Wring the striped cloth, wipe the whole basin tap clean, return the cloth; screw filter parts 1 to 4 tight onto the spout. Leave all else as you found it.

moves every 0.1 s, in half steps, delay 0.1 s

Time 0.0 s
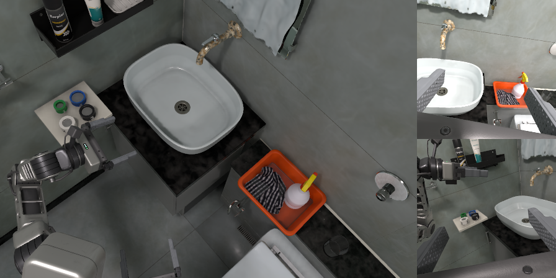C564 R480760295477508597597498523110e521816216 L462752367579529554555505417110e384798351

hold
R526506505498504501500 L520510496498512499500
R565518510497508503500 L549524490493530498500
R600532506495514504500 L576542474491544496500
R619542494495520504500 L586556452492550494500
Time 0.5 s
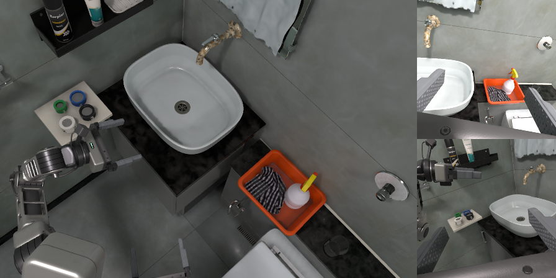C564 R490762296481509598598499519110e522817212 L468756366586530541543501410110e385801351

R622548475495524504500 L586562431496548493500
R617552459495526504500 L583564419495546491500
R609554445495528504500 L578562410495542491500
R604556436495530506500 L573560408498538492500
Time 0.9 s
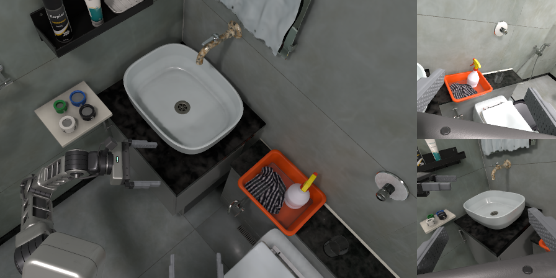C564 R515773290498513599600502501110e522822194 L487769351596526507509496400110e390811346

R597558426497530505500 L569558403498536492500
R593558419497532503500 L564556400498536492500
R589556413494534502500 L559550395498532494500
R584552411494534502500 L553546391500530494500
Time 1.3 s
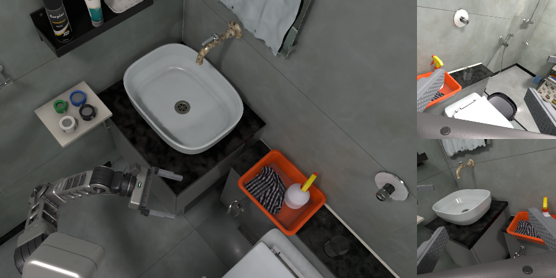C564 R536785273521516597598505478110e513825171 L501781330596520481482494402110e396819342

R580552404494534502500 L548542386500528494500
R576552398494534502500 L541540384501528496500
R571548394492534502500 L533536380501526496500
R566546391492534502500 L529532377501524496500
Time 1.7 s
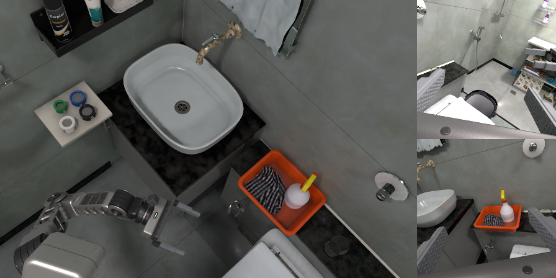C564 R553796252543520588589505455110e500824153 L511790305591516462462496408110e405826336

R562546386492536502500 L524528374501522498500
R557544381493536504500 L517524374503522497500
R552542378493534504500 L513524373503522497500
R547538376492532502500 L511524374501520498500
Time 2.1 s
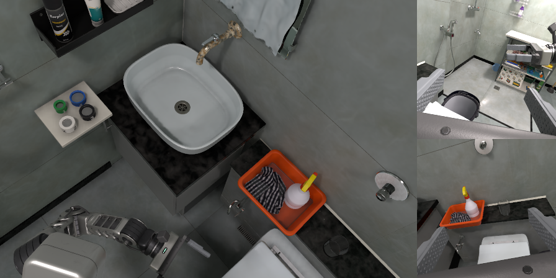C564 R565805228563526573575503434110e485822143 L516796278584515447447498415110e416833327

R544536381492530502500 L509520381501518498500
R539532391492528502500 L504516394501516498500
R526522424496520501500 L502510429502510499500
R511510466498510501500 L501504468
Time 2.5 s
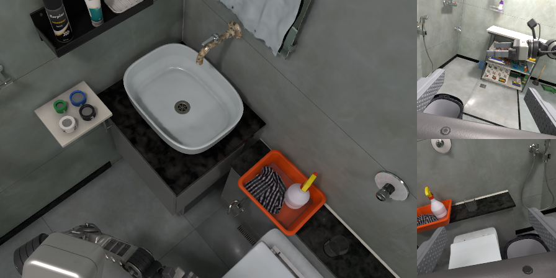C564 R574813202577531556559500419110e473821140 L518800253577514437437500423110e426839312

hold
hold
hold
hold
hold
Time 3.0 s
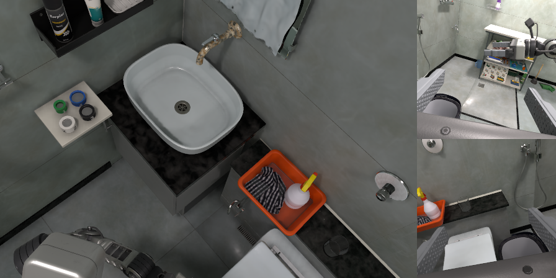C564 R575813201578531555558500418110e472822140 L518800252576514437436500423110e427839311

L501502502
hold
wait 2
B500500503
B501500509
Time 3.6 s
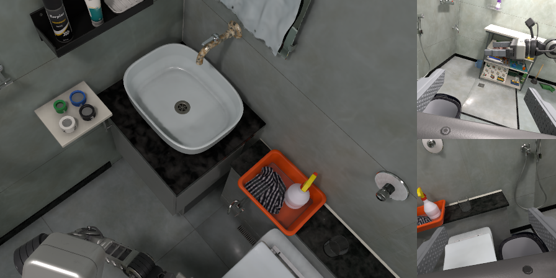C564 R575813202577531555558500419110e473822140 L518800252577514437437500423110e426839312

B502500518
B502500528
R501500502 B503500538
L499498502 B503500546
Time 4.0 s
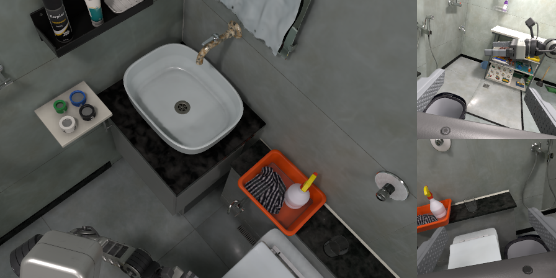C564 R577813211574531560563500422110e477822143 L517800258580514442442500419110e423839312

R501500504 B504500553
B505500560
B505501566
B505501571
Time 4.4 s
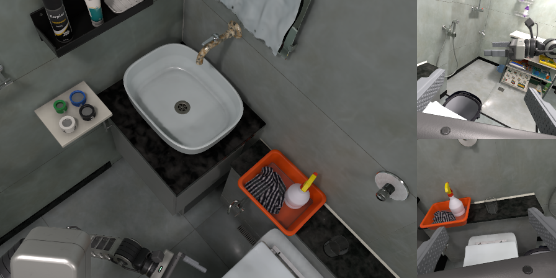C564 R581813237563531571575500434110e493822152 L514800274589514456456500410110e413839311

B506500576
B506500579
B506500581
B506501582
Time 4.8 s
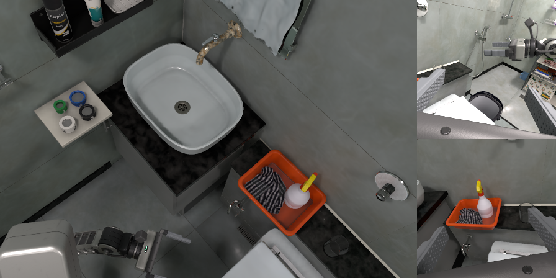C564 R578813273545531584588500453110e512822170 L504800293596514478477500403110e398839307

B507501582
R499500502 B507501581
B506500579
B505500575
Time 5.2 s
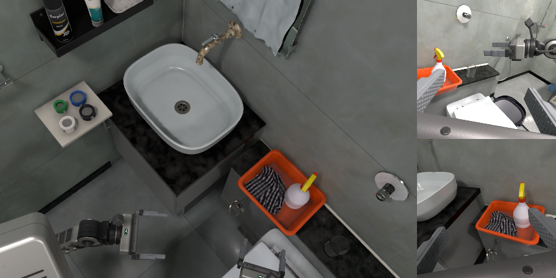C564 R566813310523531592597500476110e527822194 L490800312599514502502500400110e383839299

B505500570
R501500498 B505500565
B505500559
B504501552
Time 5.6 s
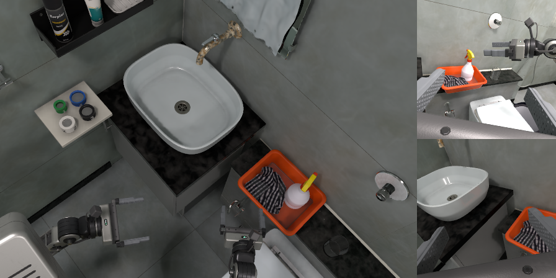C564 R550813338504531595600500496110e535822217 L475800323596514522522500403110e373839288

B503501544
B503500536
R503500497 B502500526
B501500517
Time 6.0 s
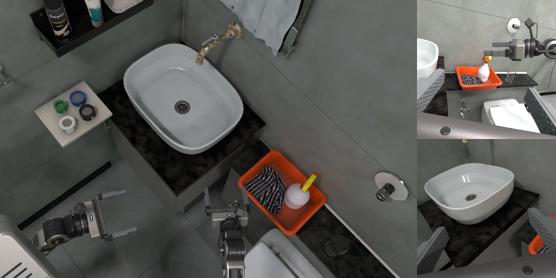C564 R537813353492531595600500509110e538822232 L464800329593514534534500406110e367839281

L501500499 B501500508
B505500502
R501500499 B513500500
B525500501
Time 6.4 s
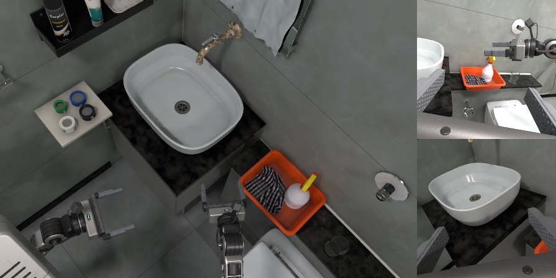C564 R535813356490531595599500511110e538822236 L463800331592514536536500407110e366839280

B536500503
B546500503
B554500503
B560500504
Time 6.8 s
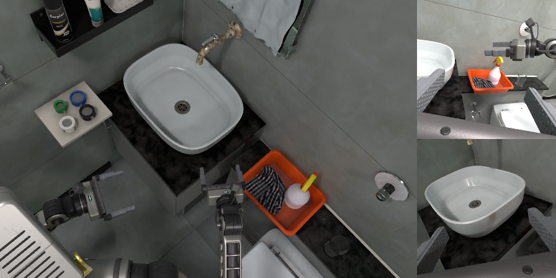C564 R533813376489531594599500512110e538822257 L461800351592514537537500407110e365839299

B564500504
B567500504
B567500504
B565501504
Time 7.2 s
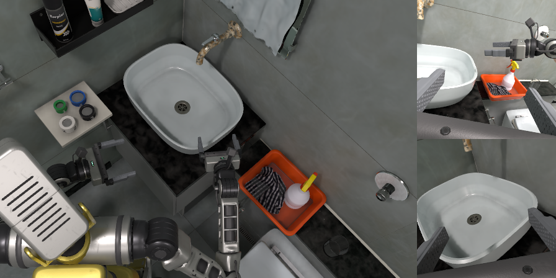C564 R531813406488531594599500513110e537822287 L460800380591514538538500408110e364839327

R500500500 B561501504
B555500504
B548500503
B539500502
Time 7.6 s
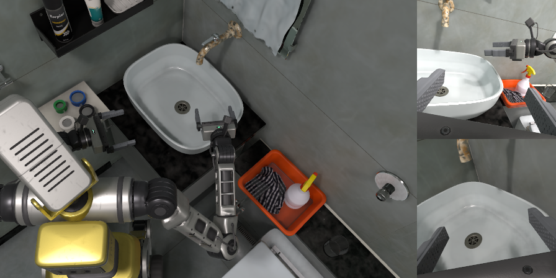C564 R529813429487531594599500514110e536822307 L457800402591514539539500408110e363839346

B528500502
B517500502
hold
hold
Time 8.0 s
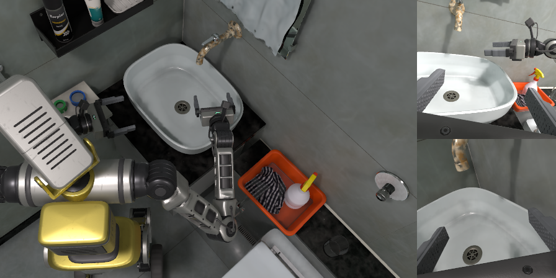C564 R528813441486531594599500514110e536822321 L456800413591514539540500408110e362839358

hold
hold
hold
hold
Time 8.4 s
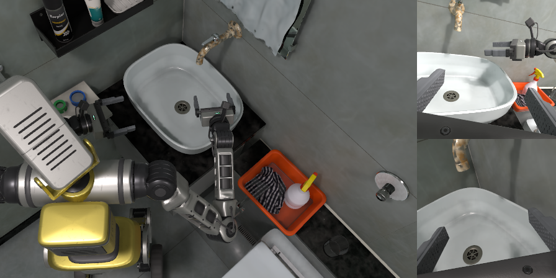C564 R528813440486531594599500514110e536822321 L456800413591514539540500408110e362839358

hold
E492499
E470498
E439495
E406492
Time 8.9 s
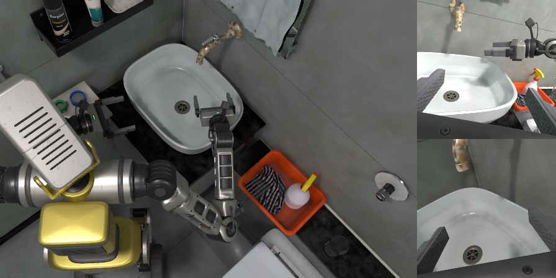C564 R528813440486531594599500514110e536822321 L456800413591514539540500408110e362839358

E378489
E359488
E350487
E352488
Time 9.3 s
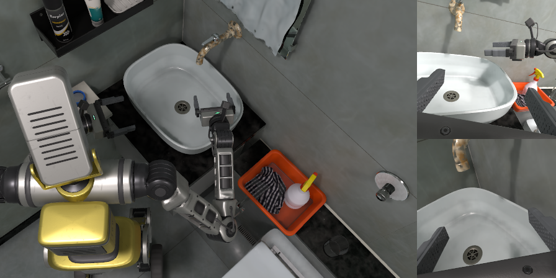C564 R528813440486531594599500514110e536822321 L456800413591514539540500408110e362839358

E366489
E390491
E422493
hold
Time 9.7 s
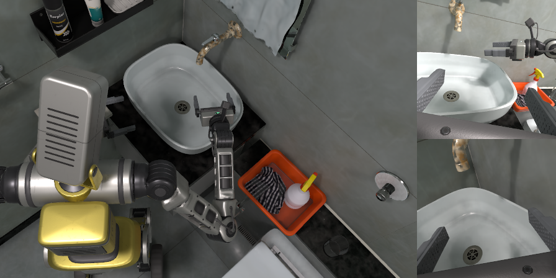C564 R528813440486531594599500514110e536822321 L456800413591514539540500408110e362839358

hold
hold
hold
hold
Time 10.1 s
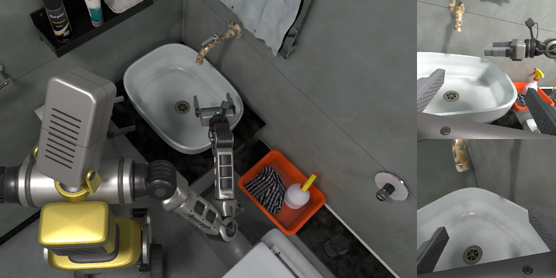C564 R528813440486531594599500514110e536822321 L456800413591514539540500408110e362839358

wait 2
R515500533482504508500
R529498564464508517500
R543498575456512520500
R549504568455516523500
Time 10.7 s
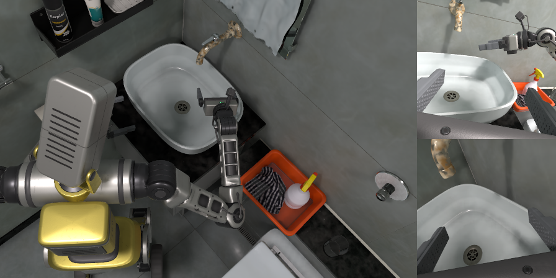C564 R532813449487545588599510510110e542819332 L456800413591514540540500408110e362839358

R552508555455522523500
R554512541456526520500
R554516521458530515500
R552518507460534509500
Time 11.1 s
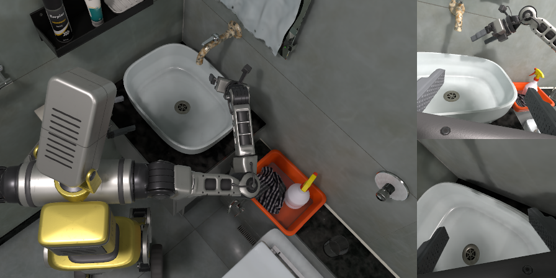C564 R543815460491570571596525487110e552804352 L456800413591514540540500408110e362839358

R548520493461538502500
R547520483464542494500
R551516472469542486500
R555514466474542481500
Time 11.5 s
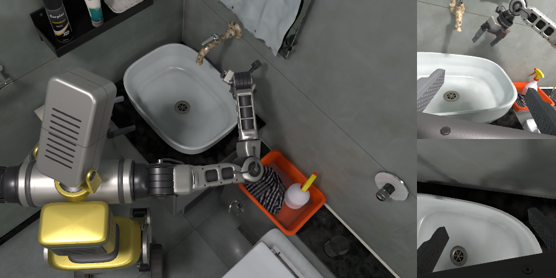C564 R555819457512588546586514450110e554794363 L456800413591514539540500408110e362839358

R560514457477544478500
R566516447479544474500
R575520439483544473500
R584526428485542472500
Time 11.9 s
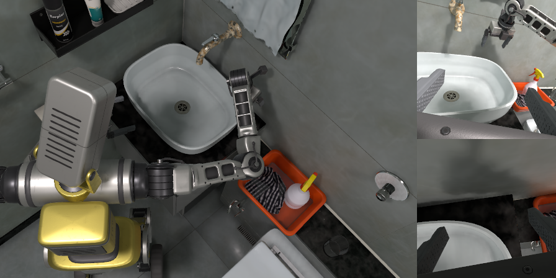C564 R567822448537589527568494427110e554793364 L456800413591514539540500408110e362839358

R588534420485540472500
R588542413487540473500
R580552410493536475500
R569562411496530478500
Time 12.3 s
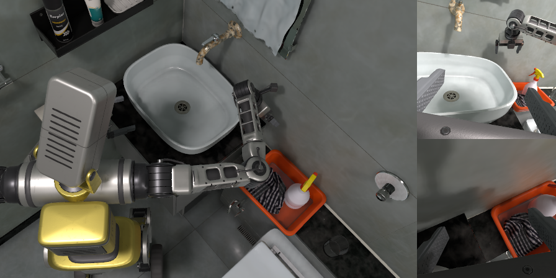C564 R588832427561579502537474411110e558786354 L456800413591514539540500408110e362839358

R552572412502526481500
R534584416509526485500
R507590420515524489500
R487594420519520493500
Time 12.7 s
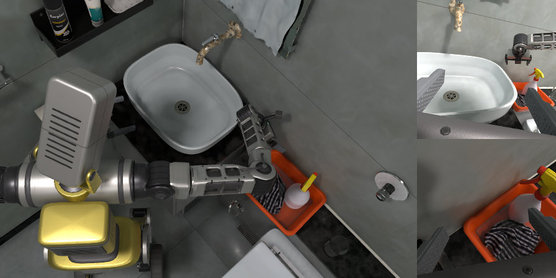C564 R596847411569572494518474405110e560779349 L456800413591514539540500408110e362839358

R468588420524516500500e499444518
R457580416528514503500e498448521
R453562418527512505500e497460517 Le498498496
R456546428521508508500e497470512
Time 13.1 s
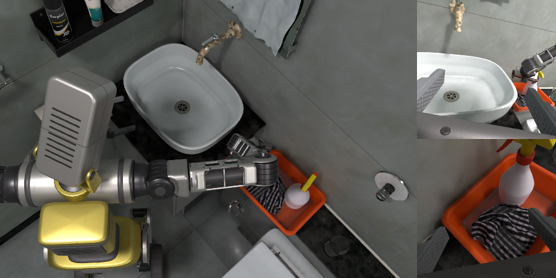C564 R589865394569572499508491401110e561768352 L456800413591514539540500408110e362838358

R474522457514504507500e497482508
R491508484
hold
hold
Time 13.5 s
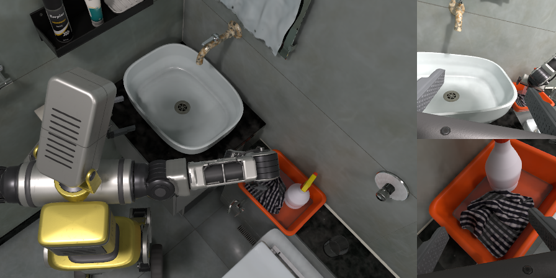C564 R584869386567574504506500400110e560764353 L456800413591514539540500408110e362839358

R521528503498500505490
R543558507499498512479
R555576505499496516500
R559578508499494516488
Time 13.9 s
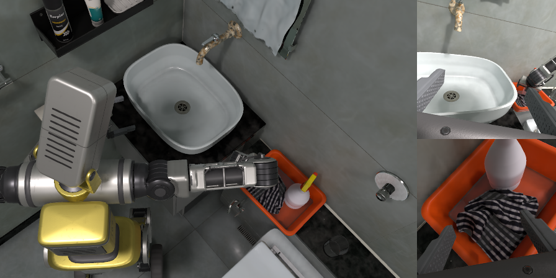C564 R592879387561579504507499400089e561774348 L456800413591514539540500408110e362839358

R561580507499494518500
R558580506501496517495
R546570505501496513500
R533558505499496507500
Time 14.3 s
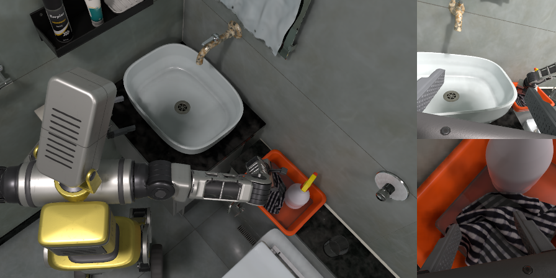C564 R604896388551586505510500400072e557793343 L456800413591514539540500408110e362839358

R521544503499498503500
R514538502
R512536501
R510534502
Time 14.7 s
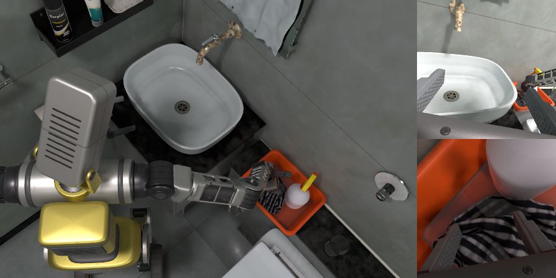C564 R607904389550586505511500401072e554802345 L456800413591514539540500408110e362839358

R505522502
hold
hold
hold
hold
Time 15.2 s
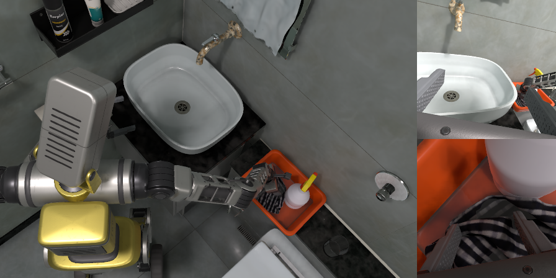C564 R608908389550586505511500401072e550808347 L456800413591514539540500408110e362839358

R500502500500500500490
R500504500500500500490
R500504500500500500490
R500502500500500500490
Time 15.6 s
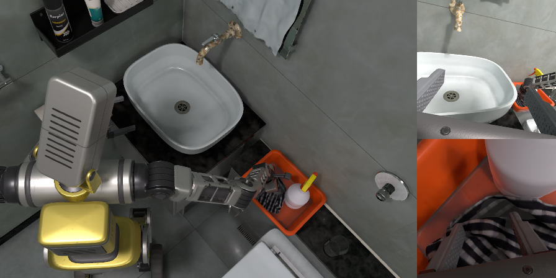C564 R608908389550586505511500401052e550808347 L456800413591514539540500408110e362839358

R500500500500500500490
R500500500500500500490
R502500499500500500490
R502500499500500500490
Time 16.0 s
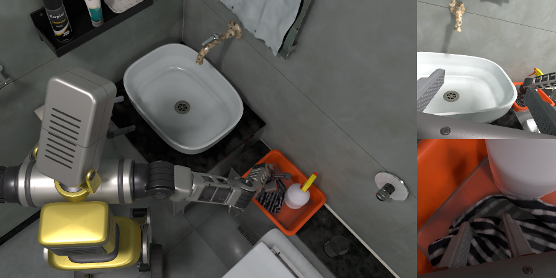C564 R608908389550586506511500401042e550808347 L456800413591514539540500408110e362839358

R500500500500500500490
R500500500500500500490
R500500500500500500490
R500502500500500500490
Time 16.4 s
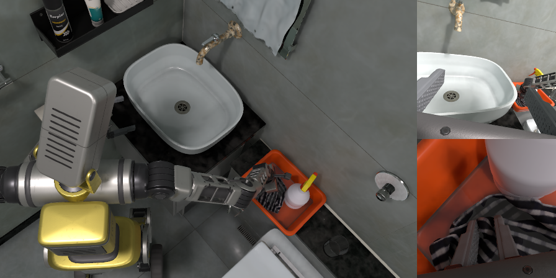C564 R608908389550586506511500401020e550808347 L456800413591514539540500408110e362839358

R500502500500500500490
hold
R500500500500500500497
hold
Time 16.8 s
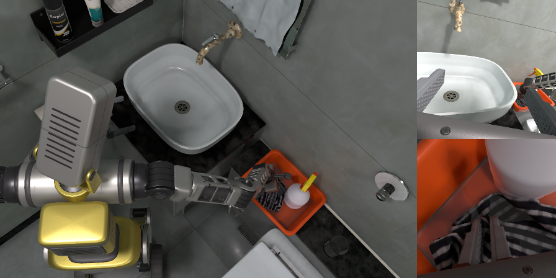C564 R608908389550586506511500401007e550808347 L456800413591514539540500408110e362839358

R500502500498500501503
hold
hold
hold
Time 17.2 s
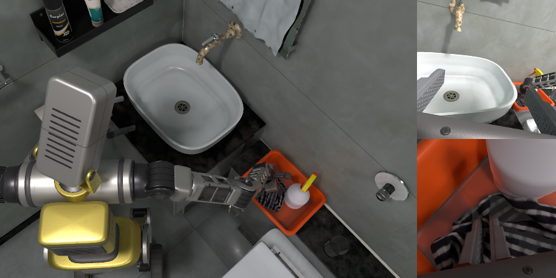C564 R608908389550586505511499401010e550809347 L456800413591514539540500408110e362839358

hold
R500500500500500500495
R500500500500500500495
hold
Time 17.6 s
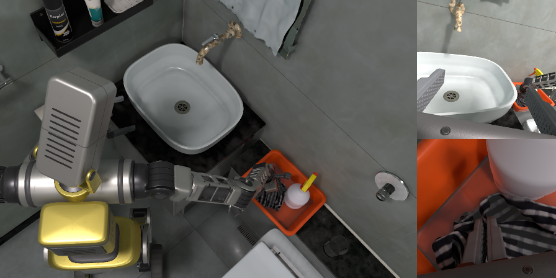C564 R608908389550586505511499401004e550808347 L456800413591514539540500408110e362839358

hold
hold
R500502500501500502490
hold
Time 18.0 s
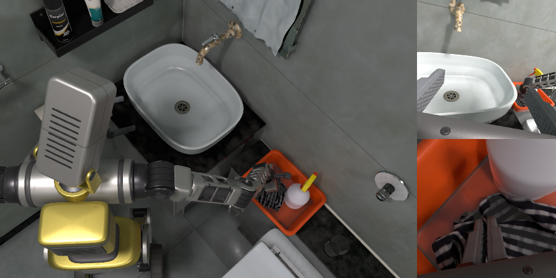C564 R608908389550587505511499401004e550808347 L456800413591514539540500408110e362839358

hold
hold
hold
hold
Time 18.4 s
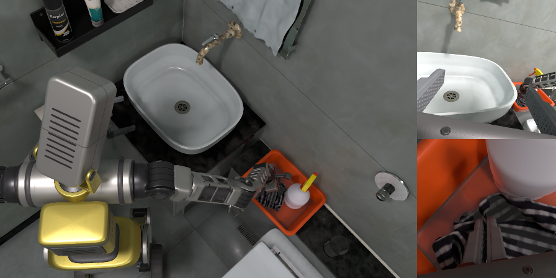C564 R608908389549587505511500401004e550808347 L456800413591514539540500408110e362839358

R500464500501500497500
R500426500
R499402503500500496500
R494396505501500493500
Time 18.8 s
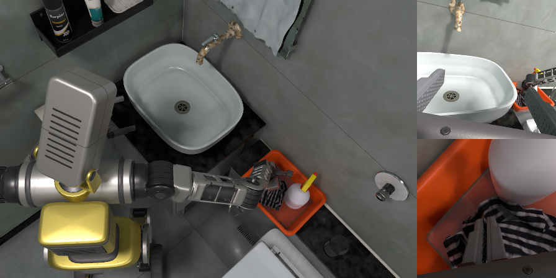C564 R608898389551586506511500401004e554800344 L456800413591514539540500408110e362839358

R492394506502500490500
R490394507501500488500
R490394507499500489500
R490394507499500489500
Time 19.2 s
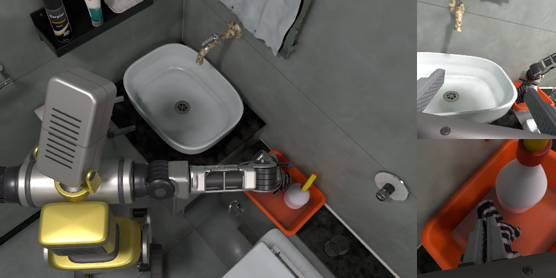C564 R606873391558581507511500401004e561766352 L456800413591514539540500408110e362839358

R491394504501500488500
R493396503501502488500
R495404503501502488500
R495418503500500491500
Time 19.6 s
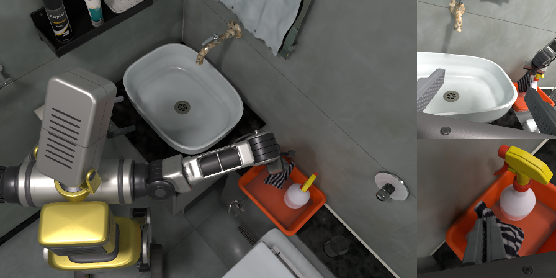C564 R604854391564576507511500401004e556749359 L456800413591514539540500408110e362839358

R498450501500500496500
R500482500
hold
hold
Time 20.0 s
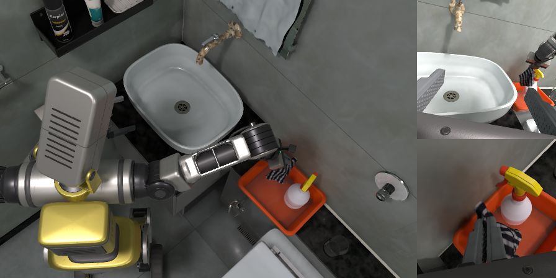C564 R604845391566575507511500401004e552739360 L456800413591514539540500408110e362839358

hold
hold
hold
hold
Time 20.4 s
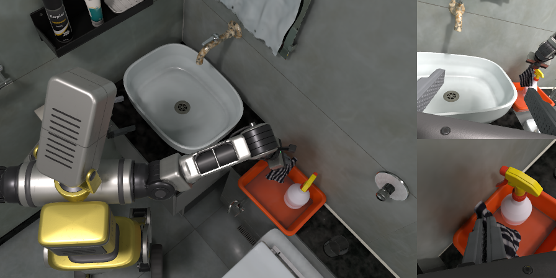C564 R604845392566575507511500401004e552739360 L456800413591514539540500408110e362839358

hold
hold
hold
hold
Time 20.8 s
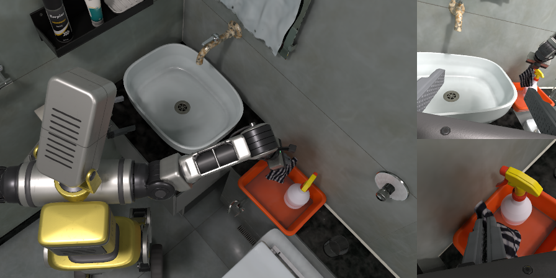C564 R604845392566574507511500401004e552739360 L456800413591514539540500408110e362839358

hold
hold
hold
hold
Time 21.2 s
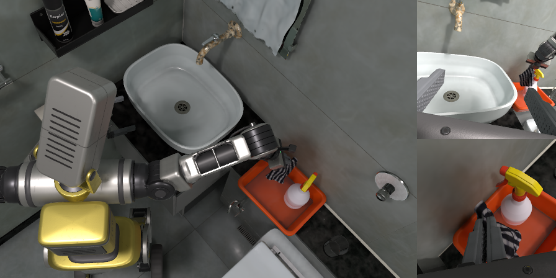C564 R604845392566575507511500401004e552739360 L456800413591514539540500408110e362839358

hold
hold
hold
hold
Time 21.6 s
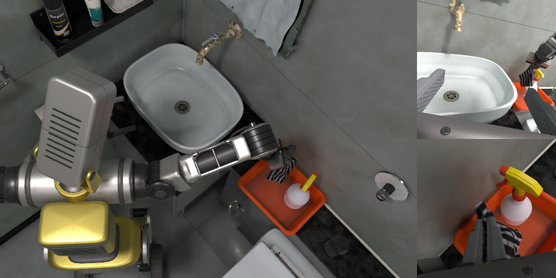C564 R604845392566575507511500401004e552739360 L456800413591514539540500408110e362839358

hold
hold
hold
hold
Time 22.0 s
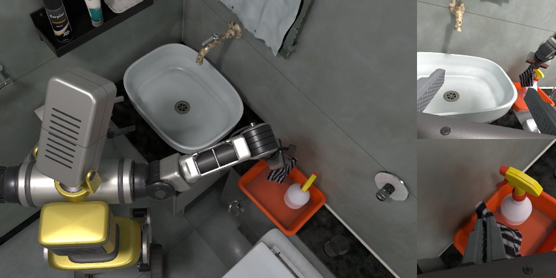C564 R604845392566575507511500401004e552739360 L456800413591514539540500408110e362839358

hold
hold
hold
hold
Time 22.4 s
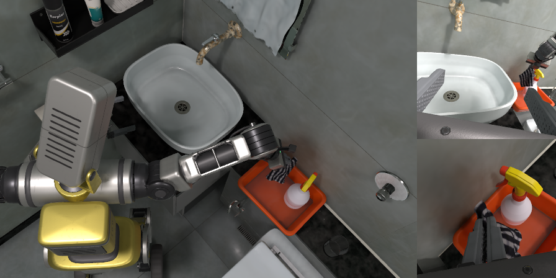C564 R604845392566575507511500401004e552739360 L456800413591514539540500408110e362839358

hold
hold
hold
hold
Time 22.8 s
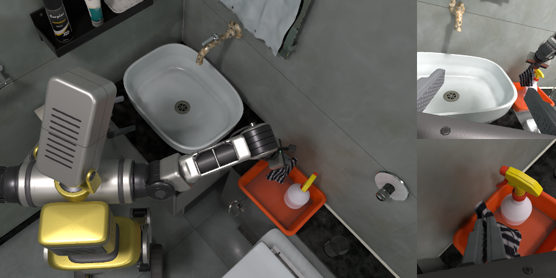C564 R604845392566575507511500401004e552739360 L456800413591514539540500408110e362839358

hold
hold
hold
hold
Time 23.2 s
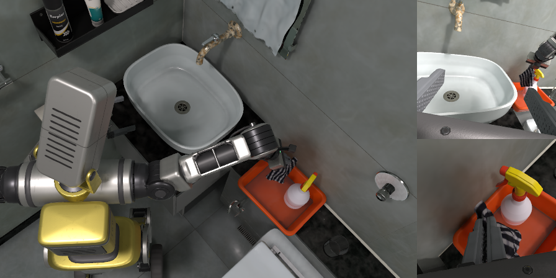C564 R604845392566575507511500401004e552739360 L456800413591514539540500408110e362839358

hold
hold
hold
hold
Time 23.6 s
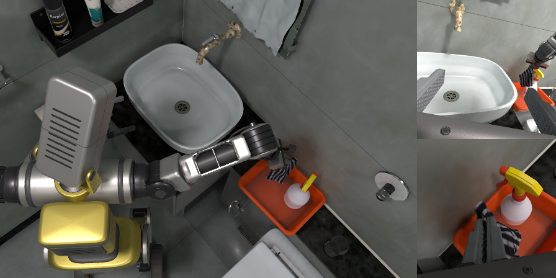C564 R604845392566575507511500401004e552739360 L456800413591514539540500408110e362839358

R496504511494516505500
R491508519486534513500
R488510527485542520500
R480504529485544525500
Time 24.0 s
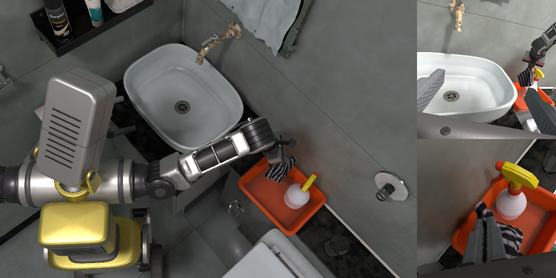C564 R603846394562578492495494400004e551740365 L456800413591514539540500408110e362839358

R467476528488536536500e513524494
R456446534493526547500e513508472
R449426537498520554500
R446422536499514555500
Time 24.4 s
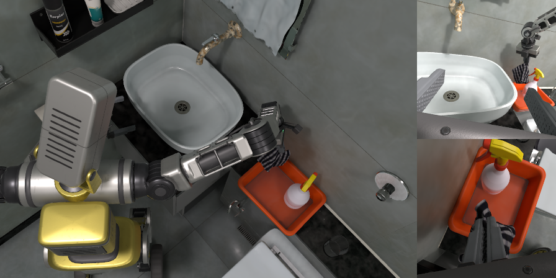C564 R596839401533591474475482405004e553744365 L456800413591514539540500408110e362839358

R445418534506502552500
R445418530515494551500
R446416527518488549500
R446420525518486549500
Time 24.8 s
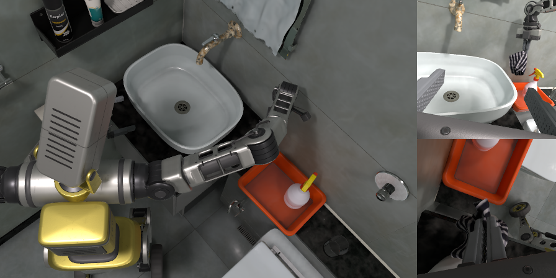C564 R584821409496598481483480404004e555744359 L456800413591514539540500408110e362839358

R445428523524482546500
R446434521528478542500
R447436520529476539500
R446438521530474537500
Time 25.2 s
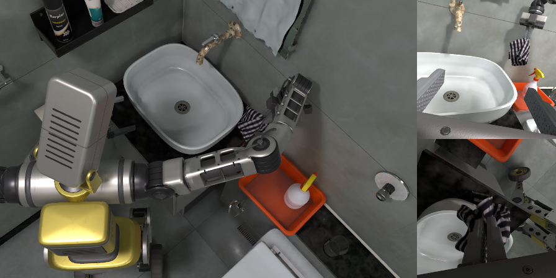C564 R573805414466594496502496400004e556746354 L456800413591514539540500408110e362839358

R445448523531472534500
R441456525535472532500
R436464529538472529500
R434468533539472526500
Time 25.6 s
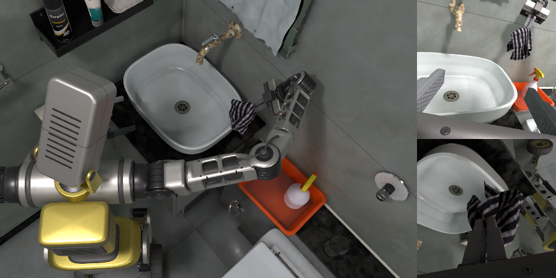C564 R558794420442581510522527406004e559752350 L456800413591514539540500408110e362839358

R428474540540472524500
R423478544543474522500
R419484548546476518500
R416488552549476515500
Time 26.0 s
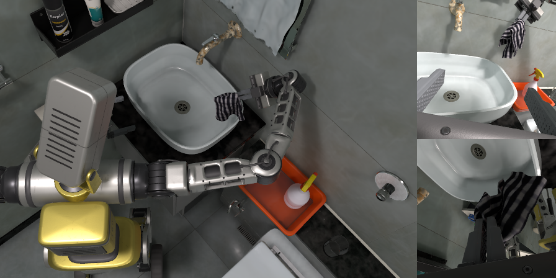C564 R542789429427566519532558425004e560761350 L456800413591514539540500408110e362839358

R418492551549478510500
R421496549551480505500
R428494544552482498500
R434496539552484494500
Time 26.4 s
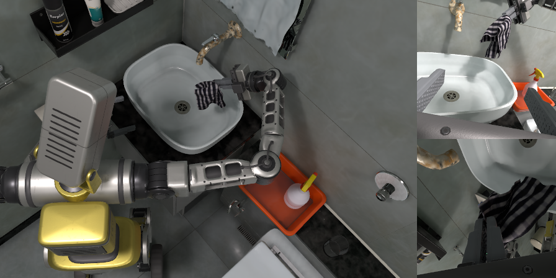C564 R527788438421555528538579453004e560763351 L456800413591514539540500408110e362839358

R443496533551484492500
R453496528551484487500 L503500501502500499500
R462492522552486483500 L517500508508494494500
R468490517551488481500 L533502514514490487500
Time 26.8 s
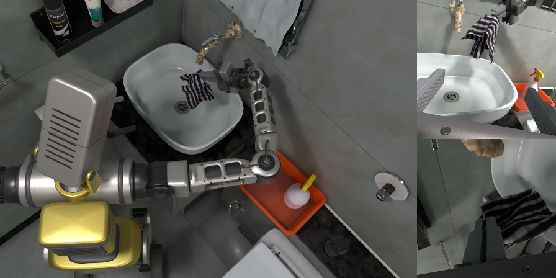C564 R515787444421549538549587490004e560764352 L457800413591513540540501409110e362839358

R473488513550488479500 L535504519518494483500
R476488509547488478500 L529504524521498484500
R476486505546488476500 L520500533519504484500
R478484501548488476500e497548493 L515496542515510489500
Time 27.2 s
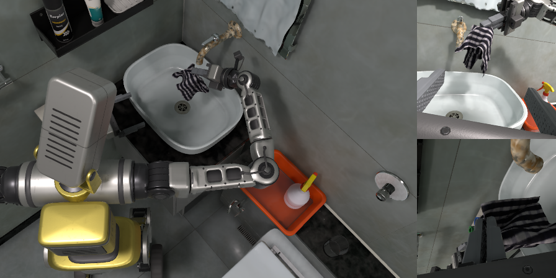C564 R508784447425545549563572529004e561776351 L464801419590494543543509410110e365840358

R480482500549490477500 L508494547506514495500
R480482496549494477500 L505492548501514502500
R480480494548498476500 L506490550496514506500
R477480493548500476500 L506490552492512510500e482440581
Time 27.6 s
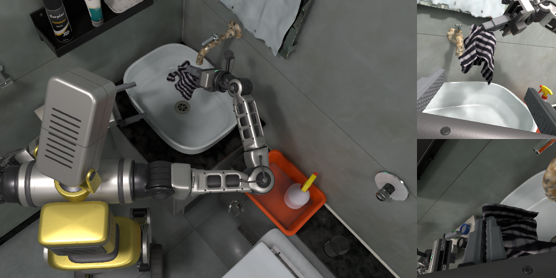C564 R505780446429539559570548552003e559784349 L466799428593493535536511407110e358832371

R473482495548504476500 L508490551488512512500
R469484495549506477500 L510490550484512514500
R466486498545508479500 L512486550483510515500
R467488500537508481500 L511486543484508512500
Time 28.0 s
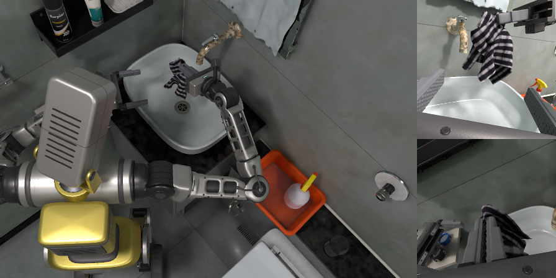C564 R498776445439525575579510561003e557795345 L468797440596506526525504403110e358817389

R479492498523504487500 L507490525490504507500
hold
R500500500
L500500500
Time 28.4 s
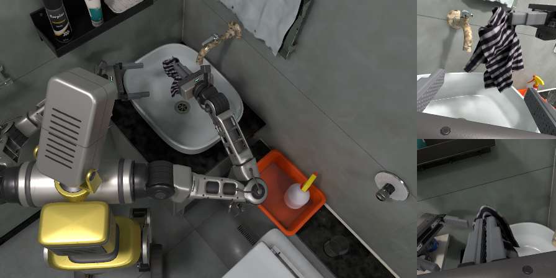C564 R495775445442521578580500560003e556796345 L469795444597510523523500403110e360814393

hold
hold
hold
hold
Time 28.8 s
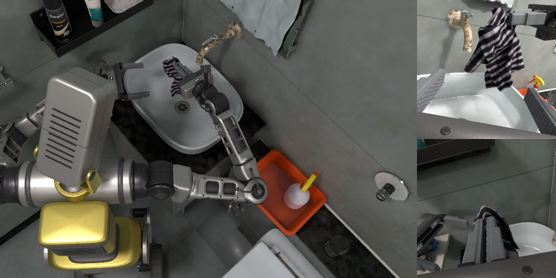C564 R495775445442521578580500560003e556796345 L469795444597510524524500403110e360814393

hold
hold
hold
hold
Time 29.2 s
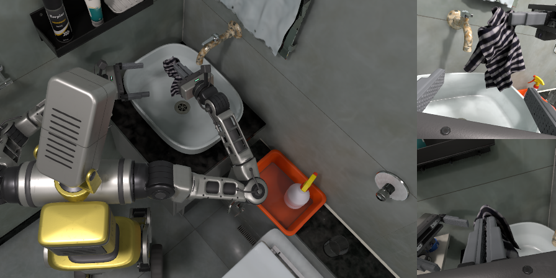C564 R495775445442521578580500560003e556796345 L469795444597510524524500403110e360814393

hold
hold
hold
hold
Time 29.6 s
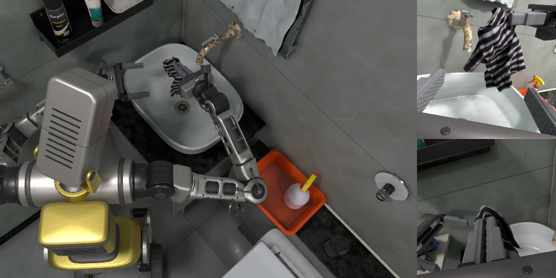C564 R495775445442521578580500560003e556796345 L469795444597510524524500403110e360814393

hold
hold
hold
hold
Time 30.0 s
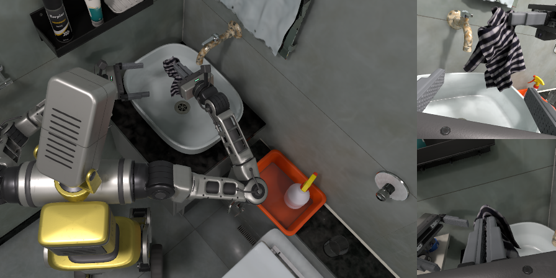C564 R495775445442521578580500560003e556796345 L469795444597510524524500403110e360814393

hold
hold
hold
hold
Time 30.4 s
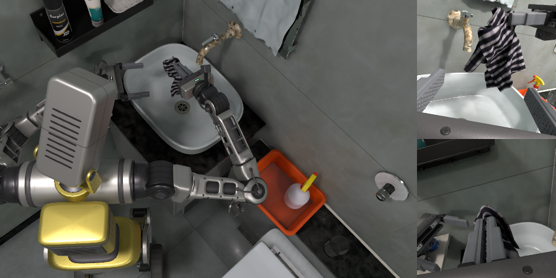C564 R495775445442521578580500560003e556796345 L469795444597510524524500403110e360814393

hold
L538496500498512501500
L577492500498522501500
L595492500501522502500
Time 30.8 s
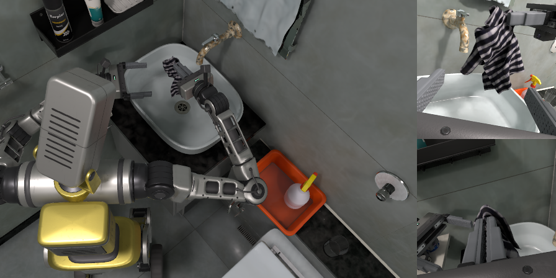C564 R495775445442521578580500560003e556796345 L474795444598510518518500402110e362814394

L593496501501518502500
L585500503500510500500
L577506504500504500500
L572508504
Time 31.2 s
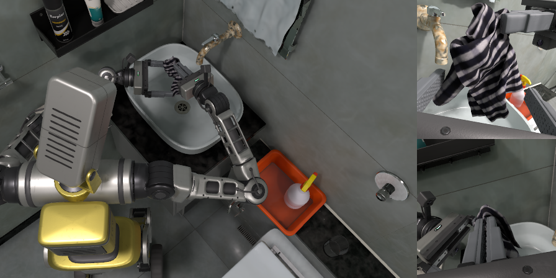C564 R495775445442521578580500560003e556796345 L494794444599511507507500400110e382809398

L566506505500500500500
L541504503
hold
hold
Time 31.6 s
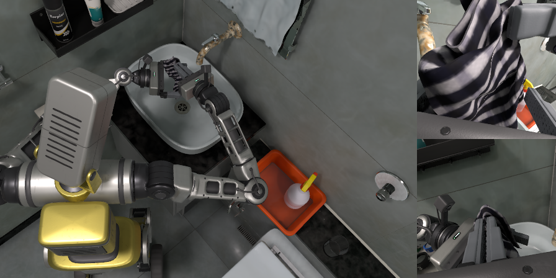C564 R495775445442521578580500560003e556796345 L505796445599511506506500400110e395805398

L498500501500500500460
L500500500500500500460
L500500500500500500460
L499500498500500500490
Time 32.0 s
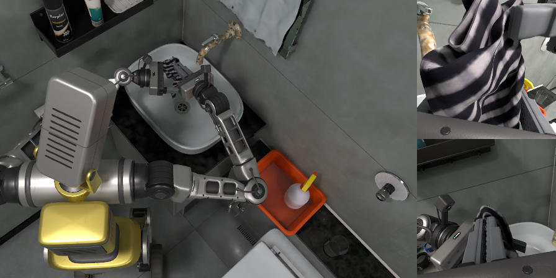C564 R495775445442521578580500560003e556796345 L505795445599511506506500400065e395805398

L500500500500500500490
L500500500500500500490
L500500500500500500490
L500500500500500500490
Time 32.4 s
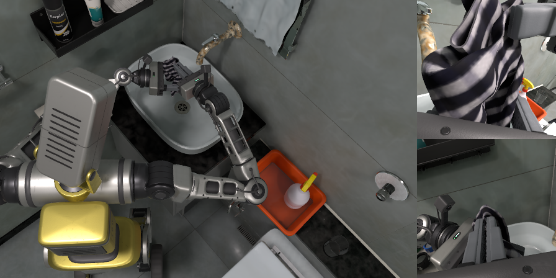C564 R495775445442521578580500560003e556796345 L505795445599511506506500400045e394805398

L500500500500500500490
L500500500500500500490
L500500500500500500490
L500500500500500500490
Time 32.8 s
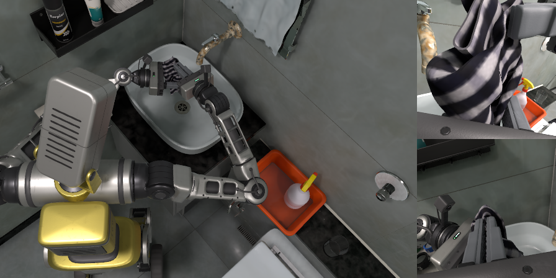C564 R495775445442521578580500560003e556796345 L505796445599511506506500400025e394805398

L500500500500500500490
L500500500500500500490
L500500500500500500493
L500500500500500500493
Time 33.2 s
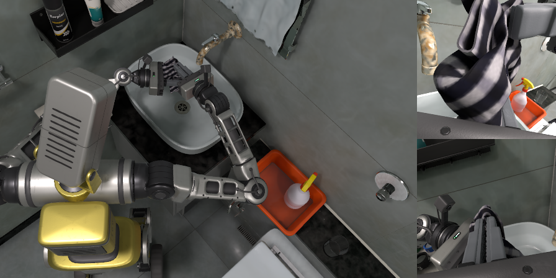C564 R495775445442521578580500560003e556796345 L505796445599511506506500400006e394805398

hold
hold
hold
hold
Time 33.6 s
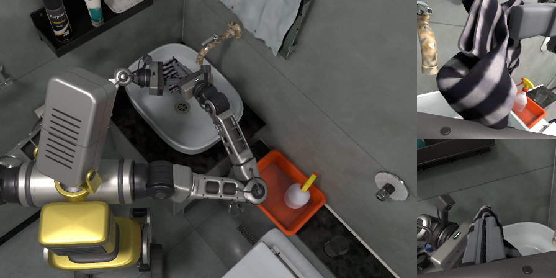C564 R495775445442521578580500560003e556796345 L505796445599511506506500400006e394805398

hold
hold
hold
hold
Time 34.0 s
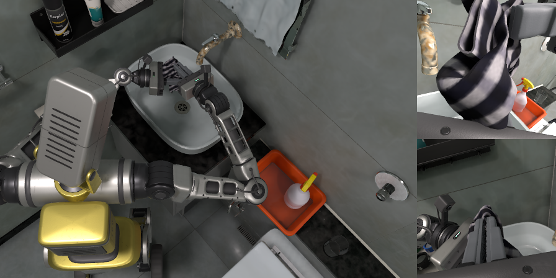C564 R495775445442521578580500560003e556796345 L505796445599511506506500400006e394805398

hold
hold
hold
hold
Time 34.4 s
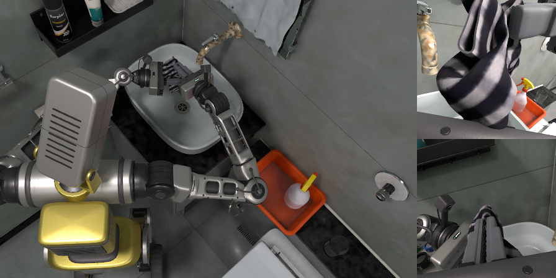C564 R495775445442521578580500560003e556796345 L505796445599511506506500400006e395805398

hold
hold
hold
hold
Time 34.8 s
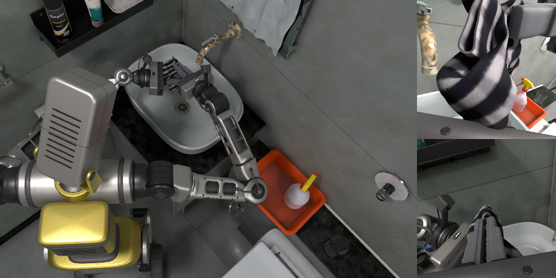C564 R495775445442521578580500560003e556796345 L505796445599511506506500400006e394805398

hold
hold
hold
hold
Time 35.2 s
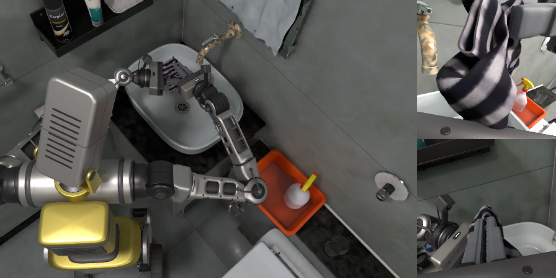C564 R495775445442521578580500560003e556796345 L505796445599511506506500400006e394805398

hold
hold
hold
hold
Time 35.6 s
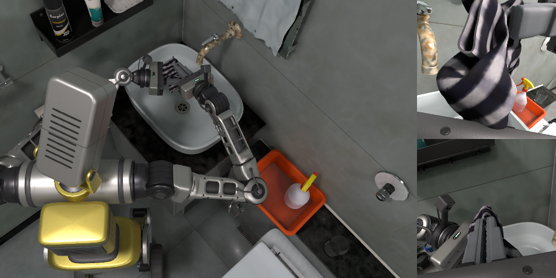C564 R495775445442521578580500560003e556796345 L505796445599511506506500400006e394805398

hold
hold
hold
hold
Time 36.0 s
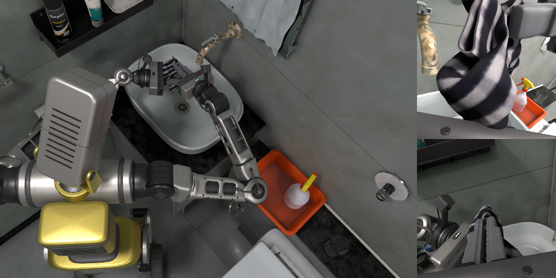C564 R495775445442521578580500560003e556796345 L505796445599511506506500400006e394805398

hold
hold
hold
hold
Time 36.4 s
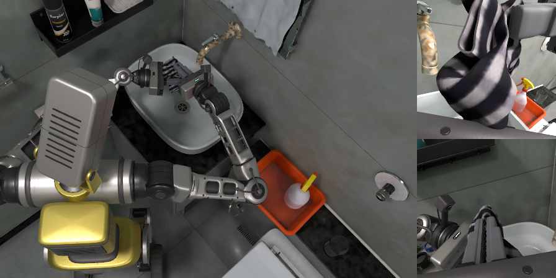C564 R495775445442521578580500560003e556796345 L505796445599511506506500400006e394805398

hold
hold
hold
hold
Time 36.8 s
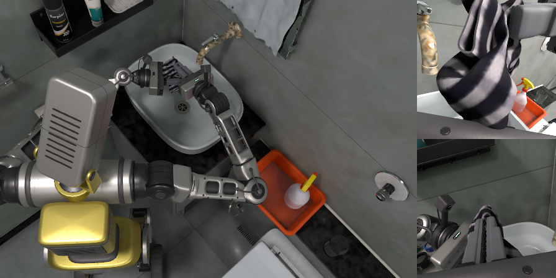C564 R495775445442521578580500560003e556796345 L505796445599511506506500400006e394805398

hold
hold
hold
hold
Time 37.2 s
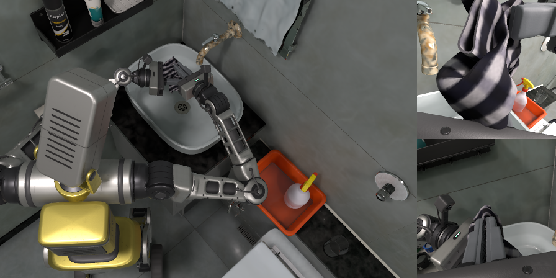C564 R495775445442521578580500560003e556796345 L505796445599511506506500400006e394805398

L501500497
hold
hold
hold
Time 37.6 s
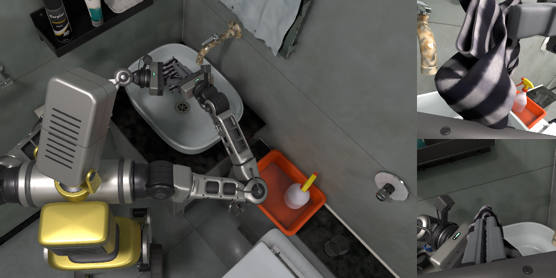C564 R495775445442521578580500560003e556796345 L505796445599511506506500400006e394805398

hold
R500502500 L498500501
R503512505503494503500 L484500508500494500500
R508524512506488504500 L466500513501490502500
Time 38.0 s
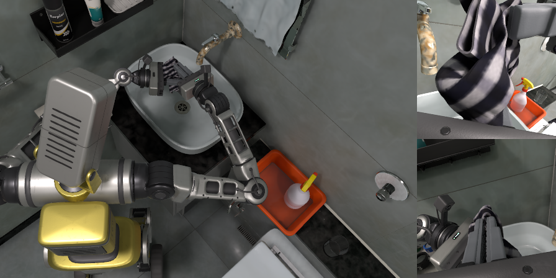C564 R495775445441521578580500560003e556796345 L504796445599511507507500400006e394805398

R513538514504484509500 L452502520503486505500
R513546514498484514500 L446500521507484506500
R510548508489488518500 L455498516519488507500
R511546504481490520500 L468496512529496506500
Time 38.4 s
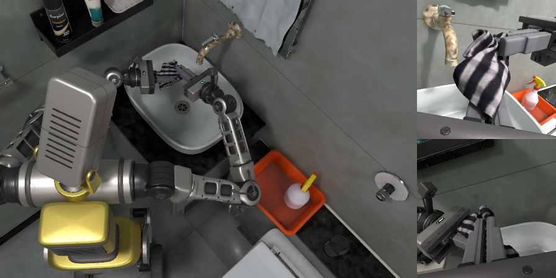C564 R497785448430514570571509569004e552806345 L494796449597514518518507402006e382806400

R512542501479494521500 L484492508534502506500
R511538499480496518500 L493490503531504505500
R510534498482498513500 L496488502526502503500
R508528498481498511500 L496488502523502503500
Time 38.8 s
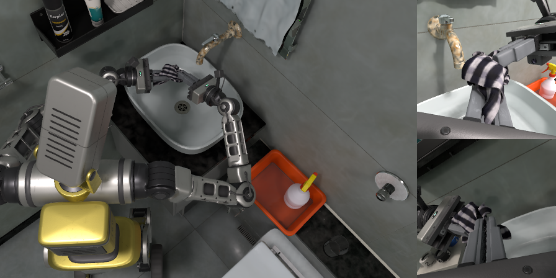C564 R498791448425512565566527570004e549810346 L492796450597516520515527405006e380805401

R506520499470502521500 L496486502534506502500
R504512500457506531500 L498486501546508505500
R504510500451510536500 L498488501552508507500
R504508498451510536500 L498490501552508507500
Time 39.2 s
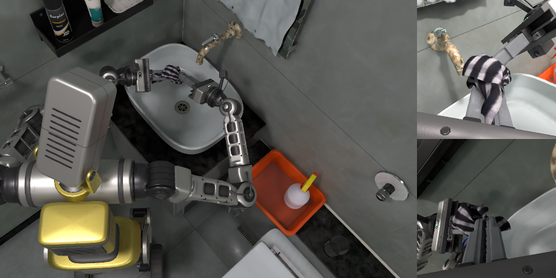C564 R499793448424512564557560556004e551807345 L492795450597516520508556418006e380805401

R502506499457508531500 L498492501545506506500
R500506500465506525500 L498494501536506506500
R500504500480504514500 L500496500521504502500
R502504499 L500498500
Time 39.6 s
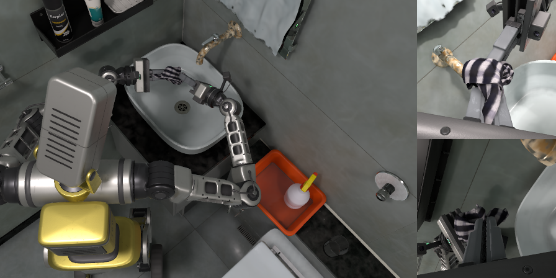C564 R499794448424513564546580538003e553804344 L492794450597515520502575434006e379804401

hold
L499498498500500500500
R500502500497500499500
hold
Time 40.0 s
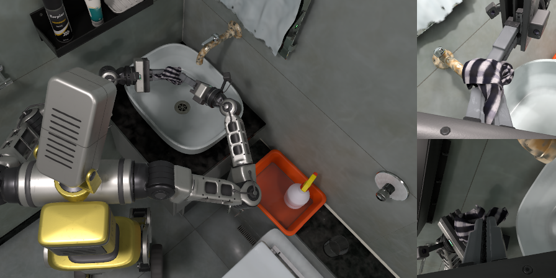C564 R499794448424513564546581537003e553804344 L492794450597514520502576435006e379804401

hold
hold
hold
R503504501472506522500 L500500500517502503500
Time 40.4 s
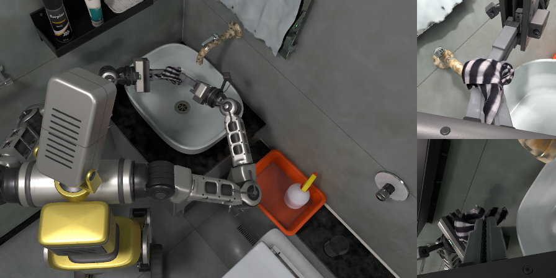C564 R499794448424514564546581537003e553804344 L492794450597514520502576435006e379804401

R504504500446510545500 L500500500536506507500
R504502498433512555500 L500498500545508508500
R504500498433512555500 L500498500545508508500
R503500501435512554500 L499500498544506509500
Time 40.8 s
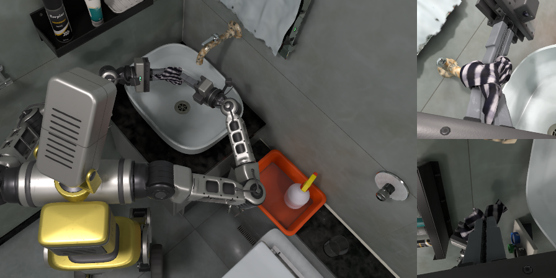C564 R500794448424514564518598500003e555799343 L492794450597514520496590457006e380804401

R504500500435512554500 L499500498544506509500
R504500498433512555500 L498500501544506509500
R502500499435514554500 L498500501544506509500
R503500501445512547500 L500500500537506509500
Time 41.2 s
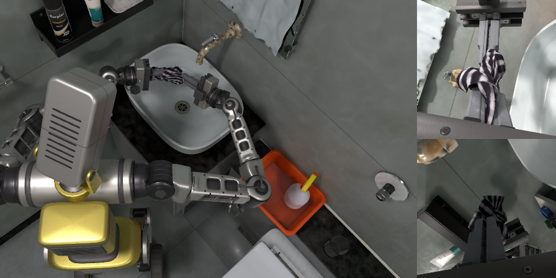C564 R500794448424514564477586454003e558791342 L492794450597514520488599488006e379804401

R503500501459508534500 L499500498528504507500
R503498501476504520500 L499500498515502504500
hold
hold
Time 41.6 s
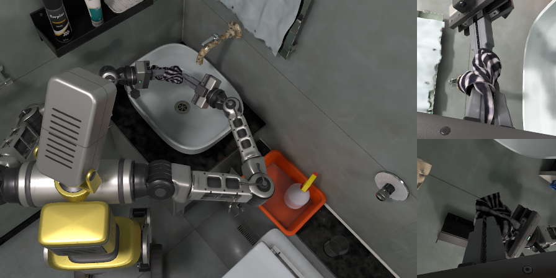C564 R501794448424514564458564436003e559786342 L492794450597514521484599505006e379804402

R503500501
hold
hold
hold
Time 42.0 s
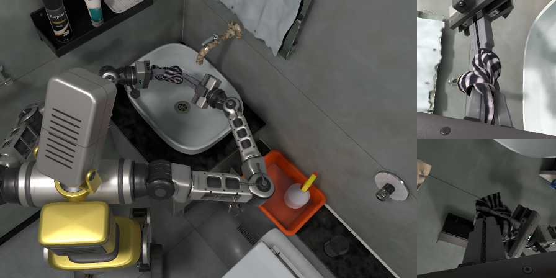C564 R501794448424514564458564435003e559786342 L492794450597514521484599506006e379803402

R503500501475506522500 L497500499514504502500
R503500501449510543500 L497500499528506504500
R503498501438512553500 L499502498534506506500
R504498500437514553500 L498502501535504508500
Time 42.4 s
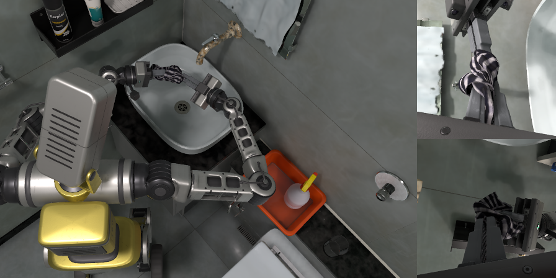C564 R500795448424514563445537425003e560784343 L492794450597514520482597519006e379804402

R504498500437514555500 L497502499535506508500
R507496501437514555500 L497504497535506508500
R509496505436514556500 L495504498535506508500
R509496505437514553500 L495506498533506509500
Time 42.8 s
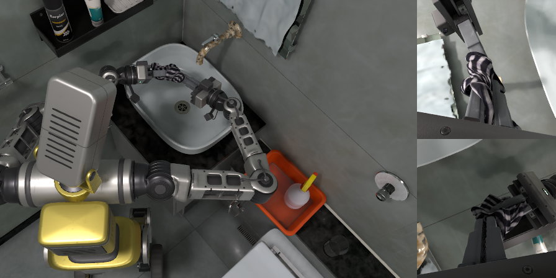C564 R500795447423515563436469429003e561779343 L492793450597513521478586547006e379803402

R511494506447514547500 L495506498528506507500
R511494506459514536500 L494508496523506507500
R511494506478510523500
hold
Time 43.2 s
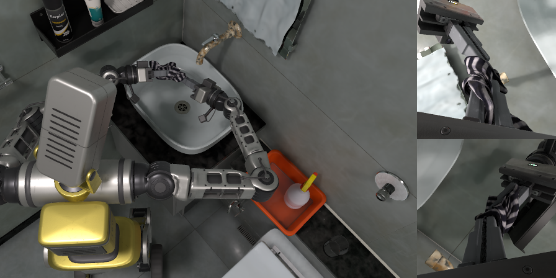C564 R500795446423515562444436447003e561777343 L493793451597513521477576560006e380803402

hold
R513492509501508502500
hold
hold
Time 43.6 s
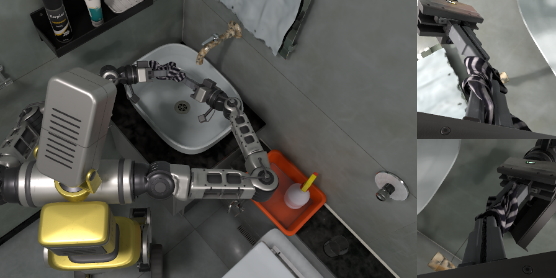C564 R500795446423515562445434448003e561777343 L493793451597513522476576560006e380803402

hold
R517492508491508513500
R520492506481510520500
R520494506479512521500
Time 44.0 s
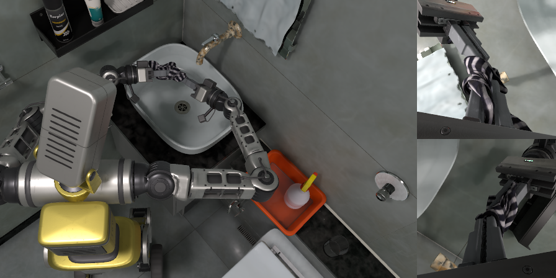C564 R500795446423515562448429452003e561777343 L493793451597513522476576560006e380803402

R519494507483510516500
R517492508492508510500
R518492510498508505500
hold
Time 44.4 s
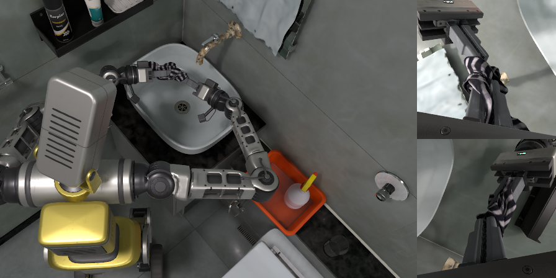C564 R501795446423515561453420461003e561777343 L493793450597513521477576560006e380803402

hold
hold
hold
R523492511500508504500 L499510498
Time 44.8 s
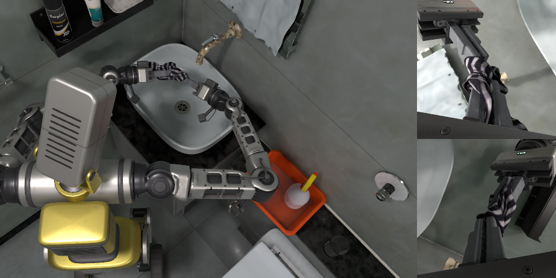C564 R501795446423515561454420461003e561777343 L493793450597513521477576560006e380803402

R534492515498508505500 L507510501502504504500
R539492517495510509500 L511508504
R539492517492510510500 L509510505
R536492516492510510500 L503510503502502504500
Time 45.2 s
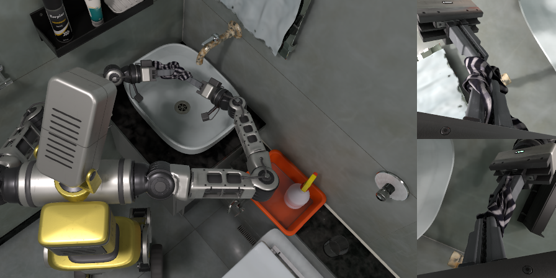C564 R505795447423515562456417465003e561777343 L496793452597513521477576561006e383802402

R531494514493510510500 L499510503
R525494511495510509500
L492508497
hold
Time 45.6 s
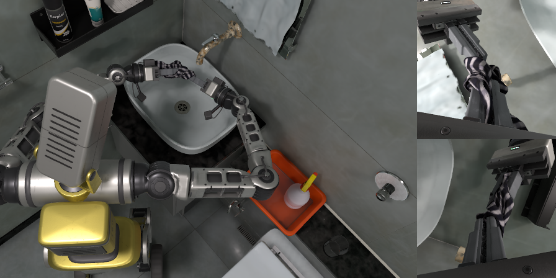C564 R507795448423515561459414470003e561776344 L498793453597513522476575562006e386802402

hold
hold
R515492509531502477500 L489508496478500499500
R513492509559496451500 L489508496457498493500
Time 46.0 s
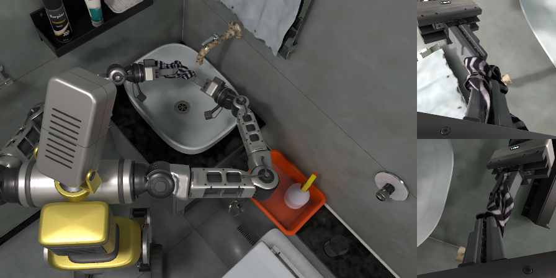C564 R507795448423515561458415468003e561776344 L498793453597513522476576560006e386801402

R510494508571492439500 L489508496447496491500
R505496506573490438500 L490508498445496490500
R503498505572488436500 L492504497445494490500
R502498504572486436500e500502500 L495502498445494490500
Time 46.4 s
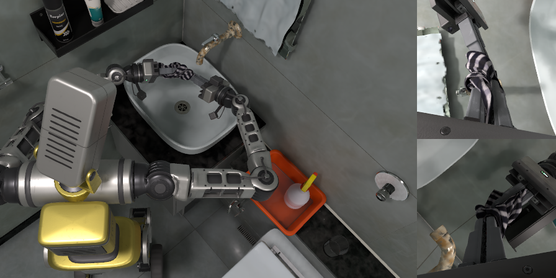C564 R507794449424517563435465432003e561777344 L497794453597514521481594527006e386802402

R499498503571484434500 L497500499447494489500e503506497
R496500502571482434500 L497500499446494488500
R496500502569480435500 L499500498446492488500
R496500500567480436500 L499502498447492489500
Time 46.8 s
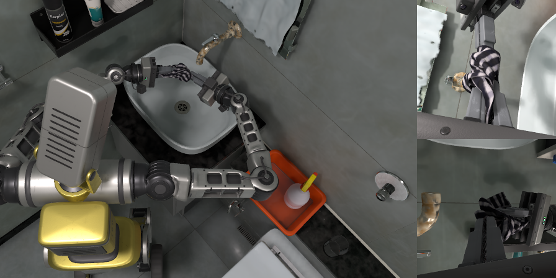C564 R507794450425520563445534424003e561778344 L497794452597514520489599487006e386802402

R498500501568480438500 L500500500447492489500
R498500501568480438500 L500500500447492489500
R500500500568478438500 L500500500447492489500
R499500498567478436500 L500500500448494489500
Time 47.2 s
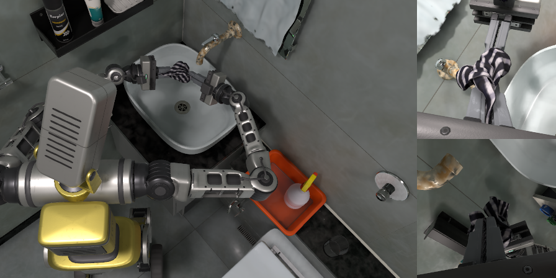C564 R506794450426523563483585449003e561780345 L497794452597514520498586450006e385802402

R500500500566478437500 L500498500448494489500
R500500500566476439500 L500500500447492489500
R500500500566474439500 L500500500447492489500
R500500500566474439500 L500498500448492489500
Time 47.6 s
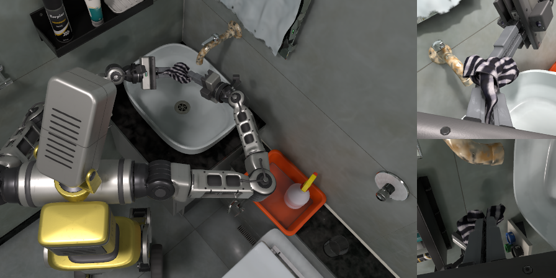C564 R506794450426526562532595497003e560783345 L497795452597514520507560421006e385802402

R500500500566474439500 L500498500448492489500
R499502498563476440500 L498498501451492490500
R500502500540484462500 L498498501468494493500
hold
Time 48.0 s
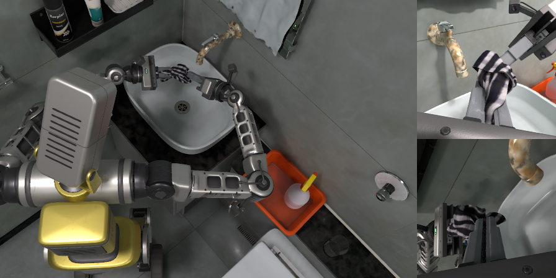C564 R506794450427529562563564544003e559787345 L497795452597515520516528405006e385801402

R502504499501498497500
R502502499
hold
hold
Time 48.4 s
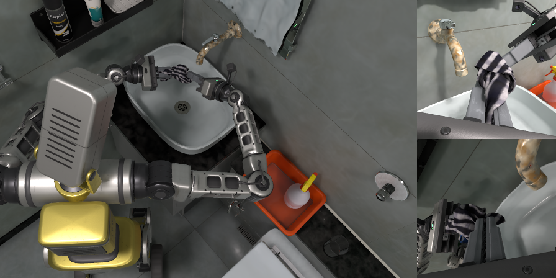C564 R506794450427529562564561547003e559788346 L497795452597515520516526405006e385801402

hold
hold
R502502499500500500540
R502502499500500500540
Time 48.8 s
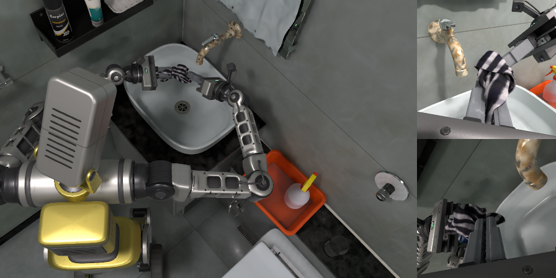C564 R506794450427529562564561547003e559788346 L497795452597515520516526405006e385801402

R500500500498502501540
R500500500498502501517
R500500500
hold
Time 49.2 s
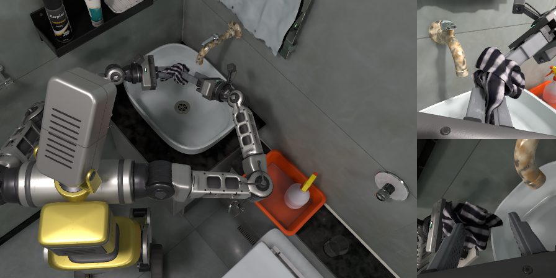C564 R506794450427529562564561546060e559788345 L497794452597514520516526405006e385801402

R503498497500498500520
R523490478504498498500
R541486461509498496500 L500500500505502502500
R538494463517496490500 L499498498535506508500
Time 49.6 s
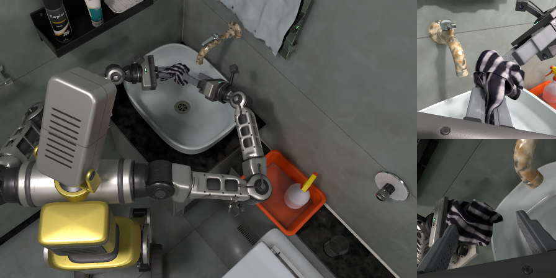C564 R510793447427528562564560548080e558790344 L497794452597514520516526405006e385801402

R520502477526494486500 L497498497568510513500
R510508484530492484500 L495498498583512517500
R507510486532492483500 L497498497585512518500
R507510486532492483500 L497498495587512517500
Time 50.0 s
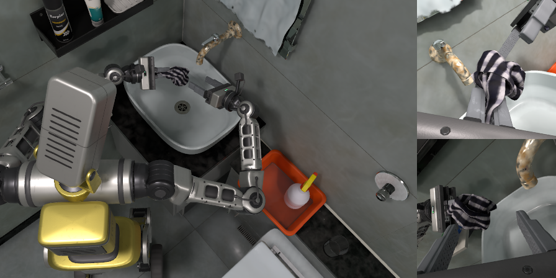C564 R514794442427524564567543561080e555800338 L496794452597514520505569427006e384802402

R507510486532492483500 L496500495587512517500
R507508486532492483500 L494498496585514518500
R506508484532492483500 L496498495585514518500
R507510486530492484500 L497498497585512518500
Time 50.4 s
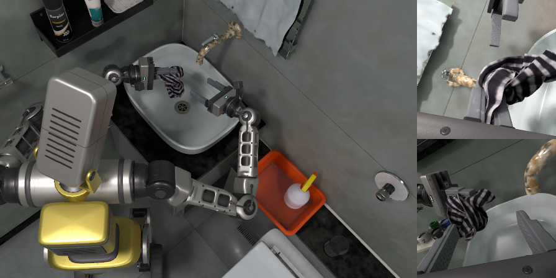C564 R516795439426518565567518572080e550808335 L495794451597514520489598483006e383802402

R507510486528494485500 L497500497585512518500
R505506491517496490500 L496498495585512518500
L496498495580512516500
L497498497551508510500
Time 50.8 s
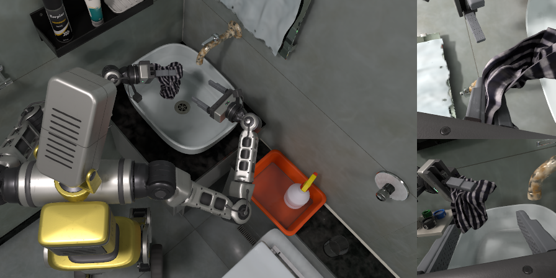C564 R517797436425514564565499576080e546814334 L494793450597514520478587545006e381802402

hold
L500500500503500501500
hold
hold
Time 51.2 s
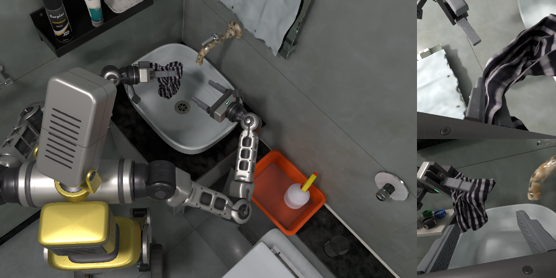C564 R517797436425514564565500576080e546814334 L494793450597514520477578558005e381802402

hold
hold
hold
hold
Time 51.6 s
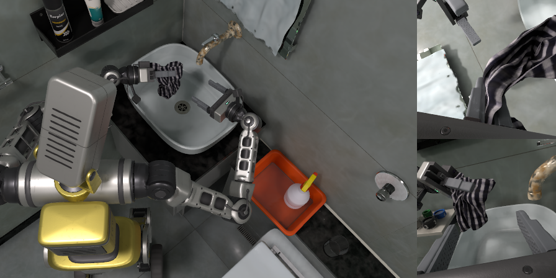C564 R517797436425514564565500576080e546814334 L494793450597514520477578558006e381802402

hold
hold
hold
hold
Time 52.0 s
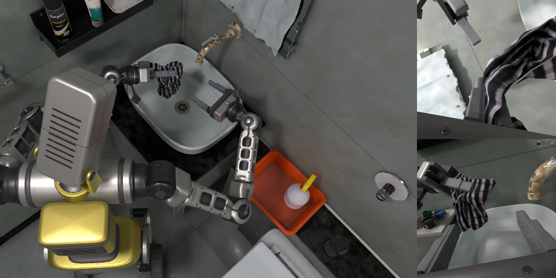C564 R517797436425514564565500576080e546814334 L494793450597514520477578558006e381802402

hold
hold
hold
hold
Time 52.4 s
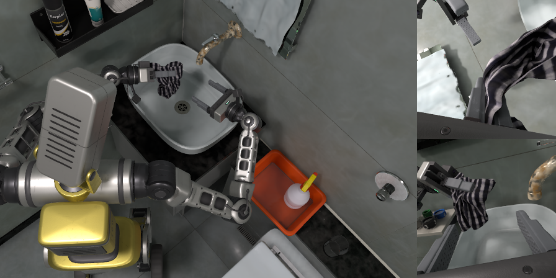C564 R517797436425514564565500576080e546814334 L494793450597514520477578558006e381802402

hold
hold
hold
hold
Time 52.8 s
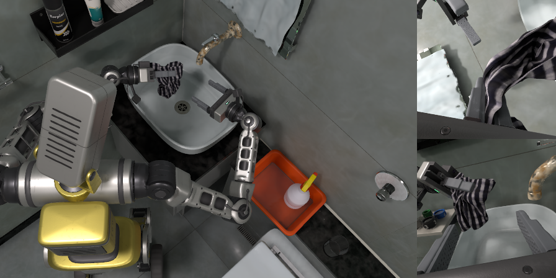C564 R517797436425514564565500576080e546814334 L494793450597514520477578558006e381802402

hold
hold
hold
hold
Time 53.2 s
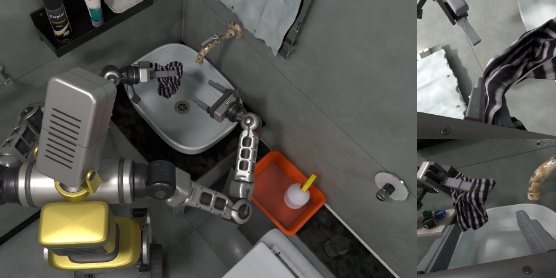C564 R517797436425514564565500576080e546814334 L494793450597514520477578558006e381802402

hold
hold
hold
hold
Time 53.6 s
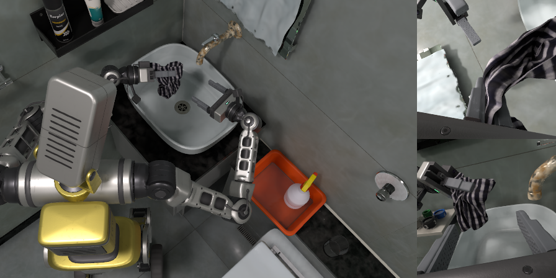C564 R517797436425514564565500576080e546814334 L494793450597514520477578558006e381802402

hold
hold
hold
hold
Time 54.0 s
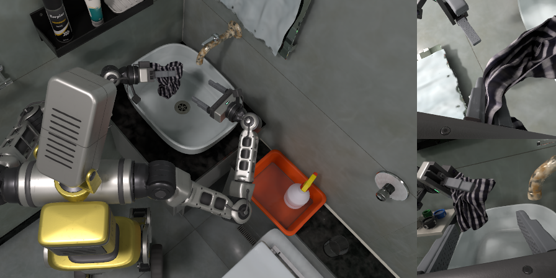C564 R517797436425514564565500576080e546814334 L494793450597514520477578558006e381802402

hold
hold
hold
hold
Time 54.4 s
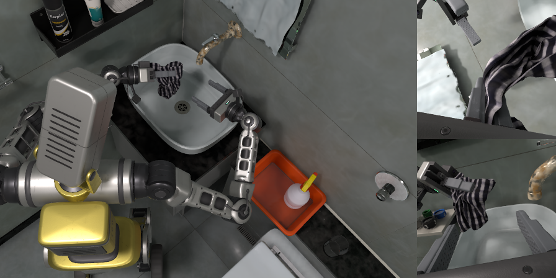C564 R517797436425514564565500576080e546814334 L494793450597514520477578558006e381802402

hold
hold
hold
hold
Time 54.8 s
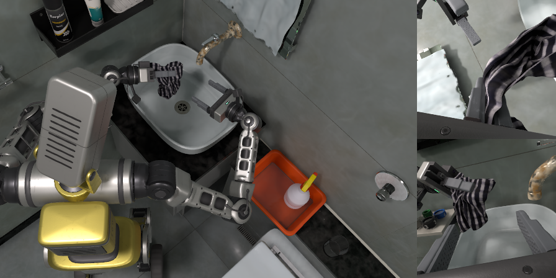C564 R517797436425514564565500576080e546814334 L494793450597514520477578558006e381802402

hold
R474516501500500500504
R446532503500500500509e489512490
R429542504e486516489
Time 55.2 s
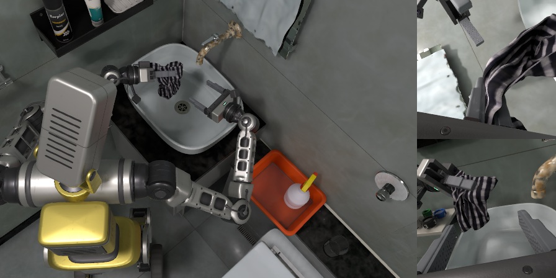C564 R513800437425514564565500576089e546814334 L494793450597514520477578558006e381802402

R427544505e484518494
R432536514e490514507
R439524526
R447516533
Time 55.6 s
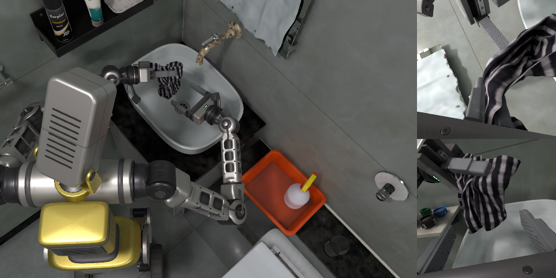C564 R498808439425514564565500576089e543818333 L494793450597514520477578558006e381802402

R451510538
R454508539
R458508537
R475506522
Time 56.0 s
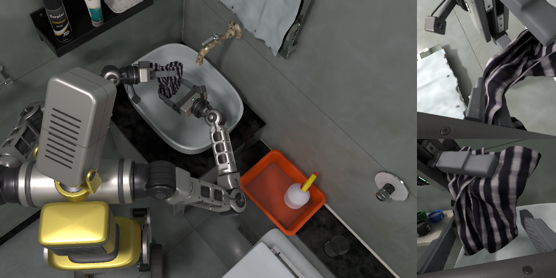C564 R487810447425514564565500576089e543818342 L494793450597514520477578558006e381802402

hold
R500500500
R500500500500500500460
R500500500500500500460
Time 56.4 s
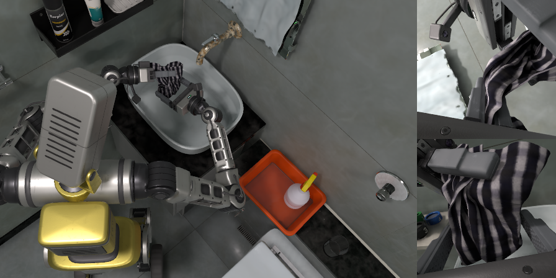C564 R485810449425514564565500576089e543819345 L494793450597514520477578558006e381802402

R500500500500500500460
R500500500500500500490
R500500500500500500490
R500500500500500500490
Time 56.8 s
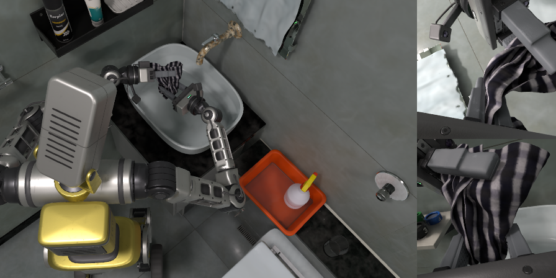C564 R485810449425514564565500576039e543819345 L494793450597514520477578558006e381802402

R500500500500500500490
R500500500500500500490
R500500500500500500490
R500500500500500500490
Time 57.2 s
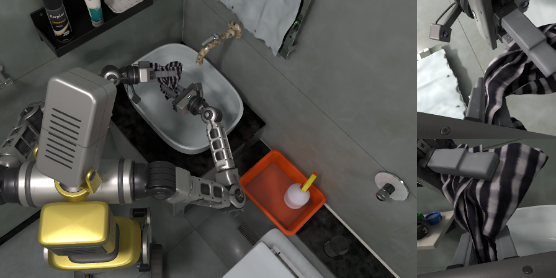C564 R485810449425514564565500576019e543819345 L494793450597514520477578558006e381802402

R500500500500500500490
R500500500500500500494
R500500500500500500495
hold
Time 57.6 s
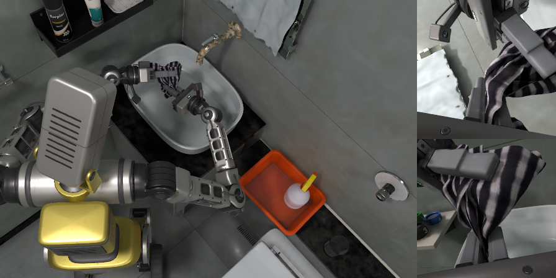C564 R485810449425514564565500576007e543819345 L494793450597514520477578558006e381802402

hold
hold
hold
hold
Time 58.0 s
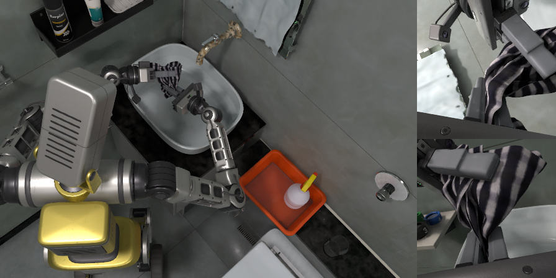C564 R485810449425514564565500576007e543819345 L494793450597514520477578558006e381802402

hold
hold
hold
hold
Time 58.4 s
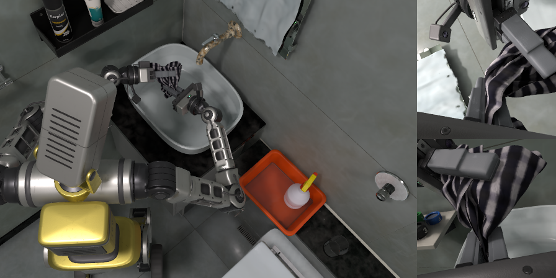C564 R485810449425514564565500576007e543819345 L494793450597514520477578558006e381802402

hold
hold
hold
hold
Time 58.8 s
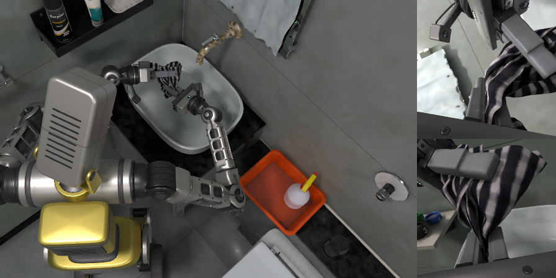C564 R485810449425514564565500576007e543819345 L494793450597514520477578558006e381802402

hold
hold
hold
hold
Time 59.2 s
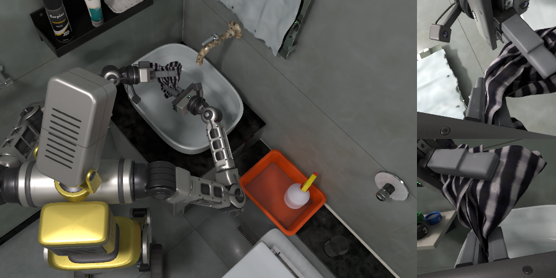C564 R485810449425514564565500576007e543819345 L494793450597514520477578558006e381802402

R504498498
R521488493
R536478488502500499500
R543468489510498493500 L500498500490498498500
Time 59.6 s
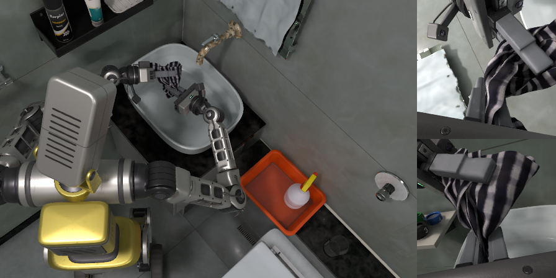C564 R488809448425514564565500576007e543818345 L494793450597514520477578558006e381802402

R546462494517496485500 L499498503476496496500
R540454501527494477500 L497498503461494492500
R534450506533494472500 L495500504449492490500
R526452508542494467500 L494500505440490488500
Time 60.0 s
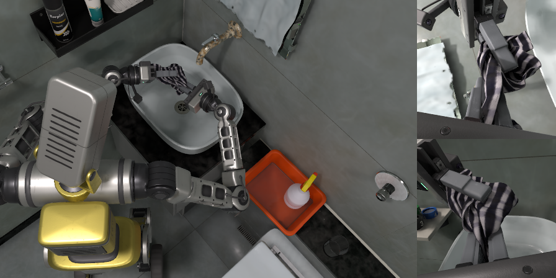C564 R496800448424515564561480577007e545815344 L495793449597514520479589540006e381802402

R517456508549492462500 L491502504434490486500
R509470505549492462500 L491504504435490488500
R508482503544492466500 L491508504442492489500
R507490501528496478500 L493510503464496494500
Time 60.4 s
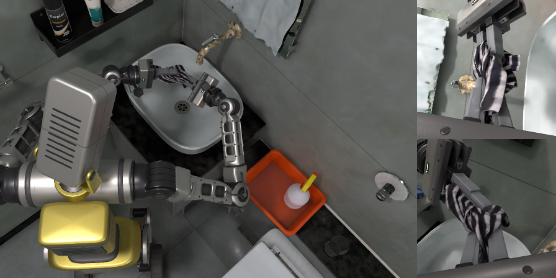C564 R498794449425515564546442568007e545815348 L495792449597513520488599494006e381802402

R504494500512498492500
L494506505496498502500
hold
hold
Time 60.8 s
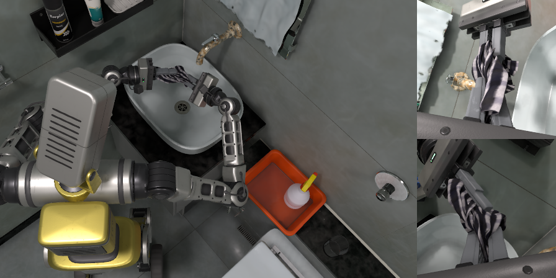C564 R498794449425515564540434563006e545816348 L495792449597513520490598484006e381802402

hold
R504494498523496483500 L493506503465496496500
R504494498546492466500 L493506503431490488500
R504496500555490457500 L494506505418488485500e500508496
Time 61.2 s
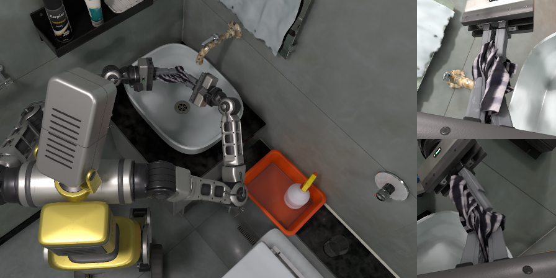C564 R498793449425514564530421553006e543817349 L495792449597513520495592460006e381802402

R504498500552490456500 L494506505420488484500
R504498498544492462500 L494504505430488486500
R504498498535492471500 L494500505444490488500
R504498498521494484500 L494500505468494493500
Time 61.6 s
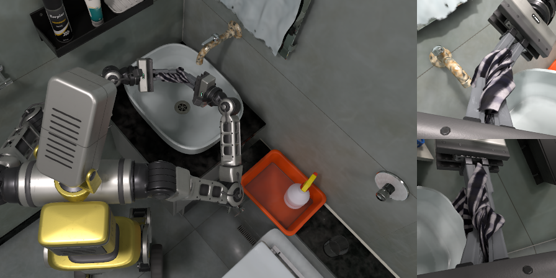C564 R499793449425515564506404528006e542819350 L495793449597514520507564424006e382803402

hold
hold
hold
hold
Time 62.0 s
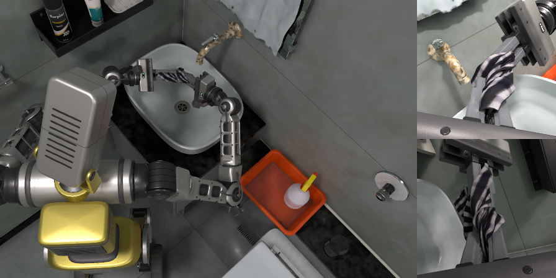C564 R499793449425514564501403523006e541820350 L495793449597514520509557418006e382803402

hold
hold
hold
hold
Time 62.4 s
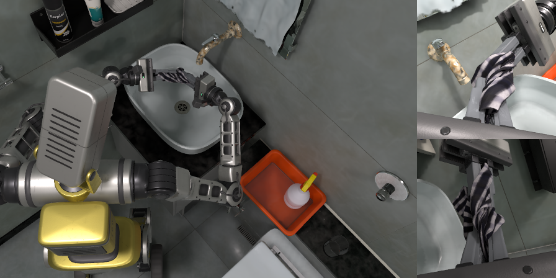C564 R499793449425514564501403523006e541820350 L495793449597514520509557418006e382803402

hold
hold
R504500498510498493500 L494498505466494494500
R505500497517496485500 L494498505437490487500
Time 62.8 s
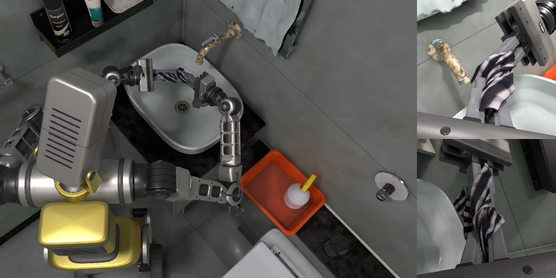C564 R499793449425514564501402522006e541820350 L495793449597514520509555417006e382803402

R507500497520496482500 L493498508424488484500
R507502497520496482500 L493496508422488483500
R505502497520494482500 L493496508421486481500
R505502497520494482500 L491496509424486482500
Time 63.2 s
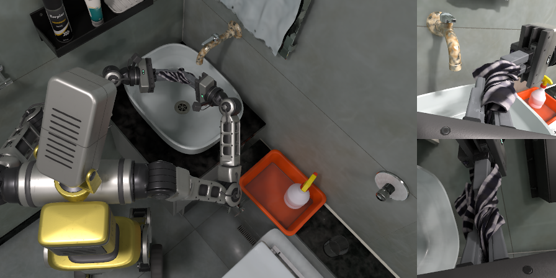C564 R499793449425514565487401506007e540821351 L495794449597515519520495402007e382803401

R506504495517496485500 L490494511435488484500
R506504495514496487500 L491492513448490487500
L489492514470492492500
L488492517489494494500
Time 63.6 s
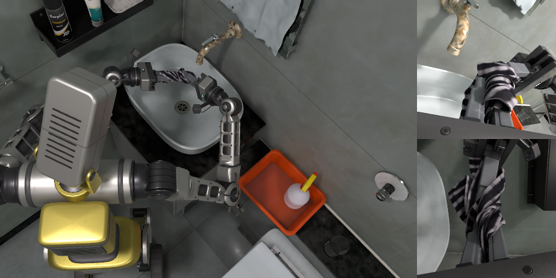C564 R500792449425513565480402496007e539821351 L496794448597515518523461411007e383804401

R503508492501496497500
hold
L488490517
hold
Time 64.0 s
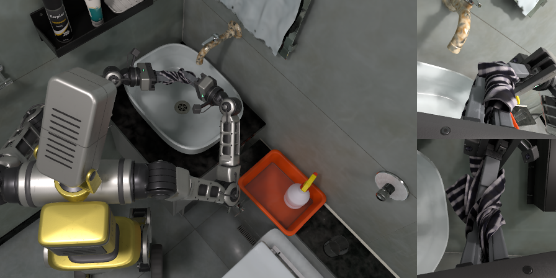C564 R500792449425513565479402496007e539822351 L495794448597515518523459412007e383804401

hold
L488490517
hold
hold
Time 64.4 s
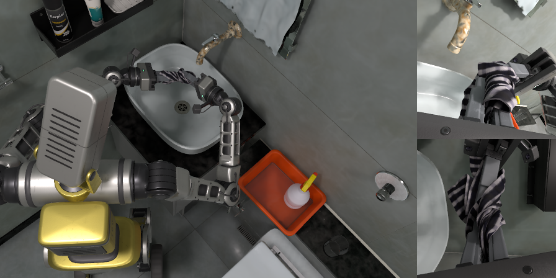C564 R500792449425513565479402496007e539822351 L495794448597516518523459412007e383804401

R506506493502496495500 L488490517481492491500
R507506492507496490500 L488490517457488487500
R509508491507494490500 L488490517449486486500
R509508491507494492500 L487490519455486488500
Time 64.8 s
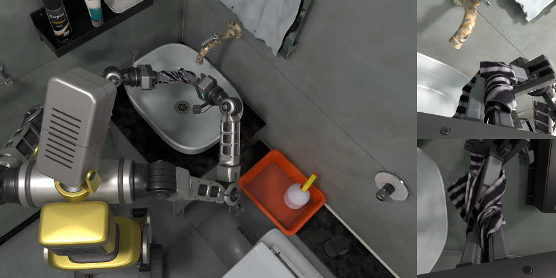C564 R500792449426513566477403493007e539821351 L496794448597516518523443421007e383804401

L486488522469490490500
R507508490 L486488522485492491500
hold
hold
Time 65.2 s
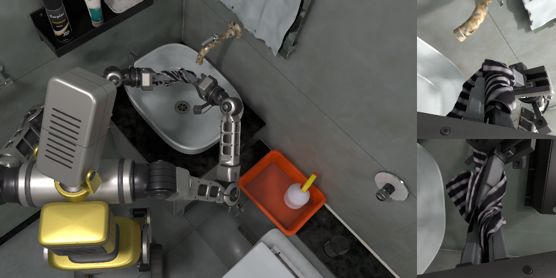C564 R500792450426513566475404491007e539822351 L496795447597516517523430433007e383804401

hold
hold
hold
R502510490480500509500 L484488523526496499500
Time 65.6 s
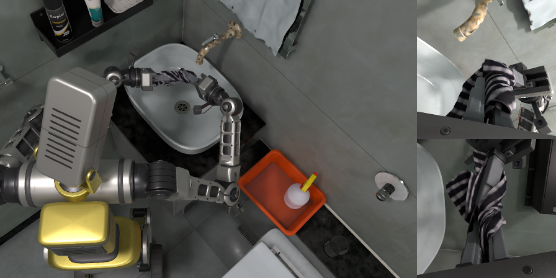C564 R500792449426513566475404491007e539822351 L496795447597516517523430433007e383804401

R498510492458506524500 L484488523555500505500
R497508493449510528500 L485488520568504508500
R496506495449512528500 L488492517569506510500
R494504496446516527500 L492494510569506510500
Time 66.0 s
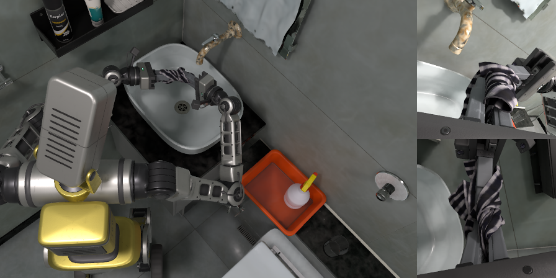C564 R500793449428519566492402520006e542819350 L495794449597515519523462410006e382803401

R495502498444518526500 L494498507569506510500
R493500499446520525500 L497500503569508512500
R492498502446522525500 L498500501568510515500
R494498501445524523500 L500500500568510515500
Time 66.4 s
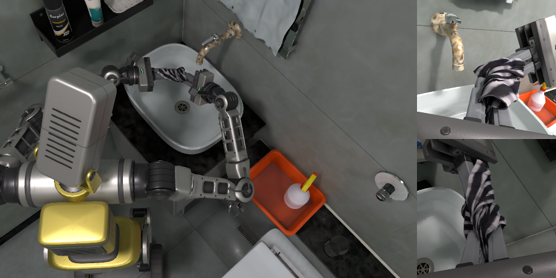C564 R498793449432532566515419556006e549810350 L494793450597514520519513403005e381803402

R498500501444528521500 L500500500568510515500
R500500500444532521500 L502500499568510515500
R500500500449532519500 L501500497563510513500
R500498500468520512500 L501502497541506508500
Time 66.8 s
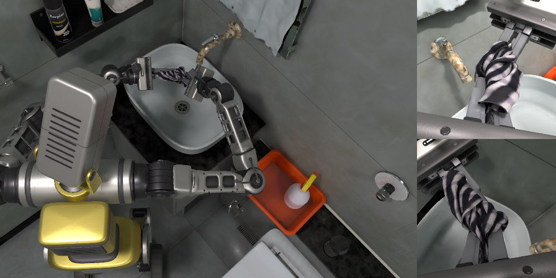C564 R498794449441551562543455578006e556794354 L494793450597513521507565424005e381802402

L501504497515504504495
hold
hold
hold
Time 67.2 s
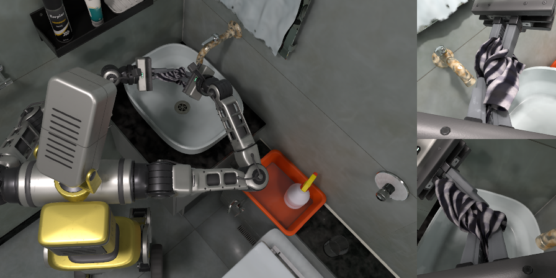C564 R498793449441553561546460579006e557792354 L494793450597513520505570429004e381803402

hold
hold
R504498500512494508500 L501502497496500500500
R513498499525488515500 L501502497491498500500
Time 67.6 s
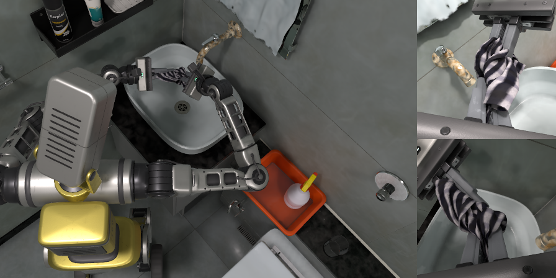C564 R498793449441552561546459579006e557792354 L494793450597513520505570429004e381803402

R519500498530488517500 L502502499491498500500
R518500496532488516500 L500500500490500498500
R516500497530490517500 L500500500490500498500
R516500497525492517500 L498500501492498497500
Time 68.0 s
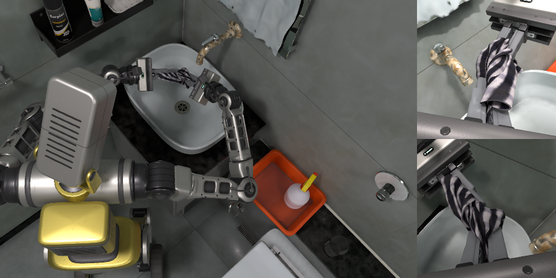C564 R501793448430530564544448573006e551807349 L494793450597514520506564424004e381802402

R516500497521494512500 L495500504495498498500
R514500496518494510500 L493502503495498498500
hold
R508498498503500503500
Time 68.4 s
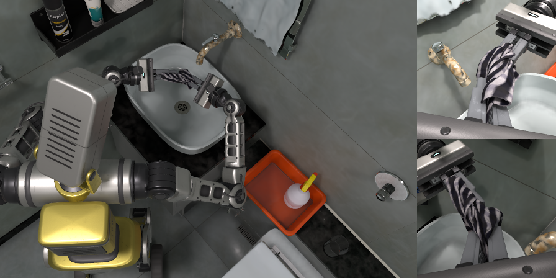C564 R503794448425515564546441567006e543817348 L495793449597514520508561421004e382802402

hold
R508498498
hold
hold
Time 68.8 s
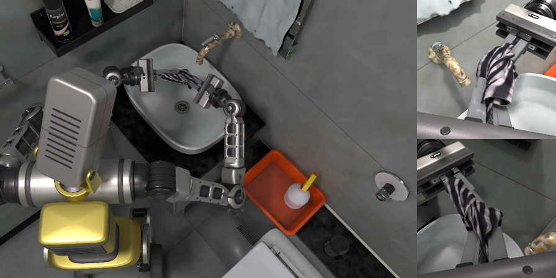C564 R503793448425514564546441566006e543818348 L495793449597514520508561421004e382802402

R503498501478504519500 L488500508479496497500
R498498501459508534500 L488500508459494492500
R496498502451508542500 L490500507451492490500
R496498502451508542500 L490502507451492490540
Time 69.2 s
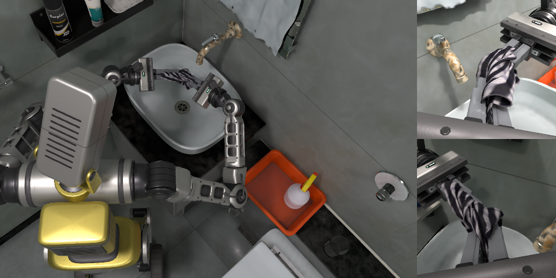C564 R502793448425514564558468575006e545816347 L495793449597514520513541410004e382802402

R496498502458508537500 L492502506458492491540
R496498500467506528500 L491500504465494492540
R496500500481502515500 L499498498480498496520
R498500501492502506500 L495500498e498508496
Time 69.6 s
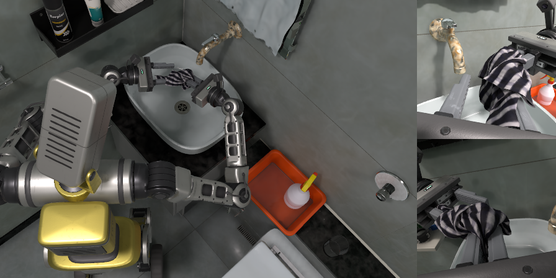C564 R501793448424514564564498576006e546814347 L494793450597514520518518403058e381803402

L465500492
R499500498500500500500 L432500485
L415498484
L422500483
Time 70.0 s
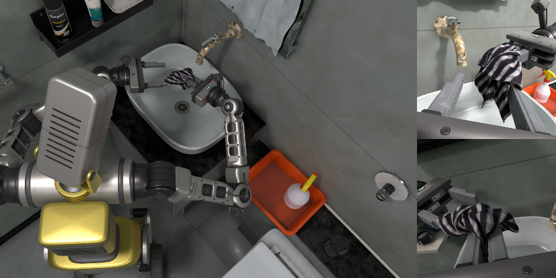C564 R501793448425514564565500576006e547813347 L484793448597514521518517403060e374805401

L453500489
L483500497
hold
hold
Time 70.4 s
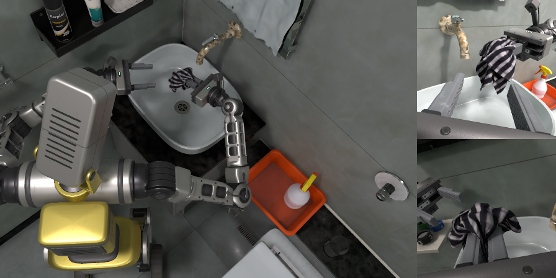C564 R501793448425514564565500576006e547813347 L476793446597514520518517403060e364807399

hold
hold
hold
hold
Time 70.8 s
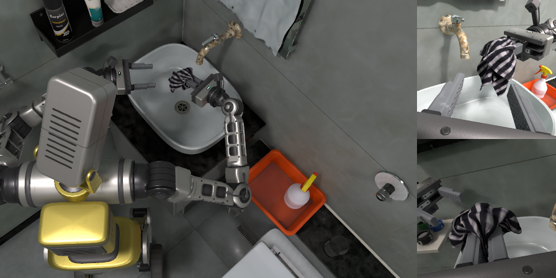C564 R501793448425514564565500576006e547813347 L476793446597514520518517403060e364807399

hold
hold
hold
hold
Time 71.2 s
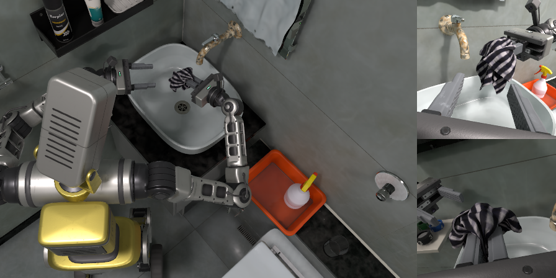C564 R501793448425514564565500576006e547813347 L476793446597514520518517403060e364807399

hold
hold
hold
hold
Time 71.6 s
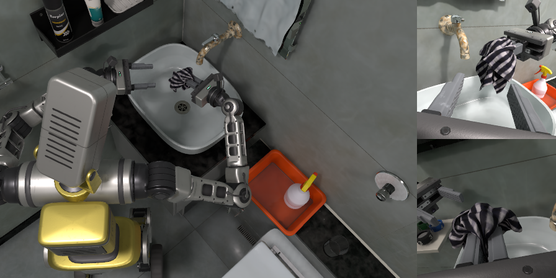C564 R501793448425514564565500576006e547813347 L476793446597514520518517403060e364807399

hold
R512490503497512503500 L524510467494500505500
R527482505495526504500 L545518431487500510500
R537478503494530505500 L545520402488502512500
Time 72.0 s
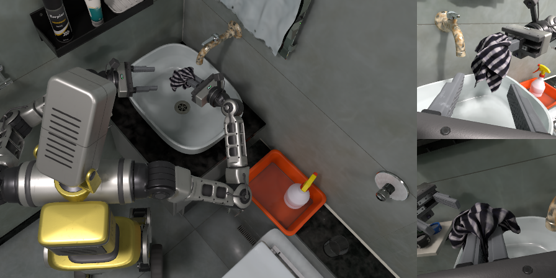C564 R504791449430514570571502570006e548812344 L481795439596519519517513402060e365806399

R539478504494530505500 L528522388488502512500e512528483
R537478505494532505500e511482475 L505522381489500509500e502546471
R537478503495532503500 L484520380494500505500
R538478502496530502500 L460530389494496501500
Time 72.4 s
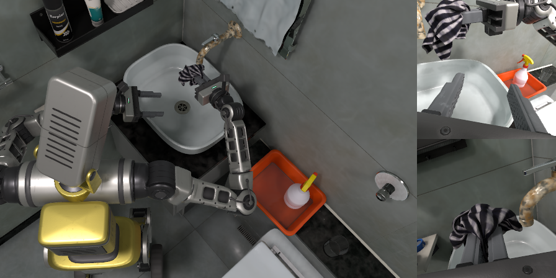C564 R511787449446515582584507554006e550809340 L483799417595526517516508402060e366811396

R537480505498530501500 L441542402495494498500
R537484505500530500500 L435566422494492496500
R537486505500530500500 L439590440492492497500
R539492504502530499500 L450608459491494500500
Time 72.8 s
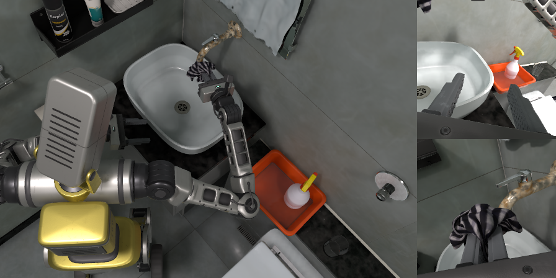C564 R519783450465516592594507535006e551806336 L471810398594525521521503402060e356826381

R540496501507532497500 L461618472492496502500e438516423
R542502496509530496500 L466622483492496502500e450512426
R542506491512528497500 L466624487492496502500e465514424
R542510487515528495500 L465626490491494504500e472508436
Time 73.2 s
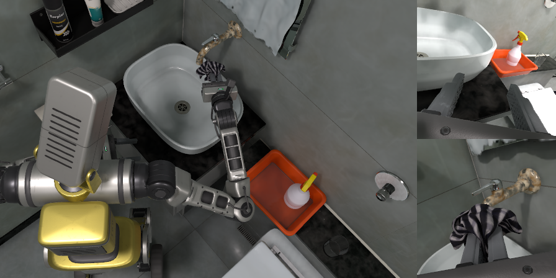C564 R528783450486512598599504514006e548811335 L463835392594527523524497403060e344831362

R540512486515526493500 L464624493491492504500
R526508490509516496490 L459622497493492503500
L452620500493490503500
L444614508492486502500
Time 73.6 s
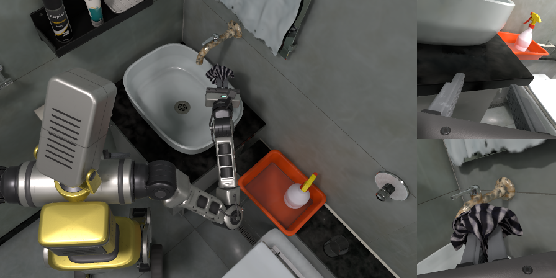C564 R534785448501504600600500499006e540821332 L454862391591531526530492405060e338831352

L438610513491484500500
L429602528489478494500
L423588538485470491500
L423558544481462487500
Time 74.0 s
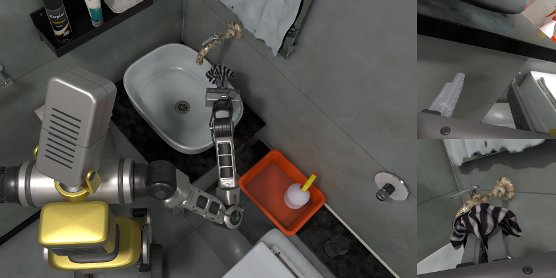C564 R534785448501504600600500499006e540821332 L438887397587531539546482413060e335829353

L427528542476456482500
L424506535476454482500
L414498520475454485500
L398494499476454491500
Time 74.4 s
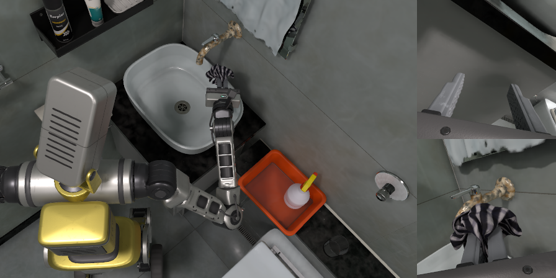C564 R534785448500504600600500500006e540821332 L423890403576529558565464433060e333829347

L385494480475458498500
L384496459472466506500
L390496443470474512500
L406496431467484511500e453432436
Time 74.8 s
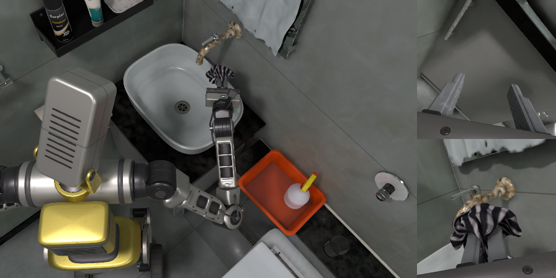C564 R534785448500504600600500500006e540821332 L399889397557543570581454463060e324822328

L424498425465490510500
L444500427459494508500
R500500500 L459500426457494507500
L473502446469496503500
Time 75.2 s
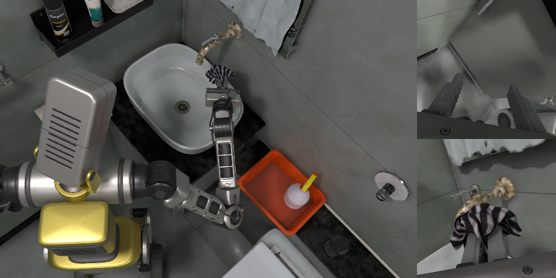C564 R534785448500504600600500500006e540821332 L384889382549565559586452481060e313806321

L486504475486498502500
L497502495
hold
hold
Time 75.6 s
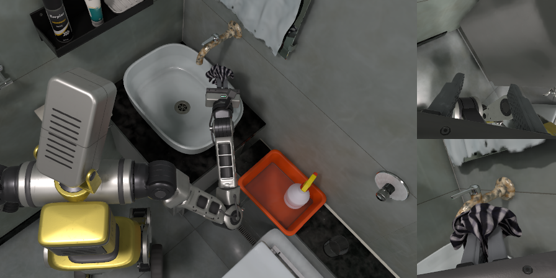C564 R534785448500504600600500500006e540821332 L382889376547571552587452487060e309800325

hold
hold
hold
hold
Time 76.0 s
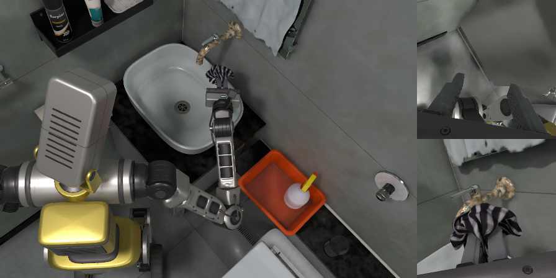C564 R534785448500504600600500500006e540821332 L382889376547571552587452487060e309800325

hold
R479522516500494500500
R459544534497484499500
R446554545497480499500e514488520
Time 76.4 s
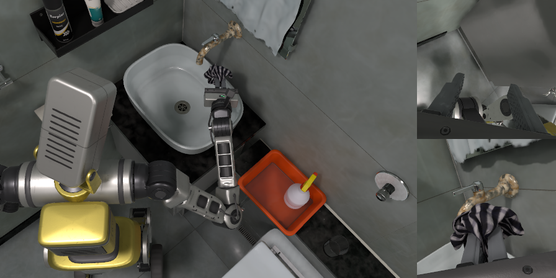C564 R530789451495505600600500505006e540821333 L382889377547571552587452487060e309800325

R446554545496480500500e516486526
R456540542497484499500
R467522539498490501500
R474510539498494501500
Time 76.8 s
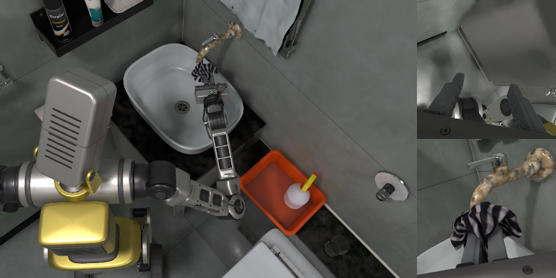C564 R521798460484506598599500516006e542819338 L382889377547571552587452487060e309800325

R478504534500494500500
R488502521
hold
hold
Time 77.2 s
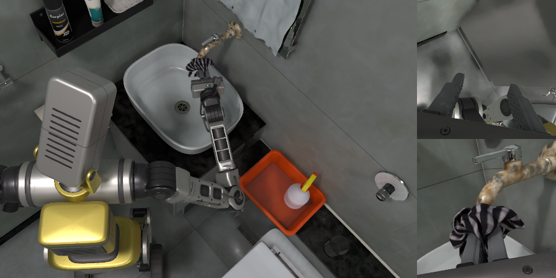C564 R517799465481507598598500519006e542819345 L382889377547571552587452487060e309800325

hold
hold
hold
hold
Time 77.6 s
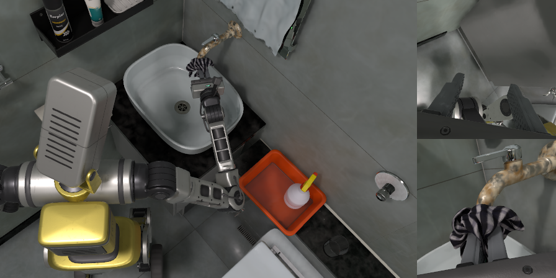C564 R517799465481507598598500519006e542819345 L382889376547571552587452487060e309800325

hold
hold
hold
hold
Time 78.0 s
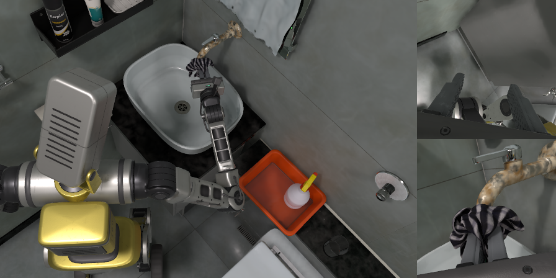C564 R517799465481507598598500519006e542819345 L382889377547571552587452487060e309800325

hold
hold
hold
hold
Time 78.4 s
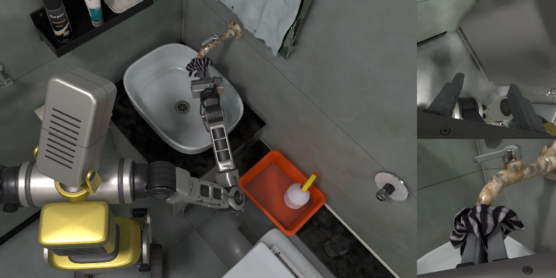C564 R517799465481507598598500519006e542819345 L382889377547571552587452487060e309800325

hold
hold
hold
hold
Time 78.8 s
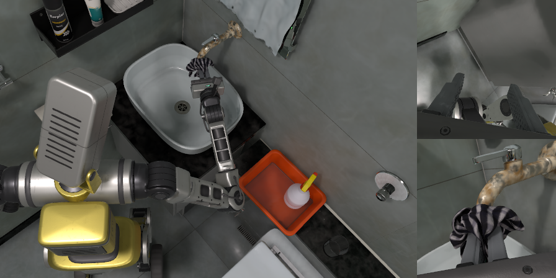C564 R517799465481507598598500519006e542819345 L382889377547571552587452487060e309800325

hold
hold
hold
hold
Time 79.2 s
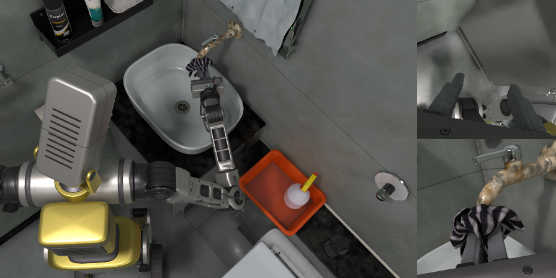C564 R517799465481507598598500519006e542819345 L382889377547571552587452487060e309800325

hold
hold
hold
hold
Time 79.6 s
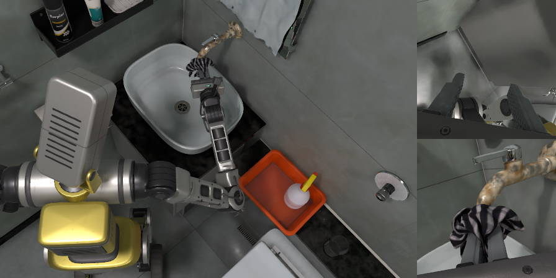C564 R517799465481507598598500519006e542819345 L382889377547571552587452487060e309800325

hold
hold
hold
hold
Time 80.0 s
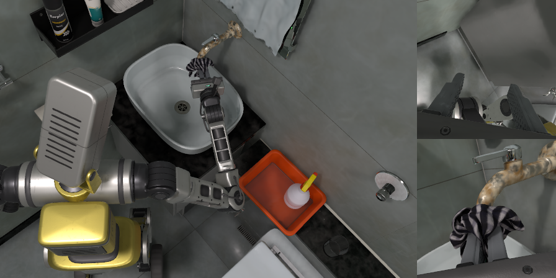C564 R517799465481507598598500519006e542819345 L382889377547571552587452487060e309800325

hold
hold
hold
hold
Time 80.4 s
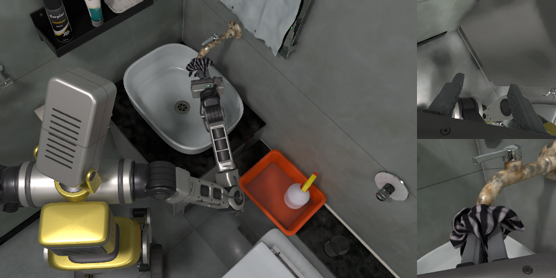C564 R517799465481507598598500519006e542819345 L382889377547571552587452487060e309800325

hold
hold
hold
hold
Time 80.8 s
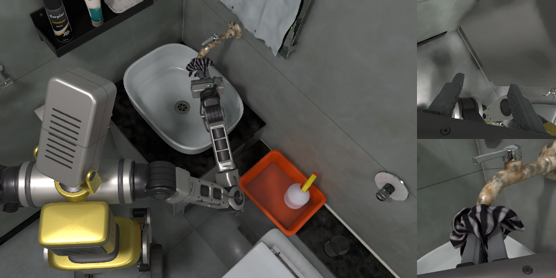C564 R517799465481507598598500519006e542819345 L382889377547571552587452487060e309800325

hold
hold
hold
R498500505
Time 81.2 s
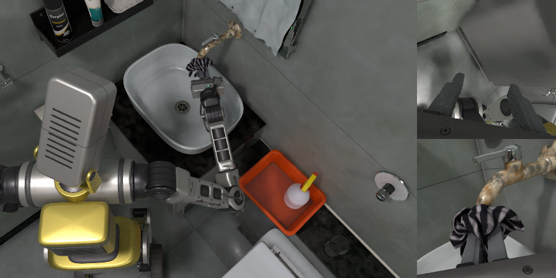C564 R517799465481507598598500519006e542819345 L382889377547571552587452487060e309800325

R498500510
R497500512
R497500512
hold
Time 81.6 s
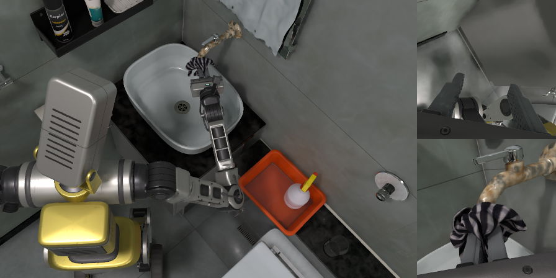C564 R517798466481506598598500519006e542820346 L382889376547571552587452487060e309800325

hold
hold
hold
hold
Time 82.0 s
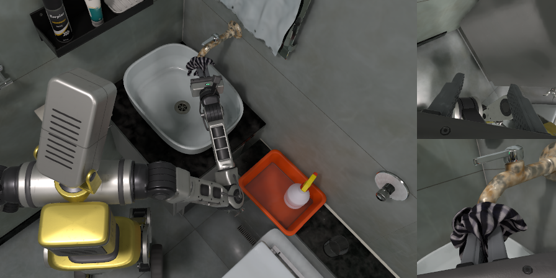C564 R517798466481507598598500519006e542820347 L382889376547571552587452487060e309800325

hold
hold
hold
hold
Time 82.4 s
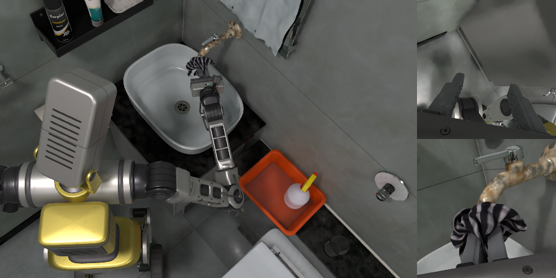C564 R517798466481507598598500519006e542820347 L382889376547571552587452487060e309800325

hold
hold
hold
hold
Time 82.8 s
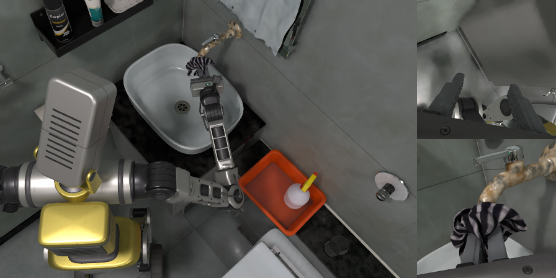C564 R517798466481507598598500519006e542820347 L382889376547571552587452487060e309800325

hold
hold
hold
hold
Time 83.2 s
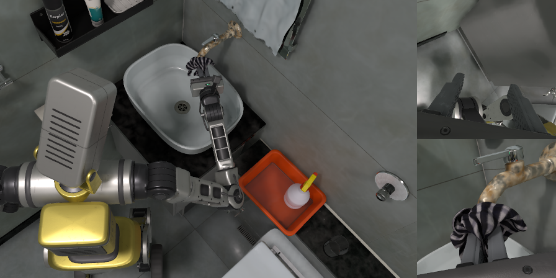C564 R517798466481507598598500519006e542820347 L382889376547571552587452487060e309800325

hold
hold
hold
hold
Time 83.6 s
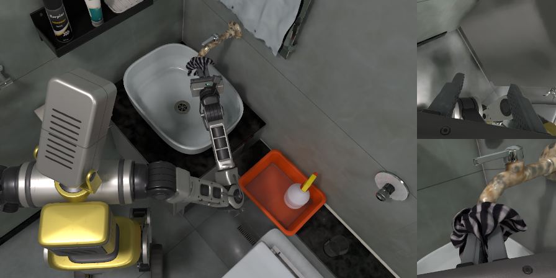C564 R517798466481507598598500519006e542820347 L382889376547571552587452487060e309800325

hold
hold
hold
hold
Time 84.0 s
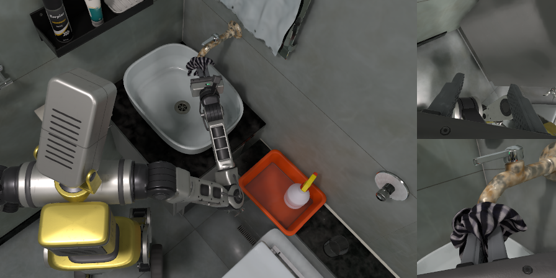C564 R517798466481507598598500519006e542820347 L382889376547571552587452487060e309800325

hold
hold
hold
hold
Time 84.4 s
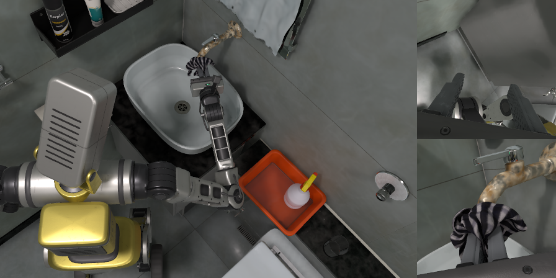C564 R517798466481507598598500519006e542820347 L382889376547571552587452487060e309800325

hold
hold
hold
hold
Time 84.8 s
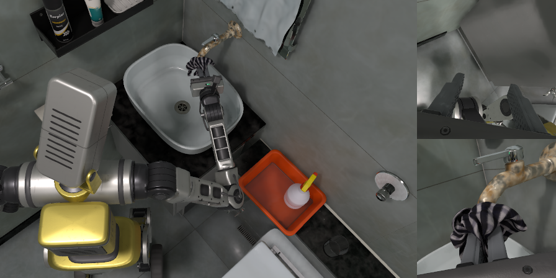C564 R517798466481507598598500519006e542820347 L382889376547571552587452487060e309800325

hold
hold
hold
hold
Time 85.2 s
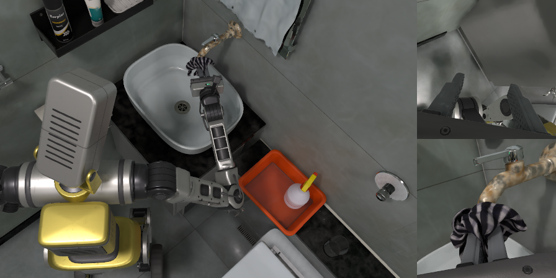C564 R517798466481507598598500519006e542820347 L382889376547571552587452487060e309800325

hold
hold
hold
hold
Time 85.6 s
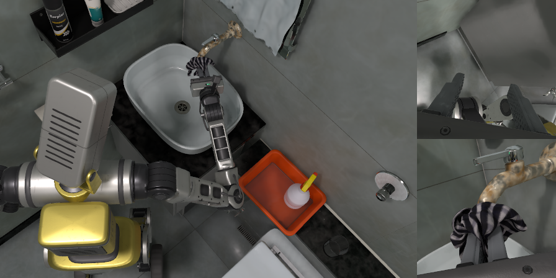C564 R517798466481507598598500519006e542820347 L382889376547571552587452487060e309800325

hold
hold
hold
hold
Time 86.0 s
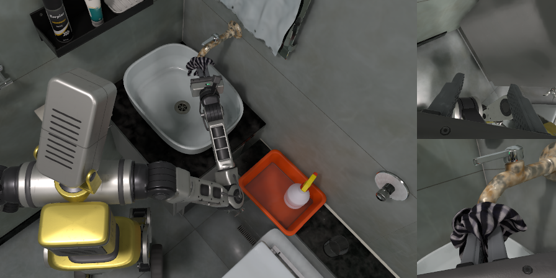C564 R517798466481507598598500519006e542820347 L382889376547571552587452487060e309800325

hold
hold
hold
hold
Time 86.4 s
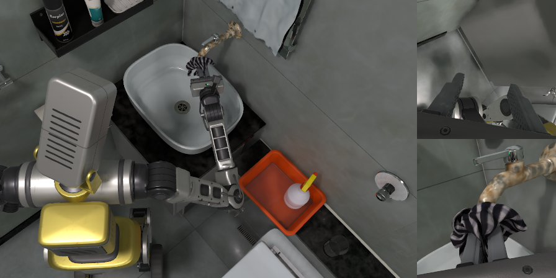C564 R517798466481506598598500519006e542820347 L382889376547571552587452487060e309800325

hold
hold
hold
hold
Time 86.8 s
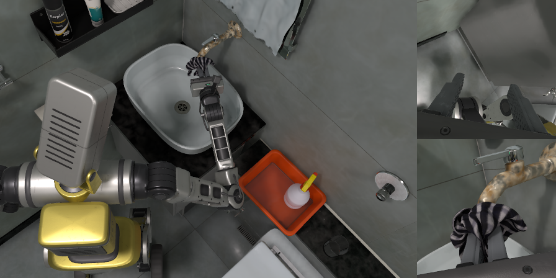C564 R517798466481506598598500519006e542820347 L382889376547571552587452487060e309800325

hold
hold
hold
hold
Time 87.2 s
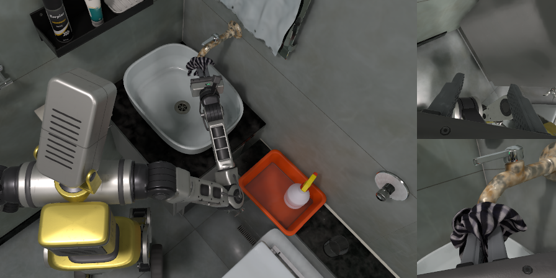C564 R517798466481506598598500519006e542820347 L382889376547571552587452487060e309800325

hold
hold
hold
hold
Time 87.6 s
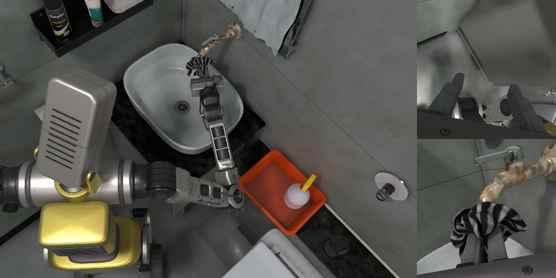C564 R517798466481506598598500519006e542820347 L382889376547571552587452487060e309800325

hold
hold
hold
hold
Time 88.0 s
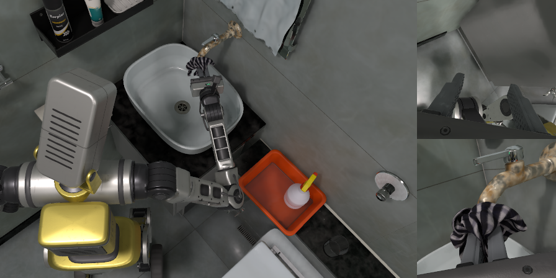C564 R517798466481506598598500519006e542820347 L382889376547571552587452487060e309800325

hold
hold
hold
hold
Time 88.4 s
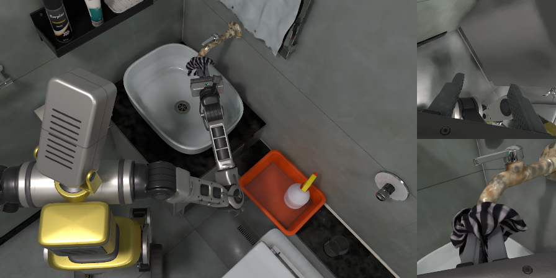C564 R517798466481506598598500519006e542820347 L382889376547571552587452487060e309800325

hold
hold
hold
hold
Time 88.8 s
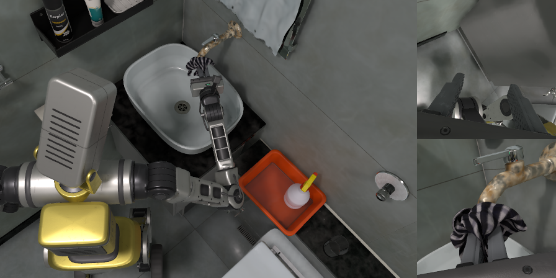C564 R517798466481506598598500519006e542820347 L382889376547571552587452487060e309800325

hold
hold
hold
R496502515
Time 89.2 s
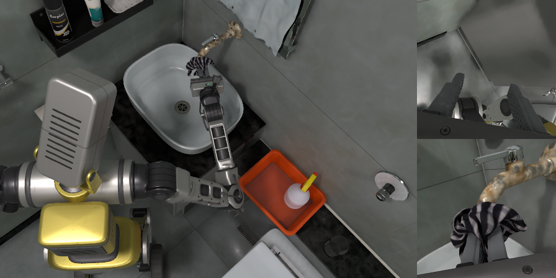C564 R517798466481506598598500519006e542820347 L382889376547571552587452487060e309800325

R494502520
hold
R496502520
hold
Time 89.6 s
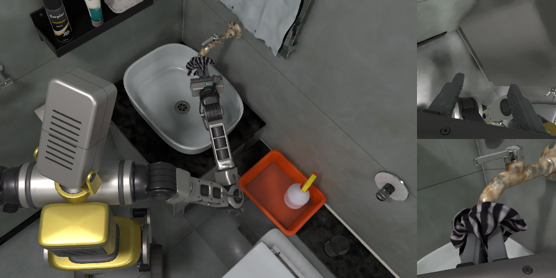C564 R517798466481507598598500519006e541820347 L382889376547571553587452487060e309800325

hold
hold
hold
hold
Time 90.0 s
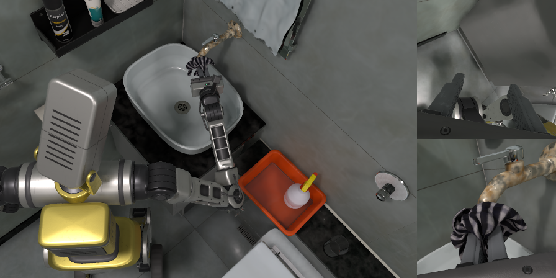C564 R517798467481507598598500519006e541820347 L382889376547571553587452487060e309800325

hold
hold
hold
hold
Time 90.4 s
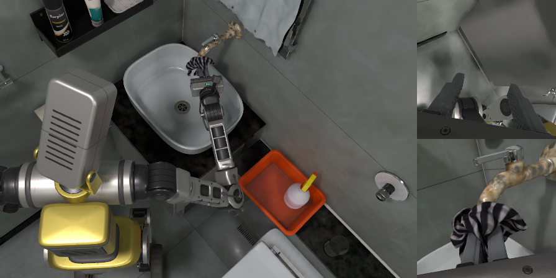C564 R517798467481507598598500519006e541820347 L382889376547571553587452487060e309800325

hold
hold
hold
hold
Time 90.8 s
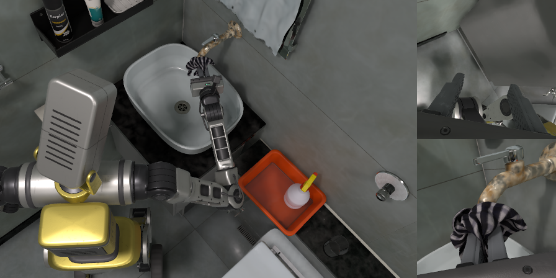C564 R517798467481507598598500519006e541820347 L382889376547571553587452487060e309800325

hold
hold
hold
hold
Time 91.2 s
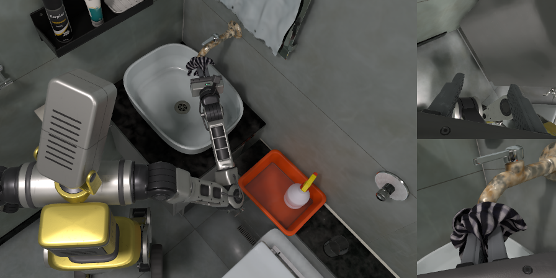C564 R517798467481507598598500519006e541820347 L382889376547571553587452487060e309800325

hold
hold
hold
hold
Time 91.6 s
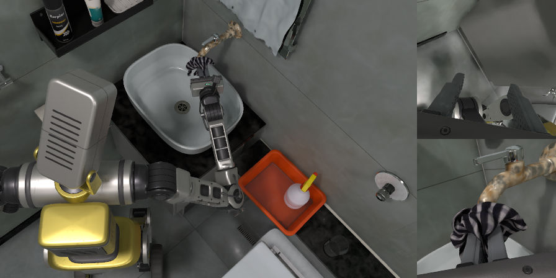C564 R517798467481507598598500519006e541820347 L382889376547571553587452487060e309800325

hold
hold
hold
hold
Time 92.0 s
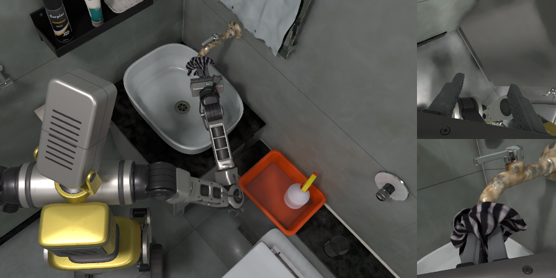C564 R517798467481507598598500519006e541820347 L382889376547571553587452487060e309800325

hold
hold
hold
hold
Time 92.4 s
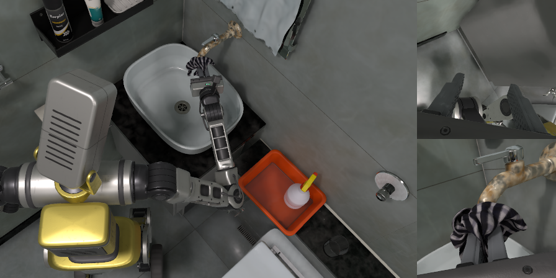C564 R517798467481507598598500519006e541820347 L382889376547571553587452487060e309800325

hold
hold
hold
hold
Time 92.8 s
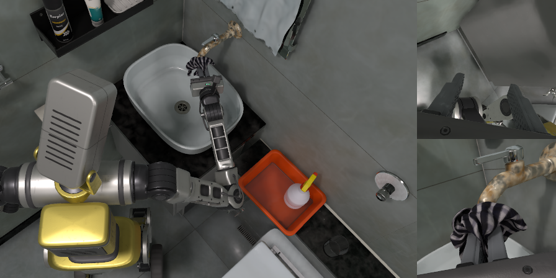C564 R517798467481507598598500519006e541820347 L382889376547571553587452487060e309800325

hold
hold
hold
hold
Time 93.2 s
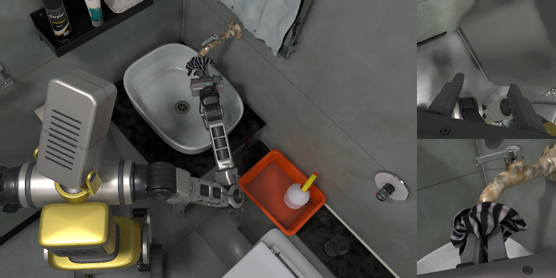C564 R517798467481507598598500519006e541820347 L382889376547571553587452487060e309800325

hold
hold
hold
hold
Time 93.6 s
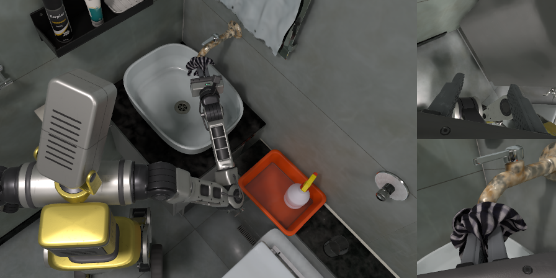C564 R517798467481507598598500519006e541820347 L382889376547571553587452487060e309800325

hold
hold
R496522511
R498532501
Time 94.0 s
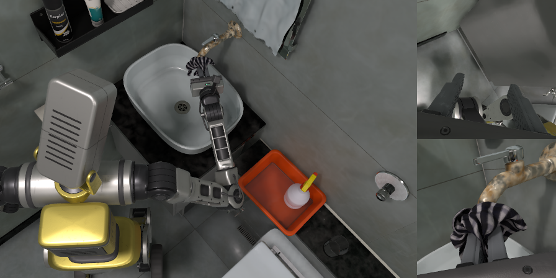C564 R517798466481506598598500519006e541820347 L382889376547571553587452487060e309800325

R500510500496502500500
R505466506493504499500e512486521
R515442513490506498500e523470536
R529436520490506498500e527462540 L501500502
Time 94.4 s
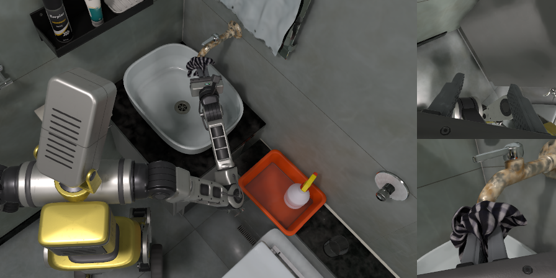C564 R517797466482510598598500518006e541820347 L382889376547571552587452487060e309800325

R538450531493506499500e525460539
R542464534497506499500e520464533 L500500500
R513490514502504499500e501496511
R474518488504498500500e481530487
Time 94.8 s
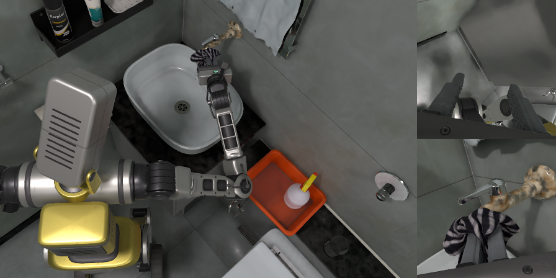C564 R524788471486515598599500515006e547811353 L382889376547571552587452487060e309800325

R457540478507496501500e471544471
R461556483508494503500e472542467
R478564490508494503500e478532466
R489558496507496501500e487518473
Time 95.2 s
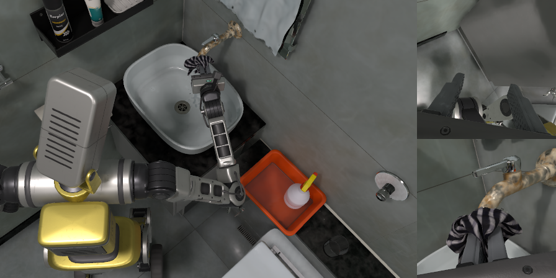C564 R517797466482509598598500518006e543818349 L382889376547571552587452487060e309800325

R498514501500500500500e497502495
R503468505495502498500e505492520
R514440511493504499500e516478535
R526440519491506500500
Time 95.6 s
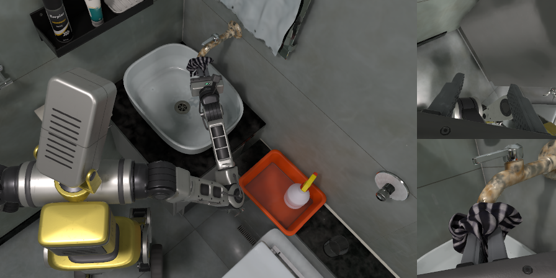C564 R517797467482510598598500518006e542819347 L382889377547571552587452487060e309800325

R539450528493506499500
R544464533497506497500
R513490514502504499500
R474518488505500502500
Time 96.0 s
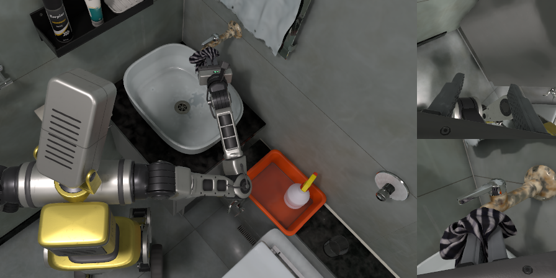C564 R524788471486515598599499515006e547812354 L382889376547571552587452487060e309800325

R456542476508496503500
R460556481507494501500
R478564490507494501500
R490558498507496501500
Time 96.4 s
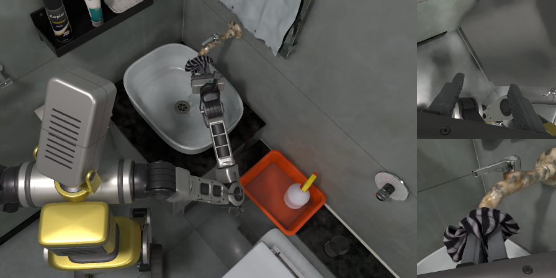C564 R517797466483509598598500518006e542819349 L382889376547571552587452487060e309800325

R498514501500498500500
R504468505495502498500e513484518
R514440511493504499500
R526438519491506500500
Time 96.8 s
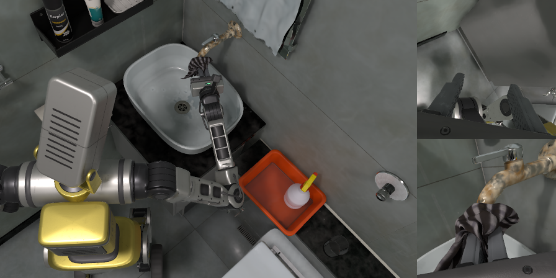C564 R517797467482510598598500518006e542820347 L382889377547571552587452487060e309800325

R539450528493506499500
R545462535495506498500
R530484528
R511496515
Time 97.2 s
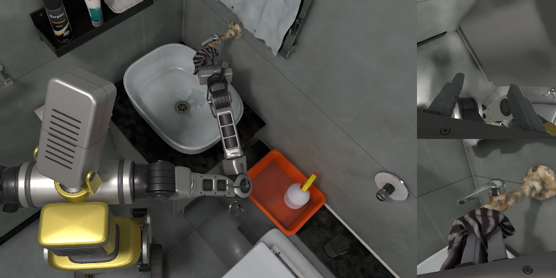C564 R525788471485516598599500515006e547811354 L382889376547571552587452487060e309800325

hold
R500502504500502500500
hold
hold
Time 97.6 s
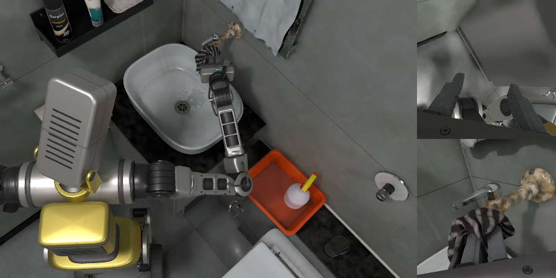C564 R526788472486516598599500514006e548810355 L382889376547571552587452487060e309800325

hold
hold
hold
hold
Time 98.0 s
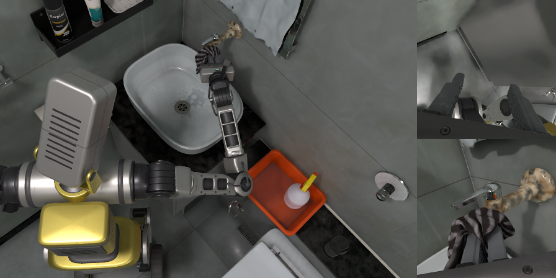C564 R526787472486516598599500514006e548810355 L382889376547571552587452487060e309800325

hold
hold
hold
hold
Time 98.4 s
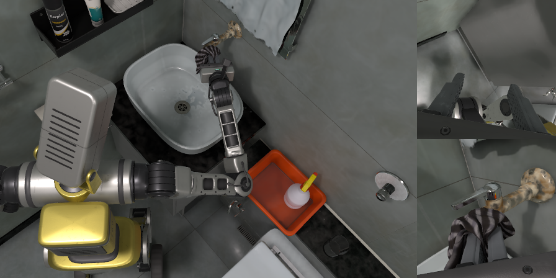C564 R526787472486516598599500514006e548810355 L382889376547571552587452487060e309800325

hold
hold
hold
hold
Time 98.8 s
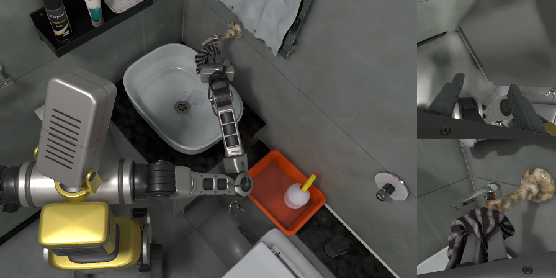C564 R526787472486516598599500514006e548810355 L382889376547571552587452487060e309800325

hold
hold
hold
hold
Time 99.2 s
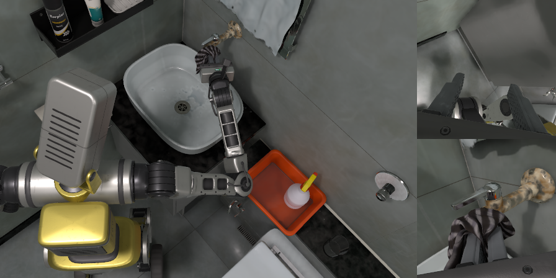C564 R526787472486516598599500514006e548810355 L382889376547571552587452487060e309800325

hold
hold
hold
hold
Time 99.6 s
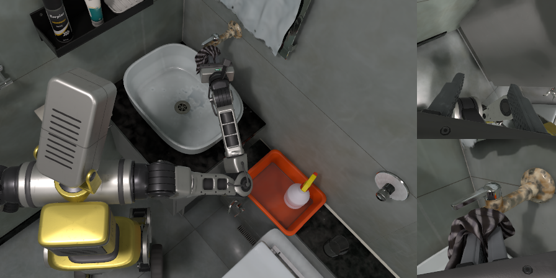C564 R526787472486516598599500514006e548810355 L382889376547571552587452487060e309800325

hold
hold
hold
hold
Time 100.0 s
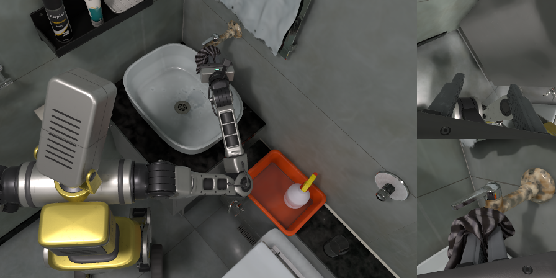C564 R526787472486516598599500514006e548810355 L382889376547571552587452487060e309800325

hold
hold
hold
hold
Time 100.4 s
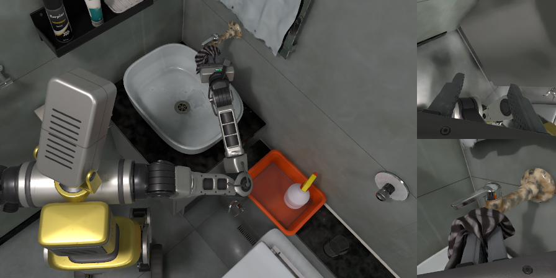C564 R526787472486516598599500514006e548810355 L382889376547571552587452487060e309800325

hold
hold
hold
hold
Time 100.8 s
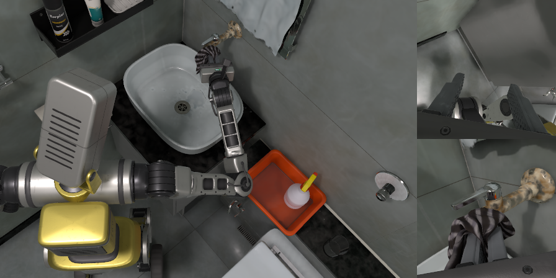C564 R526787472486516598599500514006e548810355 L382889376547571552587452487060e309800325

hold
hold
hold
hold
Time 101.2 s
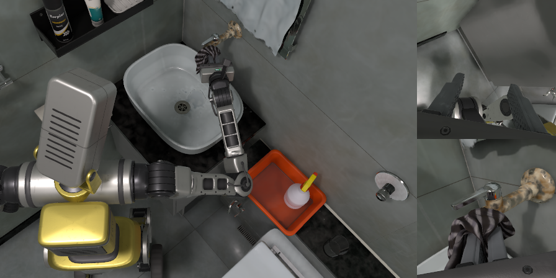C564 R526787472486516598599500514006e548810355 L382889376547571552587452487060e309800325

hold
R495504503
R478514490504500500500
R460526476507496501500
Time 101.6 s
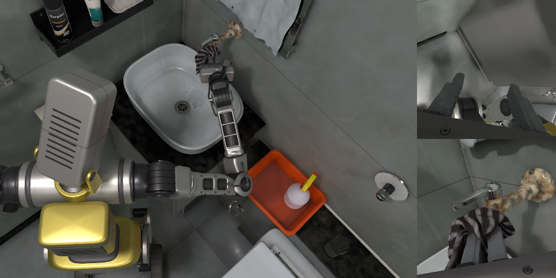C564 R525788471486516598599500514005e547811355 L382889376547571552587452487060e309800325

R453542475508494503500
R461556483508494503500
R478564490507494501500
R489560496506496499500
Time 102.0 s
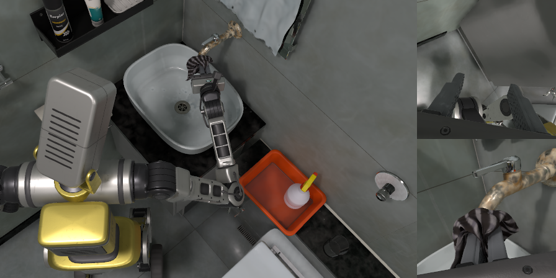C564 R517798466482508598598500518006e541820347 L382889376547571552587452487060e309800325

R498516501500500500500e501498493
R504466505496502500500e513484518
R516438510493504499500
R526440519491506500500
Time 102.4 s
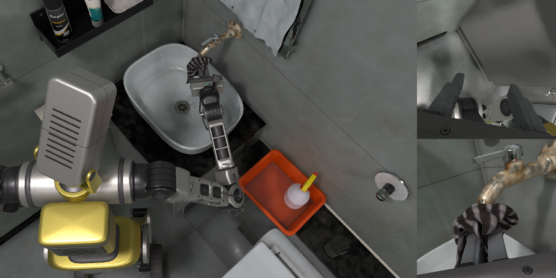C564 R517797467482510598598500518006e542819347 L382889377547571552587452487060e309800325

R539448528493506499500
R541464532495506498500
R509496511500502500500
R474518486505498502500
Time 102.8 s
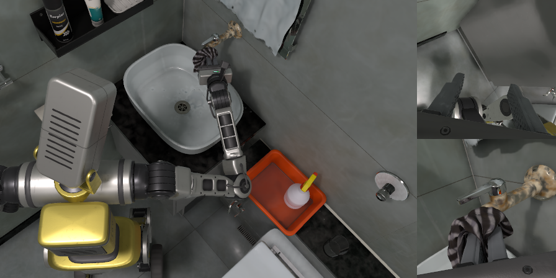C564 R524788471486515598599500515006e547812354 L382889376547571552587452487060e309800325

R457540478508496503500
R461556483507494501500
R477564489507494501500e481524465
R489558496507496501500e491512471
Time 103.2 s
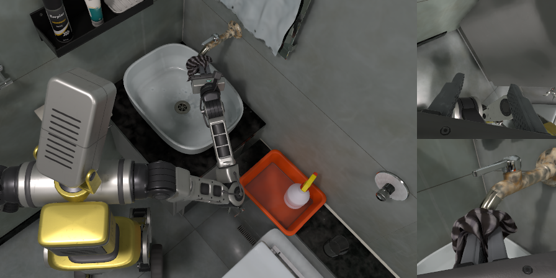C564 R517798466482509598598500519006e541820347 L382889376547571552587452487060e309800325

R498514501502500499500e497502495
R504466505496504500500
R516440510493506499500
R526440519490506498500
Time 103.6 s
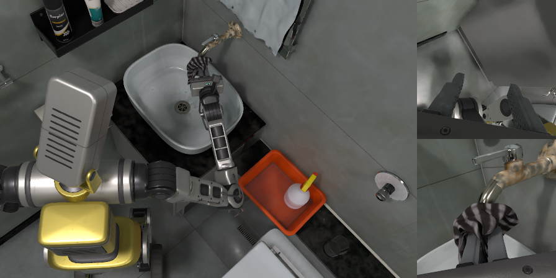C564 R517797467483510598598500518006e541820347 L382889377547571552587452487060e309800325

R539448528493506499500
R541462532496506500500
R512490512502502499500
R474518488504498500500
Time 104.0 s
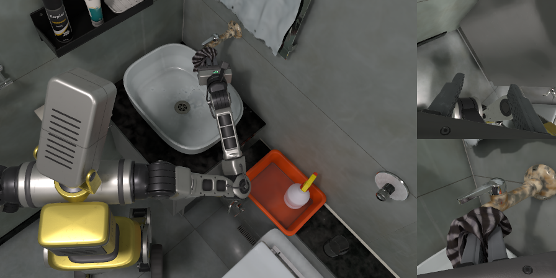C564 R524788471486515598599500514006e546812354 L382889376547571552587452487060e309800325

R457540478507496501500
R461556483508494503500
R477564489510494502500e483526464
R489558496507496501500
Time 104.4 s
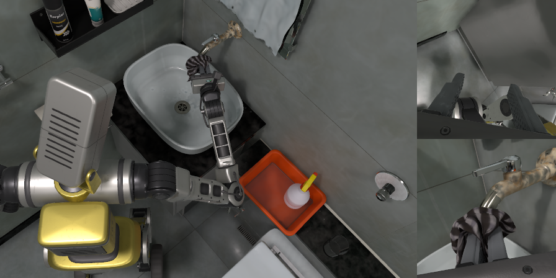C564 R517797466482510598598500518006e542819349 L382889376547571552587452487060e309800325

R498514501500500500500
R504464505496502500500
R514440511493504499500
R526436519492506497500
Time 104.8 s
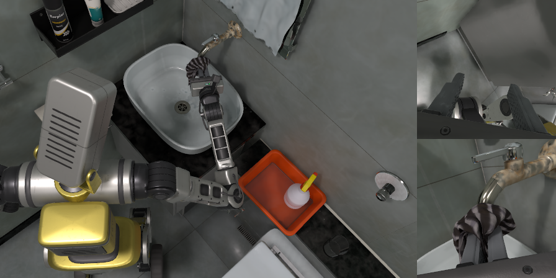C564 R518796467482511598598501518006e543819349 L382889376547571552587452487060e309800325

R539444528495508498500
R545462535496506500500
R532484527496504500500
R513496514
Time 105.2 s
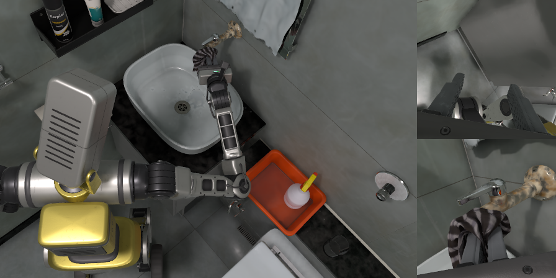C564 R525788472485516598599500515006e547811355 L382889377547571552587452487060e309800325

hold
hold
hold
hold
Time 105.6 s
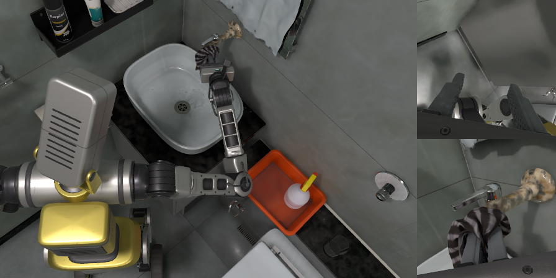C564 R526787472486516598599500515006e547811355 L382889376547571552587452487060e309800325

hold
hold
hold
hold
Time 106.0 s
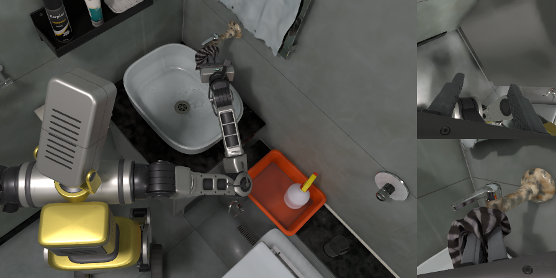C564 R526787472486516598599500515006e547811355 L382889376547571552587452487060e309800325

hold
hold
hold
R478514490503500501500
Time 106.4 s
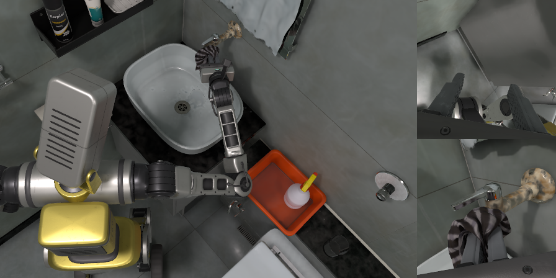C564 R526787472486516598599500515006e547811355 L382889376547571552587452487060e309800325

R458526475506498499500
R454544473507494501500e475538465
R463556482508494503500e478532462
R477562489508494503500e481526465
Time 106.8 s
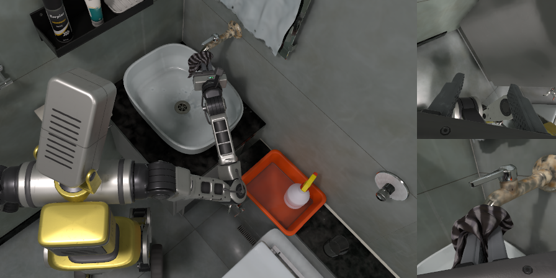C564 R519794467483511598599500517006e544817351 L382889376547571552587452487060e309800325

R489560494507496501500e487518471
R496528500e494506487
R498492501497500499500e500498504
R501472502
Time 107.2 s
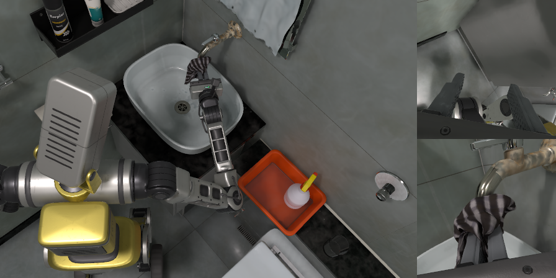C564 R516801466481508598598500519006e541820346 L382889377547571552587452487060e309800325

R501470502497502499500
R500492500500502500500
R498516501503500501500
R500530500503498501500
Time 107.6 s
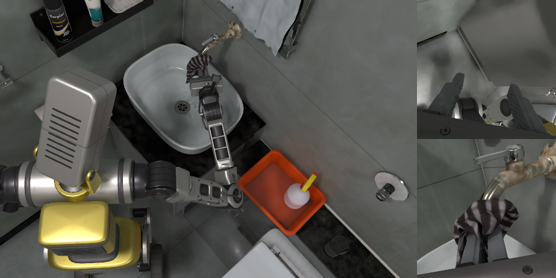C564 R516800466482508598598500518006e541821346 L382889377547571552587452487060e309800325

R500526500
R501492502
R504458505496504500500
R514438511493506499500
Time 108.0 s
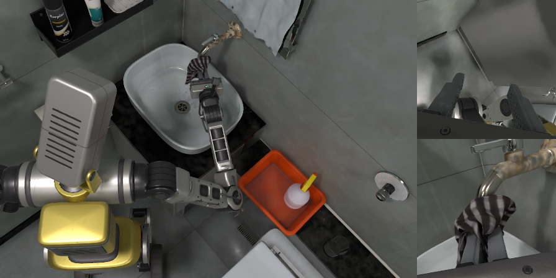C564 R517800466481508598598500519006e541821345 L382889377547571552587452487060e309800325

R525440517490506498500e530460537
R539450526492506497500e536450534
R543468531495504498500e525462530
R515492513500502500500e501496511
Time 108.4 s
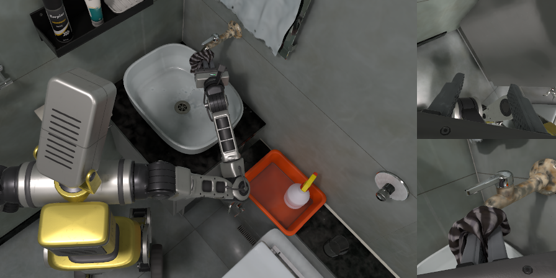C564 R523789469485515598599500515006e546813352 L382889376547571552587452487060e309800325

R474518486505498502500e482528484
R458540475510496502500e471544470
R462556480510494502500e472542464
R478562490507496501500e480530465
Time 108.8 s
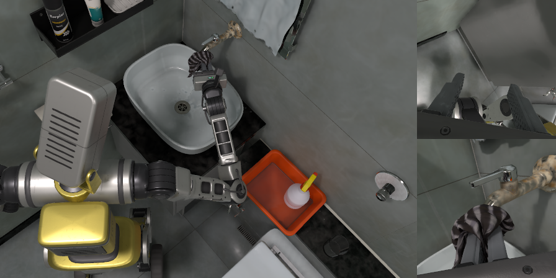C564 R518794467483511598599500517006e544816351 L382889376547571552587452487060e309800325

R491556495505496502500e487516473
R497514499500498500500e497502495
R503468505495502498500e507492519
R514440511493506499500e516478535
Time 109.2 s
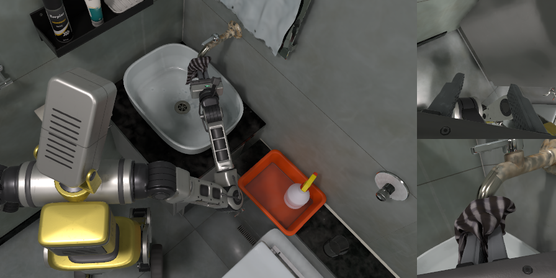C564 R517800466481509598598500519006e541820346 L382889377547571552587452487060e309800325

R527440516491506500500e524466537
R539452526493506499500
R547466535495506498500
R554484546493506499500
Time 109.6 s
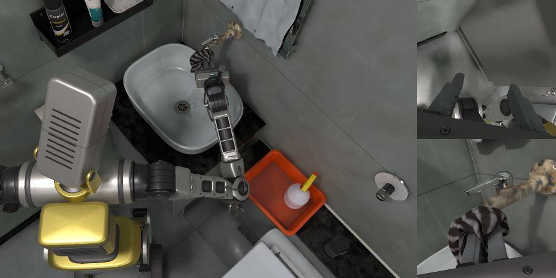C564 R523789470485515598599500515006e546814352 L382889376547571552587452487060e309800325

R556498549493506499500
R556506554493506499500
R553504557493506499500
R550504556493504499500
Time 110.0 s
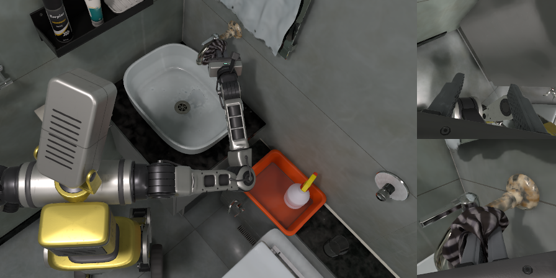C564 R534787478488519597599500512006e549806359 L382889376547571553587452487060e309800325

R544502552496504500500
R507504515
R467508482503500501500
R446508463504496500500
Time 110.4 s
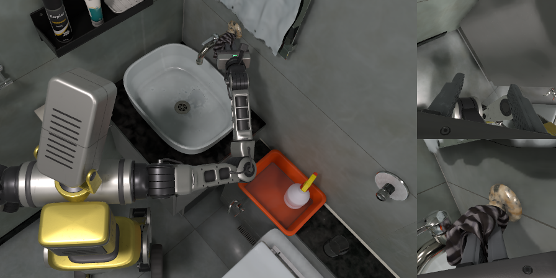C564 R540787484490521597600500510005e550802365 L382889377547571552587452487060e309800325

R444508460505494502500
R462506476
hold
R492500502
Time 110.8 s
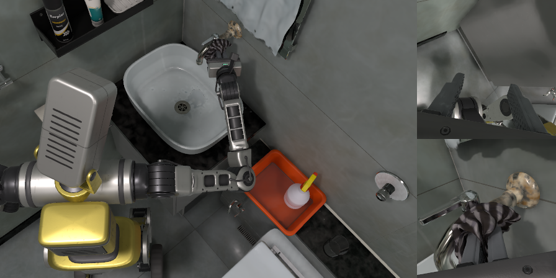C564 R533788477488518598599500512005e549807358 L382889376547571552587452487060e309800325

hold
hold
R470500483502498499500
R449500466504496500500
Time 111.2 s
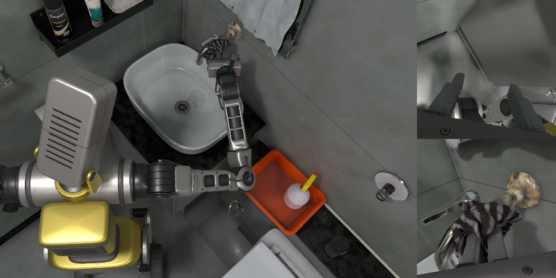C564 R532788477488518598599500512005e549806358 L382889377547571552587452487060e309800325

R442508461507496501500
R453512469505496502500
R489506496501498502500
R526494523496502500500
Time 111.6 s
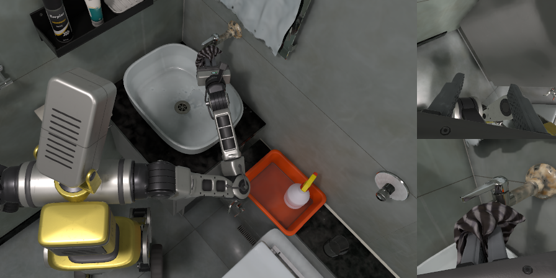C564 R522789470486514598599500515006e546813353 L382889376547571552587452487060e309800325

R547494540493504499500e522458525
R552500546493504499500
R550504552493504499500
R548502553495504498500
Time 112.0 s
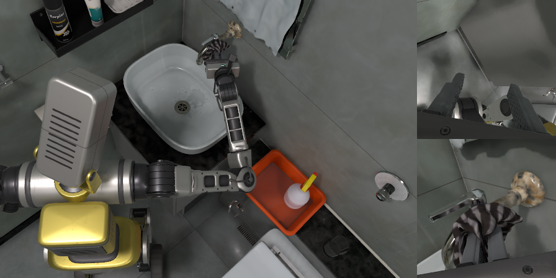C564 R532788477488519597599500513006e550806357 L382889376547571552587452487060e309800325

R549502554496504500500
R542500542496504500500
R506504513498502501500
R467506480503500501500
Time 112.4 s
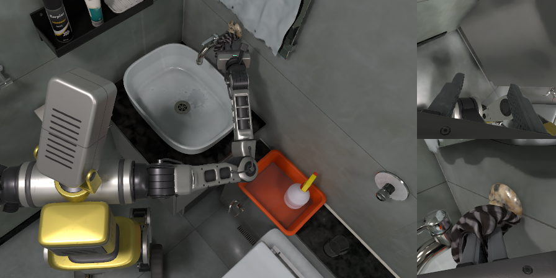C564 R541787485490522597599500510005e551801364 L382889376547571552587452487060e309800325

R447506461504496500500
R442504456505494502500
R442504456505496502500
R436502457507494501500
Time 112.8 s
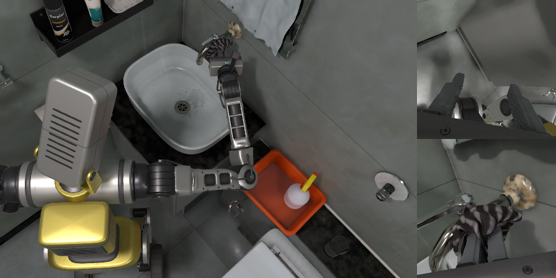C564 R531788476488518598599500512005e550806357 L382889377547571552587452487060e309800325

R442506461507494501500
R453512469
R487506495
R526494523496502500500
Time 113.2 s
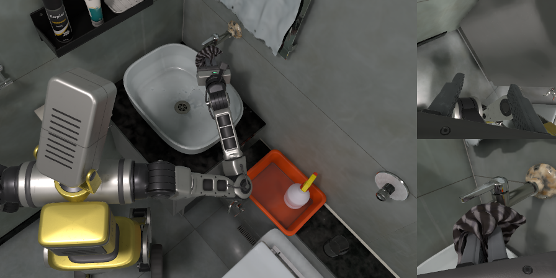C564 R522789470485515598599500515006e547811353 L382889376547571552587452487060e309800325

R547494540493504499500
R552500546493504499500
R549504550495504498500
R548502553495504498500
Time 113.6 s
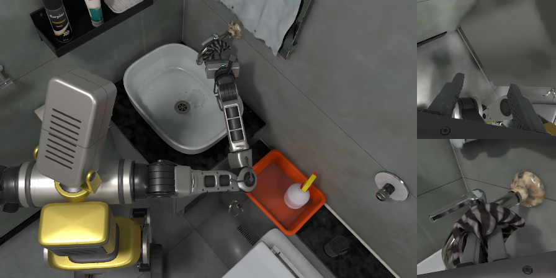C564 R532788477487519597599500513006e550805357 L382889376547571552587452487060e309800325

R548502553494506501500
R542500542
R503504512
R466506478502498499500
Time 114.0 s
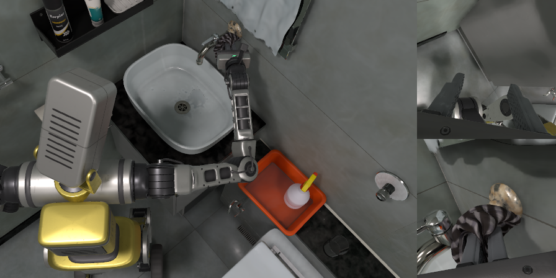C564 R541787485490522597599501510005e551800364 L382889376547571552587452487060e309800325

R443506458504496500500
R439504453507496501500
R440504455507494501500
R445500462e496520471
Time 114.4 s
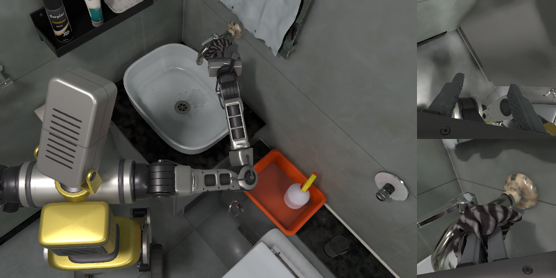C564 R530788475488517598599500512005e550806356 L382889376547571552587452487060e309800325

R483500492500498500500e504496494
R523502527496502500500e509476516
R547504549494502501500e510468531
R552502555494504501500
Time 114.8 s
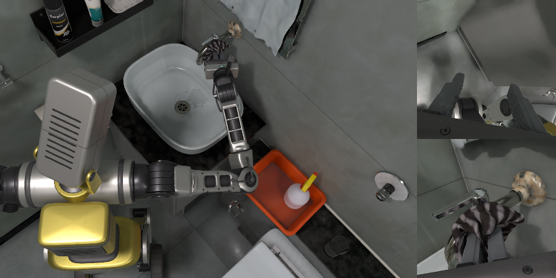C564 R531788477488518598599500512005e551804356 L382889376547571552587452487060e309800325

R552502555493504499500
R548500551495504498500
R528504531
R509504514498502501500
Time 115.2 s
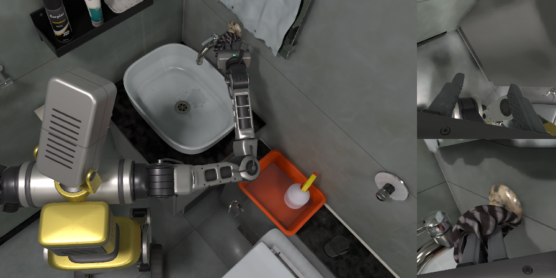C564 R542787486490522597599500510006e551798365 L382889376547571552587452487060e309800325

R498506505
hold
hold
hold
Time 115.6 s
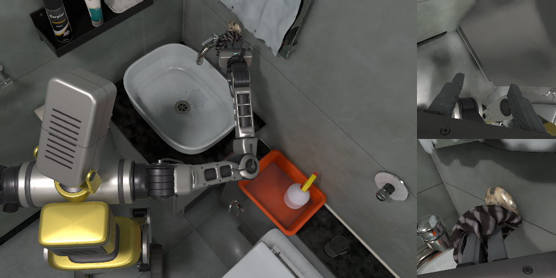C564 R543787487490522597600500510006e551798365 L382889376547571552587452487060e309800325

hold
hold
hold
hold
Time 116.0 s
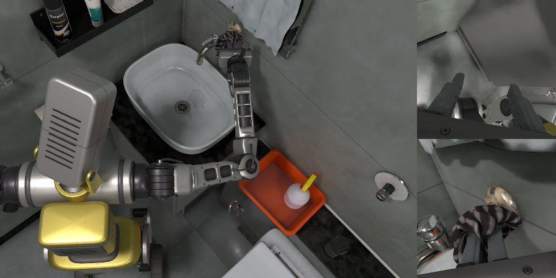C564 R543787487490522597600500510006e551798365 L382889376547571552587452487060e309800325

hold
hold
hold
hold
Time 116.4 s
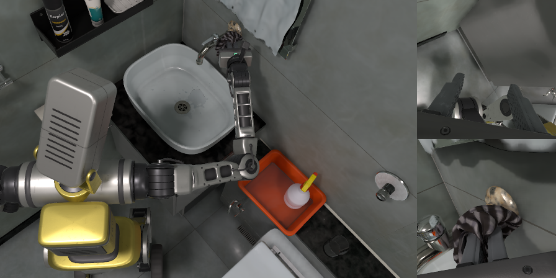C564 R543787487490522597600500510006e551798365 L382889376547571552587452487060e309800325

hold
R516506510509508500500
R534506517519514502500
R538498520521514502500
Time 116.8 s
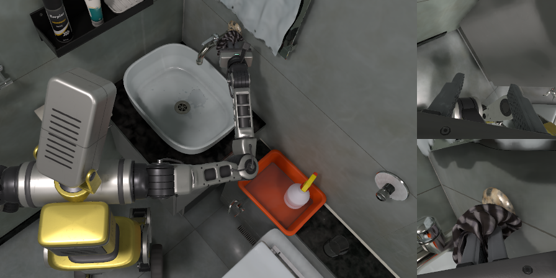C564 R546788489495516599600500505006e550801366 L382889377547571552587452487060e309800325

R527484516518510501500
R509468514511506499500
R491460513506502499500
R478462519503494501500
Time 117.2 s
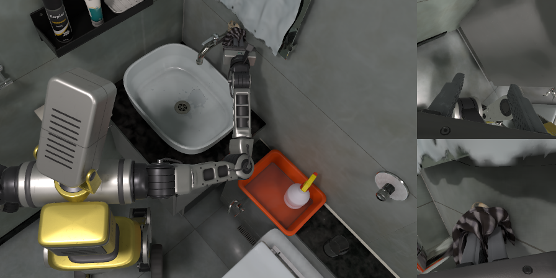C564 R549783491499508600600500501006e548803368 L382889376547571552587452487060e309800325

R471474524498488501500
R469486528493484499500
R470498525491484500500
R495502504498498501500
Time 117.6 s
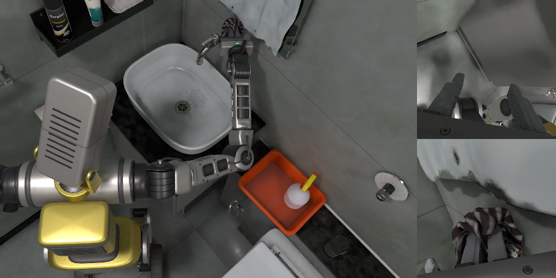C564 R543778496490510599599500510006e547799374 L382889377547571552587452487060e309800325

R522504481507512501500
R535512471509518500500 L500500500
R531518477504514500500
R507504497500504500500e506496493
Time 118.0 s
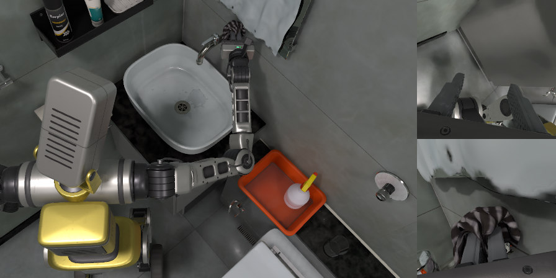C564 R547780493497507600600500503006e548800371 L382889377547571552587452487060e309800325

R483486515497492499500e505478515
R467484528493484499500
R467496528491482500500
R494500507498496501500
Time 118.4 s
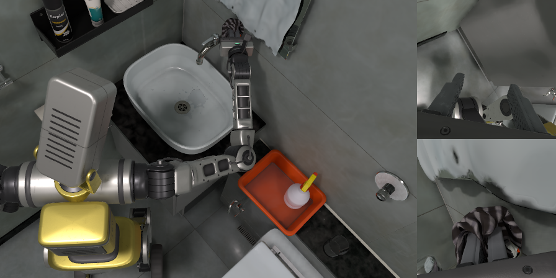C564 R542779497488511599599500512006e548796374 L382889377547571552587452487060e309800325

R522502481507514501500
R535512471509518500500
R531520477504514500500
R507504497500504500500e504496494
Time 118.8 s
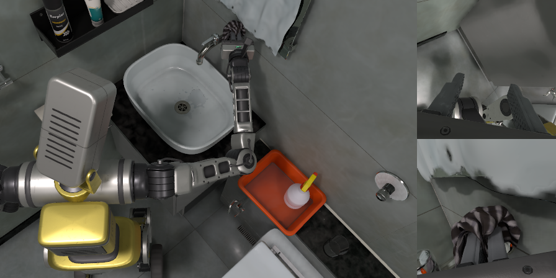C564 R547780493496507600600500503006e549798370 L382889377547571552587452487060e309800325

R481484515497492499500e501480517
R467482528493484499500e499470531
R467496528491482500500e495474533
R493498508498496501500e501488506
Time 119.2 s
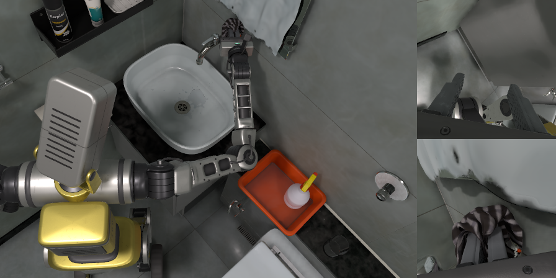C564 R543778496490511599599500510006e550796372 L382889377547571552587452487060e309800325

R517500485507510501500
R530508475509516500500
R531516477504516500500
R527528481
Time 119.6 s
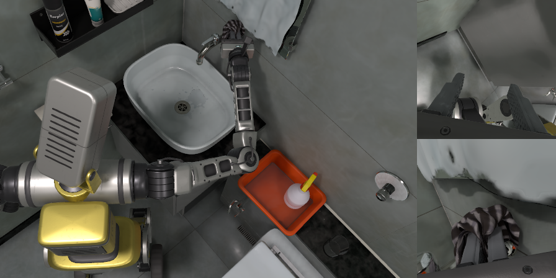C564 R546780493496507600600500504006e551795370 L382889377547571552587452487060e309800325

R520536486498506501500
R515540493
R506542499500500500500
R499542503502496499500
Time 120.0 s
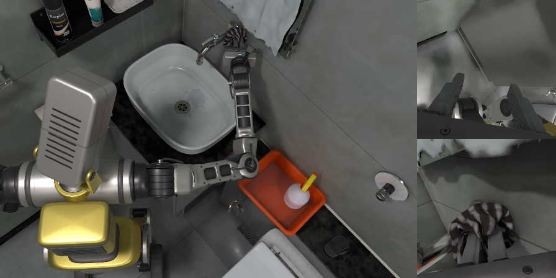C564 R550788490499507600600500501006e551799365 L382889377547571552587452487060e309800325

R495538504502496499500
R497512503500500500500
R503484503496504502500
R505464502
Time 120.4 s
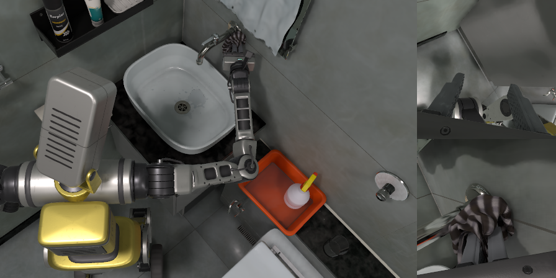C564 R550791490498508600600501502006e551800365 L382889377547571552587452487060e309800325

R502458504499502498500
R496458506502502499500
R493462508e498494514
R497490503
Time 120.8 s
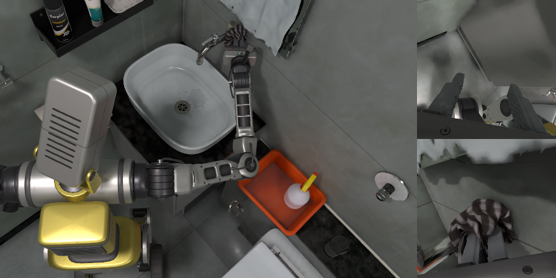C564 R549784491499508600600500501006e551798366 L382889377547571552587452487060e309800325

R506516499500500500500
R507520497
R504510500
R501502502
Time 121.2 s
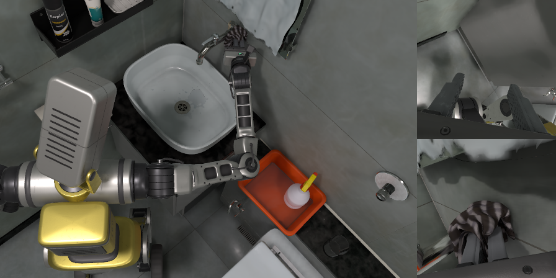C564 R550785491499507600600500501006e551798365 L382889377547571552587452487060e309800325

hold
hold
R501516502
R500532500500498500500
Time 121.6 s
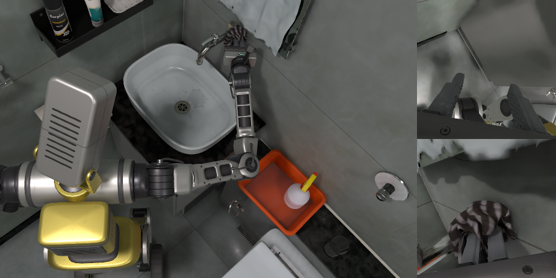C564 R550786491499507600600500501006e551798365 L382889377547571552587452487060e309800325

R497540503502496499500
R495534504504496498500
R499508503500500500500
R504482500496504502500
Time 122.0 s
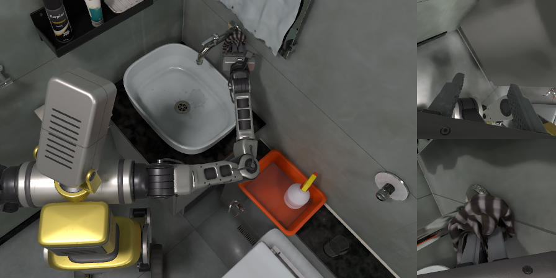C564 R549793491497506600600500503006e551799364 L382889377547571552587452487060e309800325

R504460500
R500458504500504500500
R496460506
R493466508
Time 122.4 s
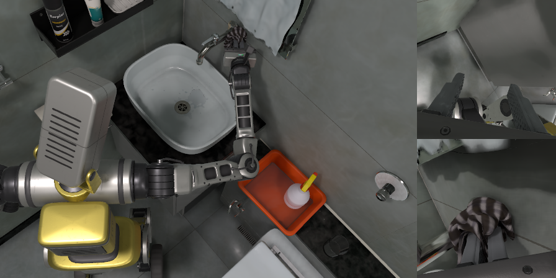C564 R550786491499508600600500501006e551798365 L382889377547571552587452487060e309800325

R499494503
R507524497500500500500
R509542496500498500500
R503546501502498499500
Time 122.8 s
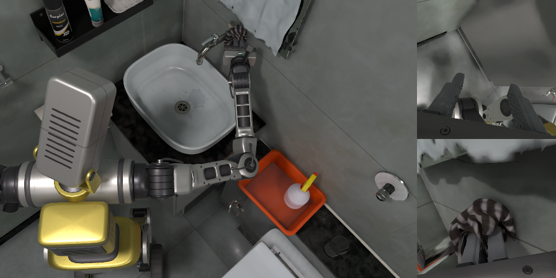C564 R550786490499508600600500501006e551799366 L382889377547571552587452487060e309800325

R492544506504496500500
R482542513507492501500
R474536521512488501500
R473522528516488501500
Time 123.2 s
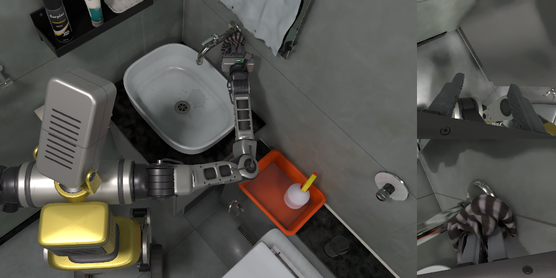C564 R548795491494503600600500506006e551800364 L382889376547571552587452487060e309800325

R473508532521488502500e502462537
R473494532525490502500e488486541
R471482533528490504500e478502543
R472474530528490504500e474510543
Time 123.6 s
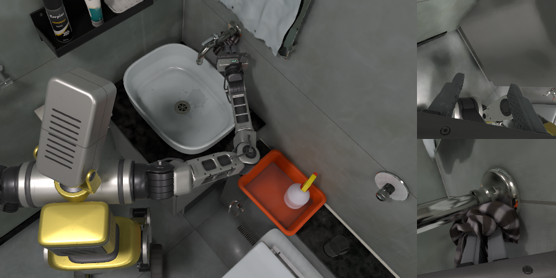C564 R541797497486487598599500514005e551793371 L382889377547571552587452487060e309800325

R487480515
R505496496496502500500
R518508483481508498500
R527512477476508496500
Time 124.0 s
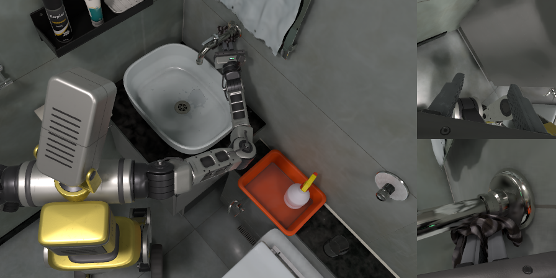C564 R540796499484482597599500516006e549794375 L382889377547571552587452487060e309800325

R530508475479510497500
R529500476481512498500
R516498491493506499500
R496500511507496501500
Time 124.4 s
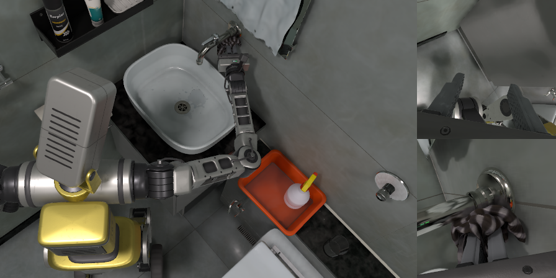C564 R544797494490497599599500510006e552794368 L382889377547571552587452487060e309800325

R484496523517492503500
R479490527521492503500
R479482525524492504500
R479478521524494504500
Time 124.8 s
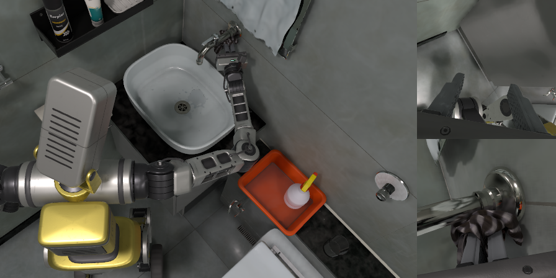C564 R540796499483482597599500517006e550793374 L382889377547571552587452487060e309800325

R491486509512498501500
R505498497495502498500
R516506488486504498500
R519510485484506499500
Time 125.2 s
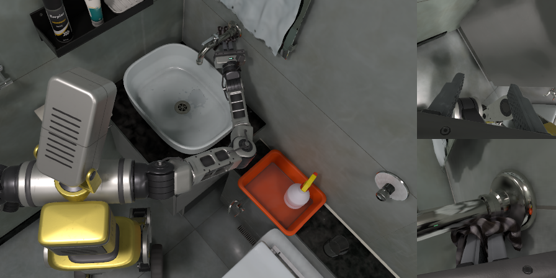C564 R539795500483481597599500517006e549793376 L382889377547571552587452487060e309800325

R511504491493504499500
R498494505505500502500
R491488513514496502500
R486482513517494503500
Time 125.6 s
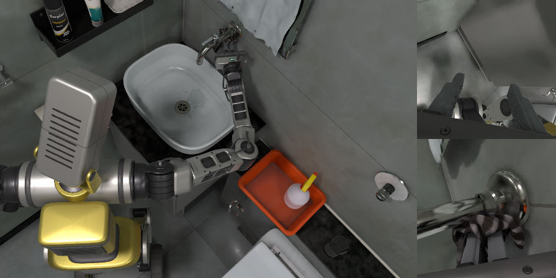C564 R540795499484482597599500517006e550792374 L382889377547571552587452487060e309800325

R495490504507498501500
R510502493490504498500
R513506490488506497500
R510504493493504499500
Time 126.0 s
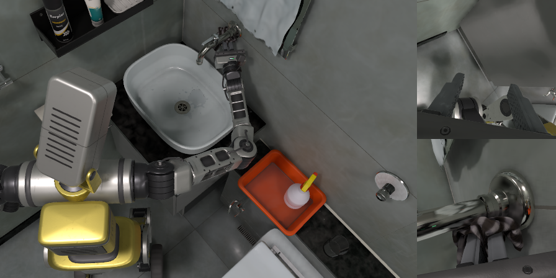C564 R540795499483482597599500517006e549793375 L382889377547571552587452487060e309800325

hold
hold
hold
hold
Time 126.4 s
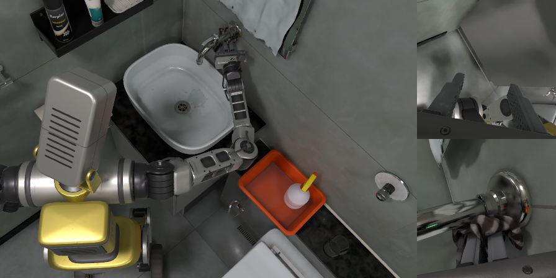C564 R540795499484483597599500516006e550792374 L382889377547571552587452487060e309800325

hold
R496490506510498502500
R488484512517496503500
R497494503505500502500
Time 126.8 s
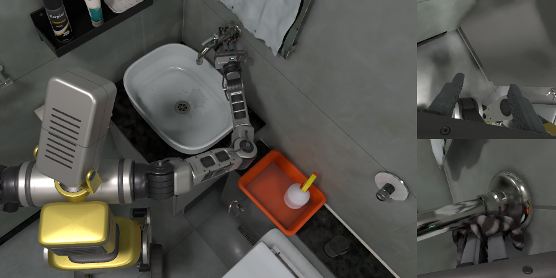C564 R539795500483478596598500518006e548793376 L382889377547571552587452487060e309800325

R509504491490504498500
R505496496497500499500
R494488505512496501500
R499494503504500500500
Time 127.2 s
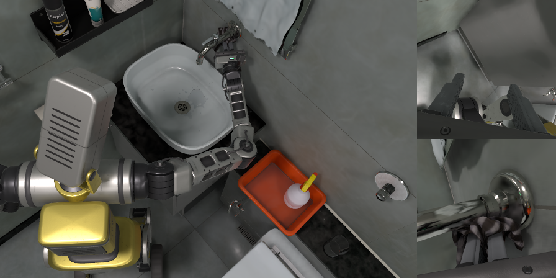C564 R539795500483479596598500518006e549793375 L382889377547571552587452487060e309800325

R509504491490504498500
R503498497497502499500
R494488505510498502500
R499494503503500501500
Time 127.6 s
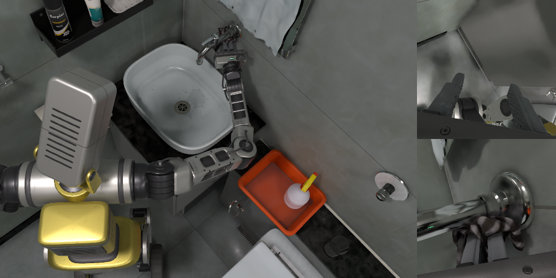C564 R539795500483478596598500518006e548793376 L382889377547571552587452487060e309800325

R509504491490504498500
R503498497497500499500
R494488505512496501500
R499494503504500500500
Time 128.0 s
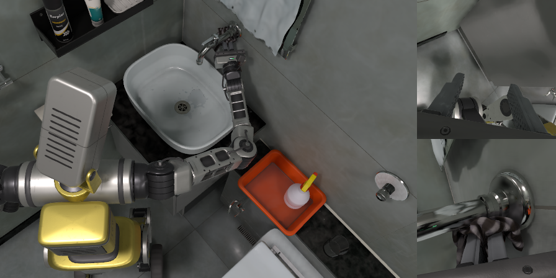C564 R539795500483479596598500518006e549793375 L382889377547571552587452487060e309800325

R511506491488504497500
R513508490486504498500
R510504493
hold
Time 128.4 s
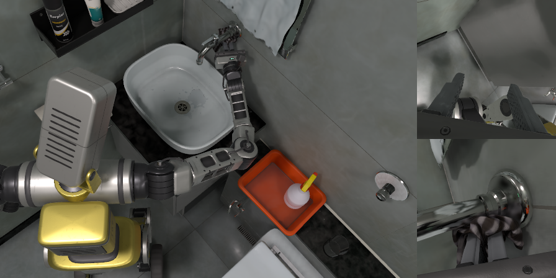C564 R540795499483483597599500517006e550792374 L382889377547571552587452487060e309800325

hold
hold
hold
hold
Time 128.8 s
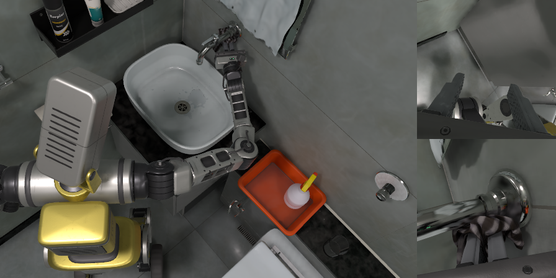C564 R540795499483483597599500517006e550792374 L382889377547571552587452487060e309800325

hold
hold
R511518471491506500500
R516532444481512498500
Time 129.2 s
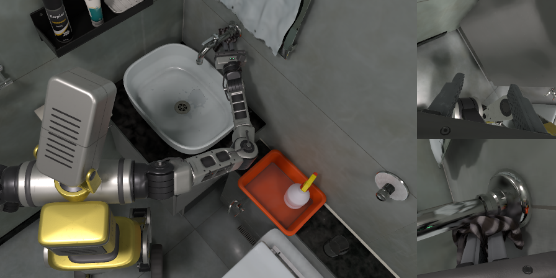C564 R540796498484484597599500516006e550792374 L382889377547571552587452487060e309800325

R514530439479510497500e517524433
R506512455486504498500e510520449
R505496467493504499500e517482466
R506490471493504499500e525446478
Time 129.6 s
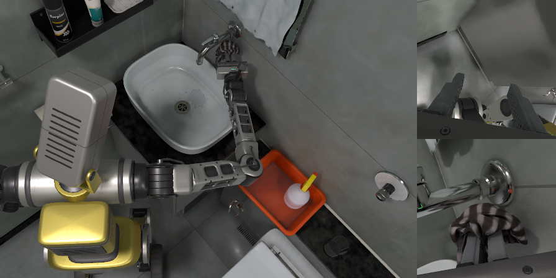C564 R543800487490496599599501510006e554795362 L382889377547571552587452487060e309800325

R512492468490506498500
R511494466491506500500
R515484451487508501500
R522472428482512499500
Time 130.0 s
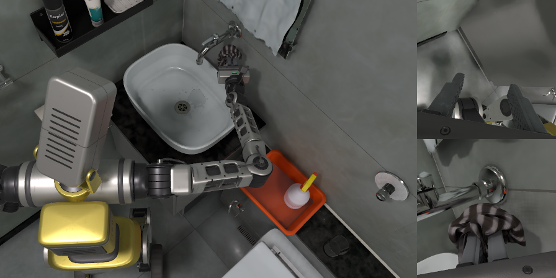C564 R544798480494502600600500506006e559783356 L382889377547571552587452487060e309800325

R523454417479514498500
R519448416480514500500
R515444427481514502500
R512446435483512501500
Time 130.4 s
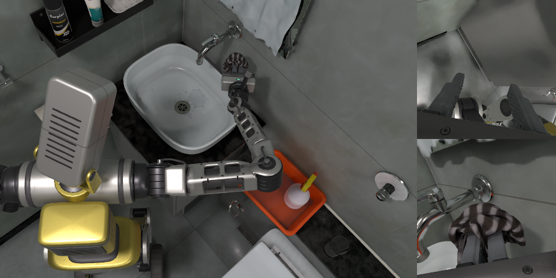C564 R549788463503516599600500497006e560756344 L382889377547571552587452487060e309800325

R507460457489508501500
hold
hold
hold
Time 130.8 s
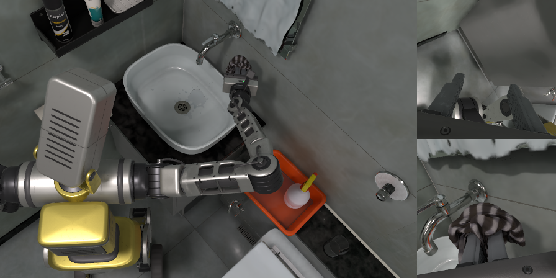C564 R550781455508523597600500492005e554738337 L382889377547571552587452487060e309800325

R502498499
hold
hold
hold
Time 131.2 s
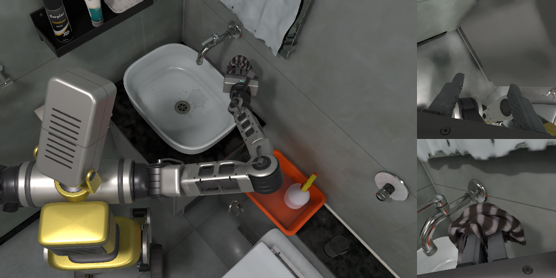C564 R550781455508523597600500492006e555739337 L382889377547571552587452487060e309800325

hold
hold
hold
hold
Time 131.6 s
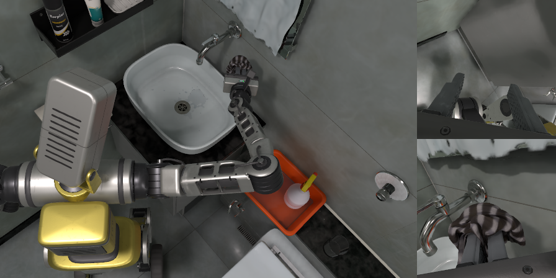C564 R550781455508522597600500492006e555739337 L382889377547571552587452487060e309800325

hold
hold
hold
hold
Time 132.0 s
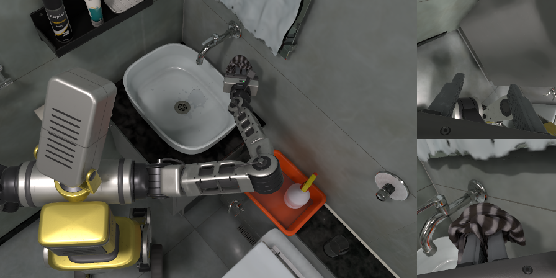C564 R550781455508522597600500492006e555739337 L382889377547571552587452487060e309800325

hold
hold
R522516470493508503500
R542532439485516505500
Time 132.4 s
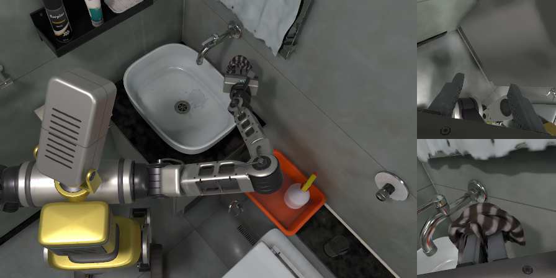C564 R551782455508523597600500492005e555739337 L382889377547571552587452487060e309800325

R555540419480522505500
R561546412478524506500
R563550412478524506500
R563552412478522506500
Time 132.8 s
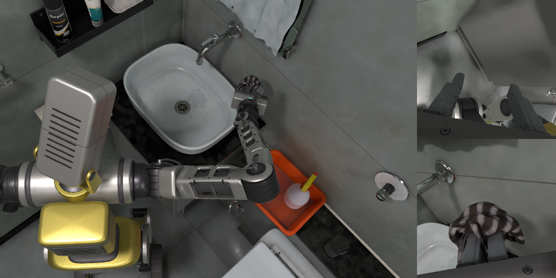C564 R564792435523539589597502474005e548730327 L382889377547571552587452487060e309800325

R561558412478522506500
R557564414478522506500
R554572420479522507500
R550578426480522509500
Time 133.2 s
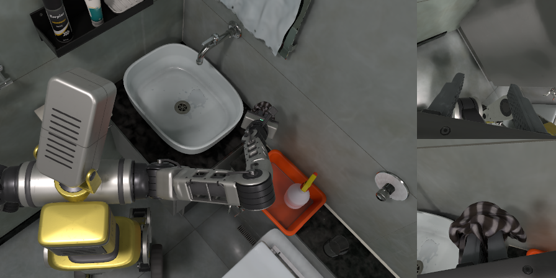C564 R577806417534553578591501459005e546728322 L382889377547571552587452487060e309800325

R545586431483520510500
R541590435484518509500
R540592438484516509500
R538594439484518508500
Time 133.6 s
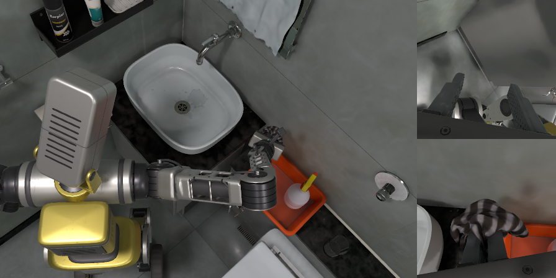C564 R586825403539565566585502448005e549733323 L382889377547571552587452487060e309800325

R536596439484518509500
R535596442484518509500
R531596448486516509500
R526598457486514509500
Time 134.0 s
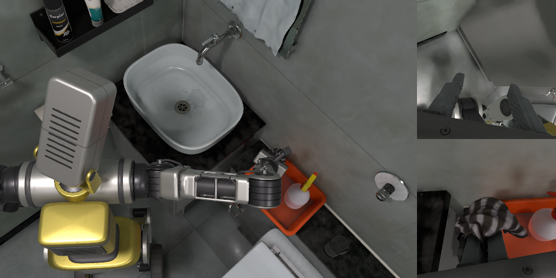C564 R592843392541573555579501439005e554740326 L382889377547571552587452487060e309800325

R520594471488512508500
R515590484490512507500
R508588494492510506500
R504588498493508508500
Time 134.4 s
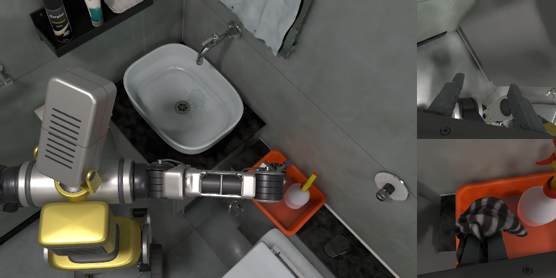C564 R596863387541579545574500432005e559753334 L382889377547571552587452487060e309800325

R504586500494508507500
R505586502494510505500
R503586503494508505500
R503588501492508506500
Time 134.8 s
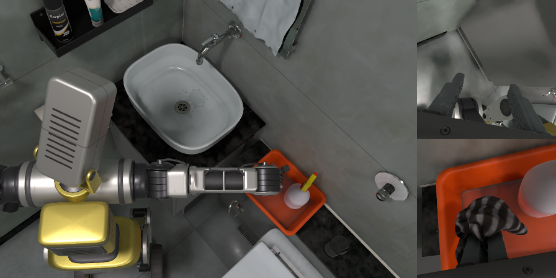C564 R597882387540583539570501428005e561767343 L382889377547571552587452487060e309800325

R504582500494508505500
R504574500494508505500
R504544500
R500514500
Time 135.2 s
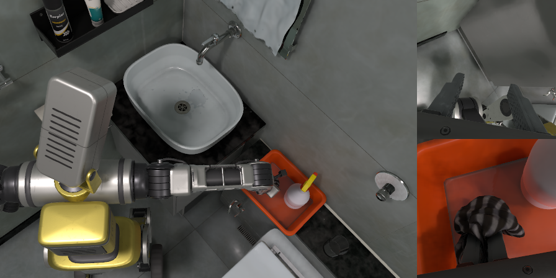C564 R598899387538587533566500425005e560782352 L382889377547571552587452487060e309800325

R501500497
hold
R500500500
hold
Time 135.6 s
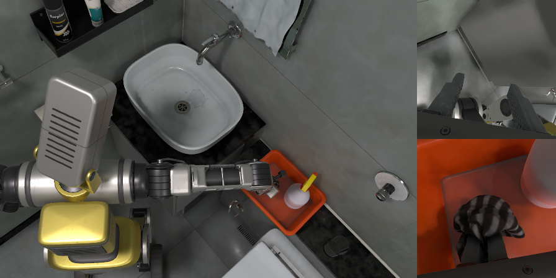C564 R598900387538587533566500425005e559784352 L382889377547571552587452487060e309800325

hold
R500500500500500500540
R500500500501500502540
R502500499500500500540
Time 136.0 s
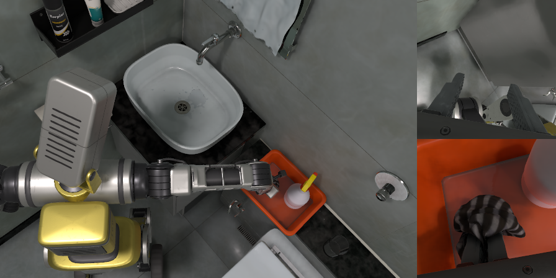C564 R598899387538587533566500425020e559784352 L382889377547571552587452487060e309800325

R502500499500500500528
hold
hold
hold
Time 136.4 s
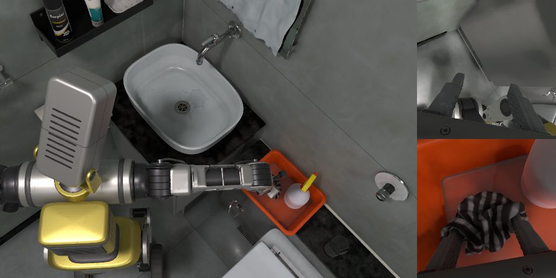C564 R598900387537587533566500425064e559784352 L382889377547571552587452487060e309800325

hold
R498496501
R494470496
R488440488
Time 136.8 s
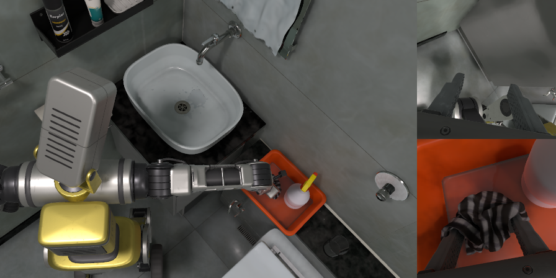C564 R598899387537587533566500425064e559784352 L382889377547571552587452487060e309800325

R482420480503498497500
R476414480505496496500
R476414480507494492500e501426440
R473416479510492489500
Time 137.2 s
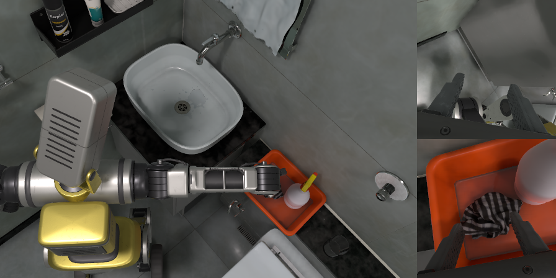C564 R594881383539585536567500426064e561769344 L382889377547571552587452487060e309800325

R473422479511490491500
R478432481509490491500
R486458489
hold
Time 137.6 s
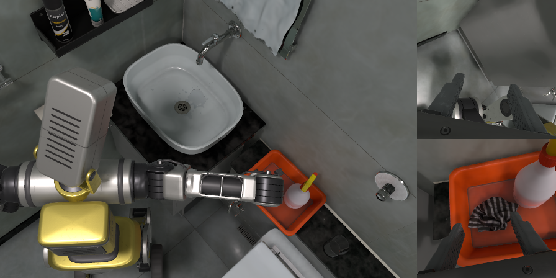C564 R588866379543579544572500431064e559755332 L382889377547571552587452487060e309800325

hold
hold
R500500500
hold
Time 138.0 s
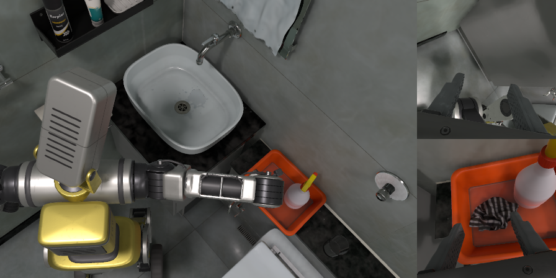C564 R588865379542579544572500431064e559754330 L382889377547571552587452487060e309800325

R499492518506498499500
R502476556516494501500
R501462592526490503500
R500452615531488505500
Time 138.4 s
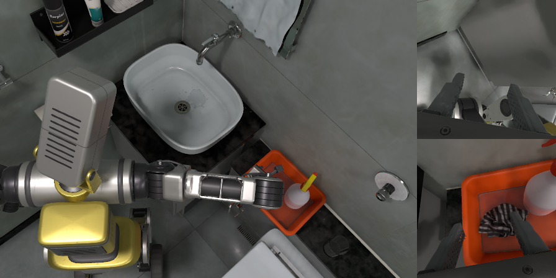C564 R588862387540575552574506433064e559754330 L382889377547571552587452487060e309800325

R498448624534488506500
R497446627536488506500
R489442624535486504500
R476434615535486504500
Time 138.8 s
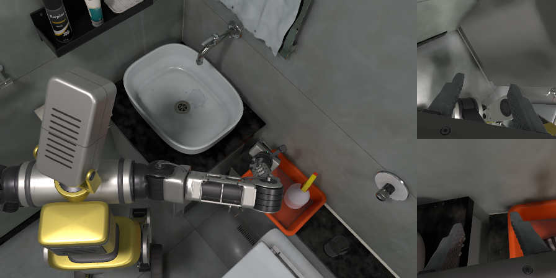C564 R588851413532561572579525444064e560760329 L382889377547571552587452487060e309800325

R462428608533486505500e504532509
R456424604531486505500
R447426599528484504500
R433430593527482505500
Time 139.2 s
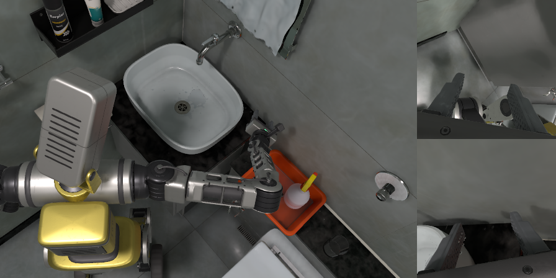C564 R578833439520541589584540463064e561767333 L382889377547571552587452487060e309800325

R416438585522480505500
R406444578520476504500
R395456568513474505500
R381472553507470506500
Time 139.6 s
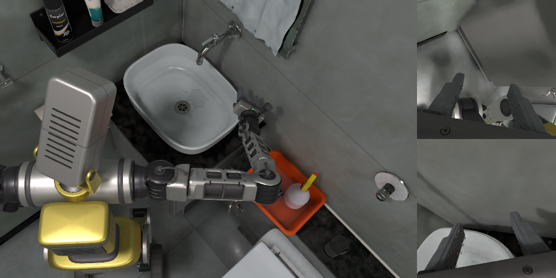C564 R561822455505529596586547481064e561769339 L382889377547571552587452487060e309800325

R372488537500466504496
R369498527495464503500
R364508516490460498494
R363514504488458497500
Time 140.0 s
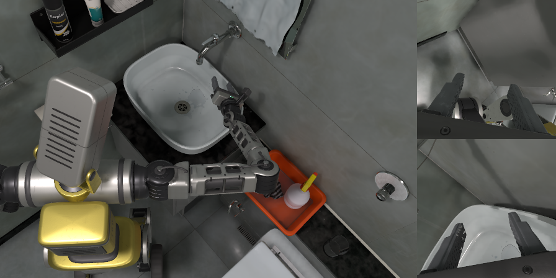C564 R534820462480530593587549502054e561771348 L382889377547571552587452487060e309800325

R363516490485456496500
R362514478482452495500
R366510467482450490500
R371504458482450489500
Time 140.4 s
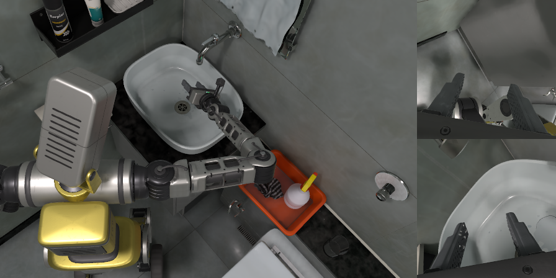C564 R505824460452541577584548526054e560773356 L382889377547571552587452487060e309800325

R377492453483450486500e490490544
R380478450485452483500e488482550
R383466451489456476500e480474558 Le500502500
R387458460492466473500e472466568
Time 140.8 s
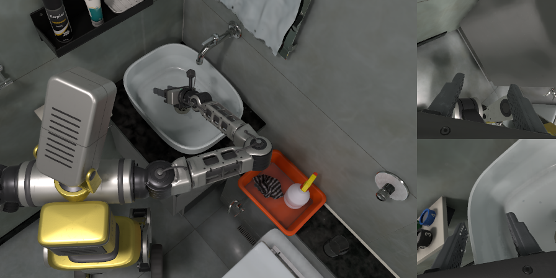C564 R478821449435556551575542550054e557771365 L382889377547571552587452487060e309800325

R389456470496476471500
R388464477499488470500
R383476481504496472500
R379490485507500477500
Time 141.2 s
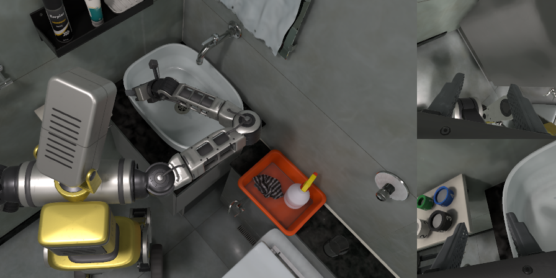C564 R451812443444572541575524561054e545760388 L382889377547571552587452487060e309800325

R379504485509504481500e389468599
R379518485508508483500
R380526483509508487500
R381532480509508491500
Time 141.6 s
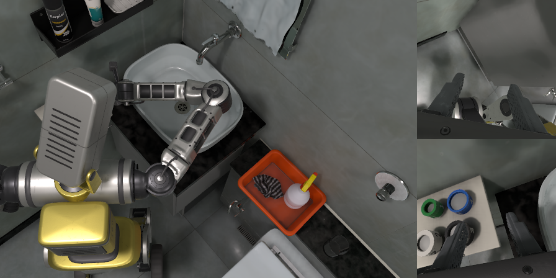C564 R425815440456576547580509559054e519756408 L382889377547571552587452487060e309800325

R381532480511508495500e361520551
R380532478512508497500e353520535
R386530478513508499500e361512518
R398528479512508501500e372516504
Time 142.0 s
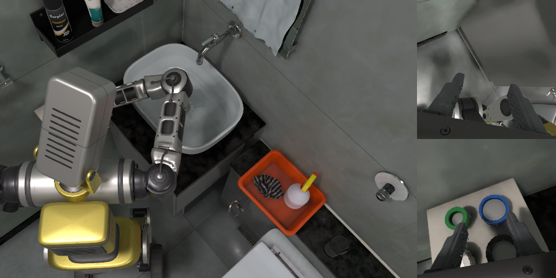C564 R402821436461574555584503555054e496760415 L382889377547571552587452487060e309800325

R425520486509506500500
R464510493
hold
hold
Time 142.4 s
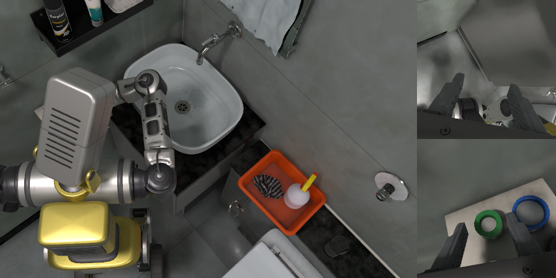C564 R390825433464571560586500552054e476763415 L382889377547571552587452487060e309800325

hold
R495526509
R490550516
R490556516
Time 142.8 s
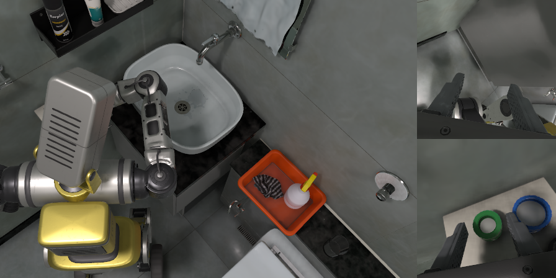C564 R389830435463571560585500552054e475766415 L382889377547571552587452487060e309800325

R492542512
R497524508
hold
hold
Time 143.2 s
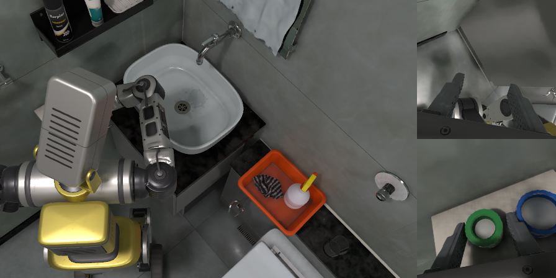C564 R388836437463571560585500552054e474770415 L382889377547571552587452487060e309800325

R499500498500500500460
R500500500500500500460
R500500500500500500460
R500500500500500500490
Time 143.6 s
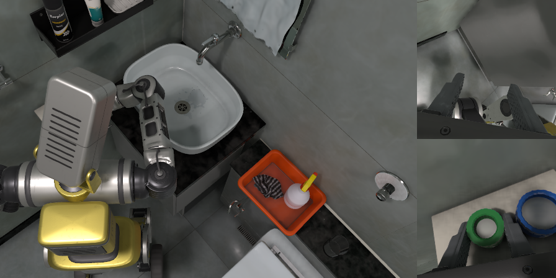C564 R388836437463571560585500552042e474771415 L382889377547571552587452487060e309800325

R500500500500500500490
R500500500500500500490
hold
hold
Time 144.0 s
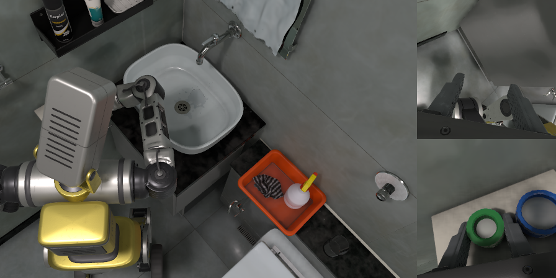C564 R388836437463571560585500552042e474771415 L382889377547571552587452487060e309800325

hold
hold
R505460502e504468500
R518424505497502499500
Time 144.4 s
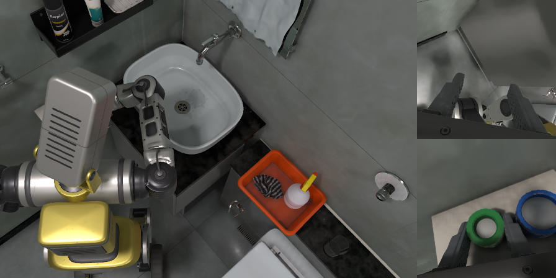C564 R388836437463571560585500552042e474771415 L382889377547571552587452487060e309800325

R555424519491506495500
R591448531483512492500
R615464535480518490500e591460496
R624474531476526487500e585462489
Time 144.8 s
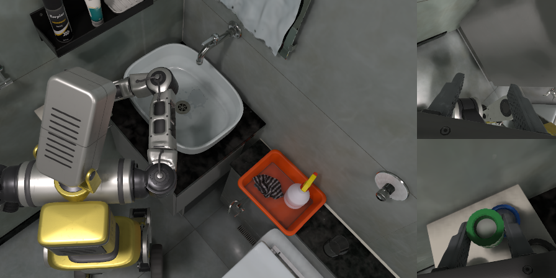C564 R402821442470577556588501547042e485760416 L382889377547571552587452487060e309800325

R624482524475534485500e573468486
R620488522475542485500
R611494517477548484500
R600494516482552484500
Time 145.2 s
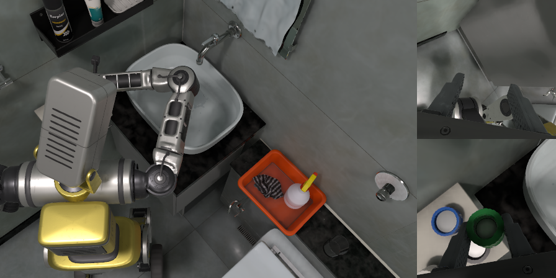C564 R428817447492588547598498522042e501753413 L382889377547571552587452487060e309800325

R588494514486552484500
R581494513489552485500
R577494513491554486500
R574496512497554488500
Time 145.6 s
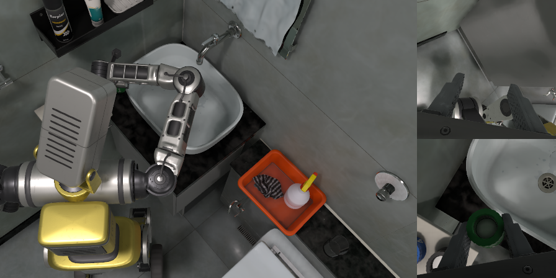C564 R448816450520592534597486479042e505751412 L382889377547571552587452487060e309800325

R573498515501554488500e503492497
R574500517503554488500
R572502517506552489500
R575504520511552491500
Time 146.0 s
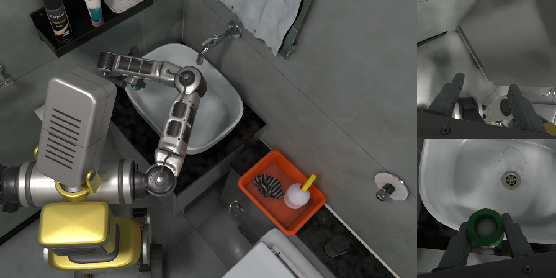C564 R462816453537589525583480447042e506750411 L382889377547571552587452487060e309800325

R579508523513552490500
R580510525516552491500
R581510527517550490500
R583508528517550490500
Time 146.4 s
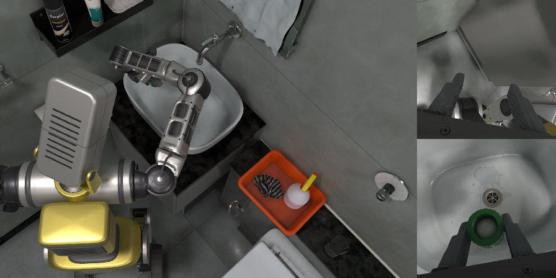C564 R481818459553583515551484415042e510753411 L382889377547571552587452487060e309800325

R584502530519550489500
R580496529521548488500
R573486526519548485500
R569478521517548484500
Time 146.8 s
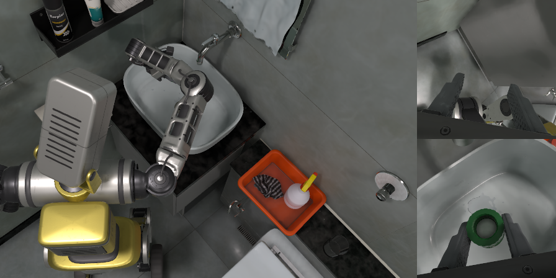C564 R497817464563578507520493402042e511755411 L382889377547571552587452487060e309800325

R566474518511542486500
R565474516508536488500
R564482515503530492500
R560492514501520497500
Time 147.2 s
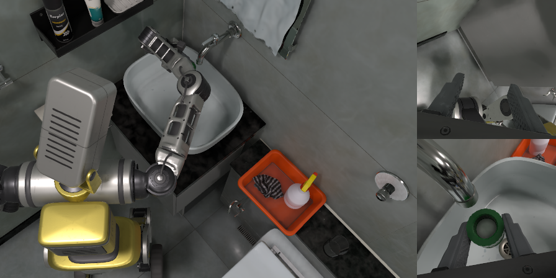C564 R511812468570571492489500401042e509756412 L382889377547571552587452487060e309800325

R537498509502510499500
hold
R500498500
hold
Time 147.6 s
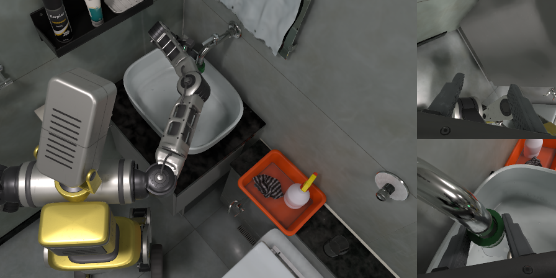C564 R518812469570571487482501402042e509758412 L382889377547571552587452487060e309800325

hold
R500494500
R500488500
R500486500
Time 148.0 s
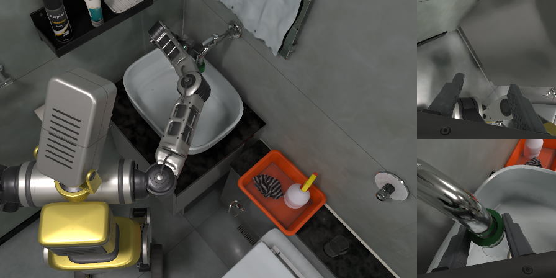C564 R518811469570571488482501402042e509758412 L382889377547571552587452487060e309800325

R500486500
R501486502
R501486502
R500492500
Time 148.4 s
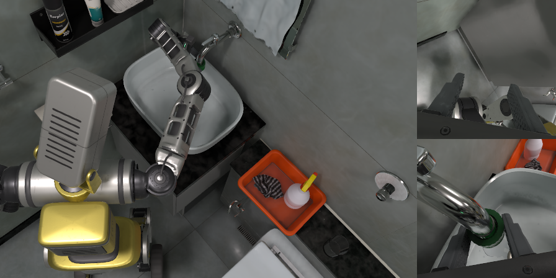C564 R518808470569571488482501402043e509756412 L382889377547571552587452487060e309800325

hold
hold
R500496500500486500500
R501496502500470500500e528472485
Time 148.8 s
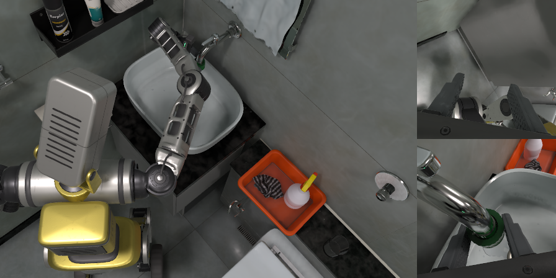C564 R518807470570571488483500401042e509756412 L382889377547571552587452487060e309800325

R502496504500452500500
R500496504500440500500
R500496504500434500500
R498496505500432500500
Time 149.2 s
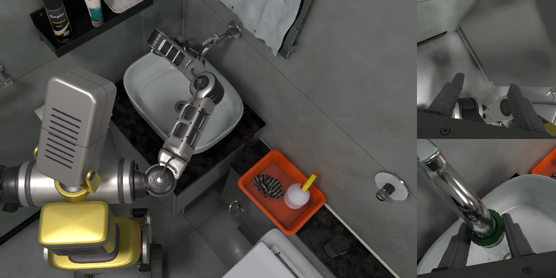C564 R518807470569571515521500402042e518750406 L382889377547571552587452487060e309800325

R498496505500432500500
R498496505500432500500
R495496504500432500500
R495496504500432500500e571526439
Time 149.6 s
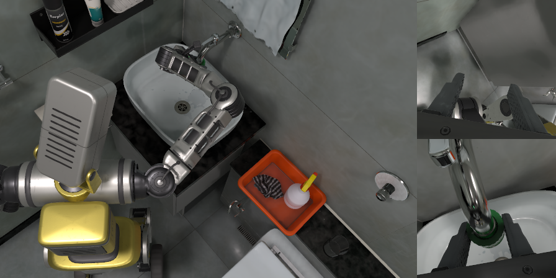C564 R517807471553571547566500425042e533748396 L382889377547571552587452487060e309800325

R495496504500432500500
R495496504500432500500
R495496503500432500500
R495496503500432500500
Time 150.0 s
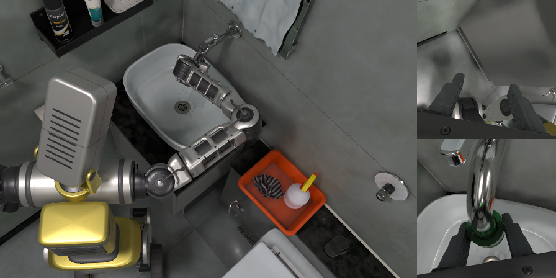C564 R516807472519571568596500473042e550755379 L382889377547571552587452487060e309800325

R494496501500432500500
R494498501500434500500
R494496501500438500500
R494496501500440500500
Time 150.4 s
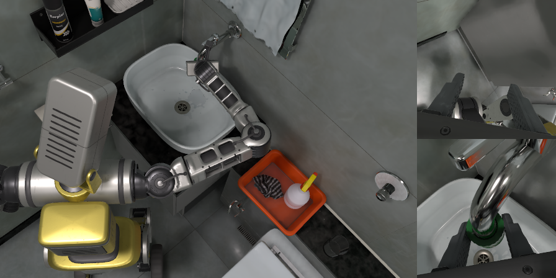C564 R515807472489571570599500516042e555759371 L382889377547571552587452487060e309800325

R495496498500442500500
R495496498500442500500e499516507
R495498498500442500500
R495500498500446500500
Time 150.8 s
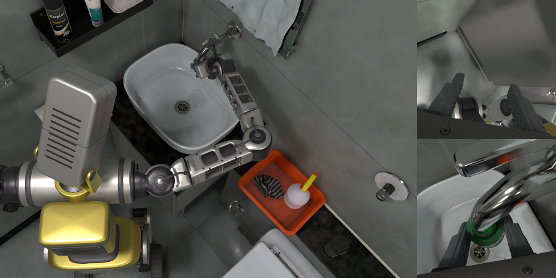C564 R515807472460571558583500556042e556762370 L382889377547571552587452487060e309800325

R495502498500458500500
R496502500500478500500
hold
hold
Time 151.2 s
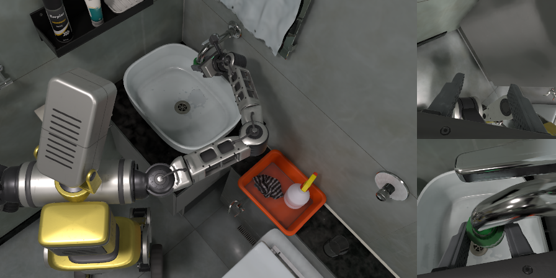C564 R514807471447571547567500574042e554764374 L382889377547571552587452487060e309800325

R498502501500498500514
hold
R498502501500500500500
hold
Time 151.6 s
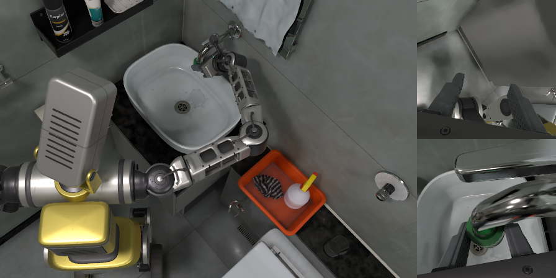C564 R514807471447571547566500575042e554764374 L382889377547571552587452487060e309800325

hold
hold
hold
R499502498500512500500
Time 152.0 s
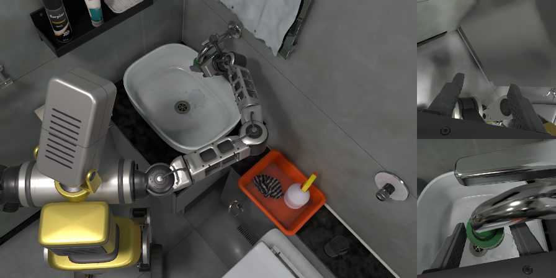C564 R514807472447571547567500575056e554764374 L382889377547571552587452487060e309800325

R502500499500528500500
R503500501499544498500
R503502503499554498500
R503500503500558500500
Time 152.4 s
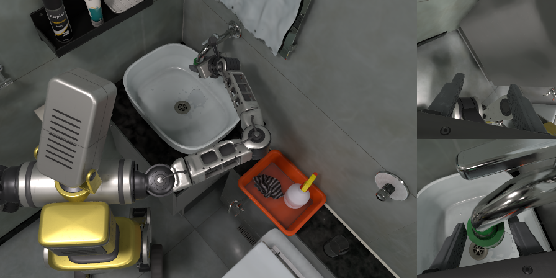C564 R514807472460571558582499557056e555763371 L382889377547571552587452487060e309800325

R504500500501558502500
R504500500501558502500
R505500502498562501500e493498519
R506498504500570500500
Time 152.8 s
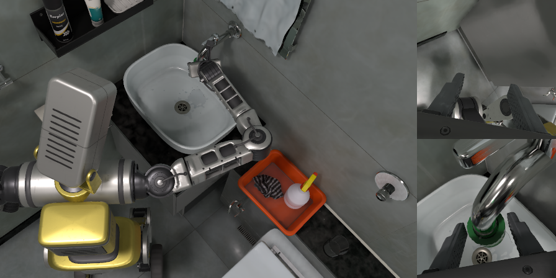C564 R515807472488571570598500518056e556761369 L382889377547571552587452487060e309800325

R508500503500574500500
R507498501501576502500
R508498498501578502500e453480570
R507500497500578500500e442476575
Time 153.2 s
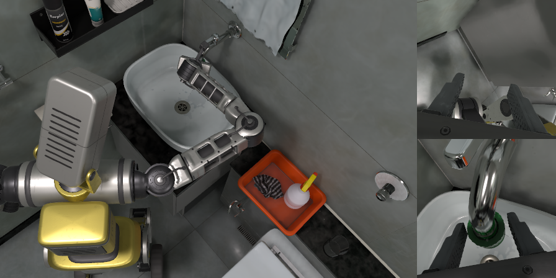C564 R516807472525571566593500464056e550760379 L382889377547571552587452487060e309800325

R505500496500576500500e435478574
R505500496500576500500
R506502493500576500500e425492567
R504502494500576500500e421494563
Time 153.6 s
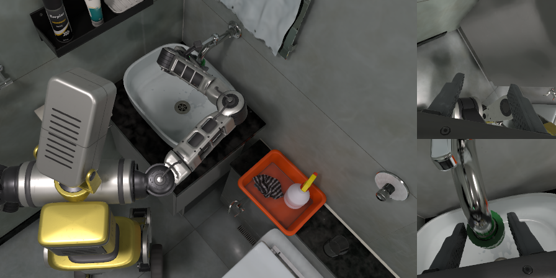C564 R518807471559571538554500416056e533755398 L382889377547571552587452487060e309800325

R502500495500576500500
R501500493500576500500
R501500493500570500500
R500500496500562500500
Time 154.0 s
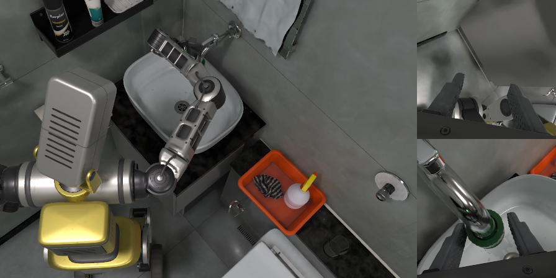C564 R518807470570571505507500400056e521756407 L382889377547571552587452487060e309800325

R501500497500544500480e446510522
hold
hold
R502498499500500500500
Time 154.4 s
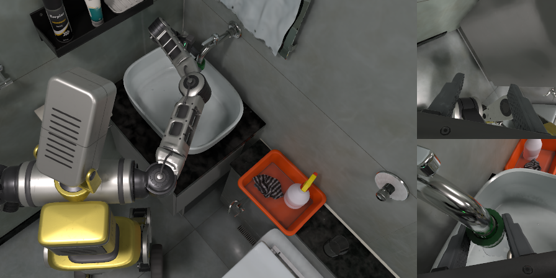C564 R518807470569571487482500402043e510759412 L382889377547571552587452487060e309800325

R502496499500492500500
R502496499500478500493
R503496501500462500500
R502496504500446500500
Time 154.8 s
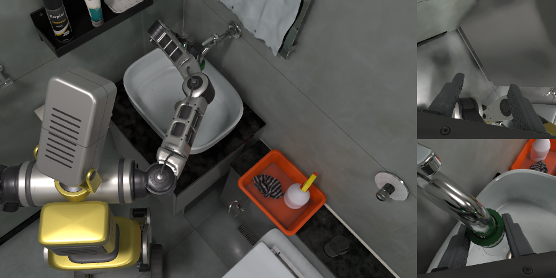C564 R518807470570571495492500400043e513758411 L382889377547571552587452487060e309800325

R502496504500434500500
R500496504500432500500
R500496504500432500500
R500496504500432500500
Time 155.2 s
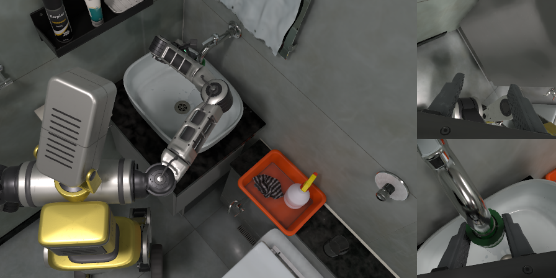C564 R518807471565571527538500408043e526754403 L382889377547571552587452487060e309800325

R498496505502430499500e564494444
R497496503502430499500
R497496503500432500500
R497496503500432500500
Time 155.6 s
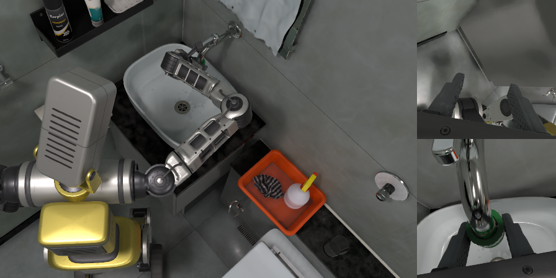C564 R517807472543571555579500438043e540754391 L382889377547571552587452487060e309800325

R495496504502430499500
R495496503500430500500
R495498503500430500500
R494498501500430500500e526510451
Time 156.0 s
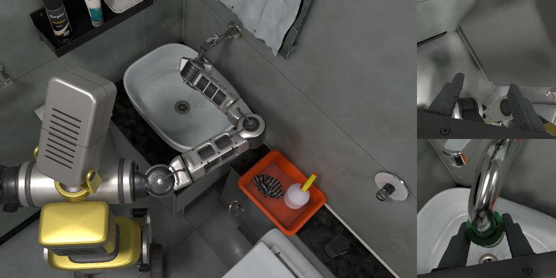C564 R516807472511571569599500485043e551758378 L382889377547571552587452487060e309800325

R494498501500432500500
R495498498500438500500
R495498498500440500500
R495498498500442500500
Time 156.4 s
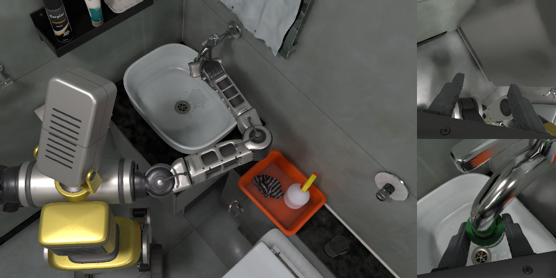C564 R515807472477571566595500533043e556761369 L382889377547571552587452487060e309800325

R495498498500442500500
R495498498500444500500
R495498498500450500500
R497496499500470500500
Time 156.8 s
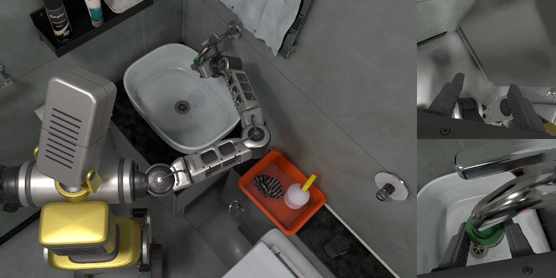C564 R514807471452571551573500568043e555763372 L382889377547571552587452487060e309800325

R497496499501488502500
hold
hold
R498496501500500500513
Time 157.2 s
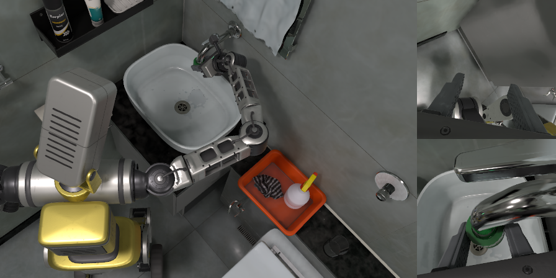C564 R514807471447571547566500575043e554763374 L382889377547571552587452487060e309800325

hold
hold
hold
R501504497500502500500
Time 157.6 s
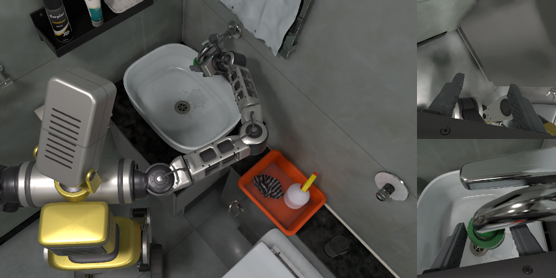C564 R514806472447571547566500575056e553763375 L382889377547571552587452487060e309800325

R502502499500514500500
R503500501500530500500
R503500503500546500500
R503502501500556500500
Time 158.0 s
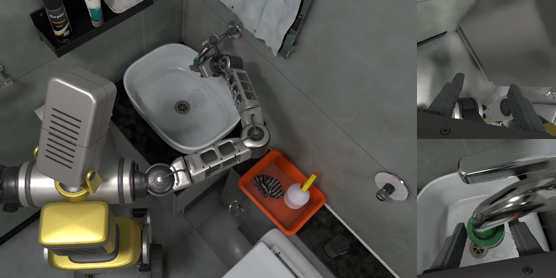C564 R514807472455571554577500564056e555763372 L382889377547571552587452487060e309800325

R503502501500560500500
R503500503500560500500
R505500502501560502500e497502508
R507500501501564502500
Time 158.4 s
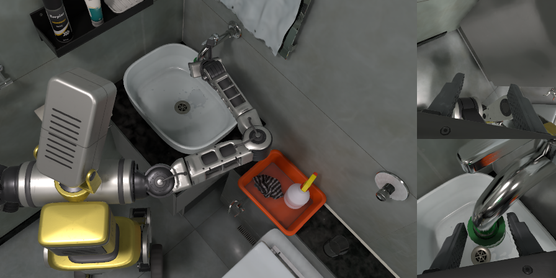C564 R515807472482571568597499526056e556761369 L382889377547571552587452487060e309800325

R507500501500570500500
R505496502500574500500
R507498501500576500500
R508500498501576502500
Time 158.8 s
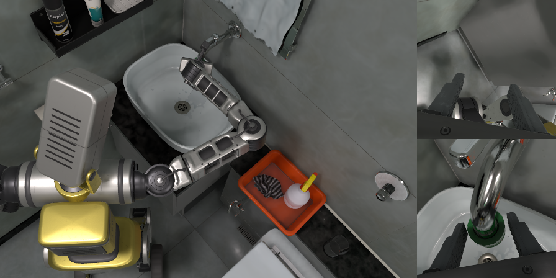C564 R516807472523571567595499468056e550759380 L382889377547571552587452487060e309800325

R507500497501578502500
R505502496500578500500
R505502496499576498500e429480570
R505500496500576500500
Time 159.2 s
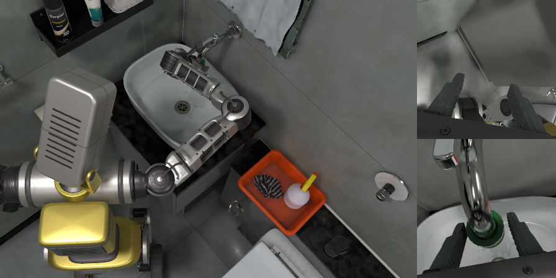C564 R517807471552571548568500427056e541758392 L382889377547571552587452487060e309800325

R504498494500576500500
R503502492500576500500
R501500493500576500500
R499500494500568500500e424504540
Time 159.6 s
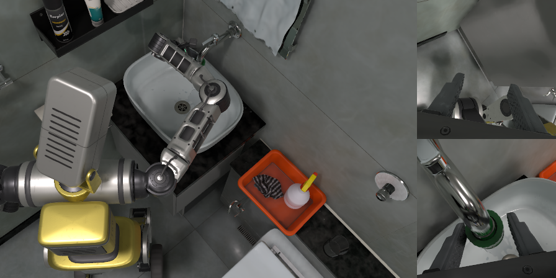C564 R518807470570571513518500402056e525757405 L382889377547571552587452487060e309800325

R500500496500558500480
R502498499500538500500
hold
R501500497500502500500
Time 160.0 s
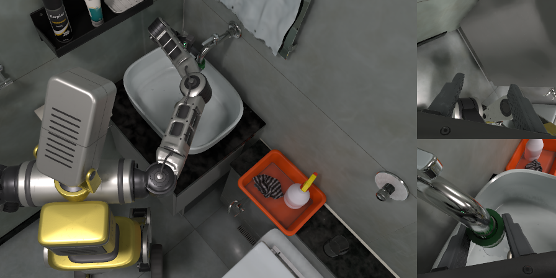C564 R518807470569571487482500402043e511759412 L382889377547571552587452487060e309800325

hold
R502500499500490500500
R502500499500474500500
R503500501500456500500
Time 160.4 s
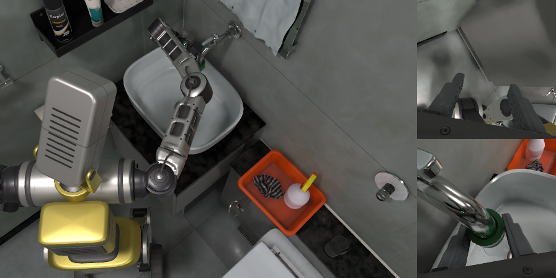C564 R518807470570571493490500401043e513758411 L382889377547571552587452487060e309800325

R502500504500442500500
R502500504500434500500
R502500504500430500500
R500500504500430500500
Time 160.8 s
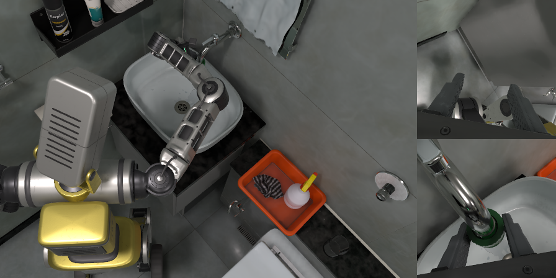C564 R518807471566571525535500406043e527755403 L382889377547571552587452487060e309800325

R500500504499430498500
R497500503499430498500
R497500503500430500500e565500435
R497500503500430500500
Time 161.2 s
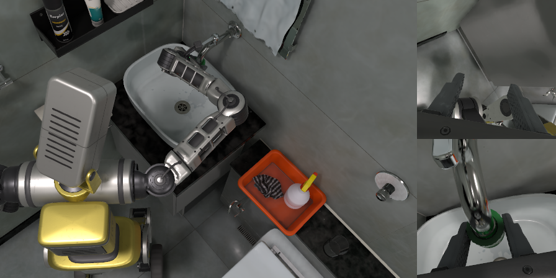C564 R517807471549571551572500430043e538755394 L382889377547571552587452487060e309800325

R496500502500430500500
R496500502500430500500
R495500503500430500500
R494500501500430500500
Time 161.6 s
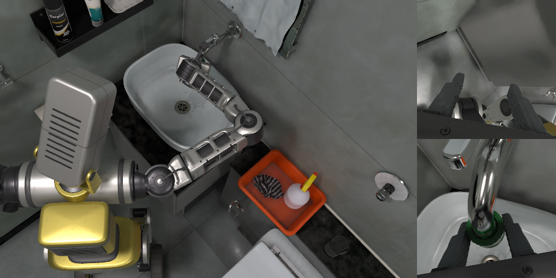C564 R516807472513571569598500481043e552759377 L382889377547571552587452487060e309800325

R494502501500430500500
R493500499500434500500
R495502498500438500500
R495500498500440500500e502500495
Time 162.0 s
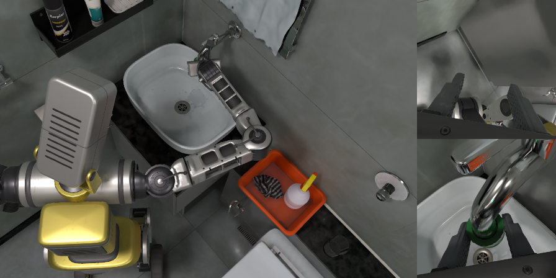C564 R515807472479571567596500530043e556762369 L382889377547571552587452487060e309800325

R495500498499442498500
R495500498500442500500e495514518
R495500498500444500500
R495500498502454499500
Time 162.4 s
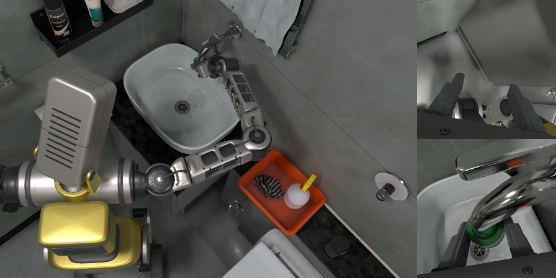C564 R514807472456571555578500563043e555763370 L382889377547571552587452487060e309800325

R497500497502474499500
R497500499
hold
hold
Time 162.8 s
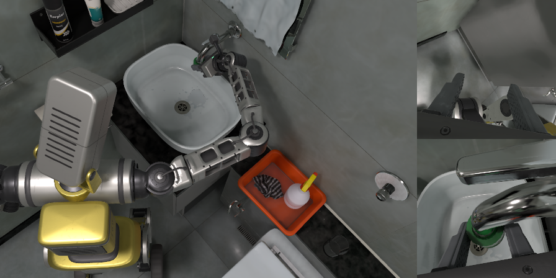C564 R514807471447571547567500574043e554764374 L382889377547571552587452487060e309800325

R497500499500500500513
hold
hold
R500500500502500499500
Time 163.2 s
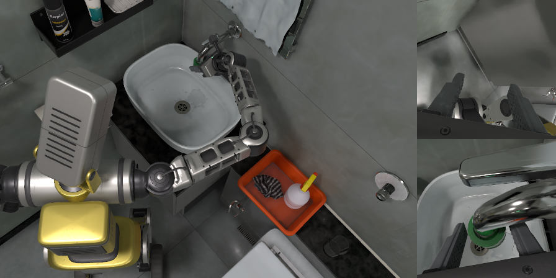C564 R514807471447571547567501575056e554764374 L382889377547571552587452487060e309800325

R503500501502502499500
R503500501500516500500
R503500501500534500500
R503500501500548500500
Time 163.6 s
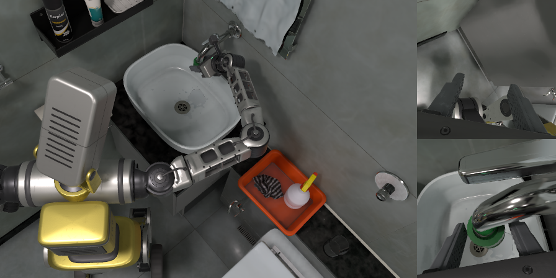C564 R514807471451571551573500569056e554764373 L382889377547571552587452487060e309800325

R503500503500556500500
R503500503500560500500
R503500503500562500500
R505500502500564500500
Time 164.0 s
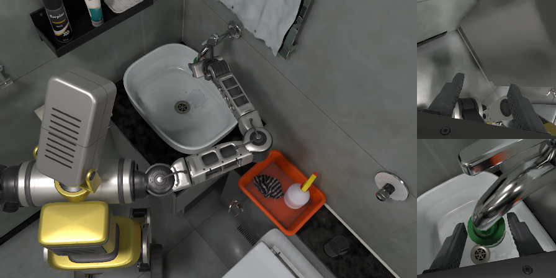C564 R515807472480571567596499529056e556763369 L382889377547571552587452487060e309800325

R507500501501568502500
R507498501501574502500
R507498501500578500500
R507498501500578500500
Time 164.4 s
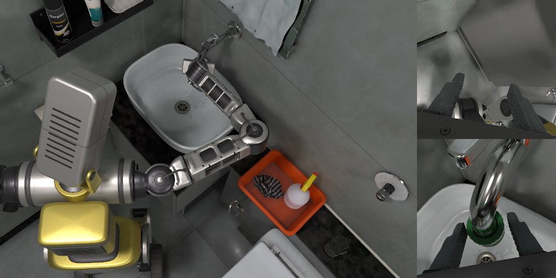C564 R516807472512571570599500484056e553761374 L382889377547571552587452487060e309800325

R506500499500578500500
R507500497500578500500
R506500495500576500500e435482570
R504500494500576500500e429482566
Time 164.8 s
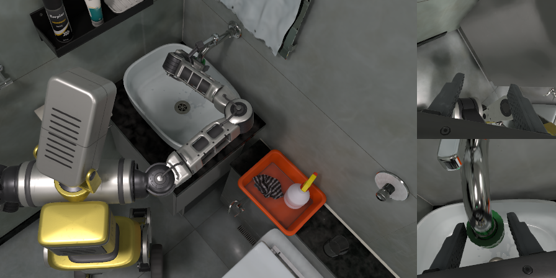C564 R517807471551571549569500428056e539757393 L382889377547571552587452487060e309800325

R504500494500576500500
R502502495500576500500
R502502495500576500500
R501500493500574500500e418500547
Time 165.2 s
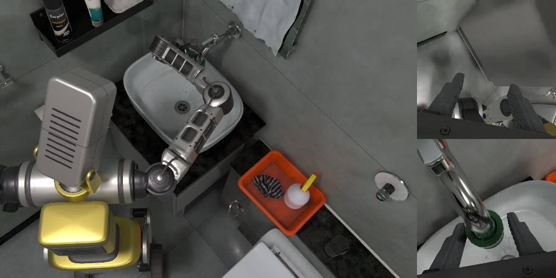C564 R518807470568571519526500404056e527757403 L382889377547571552587452487060e309800325

R501500493500564500500e424490535
R500496496502552499480
R502498499500530500500
hold
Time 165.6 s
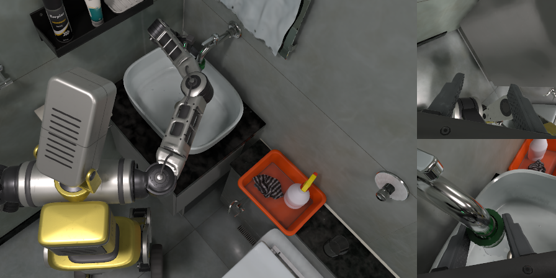C564 R518807470570571488483500402043e512757411 L382889377547571552587452488060e309800325

R501500497
R501500497499496498492
R501500497500484500500
R502500499498468501500
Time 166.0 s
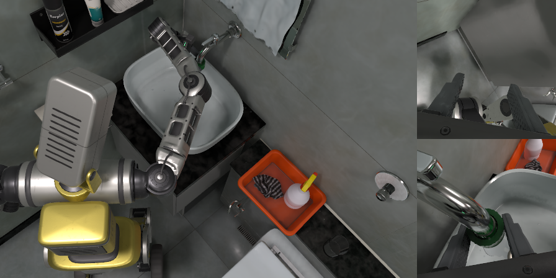C564 R518807470570571489483501401043e510758412 L382889377547571552587452487060e309800325

R503500501497450499500
R501500502499436498500
R501500502499430498500
R501500502499430498500
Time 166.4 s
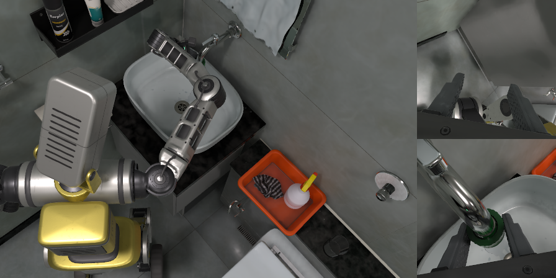C564 R518807470569571516522501402043e521754406 L382889377547571552587452487060e309800325

R499500503499432498500e567488449
R499500503499430498500
R497500503499430498500
R496500502499430498500
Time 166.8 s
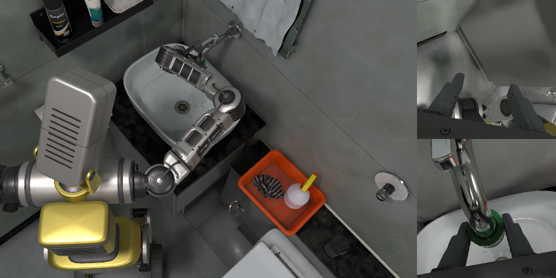C564 R517807471553571547566500425043e535752396 L382889377547571552587452487060e309800325

R496500502499430498500
R496500502499430498500e556516430
R496500502499430498500
R494500501499428498500
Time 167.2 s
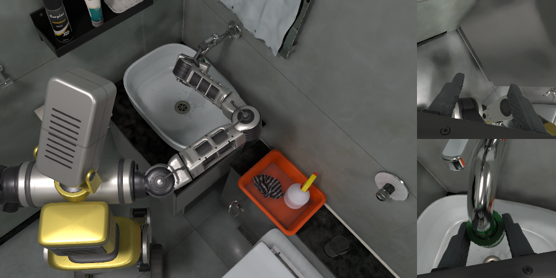C564 R516807472523571566594500466043e548755382 L382889377547571552587452487060e309800325

R493502499499428498500
R493502499499430498500
R495502498499436498500
R495502498499440498500
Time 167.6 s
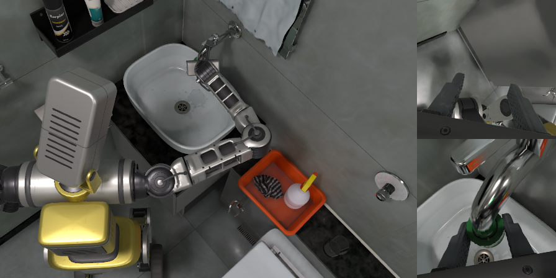C564 R515807472488571569599500517043e555760371 L382889377547571552587452487060e309800325

R495502498499442498500
R495500498501442497500
R494500496502444499500
R494500496502446499500
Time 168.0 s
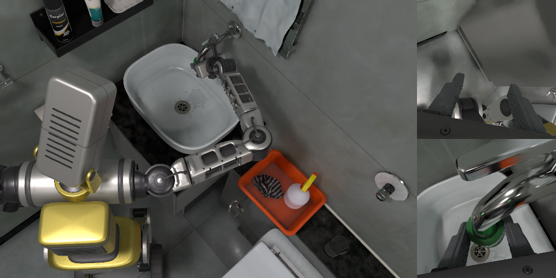C564 R515807472460571558582501557043e556762370 L382889377547571552587452487060e309800325

R495500498502458499500
R497500497502478499500
hold
hold
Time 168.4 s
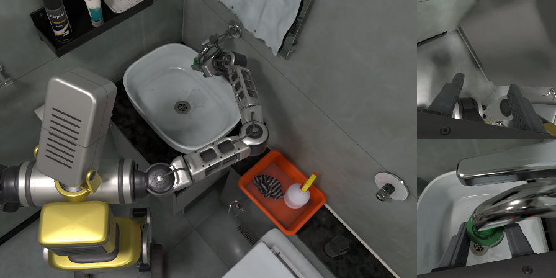C564 R514807471447571547567501575043e554763374 L382889377547571552587452487060e309800325

R497500499502500499513
hold
hold
hold
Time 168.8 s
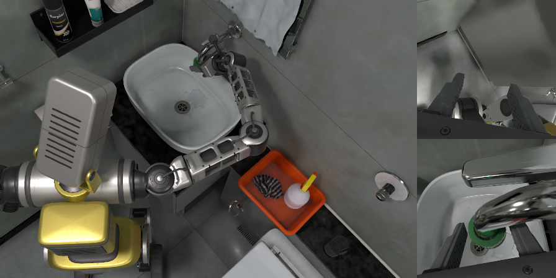C564 R514806471447571547566500575056e554763374 L382889377547571552587452487060e309800325

R502500499500502500500
R500500500500514500500
R501500502500530500500
R503500503500546500500
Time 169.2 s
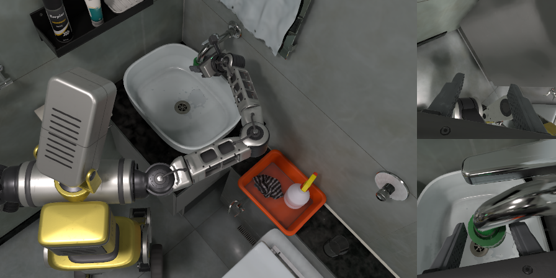C564 R514807471451571550572500570056e554763373 L382889377547571552587452487060e309800325

R505500502500556500500
R505500502500558500500
R503498503500560500500
R503500503500560500500
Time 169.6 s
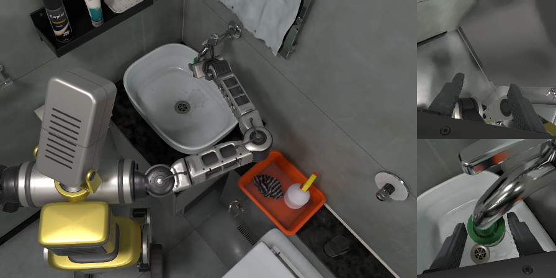C564 R515807472474571566593500537056e556762369 L382889377547571552587452487060e309800325

R505498502500564500500
R507500501501570502500
R507498501501574502500
R507500501500576500500
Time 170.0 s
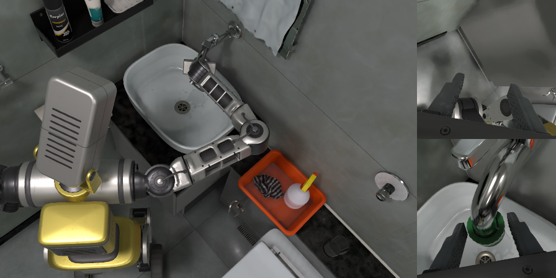C564 R516807472508571570599500489056e554760373 L382889377547571552587452487060e309800325

R506498499500578500500
R507500497500578500500
R506500495502576499500
R505502496500576500500
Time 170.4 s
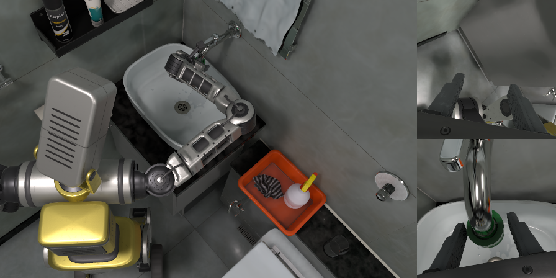C564 R517806471548571552573500432056e541756392 L382889377547571552587452487060e309800325

R505500496500576500500e423486566
R504500494500576500500
R501498493500576500500
R501502493500576500500
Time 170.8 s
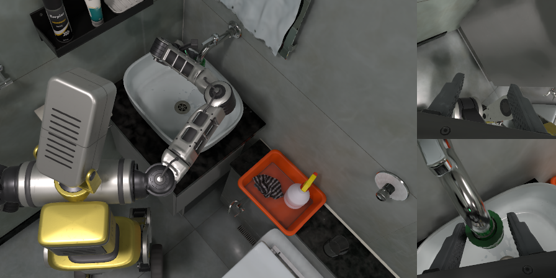C564 R518806470567571523532500405056e529754402 L382889377547571552587452487060e309800325

R500500496500568500500
R500500496500558500480e433510531
R501500497500538500500
R501498497500516500500
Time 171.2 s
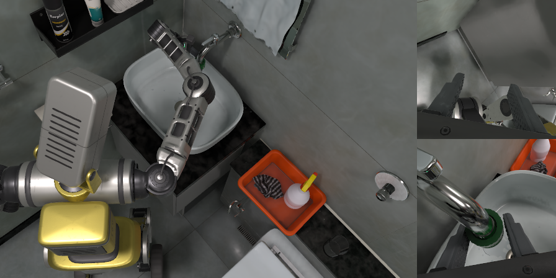C564 R518807470570571488483500401043e511758411 L382889377547571552587452488060e309800325

hold
hold
R501498497500490500493
R501498497500476500500
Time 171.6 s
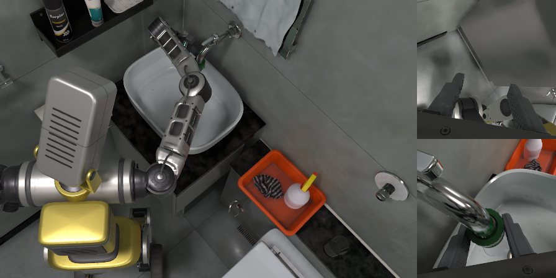C564 R518807470570571488482500402043e510758412 L382889377547571552587452487060e309800325

R502498499500458500500
R501498502500442500500
R501498502500432500500
R501498502500430500500
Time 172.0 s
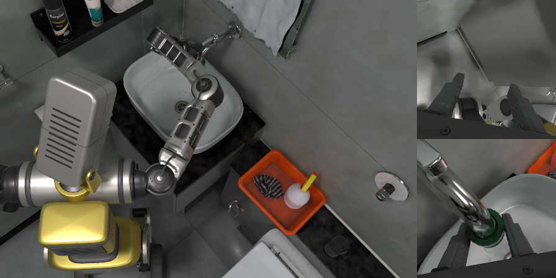C564 R518807470570571512516500401043e519755407 L382889377547571552587452487060e309800325

R499498503500430500500
R499498503500430500500
R499498503500430500500e565496441
R496498502500430500500
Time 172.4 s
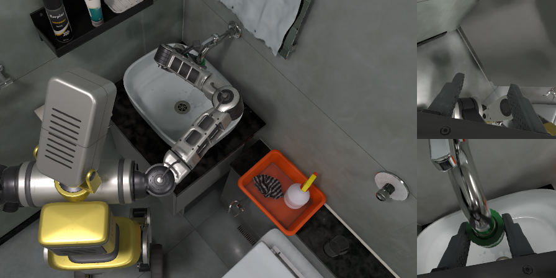C564 R517807471555571544563500422043e534753397 L382889377547571552587452487060e309800325

R496498502500430500500
R496498502500430500500
R496498500500430500500
R494498501500430500500
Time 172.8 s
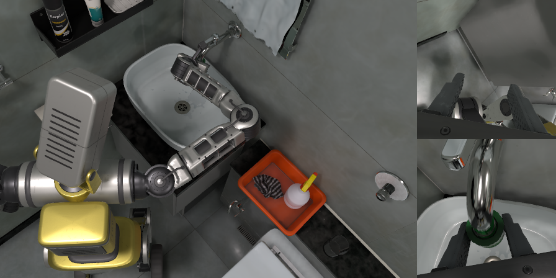C564 R516807472523571567595500468043e549757380 L382889377547571552587452487060e309800325

R493500499500428500500e533516443
R493500499500428500500
R494500496500432500500
R494500496500438500500
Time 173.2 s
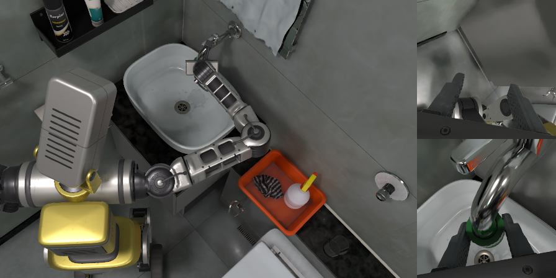C564 R515807472491571570599500513043e554759372 L382889377547571552587452487060e309800325

R494500496500440500500
R494500496500440500500
R494500496500442500500
R494500496500446500500
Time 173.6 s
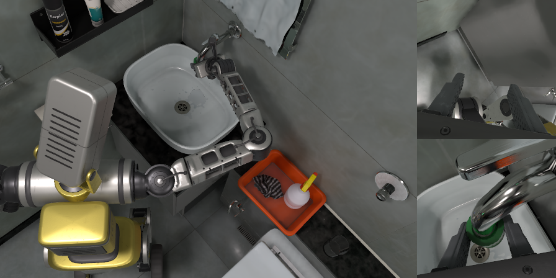C564 R515807472462571559584500554043e556762369 L382889377547571552587452487060e309800325

R494498496500452500500
R496498495502466499500
hold
R497498495502486499500
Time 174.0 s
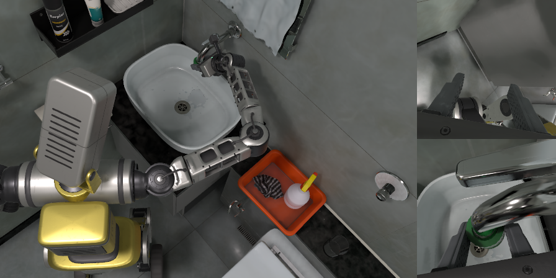C564 R514807472450571550571501571043e554763373 L382889377547571552587452487060e309800325

hold
hold
R498498496502488499520
hold
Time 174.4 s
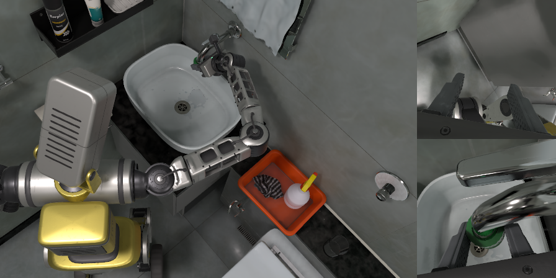C564 R514807472449571549570500572048e554763373 L382889377547571552587452487060e309800325

hold
hold
R504498494
R529490471
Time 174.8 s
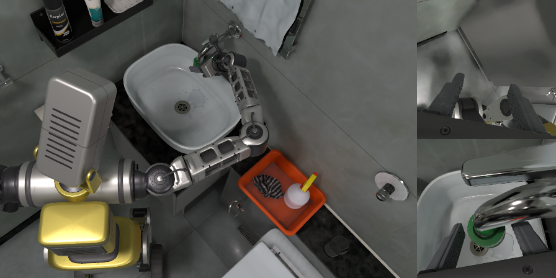C564 R514806471447571547567500574062e554763374 L382889377547571552587452487060e309800325

R550480451497500497500
R550464442486502489500
R532454441476506480500
R504450447466510474500
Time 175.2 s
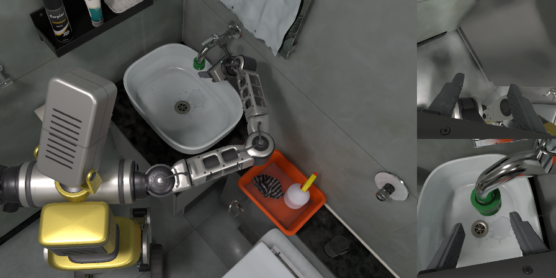C564 R523801461452576543568501574062e557764366 L382889377547571552587452487060e309800325

R480454452462512469500
R454462453462514465500
R435472449467514462500
R414490452478514466500
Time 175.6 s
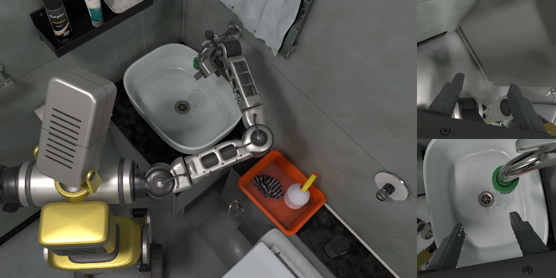C564 R517792450475594524575503566062e555757369 L382889377547571552587452487060e309800325

R399510458490512474511
R393528468501510482500
R392538477509508491500e471478538
R390544482516508501500e472484535
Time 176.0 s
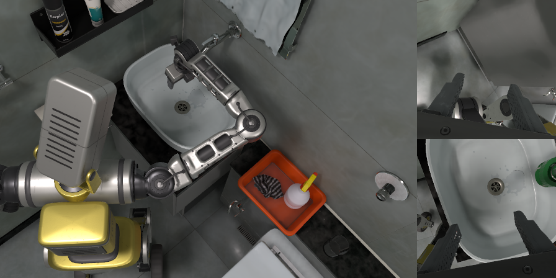C564 R496795442494598521580492560073e549751378 L382889377547571552587452487060e309800325

R390546485520506506500e472486535
R388546486523504511500
R385542485525502515500
R385540480523502516500
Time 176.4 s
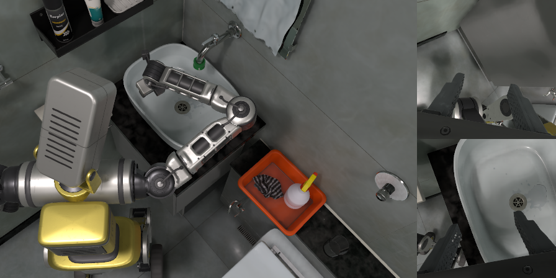C564 R472804438491593536583487555073e543748386 L382889377547571552587452487060e309800325

R384536478521502517500
R384534477519502518500
R384530474518504516500e408504567
R385526471517506514500e396506566
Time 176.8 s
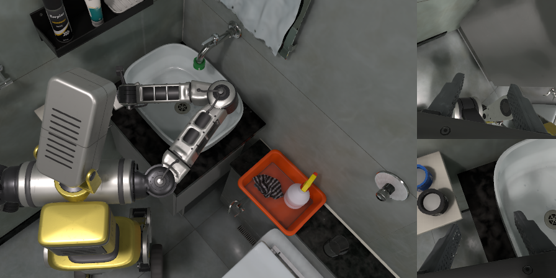C564 R447812434481585550585488552073e530749399 L382889377547571552587452487060e309800325

R386524467516508515500e384516560
R388524462512510516500e378528552
R390524458510510517500e373534539
R394526452508512516500e371538526
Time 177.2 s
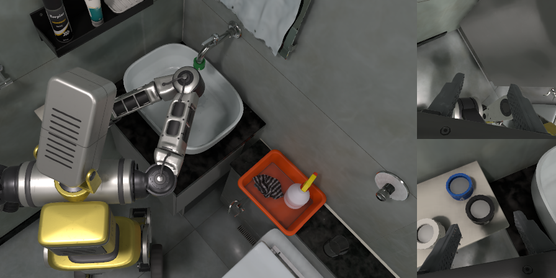C564 R423818426476577560589492546073e505752412 L382889377547571552587452487060e309800325

R398530450507512515500e372540513
R408532454505510511500
R428530463503508507500
R461518478503506505500
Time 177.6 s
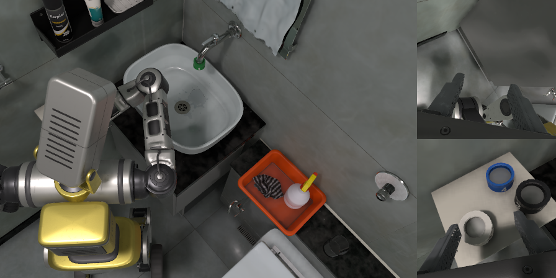C564 R402824416474571565593499538073e478760415 L382889377547571552587452487060e309800325

R488506492501502502500
hold
hold
R497524512
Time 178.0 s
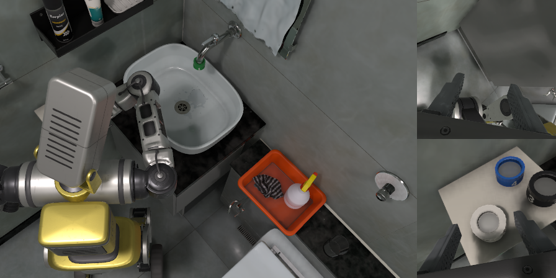C564 R399825414475571566593500536073e471763414 L382889377547571552587452487060e309800325

R494548520
R494554520
R493542514
R497524508
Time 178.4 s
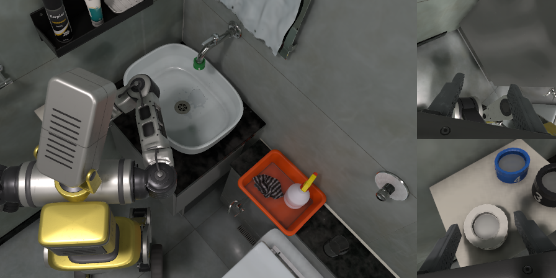C564 R397835418474571566593500536073e470769414 L382889377547571552587452487060e309800325

hold
hold
R500500500500500500460
R500500500500500500460
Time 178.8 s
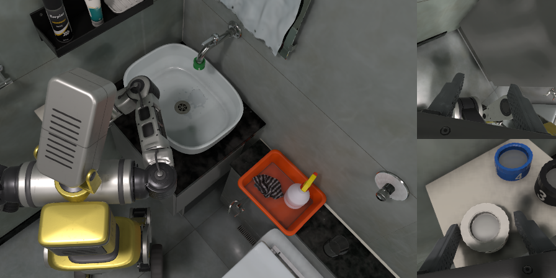C564 R397836419474571566593500536073e470770414 L382889377547571552587452487060e309800325

R500500500500500500460
R500500500500500500490
R500500500500500500490
R500500500500500500490
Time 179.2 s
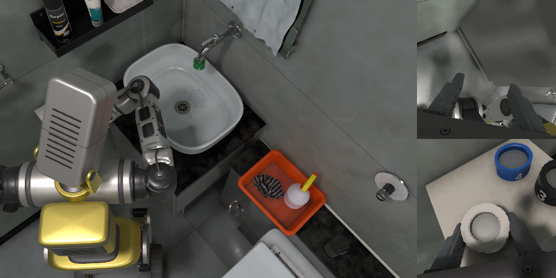C564 R397836419474571566593500536054e470770414 L382889377547571552587452487060e309800325

hold
hold
hold
hold
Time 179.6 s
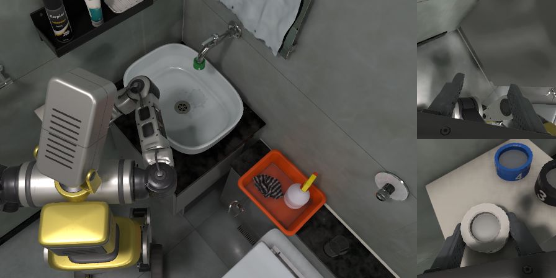C564 R397836419474571566593500536054e470770414 L382889377547571552587452487060e309800325

R503460503e510466502
R516426510
R546424532500502500500
R577446553498504501500
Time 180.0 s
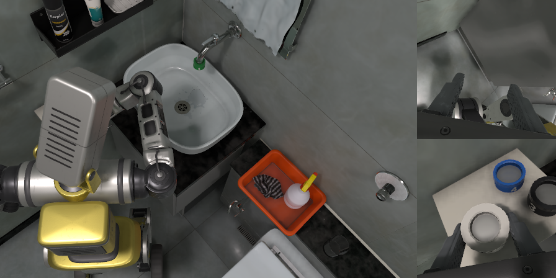C564 R400826420474571566593500536054e473764415 L382889377547571552587452487060e309800325

R597462561496506500500
R604472562492508497500e620466489
R607478561489514496500e612472479
R608480558487522495500e598478474
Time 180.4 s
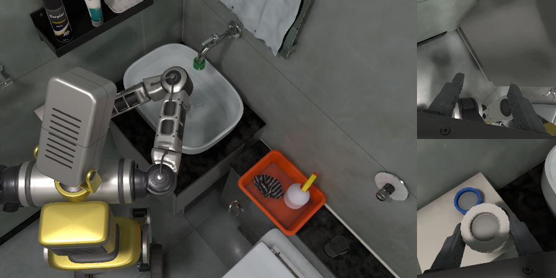C564 R420819433478574564595501531054e496757415 L382889377547571552587452487060e309800325

R611482555481530493500e580480472
R608482552479538492500e561484474
R594484542478546490500e532484483
R580486531478548490500
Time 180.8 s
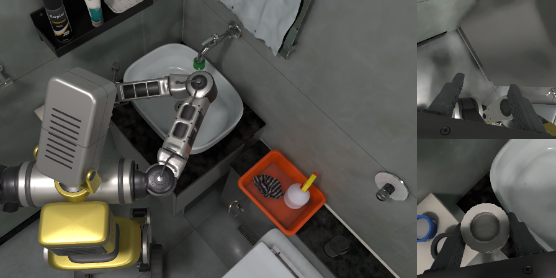C564 R444815445497583556600499508054e515752409 L382889377547571552587452487060e309800325

R568488524480550490500
R562490520484550490500
R554492517489550490500
R551494516492552488500
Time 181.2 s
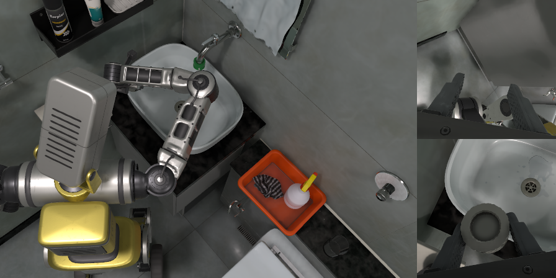C564 R458813450521589540595491472054e515750408 L382889377547571552587452487060e309800325

R552498518497552488500
R556502521501552488500
R559506523508552488500
R560510525510550489500e487504506
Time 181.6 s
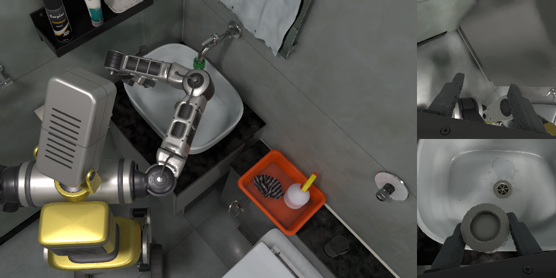C564 R470812454541587527576483438054e512751409 L382889377547571552587452487060e309800325

R565514527512550488500
R571514529516548488500
R577516528518548487500
R581516529520548486500
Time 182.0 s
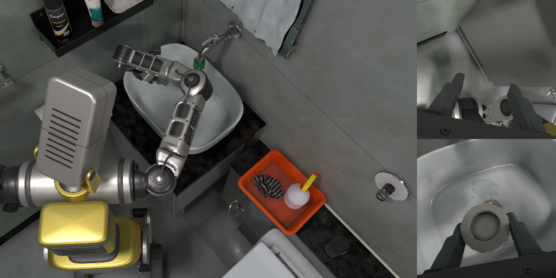C564 R485815460557580517547485413054e511753410 L382889377547571552587452487060e309800325

R587516526520548486500
R589514525520544486500
R585508522517538490500
R578502521512532492500
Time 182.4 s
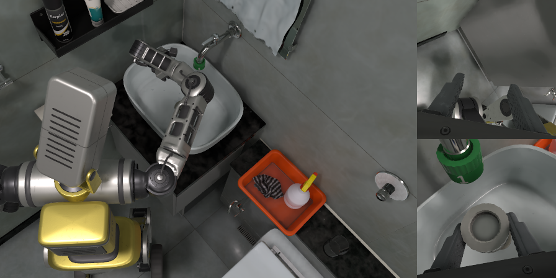C564 R503819465568573506513496401054e512757411 L382889377547571552587452487060e309800325

R571496520506524495500
R559496519502518499500
R536496512500510500500
hold
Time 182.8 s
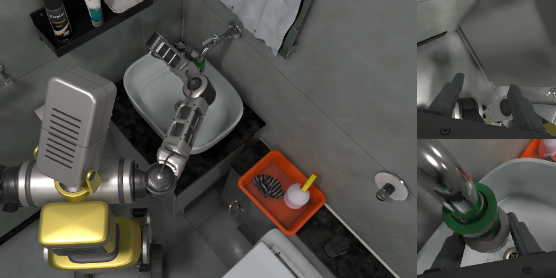C564 R518818469570571497495500400054e513760411 L382889377547571552587452487060e309800325

hold
hold
hold
hold
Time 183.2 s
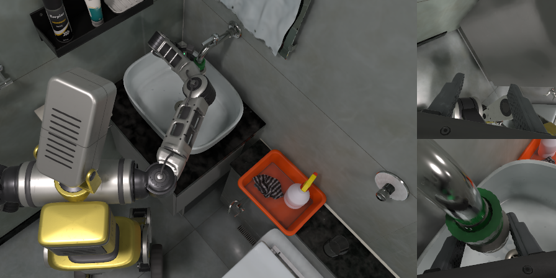C564 R518818470571571497495500400054e513760411 L382889377547571552587452487060e309800325

R500494500
R500488500
R500484500
R498484501
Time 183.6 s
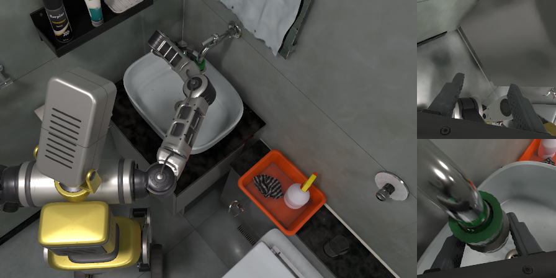C564 R518817470571571497495500400054e513759411 L382889377547571552587452487060e309800325

R500490500
hold
hold
R500498500500486500500
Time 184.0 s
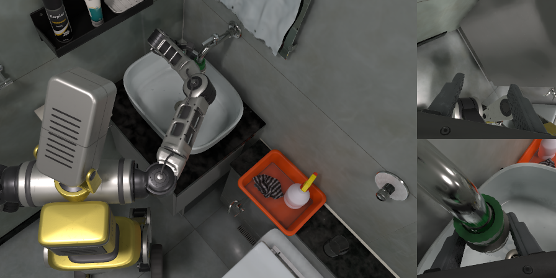C564 R518815470571571497496500400054e513759411 L382889377547571552587452487060e309800325

R499498503500470500500
R499498503500452500500
R500498504500440500500e558472464
R498498505500434500500
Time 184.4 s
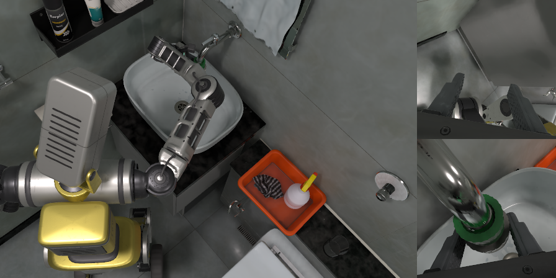C564 R518815470569570516522500403054e519756407 L382889377547571552587452487060e309800325

R498498505500432500500
R497498503500432500500
R495498504500432500500
R495498504500432500500e568518438
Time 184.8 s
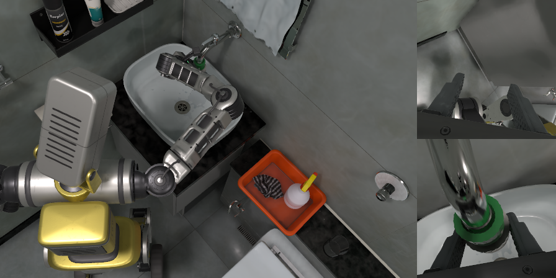C564 R517815471553571547567500426054e534753397 L382889377547571552587452487060e309800325

R495498503500432500500
R495498503500434500500
R495498503500434500500
R494498501500432500500
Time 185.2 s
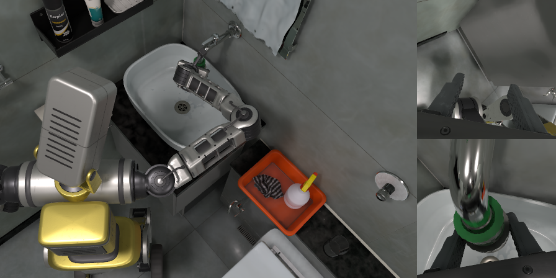C564 R516815472523571567595500468054e547757384 L382889377547571552587452487060e309800325

R494498501498432501500
R493498499498436501500
R493498499498440501500
R493498499500444500500
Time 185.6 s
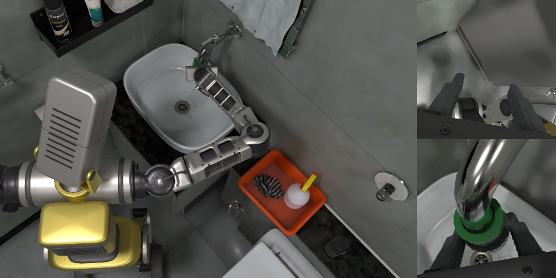C564 R515815472489571570599500516054e554761372 L382889377547571552587452487060e309800325

R495498498500446500500
R495498498500448500500e502524504
R495498498499444498500
R495498498500440500500
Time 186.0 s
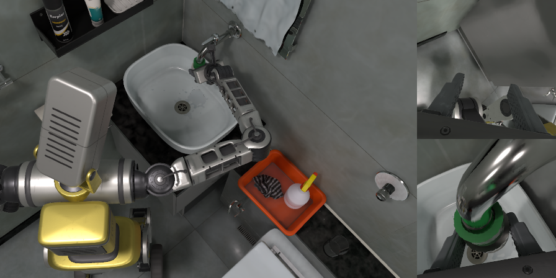C564 R515815472463571560585500553054e556764370 L382889377547571552587452487060e309800325

R495500498500442500500
R495504498500450500500
R497504497500466500500
R497504499
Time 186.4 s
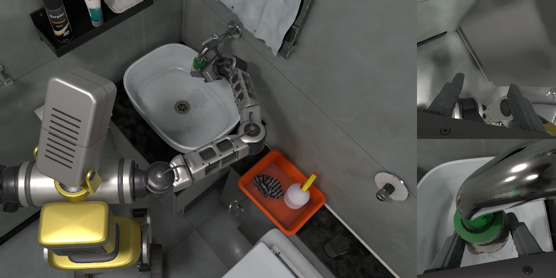C564 R514815471442570541558500581054e553767376 L382889377547571552587452487060e309800325

hold
hold
R497504499500500500514
hold
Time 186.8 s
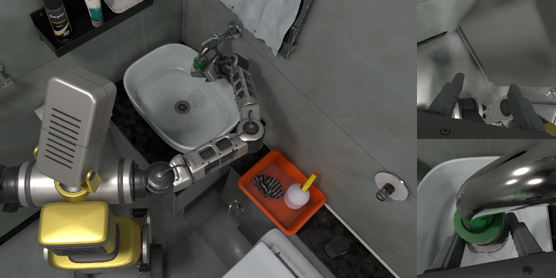C564 R514815471441571540556500583057e552767378 L382889377547571552587452487060e309800325

hold
hold
R500500500500506500500
R501498502500520500500
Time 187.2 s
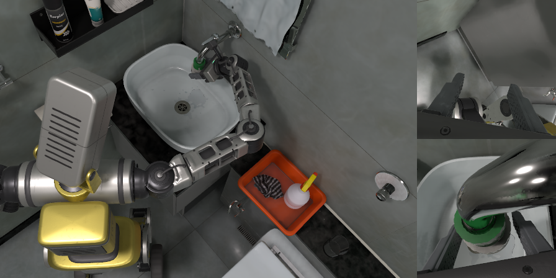C564 R514816471442570540557500582068e552767378 L382889377547571552587452487060e309800325

R503496503500536500500
R505498502499550498500
R505500502499558498500
R503500503500558500500
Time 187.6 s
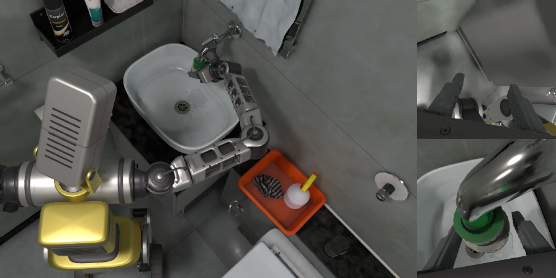C564 R514815472456571555578499563068e555766373 L382889377547571552587452487060e309800325

R503500503499554503500
R503500503499554503500
R504500500500554500500e493482510
R504500500500556500500
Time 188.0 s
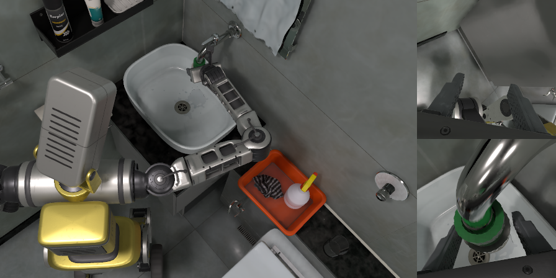C564 R515815472480571568596500528068e556764370 L382889377547571552587452487060e309800325

R505498502500560500500
R508500503500568500500
R507498501502574499500
R506498499501576502500
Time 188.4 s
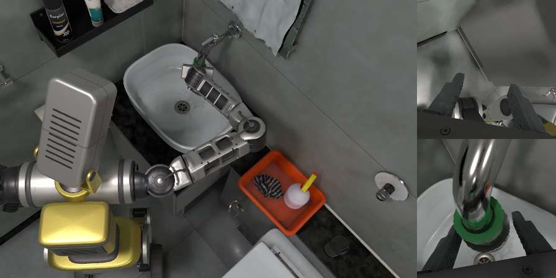C564 R516815472513571569598499482068e552761376 L382889377547571552587452487060e309800325

R505500497501578502500e446482573
R507502497500578500500
R506500495500578500500
R505500496500576500500
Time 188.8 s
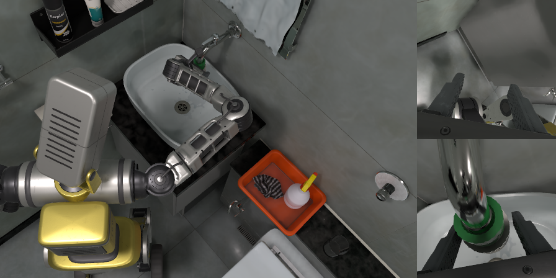C564 R517815471552571548568500427068e538758395 L382889377547571552587452487060e309800325

R504500494500576500500
R503502492500576500500
R501500493500572500500e427510547
R500500496500564500500
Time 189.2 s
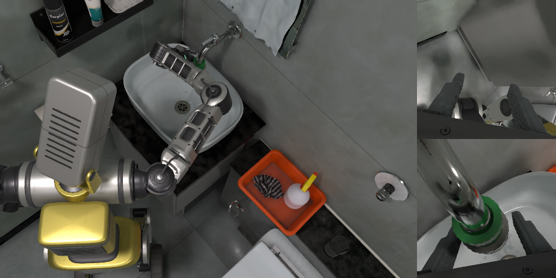C564 R518815470568571518525500403068e526759404 L382889377547571552587452487060e309800325

R500500496500550500480
R501500497500526500500
R502498499500508500500
hold
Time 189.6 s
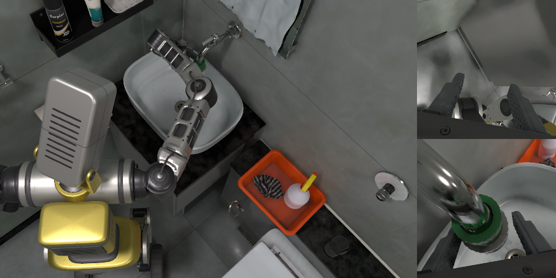C564 R518815469571571497495500400068e515762410 L382889377547571552587452487060e309800325

hold
hold
hold
R499500498498500501492
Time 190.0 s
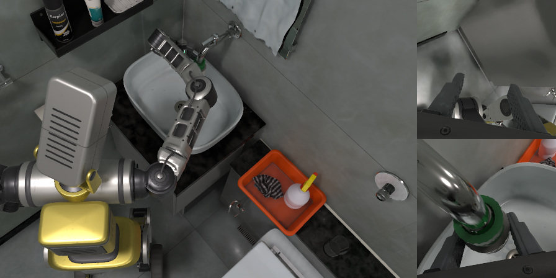C564 R518815470570571497495501400055e515762410 L382889377547571552587452487060e309800325

R499500498498496501500
R500500500500482500500
R500500500500466500500
R501500502499450498500
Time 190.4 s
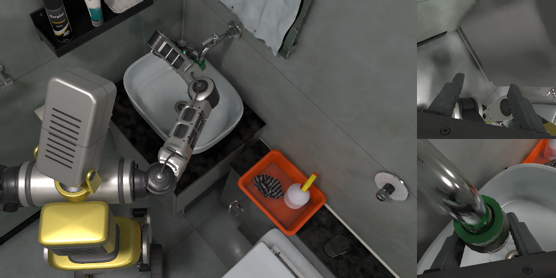C564 R518815470570571504504501400055e517761410 L382889377547571552587452487060e309800325

R499500503499438498500
R499500503500432500500
R497500503499430498500
R497500503499432498500e563490447
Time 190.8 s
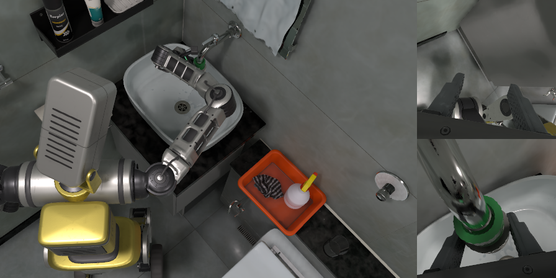C564 R518815471560571538553500415055e533758399 L382889377547571552587452487060e309800325

R497500503500432500500
R496500502499430498500
R496500502499430498500
R495500503500432500500
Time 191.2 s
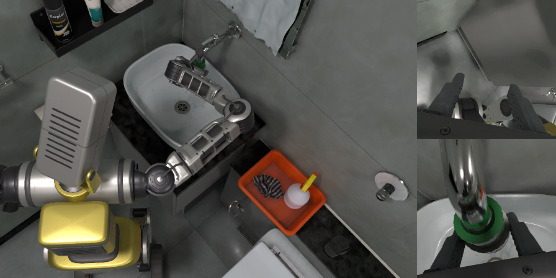C564 R517815472537571560585500447055e543758390 L382889377547571552587452487060e309800325

R494500501500432500500
R494500501499430498500e536506439
R495502498499432498500
R495502498500438500500
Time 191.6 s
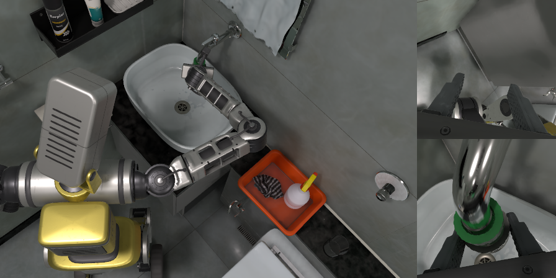C564 R516815472503571570600500495055e552761376 L382889377547571552587452487060e309800325

R495502498500442500500
R495502498499444498500
R497502497501446497500
R497502497502446499500
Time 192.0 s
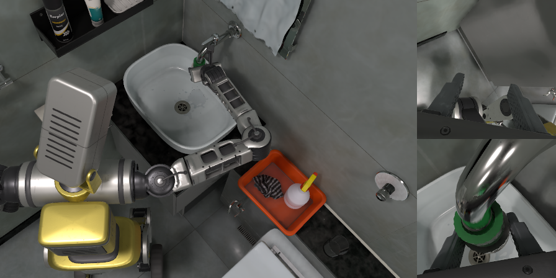C564 R515815472473571565593500537055e555763370 L382889377547571552587452487060e309800325

R497502497499442498500e497524512
R496502495499440498500
R496500495502444499500
R496500495502452499500
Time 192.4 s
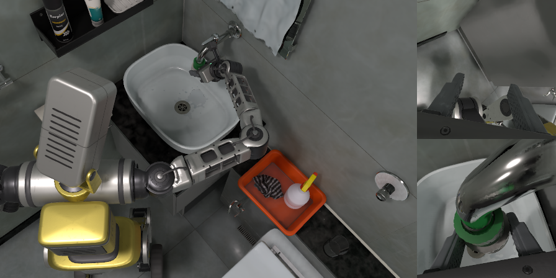C564 R514815471449571549569501572055e554767373 L382889377547571552587452487060e309800325

R497500497502470499500
hold
hold
R499500498
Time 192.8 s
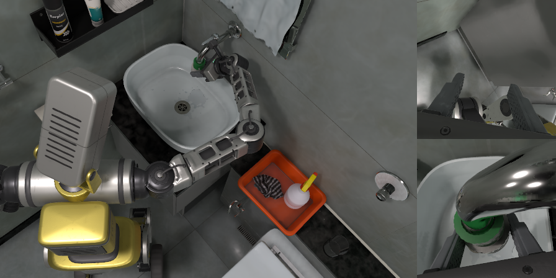C564 R514815471441571539556500583055e552768378 L382889377547571552587452487060e309800325

R499500498502500499513
hold
hold
R500500500500500500500
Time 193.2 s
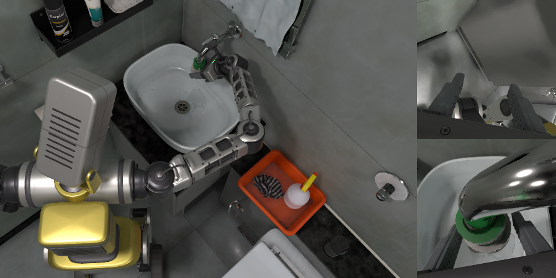C564 R514815471441571539556500583068e552768378 L382889377547571552587452487060e309800325

R500500500500502500500
R501500502500516500500
R502500504500532500500
R503498503500546500500
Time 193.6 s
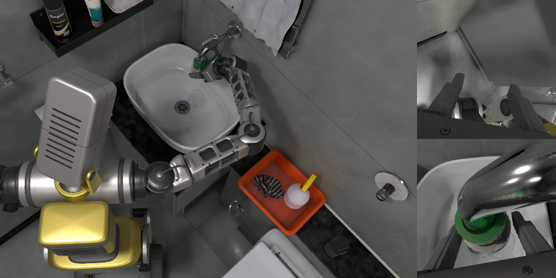C564 R514815471445571544562500578068e553768377 L382889377547571552587452487060e309800325

R505500502500556500500
R503500503500558500500e509480476
R503500503500556500500
R503500503500554500500
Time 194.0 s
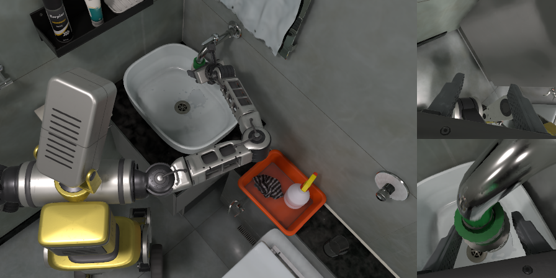C564 R515815472466571562587500548068e556765370 L382889377547571552587452487060e309800325

R504502500498554501500
R505500502500556500500
R505498502500560500500e488486526
R507498501501568502500
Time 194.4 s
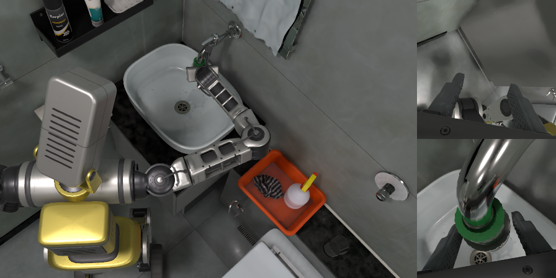C564 R515815472497571570600500505068e554762373 L382889377547571552587452487060e309800325

R507498501501574502500
R506502499500576500500
R506500499500578500500e445480576
R505500497500578500500
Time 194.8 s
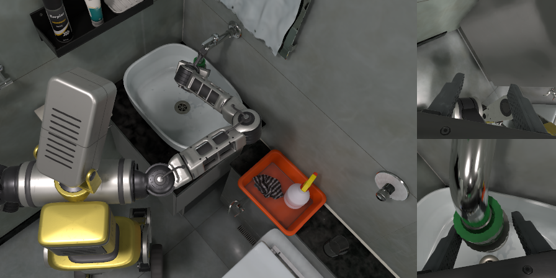C564 R517815472530571564591500458068e549760382 L382889377547571552587452487060e309800325

R505498496500578500500
R506500493500576500500
R504500494500576500500
R504502494500576500500
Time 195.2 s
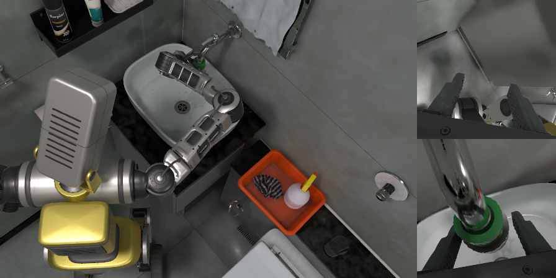C564 R518815471560571538554500416068e535758398 L382889377547571552587452487060e309800325

R502500495500574500500e424508550
R502500495500566500500
R500500496500554500480
R500500496500532500500
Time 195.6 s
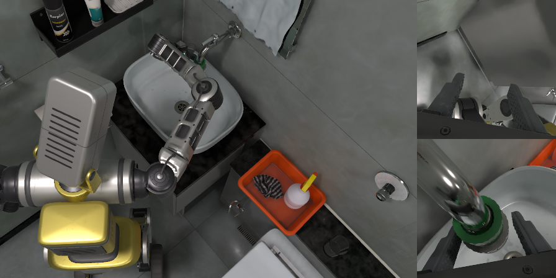C564 R518815470570571503504500400068e519760408 L382889377547571552587452487060e309800325

hold
hold
R501500497499496498500
R502498499499484498492
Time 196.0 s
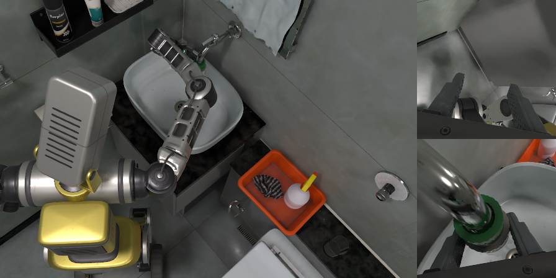C564 R518815470570571497495500400055e515762410 L382889377547571552587452488060e309800325

R502498499500470500500
R501498502500452500500
R501498502499438498500
R501498502499430498500
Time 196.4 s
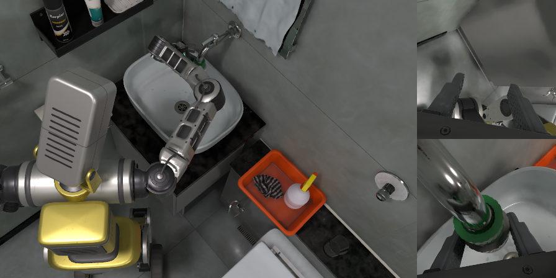C564 R518815470569571515521500402055e521760407 L382889377547571552587452487060e309800325

R499498503500430500500
R499498503500430500500
R497498503499430498500
R497498503499430498500e561496437
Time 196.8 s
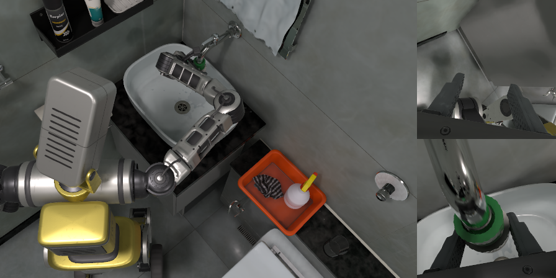C564 R517815471553571547566500425055e536758397 L382889377547571552587452487060e309800325

R496498502502430499500
R496498502502430499500
R496498502500428500500
R494500501502428499500
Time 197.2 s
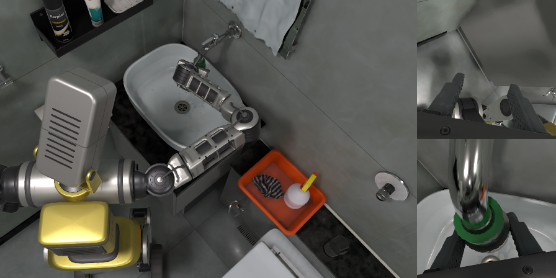C564 R516815472523571566594500467055e548759383 L382889377547571552587452487060e309800325

R494500501502430499500
R495500498500434500500
R495500498500440500500
R495500498502444499500
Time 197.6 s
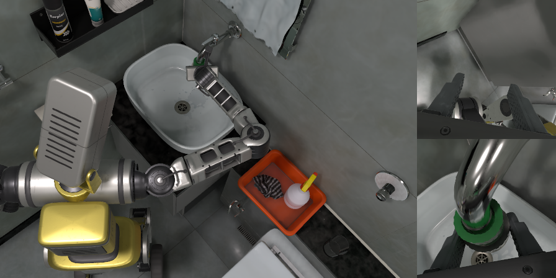C564 R515815472488571569599500516055e555763372 L382889377547571552587452487060e309800325

R495500498502446499500
R495500498500446500500
R497500497502444499500e497518512
R496500495502440499500
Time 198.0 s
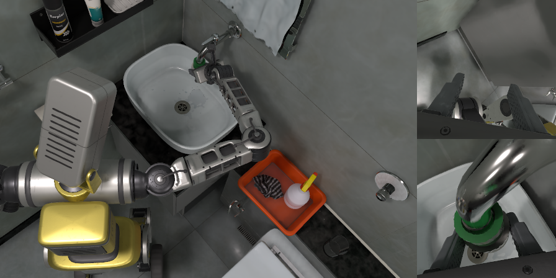C564 R515815472459571557582500558055e555765371 L382889377547571552587452487060e309800325

R496500495500442500500
R496500495502450499500
R497498497502468499500
R497498497500486500500
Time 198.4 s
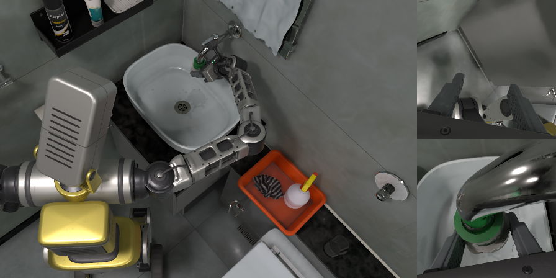C564 R514815471442571540557500582055e552767378 L382889377547571552587452487060e309800325

hold
hold
R497498499502500499513
hold
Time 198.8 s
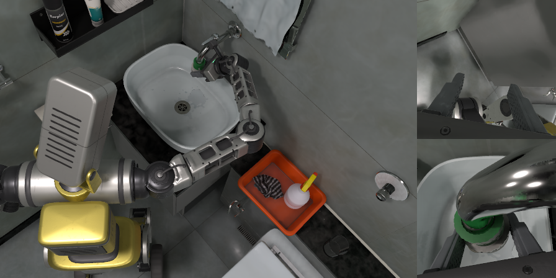C564 R514815471441571539556500583055e552768378 L382889377547571552587452487060e309800325

hold
hold
R500500500501506502500
R501500502501520502500
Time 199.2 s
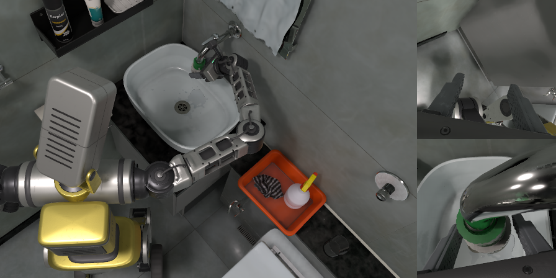C564 R514815471442571540557500582068e552768377 L382889377547571552587452487060e309800325

R503500503500536500500
R505500502499550498500
R505502502499558498500
R503500503500558500500
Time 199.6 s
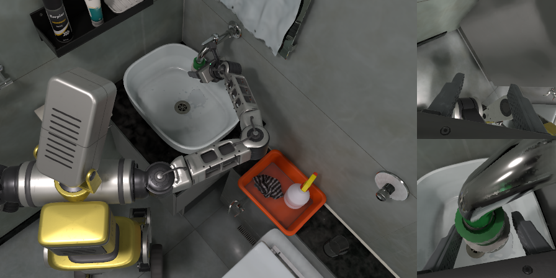C564 R515815471459571557581499559068e555766371 L382889377547571552587452487060e309800325

R503500501499556503500
R503500501499556503500e498482501
R505500502500558500500
R505498502500558500500
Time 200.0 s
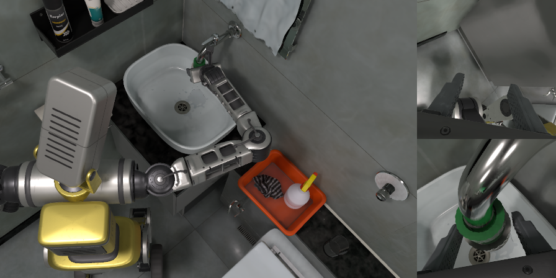C564 R515815472481571568596500527068e556764370 L382889377547571552587452487060e309800325

R507500501500562500500
R508500503500570500500e472482550
R507500501502576499500
R506498499502578499500
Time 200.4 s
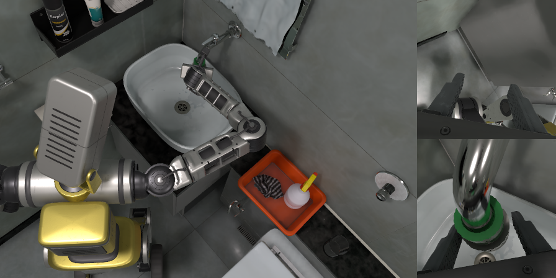C564 R516815472515571569598500479068e552761377 L382889377547571552587452487060e309800325

R505500497501578502500
R507500497501576502500
R505500496500576500500e430490572
R504500494500576500500
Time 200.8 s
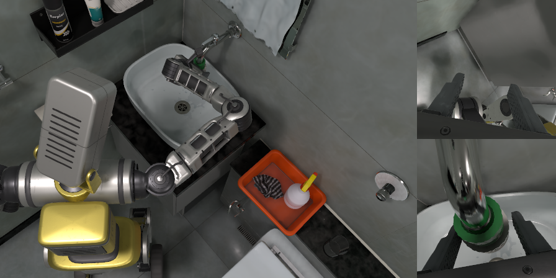C564 R517815471553571547566500425068e537758395 L382889377547571552587452487060e309800325

R504500494500576500500
R504500494498576501500
R501500493498572501500
R499500494500562500500
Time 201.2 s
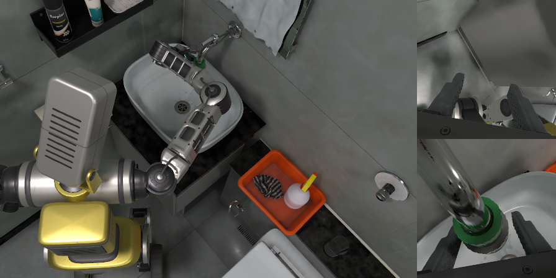C564 R518815470569571516523500403068e526760405 L382889377547571552587452487060e309800325

R500500496500546500480
R502500499500522500500
hold
hold
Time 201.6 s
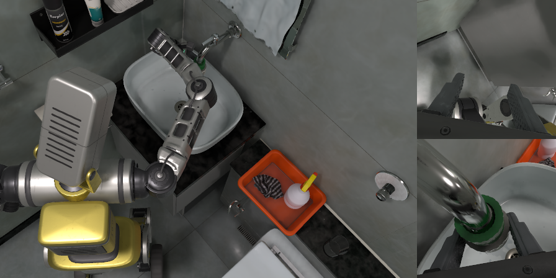C564 R518815470570571497495500400055e515762410 L382889377547571552587452487060e309800325

R503500497499494498500
R501500497499480498493
R502500499500462500500
R503500501499446498500
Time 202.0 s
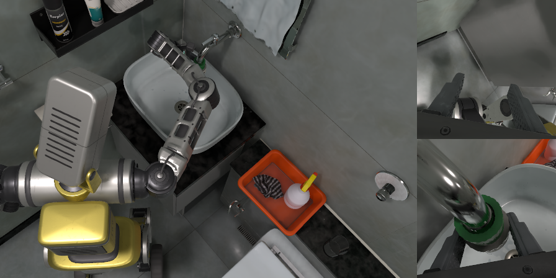C564 R518815470570571504505500400055e517762409 L382889377547571552587452487060e309800325

R501500502499436498500e563478460
R501500502500430500500
R499500503500430500500
R499500503499430498500
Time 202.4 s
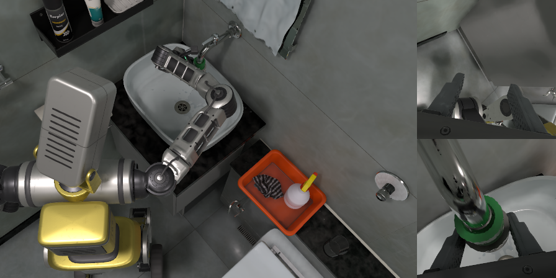C564 R517815471561571535550500413055e530758402 L382889377547571552587452487060e309800325

R499500503499430498500
R497500503500430500500
R496500502502430499500e557508432
R496500502502430499500
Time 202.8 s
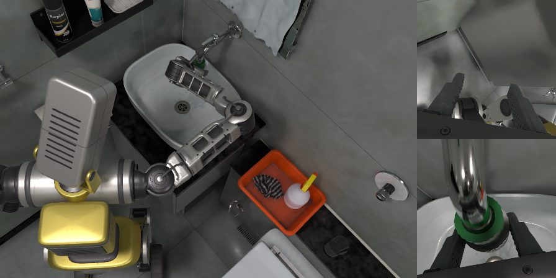C564 R517815472536571560586500448055e544759389 L382889377547571552587452487060e309800325

R496500500502430499500
R496500500502428499500
R493500499500430500500
R495500498502436499500
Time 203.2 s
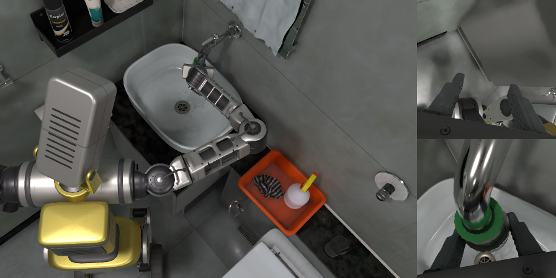C564 R516815472502571570600500497055e553762375 L382889377547571552587452487060e309800325

R495502498502440499500
R495500498500444500500
R495500498500448500500
R495500498502446499500
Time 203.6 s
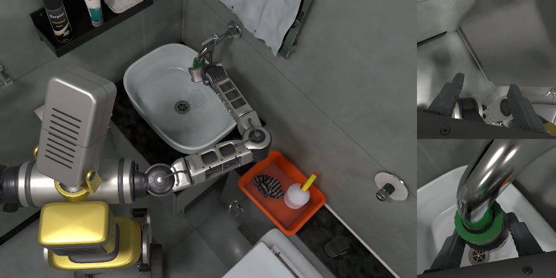C564 R515815472469571563590500543055e556764370 L382889377547571552587452487060e309800325

R495500498502442499500e495522518
R494500496500440500500
R494500496502444499500
R494500496502454499500
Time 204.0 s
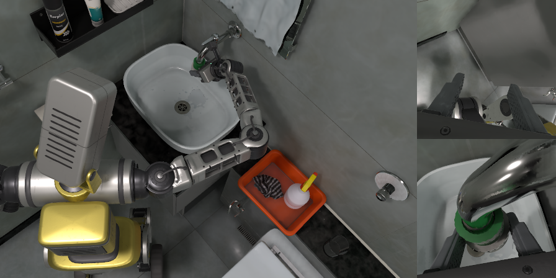C564 R514815471448571548568500573055e554767373 L382889377547571552587452487060e309800325

R497500497501474502500
R497500497
hold
hold
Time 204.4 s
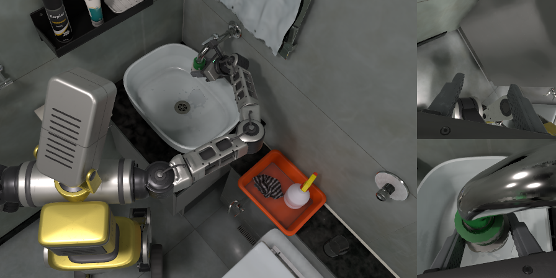C564 R514815471441571539555500583055e552768378 L382889377547571552587452487060e309800325

R497500497500500500513
hold
R497500499503500501500
hold
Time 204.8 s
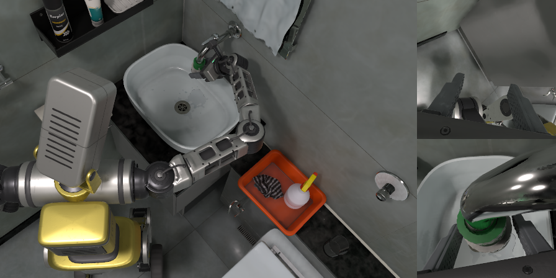C564 R514815471441571539555500583068e552768378 L382889377547571552587452487060e309800325

R501500502500504500500
R501498502500518500500
R501500502500536500500
R505500502500550500500
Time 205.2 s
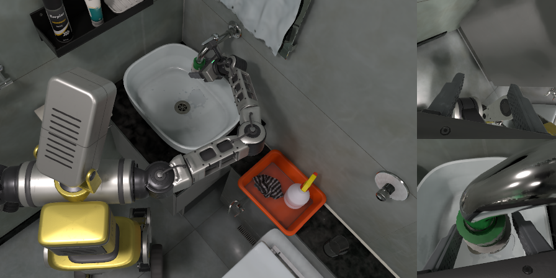C564 R514815471445571544563500578068e553768376 L382889377547571552587452487060e309800325

R505500502500558500500
R503500503500558500500
R502500504500556500500
R503500503500556500500
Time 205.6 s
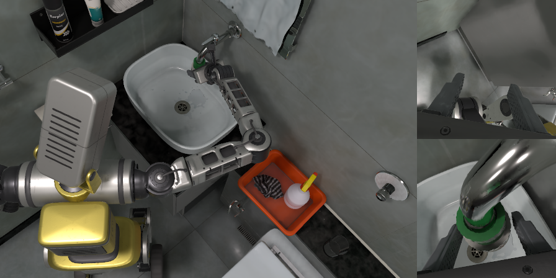C564 R515815472471571564591499542068e556766369 L382889377547571552587452487060e309800325

R505500502500558500500
R507500501501562502500
R507498501501568502500
R507498501500572500500
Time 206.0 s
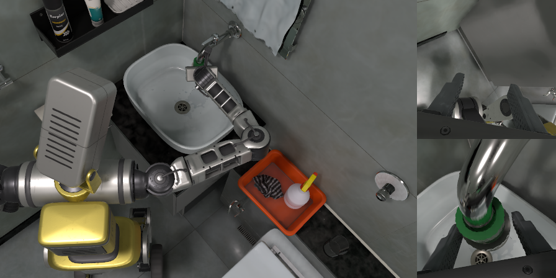C564 R515815471497571570600500505068e555765371 L382889377547571552587452487060e309800325

R507498501500576500500e464488565
R506500499501578502500
R505500497500578500500
R507502497500576500500e438490575
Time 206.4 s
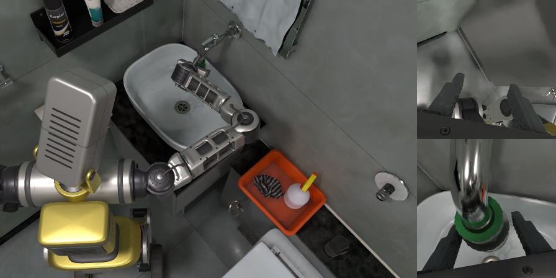C564 R517814472534571562587500451068e548763384 L382889377547571552587452487060e309800325

R506500495500576500500e432488571
R506498493500576500500
R502500495500576500500
R502502495500576500500
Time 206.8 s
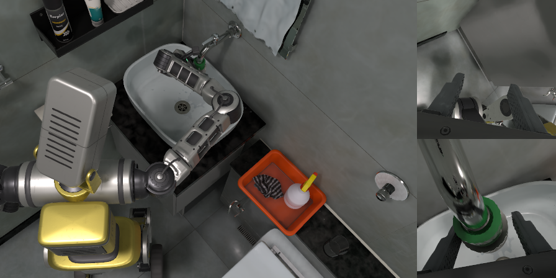C564 R518814470564571529541500409068e530762402 L382889377547571552587452487060e309800325

R501500493500572500500
R501500493500562500500
R500500496500542500480
R501502497500520500500
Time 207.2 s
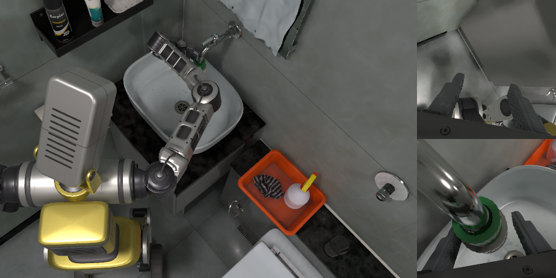C564 R518815469571571498498500400063e517765410 L382889377547571552587452487060e309800325

R502498499500504500500
R502498495
R503498497497492499500
R501498497499478498493
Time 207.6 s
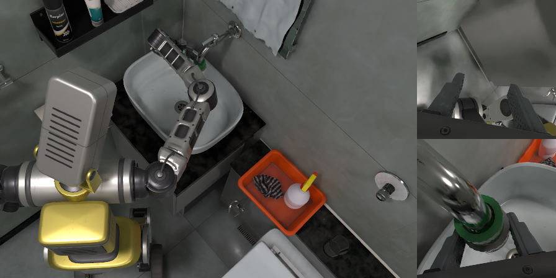C564 R518815470571571498496501400055e516765410 L382889377547571552587452488060e309800325

R502498499500460500500
R502498499498444501500
R503498501499434498500
R501498502499432498500
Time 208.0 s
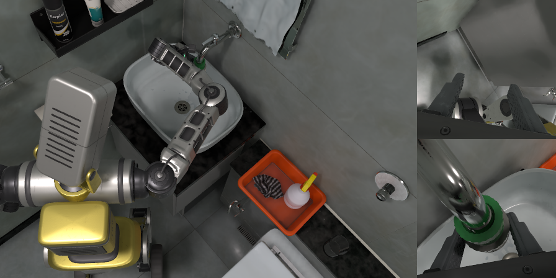C564 R518815471566571525534501406055e528763404 L382889377547571552587452487060e309800325

R501498502499432498500
R498498501499430498500e565490441
R498498501499430498500
R498498501499430498500
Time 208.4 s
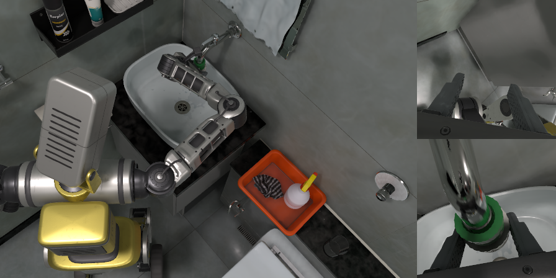C564 R517815471549571550571501430055e538762395 L382889377547571552587452487060e309800325

R496498502499430498500
R496498500499430498500
R496498500502430499500
R495500498500428500500
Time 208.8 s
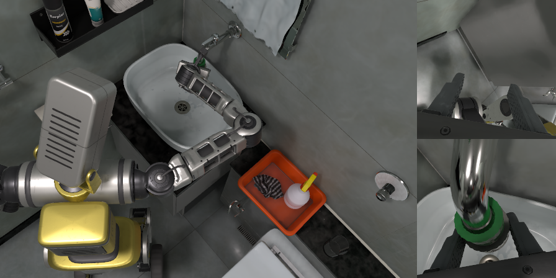C564 R516815472514571569598501479055e552764378 L382889377547571552587452487060e309800325

R495500498499430498500
R495500498501436497500e515496465
R494500496502440499500
R494500496500442500500
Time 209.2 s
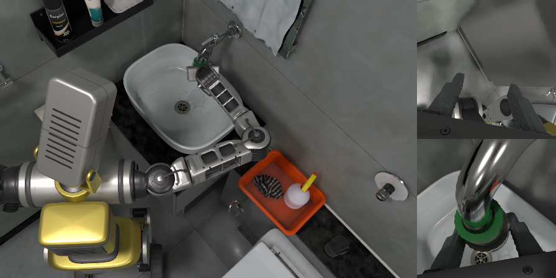C564 R515815472485571569598501521055e555765371 L382889377547571552587452487060e309800325

R494500496501444497500
R494500496501442497500
R494500496500438500500e492518521
R496500495502440499500
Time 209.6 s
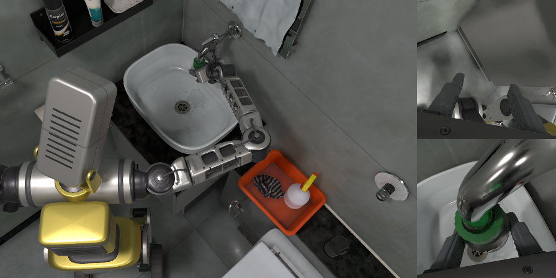C564 R515815471459571557581501558055e556766370 L382889377547571552587452487060e309800325

R493498494503436503500
R493498494503442503500
R497498493503464503500
R498498492501478502500
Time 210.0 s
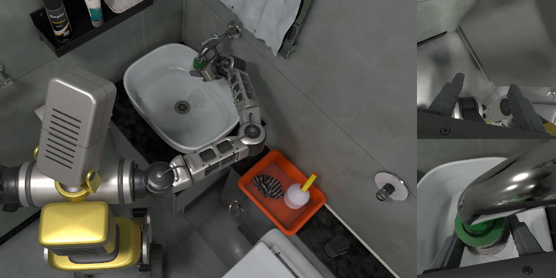C564 R514815472444571543562500579055e553768376 L382889377547571552587452487060e308800325

hold
hold
R501498493499484498519
hold
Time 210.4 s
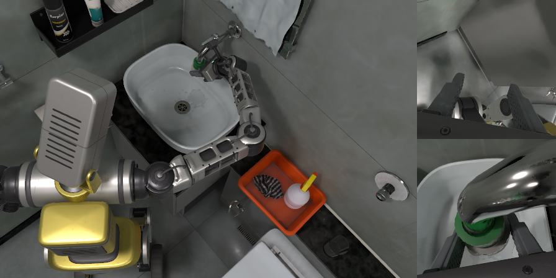C564 R514815472443570543561500580055e553769376 L382889377547571552587452487060e308800325

hold
hold
R514496487
R547486467500498500500
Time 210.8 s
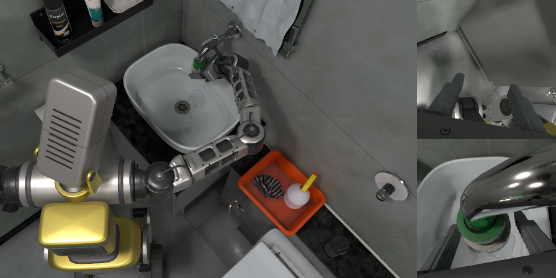C564 R514814471441571539556500583074e552769377 L382889377547571552587452487060e308800325

R563466451493502494500
R555444448482508484500
R531426453470512474500
R507418457462514469500
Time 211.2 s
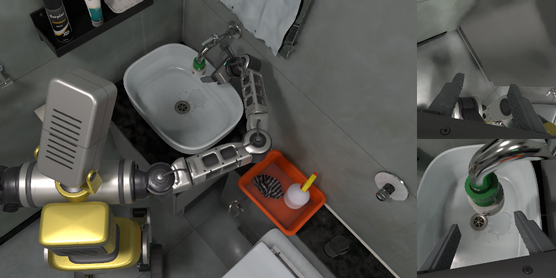C564 R525805461448578535559503581074e556767370 L382889377547571552587452487060e308800325

R480416456459518468500
R455420450461522467500
R428434445467522471500
R405454442475522479500e480460524
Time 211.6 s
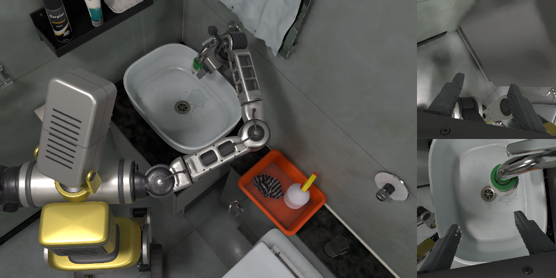C564 R517787449473595514572510569074e552756376 L382889377547571552587452487060e308800325

R392478446483522488500e482466519
R386498453493520494500e482474519
R380512460501522497500
R378516468509524500500
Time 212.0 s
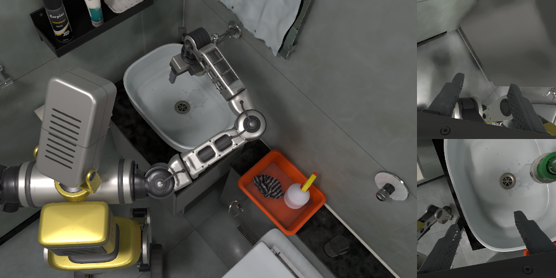C564 R497785440482598510582509557074e549751378 L382889377547571552587452487060e309800325

R376520476515526504500
R376522480518524505500
R377526482518522505500e449468548
R377530482519522502500
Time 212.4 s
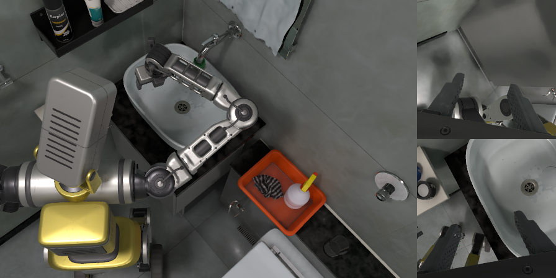C564 R470789434484596524591505542074e543748385 L382889377547571552587452487060e309800325

R380536483521520502500
R384544483522518499500
R390554487524518500500
R396564490529516500500e373488559
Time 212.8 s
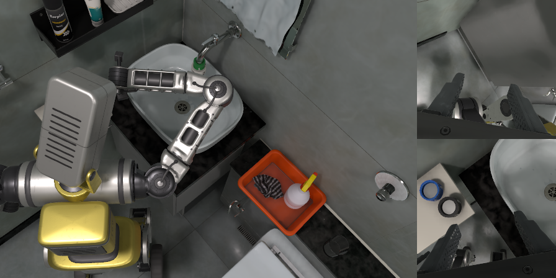C564 R445798431489591541596499529074e526740399 L382889377547571552587452487060e309800325

R406576497533514505500e371506551
R417588505537510509500
R431592512540506515500
R448588515540502515500
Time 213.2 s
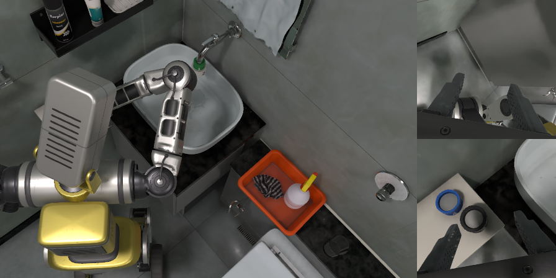C564 R425815431490577563598496520074e498742410 L382889377547571552587452487060e309800325

R466566511530500513500
R485532505
R499508503503500503500
hold
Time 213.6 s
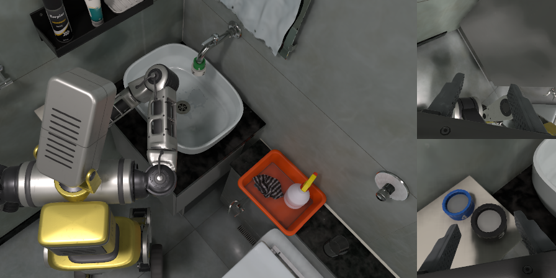C564 R419826432485564575598500520074e485754415 L382889377547571552587452487060e309800325

hold
R500524513e496510502
R497546523e491524504
R497550523
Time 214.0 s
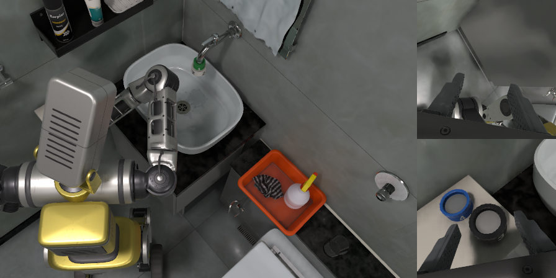C564 R419829434485564575598500520074e485755415 L382889377547571552587452487060e309800325

R499540518
R500524509
hold
hold
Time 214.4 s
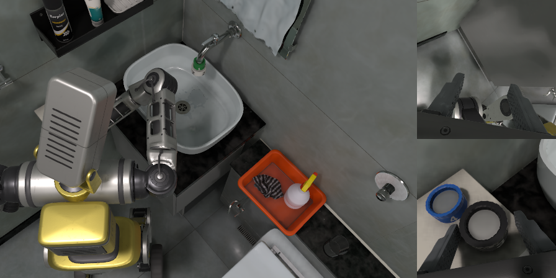C564 R419837437485564575598500520074e483761416 L382889377547571552587452487060e309800325

R500500500500500500460
R500500500500500500460
R500500500500500500460
R500500500500500500490
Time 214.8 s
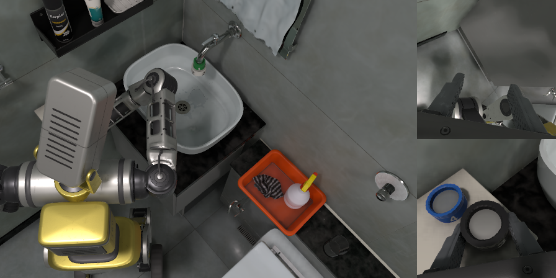C564 R419837437485564575598500520055e483761416 L382889377547571552587452487060e309800325

R500500500500500500490
R500500500500500500490
hold
hold
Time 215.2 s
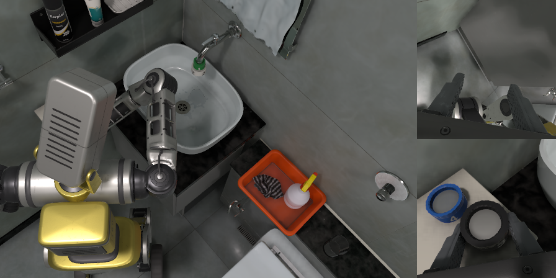C564 R419837437485564575598500520055e483761416 L382889377547571552587452487060e309800325

hold
hold
R503458503500502500500
R512420508500506500500e520444491
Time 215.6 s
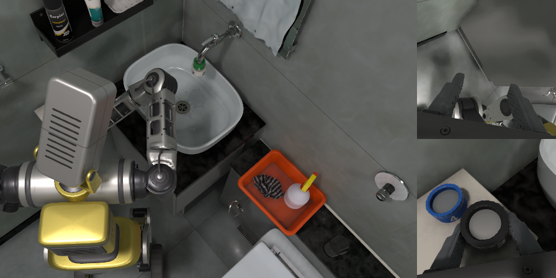C564 R419836437485565575598500520055e483761416 L382889377547571552587452487060e309800325

R541414523499522498500e534438489
R574432541497540499500e543456489
R593456549496552500500e544476491
R597478548496554500500e534488493
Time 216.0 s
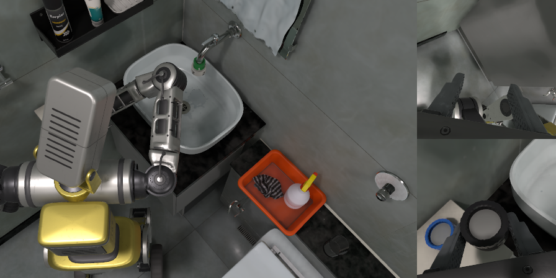C564 R430819443501566575600500499055e491750414 L382889377547571552587452487060e309800325

R595496544497554497500
R596506542498554496500
R597514539498556496500
R596516535498554496500
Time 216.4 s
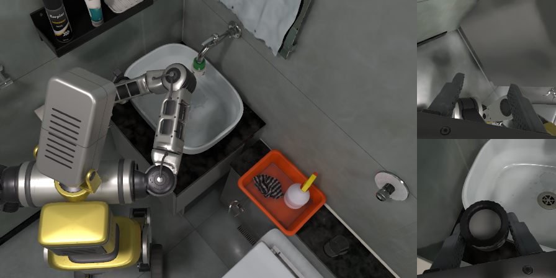C564 R451819452531567567591498460055e498750413 L382889377547571552587452487060e309800325

R596518531499554498500
R595518529499554498500e518518501
R595516529501554497500e513516500
R594514527503554497500
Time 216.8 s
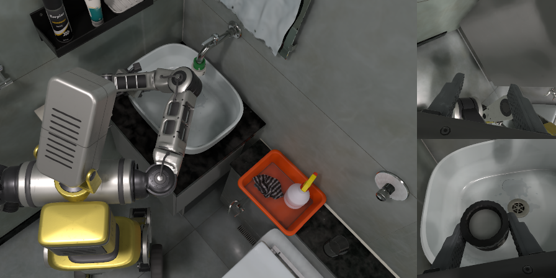C564 R471823459556567548568496426055e502754413 L382889377547571552587452487060e309800325

R595516524504554498500
R596516522504554498500
R596512517504554498500
R597508515505552497500
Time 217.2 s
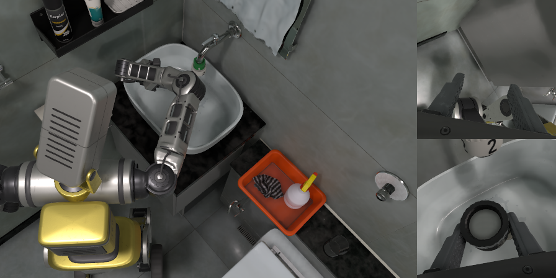C564 R492826465572565523533497405055e505760413 L382889377547571552587452487060e309800325

R592502513505544497500
R584496514504534498500
R572494517502526499500
R559496519500518500500
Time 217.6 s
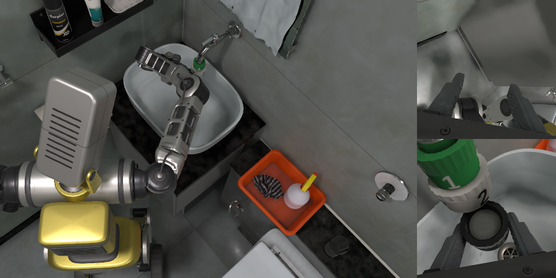C564 R511827468577564501502500400055e509764413 L382889377547571552587452487060e309800325

R536496512500510500500
hold
hold
R498500501
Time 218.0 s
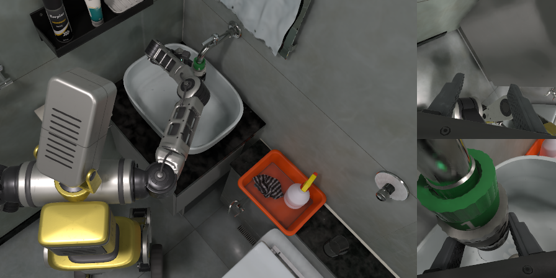C564 R518826470576564496495500400055e509765413 L382889377547571552587452487060e309800325

hold
hold
R500492500
R498486501
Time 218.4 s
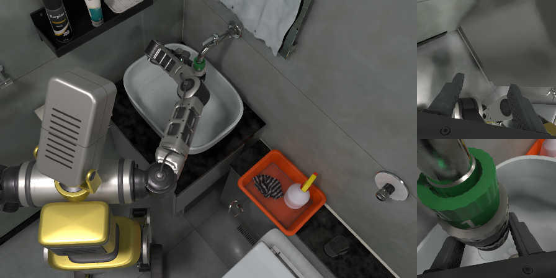C564 R518826470577564497495500400055e509765413 L382889377547571552587452487060e309800325

R498482501
R500484500
hold
hold
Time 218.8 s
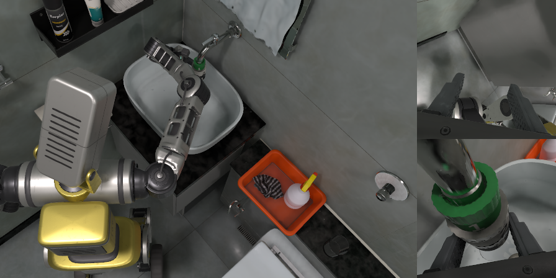C564 R517823470577564497496500400055e509764413 L382889377547571552587452487060e309800325

R503496501500486500500
R501496502500470500500
R502496504500452500500e549468477
R502496504500440500500
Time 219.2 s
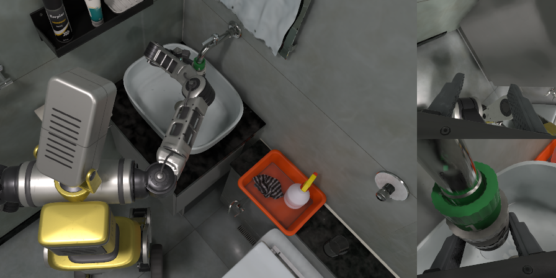C564 R517823470576564508511500401055e513762411 L382889377547571552587452487060e309800325

R500498504500432500500e572478460
R500498504500432500500e579494452
R500496504500432500500
R500498504500432500500
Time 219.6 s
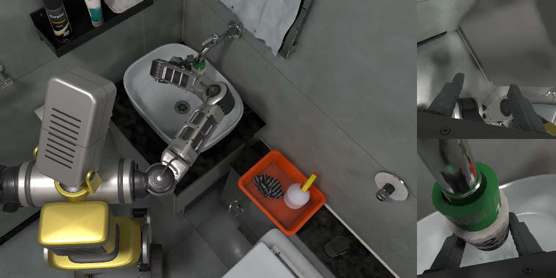C564 R517823471563564543556500417055e527757403 L382889377547571552587452487060e309800325

R497498503500430500500e578512431
R497496503500430500500
R495498504500432500500e568526422
R495496503500432500500
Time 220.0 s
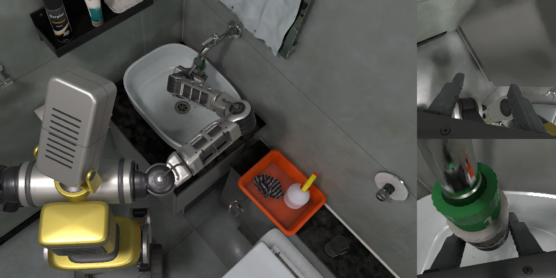C564 R516823471534564569590500456055e544759389 L382889377547571552587452487060e309800325

R495498503500430500500e549530425
R496498502500432500500
R496498502500440500500
R496498500500450500500
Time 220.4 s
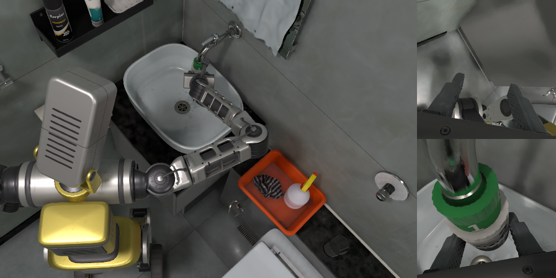C564 R516823471496565576600500504055e554765373 L382889377547571552587452487060e309800325

R496498500500456500500
R496498500500460500500
R496498500500464500500
R498498501501468497500
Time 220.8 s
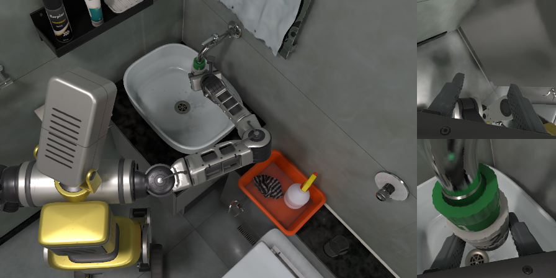C564 R515823471473564571594501535055e556764369 L382889377547571552587452487060e309800325

R498498501501468497500
R498498501500462500500e501528506
R496498500500454500500
R496498500500452500500e491528524 Le500500500
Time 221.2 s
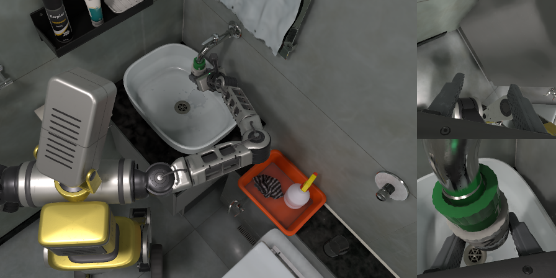C564 R515823471455564562581500559055e556766369 L382889377547571552587452487060e309800325

R496500500500452500500
R496502500502454499500
R497504499502470499500
hold
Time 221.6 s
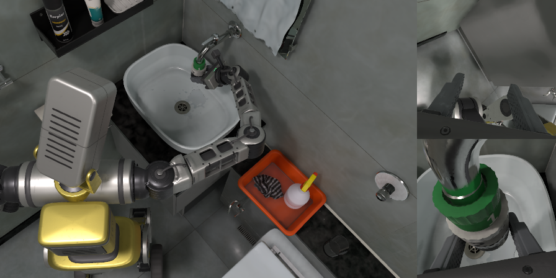C564 R515823471437564544557500582055e553771376 L382889377547571552587452487060e309800325

hold
R498504501500500500500
hold
hold
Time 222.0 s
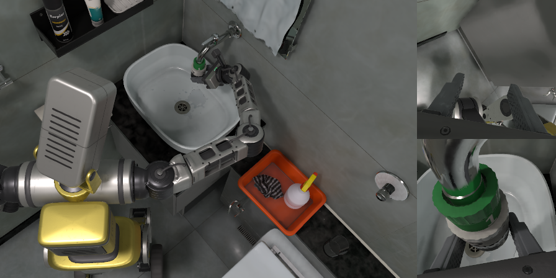C564 R515823471436564543556500583055e552772377 L382889377547571552587452487060e309800325

R498504501500500500513
hold
hold
hold
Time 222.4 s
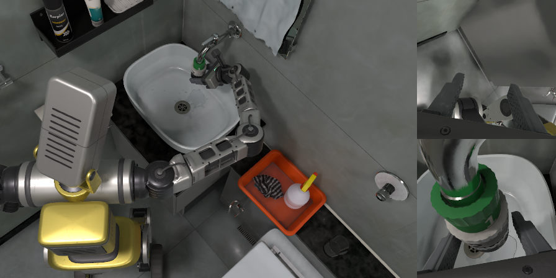C564 R514823471436564543556500583068e552772377 L382889377547571552587452487060e309800325

R499500498500502500500
R500498500500516500500
R503496501500530500500
R504498500499542498500
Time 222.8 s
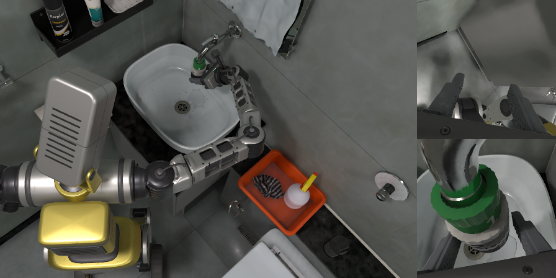C564 R514823471440564548562500578068e553771376 L382889377547571552587452487060e309800325

R503500501499548498500
R503500501500548500500e510478478 Le500500500
R503500501501542502500
R501498502501538502500
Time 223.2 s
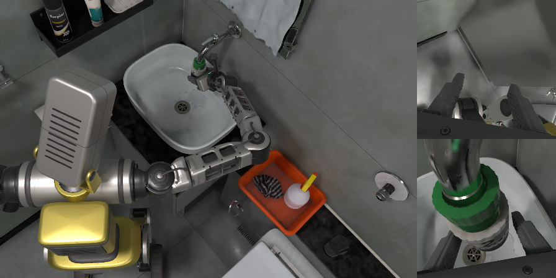C564 R515823471459564565584499554068e556768369 L382889377547571552587452487060e309800325

R501500502498534501500
R501500502498534501500e496482506
R503502501498536501500
R504500500500542500500
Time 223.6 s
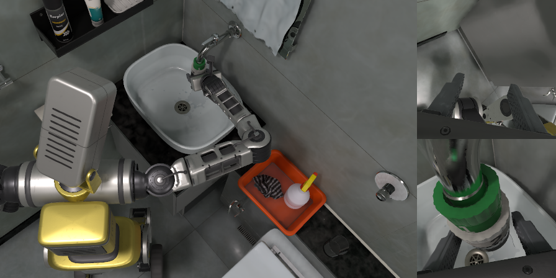C564 R515823471476565573595500531068e556764369 L382889377547571552587452487060e309800325

R507502501500546500500
R505498502502550499500
R505498502500560500500
R505498502501572502500e463494568
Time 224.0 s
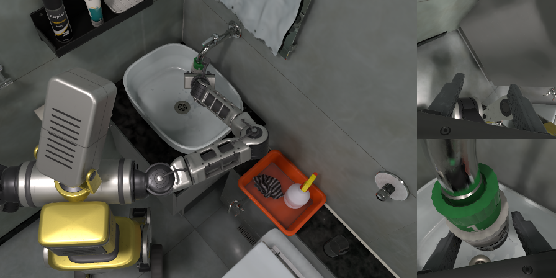C564 R516823471503565576600499496068e555765372 L382889377547571552587452487060e309800325

R504500500501576502500
R506498499500578500500
R507500497500578500500
R505500496500576500500e426496578
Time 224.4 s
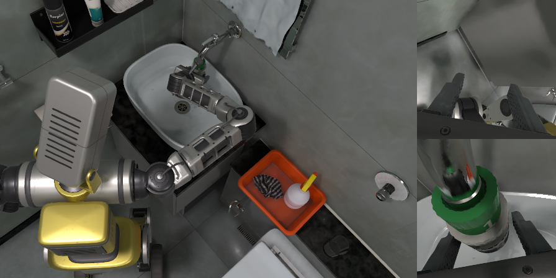C564 R517823472542564564583501444068e545764388 L382889377547571552587452487060e309800325

R505502496499576498500
R505498496499576498500
R502500495500576500500
R502500495500574500500
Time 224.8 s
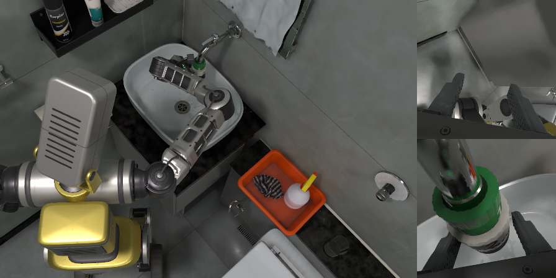C564 R518823471570564531540500408068e529765403 L382889377547571552587452487060e309800325

R500500496500566500500
R500500496500552500480
R501500497500528500500
R502500499500510500500
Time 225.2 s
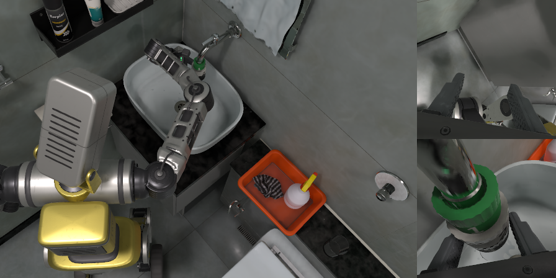C564 R518823470577564498497500400055e514770411 L382889377547571552587452487060e309800325

hold
R502500499500496500500
R503500501500482500492
R503500501500468500500
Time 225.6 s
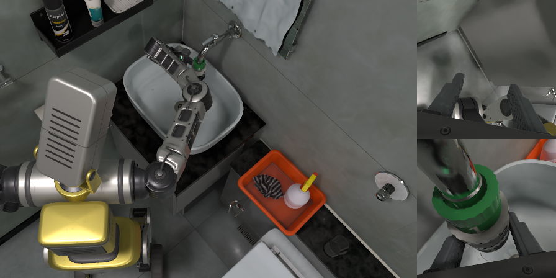C564 R518823470577564498498500400055e512770412 L382889377547571552587452487060e309800325

R502500504500452500500
R502500504500438500500
R502500504500432500500
R502500504500432500500
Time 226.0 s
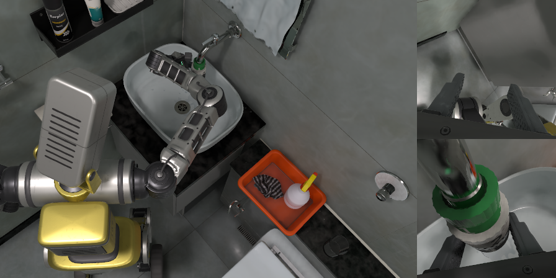C564 R517823471571564528536500407055e524767406 L382889377547571552587452487060e309800325

R500500504500432500500e568482447
R499500503500432500500
R499500503500432500500
R499500503500432500500
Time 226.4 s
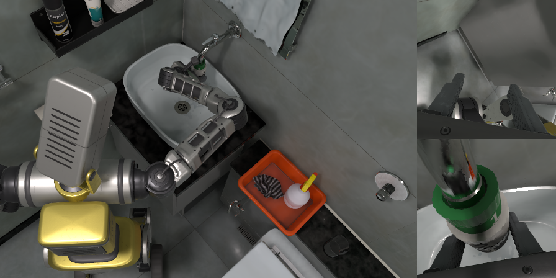C564 R517823471545564562581500441055e542764391 L382889377547571552587452487060e309800325

R498500501500432500500
R498500501500432500500
R498500501500432500500
R497500499500434500500e530498440
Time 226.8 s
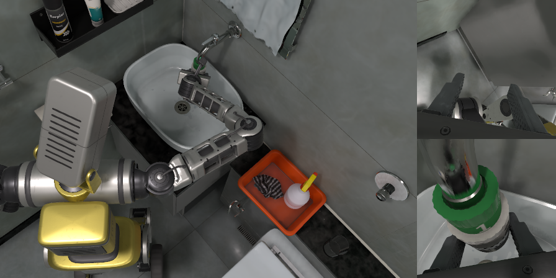C564 R516823472514565575598500481055e551765379 L382889377547571552587452487060e309800325

R497500499500442500500
R497500499500450500500
R497500499500456500500e503482488
R499500498500462500500
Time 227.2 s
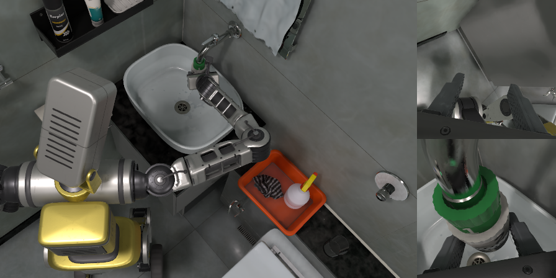C564 R515823472483564574597500522055e556765370 L382889377547571552587452487060e309800325

R499500498500468500500
R499500498500470500500
R499500498500470500500e504524498
R499500498500464500500
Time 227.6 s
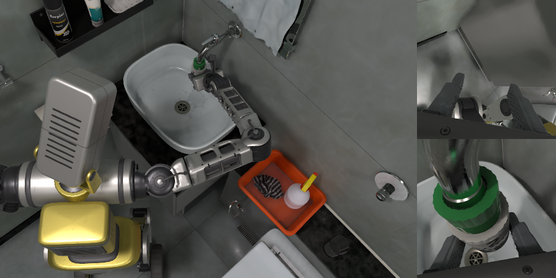C564 R515823472465564568589500545055e556763370 L382889377547571552587452487060e309800325

R499500498502456499500
R499500498502452499500
R499500498500452500500
R499500498500454500500
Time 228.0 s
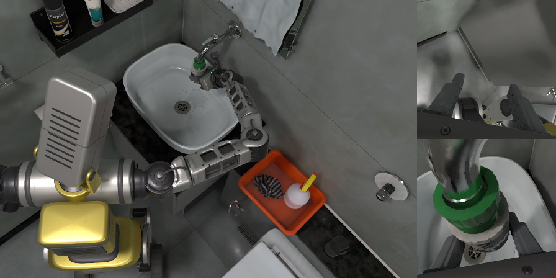C564 R514823471445564553570500571055e555768372 L382889377547571552587452487060e309800325

R499498498502468499500
hold
hold
R502498499500500500513
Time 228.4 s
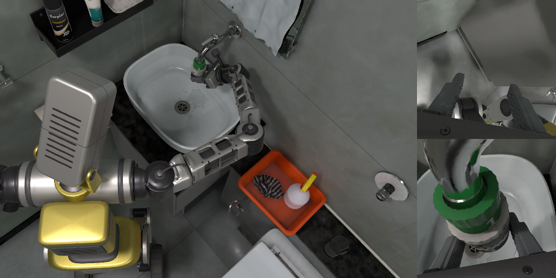C564 R514823471436564542556500583055e552770377 L382889377547571552587452487060e309800325

hold
hold
R498500501502512499500
R501500502500528500500
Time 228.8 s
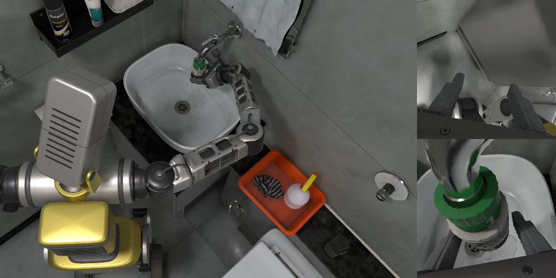C564 R514822471437564543556500583068e552770377 L382889377547571552587452487060e309800325

R503500501500540500500
R503502503500546500500
R503502503500550500500
R503500501500546500500
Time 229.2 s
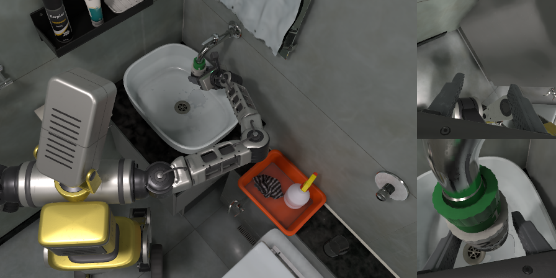C564 R515823471453565560578500562068e555768371 L382889377547571552587452487060e309800325

R500498500500538500500
R501500502498534501500
R501500502498532501500
R503500501500534500500
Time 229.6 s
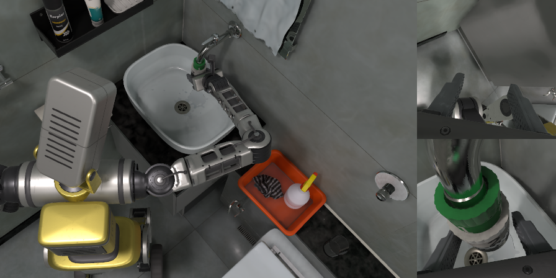C564 R515823471473565571593500536068e556764369 L382889377547571552587452487060e309800325

R504500500500540500500
R505502502500546500500
R505500502501548502500
R505498502501556502500
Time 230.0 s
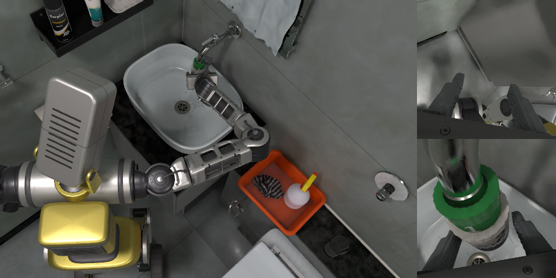C564 R516823471493565576600500509068e555765371 L382889377547571552587452487060e309800325

R505498502500568500500
R503498501502576499500
R506500499502578499500e445494582
R507500497500578500500
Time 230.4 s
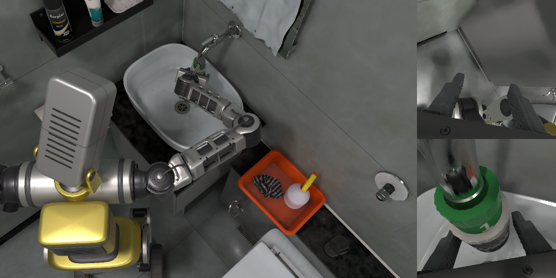C564 R517822472535564568589500454068e546765386 L382889377547571552587452487060e309800325

R505500496500576500500
R505500496500576500500e425500572
R505500496498576501500
R505498496498576501500
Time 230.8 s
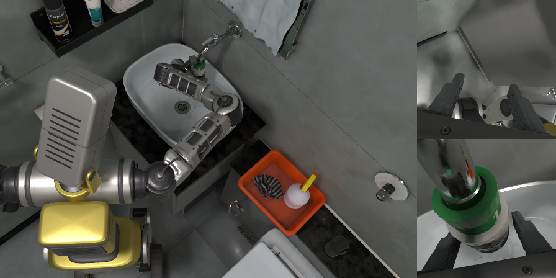C564 R518822471566564539550501413068e531765402 L382889377547571552587452487060e309800325

R502502495500576500500
R502502495499568498500
R500500496499558498480
R501498497500536500500
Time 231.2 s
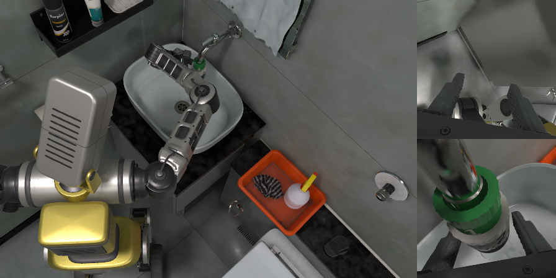C564 R518823470576564505507500400068e518769409 L382889377547571552587452487060e309800325

hold
R502500499500502500500
hold
R502500499500488500492
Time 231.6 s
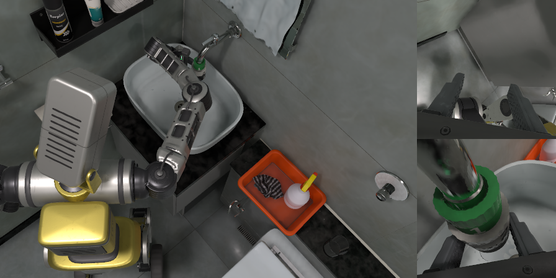C564 R518823470577564496495500400055e512771412 L382889377547571552587452487060e309800325

R501498502500472500500
R502498504500456500500
R502498504500442500500
R502498504500434500500
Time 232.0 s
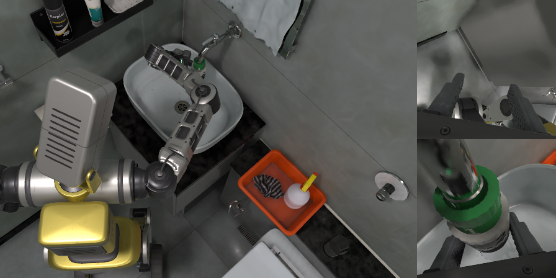C564 R518823470574564520526500403055e523768407 L382889377547571552587452487060e309800325

R500498504500432500500
R500498504500432500500
R499498503500432500500e571484439
R499498503500432500500
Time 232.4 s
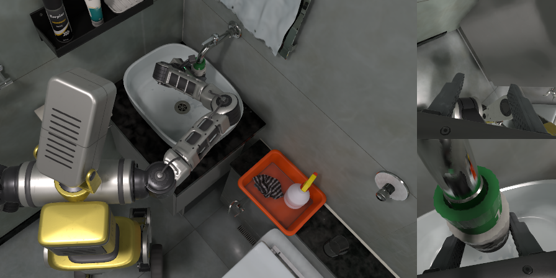C564 R517823471558564550565500424055e534766399 L382889377547571552587452487060e309800325

R498498501500432500500
R498498501500432500500
R498498501500432500500
R498498501500432500500e543500427
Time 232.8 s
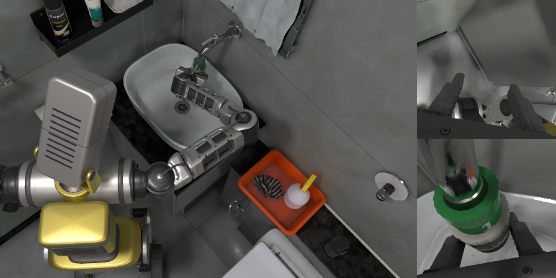C564 R516823472527564572594500465055e548765384 L382889377547571552587452487060e309800325

R497500499500432500500
R497500499500440500500
R497500499500448500500
R498500496500454500500e505484482
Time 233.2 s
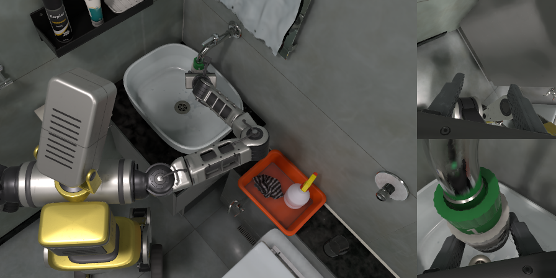C564 R516823472491564576599500511055e555765372 L382889377547571552587452487060e309800325

R498500496500460500500
R499500498500466500500
R499500498500468500500
R501500497500468500500e504520498
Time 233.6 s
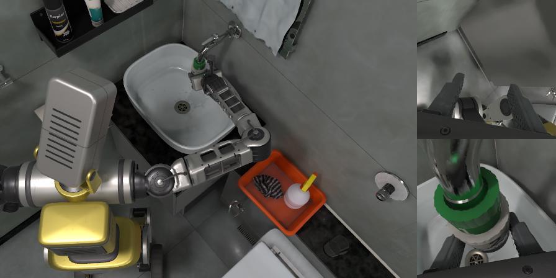C564 R515823472470564570592500539055e556763369 L382889377547571552587452487060e309800325

R501500497500462500500
R501500497500456500500e498530510 Le501500497
R501500497500452500500
R501500497500450500500
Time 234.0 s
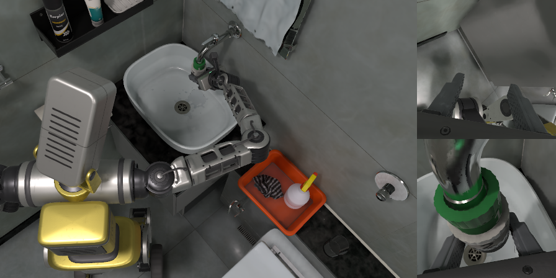C564 R514822471448564556573500568055e555769372 L382889377547571552587452487060e309800325

R501498497500452500500
R501498497500468500500
hold
hold
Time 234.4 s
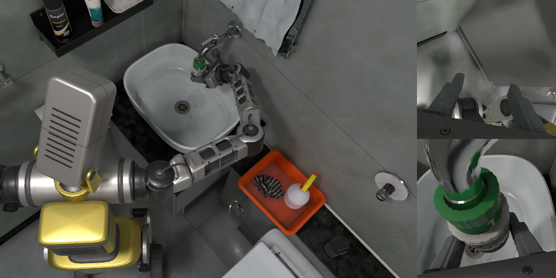C564 R514822471436564542555500583055e552771377 L382889377547571552587452487060e309800325

R502498499500500500513
hold
hold
hold
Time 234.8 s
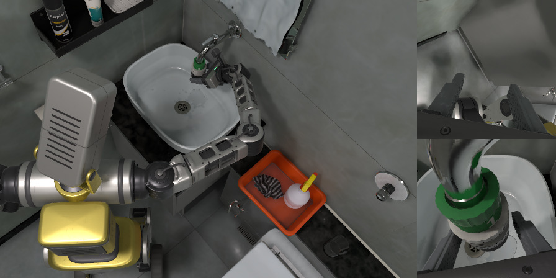C564 R514822471436564542555500584068e552771377 L382889377547571552587452487060e309800325

R500500500500502500500
R500500500500514500500
R501500502500528500500
R503500503500540500500
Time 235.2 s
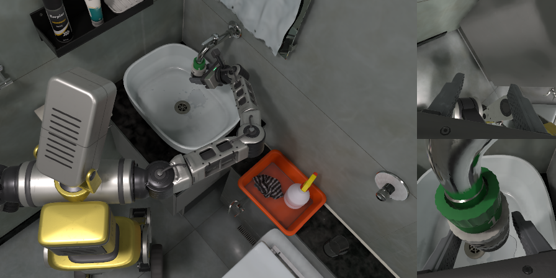C564 R514822471439564546561500580068e553771376 L382889377547571552587452487060e309800325

R503502503500546500500
R503500501500548500500e511478475 Le500500500
R501498502500544500500
R501498502500538500500
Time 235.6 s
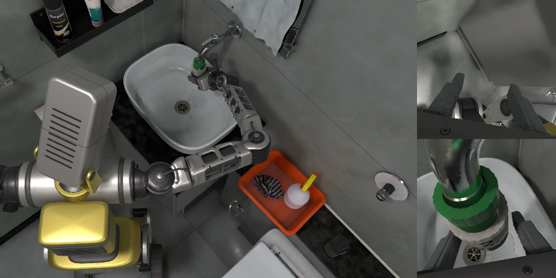C564 R515822471460564565585499552068e556766369 L382889377547571552587452487060e309800325

R503502501498536501500
R503500501499534503500e497482503
R503500501500534500500
R503500501500540500500
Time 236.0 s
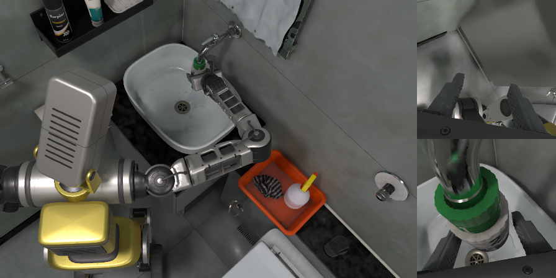C564 R515822471475564572595500533068e556763369 L382889377547571552587452487060e309800325

R503500503500544500500
R505500502500548500500
R505500502500558500500
R505498502501570502500e470490558
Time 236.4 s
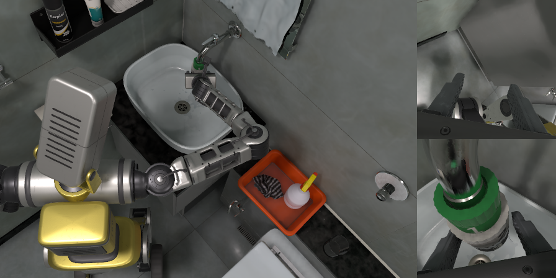C564 R516823471500565576600500500068e555764372 L382889377547571552587452487060e309800325

R504498500503574501500
R506498499502576499500
R507502497500578500500
R505500496498578501500
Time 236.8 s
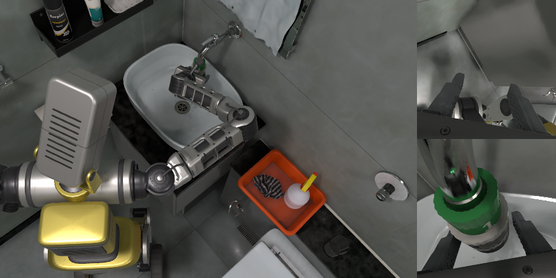C564 R517822472540564566585501448068e546763386 L382889377547571552587452487060e309800325

R505500496498576501500e423498573
R505500496500576500500
R504500494499576498500
R502500495499576498500
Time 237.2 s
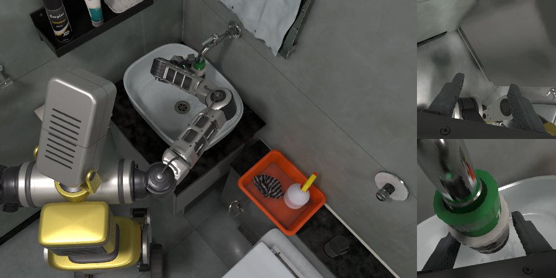C564 R518822471569564534544501410068e530763402 L382889377547571552587452487060e309800325

R500500496500568500500
R500500496500558500480
R503500497500536500500
R502500499
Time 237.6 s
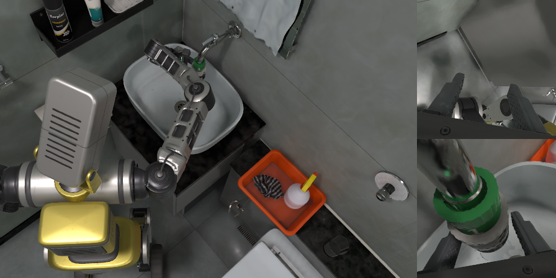C564 R518822470577564499498500400055e514768411 L382889377547571552587452487060e309800325

R502500499500502500500
R502500499500498500500
R503500501500488500492
R503500501500474500500
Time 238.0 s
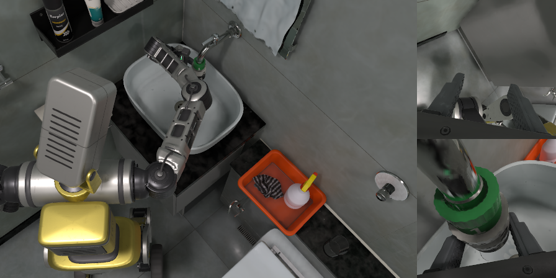C564 R518822470577564497497500400055e512769412 L382889377547571552587452487060e309800325

R503500503500456500500
R502500504500440500500
R502500504500432500500
R502500504500432500500
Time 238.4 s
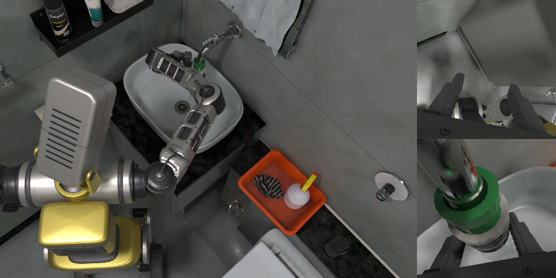C564 R518822471573564525532500405055e522766407 L382889377547571552587452487060e309800325

R500500504500432500500e573480444
R499500503500430500500
R499500503500430500500
R499500503500432500500
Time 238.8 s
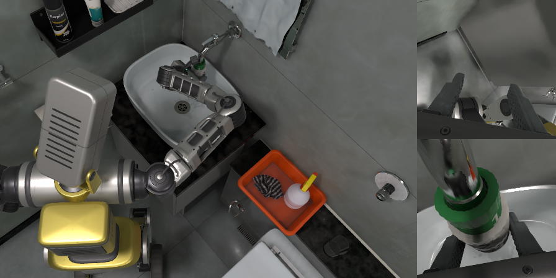C564 R517822471551564557574500433055e537762396 L382889377547571552587452487060e309800325

R498498501500432500500
R498498501500430500500e554502422
R498500501500430500500
R497500499500432500500
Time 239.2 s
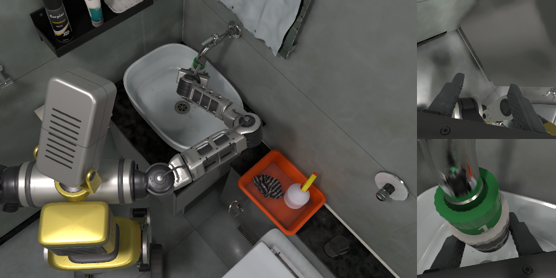C564 R516822472512565575599500484055e552764377 L382889377547571552587452487060e309800325

R497500499500440500500
R497500499500448500500
R498500496500452500500
R499500498500458500500
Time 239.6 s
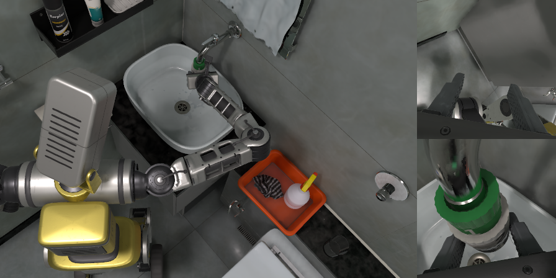C564 R515822472481565574597500525055e556764370 L382889377547571552587452487060e309800325

R499500498500464500500e504508494
R499500498500468500500
R501500497500468500500
R501500497500462500500e500524504
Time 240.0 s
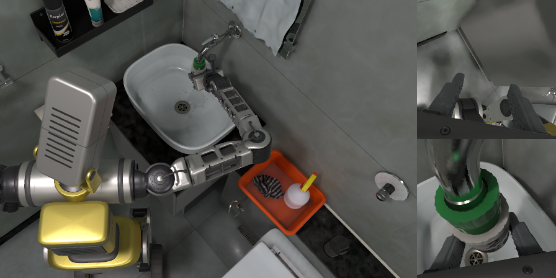C564 R515822472465564568589500546055e556765369 L382889377547571552587452487060e309800324

R499500498500454500500
R499500498500450500500
R499500498502450499500
R501498497502456499500
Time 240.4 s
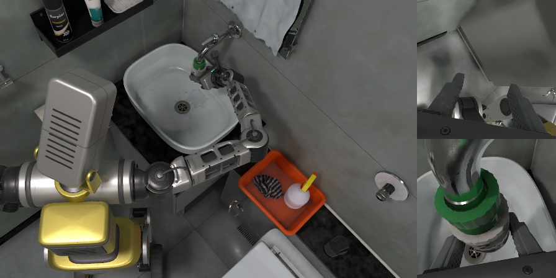C564 R514822471444564552569500573055e555769372 L382889377547571552587452487060e309800325

R501498497500472500500
hold
hold
hold
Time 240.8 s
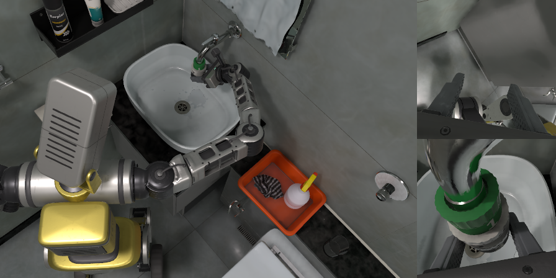C564 R514822471436564542555500583055e552771377 L382889377547571552587452487060e309800325

R502498499500500500513
hold
hold
hold
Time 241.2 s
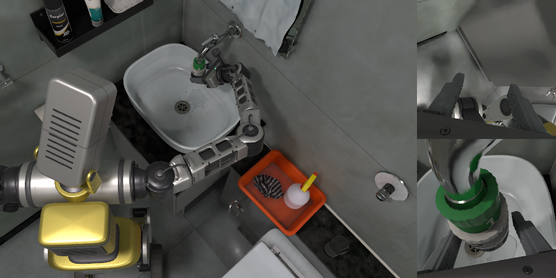C564 R515822471436564542555500583068e552771377 L382889377547571552587452487060e309800325

R500500500500508500500
R500500500500524500500
R501502502500538500500
R503500503500544500500
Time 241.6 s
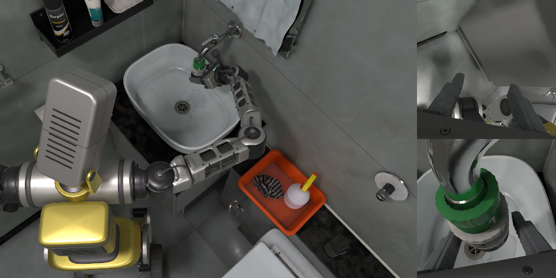C564 R514822471441564549565500576068e554771375 L382889377547571552587452487060e309800325

R503500503500548500500
R503500501500546500500
R501500502500542500500
R501500502500538500500
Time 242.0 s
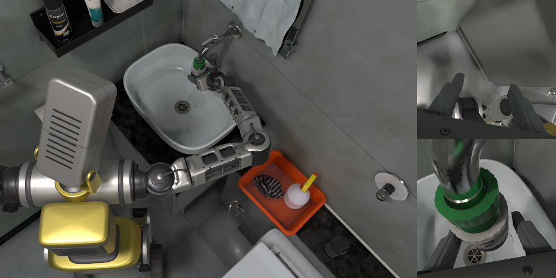C564 R515822471464565567588500548068e556767368 L382889377547571552587452487060e309800325

R503500501500536500500
R503500501498536501500e498490505
R503500501498542501500
R503502501500546500500
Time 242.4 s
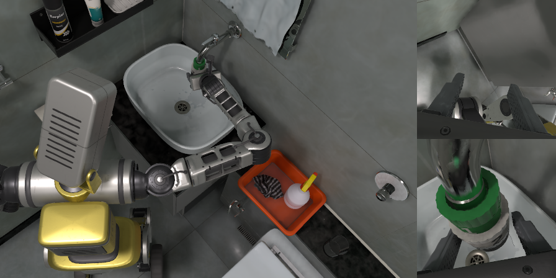C564 R515822471480565573596500526068e556766368 L382889377547571552587452487060e309800325

R505500502503550501500
R508498503503560501500
R507498501500570500500e468496563
R504498500500576500500
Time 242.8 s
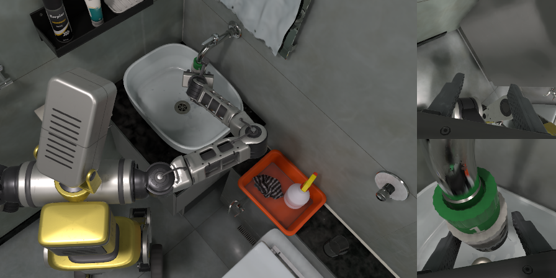C564 R516822472516564575598500479068e552766378 L382889377547571552587452487060e309800325

R504500500500578500500e445492582
R505502497500578500500
R505498497500576500500
R506500495500576500500e423498573
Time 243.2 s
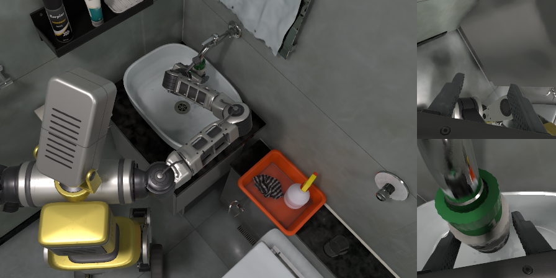C564 R517822472553564555571501430068e539766395 L382889377547571552587452487060e309800325

R506500493500576500500e419504568
R502498495500576500500
R502502495498574501500
R502502495498568501500
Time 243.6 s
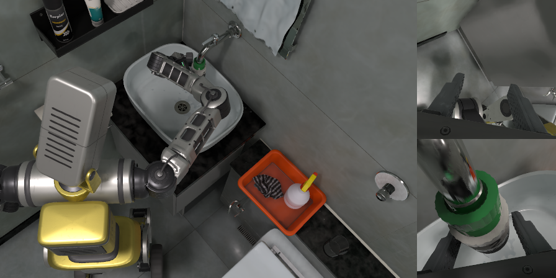C564 R518822471573565523529501404068e526767405 L382889377547571552587452487060e309800324

R500500496500556500480
R501498497500534500500
hold
hold
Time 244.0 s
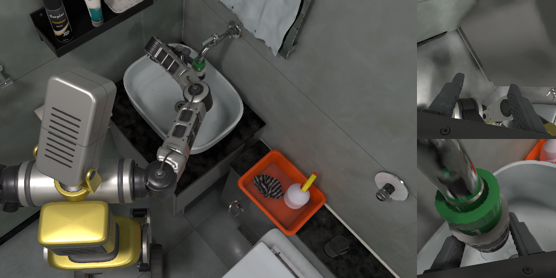C564 R518822470576565496495500400055e513771412 L382889377547571552587452487060e309800324

hold
R503500501499486498493
R503500501500470500500
R502500504500454500500
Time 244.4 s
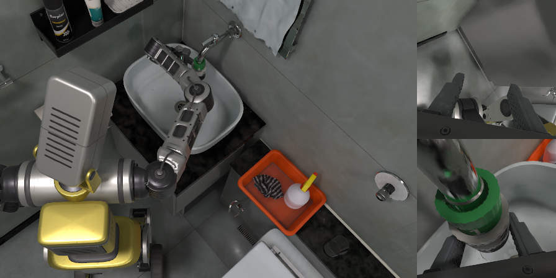C564 R518822470576565502502500400055e514770411 L382889377547571552587452487060e309800324

R502498504501440497500
R502498504500432500500
R502500504500432500500
R499498503502434499500
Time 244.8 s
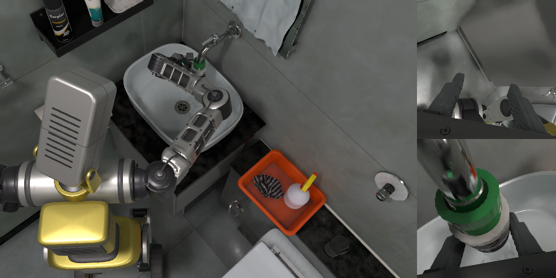C564 R517822471566565539551500414055e531766401 L382889377547571552587452487060e309800324

R499498503502434499500e567490440
R499498503502432499500
R499498503500432500500
R498498501502432499500
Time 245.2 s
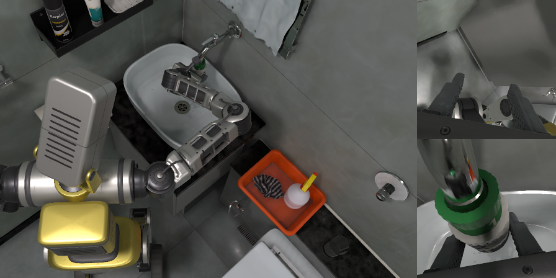C564 R517822472542565563583500444055e542765392 L382889377547571552587452487060e309800325

R498498501502432499500
R498498501500432500500e539500431
R497500499500432500500
R497500499502440499500
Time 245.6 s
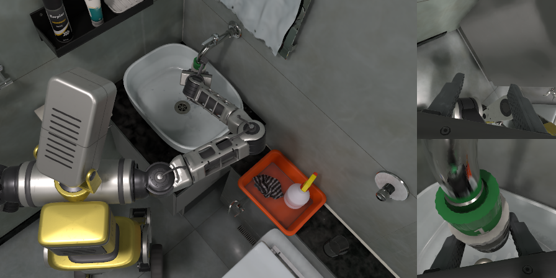C564 R516822472501565576600500498055e554766373 L382889377547571552587452487060e309800325

R499500498502450499500
R498500496500454500500
R499500498500458500500
R499500498502464499500
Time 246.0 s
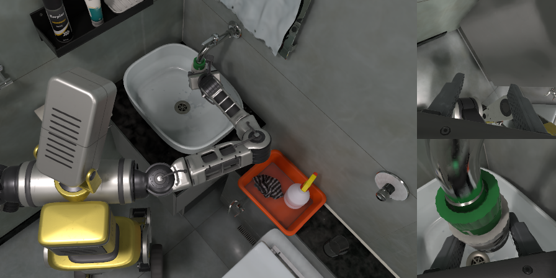C564 R515822472478565573596500529055e556765369 L382889377547571552587452487060e309800325

R501500497502466499500
R501500497500466500500
R501500497500460500500e498524505 Le500500500
R501500497500452500500
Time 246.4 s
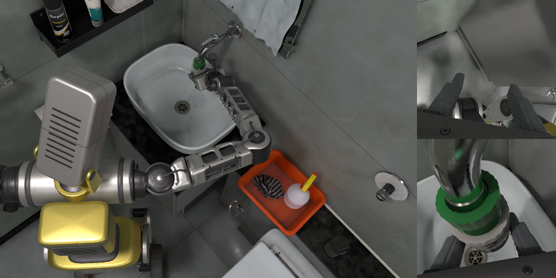C564 R515822472457565563583500556055e556768369 L382889377547571552587452487060e309800325

R501500497501448502500
R501500497503450501500
R501498493502446499500
R503498492502458499500
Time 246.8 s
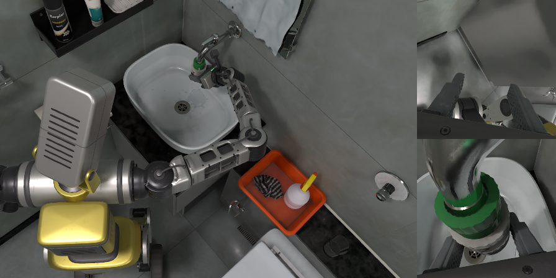C564 R514822472443564551567501574056e554770373 L381889377547571552587452487060e309800325

R506498493
hold
hold
R507498492501484502519
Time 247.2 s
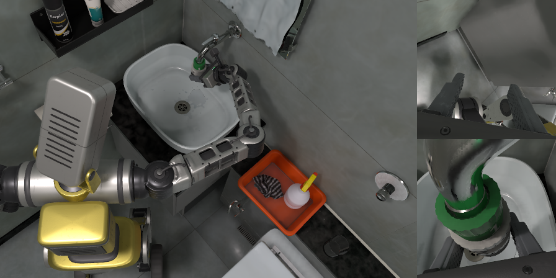C564 R513822472439564546561500579055e553771376 L382889377547571552587452487060e309800325

hold
hold
R497500499500492500500
R508498494
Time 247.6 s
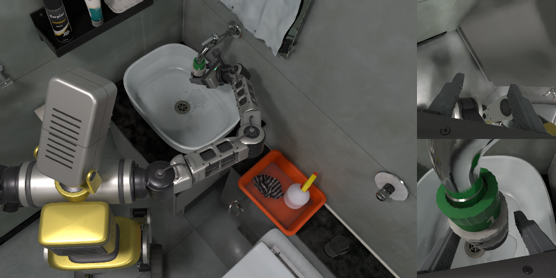C564 R515822471436564543556500583074e553771376 L382889377547571552587452487060e309800325

R537490476
R558488453497496499500
R553492434487486495500
R533502423476474491500
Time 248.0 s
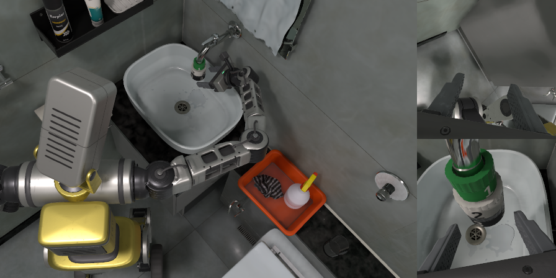C564 R523820464436565540554501584074e555771372 L382889377547571552587452487060e309800325

R510512422468466488500
R493518424465464485500
R485516423462464484500
R479512421461464483500
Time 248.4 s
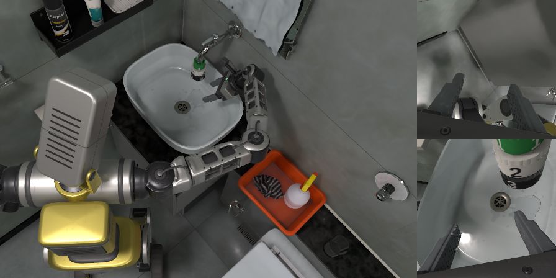C564 R525822447436577508533518593074e555770371 L382889377547571552587452487060e309800325

R475504421461464483500
R467500418460466481500
R455498417461468478500
R441496419464472475500
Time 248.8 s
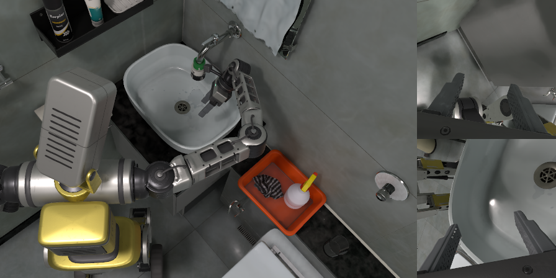C564 R518823430450581470513541590074e554769375 L382889377547571552587452487060e309800325

R420494427471480471500e488488521
R403494439484490470500e485480525
R391496455496504473500
R384498474507516477500
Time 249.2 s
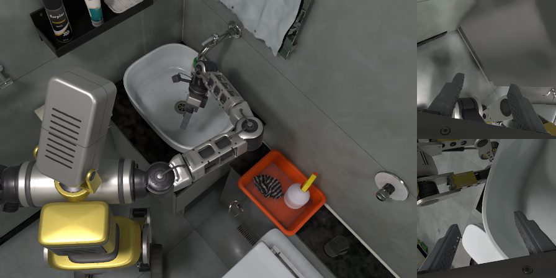C564 R500822415473583451513553583074e551766379 L382889377547571552587452487060e309800325

R377496495518528481500
R373494512525538486500
R375490525527544492500
R377486535529546496500e451472551
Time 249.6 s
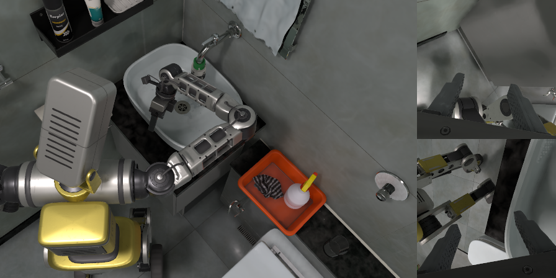C564 R475821415476592468538539584074e546763387 L382889377547571552587452487060e309800325

R379484543530546499500e441466554
R379484549531546501500e434460553
R382486550534544502500e421464554
R385488551537542503500e410464553
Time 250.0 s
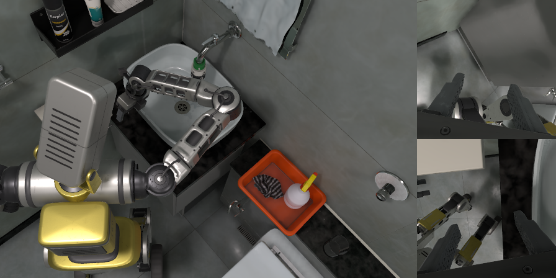C564 R450819423473596498565520573074e534756398 L382889377547571552587452487060e309800325

R387492550539540504500
R391498550540538506500
R396504546542536509500
R403510543543534513500
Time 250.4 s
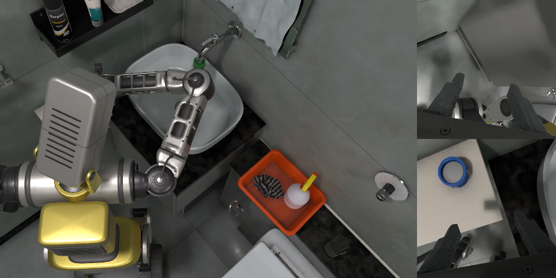C564 R427818433476592532584503555074e512749409 L382889377547571552587452487060e309800325

R411520541544532515500
R420528537543530517500
R434534528541524518500
R450532521534518517500e426544506
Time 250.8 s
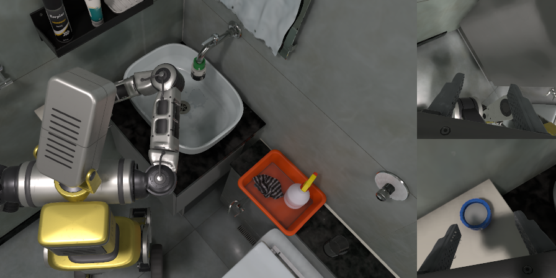C564 R409823441478574564594498534074e489753414 L382889377547571552587452487060e309800325

R472520511520510510500
hold
hold
hold
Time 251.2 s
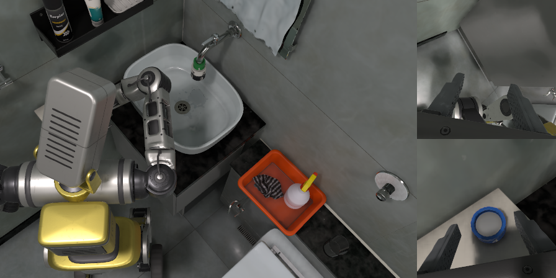C564 R404826443478564574596500528074e479759415 L382889377547571552587452487060e309800325

hold
R496524511
R492548521
R493554523
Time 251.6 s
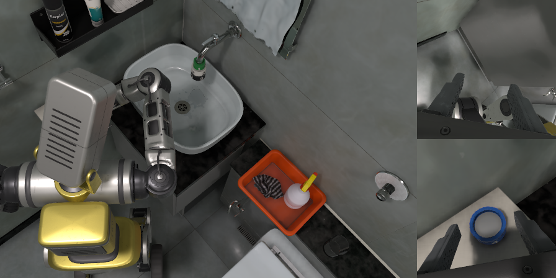C564 R403829444478564574596500528074e479760415 L382889377547571552587452487060e309800325

R495542518
R497524508
hold
R500500500
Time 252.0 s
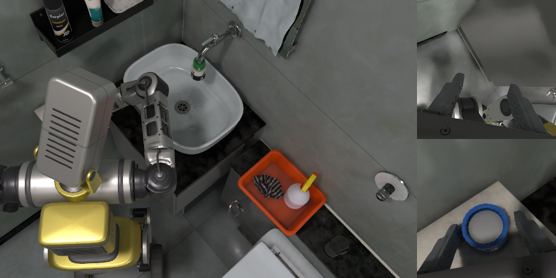C564 R402837447478564574596500528074e477767416 L382889377547571552587452487060e309800325

R500500500500500500460
R500500500500500500460
R500500500500500500460
R500500500500500500490
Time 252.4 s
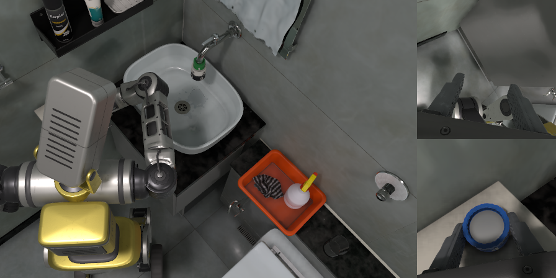C564 R402837447478564574596500528056e477767416 L382889377547571552587452487060e309800325

R500500500500500500490
R500500500500500500490
hold
hold
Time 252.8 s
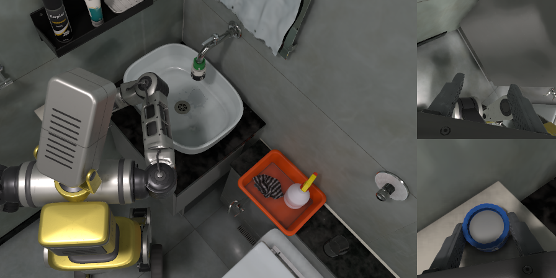C564 R402837447478564574596500528056e477767416 L382889377547571552587452487060e309800325

hold
hold
R503460501500502500500e506470499
R513424505498506501500e519444498
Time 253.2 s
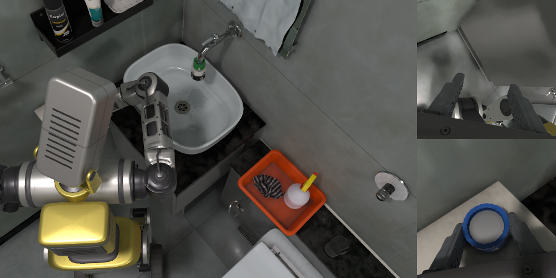C564 R402836447478564574596500528056e477767416 L382889377547571552587452487060e309800325

R548416518495518498500e536440497
R581432529489532496500e548450495
R602452535486544493500e546462494
R610472533488550492500e540478495
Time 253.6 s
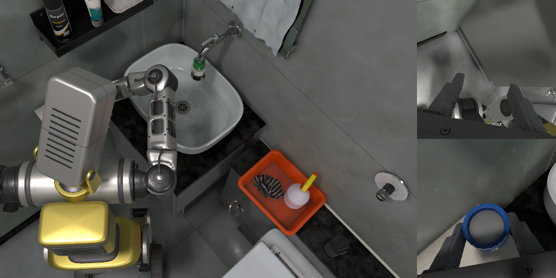C564 R415820452492568573599499512056e484755415 L382889377547571552587452487060e309800325

R610490529490552492500e536490497
R608500523492552493500e528498498
R604508520495552494500e524506500
R601514519497552493500e518510501
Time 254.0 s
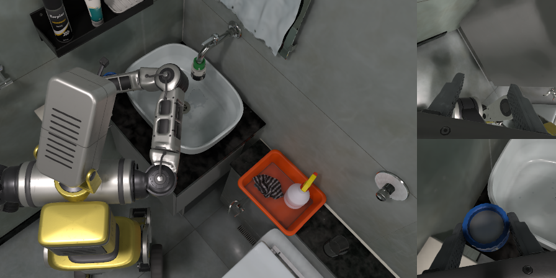C564 R441818458526573563595493469056e494753414 L382889377547571552587452487060e309800325

R601518517499554494500
R599518514501554493500
R599518514502552495500
R599518514505552496500
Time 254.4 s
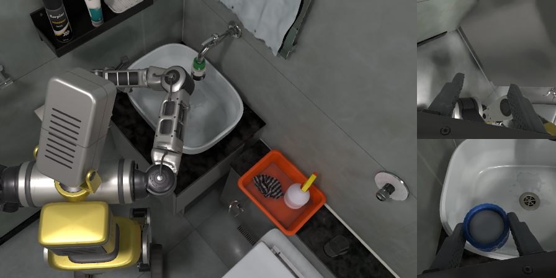C564 R460822461549572550578490439056e497755414 L382889377547571552587452487060e309800325

R599520514506552495500
R599520514507552497500
R601522513507552497500
R603522512509552496500
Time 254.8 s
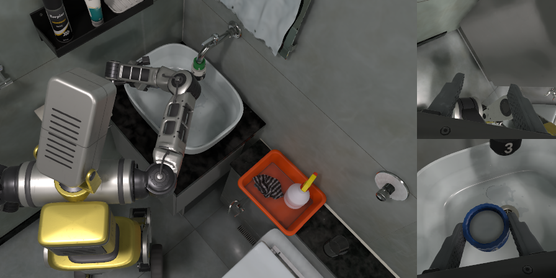C564 R481826464566568530548492413056e502760414 L382889377547571552587452487060e309800325

R602522510512550497500
R599520509512548497500e520518495
R591514511510542498500
R579508514507532497500
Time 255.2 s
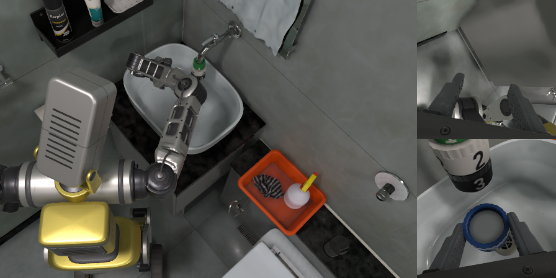C564 R503831466575565509513498401056e507765413 L382889377547571552587452487060e309800325

R570502518504524498500
R559498519502518499500
R534498513500510500500
hold
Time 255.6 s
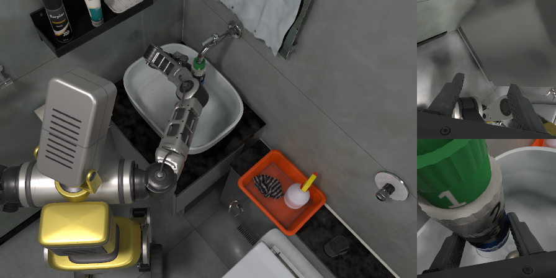C564 R517831470576564497495500400056e508768413 L382889377547571552587452487060e309800325

hold
hold
hold
hold
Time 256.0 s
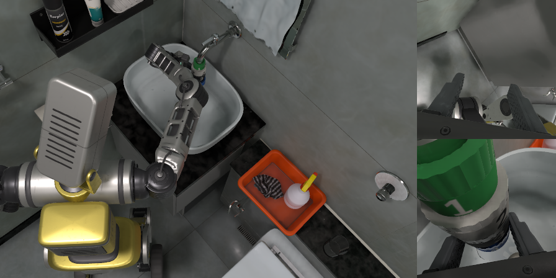C564 R517831470576564497495500400056e508769413 L382889377547571552587452487060e309800325

R500492500
R500486500
R500484500
R500486500
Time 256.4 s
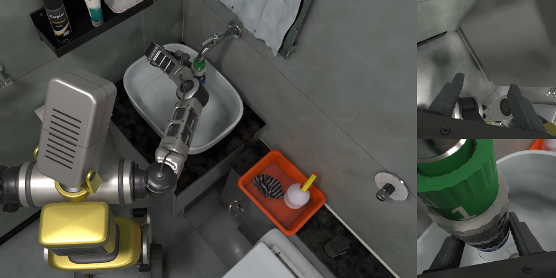C564 R517829470576564497496500400056e509767413 L382889377547571552587452487060e309800325

R500490500
hold
hold
R503496501500486500500
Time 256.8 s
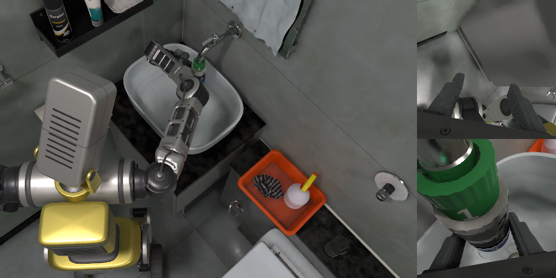C564 R517828470577564497496500400056e509767413 L382889377547571552587452487060e309800325

R501496502500470500500
R502496504502452499500
R502496504500438500500
R502496504501432502500
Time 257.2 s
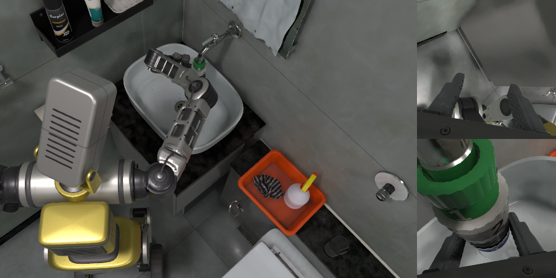C564 R517828470574564522528500404056e519762409 L382889377547571552587452487060e309800325

R500496504500432500500
R500496504500432500500e580492445
R500496504501432502500
R499496503501432502500
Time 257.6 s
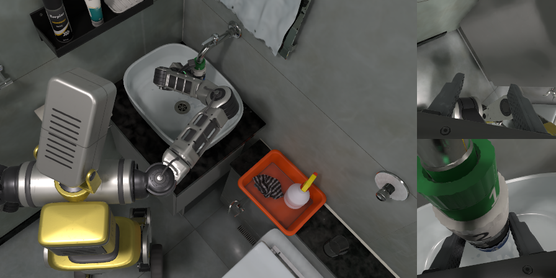C564 R517828471554564555571500430056e535760398 L382889377547571552587452487060e309800325

R497496503500432500500e574514426
R497496503500430500500e572526418
R497496503501430502500
R496498502501432502500e552522421
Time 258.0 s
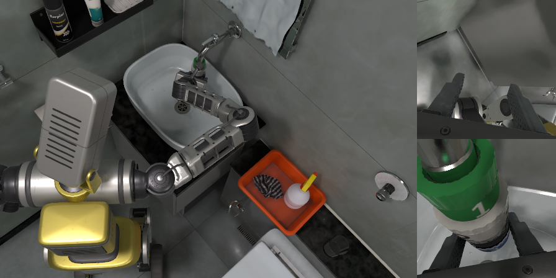C564 R516828471520564574597500474056e550764382 L382889377547571552587452487060e309800325

R496498502500434500500
R496498502500440500500e526514451
R496498502500448500500
R496498500500454500500
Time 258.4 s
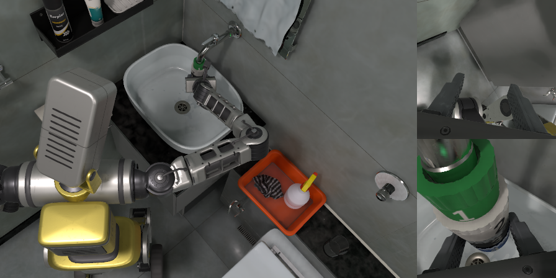C564 R516828471490564576599500513056e555766372 L382889377547571552587452487060e309800325

R496498500500462500500
R498498501500468500500
R498498501500472500500e500502500
R498498501500472500500
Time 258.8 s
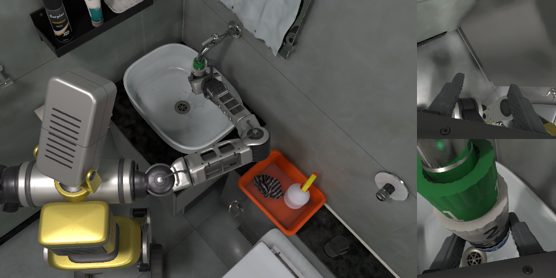C564 R515828471470564570592500540056e556764370 L382889377547571552587452487060e309800325

R498498501500468500500
R498498501500462500500e498532505 Le501500502
R498498501500456500500
R497498499500452500500
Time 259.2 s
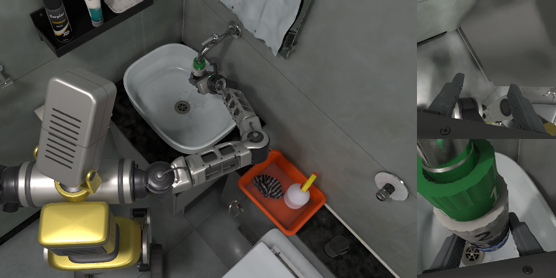C564 R515828471451564558576500565056e555771371 L382889377547571552587452487060e309800325

R497502499500452500500
R497504499500460500500
R498504501500478500500
R498504501
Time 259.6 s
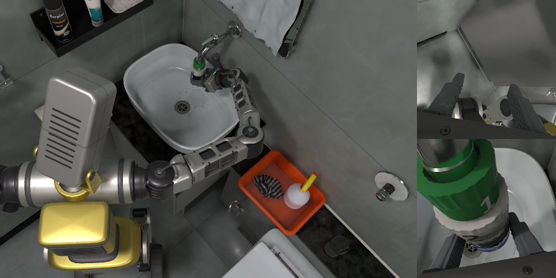C564 R515828471437564544557500582056e553773377 L382889377547571552587452487060e309800325

hold
hold
R498504501500498500514
hold
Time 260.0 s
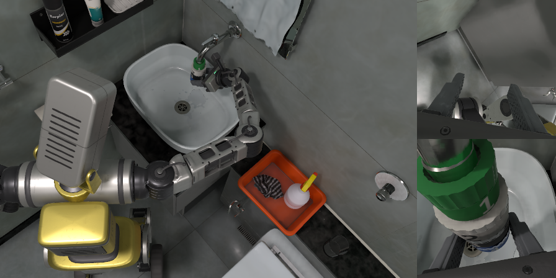C564 R515828471436564543556499583070e552773378 L382889377547571552587452487060e309800325

hold
hold
R501502497498506501500
R502504499498520501500
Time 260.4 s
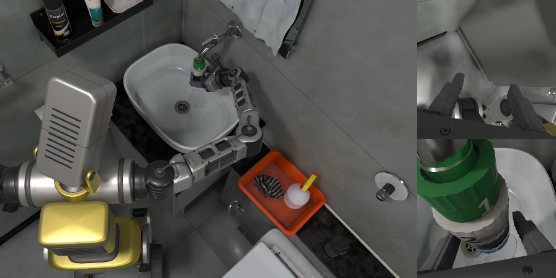C564 R514828471436564543556500583070e552774378 L382889377547571552587452487060e309800325

R503504501499534498500
R503502501499544498500
R503502501500548500500
R503500501500546500500
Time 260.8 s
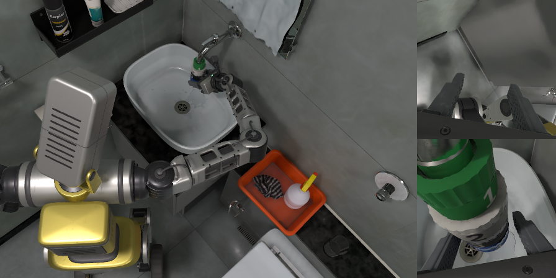C564 R515829471450565558575500566070e555772373 L382889377547571552587452487060e309800325

R503500501500538500500
R501498502501532502500
R501500502499528503500e495474504
R500500500498528501500
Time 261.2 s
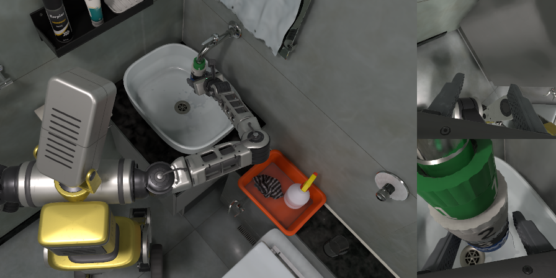C564 R515829471468564570591500541070e556766370 L382889377547571552587452487060e309800325

R502500499500528500500
R502502499500532500500
R505502502500542500500
R503500503500548500500
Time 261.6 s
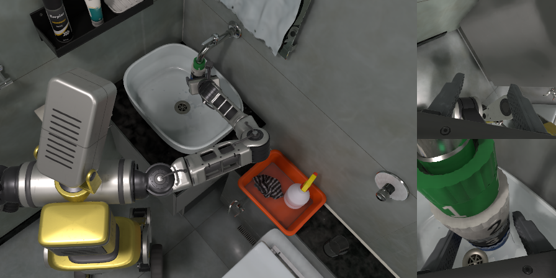C564 R516829471487565575598500518070e555767371 L382889377547571552587452487060e309800325

R503498503500554500500
R505498502500564500500e475500551
R504500500501572502500
R504500500501576502500
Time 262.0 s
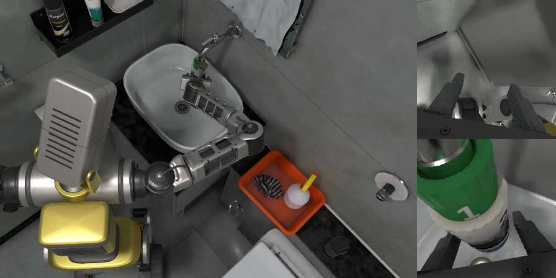C564 R516829472516564575598500479070e552768377 L382889377547571552587452487060e309800325

R505502497500578500500e437502582
R505500497499578498500
R505498496499578498500
R504500494500576500500
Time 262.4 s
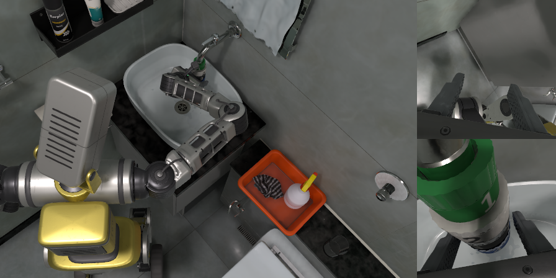C564 R517829471554564555571500430070e540769394 L382889377547571552587452487060e309800325

R504500494500576500500
R503500497498576501500
R501500497498572501500
R501500497500562500500
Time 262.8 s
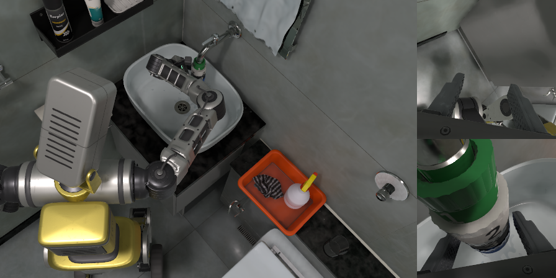C564 R517829470574565517523500403070e524773407 L382889377547571552587452487060e309800325

R501500497502546499480
R501500497500522500500
hold
hold
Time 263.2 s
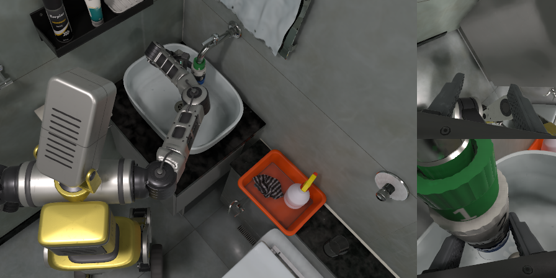C564 R517829470576565497495500400057e512776412 L382889377547571552587452487060e309800325

R503498501500494500500
R503498501500480500493
R503498501500462500500e547482483
R502498504500446500504
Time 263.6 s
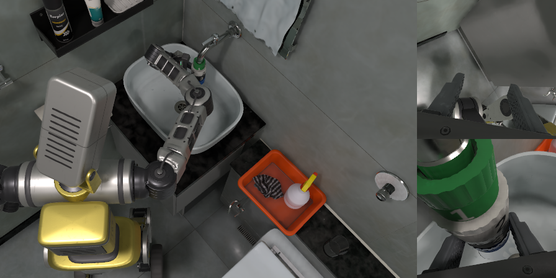C564 R517829470576565508510500401057e517774410 L382889377547571552587452487060e309800325

R502498504500436500500
R502498504500432500500
R502498504500432500500
R500498504500432500500
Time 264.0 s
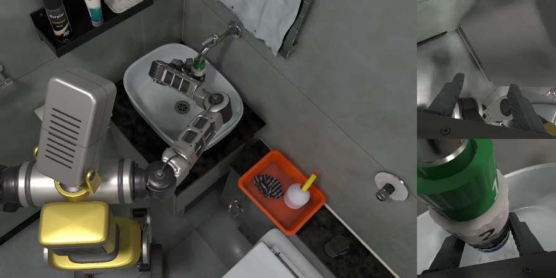C564 R517829471566565539550500414057e529771403 L382889377547571552587452487060e309800325

R499498503502432499500e570486437
R499498503502430499500
R499498503500430500500
R498498501500432500500
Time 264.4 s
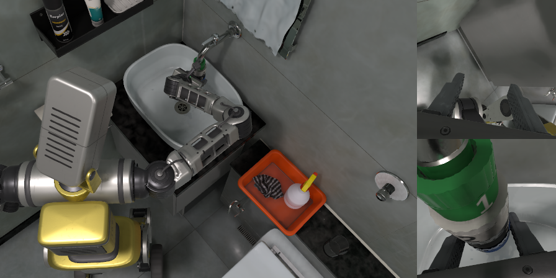C564 R517829471538565566586501449057e543769391 L382889377547571552587452487060e309800325

R498498501502432499500
R498500501502430499500
R497500499500434500500e527490448 Le500502500
R497500499500444500500
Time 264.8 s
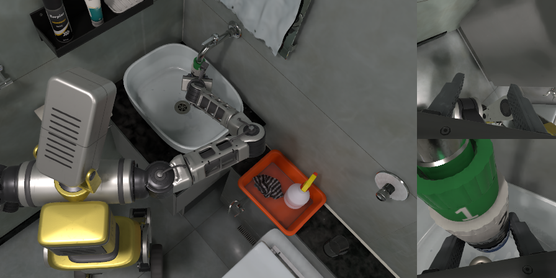C564 R516829471502565576600500497057e553769376 L382889377547571552587452487060e309800325

R497502499500452500500e507480481 Le499500498
R499500498500458500500
R499500498502466499500
R500500500502472499500e500496500
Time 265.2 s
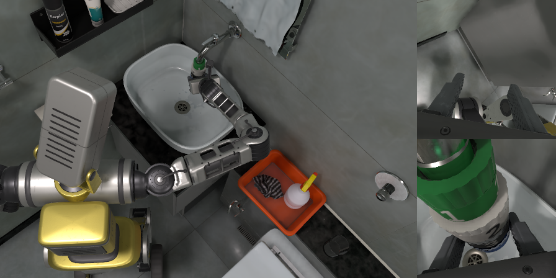C564 R515829471474564572594500534057e555764371 L382889377547571552587452487060e309800324

R502500499500474500500
R502500499502476499500
R502500499502474499500
R500500500500464500500e500534500 Le500502500
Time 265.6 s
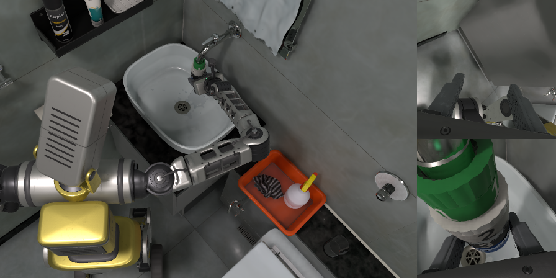C564 R515829471463564567588500548057e555765371 L382889377547571552587452487060e309800324

R500500500500456500500
R499500498502452499500
R499500498502452499500
R499500498500458500500
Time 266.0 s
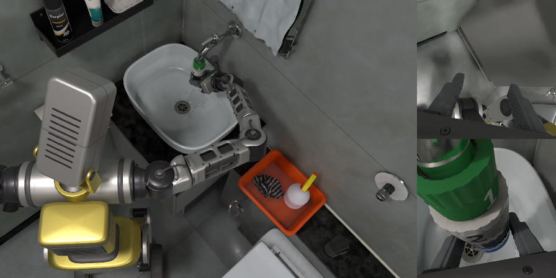C564 R515829471444564552568500574057e554771373 L382889377547571552587452487060e309800324

R502500499502474499500
R502500499
hold
hold
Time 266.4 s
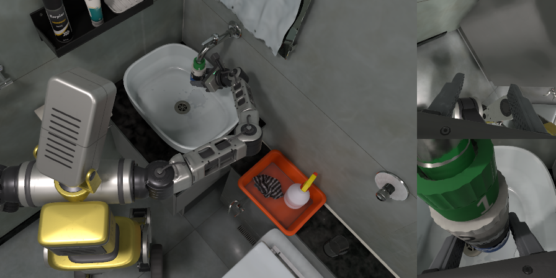C564 R514829471436564542555500583057e552773378 L382889377547571552587452487060e309800324

R502500499501500502513
hold
hold
hold
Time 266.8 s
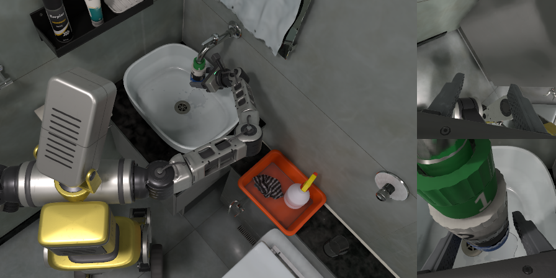C564 R515829471436564542555500583070e552774378 L382889377547571552587452487060e309800324

R498498501502506499500
R501498502500520500500
R501500502500532500500
R501502502499542498500
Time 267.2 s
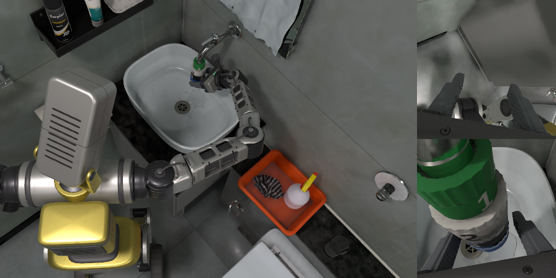C564 R515829471440564548563500578070e553773376 L382889377547571552587452487060e309800324

R501502502499546498500
R503498501500546500500
R503498501501540502500
R501500502501532502500
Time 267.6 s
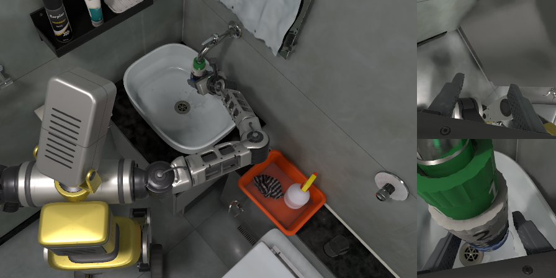C564 R515829471459564565584499553070e556770370 L382889377547571552587452487060e309800324

R501502502498528501500e497474503
R500500500498526501500
R500500500500526500500e496486506
R502502499500530500500
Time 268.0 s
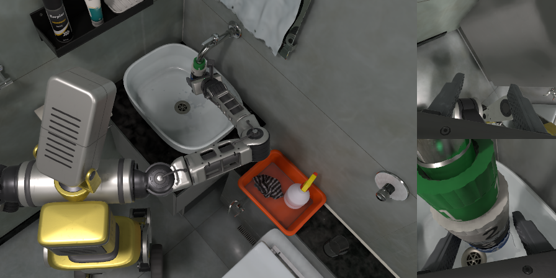C564 R515829471473564572593500535070e555765371 L382889377547571552587452487060e309800324

R503500501500538500500
R507500501500546500500
R505498502500552500500
R503498503501562502500
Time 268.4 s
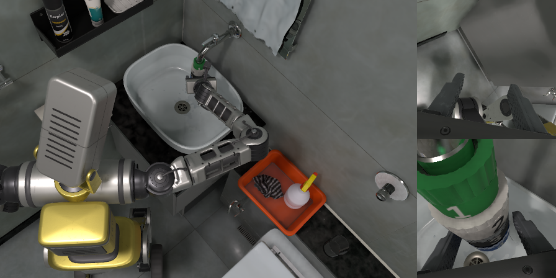C564 R516829471495564576600500507070e555767372 L382889377547571552587452487060e309800324

R503498501501572502500e464500565
R504500500500576500500
R506500499500576500500
R505502497500576500500e435502578
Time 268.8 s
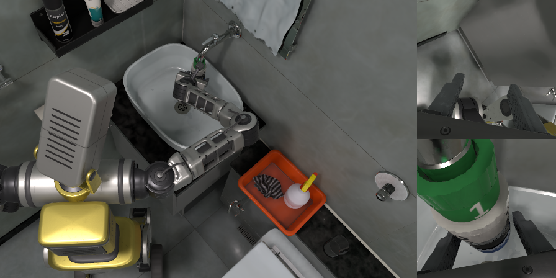C564 R516829472533564569590500457070e548768384 L382889377547571552587452487060e309800324

R505500496500578500500
R505498496499578498500
R502500495498576501500
R502500495498576501500
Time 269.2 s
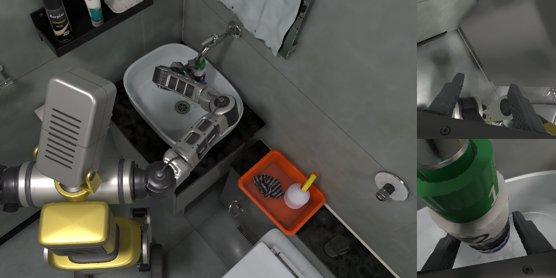C564 R517829471565564540552501415070e533769400 L382889377547571552587452487060e309800324

R502500495500574500500
R501500497499564498500
R501500497500552500480
R501500497500530500500
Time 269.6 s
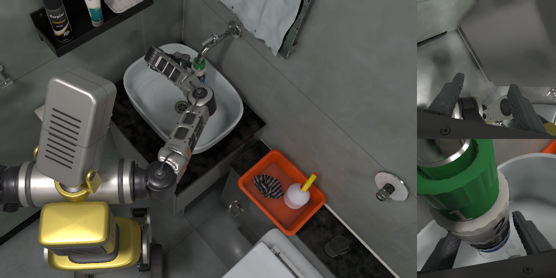C564 R517829470576564503504500400064e516774410 L382889377547571552587452487060e309800324

R502500499
hold
R503500501500496500500
R503500501500484500500
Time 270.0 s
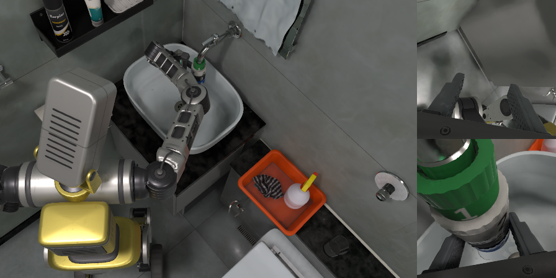C564 R517829470576564497496500400057e511775412 L382889377547571552587452487060e309800324

R503500501502468499500
R502500504500450500500e559478475
R502500504500438500500
R502500504500432500500
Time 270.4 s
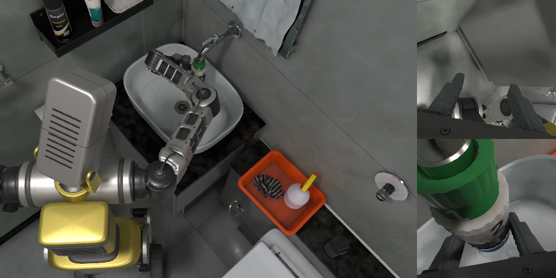C564 R517829470574564518524500403057e519773409 L382889377547571552587452487060e309800324

R502500504500432500500
R502500504500432500500
R500500504500432500500
R499500503502432499500e567490434
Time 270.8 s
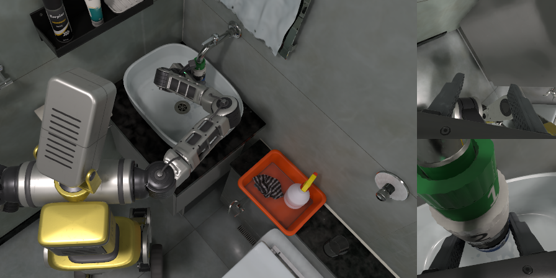C564 R517829471556565552568500426057e535769399 L382889377547571552587452487060e309800324

R499500503502430499500
R499500503500430500500
R499500503500432500500
R498500501500432500500e538496434
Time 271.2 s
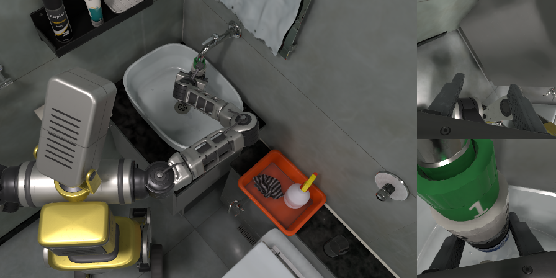C564 R516829471524565573595500469057e548768384 L382889377547571552587452487060e309800324

R498502501500434500500
R498502501500440500500
R497502499500448500500e510484478 Le500502500
R497502499500456500500
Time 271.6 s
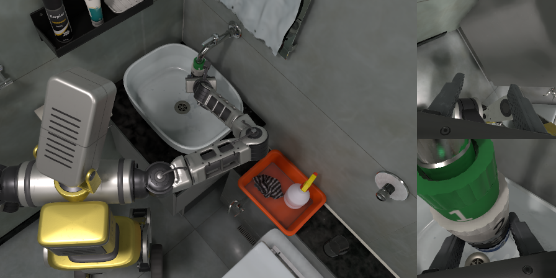C564 R515829471489565575599500515057e555767372 L382889377547571552587452487060e309800324

R497502499500466500500
R500502500500472500500
R500502500500476500500
R500502500500478500500
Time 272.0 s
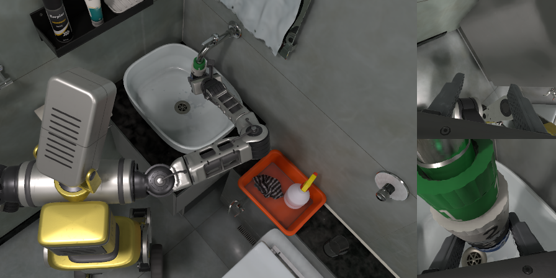C564 R515829471470565570592500539057e555762372 L382889377547571552587452487060e309800324

R500502500500476500500
R500502500500472500500
R500502500500462500500e501540502 Le500502500
R500502500500454500500
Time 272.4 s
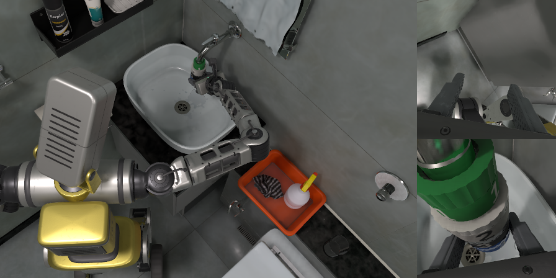C564 R515829471458565563583500556057e555766371 L382889377547571552587452487060e309800324

R499500498500452500500
R499500498500452500500
R500500500501462502500
R500500500
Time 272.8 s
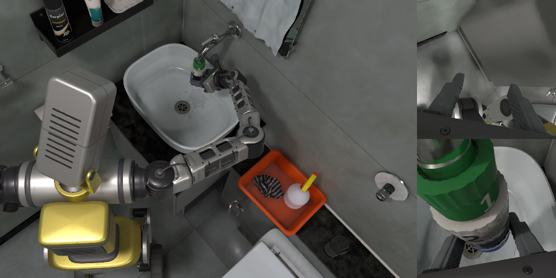C564 R515829471438564545559500581057e553772376 L382889377547571552587452487060e309800324

R500500500500496500500
hold
hold
R500500500500500500513
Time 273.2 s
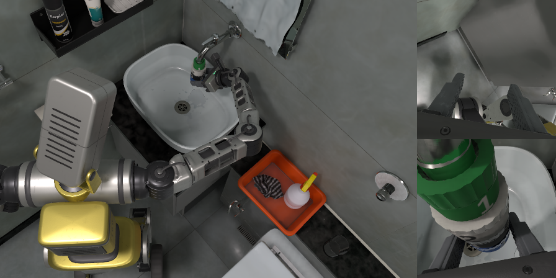C564 R514829471436564542555500583057e552773378 L382889377547571552587452487060e309800324

hold
hold
hold
hold
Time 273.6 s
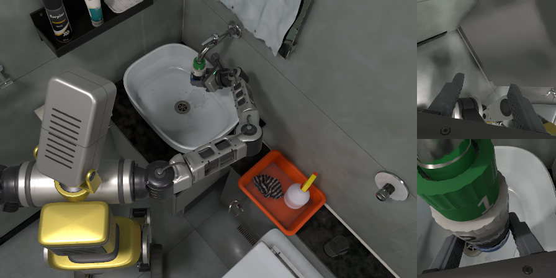C564 R514829471436564542555500583057e552773378 L382889377547571552587452487060e309800324

hold
hold
hold
R501500502501508502500
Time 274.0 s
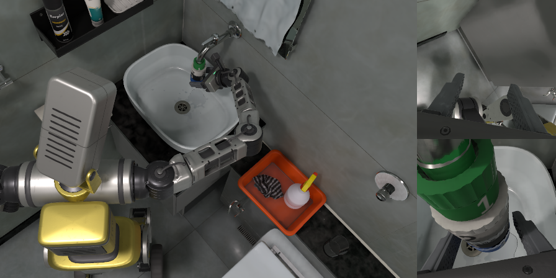C564 R515829471436564542555500583070e552773378 L382889377547571552587452487060e309800324

R501500502501524502500
R503502501500536500500
R503500501499544498500
R503500501499546498500
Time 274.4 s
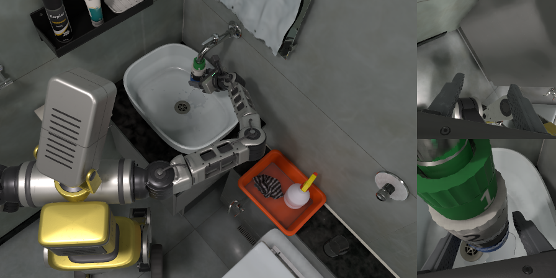C564 R515829471445564554570500571070e554772374 L382889377547571552587452487060e309800324

R501498502500544500500
R501500502501536502500
R501500502501530502500
R502500499498526501500e494466507
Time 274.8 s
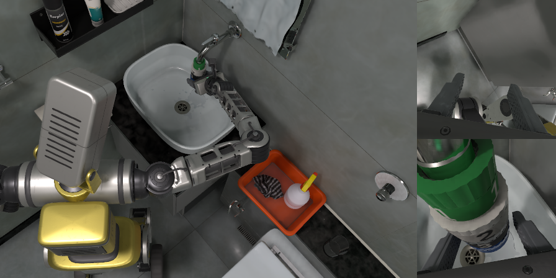C564 R515829471464564568588500548070e556768370 L382889377547571552587452487060e309800324

R500500500498526501500
R500500500500526500500
R502504499500530500500
R504502500498540501500
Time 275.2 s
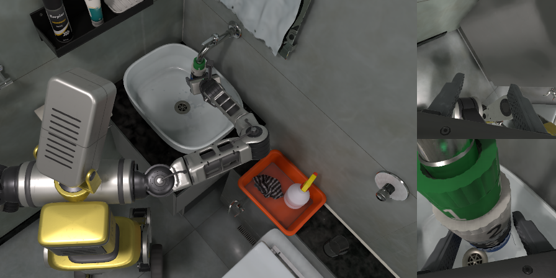C564 R515829471477564573595500530070e555763371 L382889377547571552587452487060e309800324

R505500502500548500500
R505498502500554500500
R505498502500564500500e476502548
R503498503500574500500
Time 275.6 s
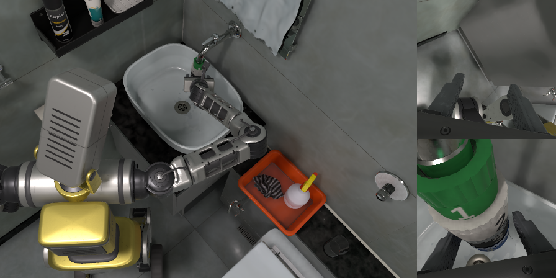C564 R516829471504565576600500494070e554767374 L382889377547571552587452487060e309800324

R504498500502578499500e450496578
R505502497500576500500
R505500497500576500500
R505500496500578500500
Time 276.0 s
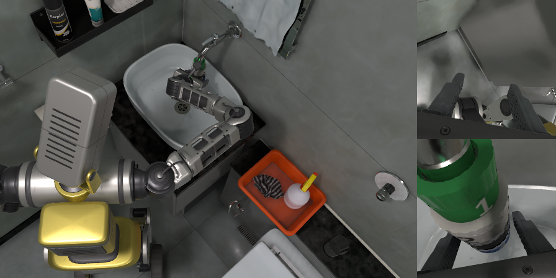C564 R517829471544564563582501442070e544767389 L382889377547571552587452487060e309800324

R505500496500578500500e420508570
R502500495500576500500
R502500495500576500500
R502502495498572501500
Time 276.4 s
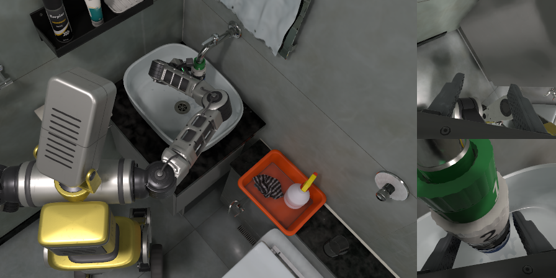C564 R517829471571564529537501407070e528769404 L382889377547571552587452487060e309800324

R501500497498562501500
R501498497500546500480
R501500497500524500500
hold
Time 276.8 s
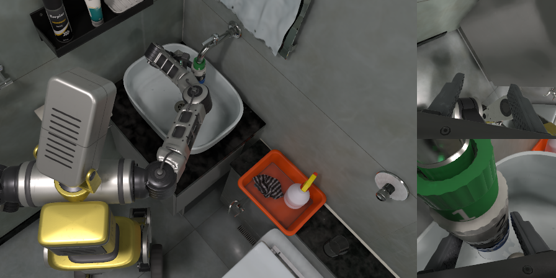C564 R517829470576565498497500400057e513774412 L382889377547571552587452487060e309800324

hold
R503500501499494498500
R503500501499482498492
R502500504500466500500
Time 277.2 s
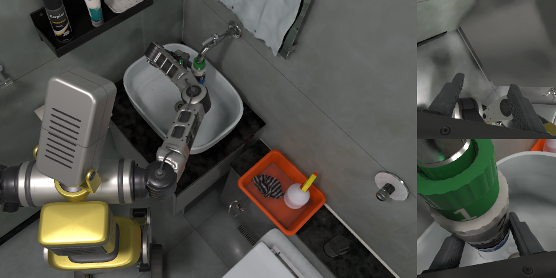C564 R517829470576565499499500400057e512774412 L382889377547571552587452487060e309800324

R502500504500448500500
R502500504500436500500
R502500504500432500500
R502500504500432500500e570480452
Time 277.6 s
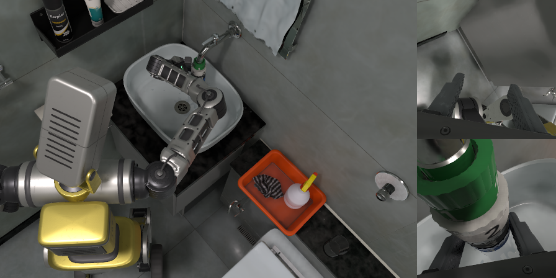C564 R517829471571565529538500407057e524771406 L382889377547571552587452487060e309800324

R500500504500430500500
R500500504502430499500
R499500503502432499500
R499500503500432500500
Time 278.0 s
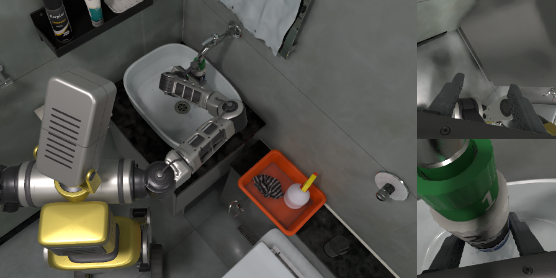C564 R517829471543565563582500443057e543767391 L382889377547571552587452487060e309800324

R499500503502432499500e556494426
R499500503502432499500
R496500502500432500500
R498502501500434500500
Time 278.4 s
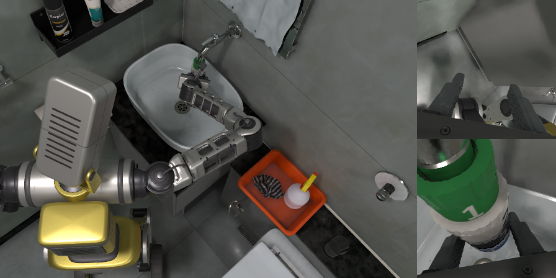C564 R516829471508565576599500490057e553767377 L382889377547571552587452487060e309800324

R498502501502444499500
R497502499502452499500
R497502499500458500500e506492484
R498502501500464500500
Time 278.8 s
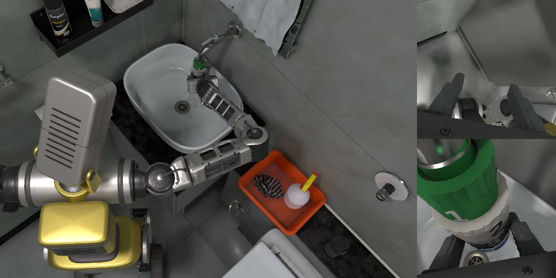C564 R515829471479565573596500527057e555765371 L382889377547571552587452487060e309800324

R500500500502470499500
R500500500502472499500e503510497
R500500500502474499500
R500502500500470500500
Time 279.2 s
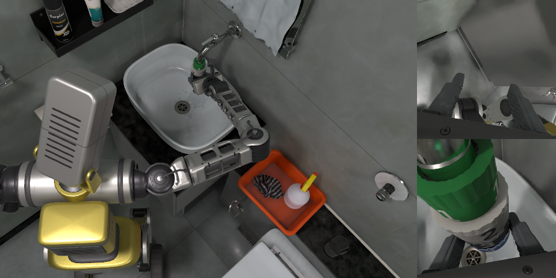C564 R515829471466565568589500545057e555765370 L382889377547571552587452487060e309800324

R500502500500462500500
R498502501502454499500e493532514 Le500502500
R497500499502452499500 Le496498506
R499500498500452500500
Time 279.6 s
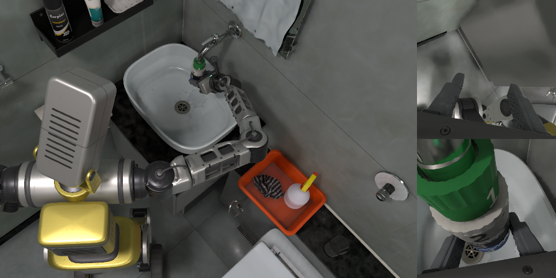C564 R515829471447565555573500569057e555771372 L382889377547571552587452487060e309800324

R497500499503460501500
R500500500503478501500
hold
hold
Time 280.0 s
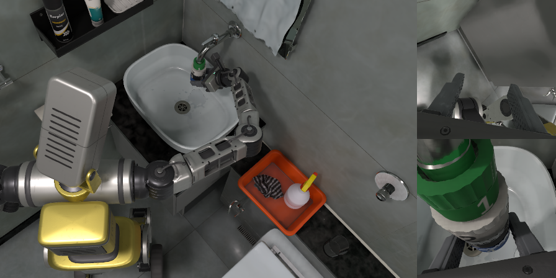C564 R514829471436564542555500583057e552774378 L382889377547571552587452487060e309800325

R500500500501500502513
hold
hold
hold
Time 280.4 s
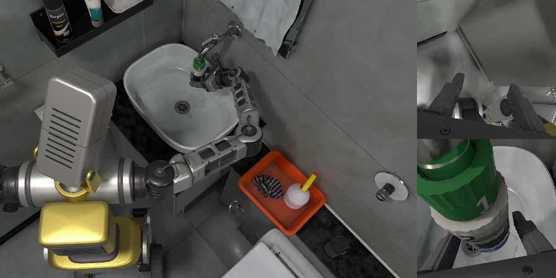C564 R515829471436564542555501584070e552774378 L382889377547571552587452487060e309800325

R500500500502502499500
R501500502500514500500
R501500502500530500500
R501500502500540500500
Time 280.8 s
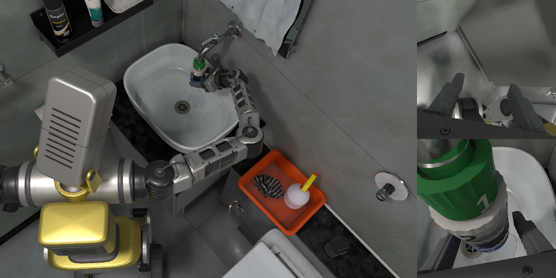C564 R515829471439564547561500579070e552774377 L382889377547571552587452487060e309800325

R503500501500546500500
R503500501500548500500
R501498502500542500500e506472489 Le500500500
R501498502500532500500
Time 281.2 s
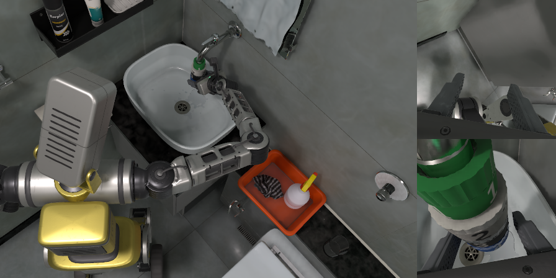C564 R515829471458564564583500555070e556771370 L382889377547571552587452487060e309800325

R501500502498528501500
R502502499498528501500e496478506
R500500500500528500500
R500500500500530500500
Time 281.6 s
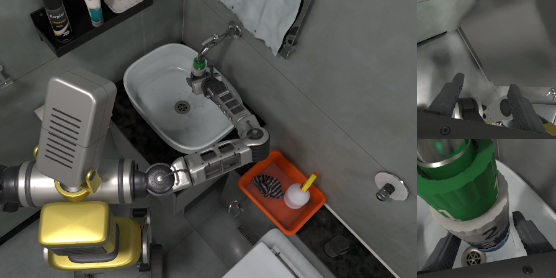C564 R515829471472564571593500537070e555765370 L382889377547571552587452487060e309800325

R503502501498536501500
R505500502500544500500
R505498502502550499500
R505498502503560501500e481504540
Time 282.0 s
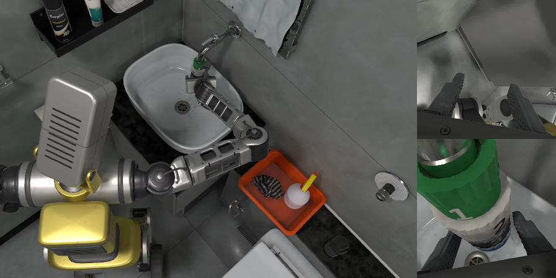C564 R515829471493565576600500509070e555767372 L382889377547571552587452487060e309800325

R505498502501570502500
R505498502500576500500
R504500498500578500500e445502581
R505502497500578500500
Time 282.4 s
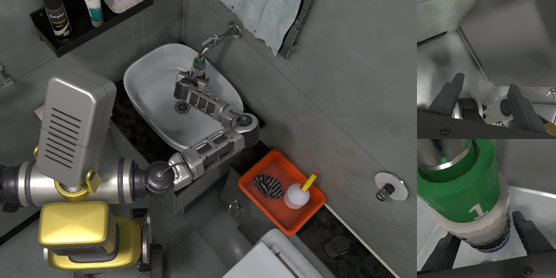C564 R516828472531564570591500459070e549768383 L382889377547571552587452487060e309800325

R505502496500576500500e429502575
R505500496498576501500
R503498497500576500500
R502500495500576500500
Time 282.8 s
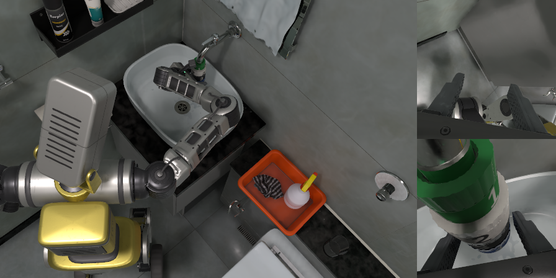C564 R517828471564565542555501416070e534769399 L382889377547571552587452487060e309800325

R502500495498574501500
R503500497498568501500
R501500497499556498480
R501500497499534498500
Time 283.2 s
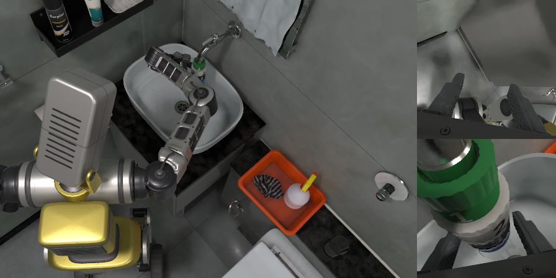C564 R517829470576565501501500400057e514775411 L382889377547571552587452487060e309800325

hold
hold
R500500500502498499492
R501500502502486499500
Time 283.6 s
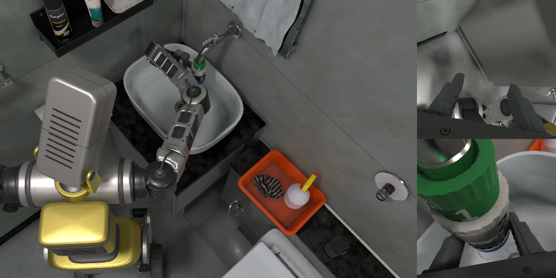C564 R517829470576565497496500400057e511775412 L382889377547571552587452487060e309800325

R501500502500472500500
R502500504500454500500
R502500504500440500500
R500500504500432500500
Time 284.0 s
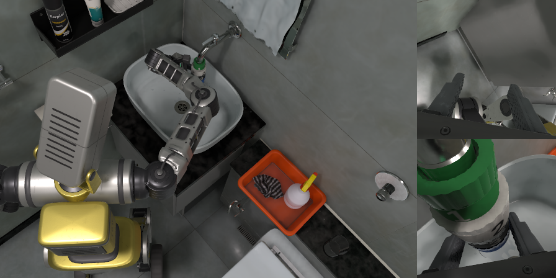C564 R517829470575565516521500402057e519773409 L382889377547571552587452487060e309800325

R500500504502432499500e574476455
R500500504502432499500
R499500503500432500500
R499500503500432500500
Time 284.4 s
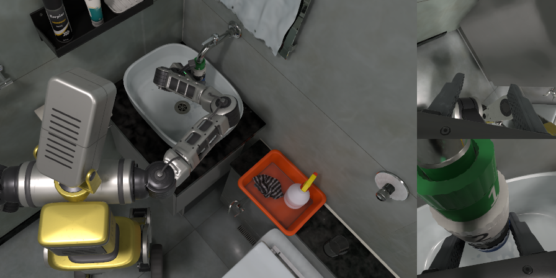C564 R517829471557565551566500425057e534769399 L382889377547571552587452487060e309800325

R497500503502434499500
R497500503502434499500
R496500502500432500500e550494426
R496500502500432500500
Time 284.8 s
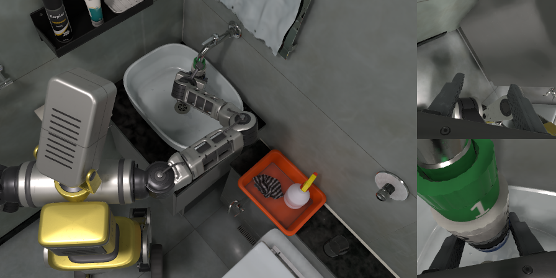C564 R516829471526565572594500467057e548768385 L382889377547571552587452487060e309800325

R496500502500432500500
R496500502501440502500
R496502500501450502500e509486476
R497502499500454500500
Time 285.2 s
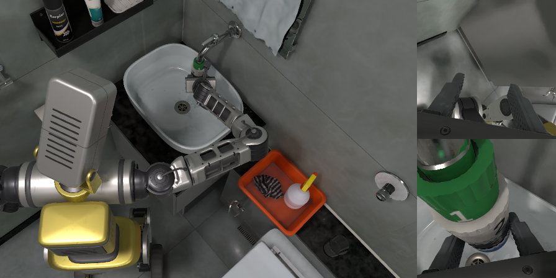C564 R516829471490565576599500513057e555767372 L382889377547571552587452487060e309800325

R497502499500462500500
R497502499500472500500
R498500501500476500500
R500500500502476499500
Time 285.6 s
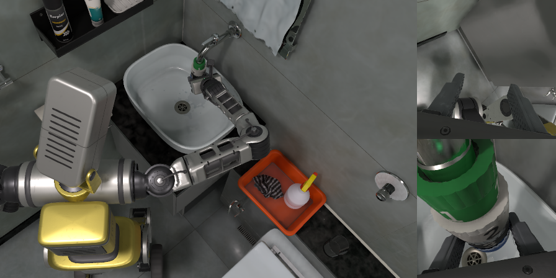C564 R515828471471565571593500537057e555763371 L382889377547571552587452487060e309800325

R500500500502476499500
R498500501500472500500
R498500501500462500500e501540502 Le500500500
R498500501501454502500
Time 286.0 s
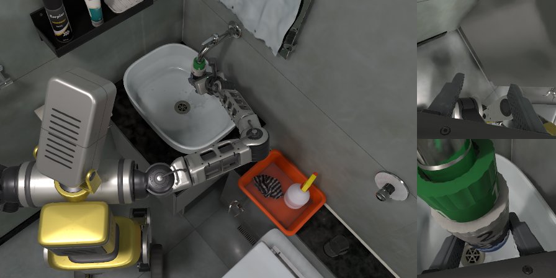C564 R515828471459565564584500554057e555766371 L382889377547571552587452487060e309800325

R497500499501450502500
R497500499500450500500
R499500498503452501500
R500500496503462501500
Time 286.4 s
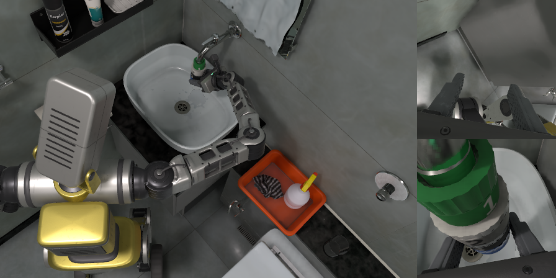C564 R514828472442565550565500576057e554772375 L381889377547571552587452487060e309800325

hold
R506500495500484500504
hold
R506500495499486498500
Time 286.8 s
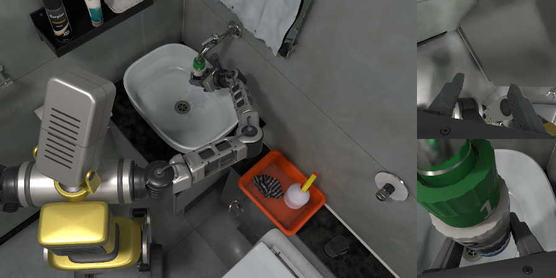C564 R514828472438563546560500580057e552773377 L381889377547571552587452487060e309800325

hold
hold
R508500494499488498520
hold
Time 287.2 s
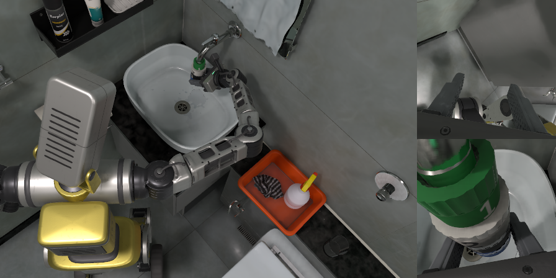C564 R514829471438563546559500581071e552773377 L382889377547571552587452487060e309800325

hold
hold
R511496490
R542490472
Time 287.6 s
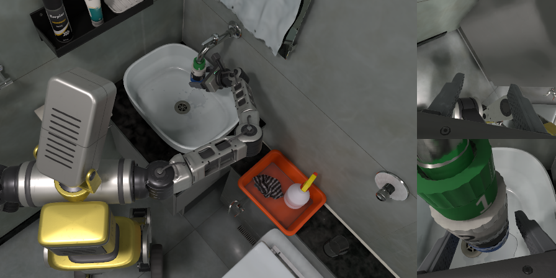C564 R515828471436564543556500583076e552773378 L382889377547571552587452487060e309800325

R570482452
R582476444
R582472444
R578472449
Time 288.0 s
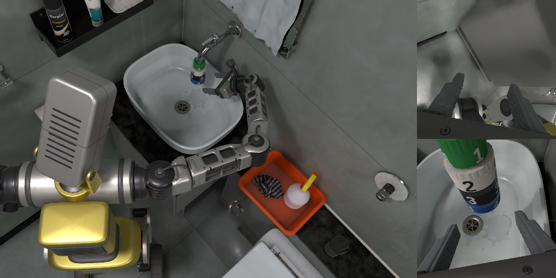C564 R532823459436564543555500583076e557772366 L382889377547571552587452487060e309800325

R559478462
R528488480
hold
hold
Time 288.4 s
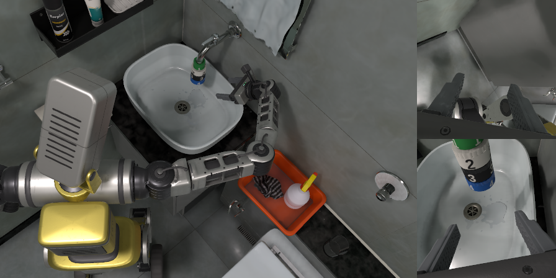C564 R540820454436564543555500583076e559771362 L382889377547571552587452487060e309800325

hold
hold
hold
hold
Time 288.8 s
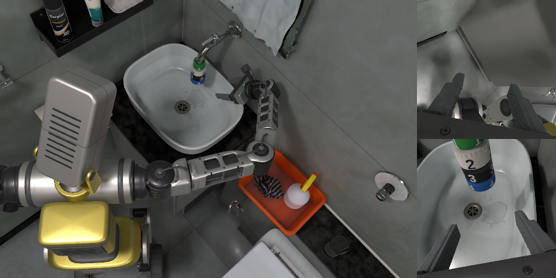C564 R539820454436564542555500583076e559771362 L382889377547571552587452487060e309800325

hold
hold
hold
hold
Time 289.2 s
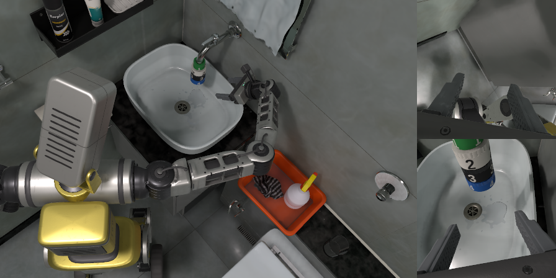C564 R539820454436564542555500583076e559771362 L382889377547571552587452487060e309800325

hold
hold
hold
hold
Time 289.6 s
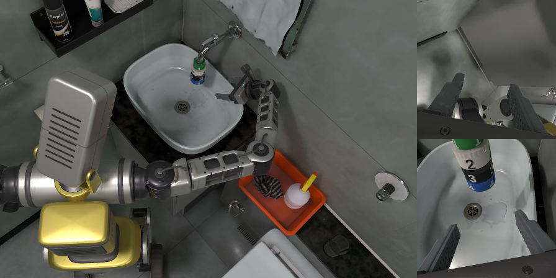C564 R539820454436564542555500583076e559771362 L382889377547571552587452487060e309800325

hold
hold
hold
hold
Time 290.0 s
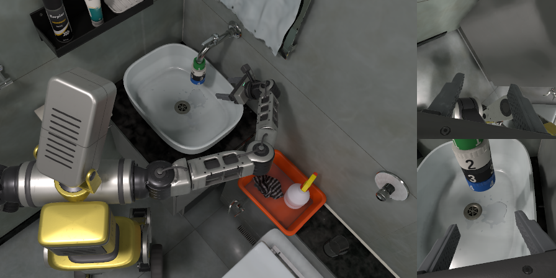C564 R539820454436564542555500583076e559771362 L382889377547571552587452487060e309800325

done
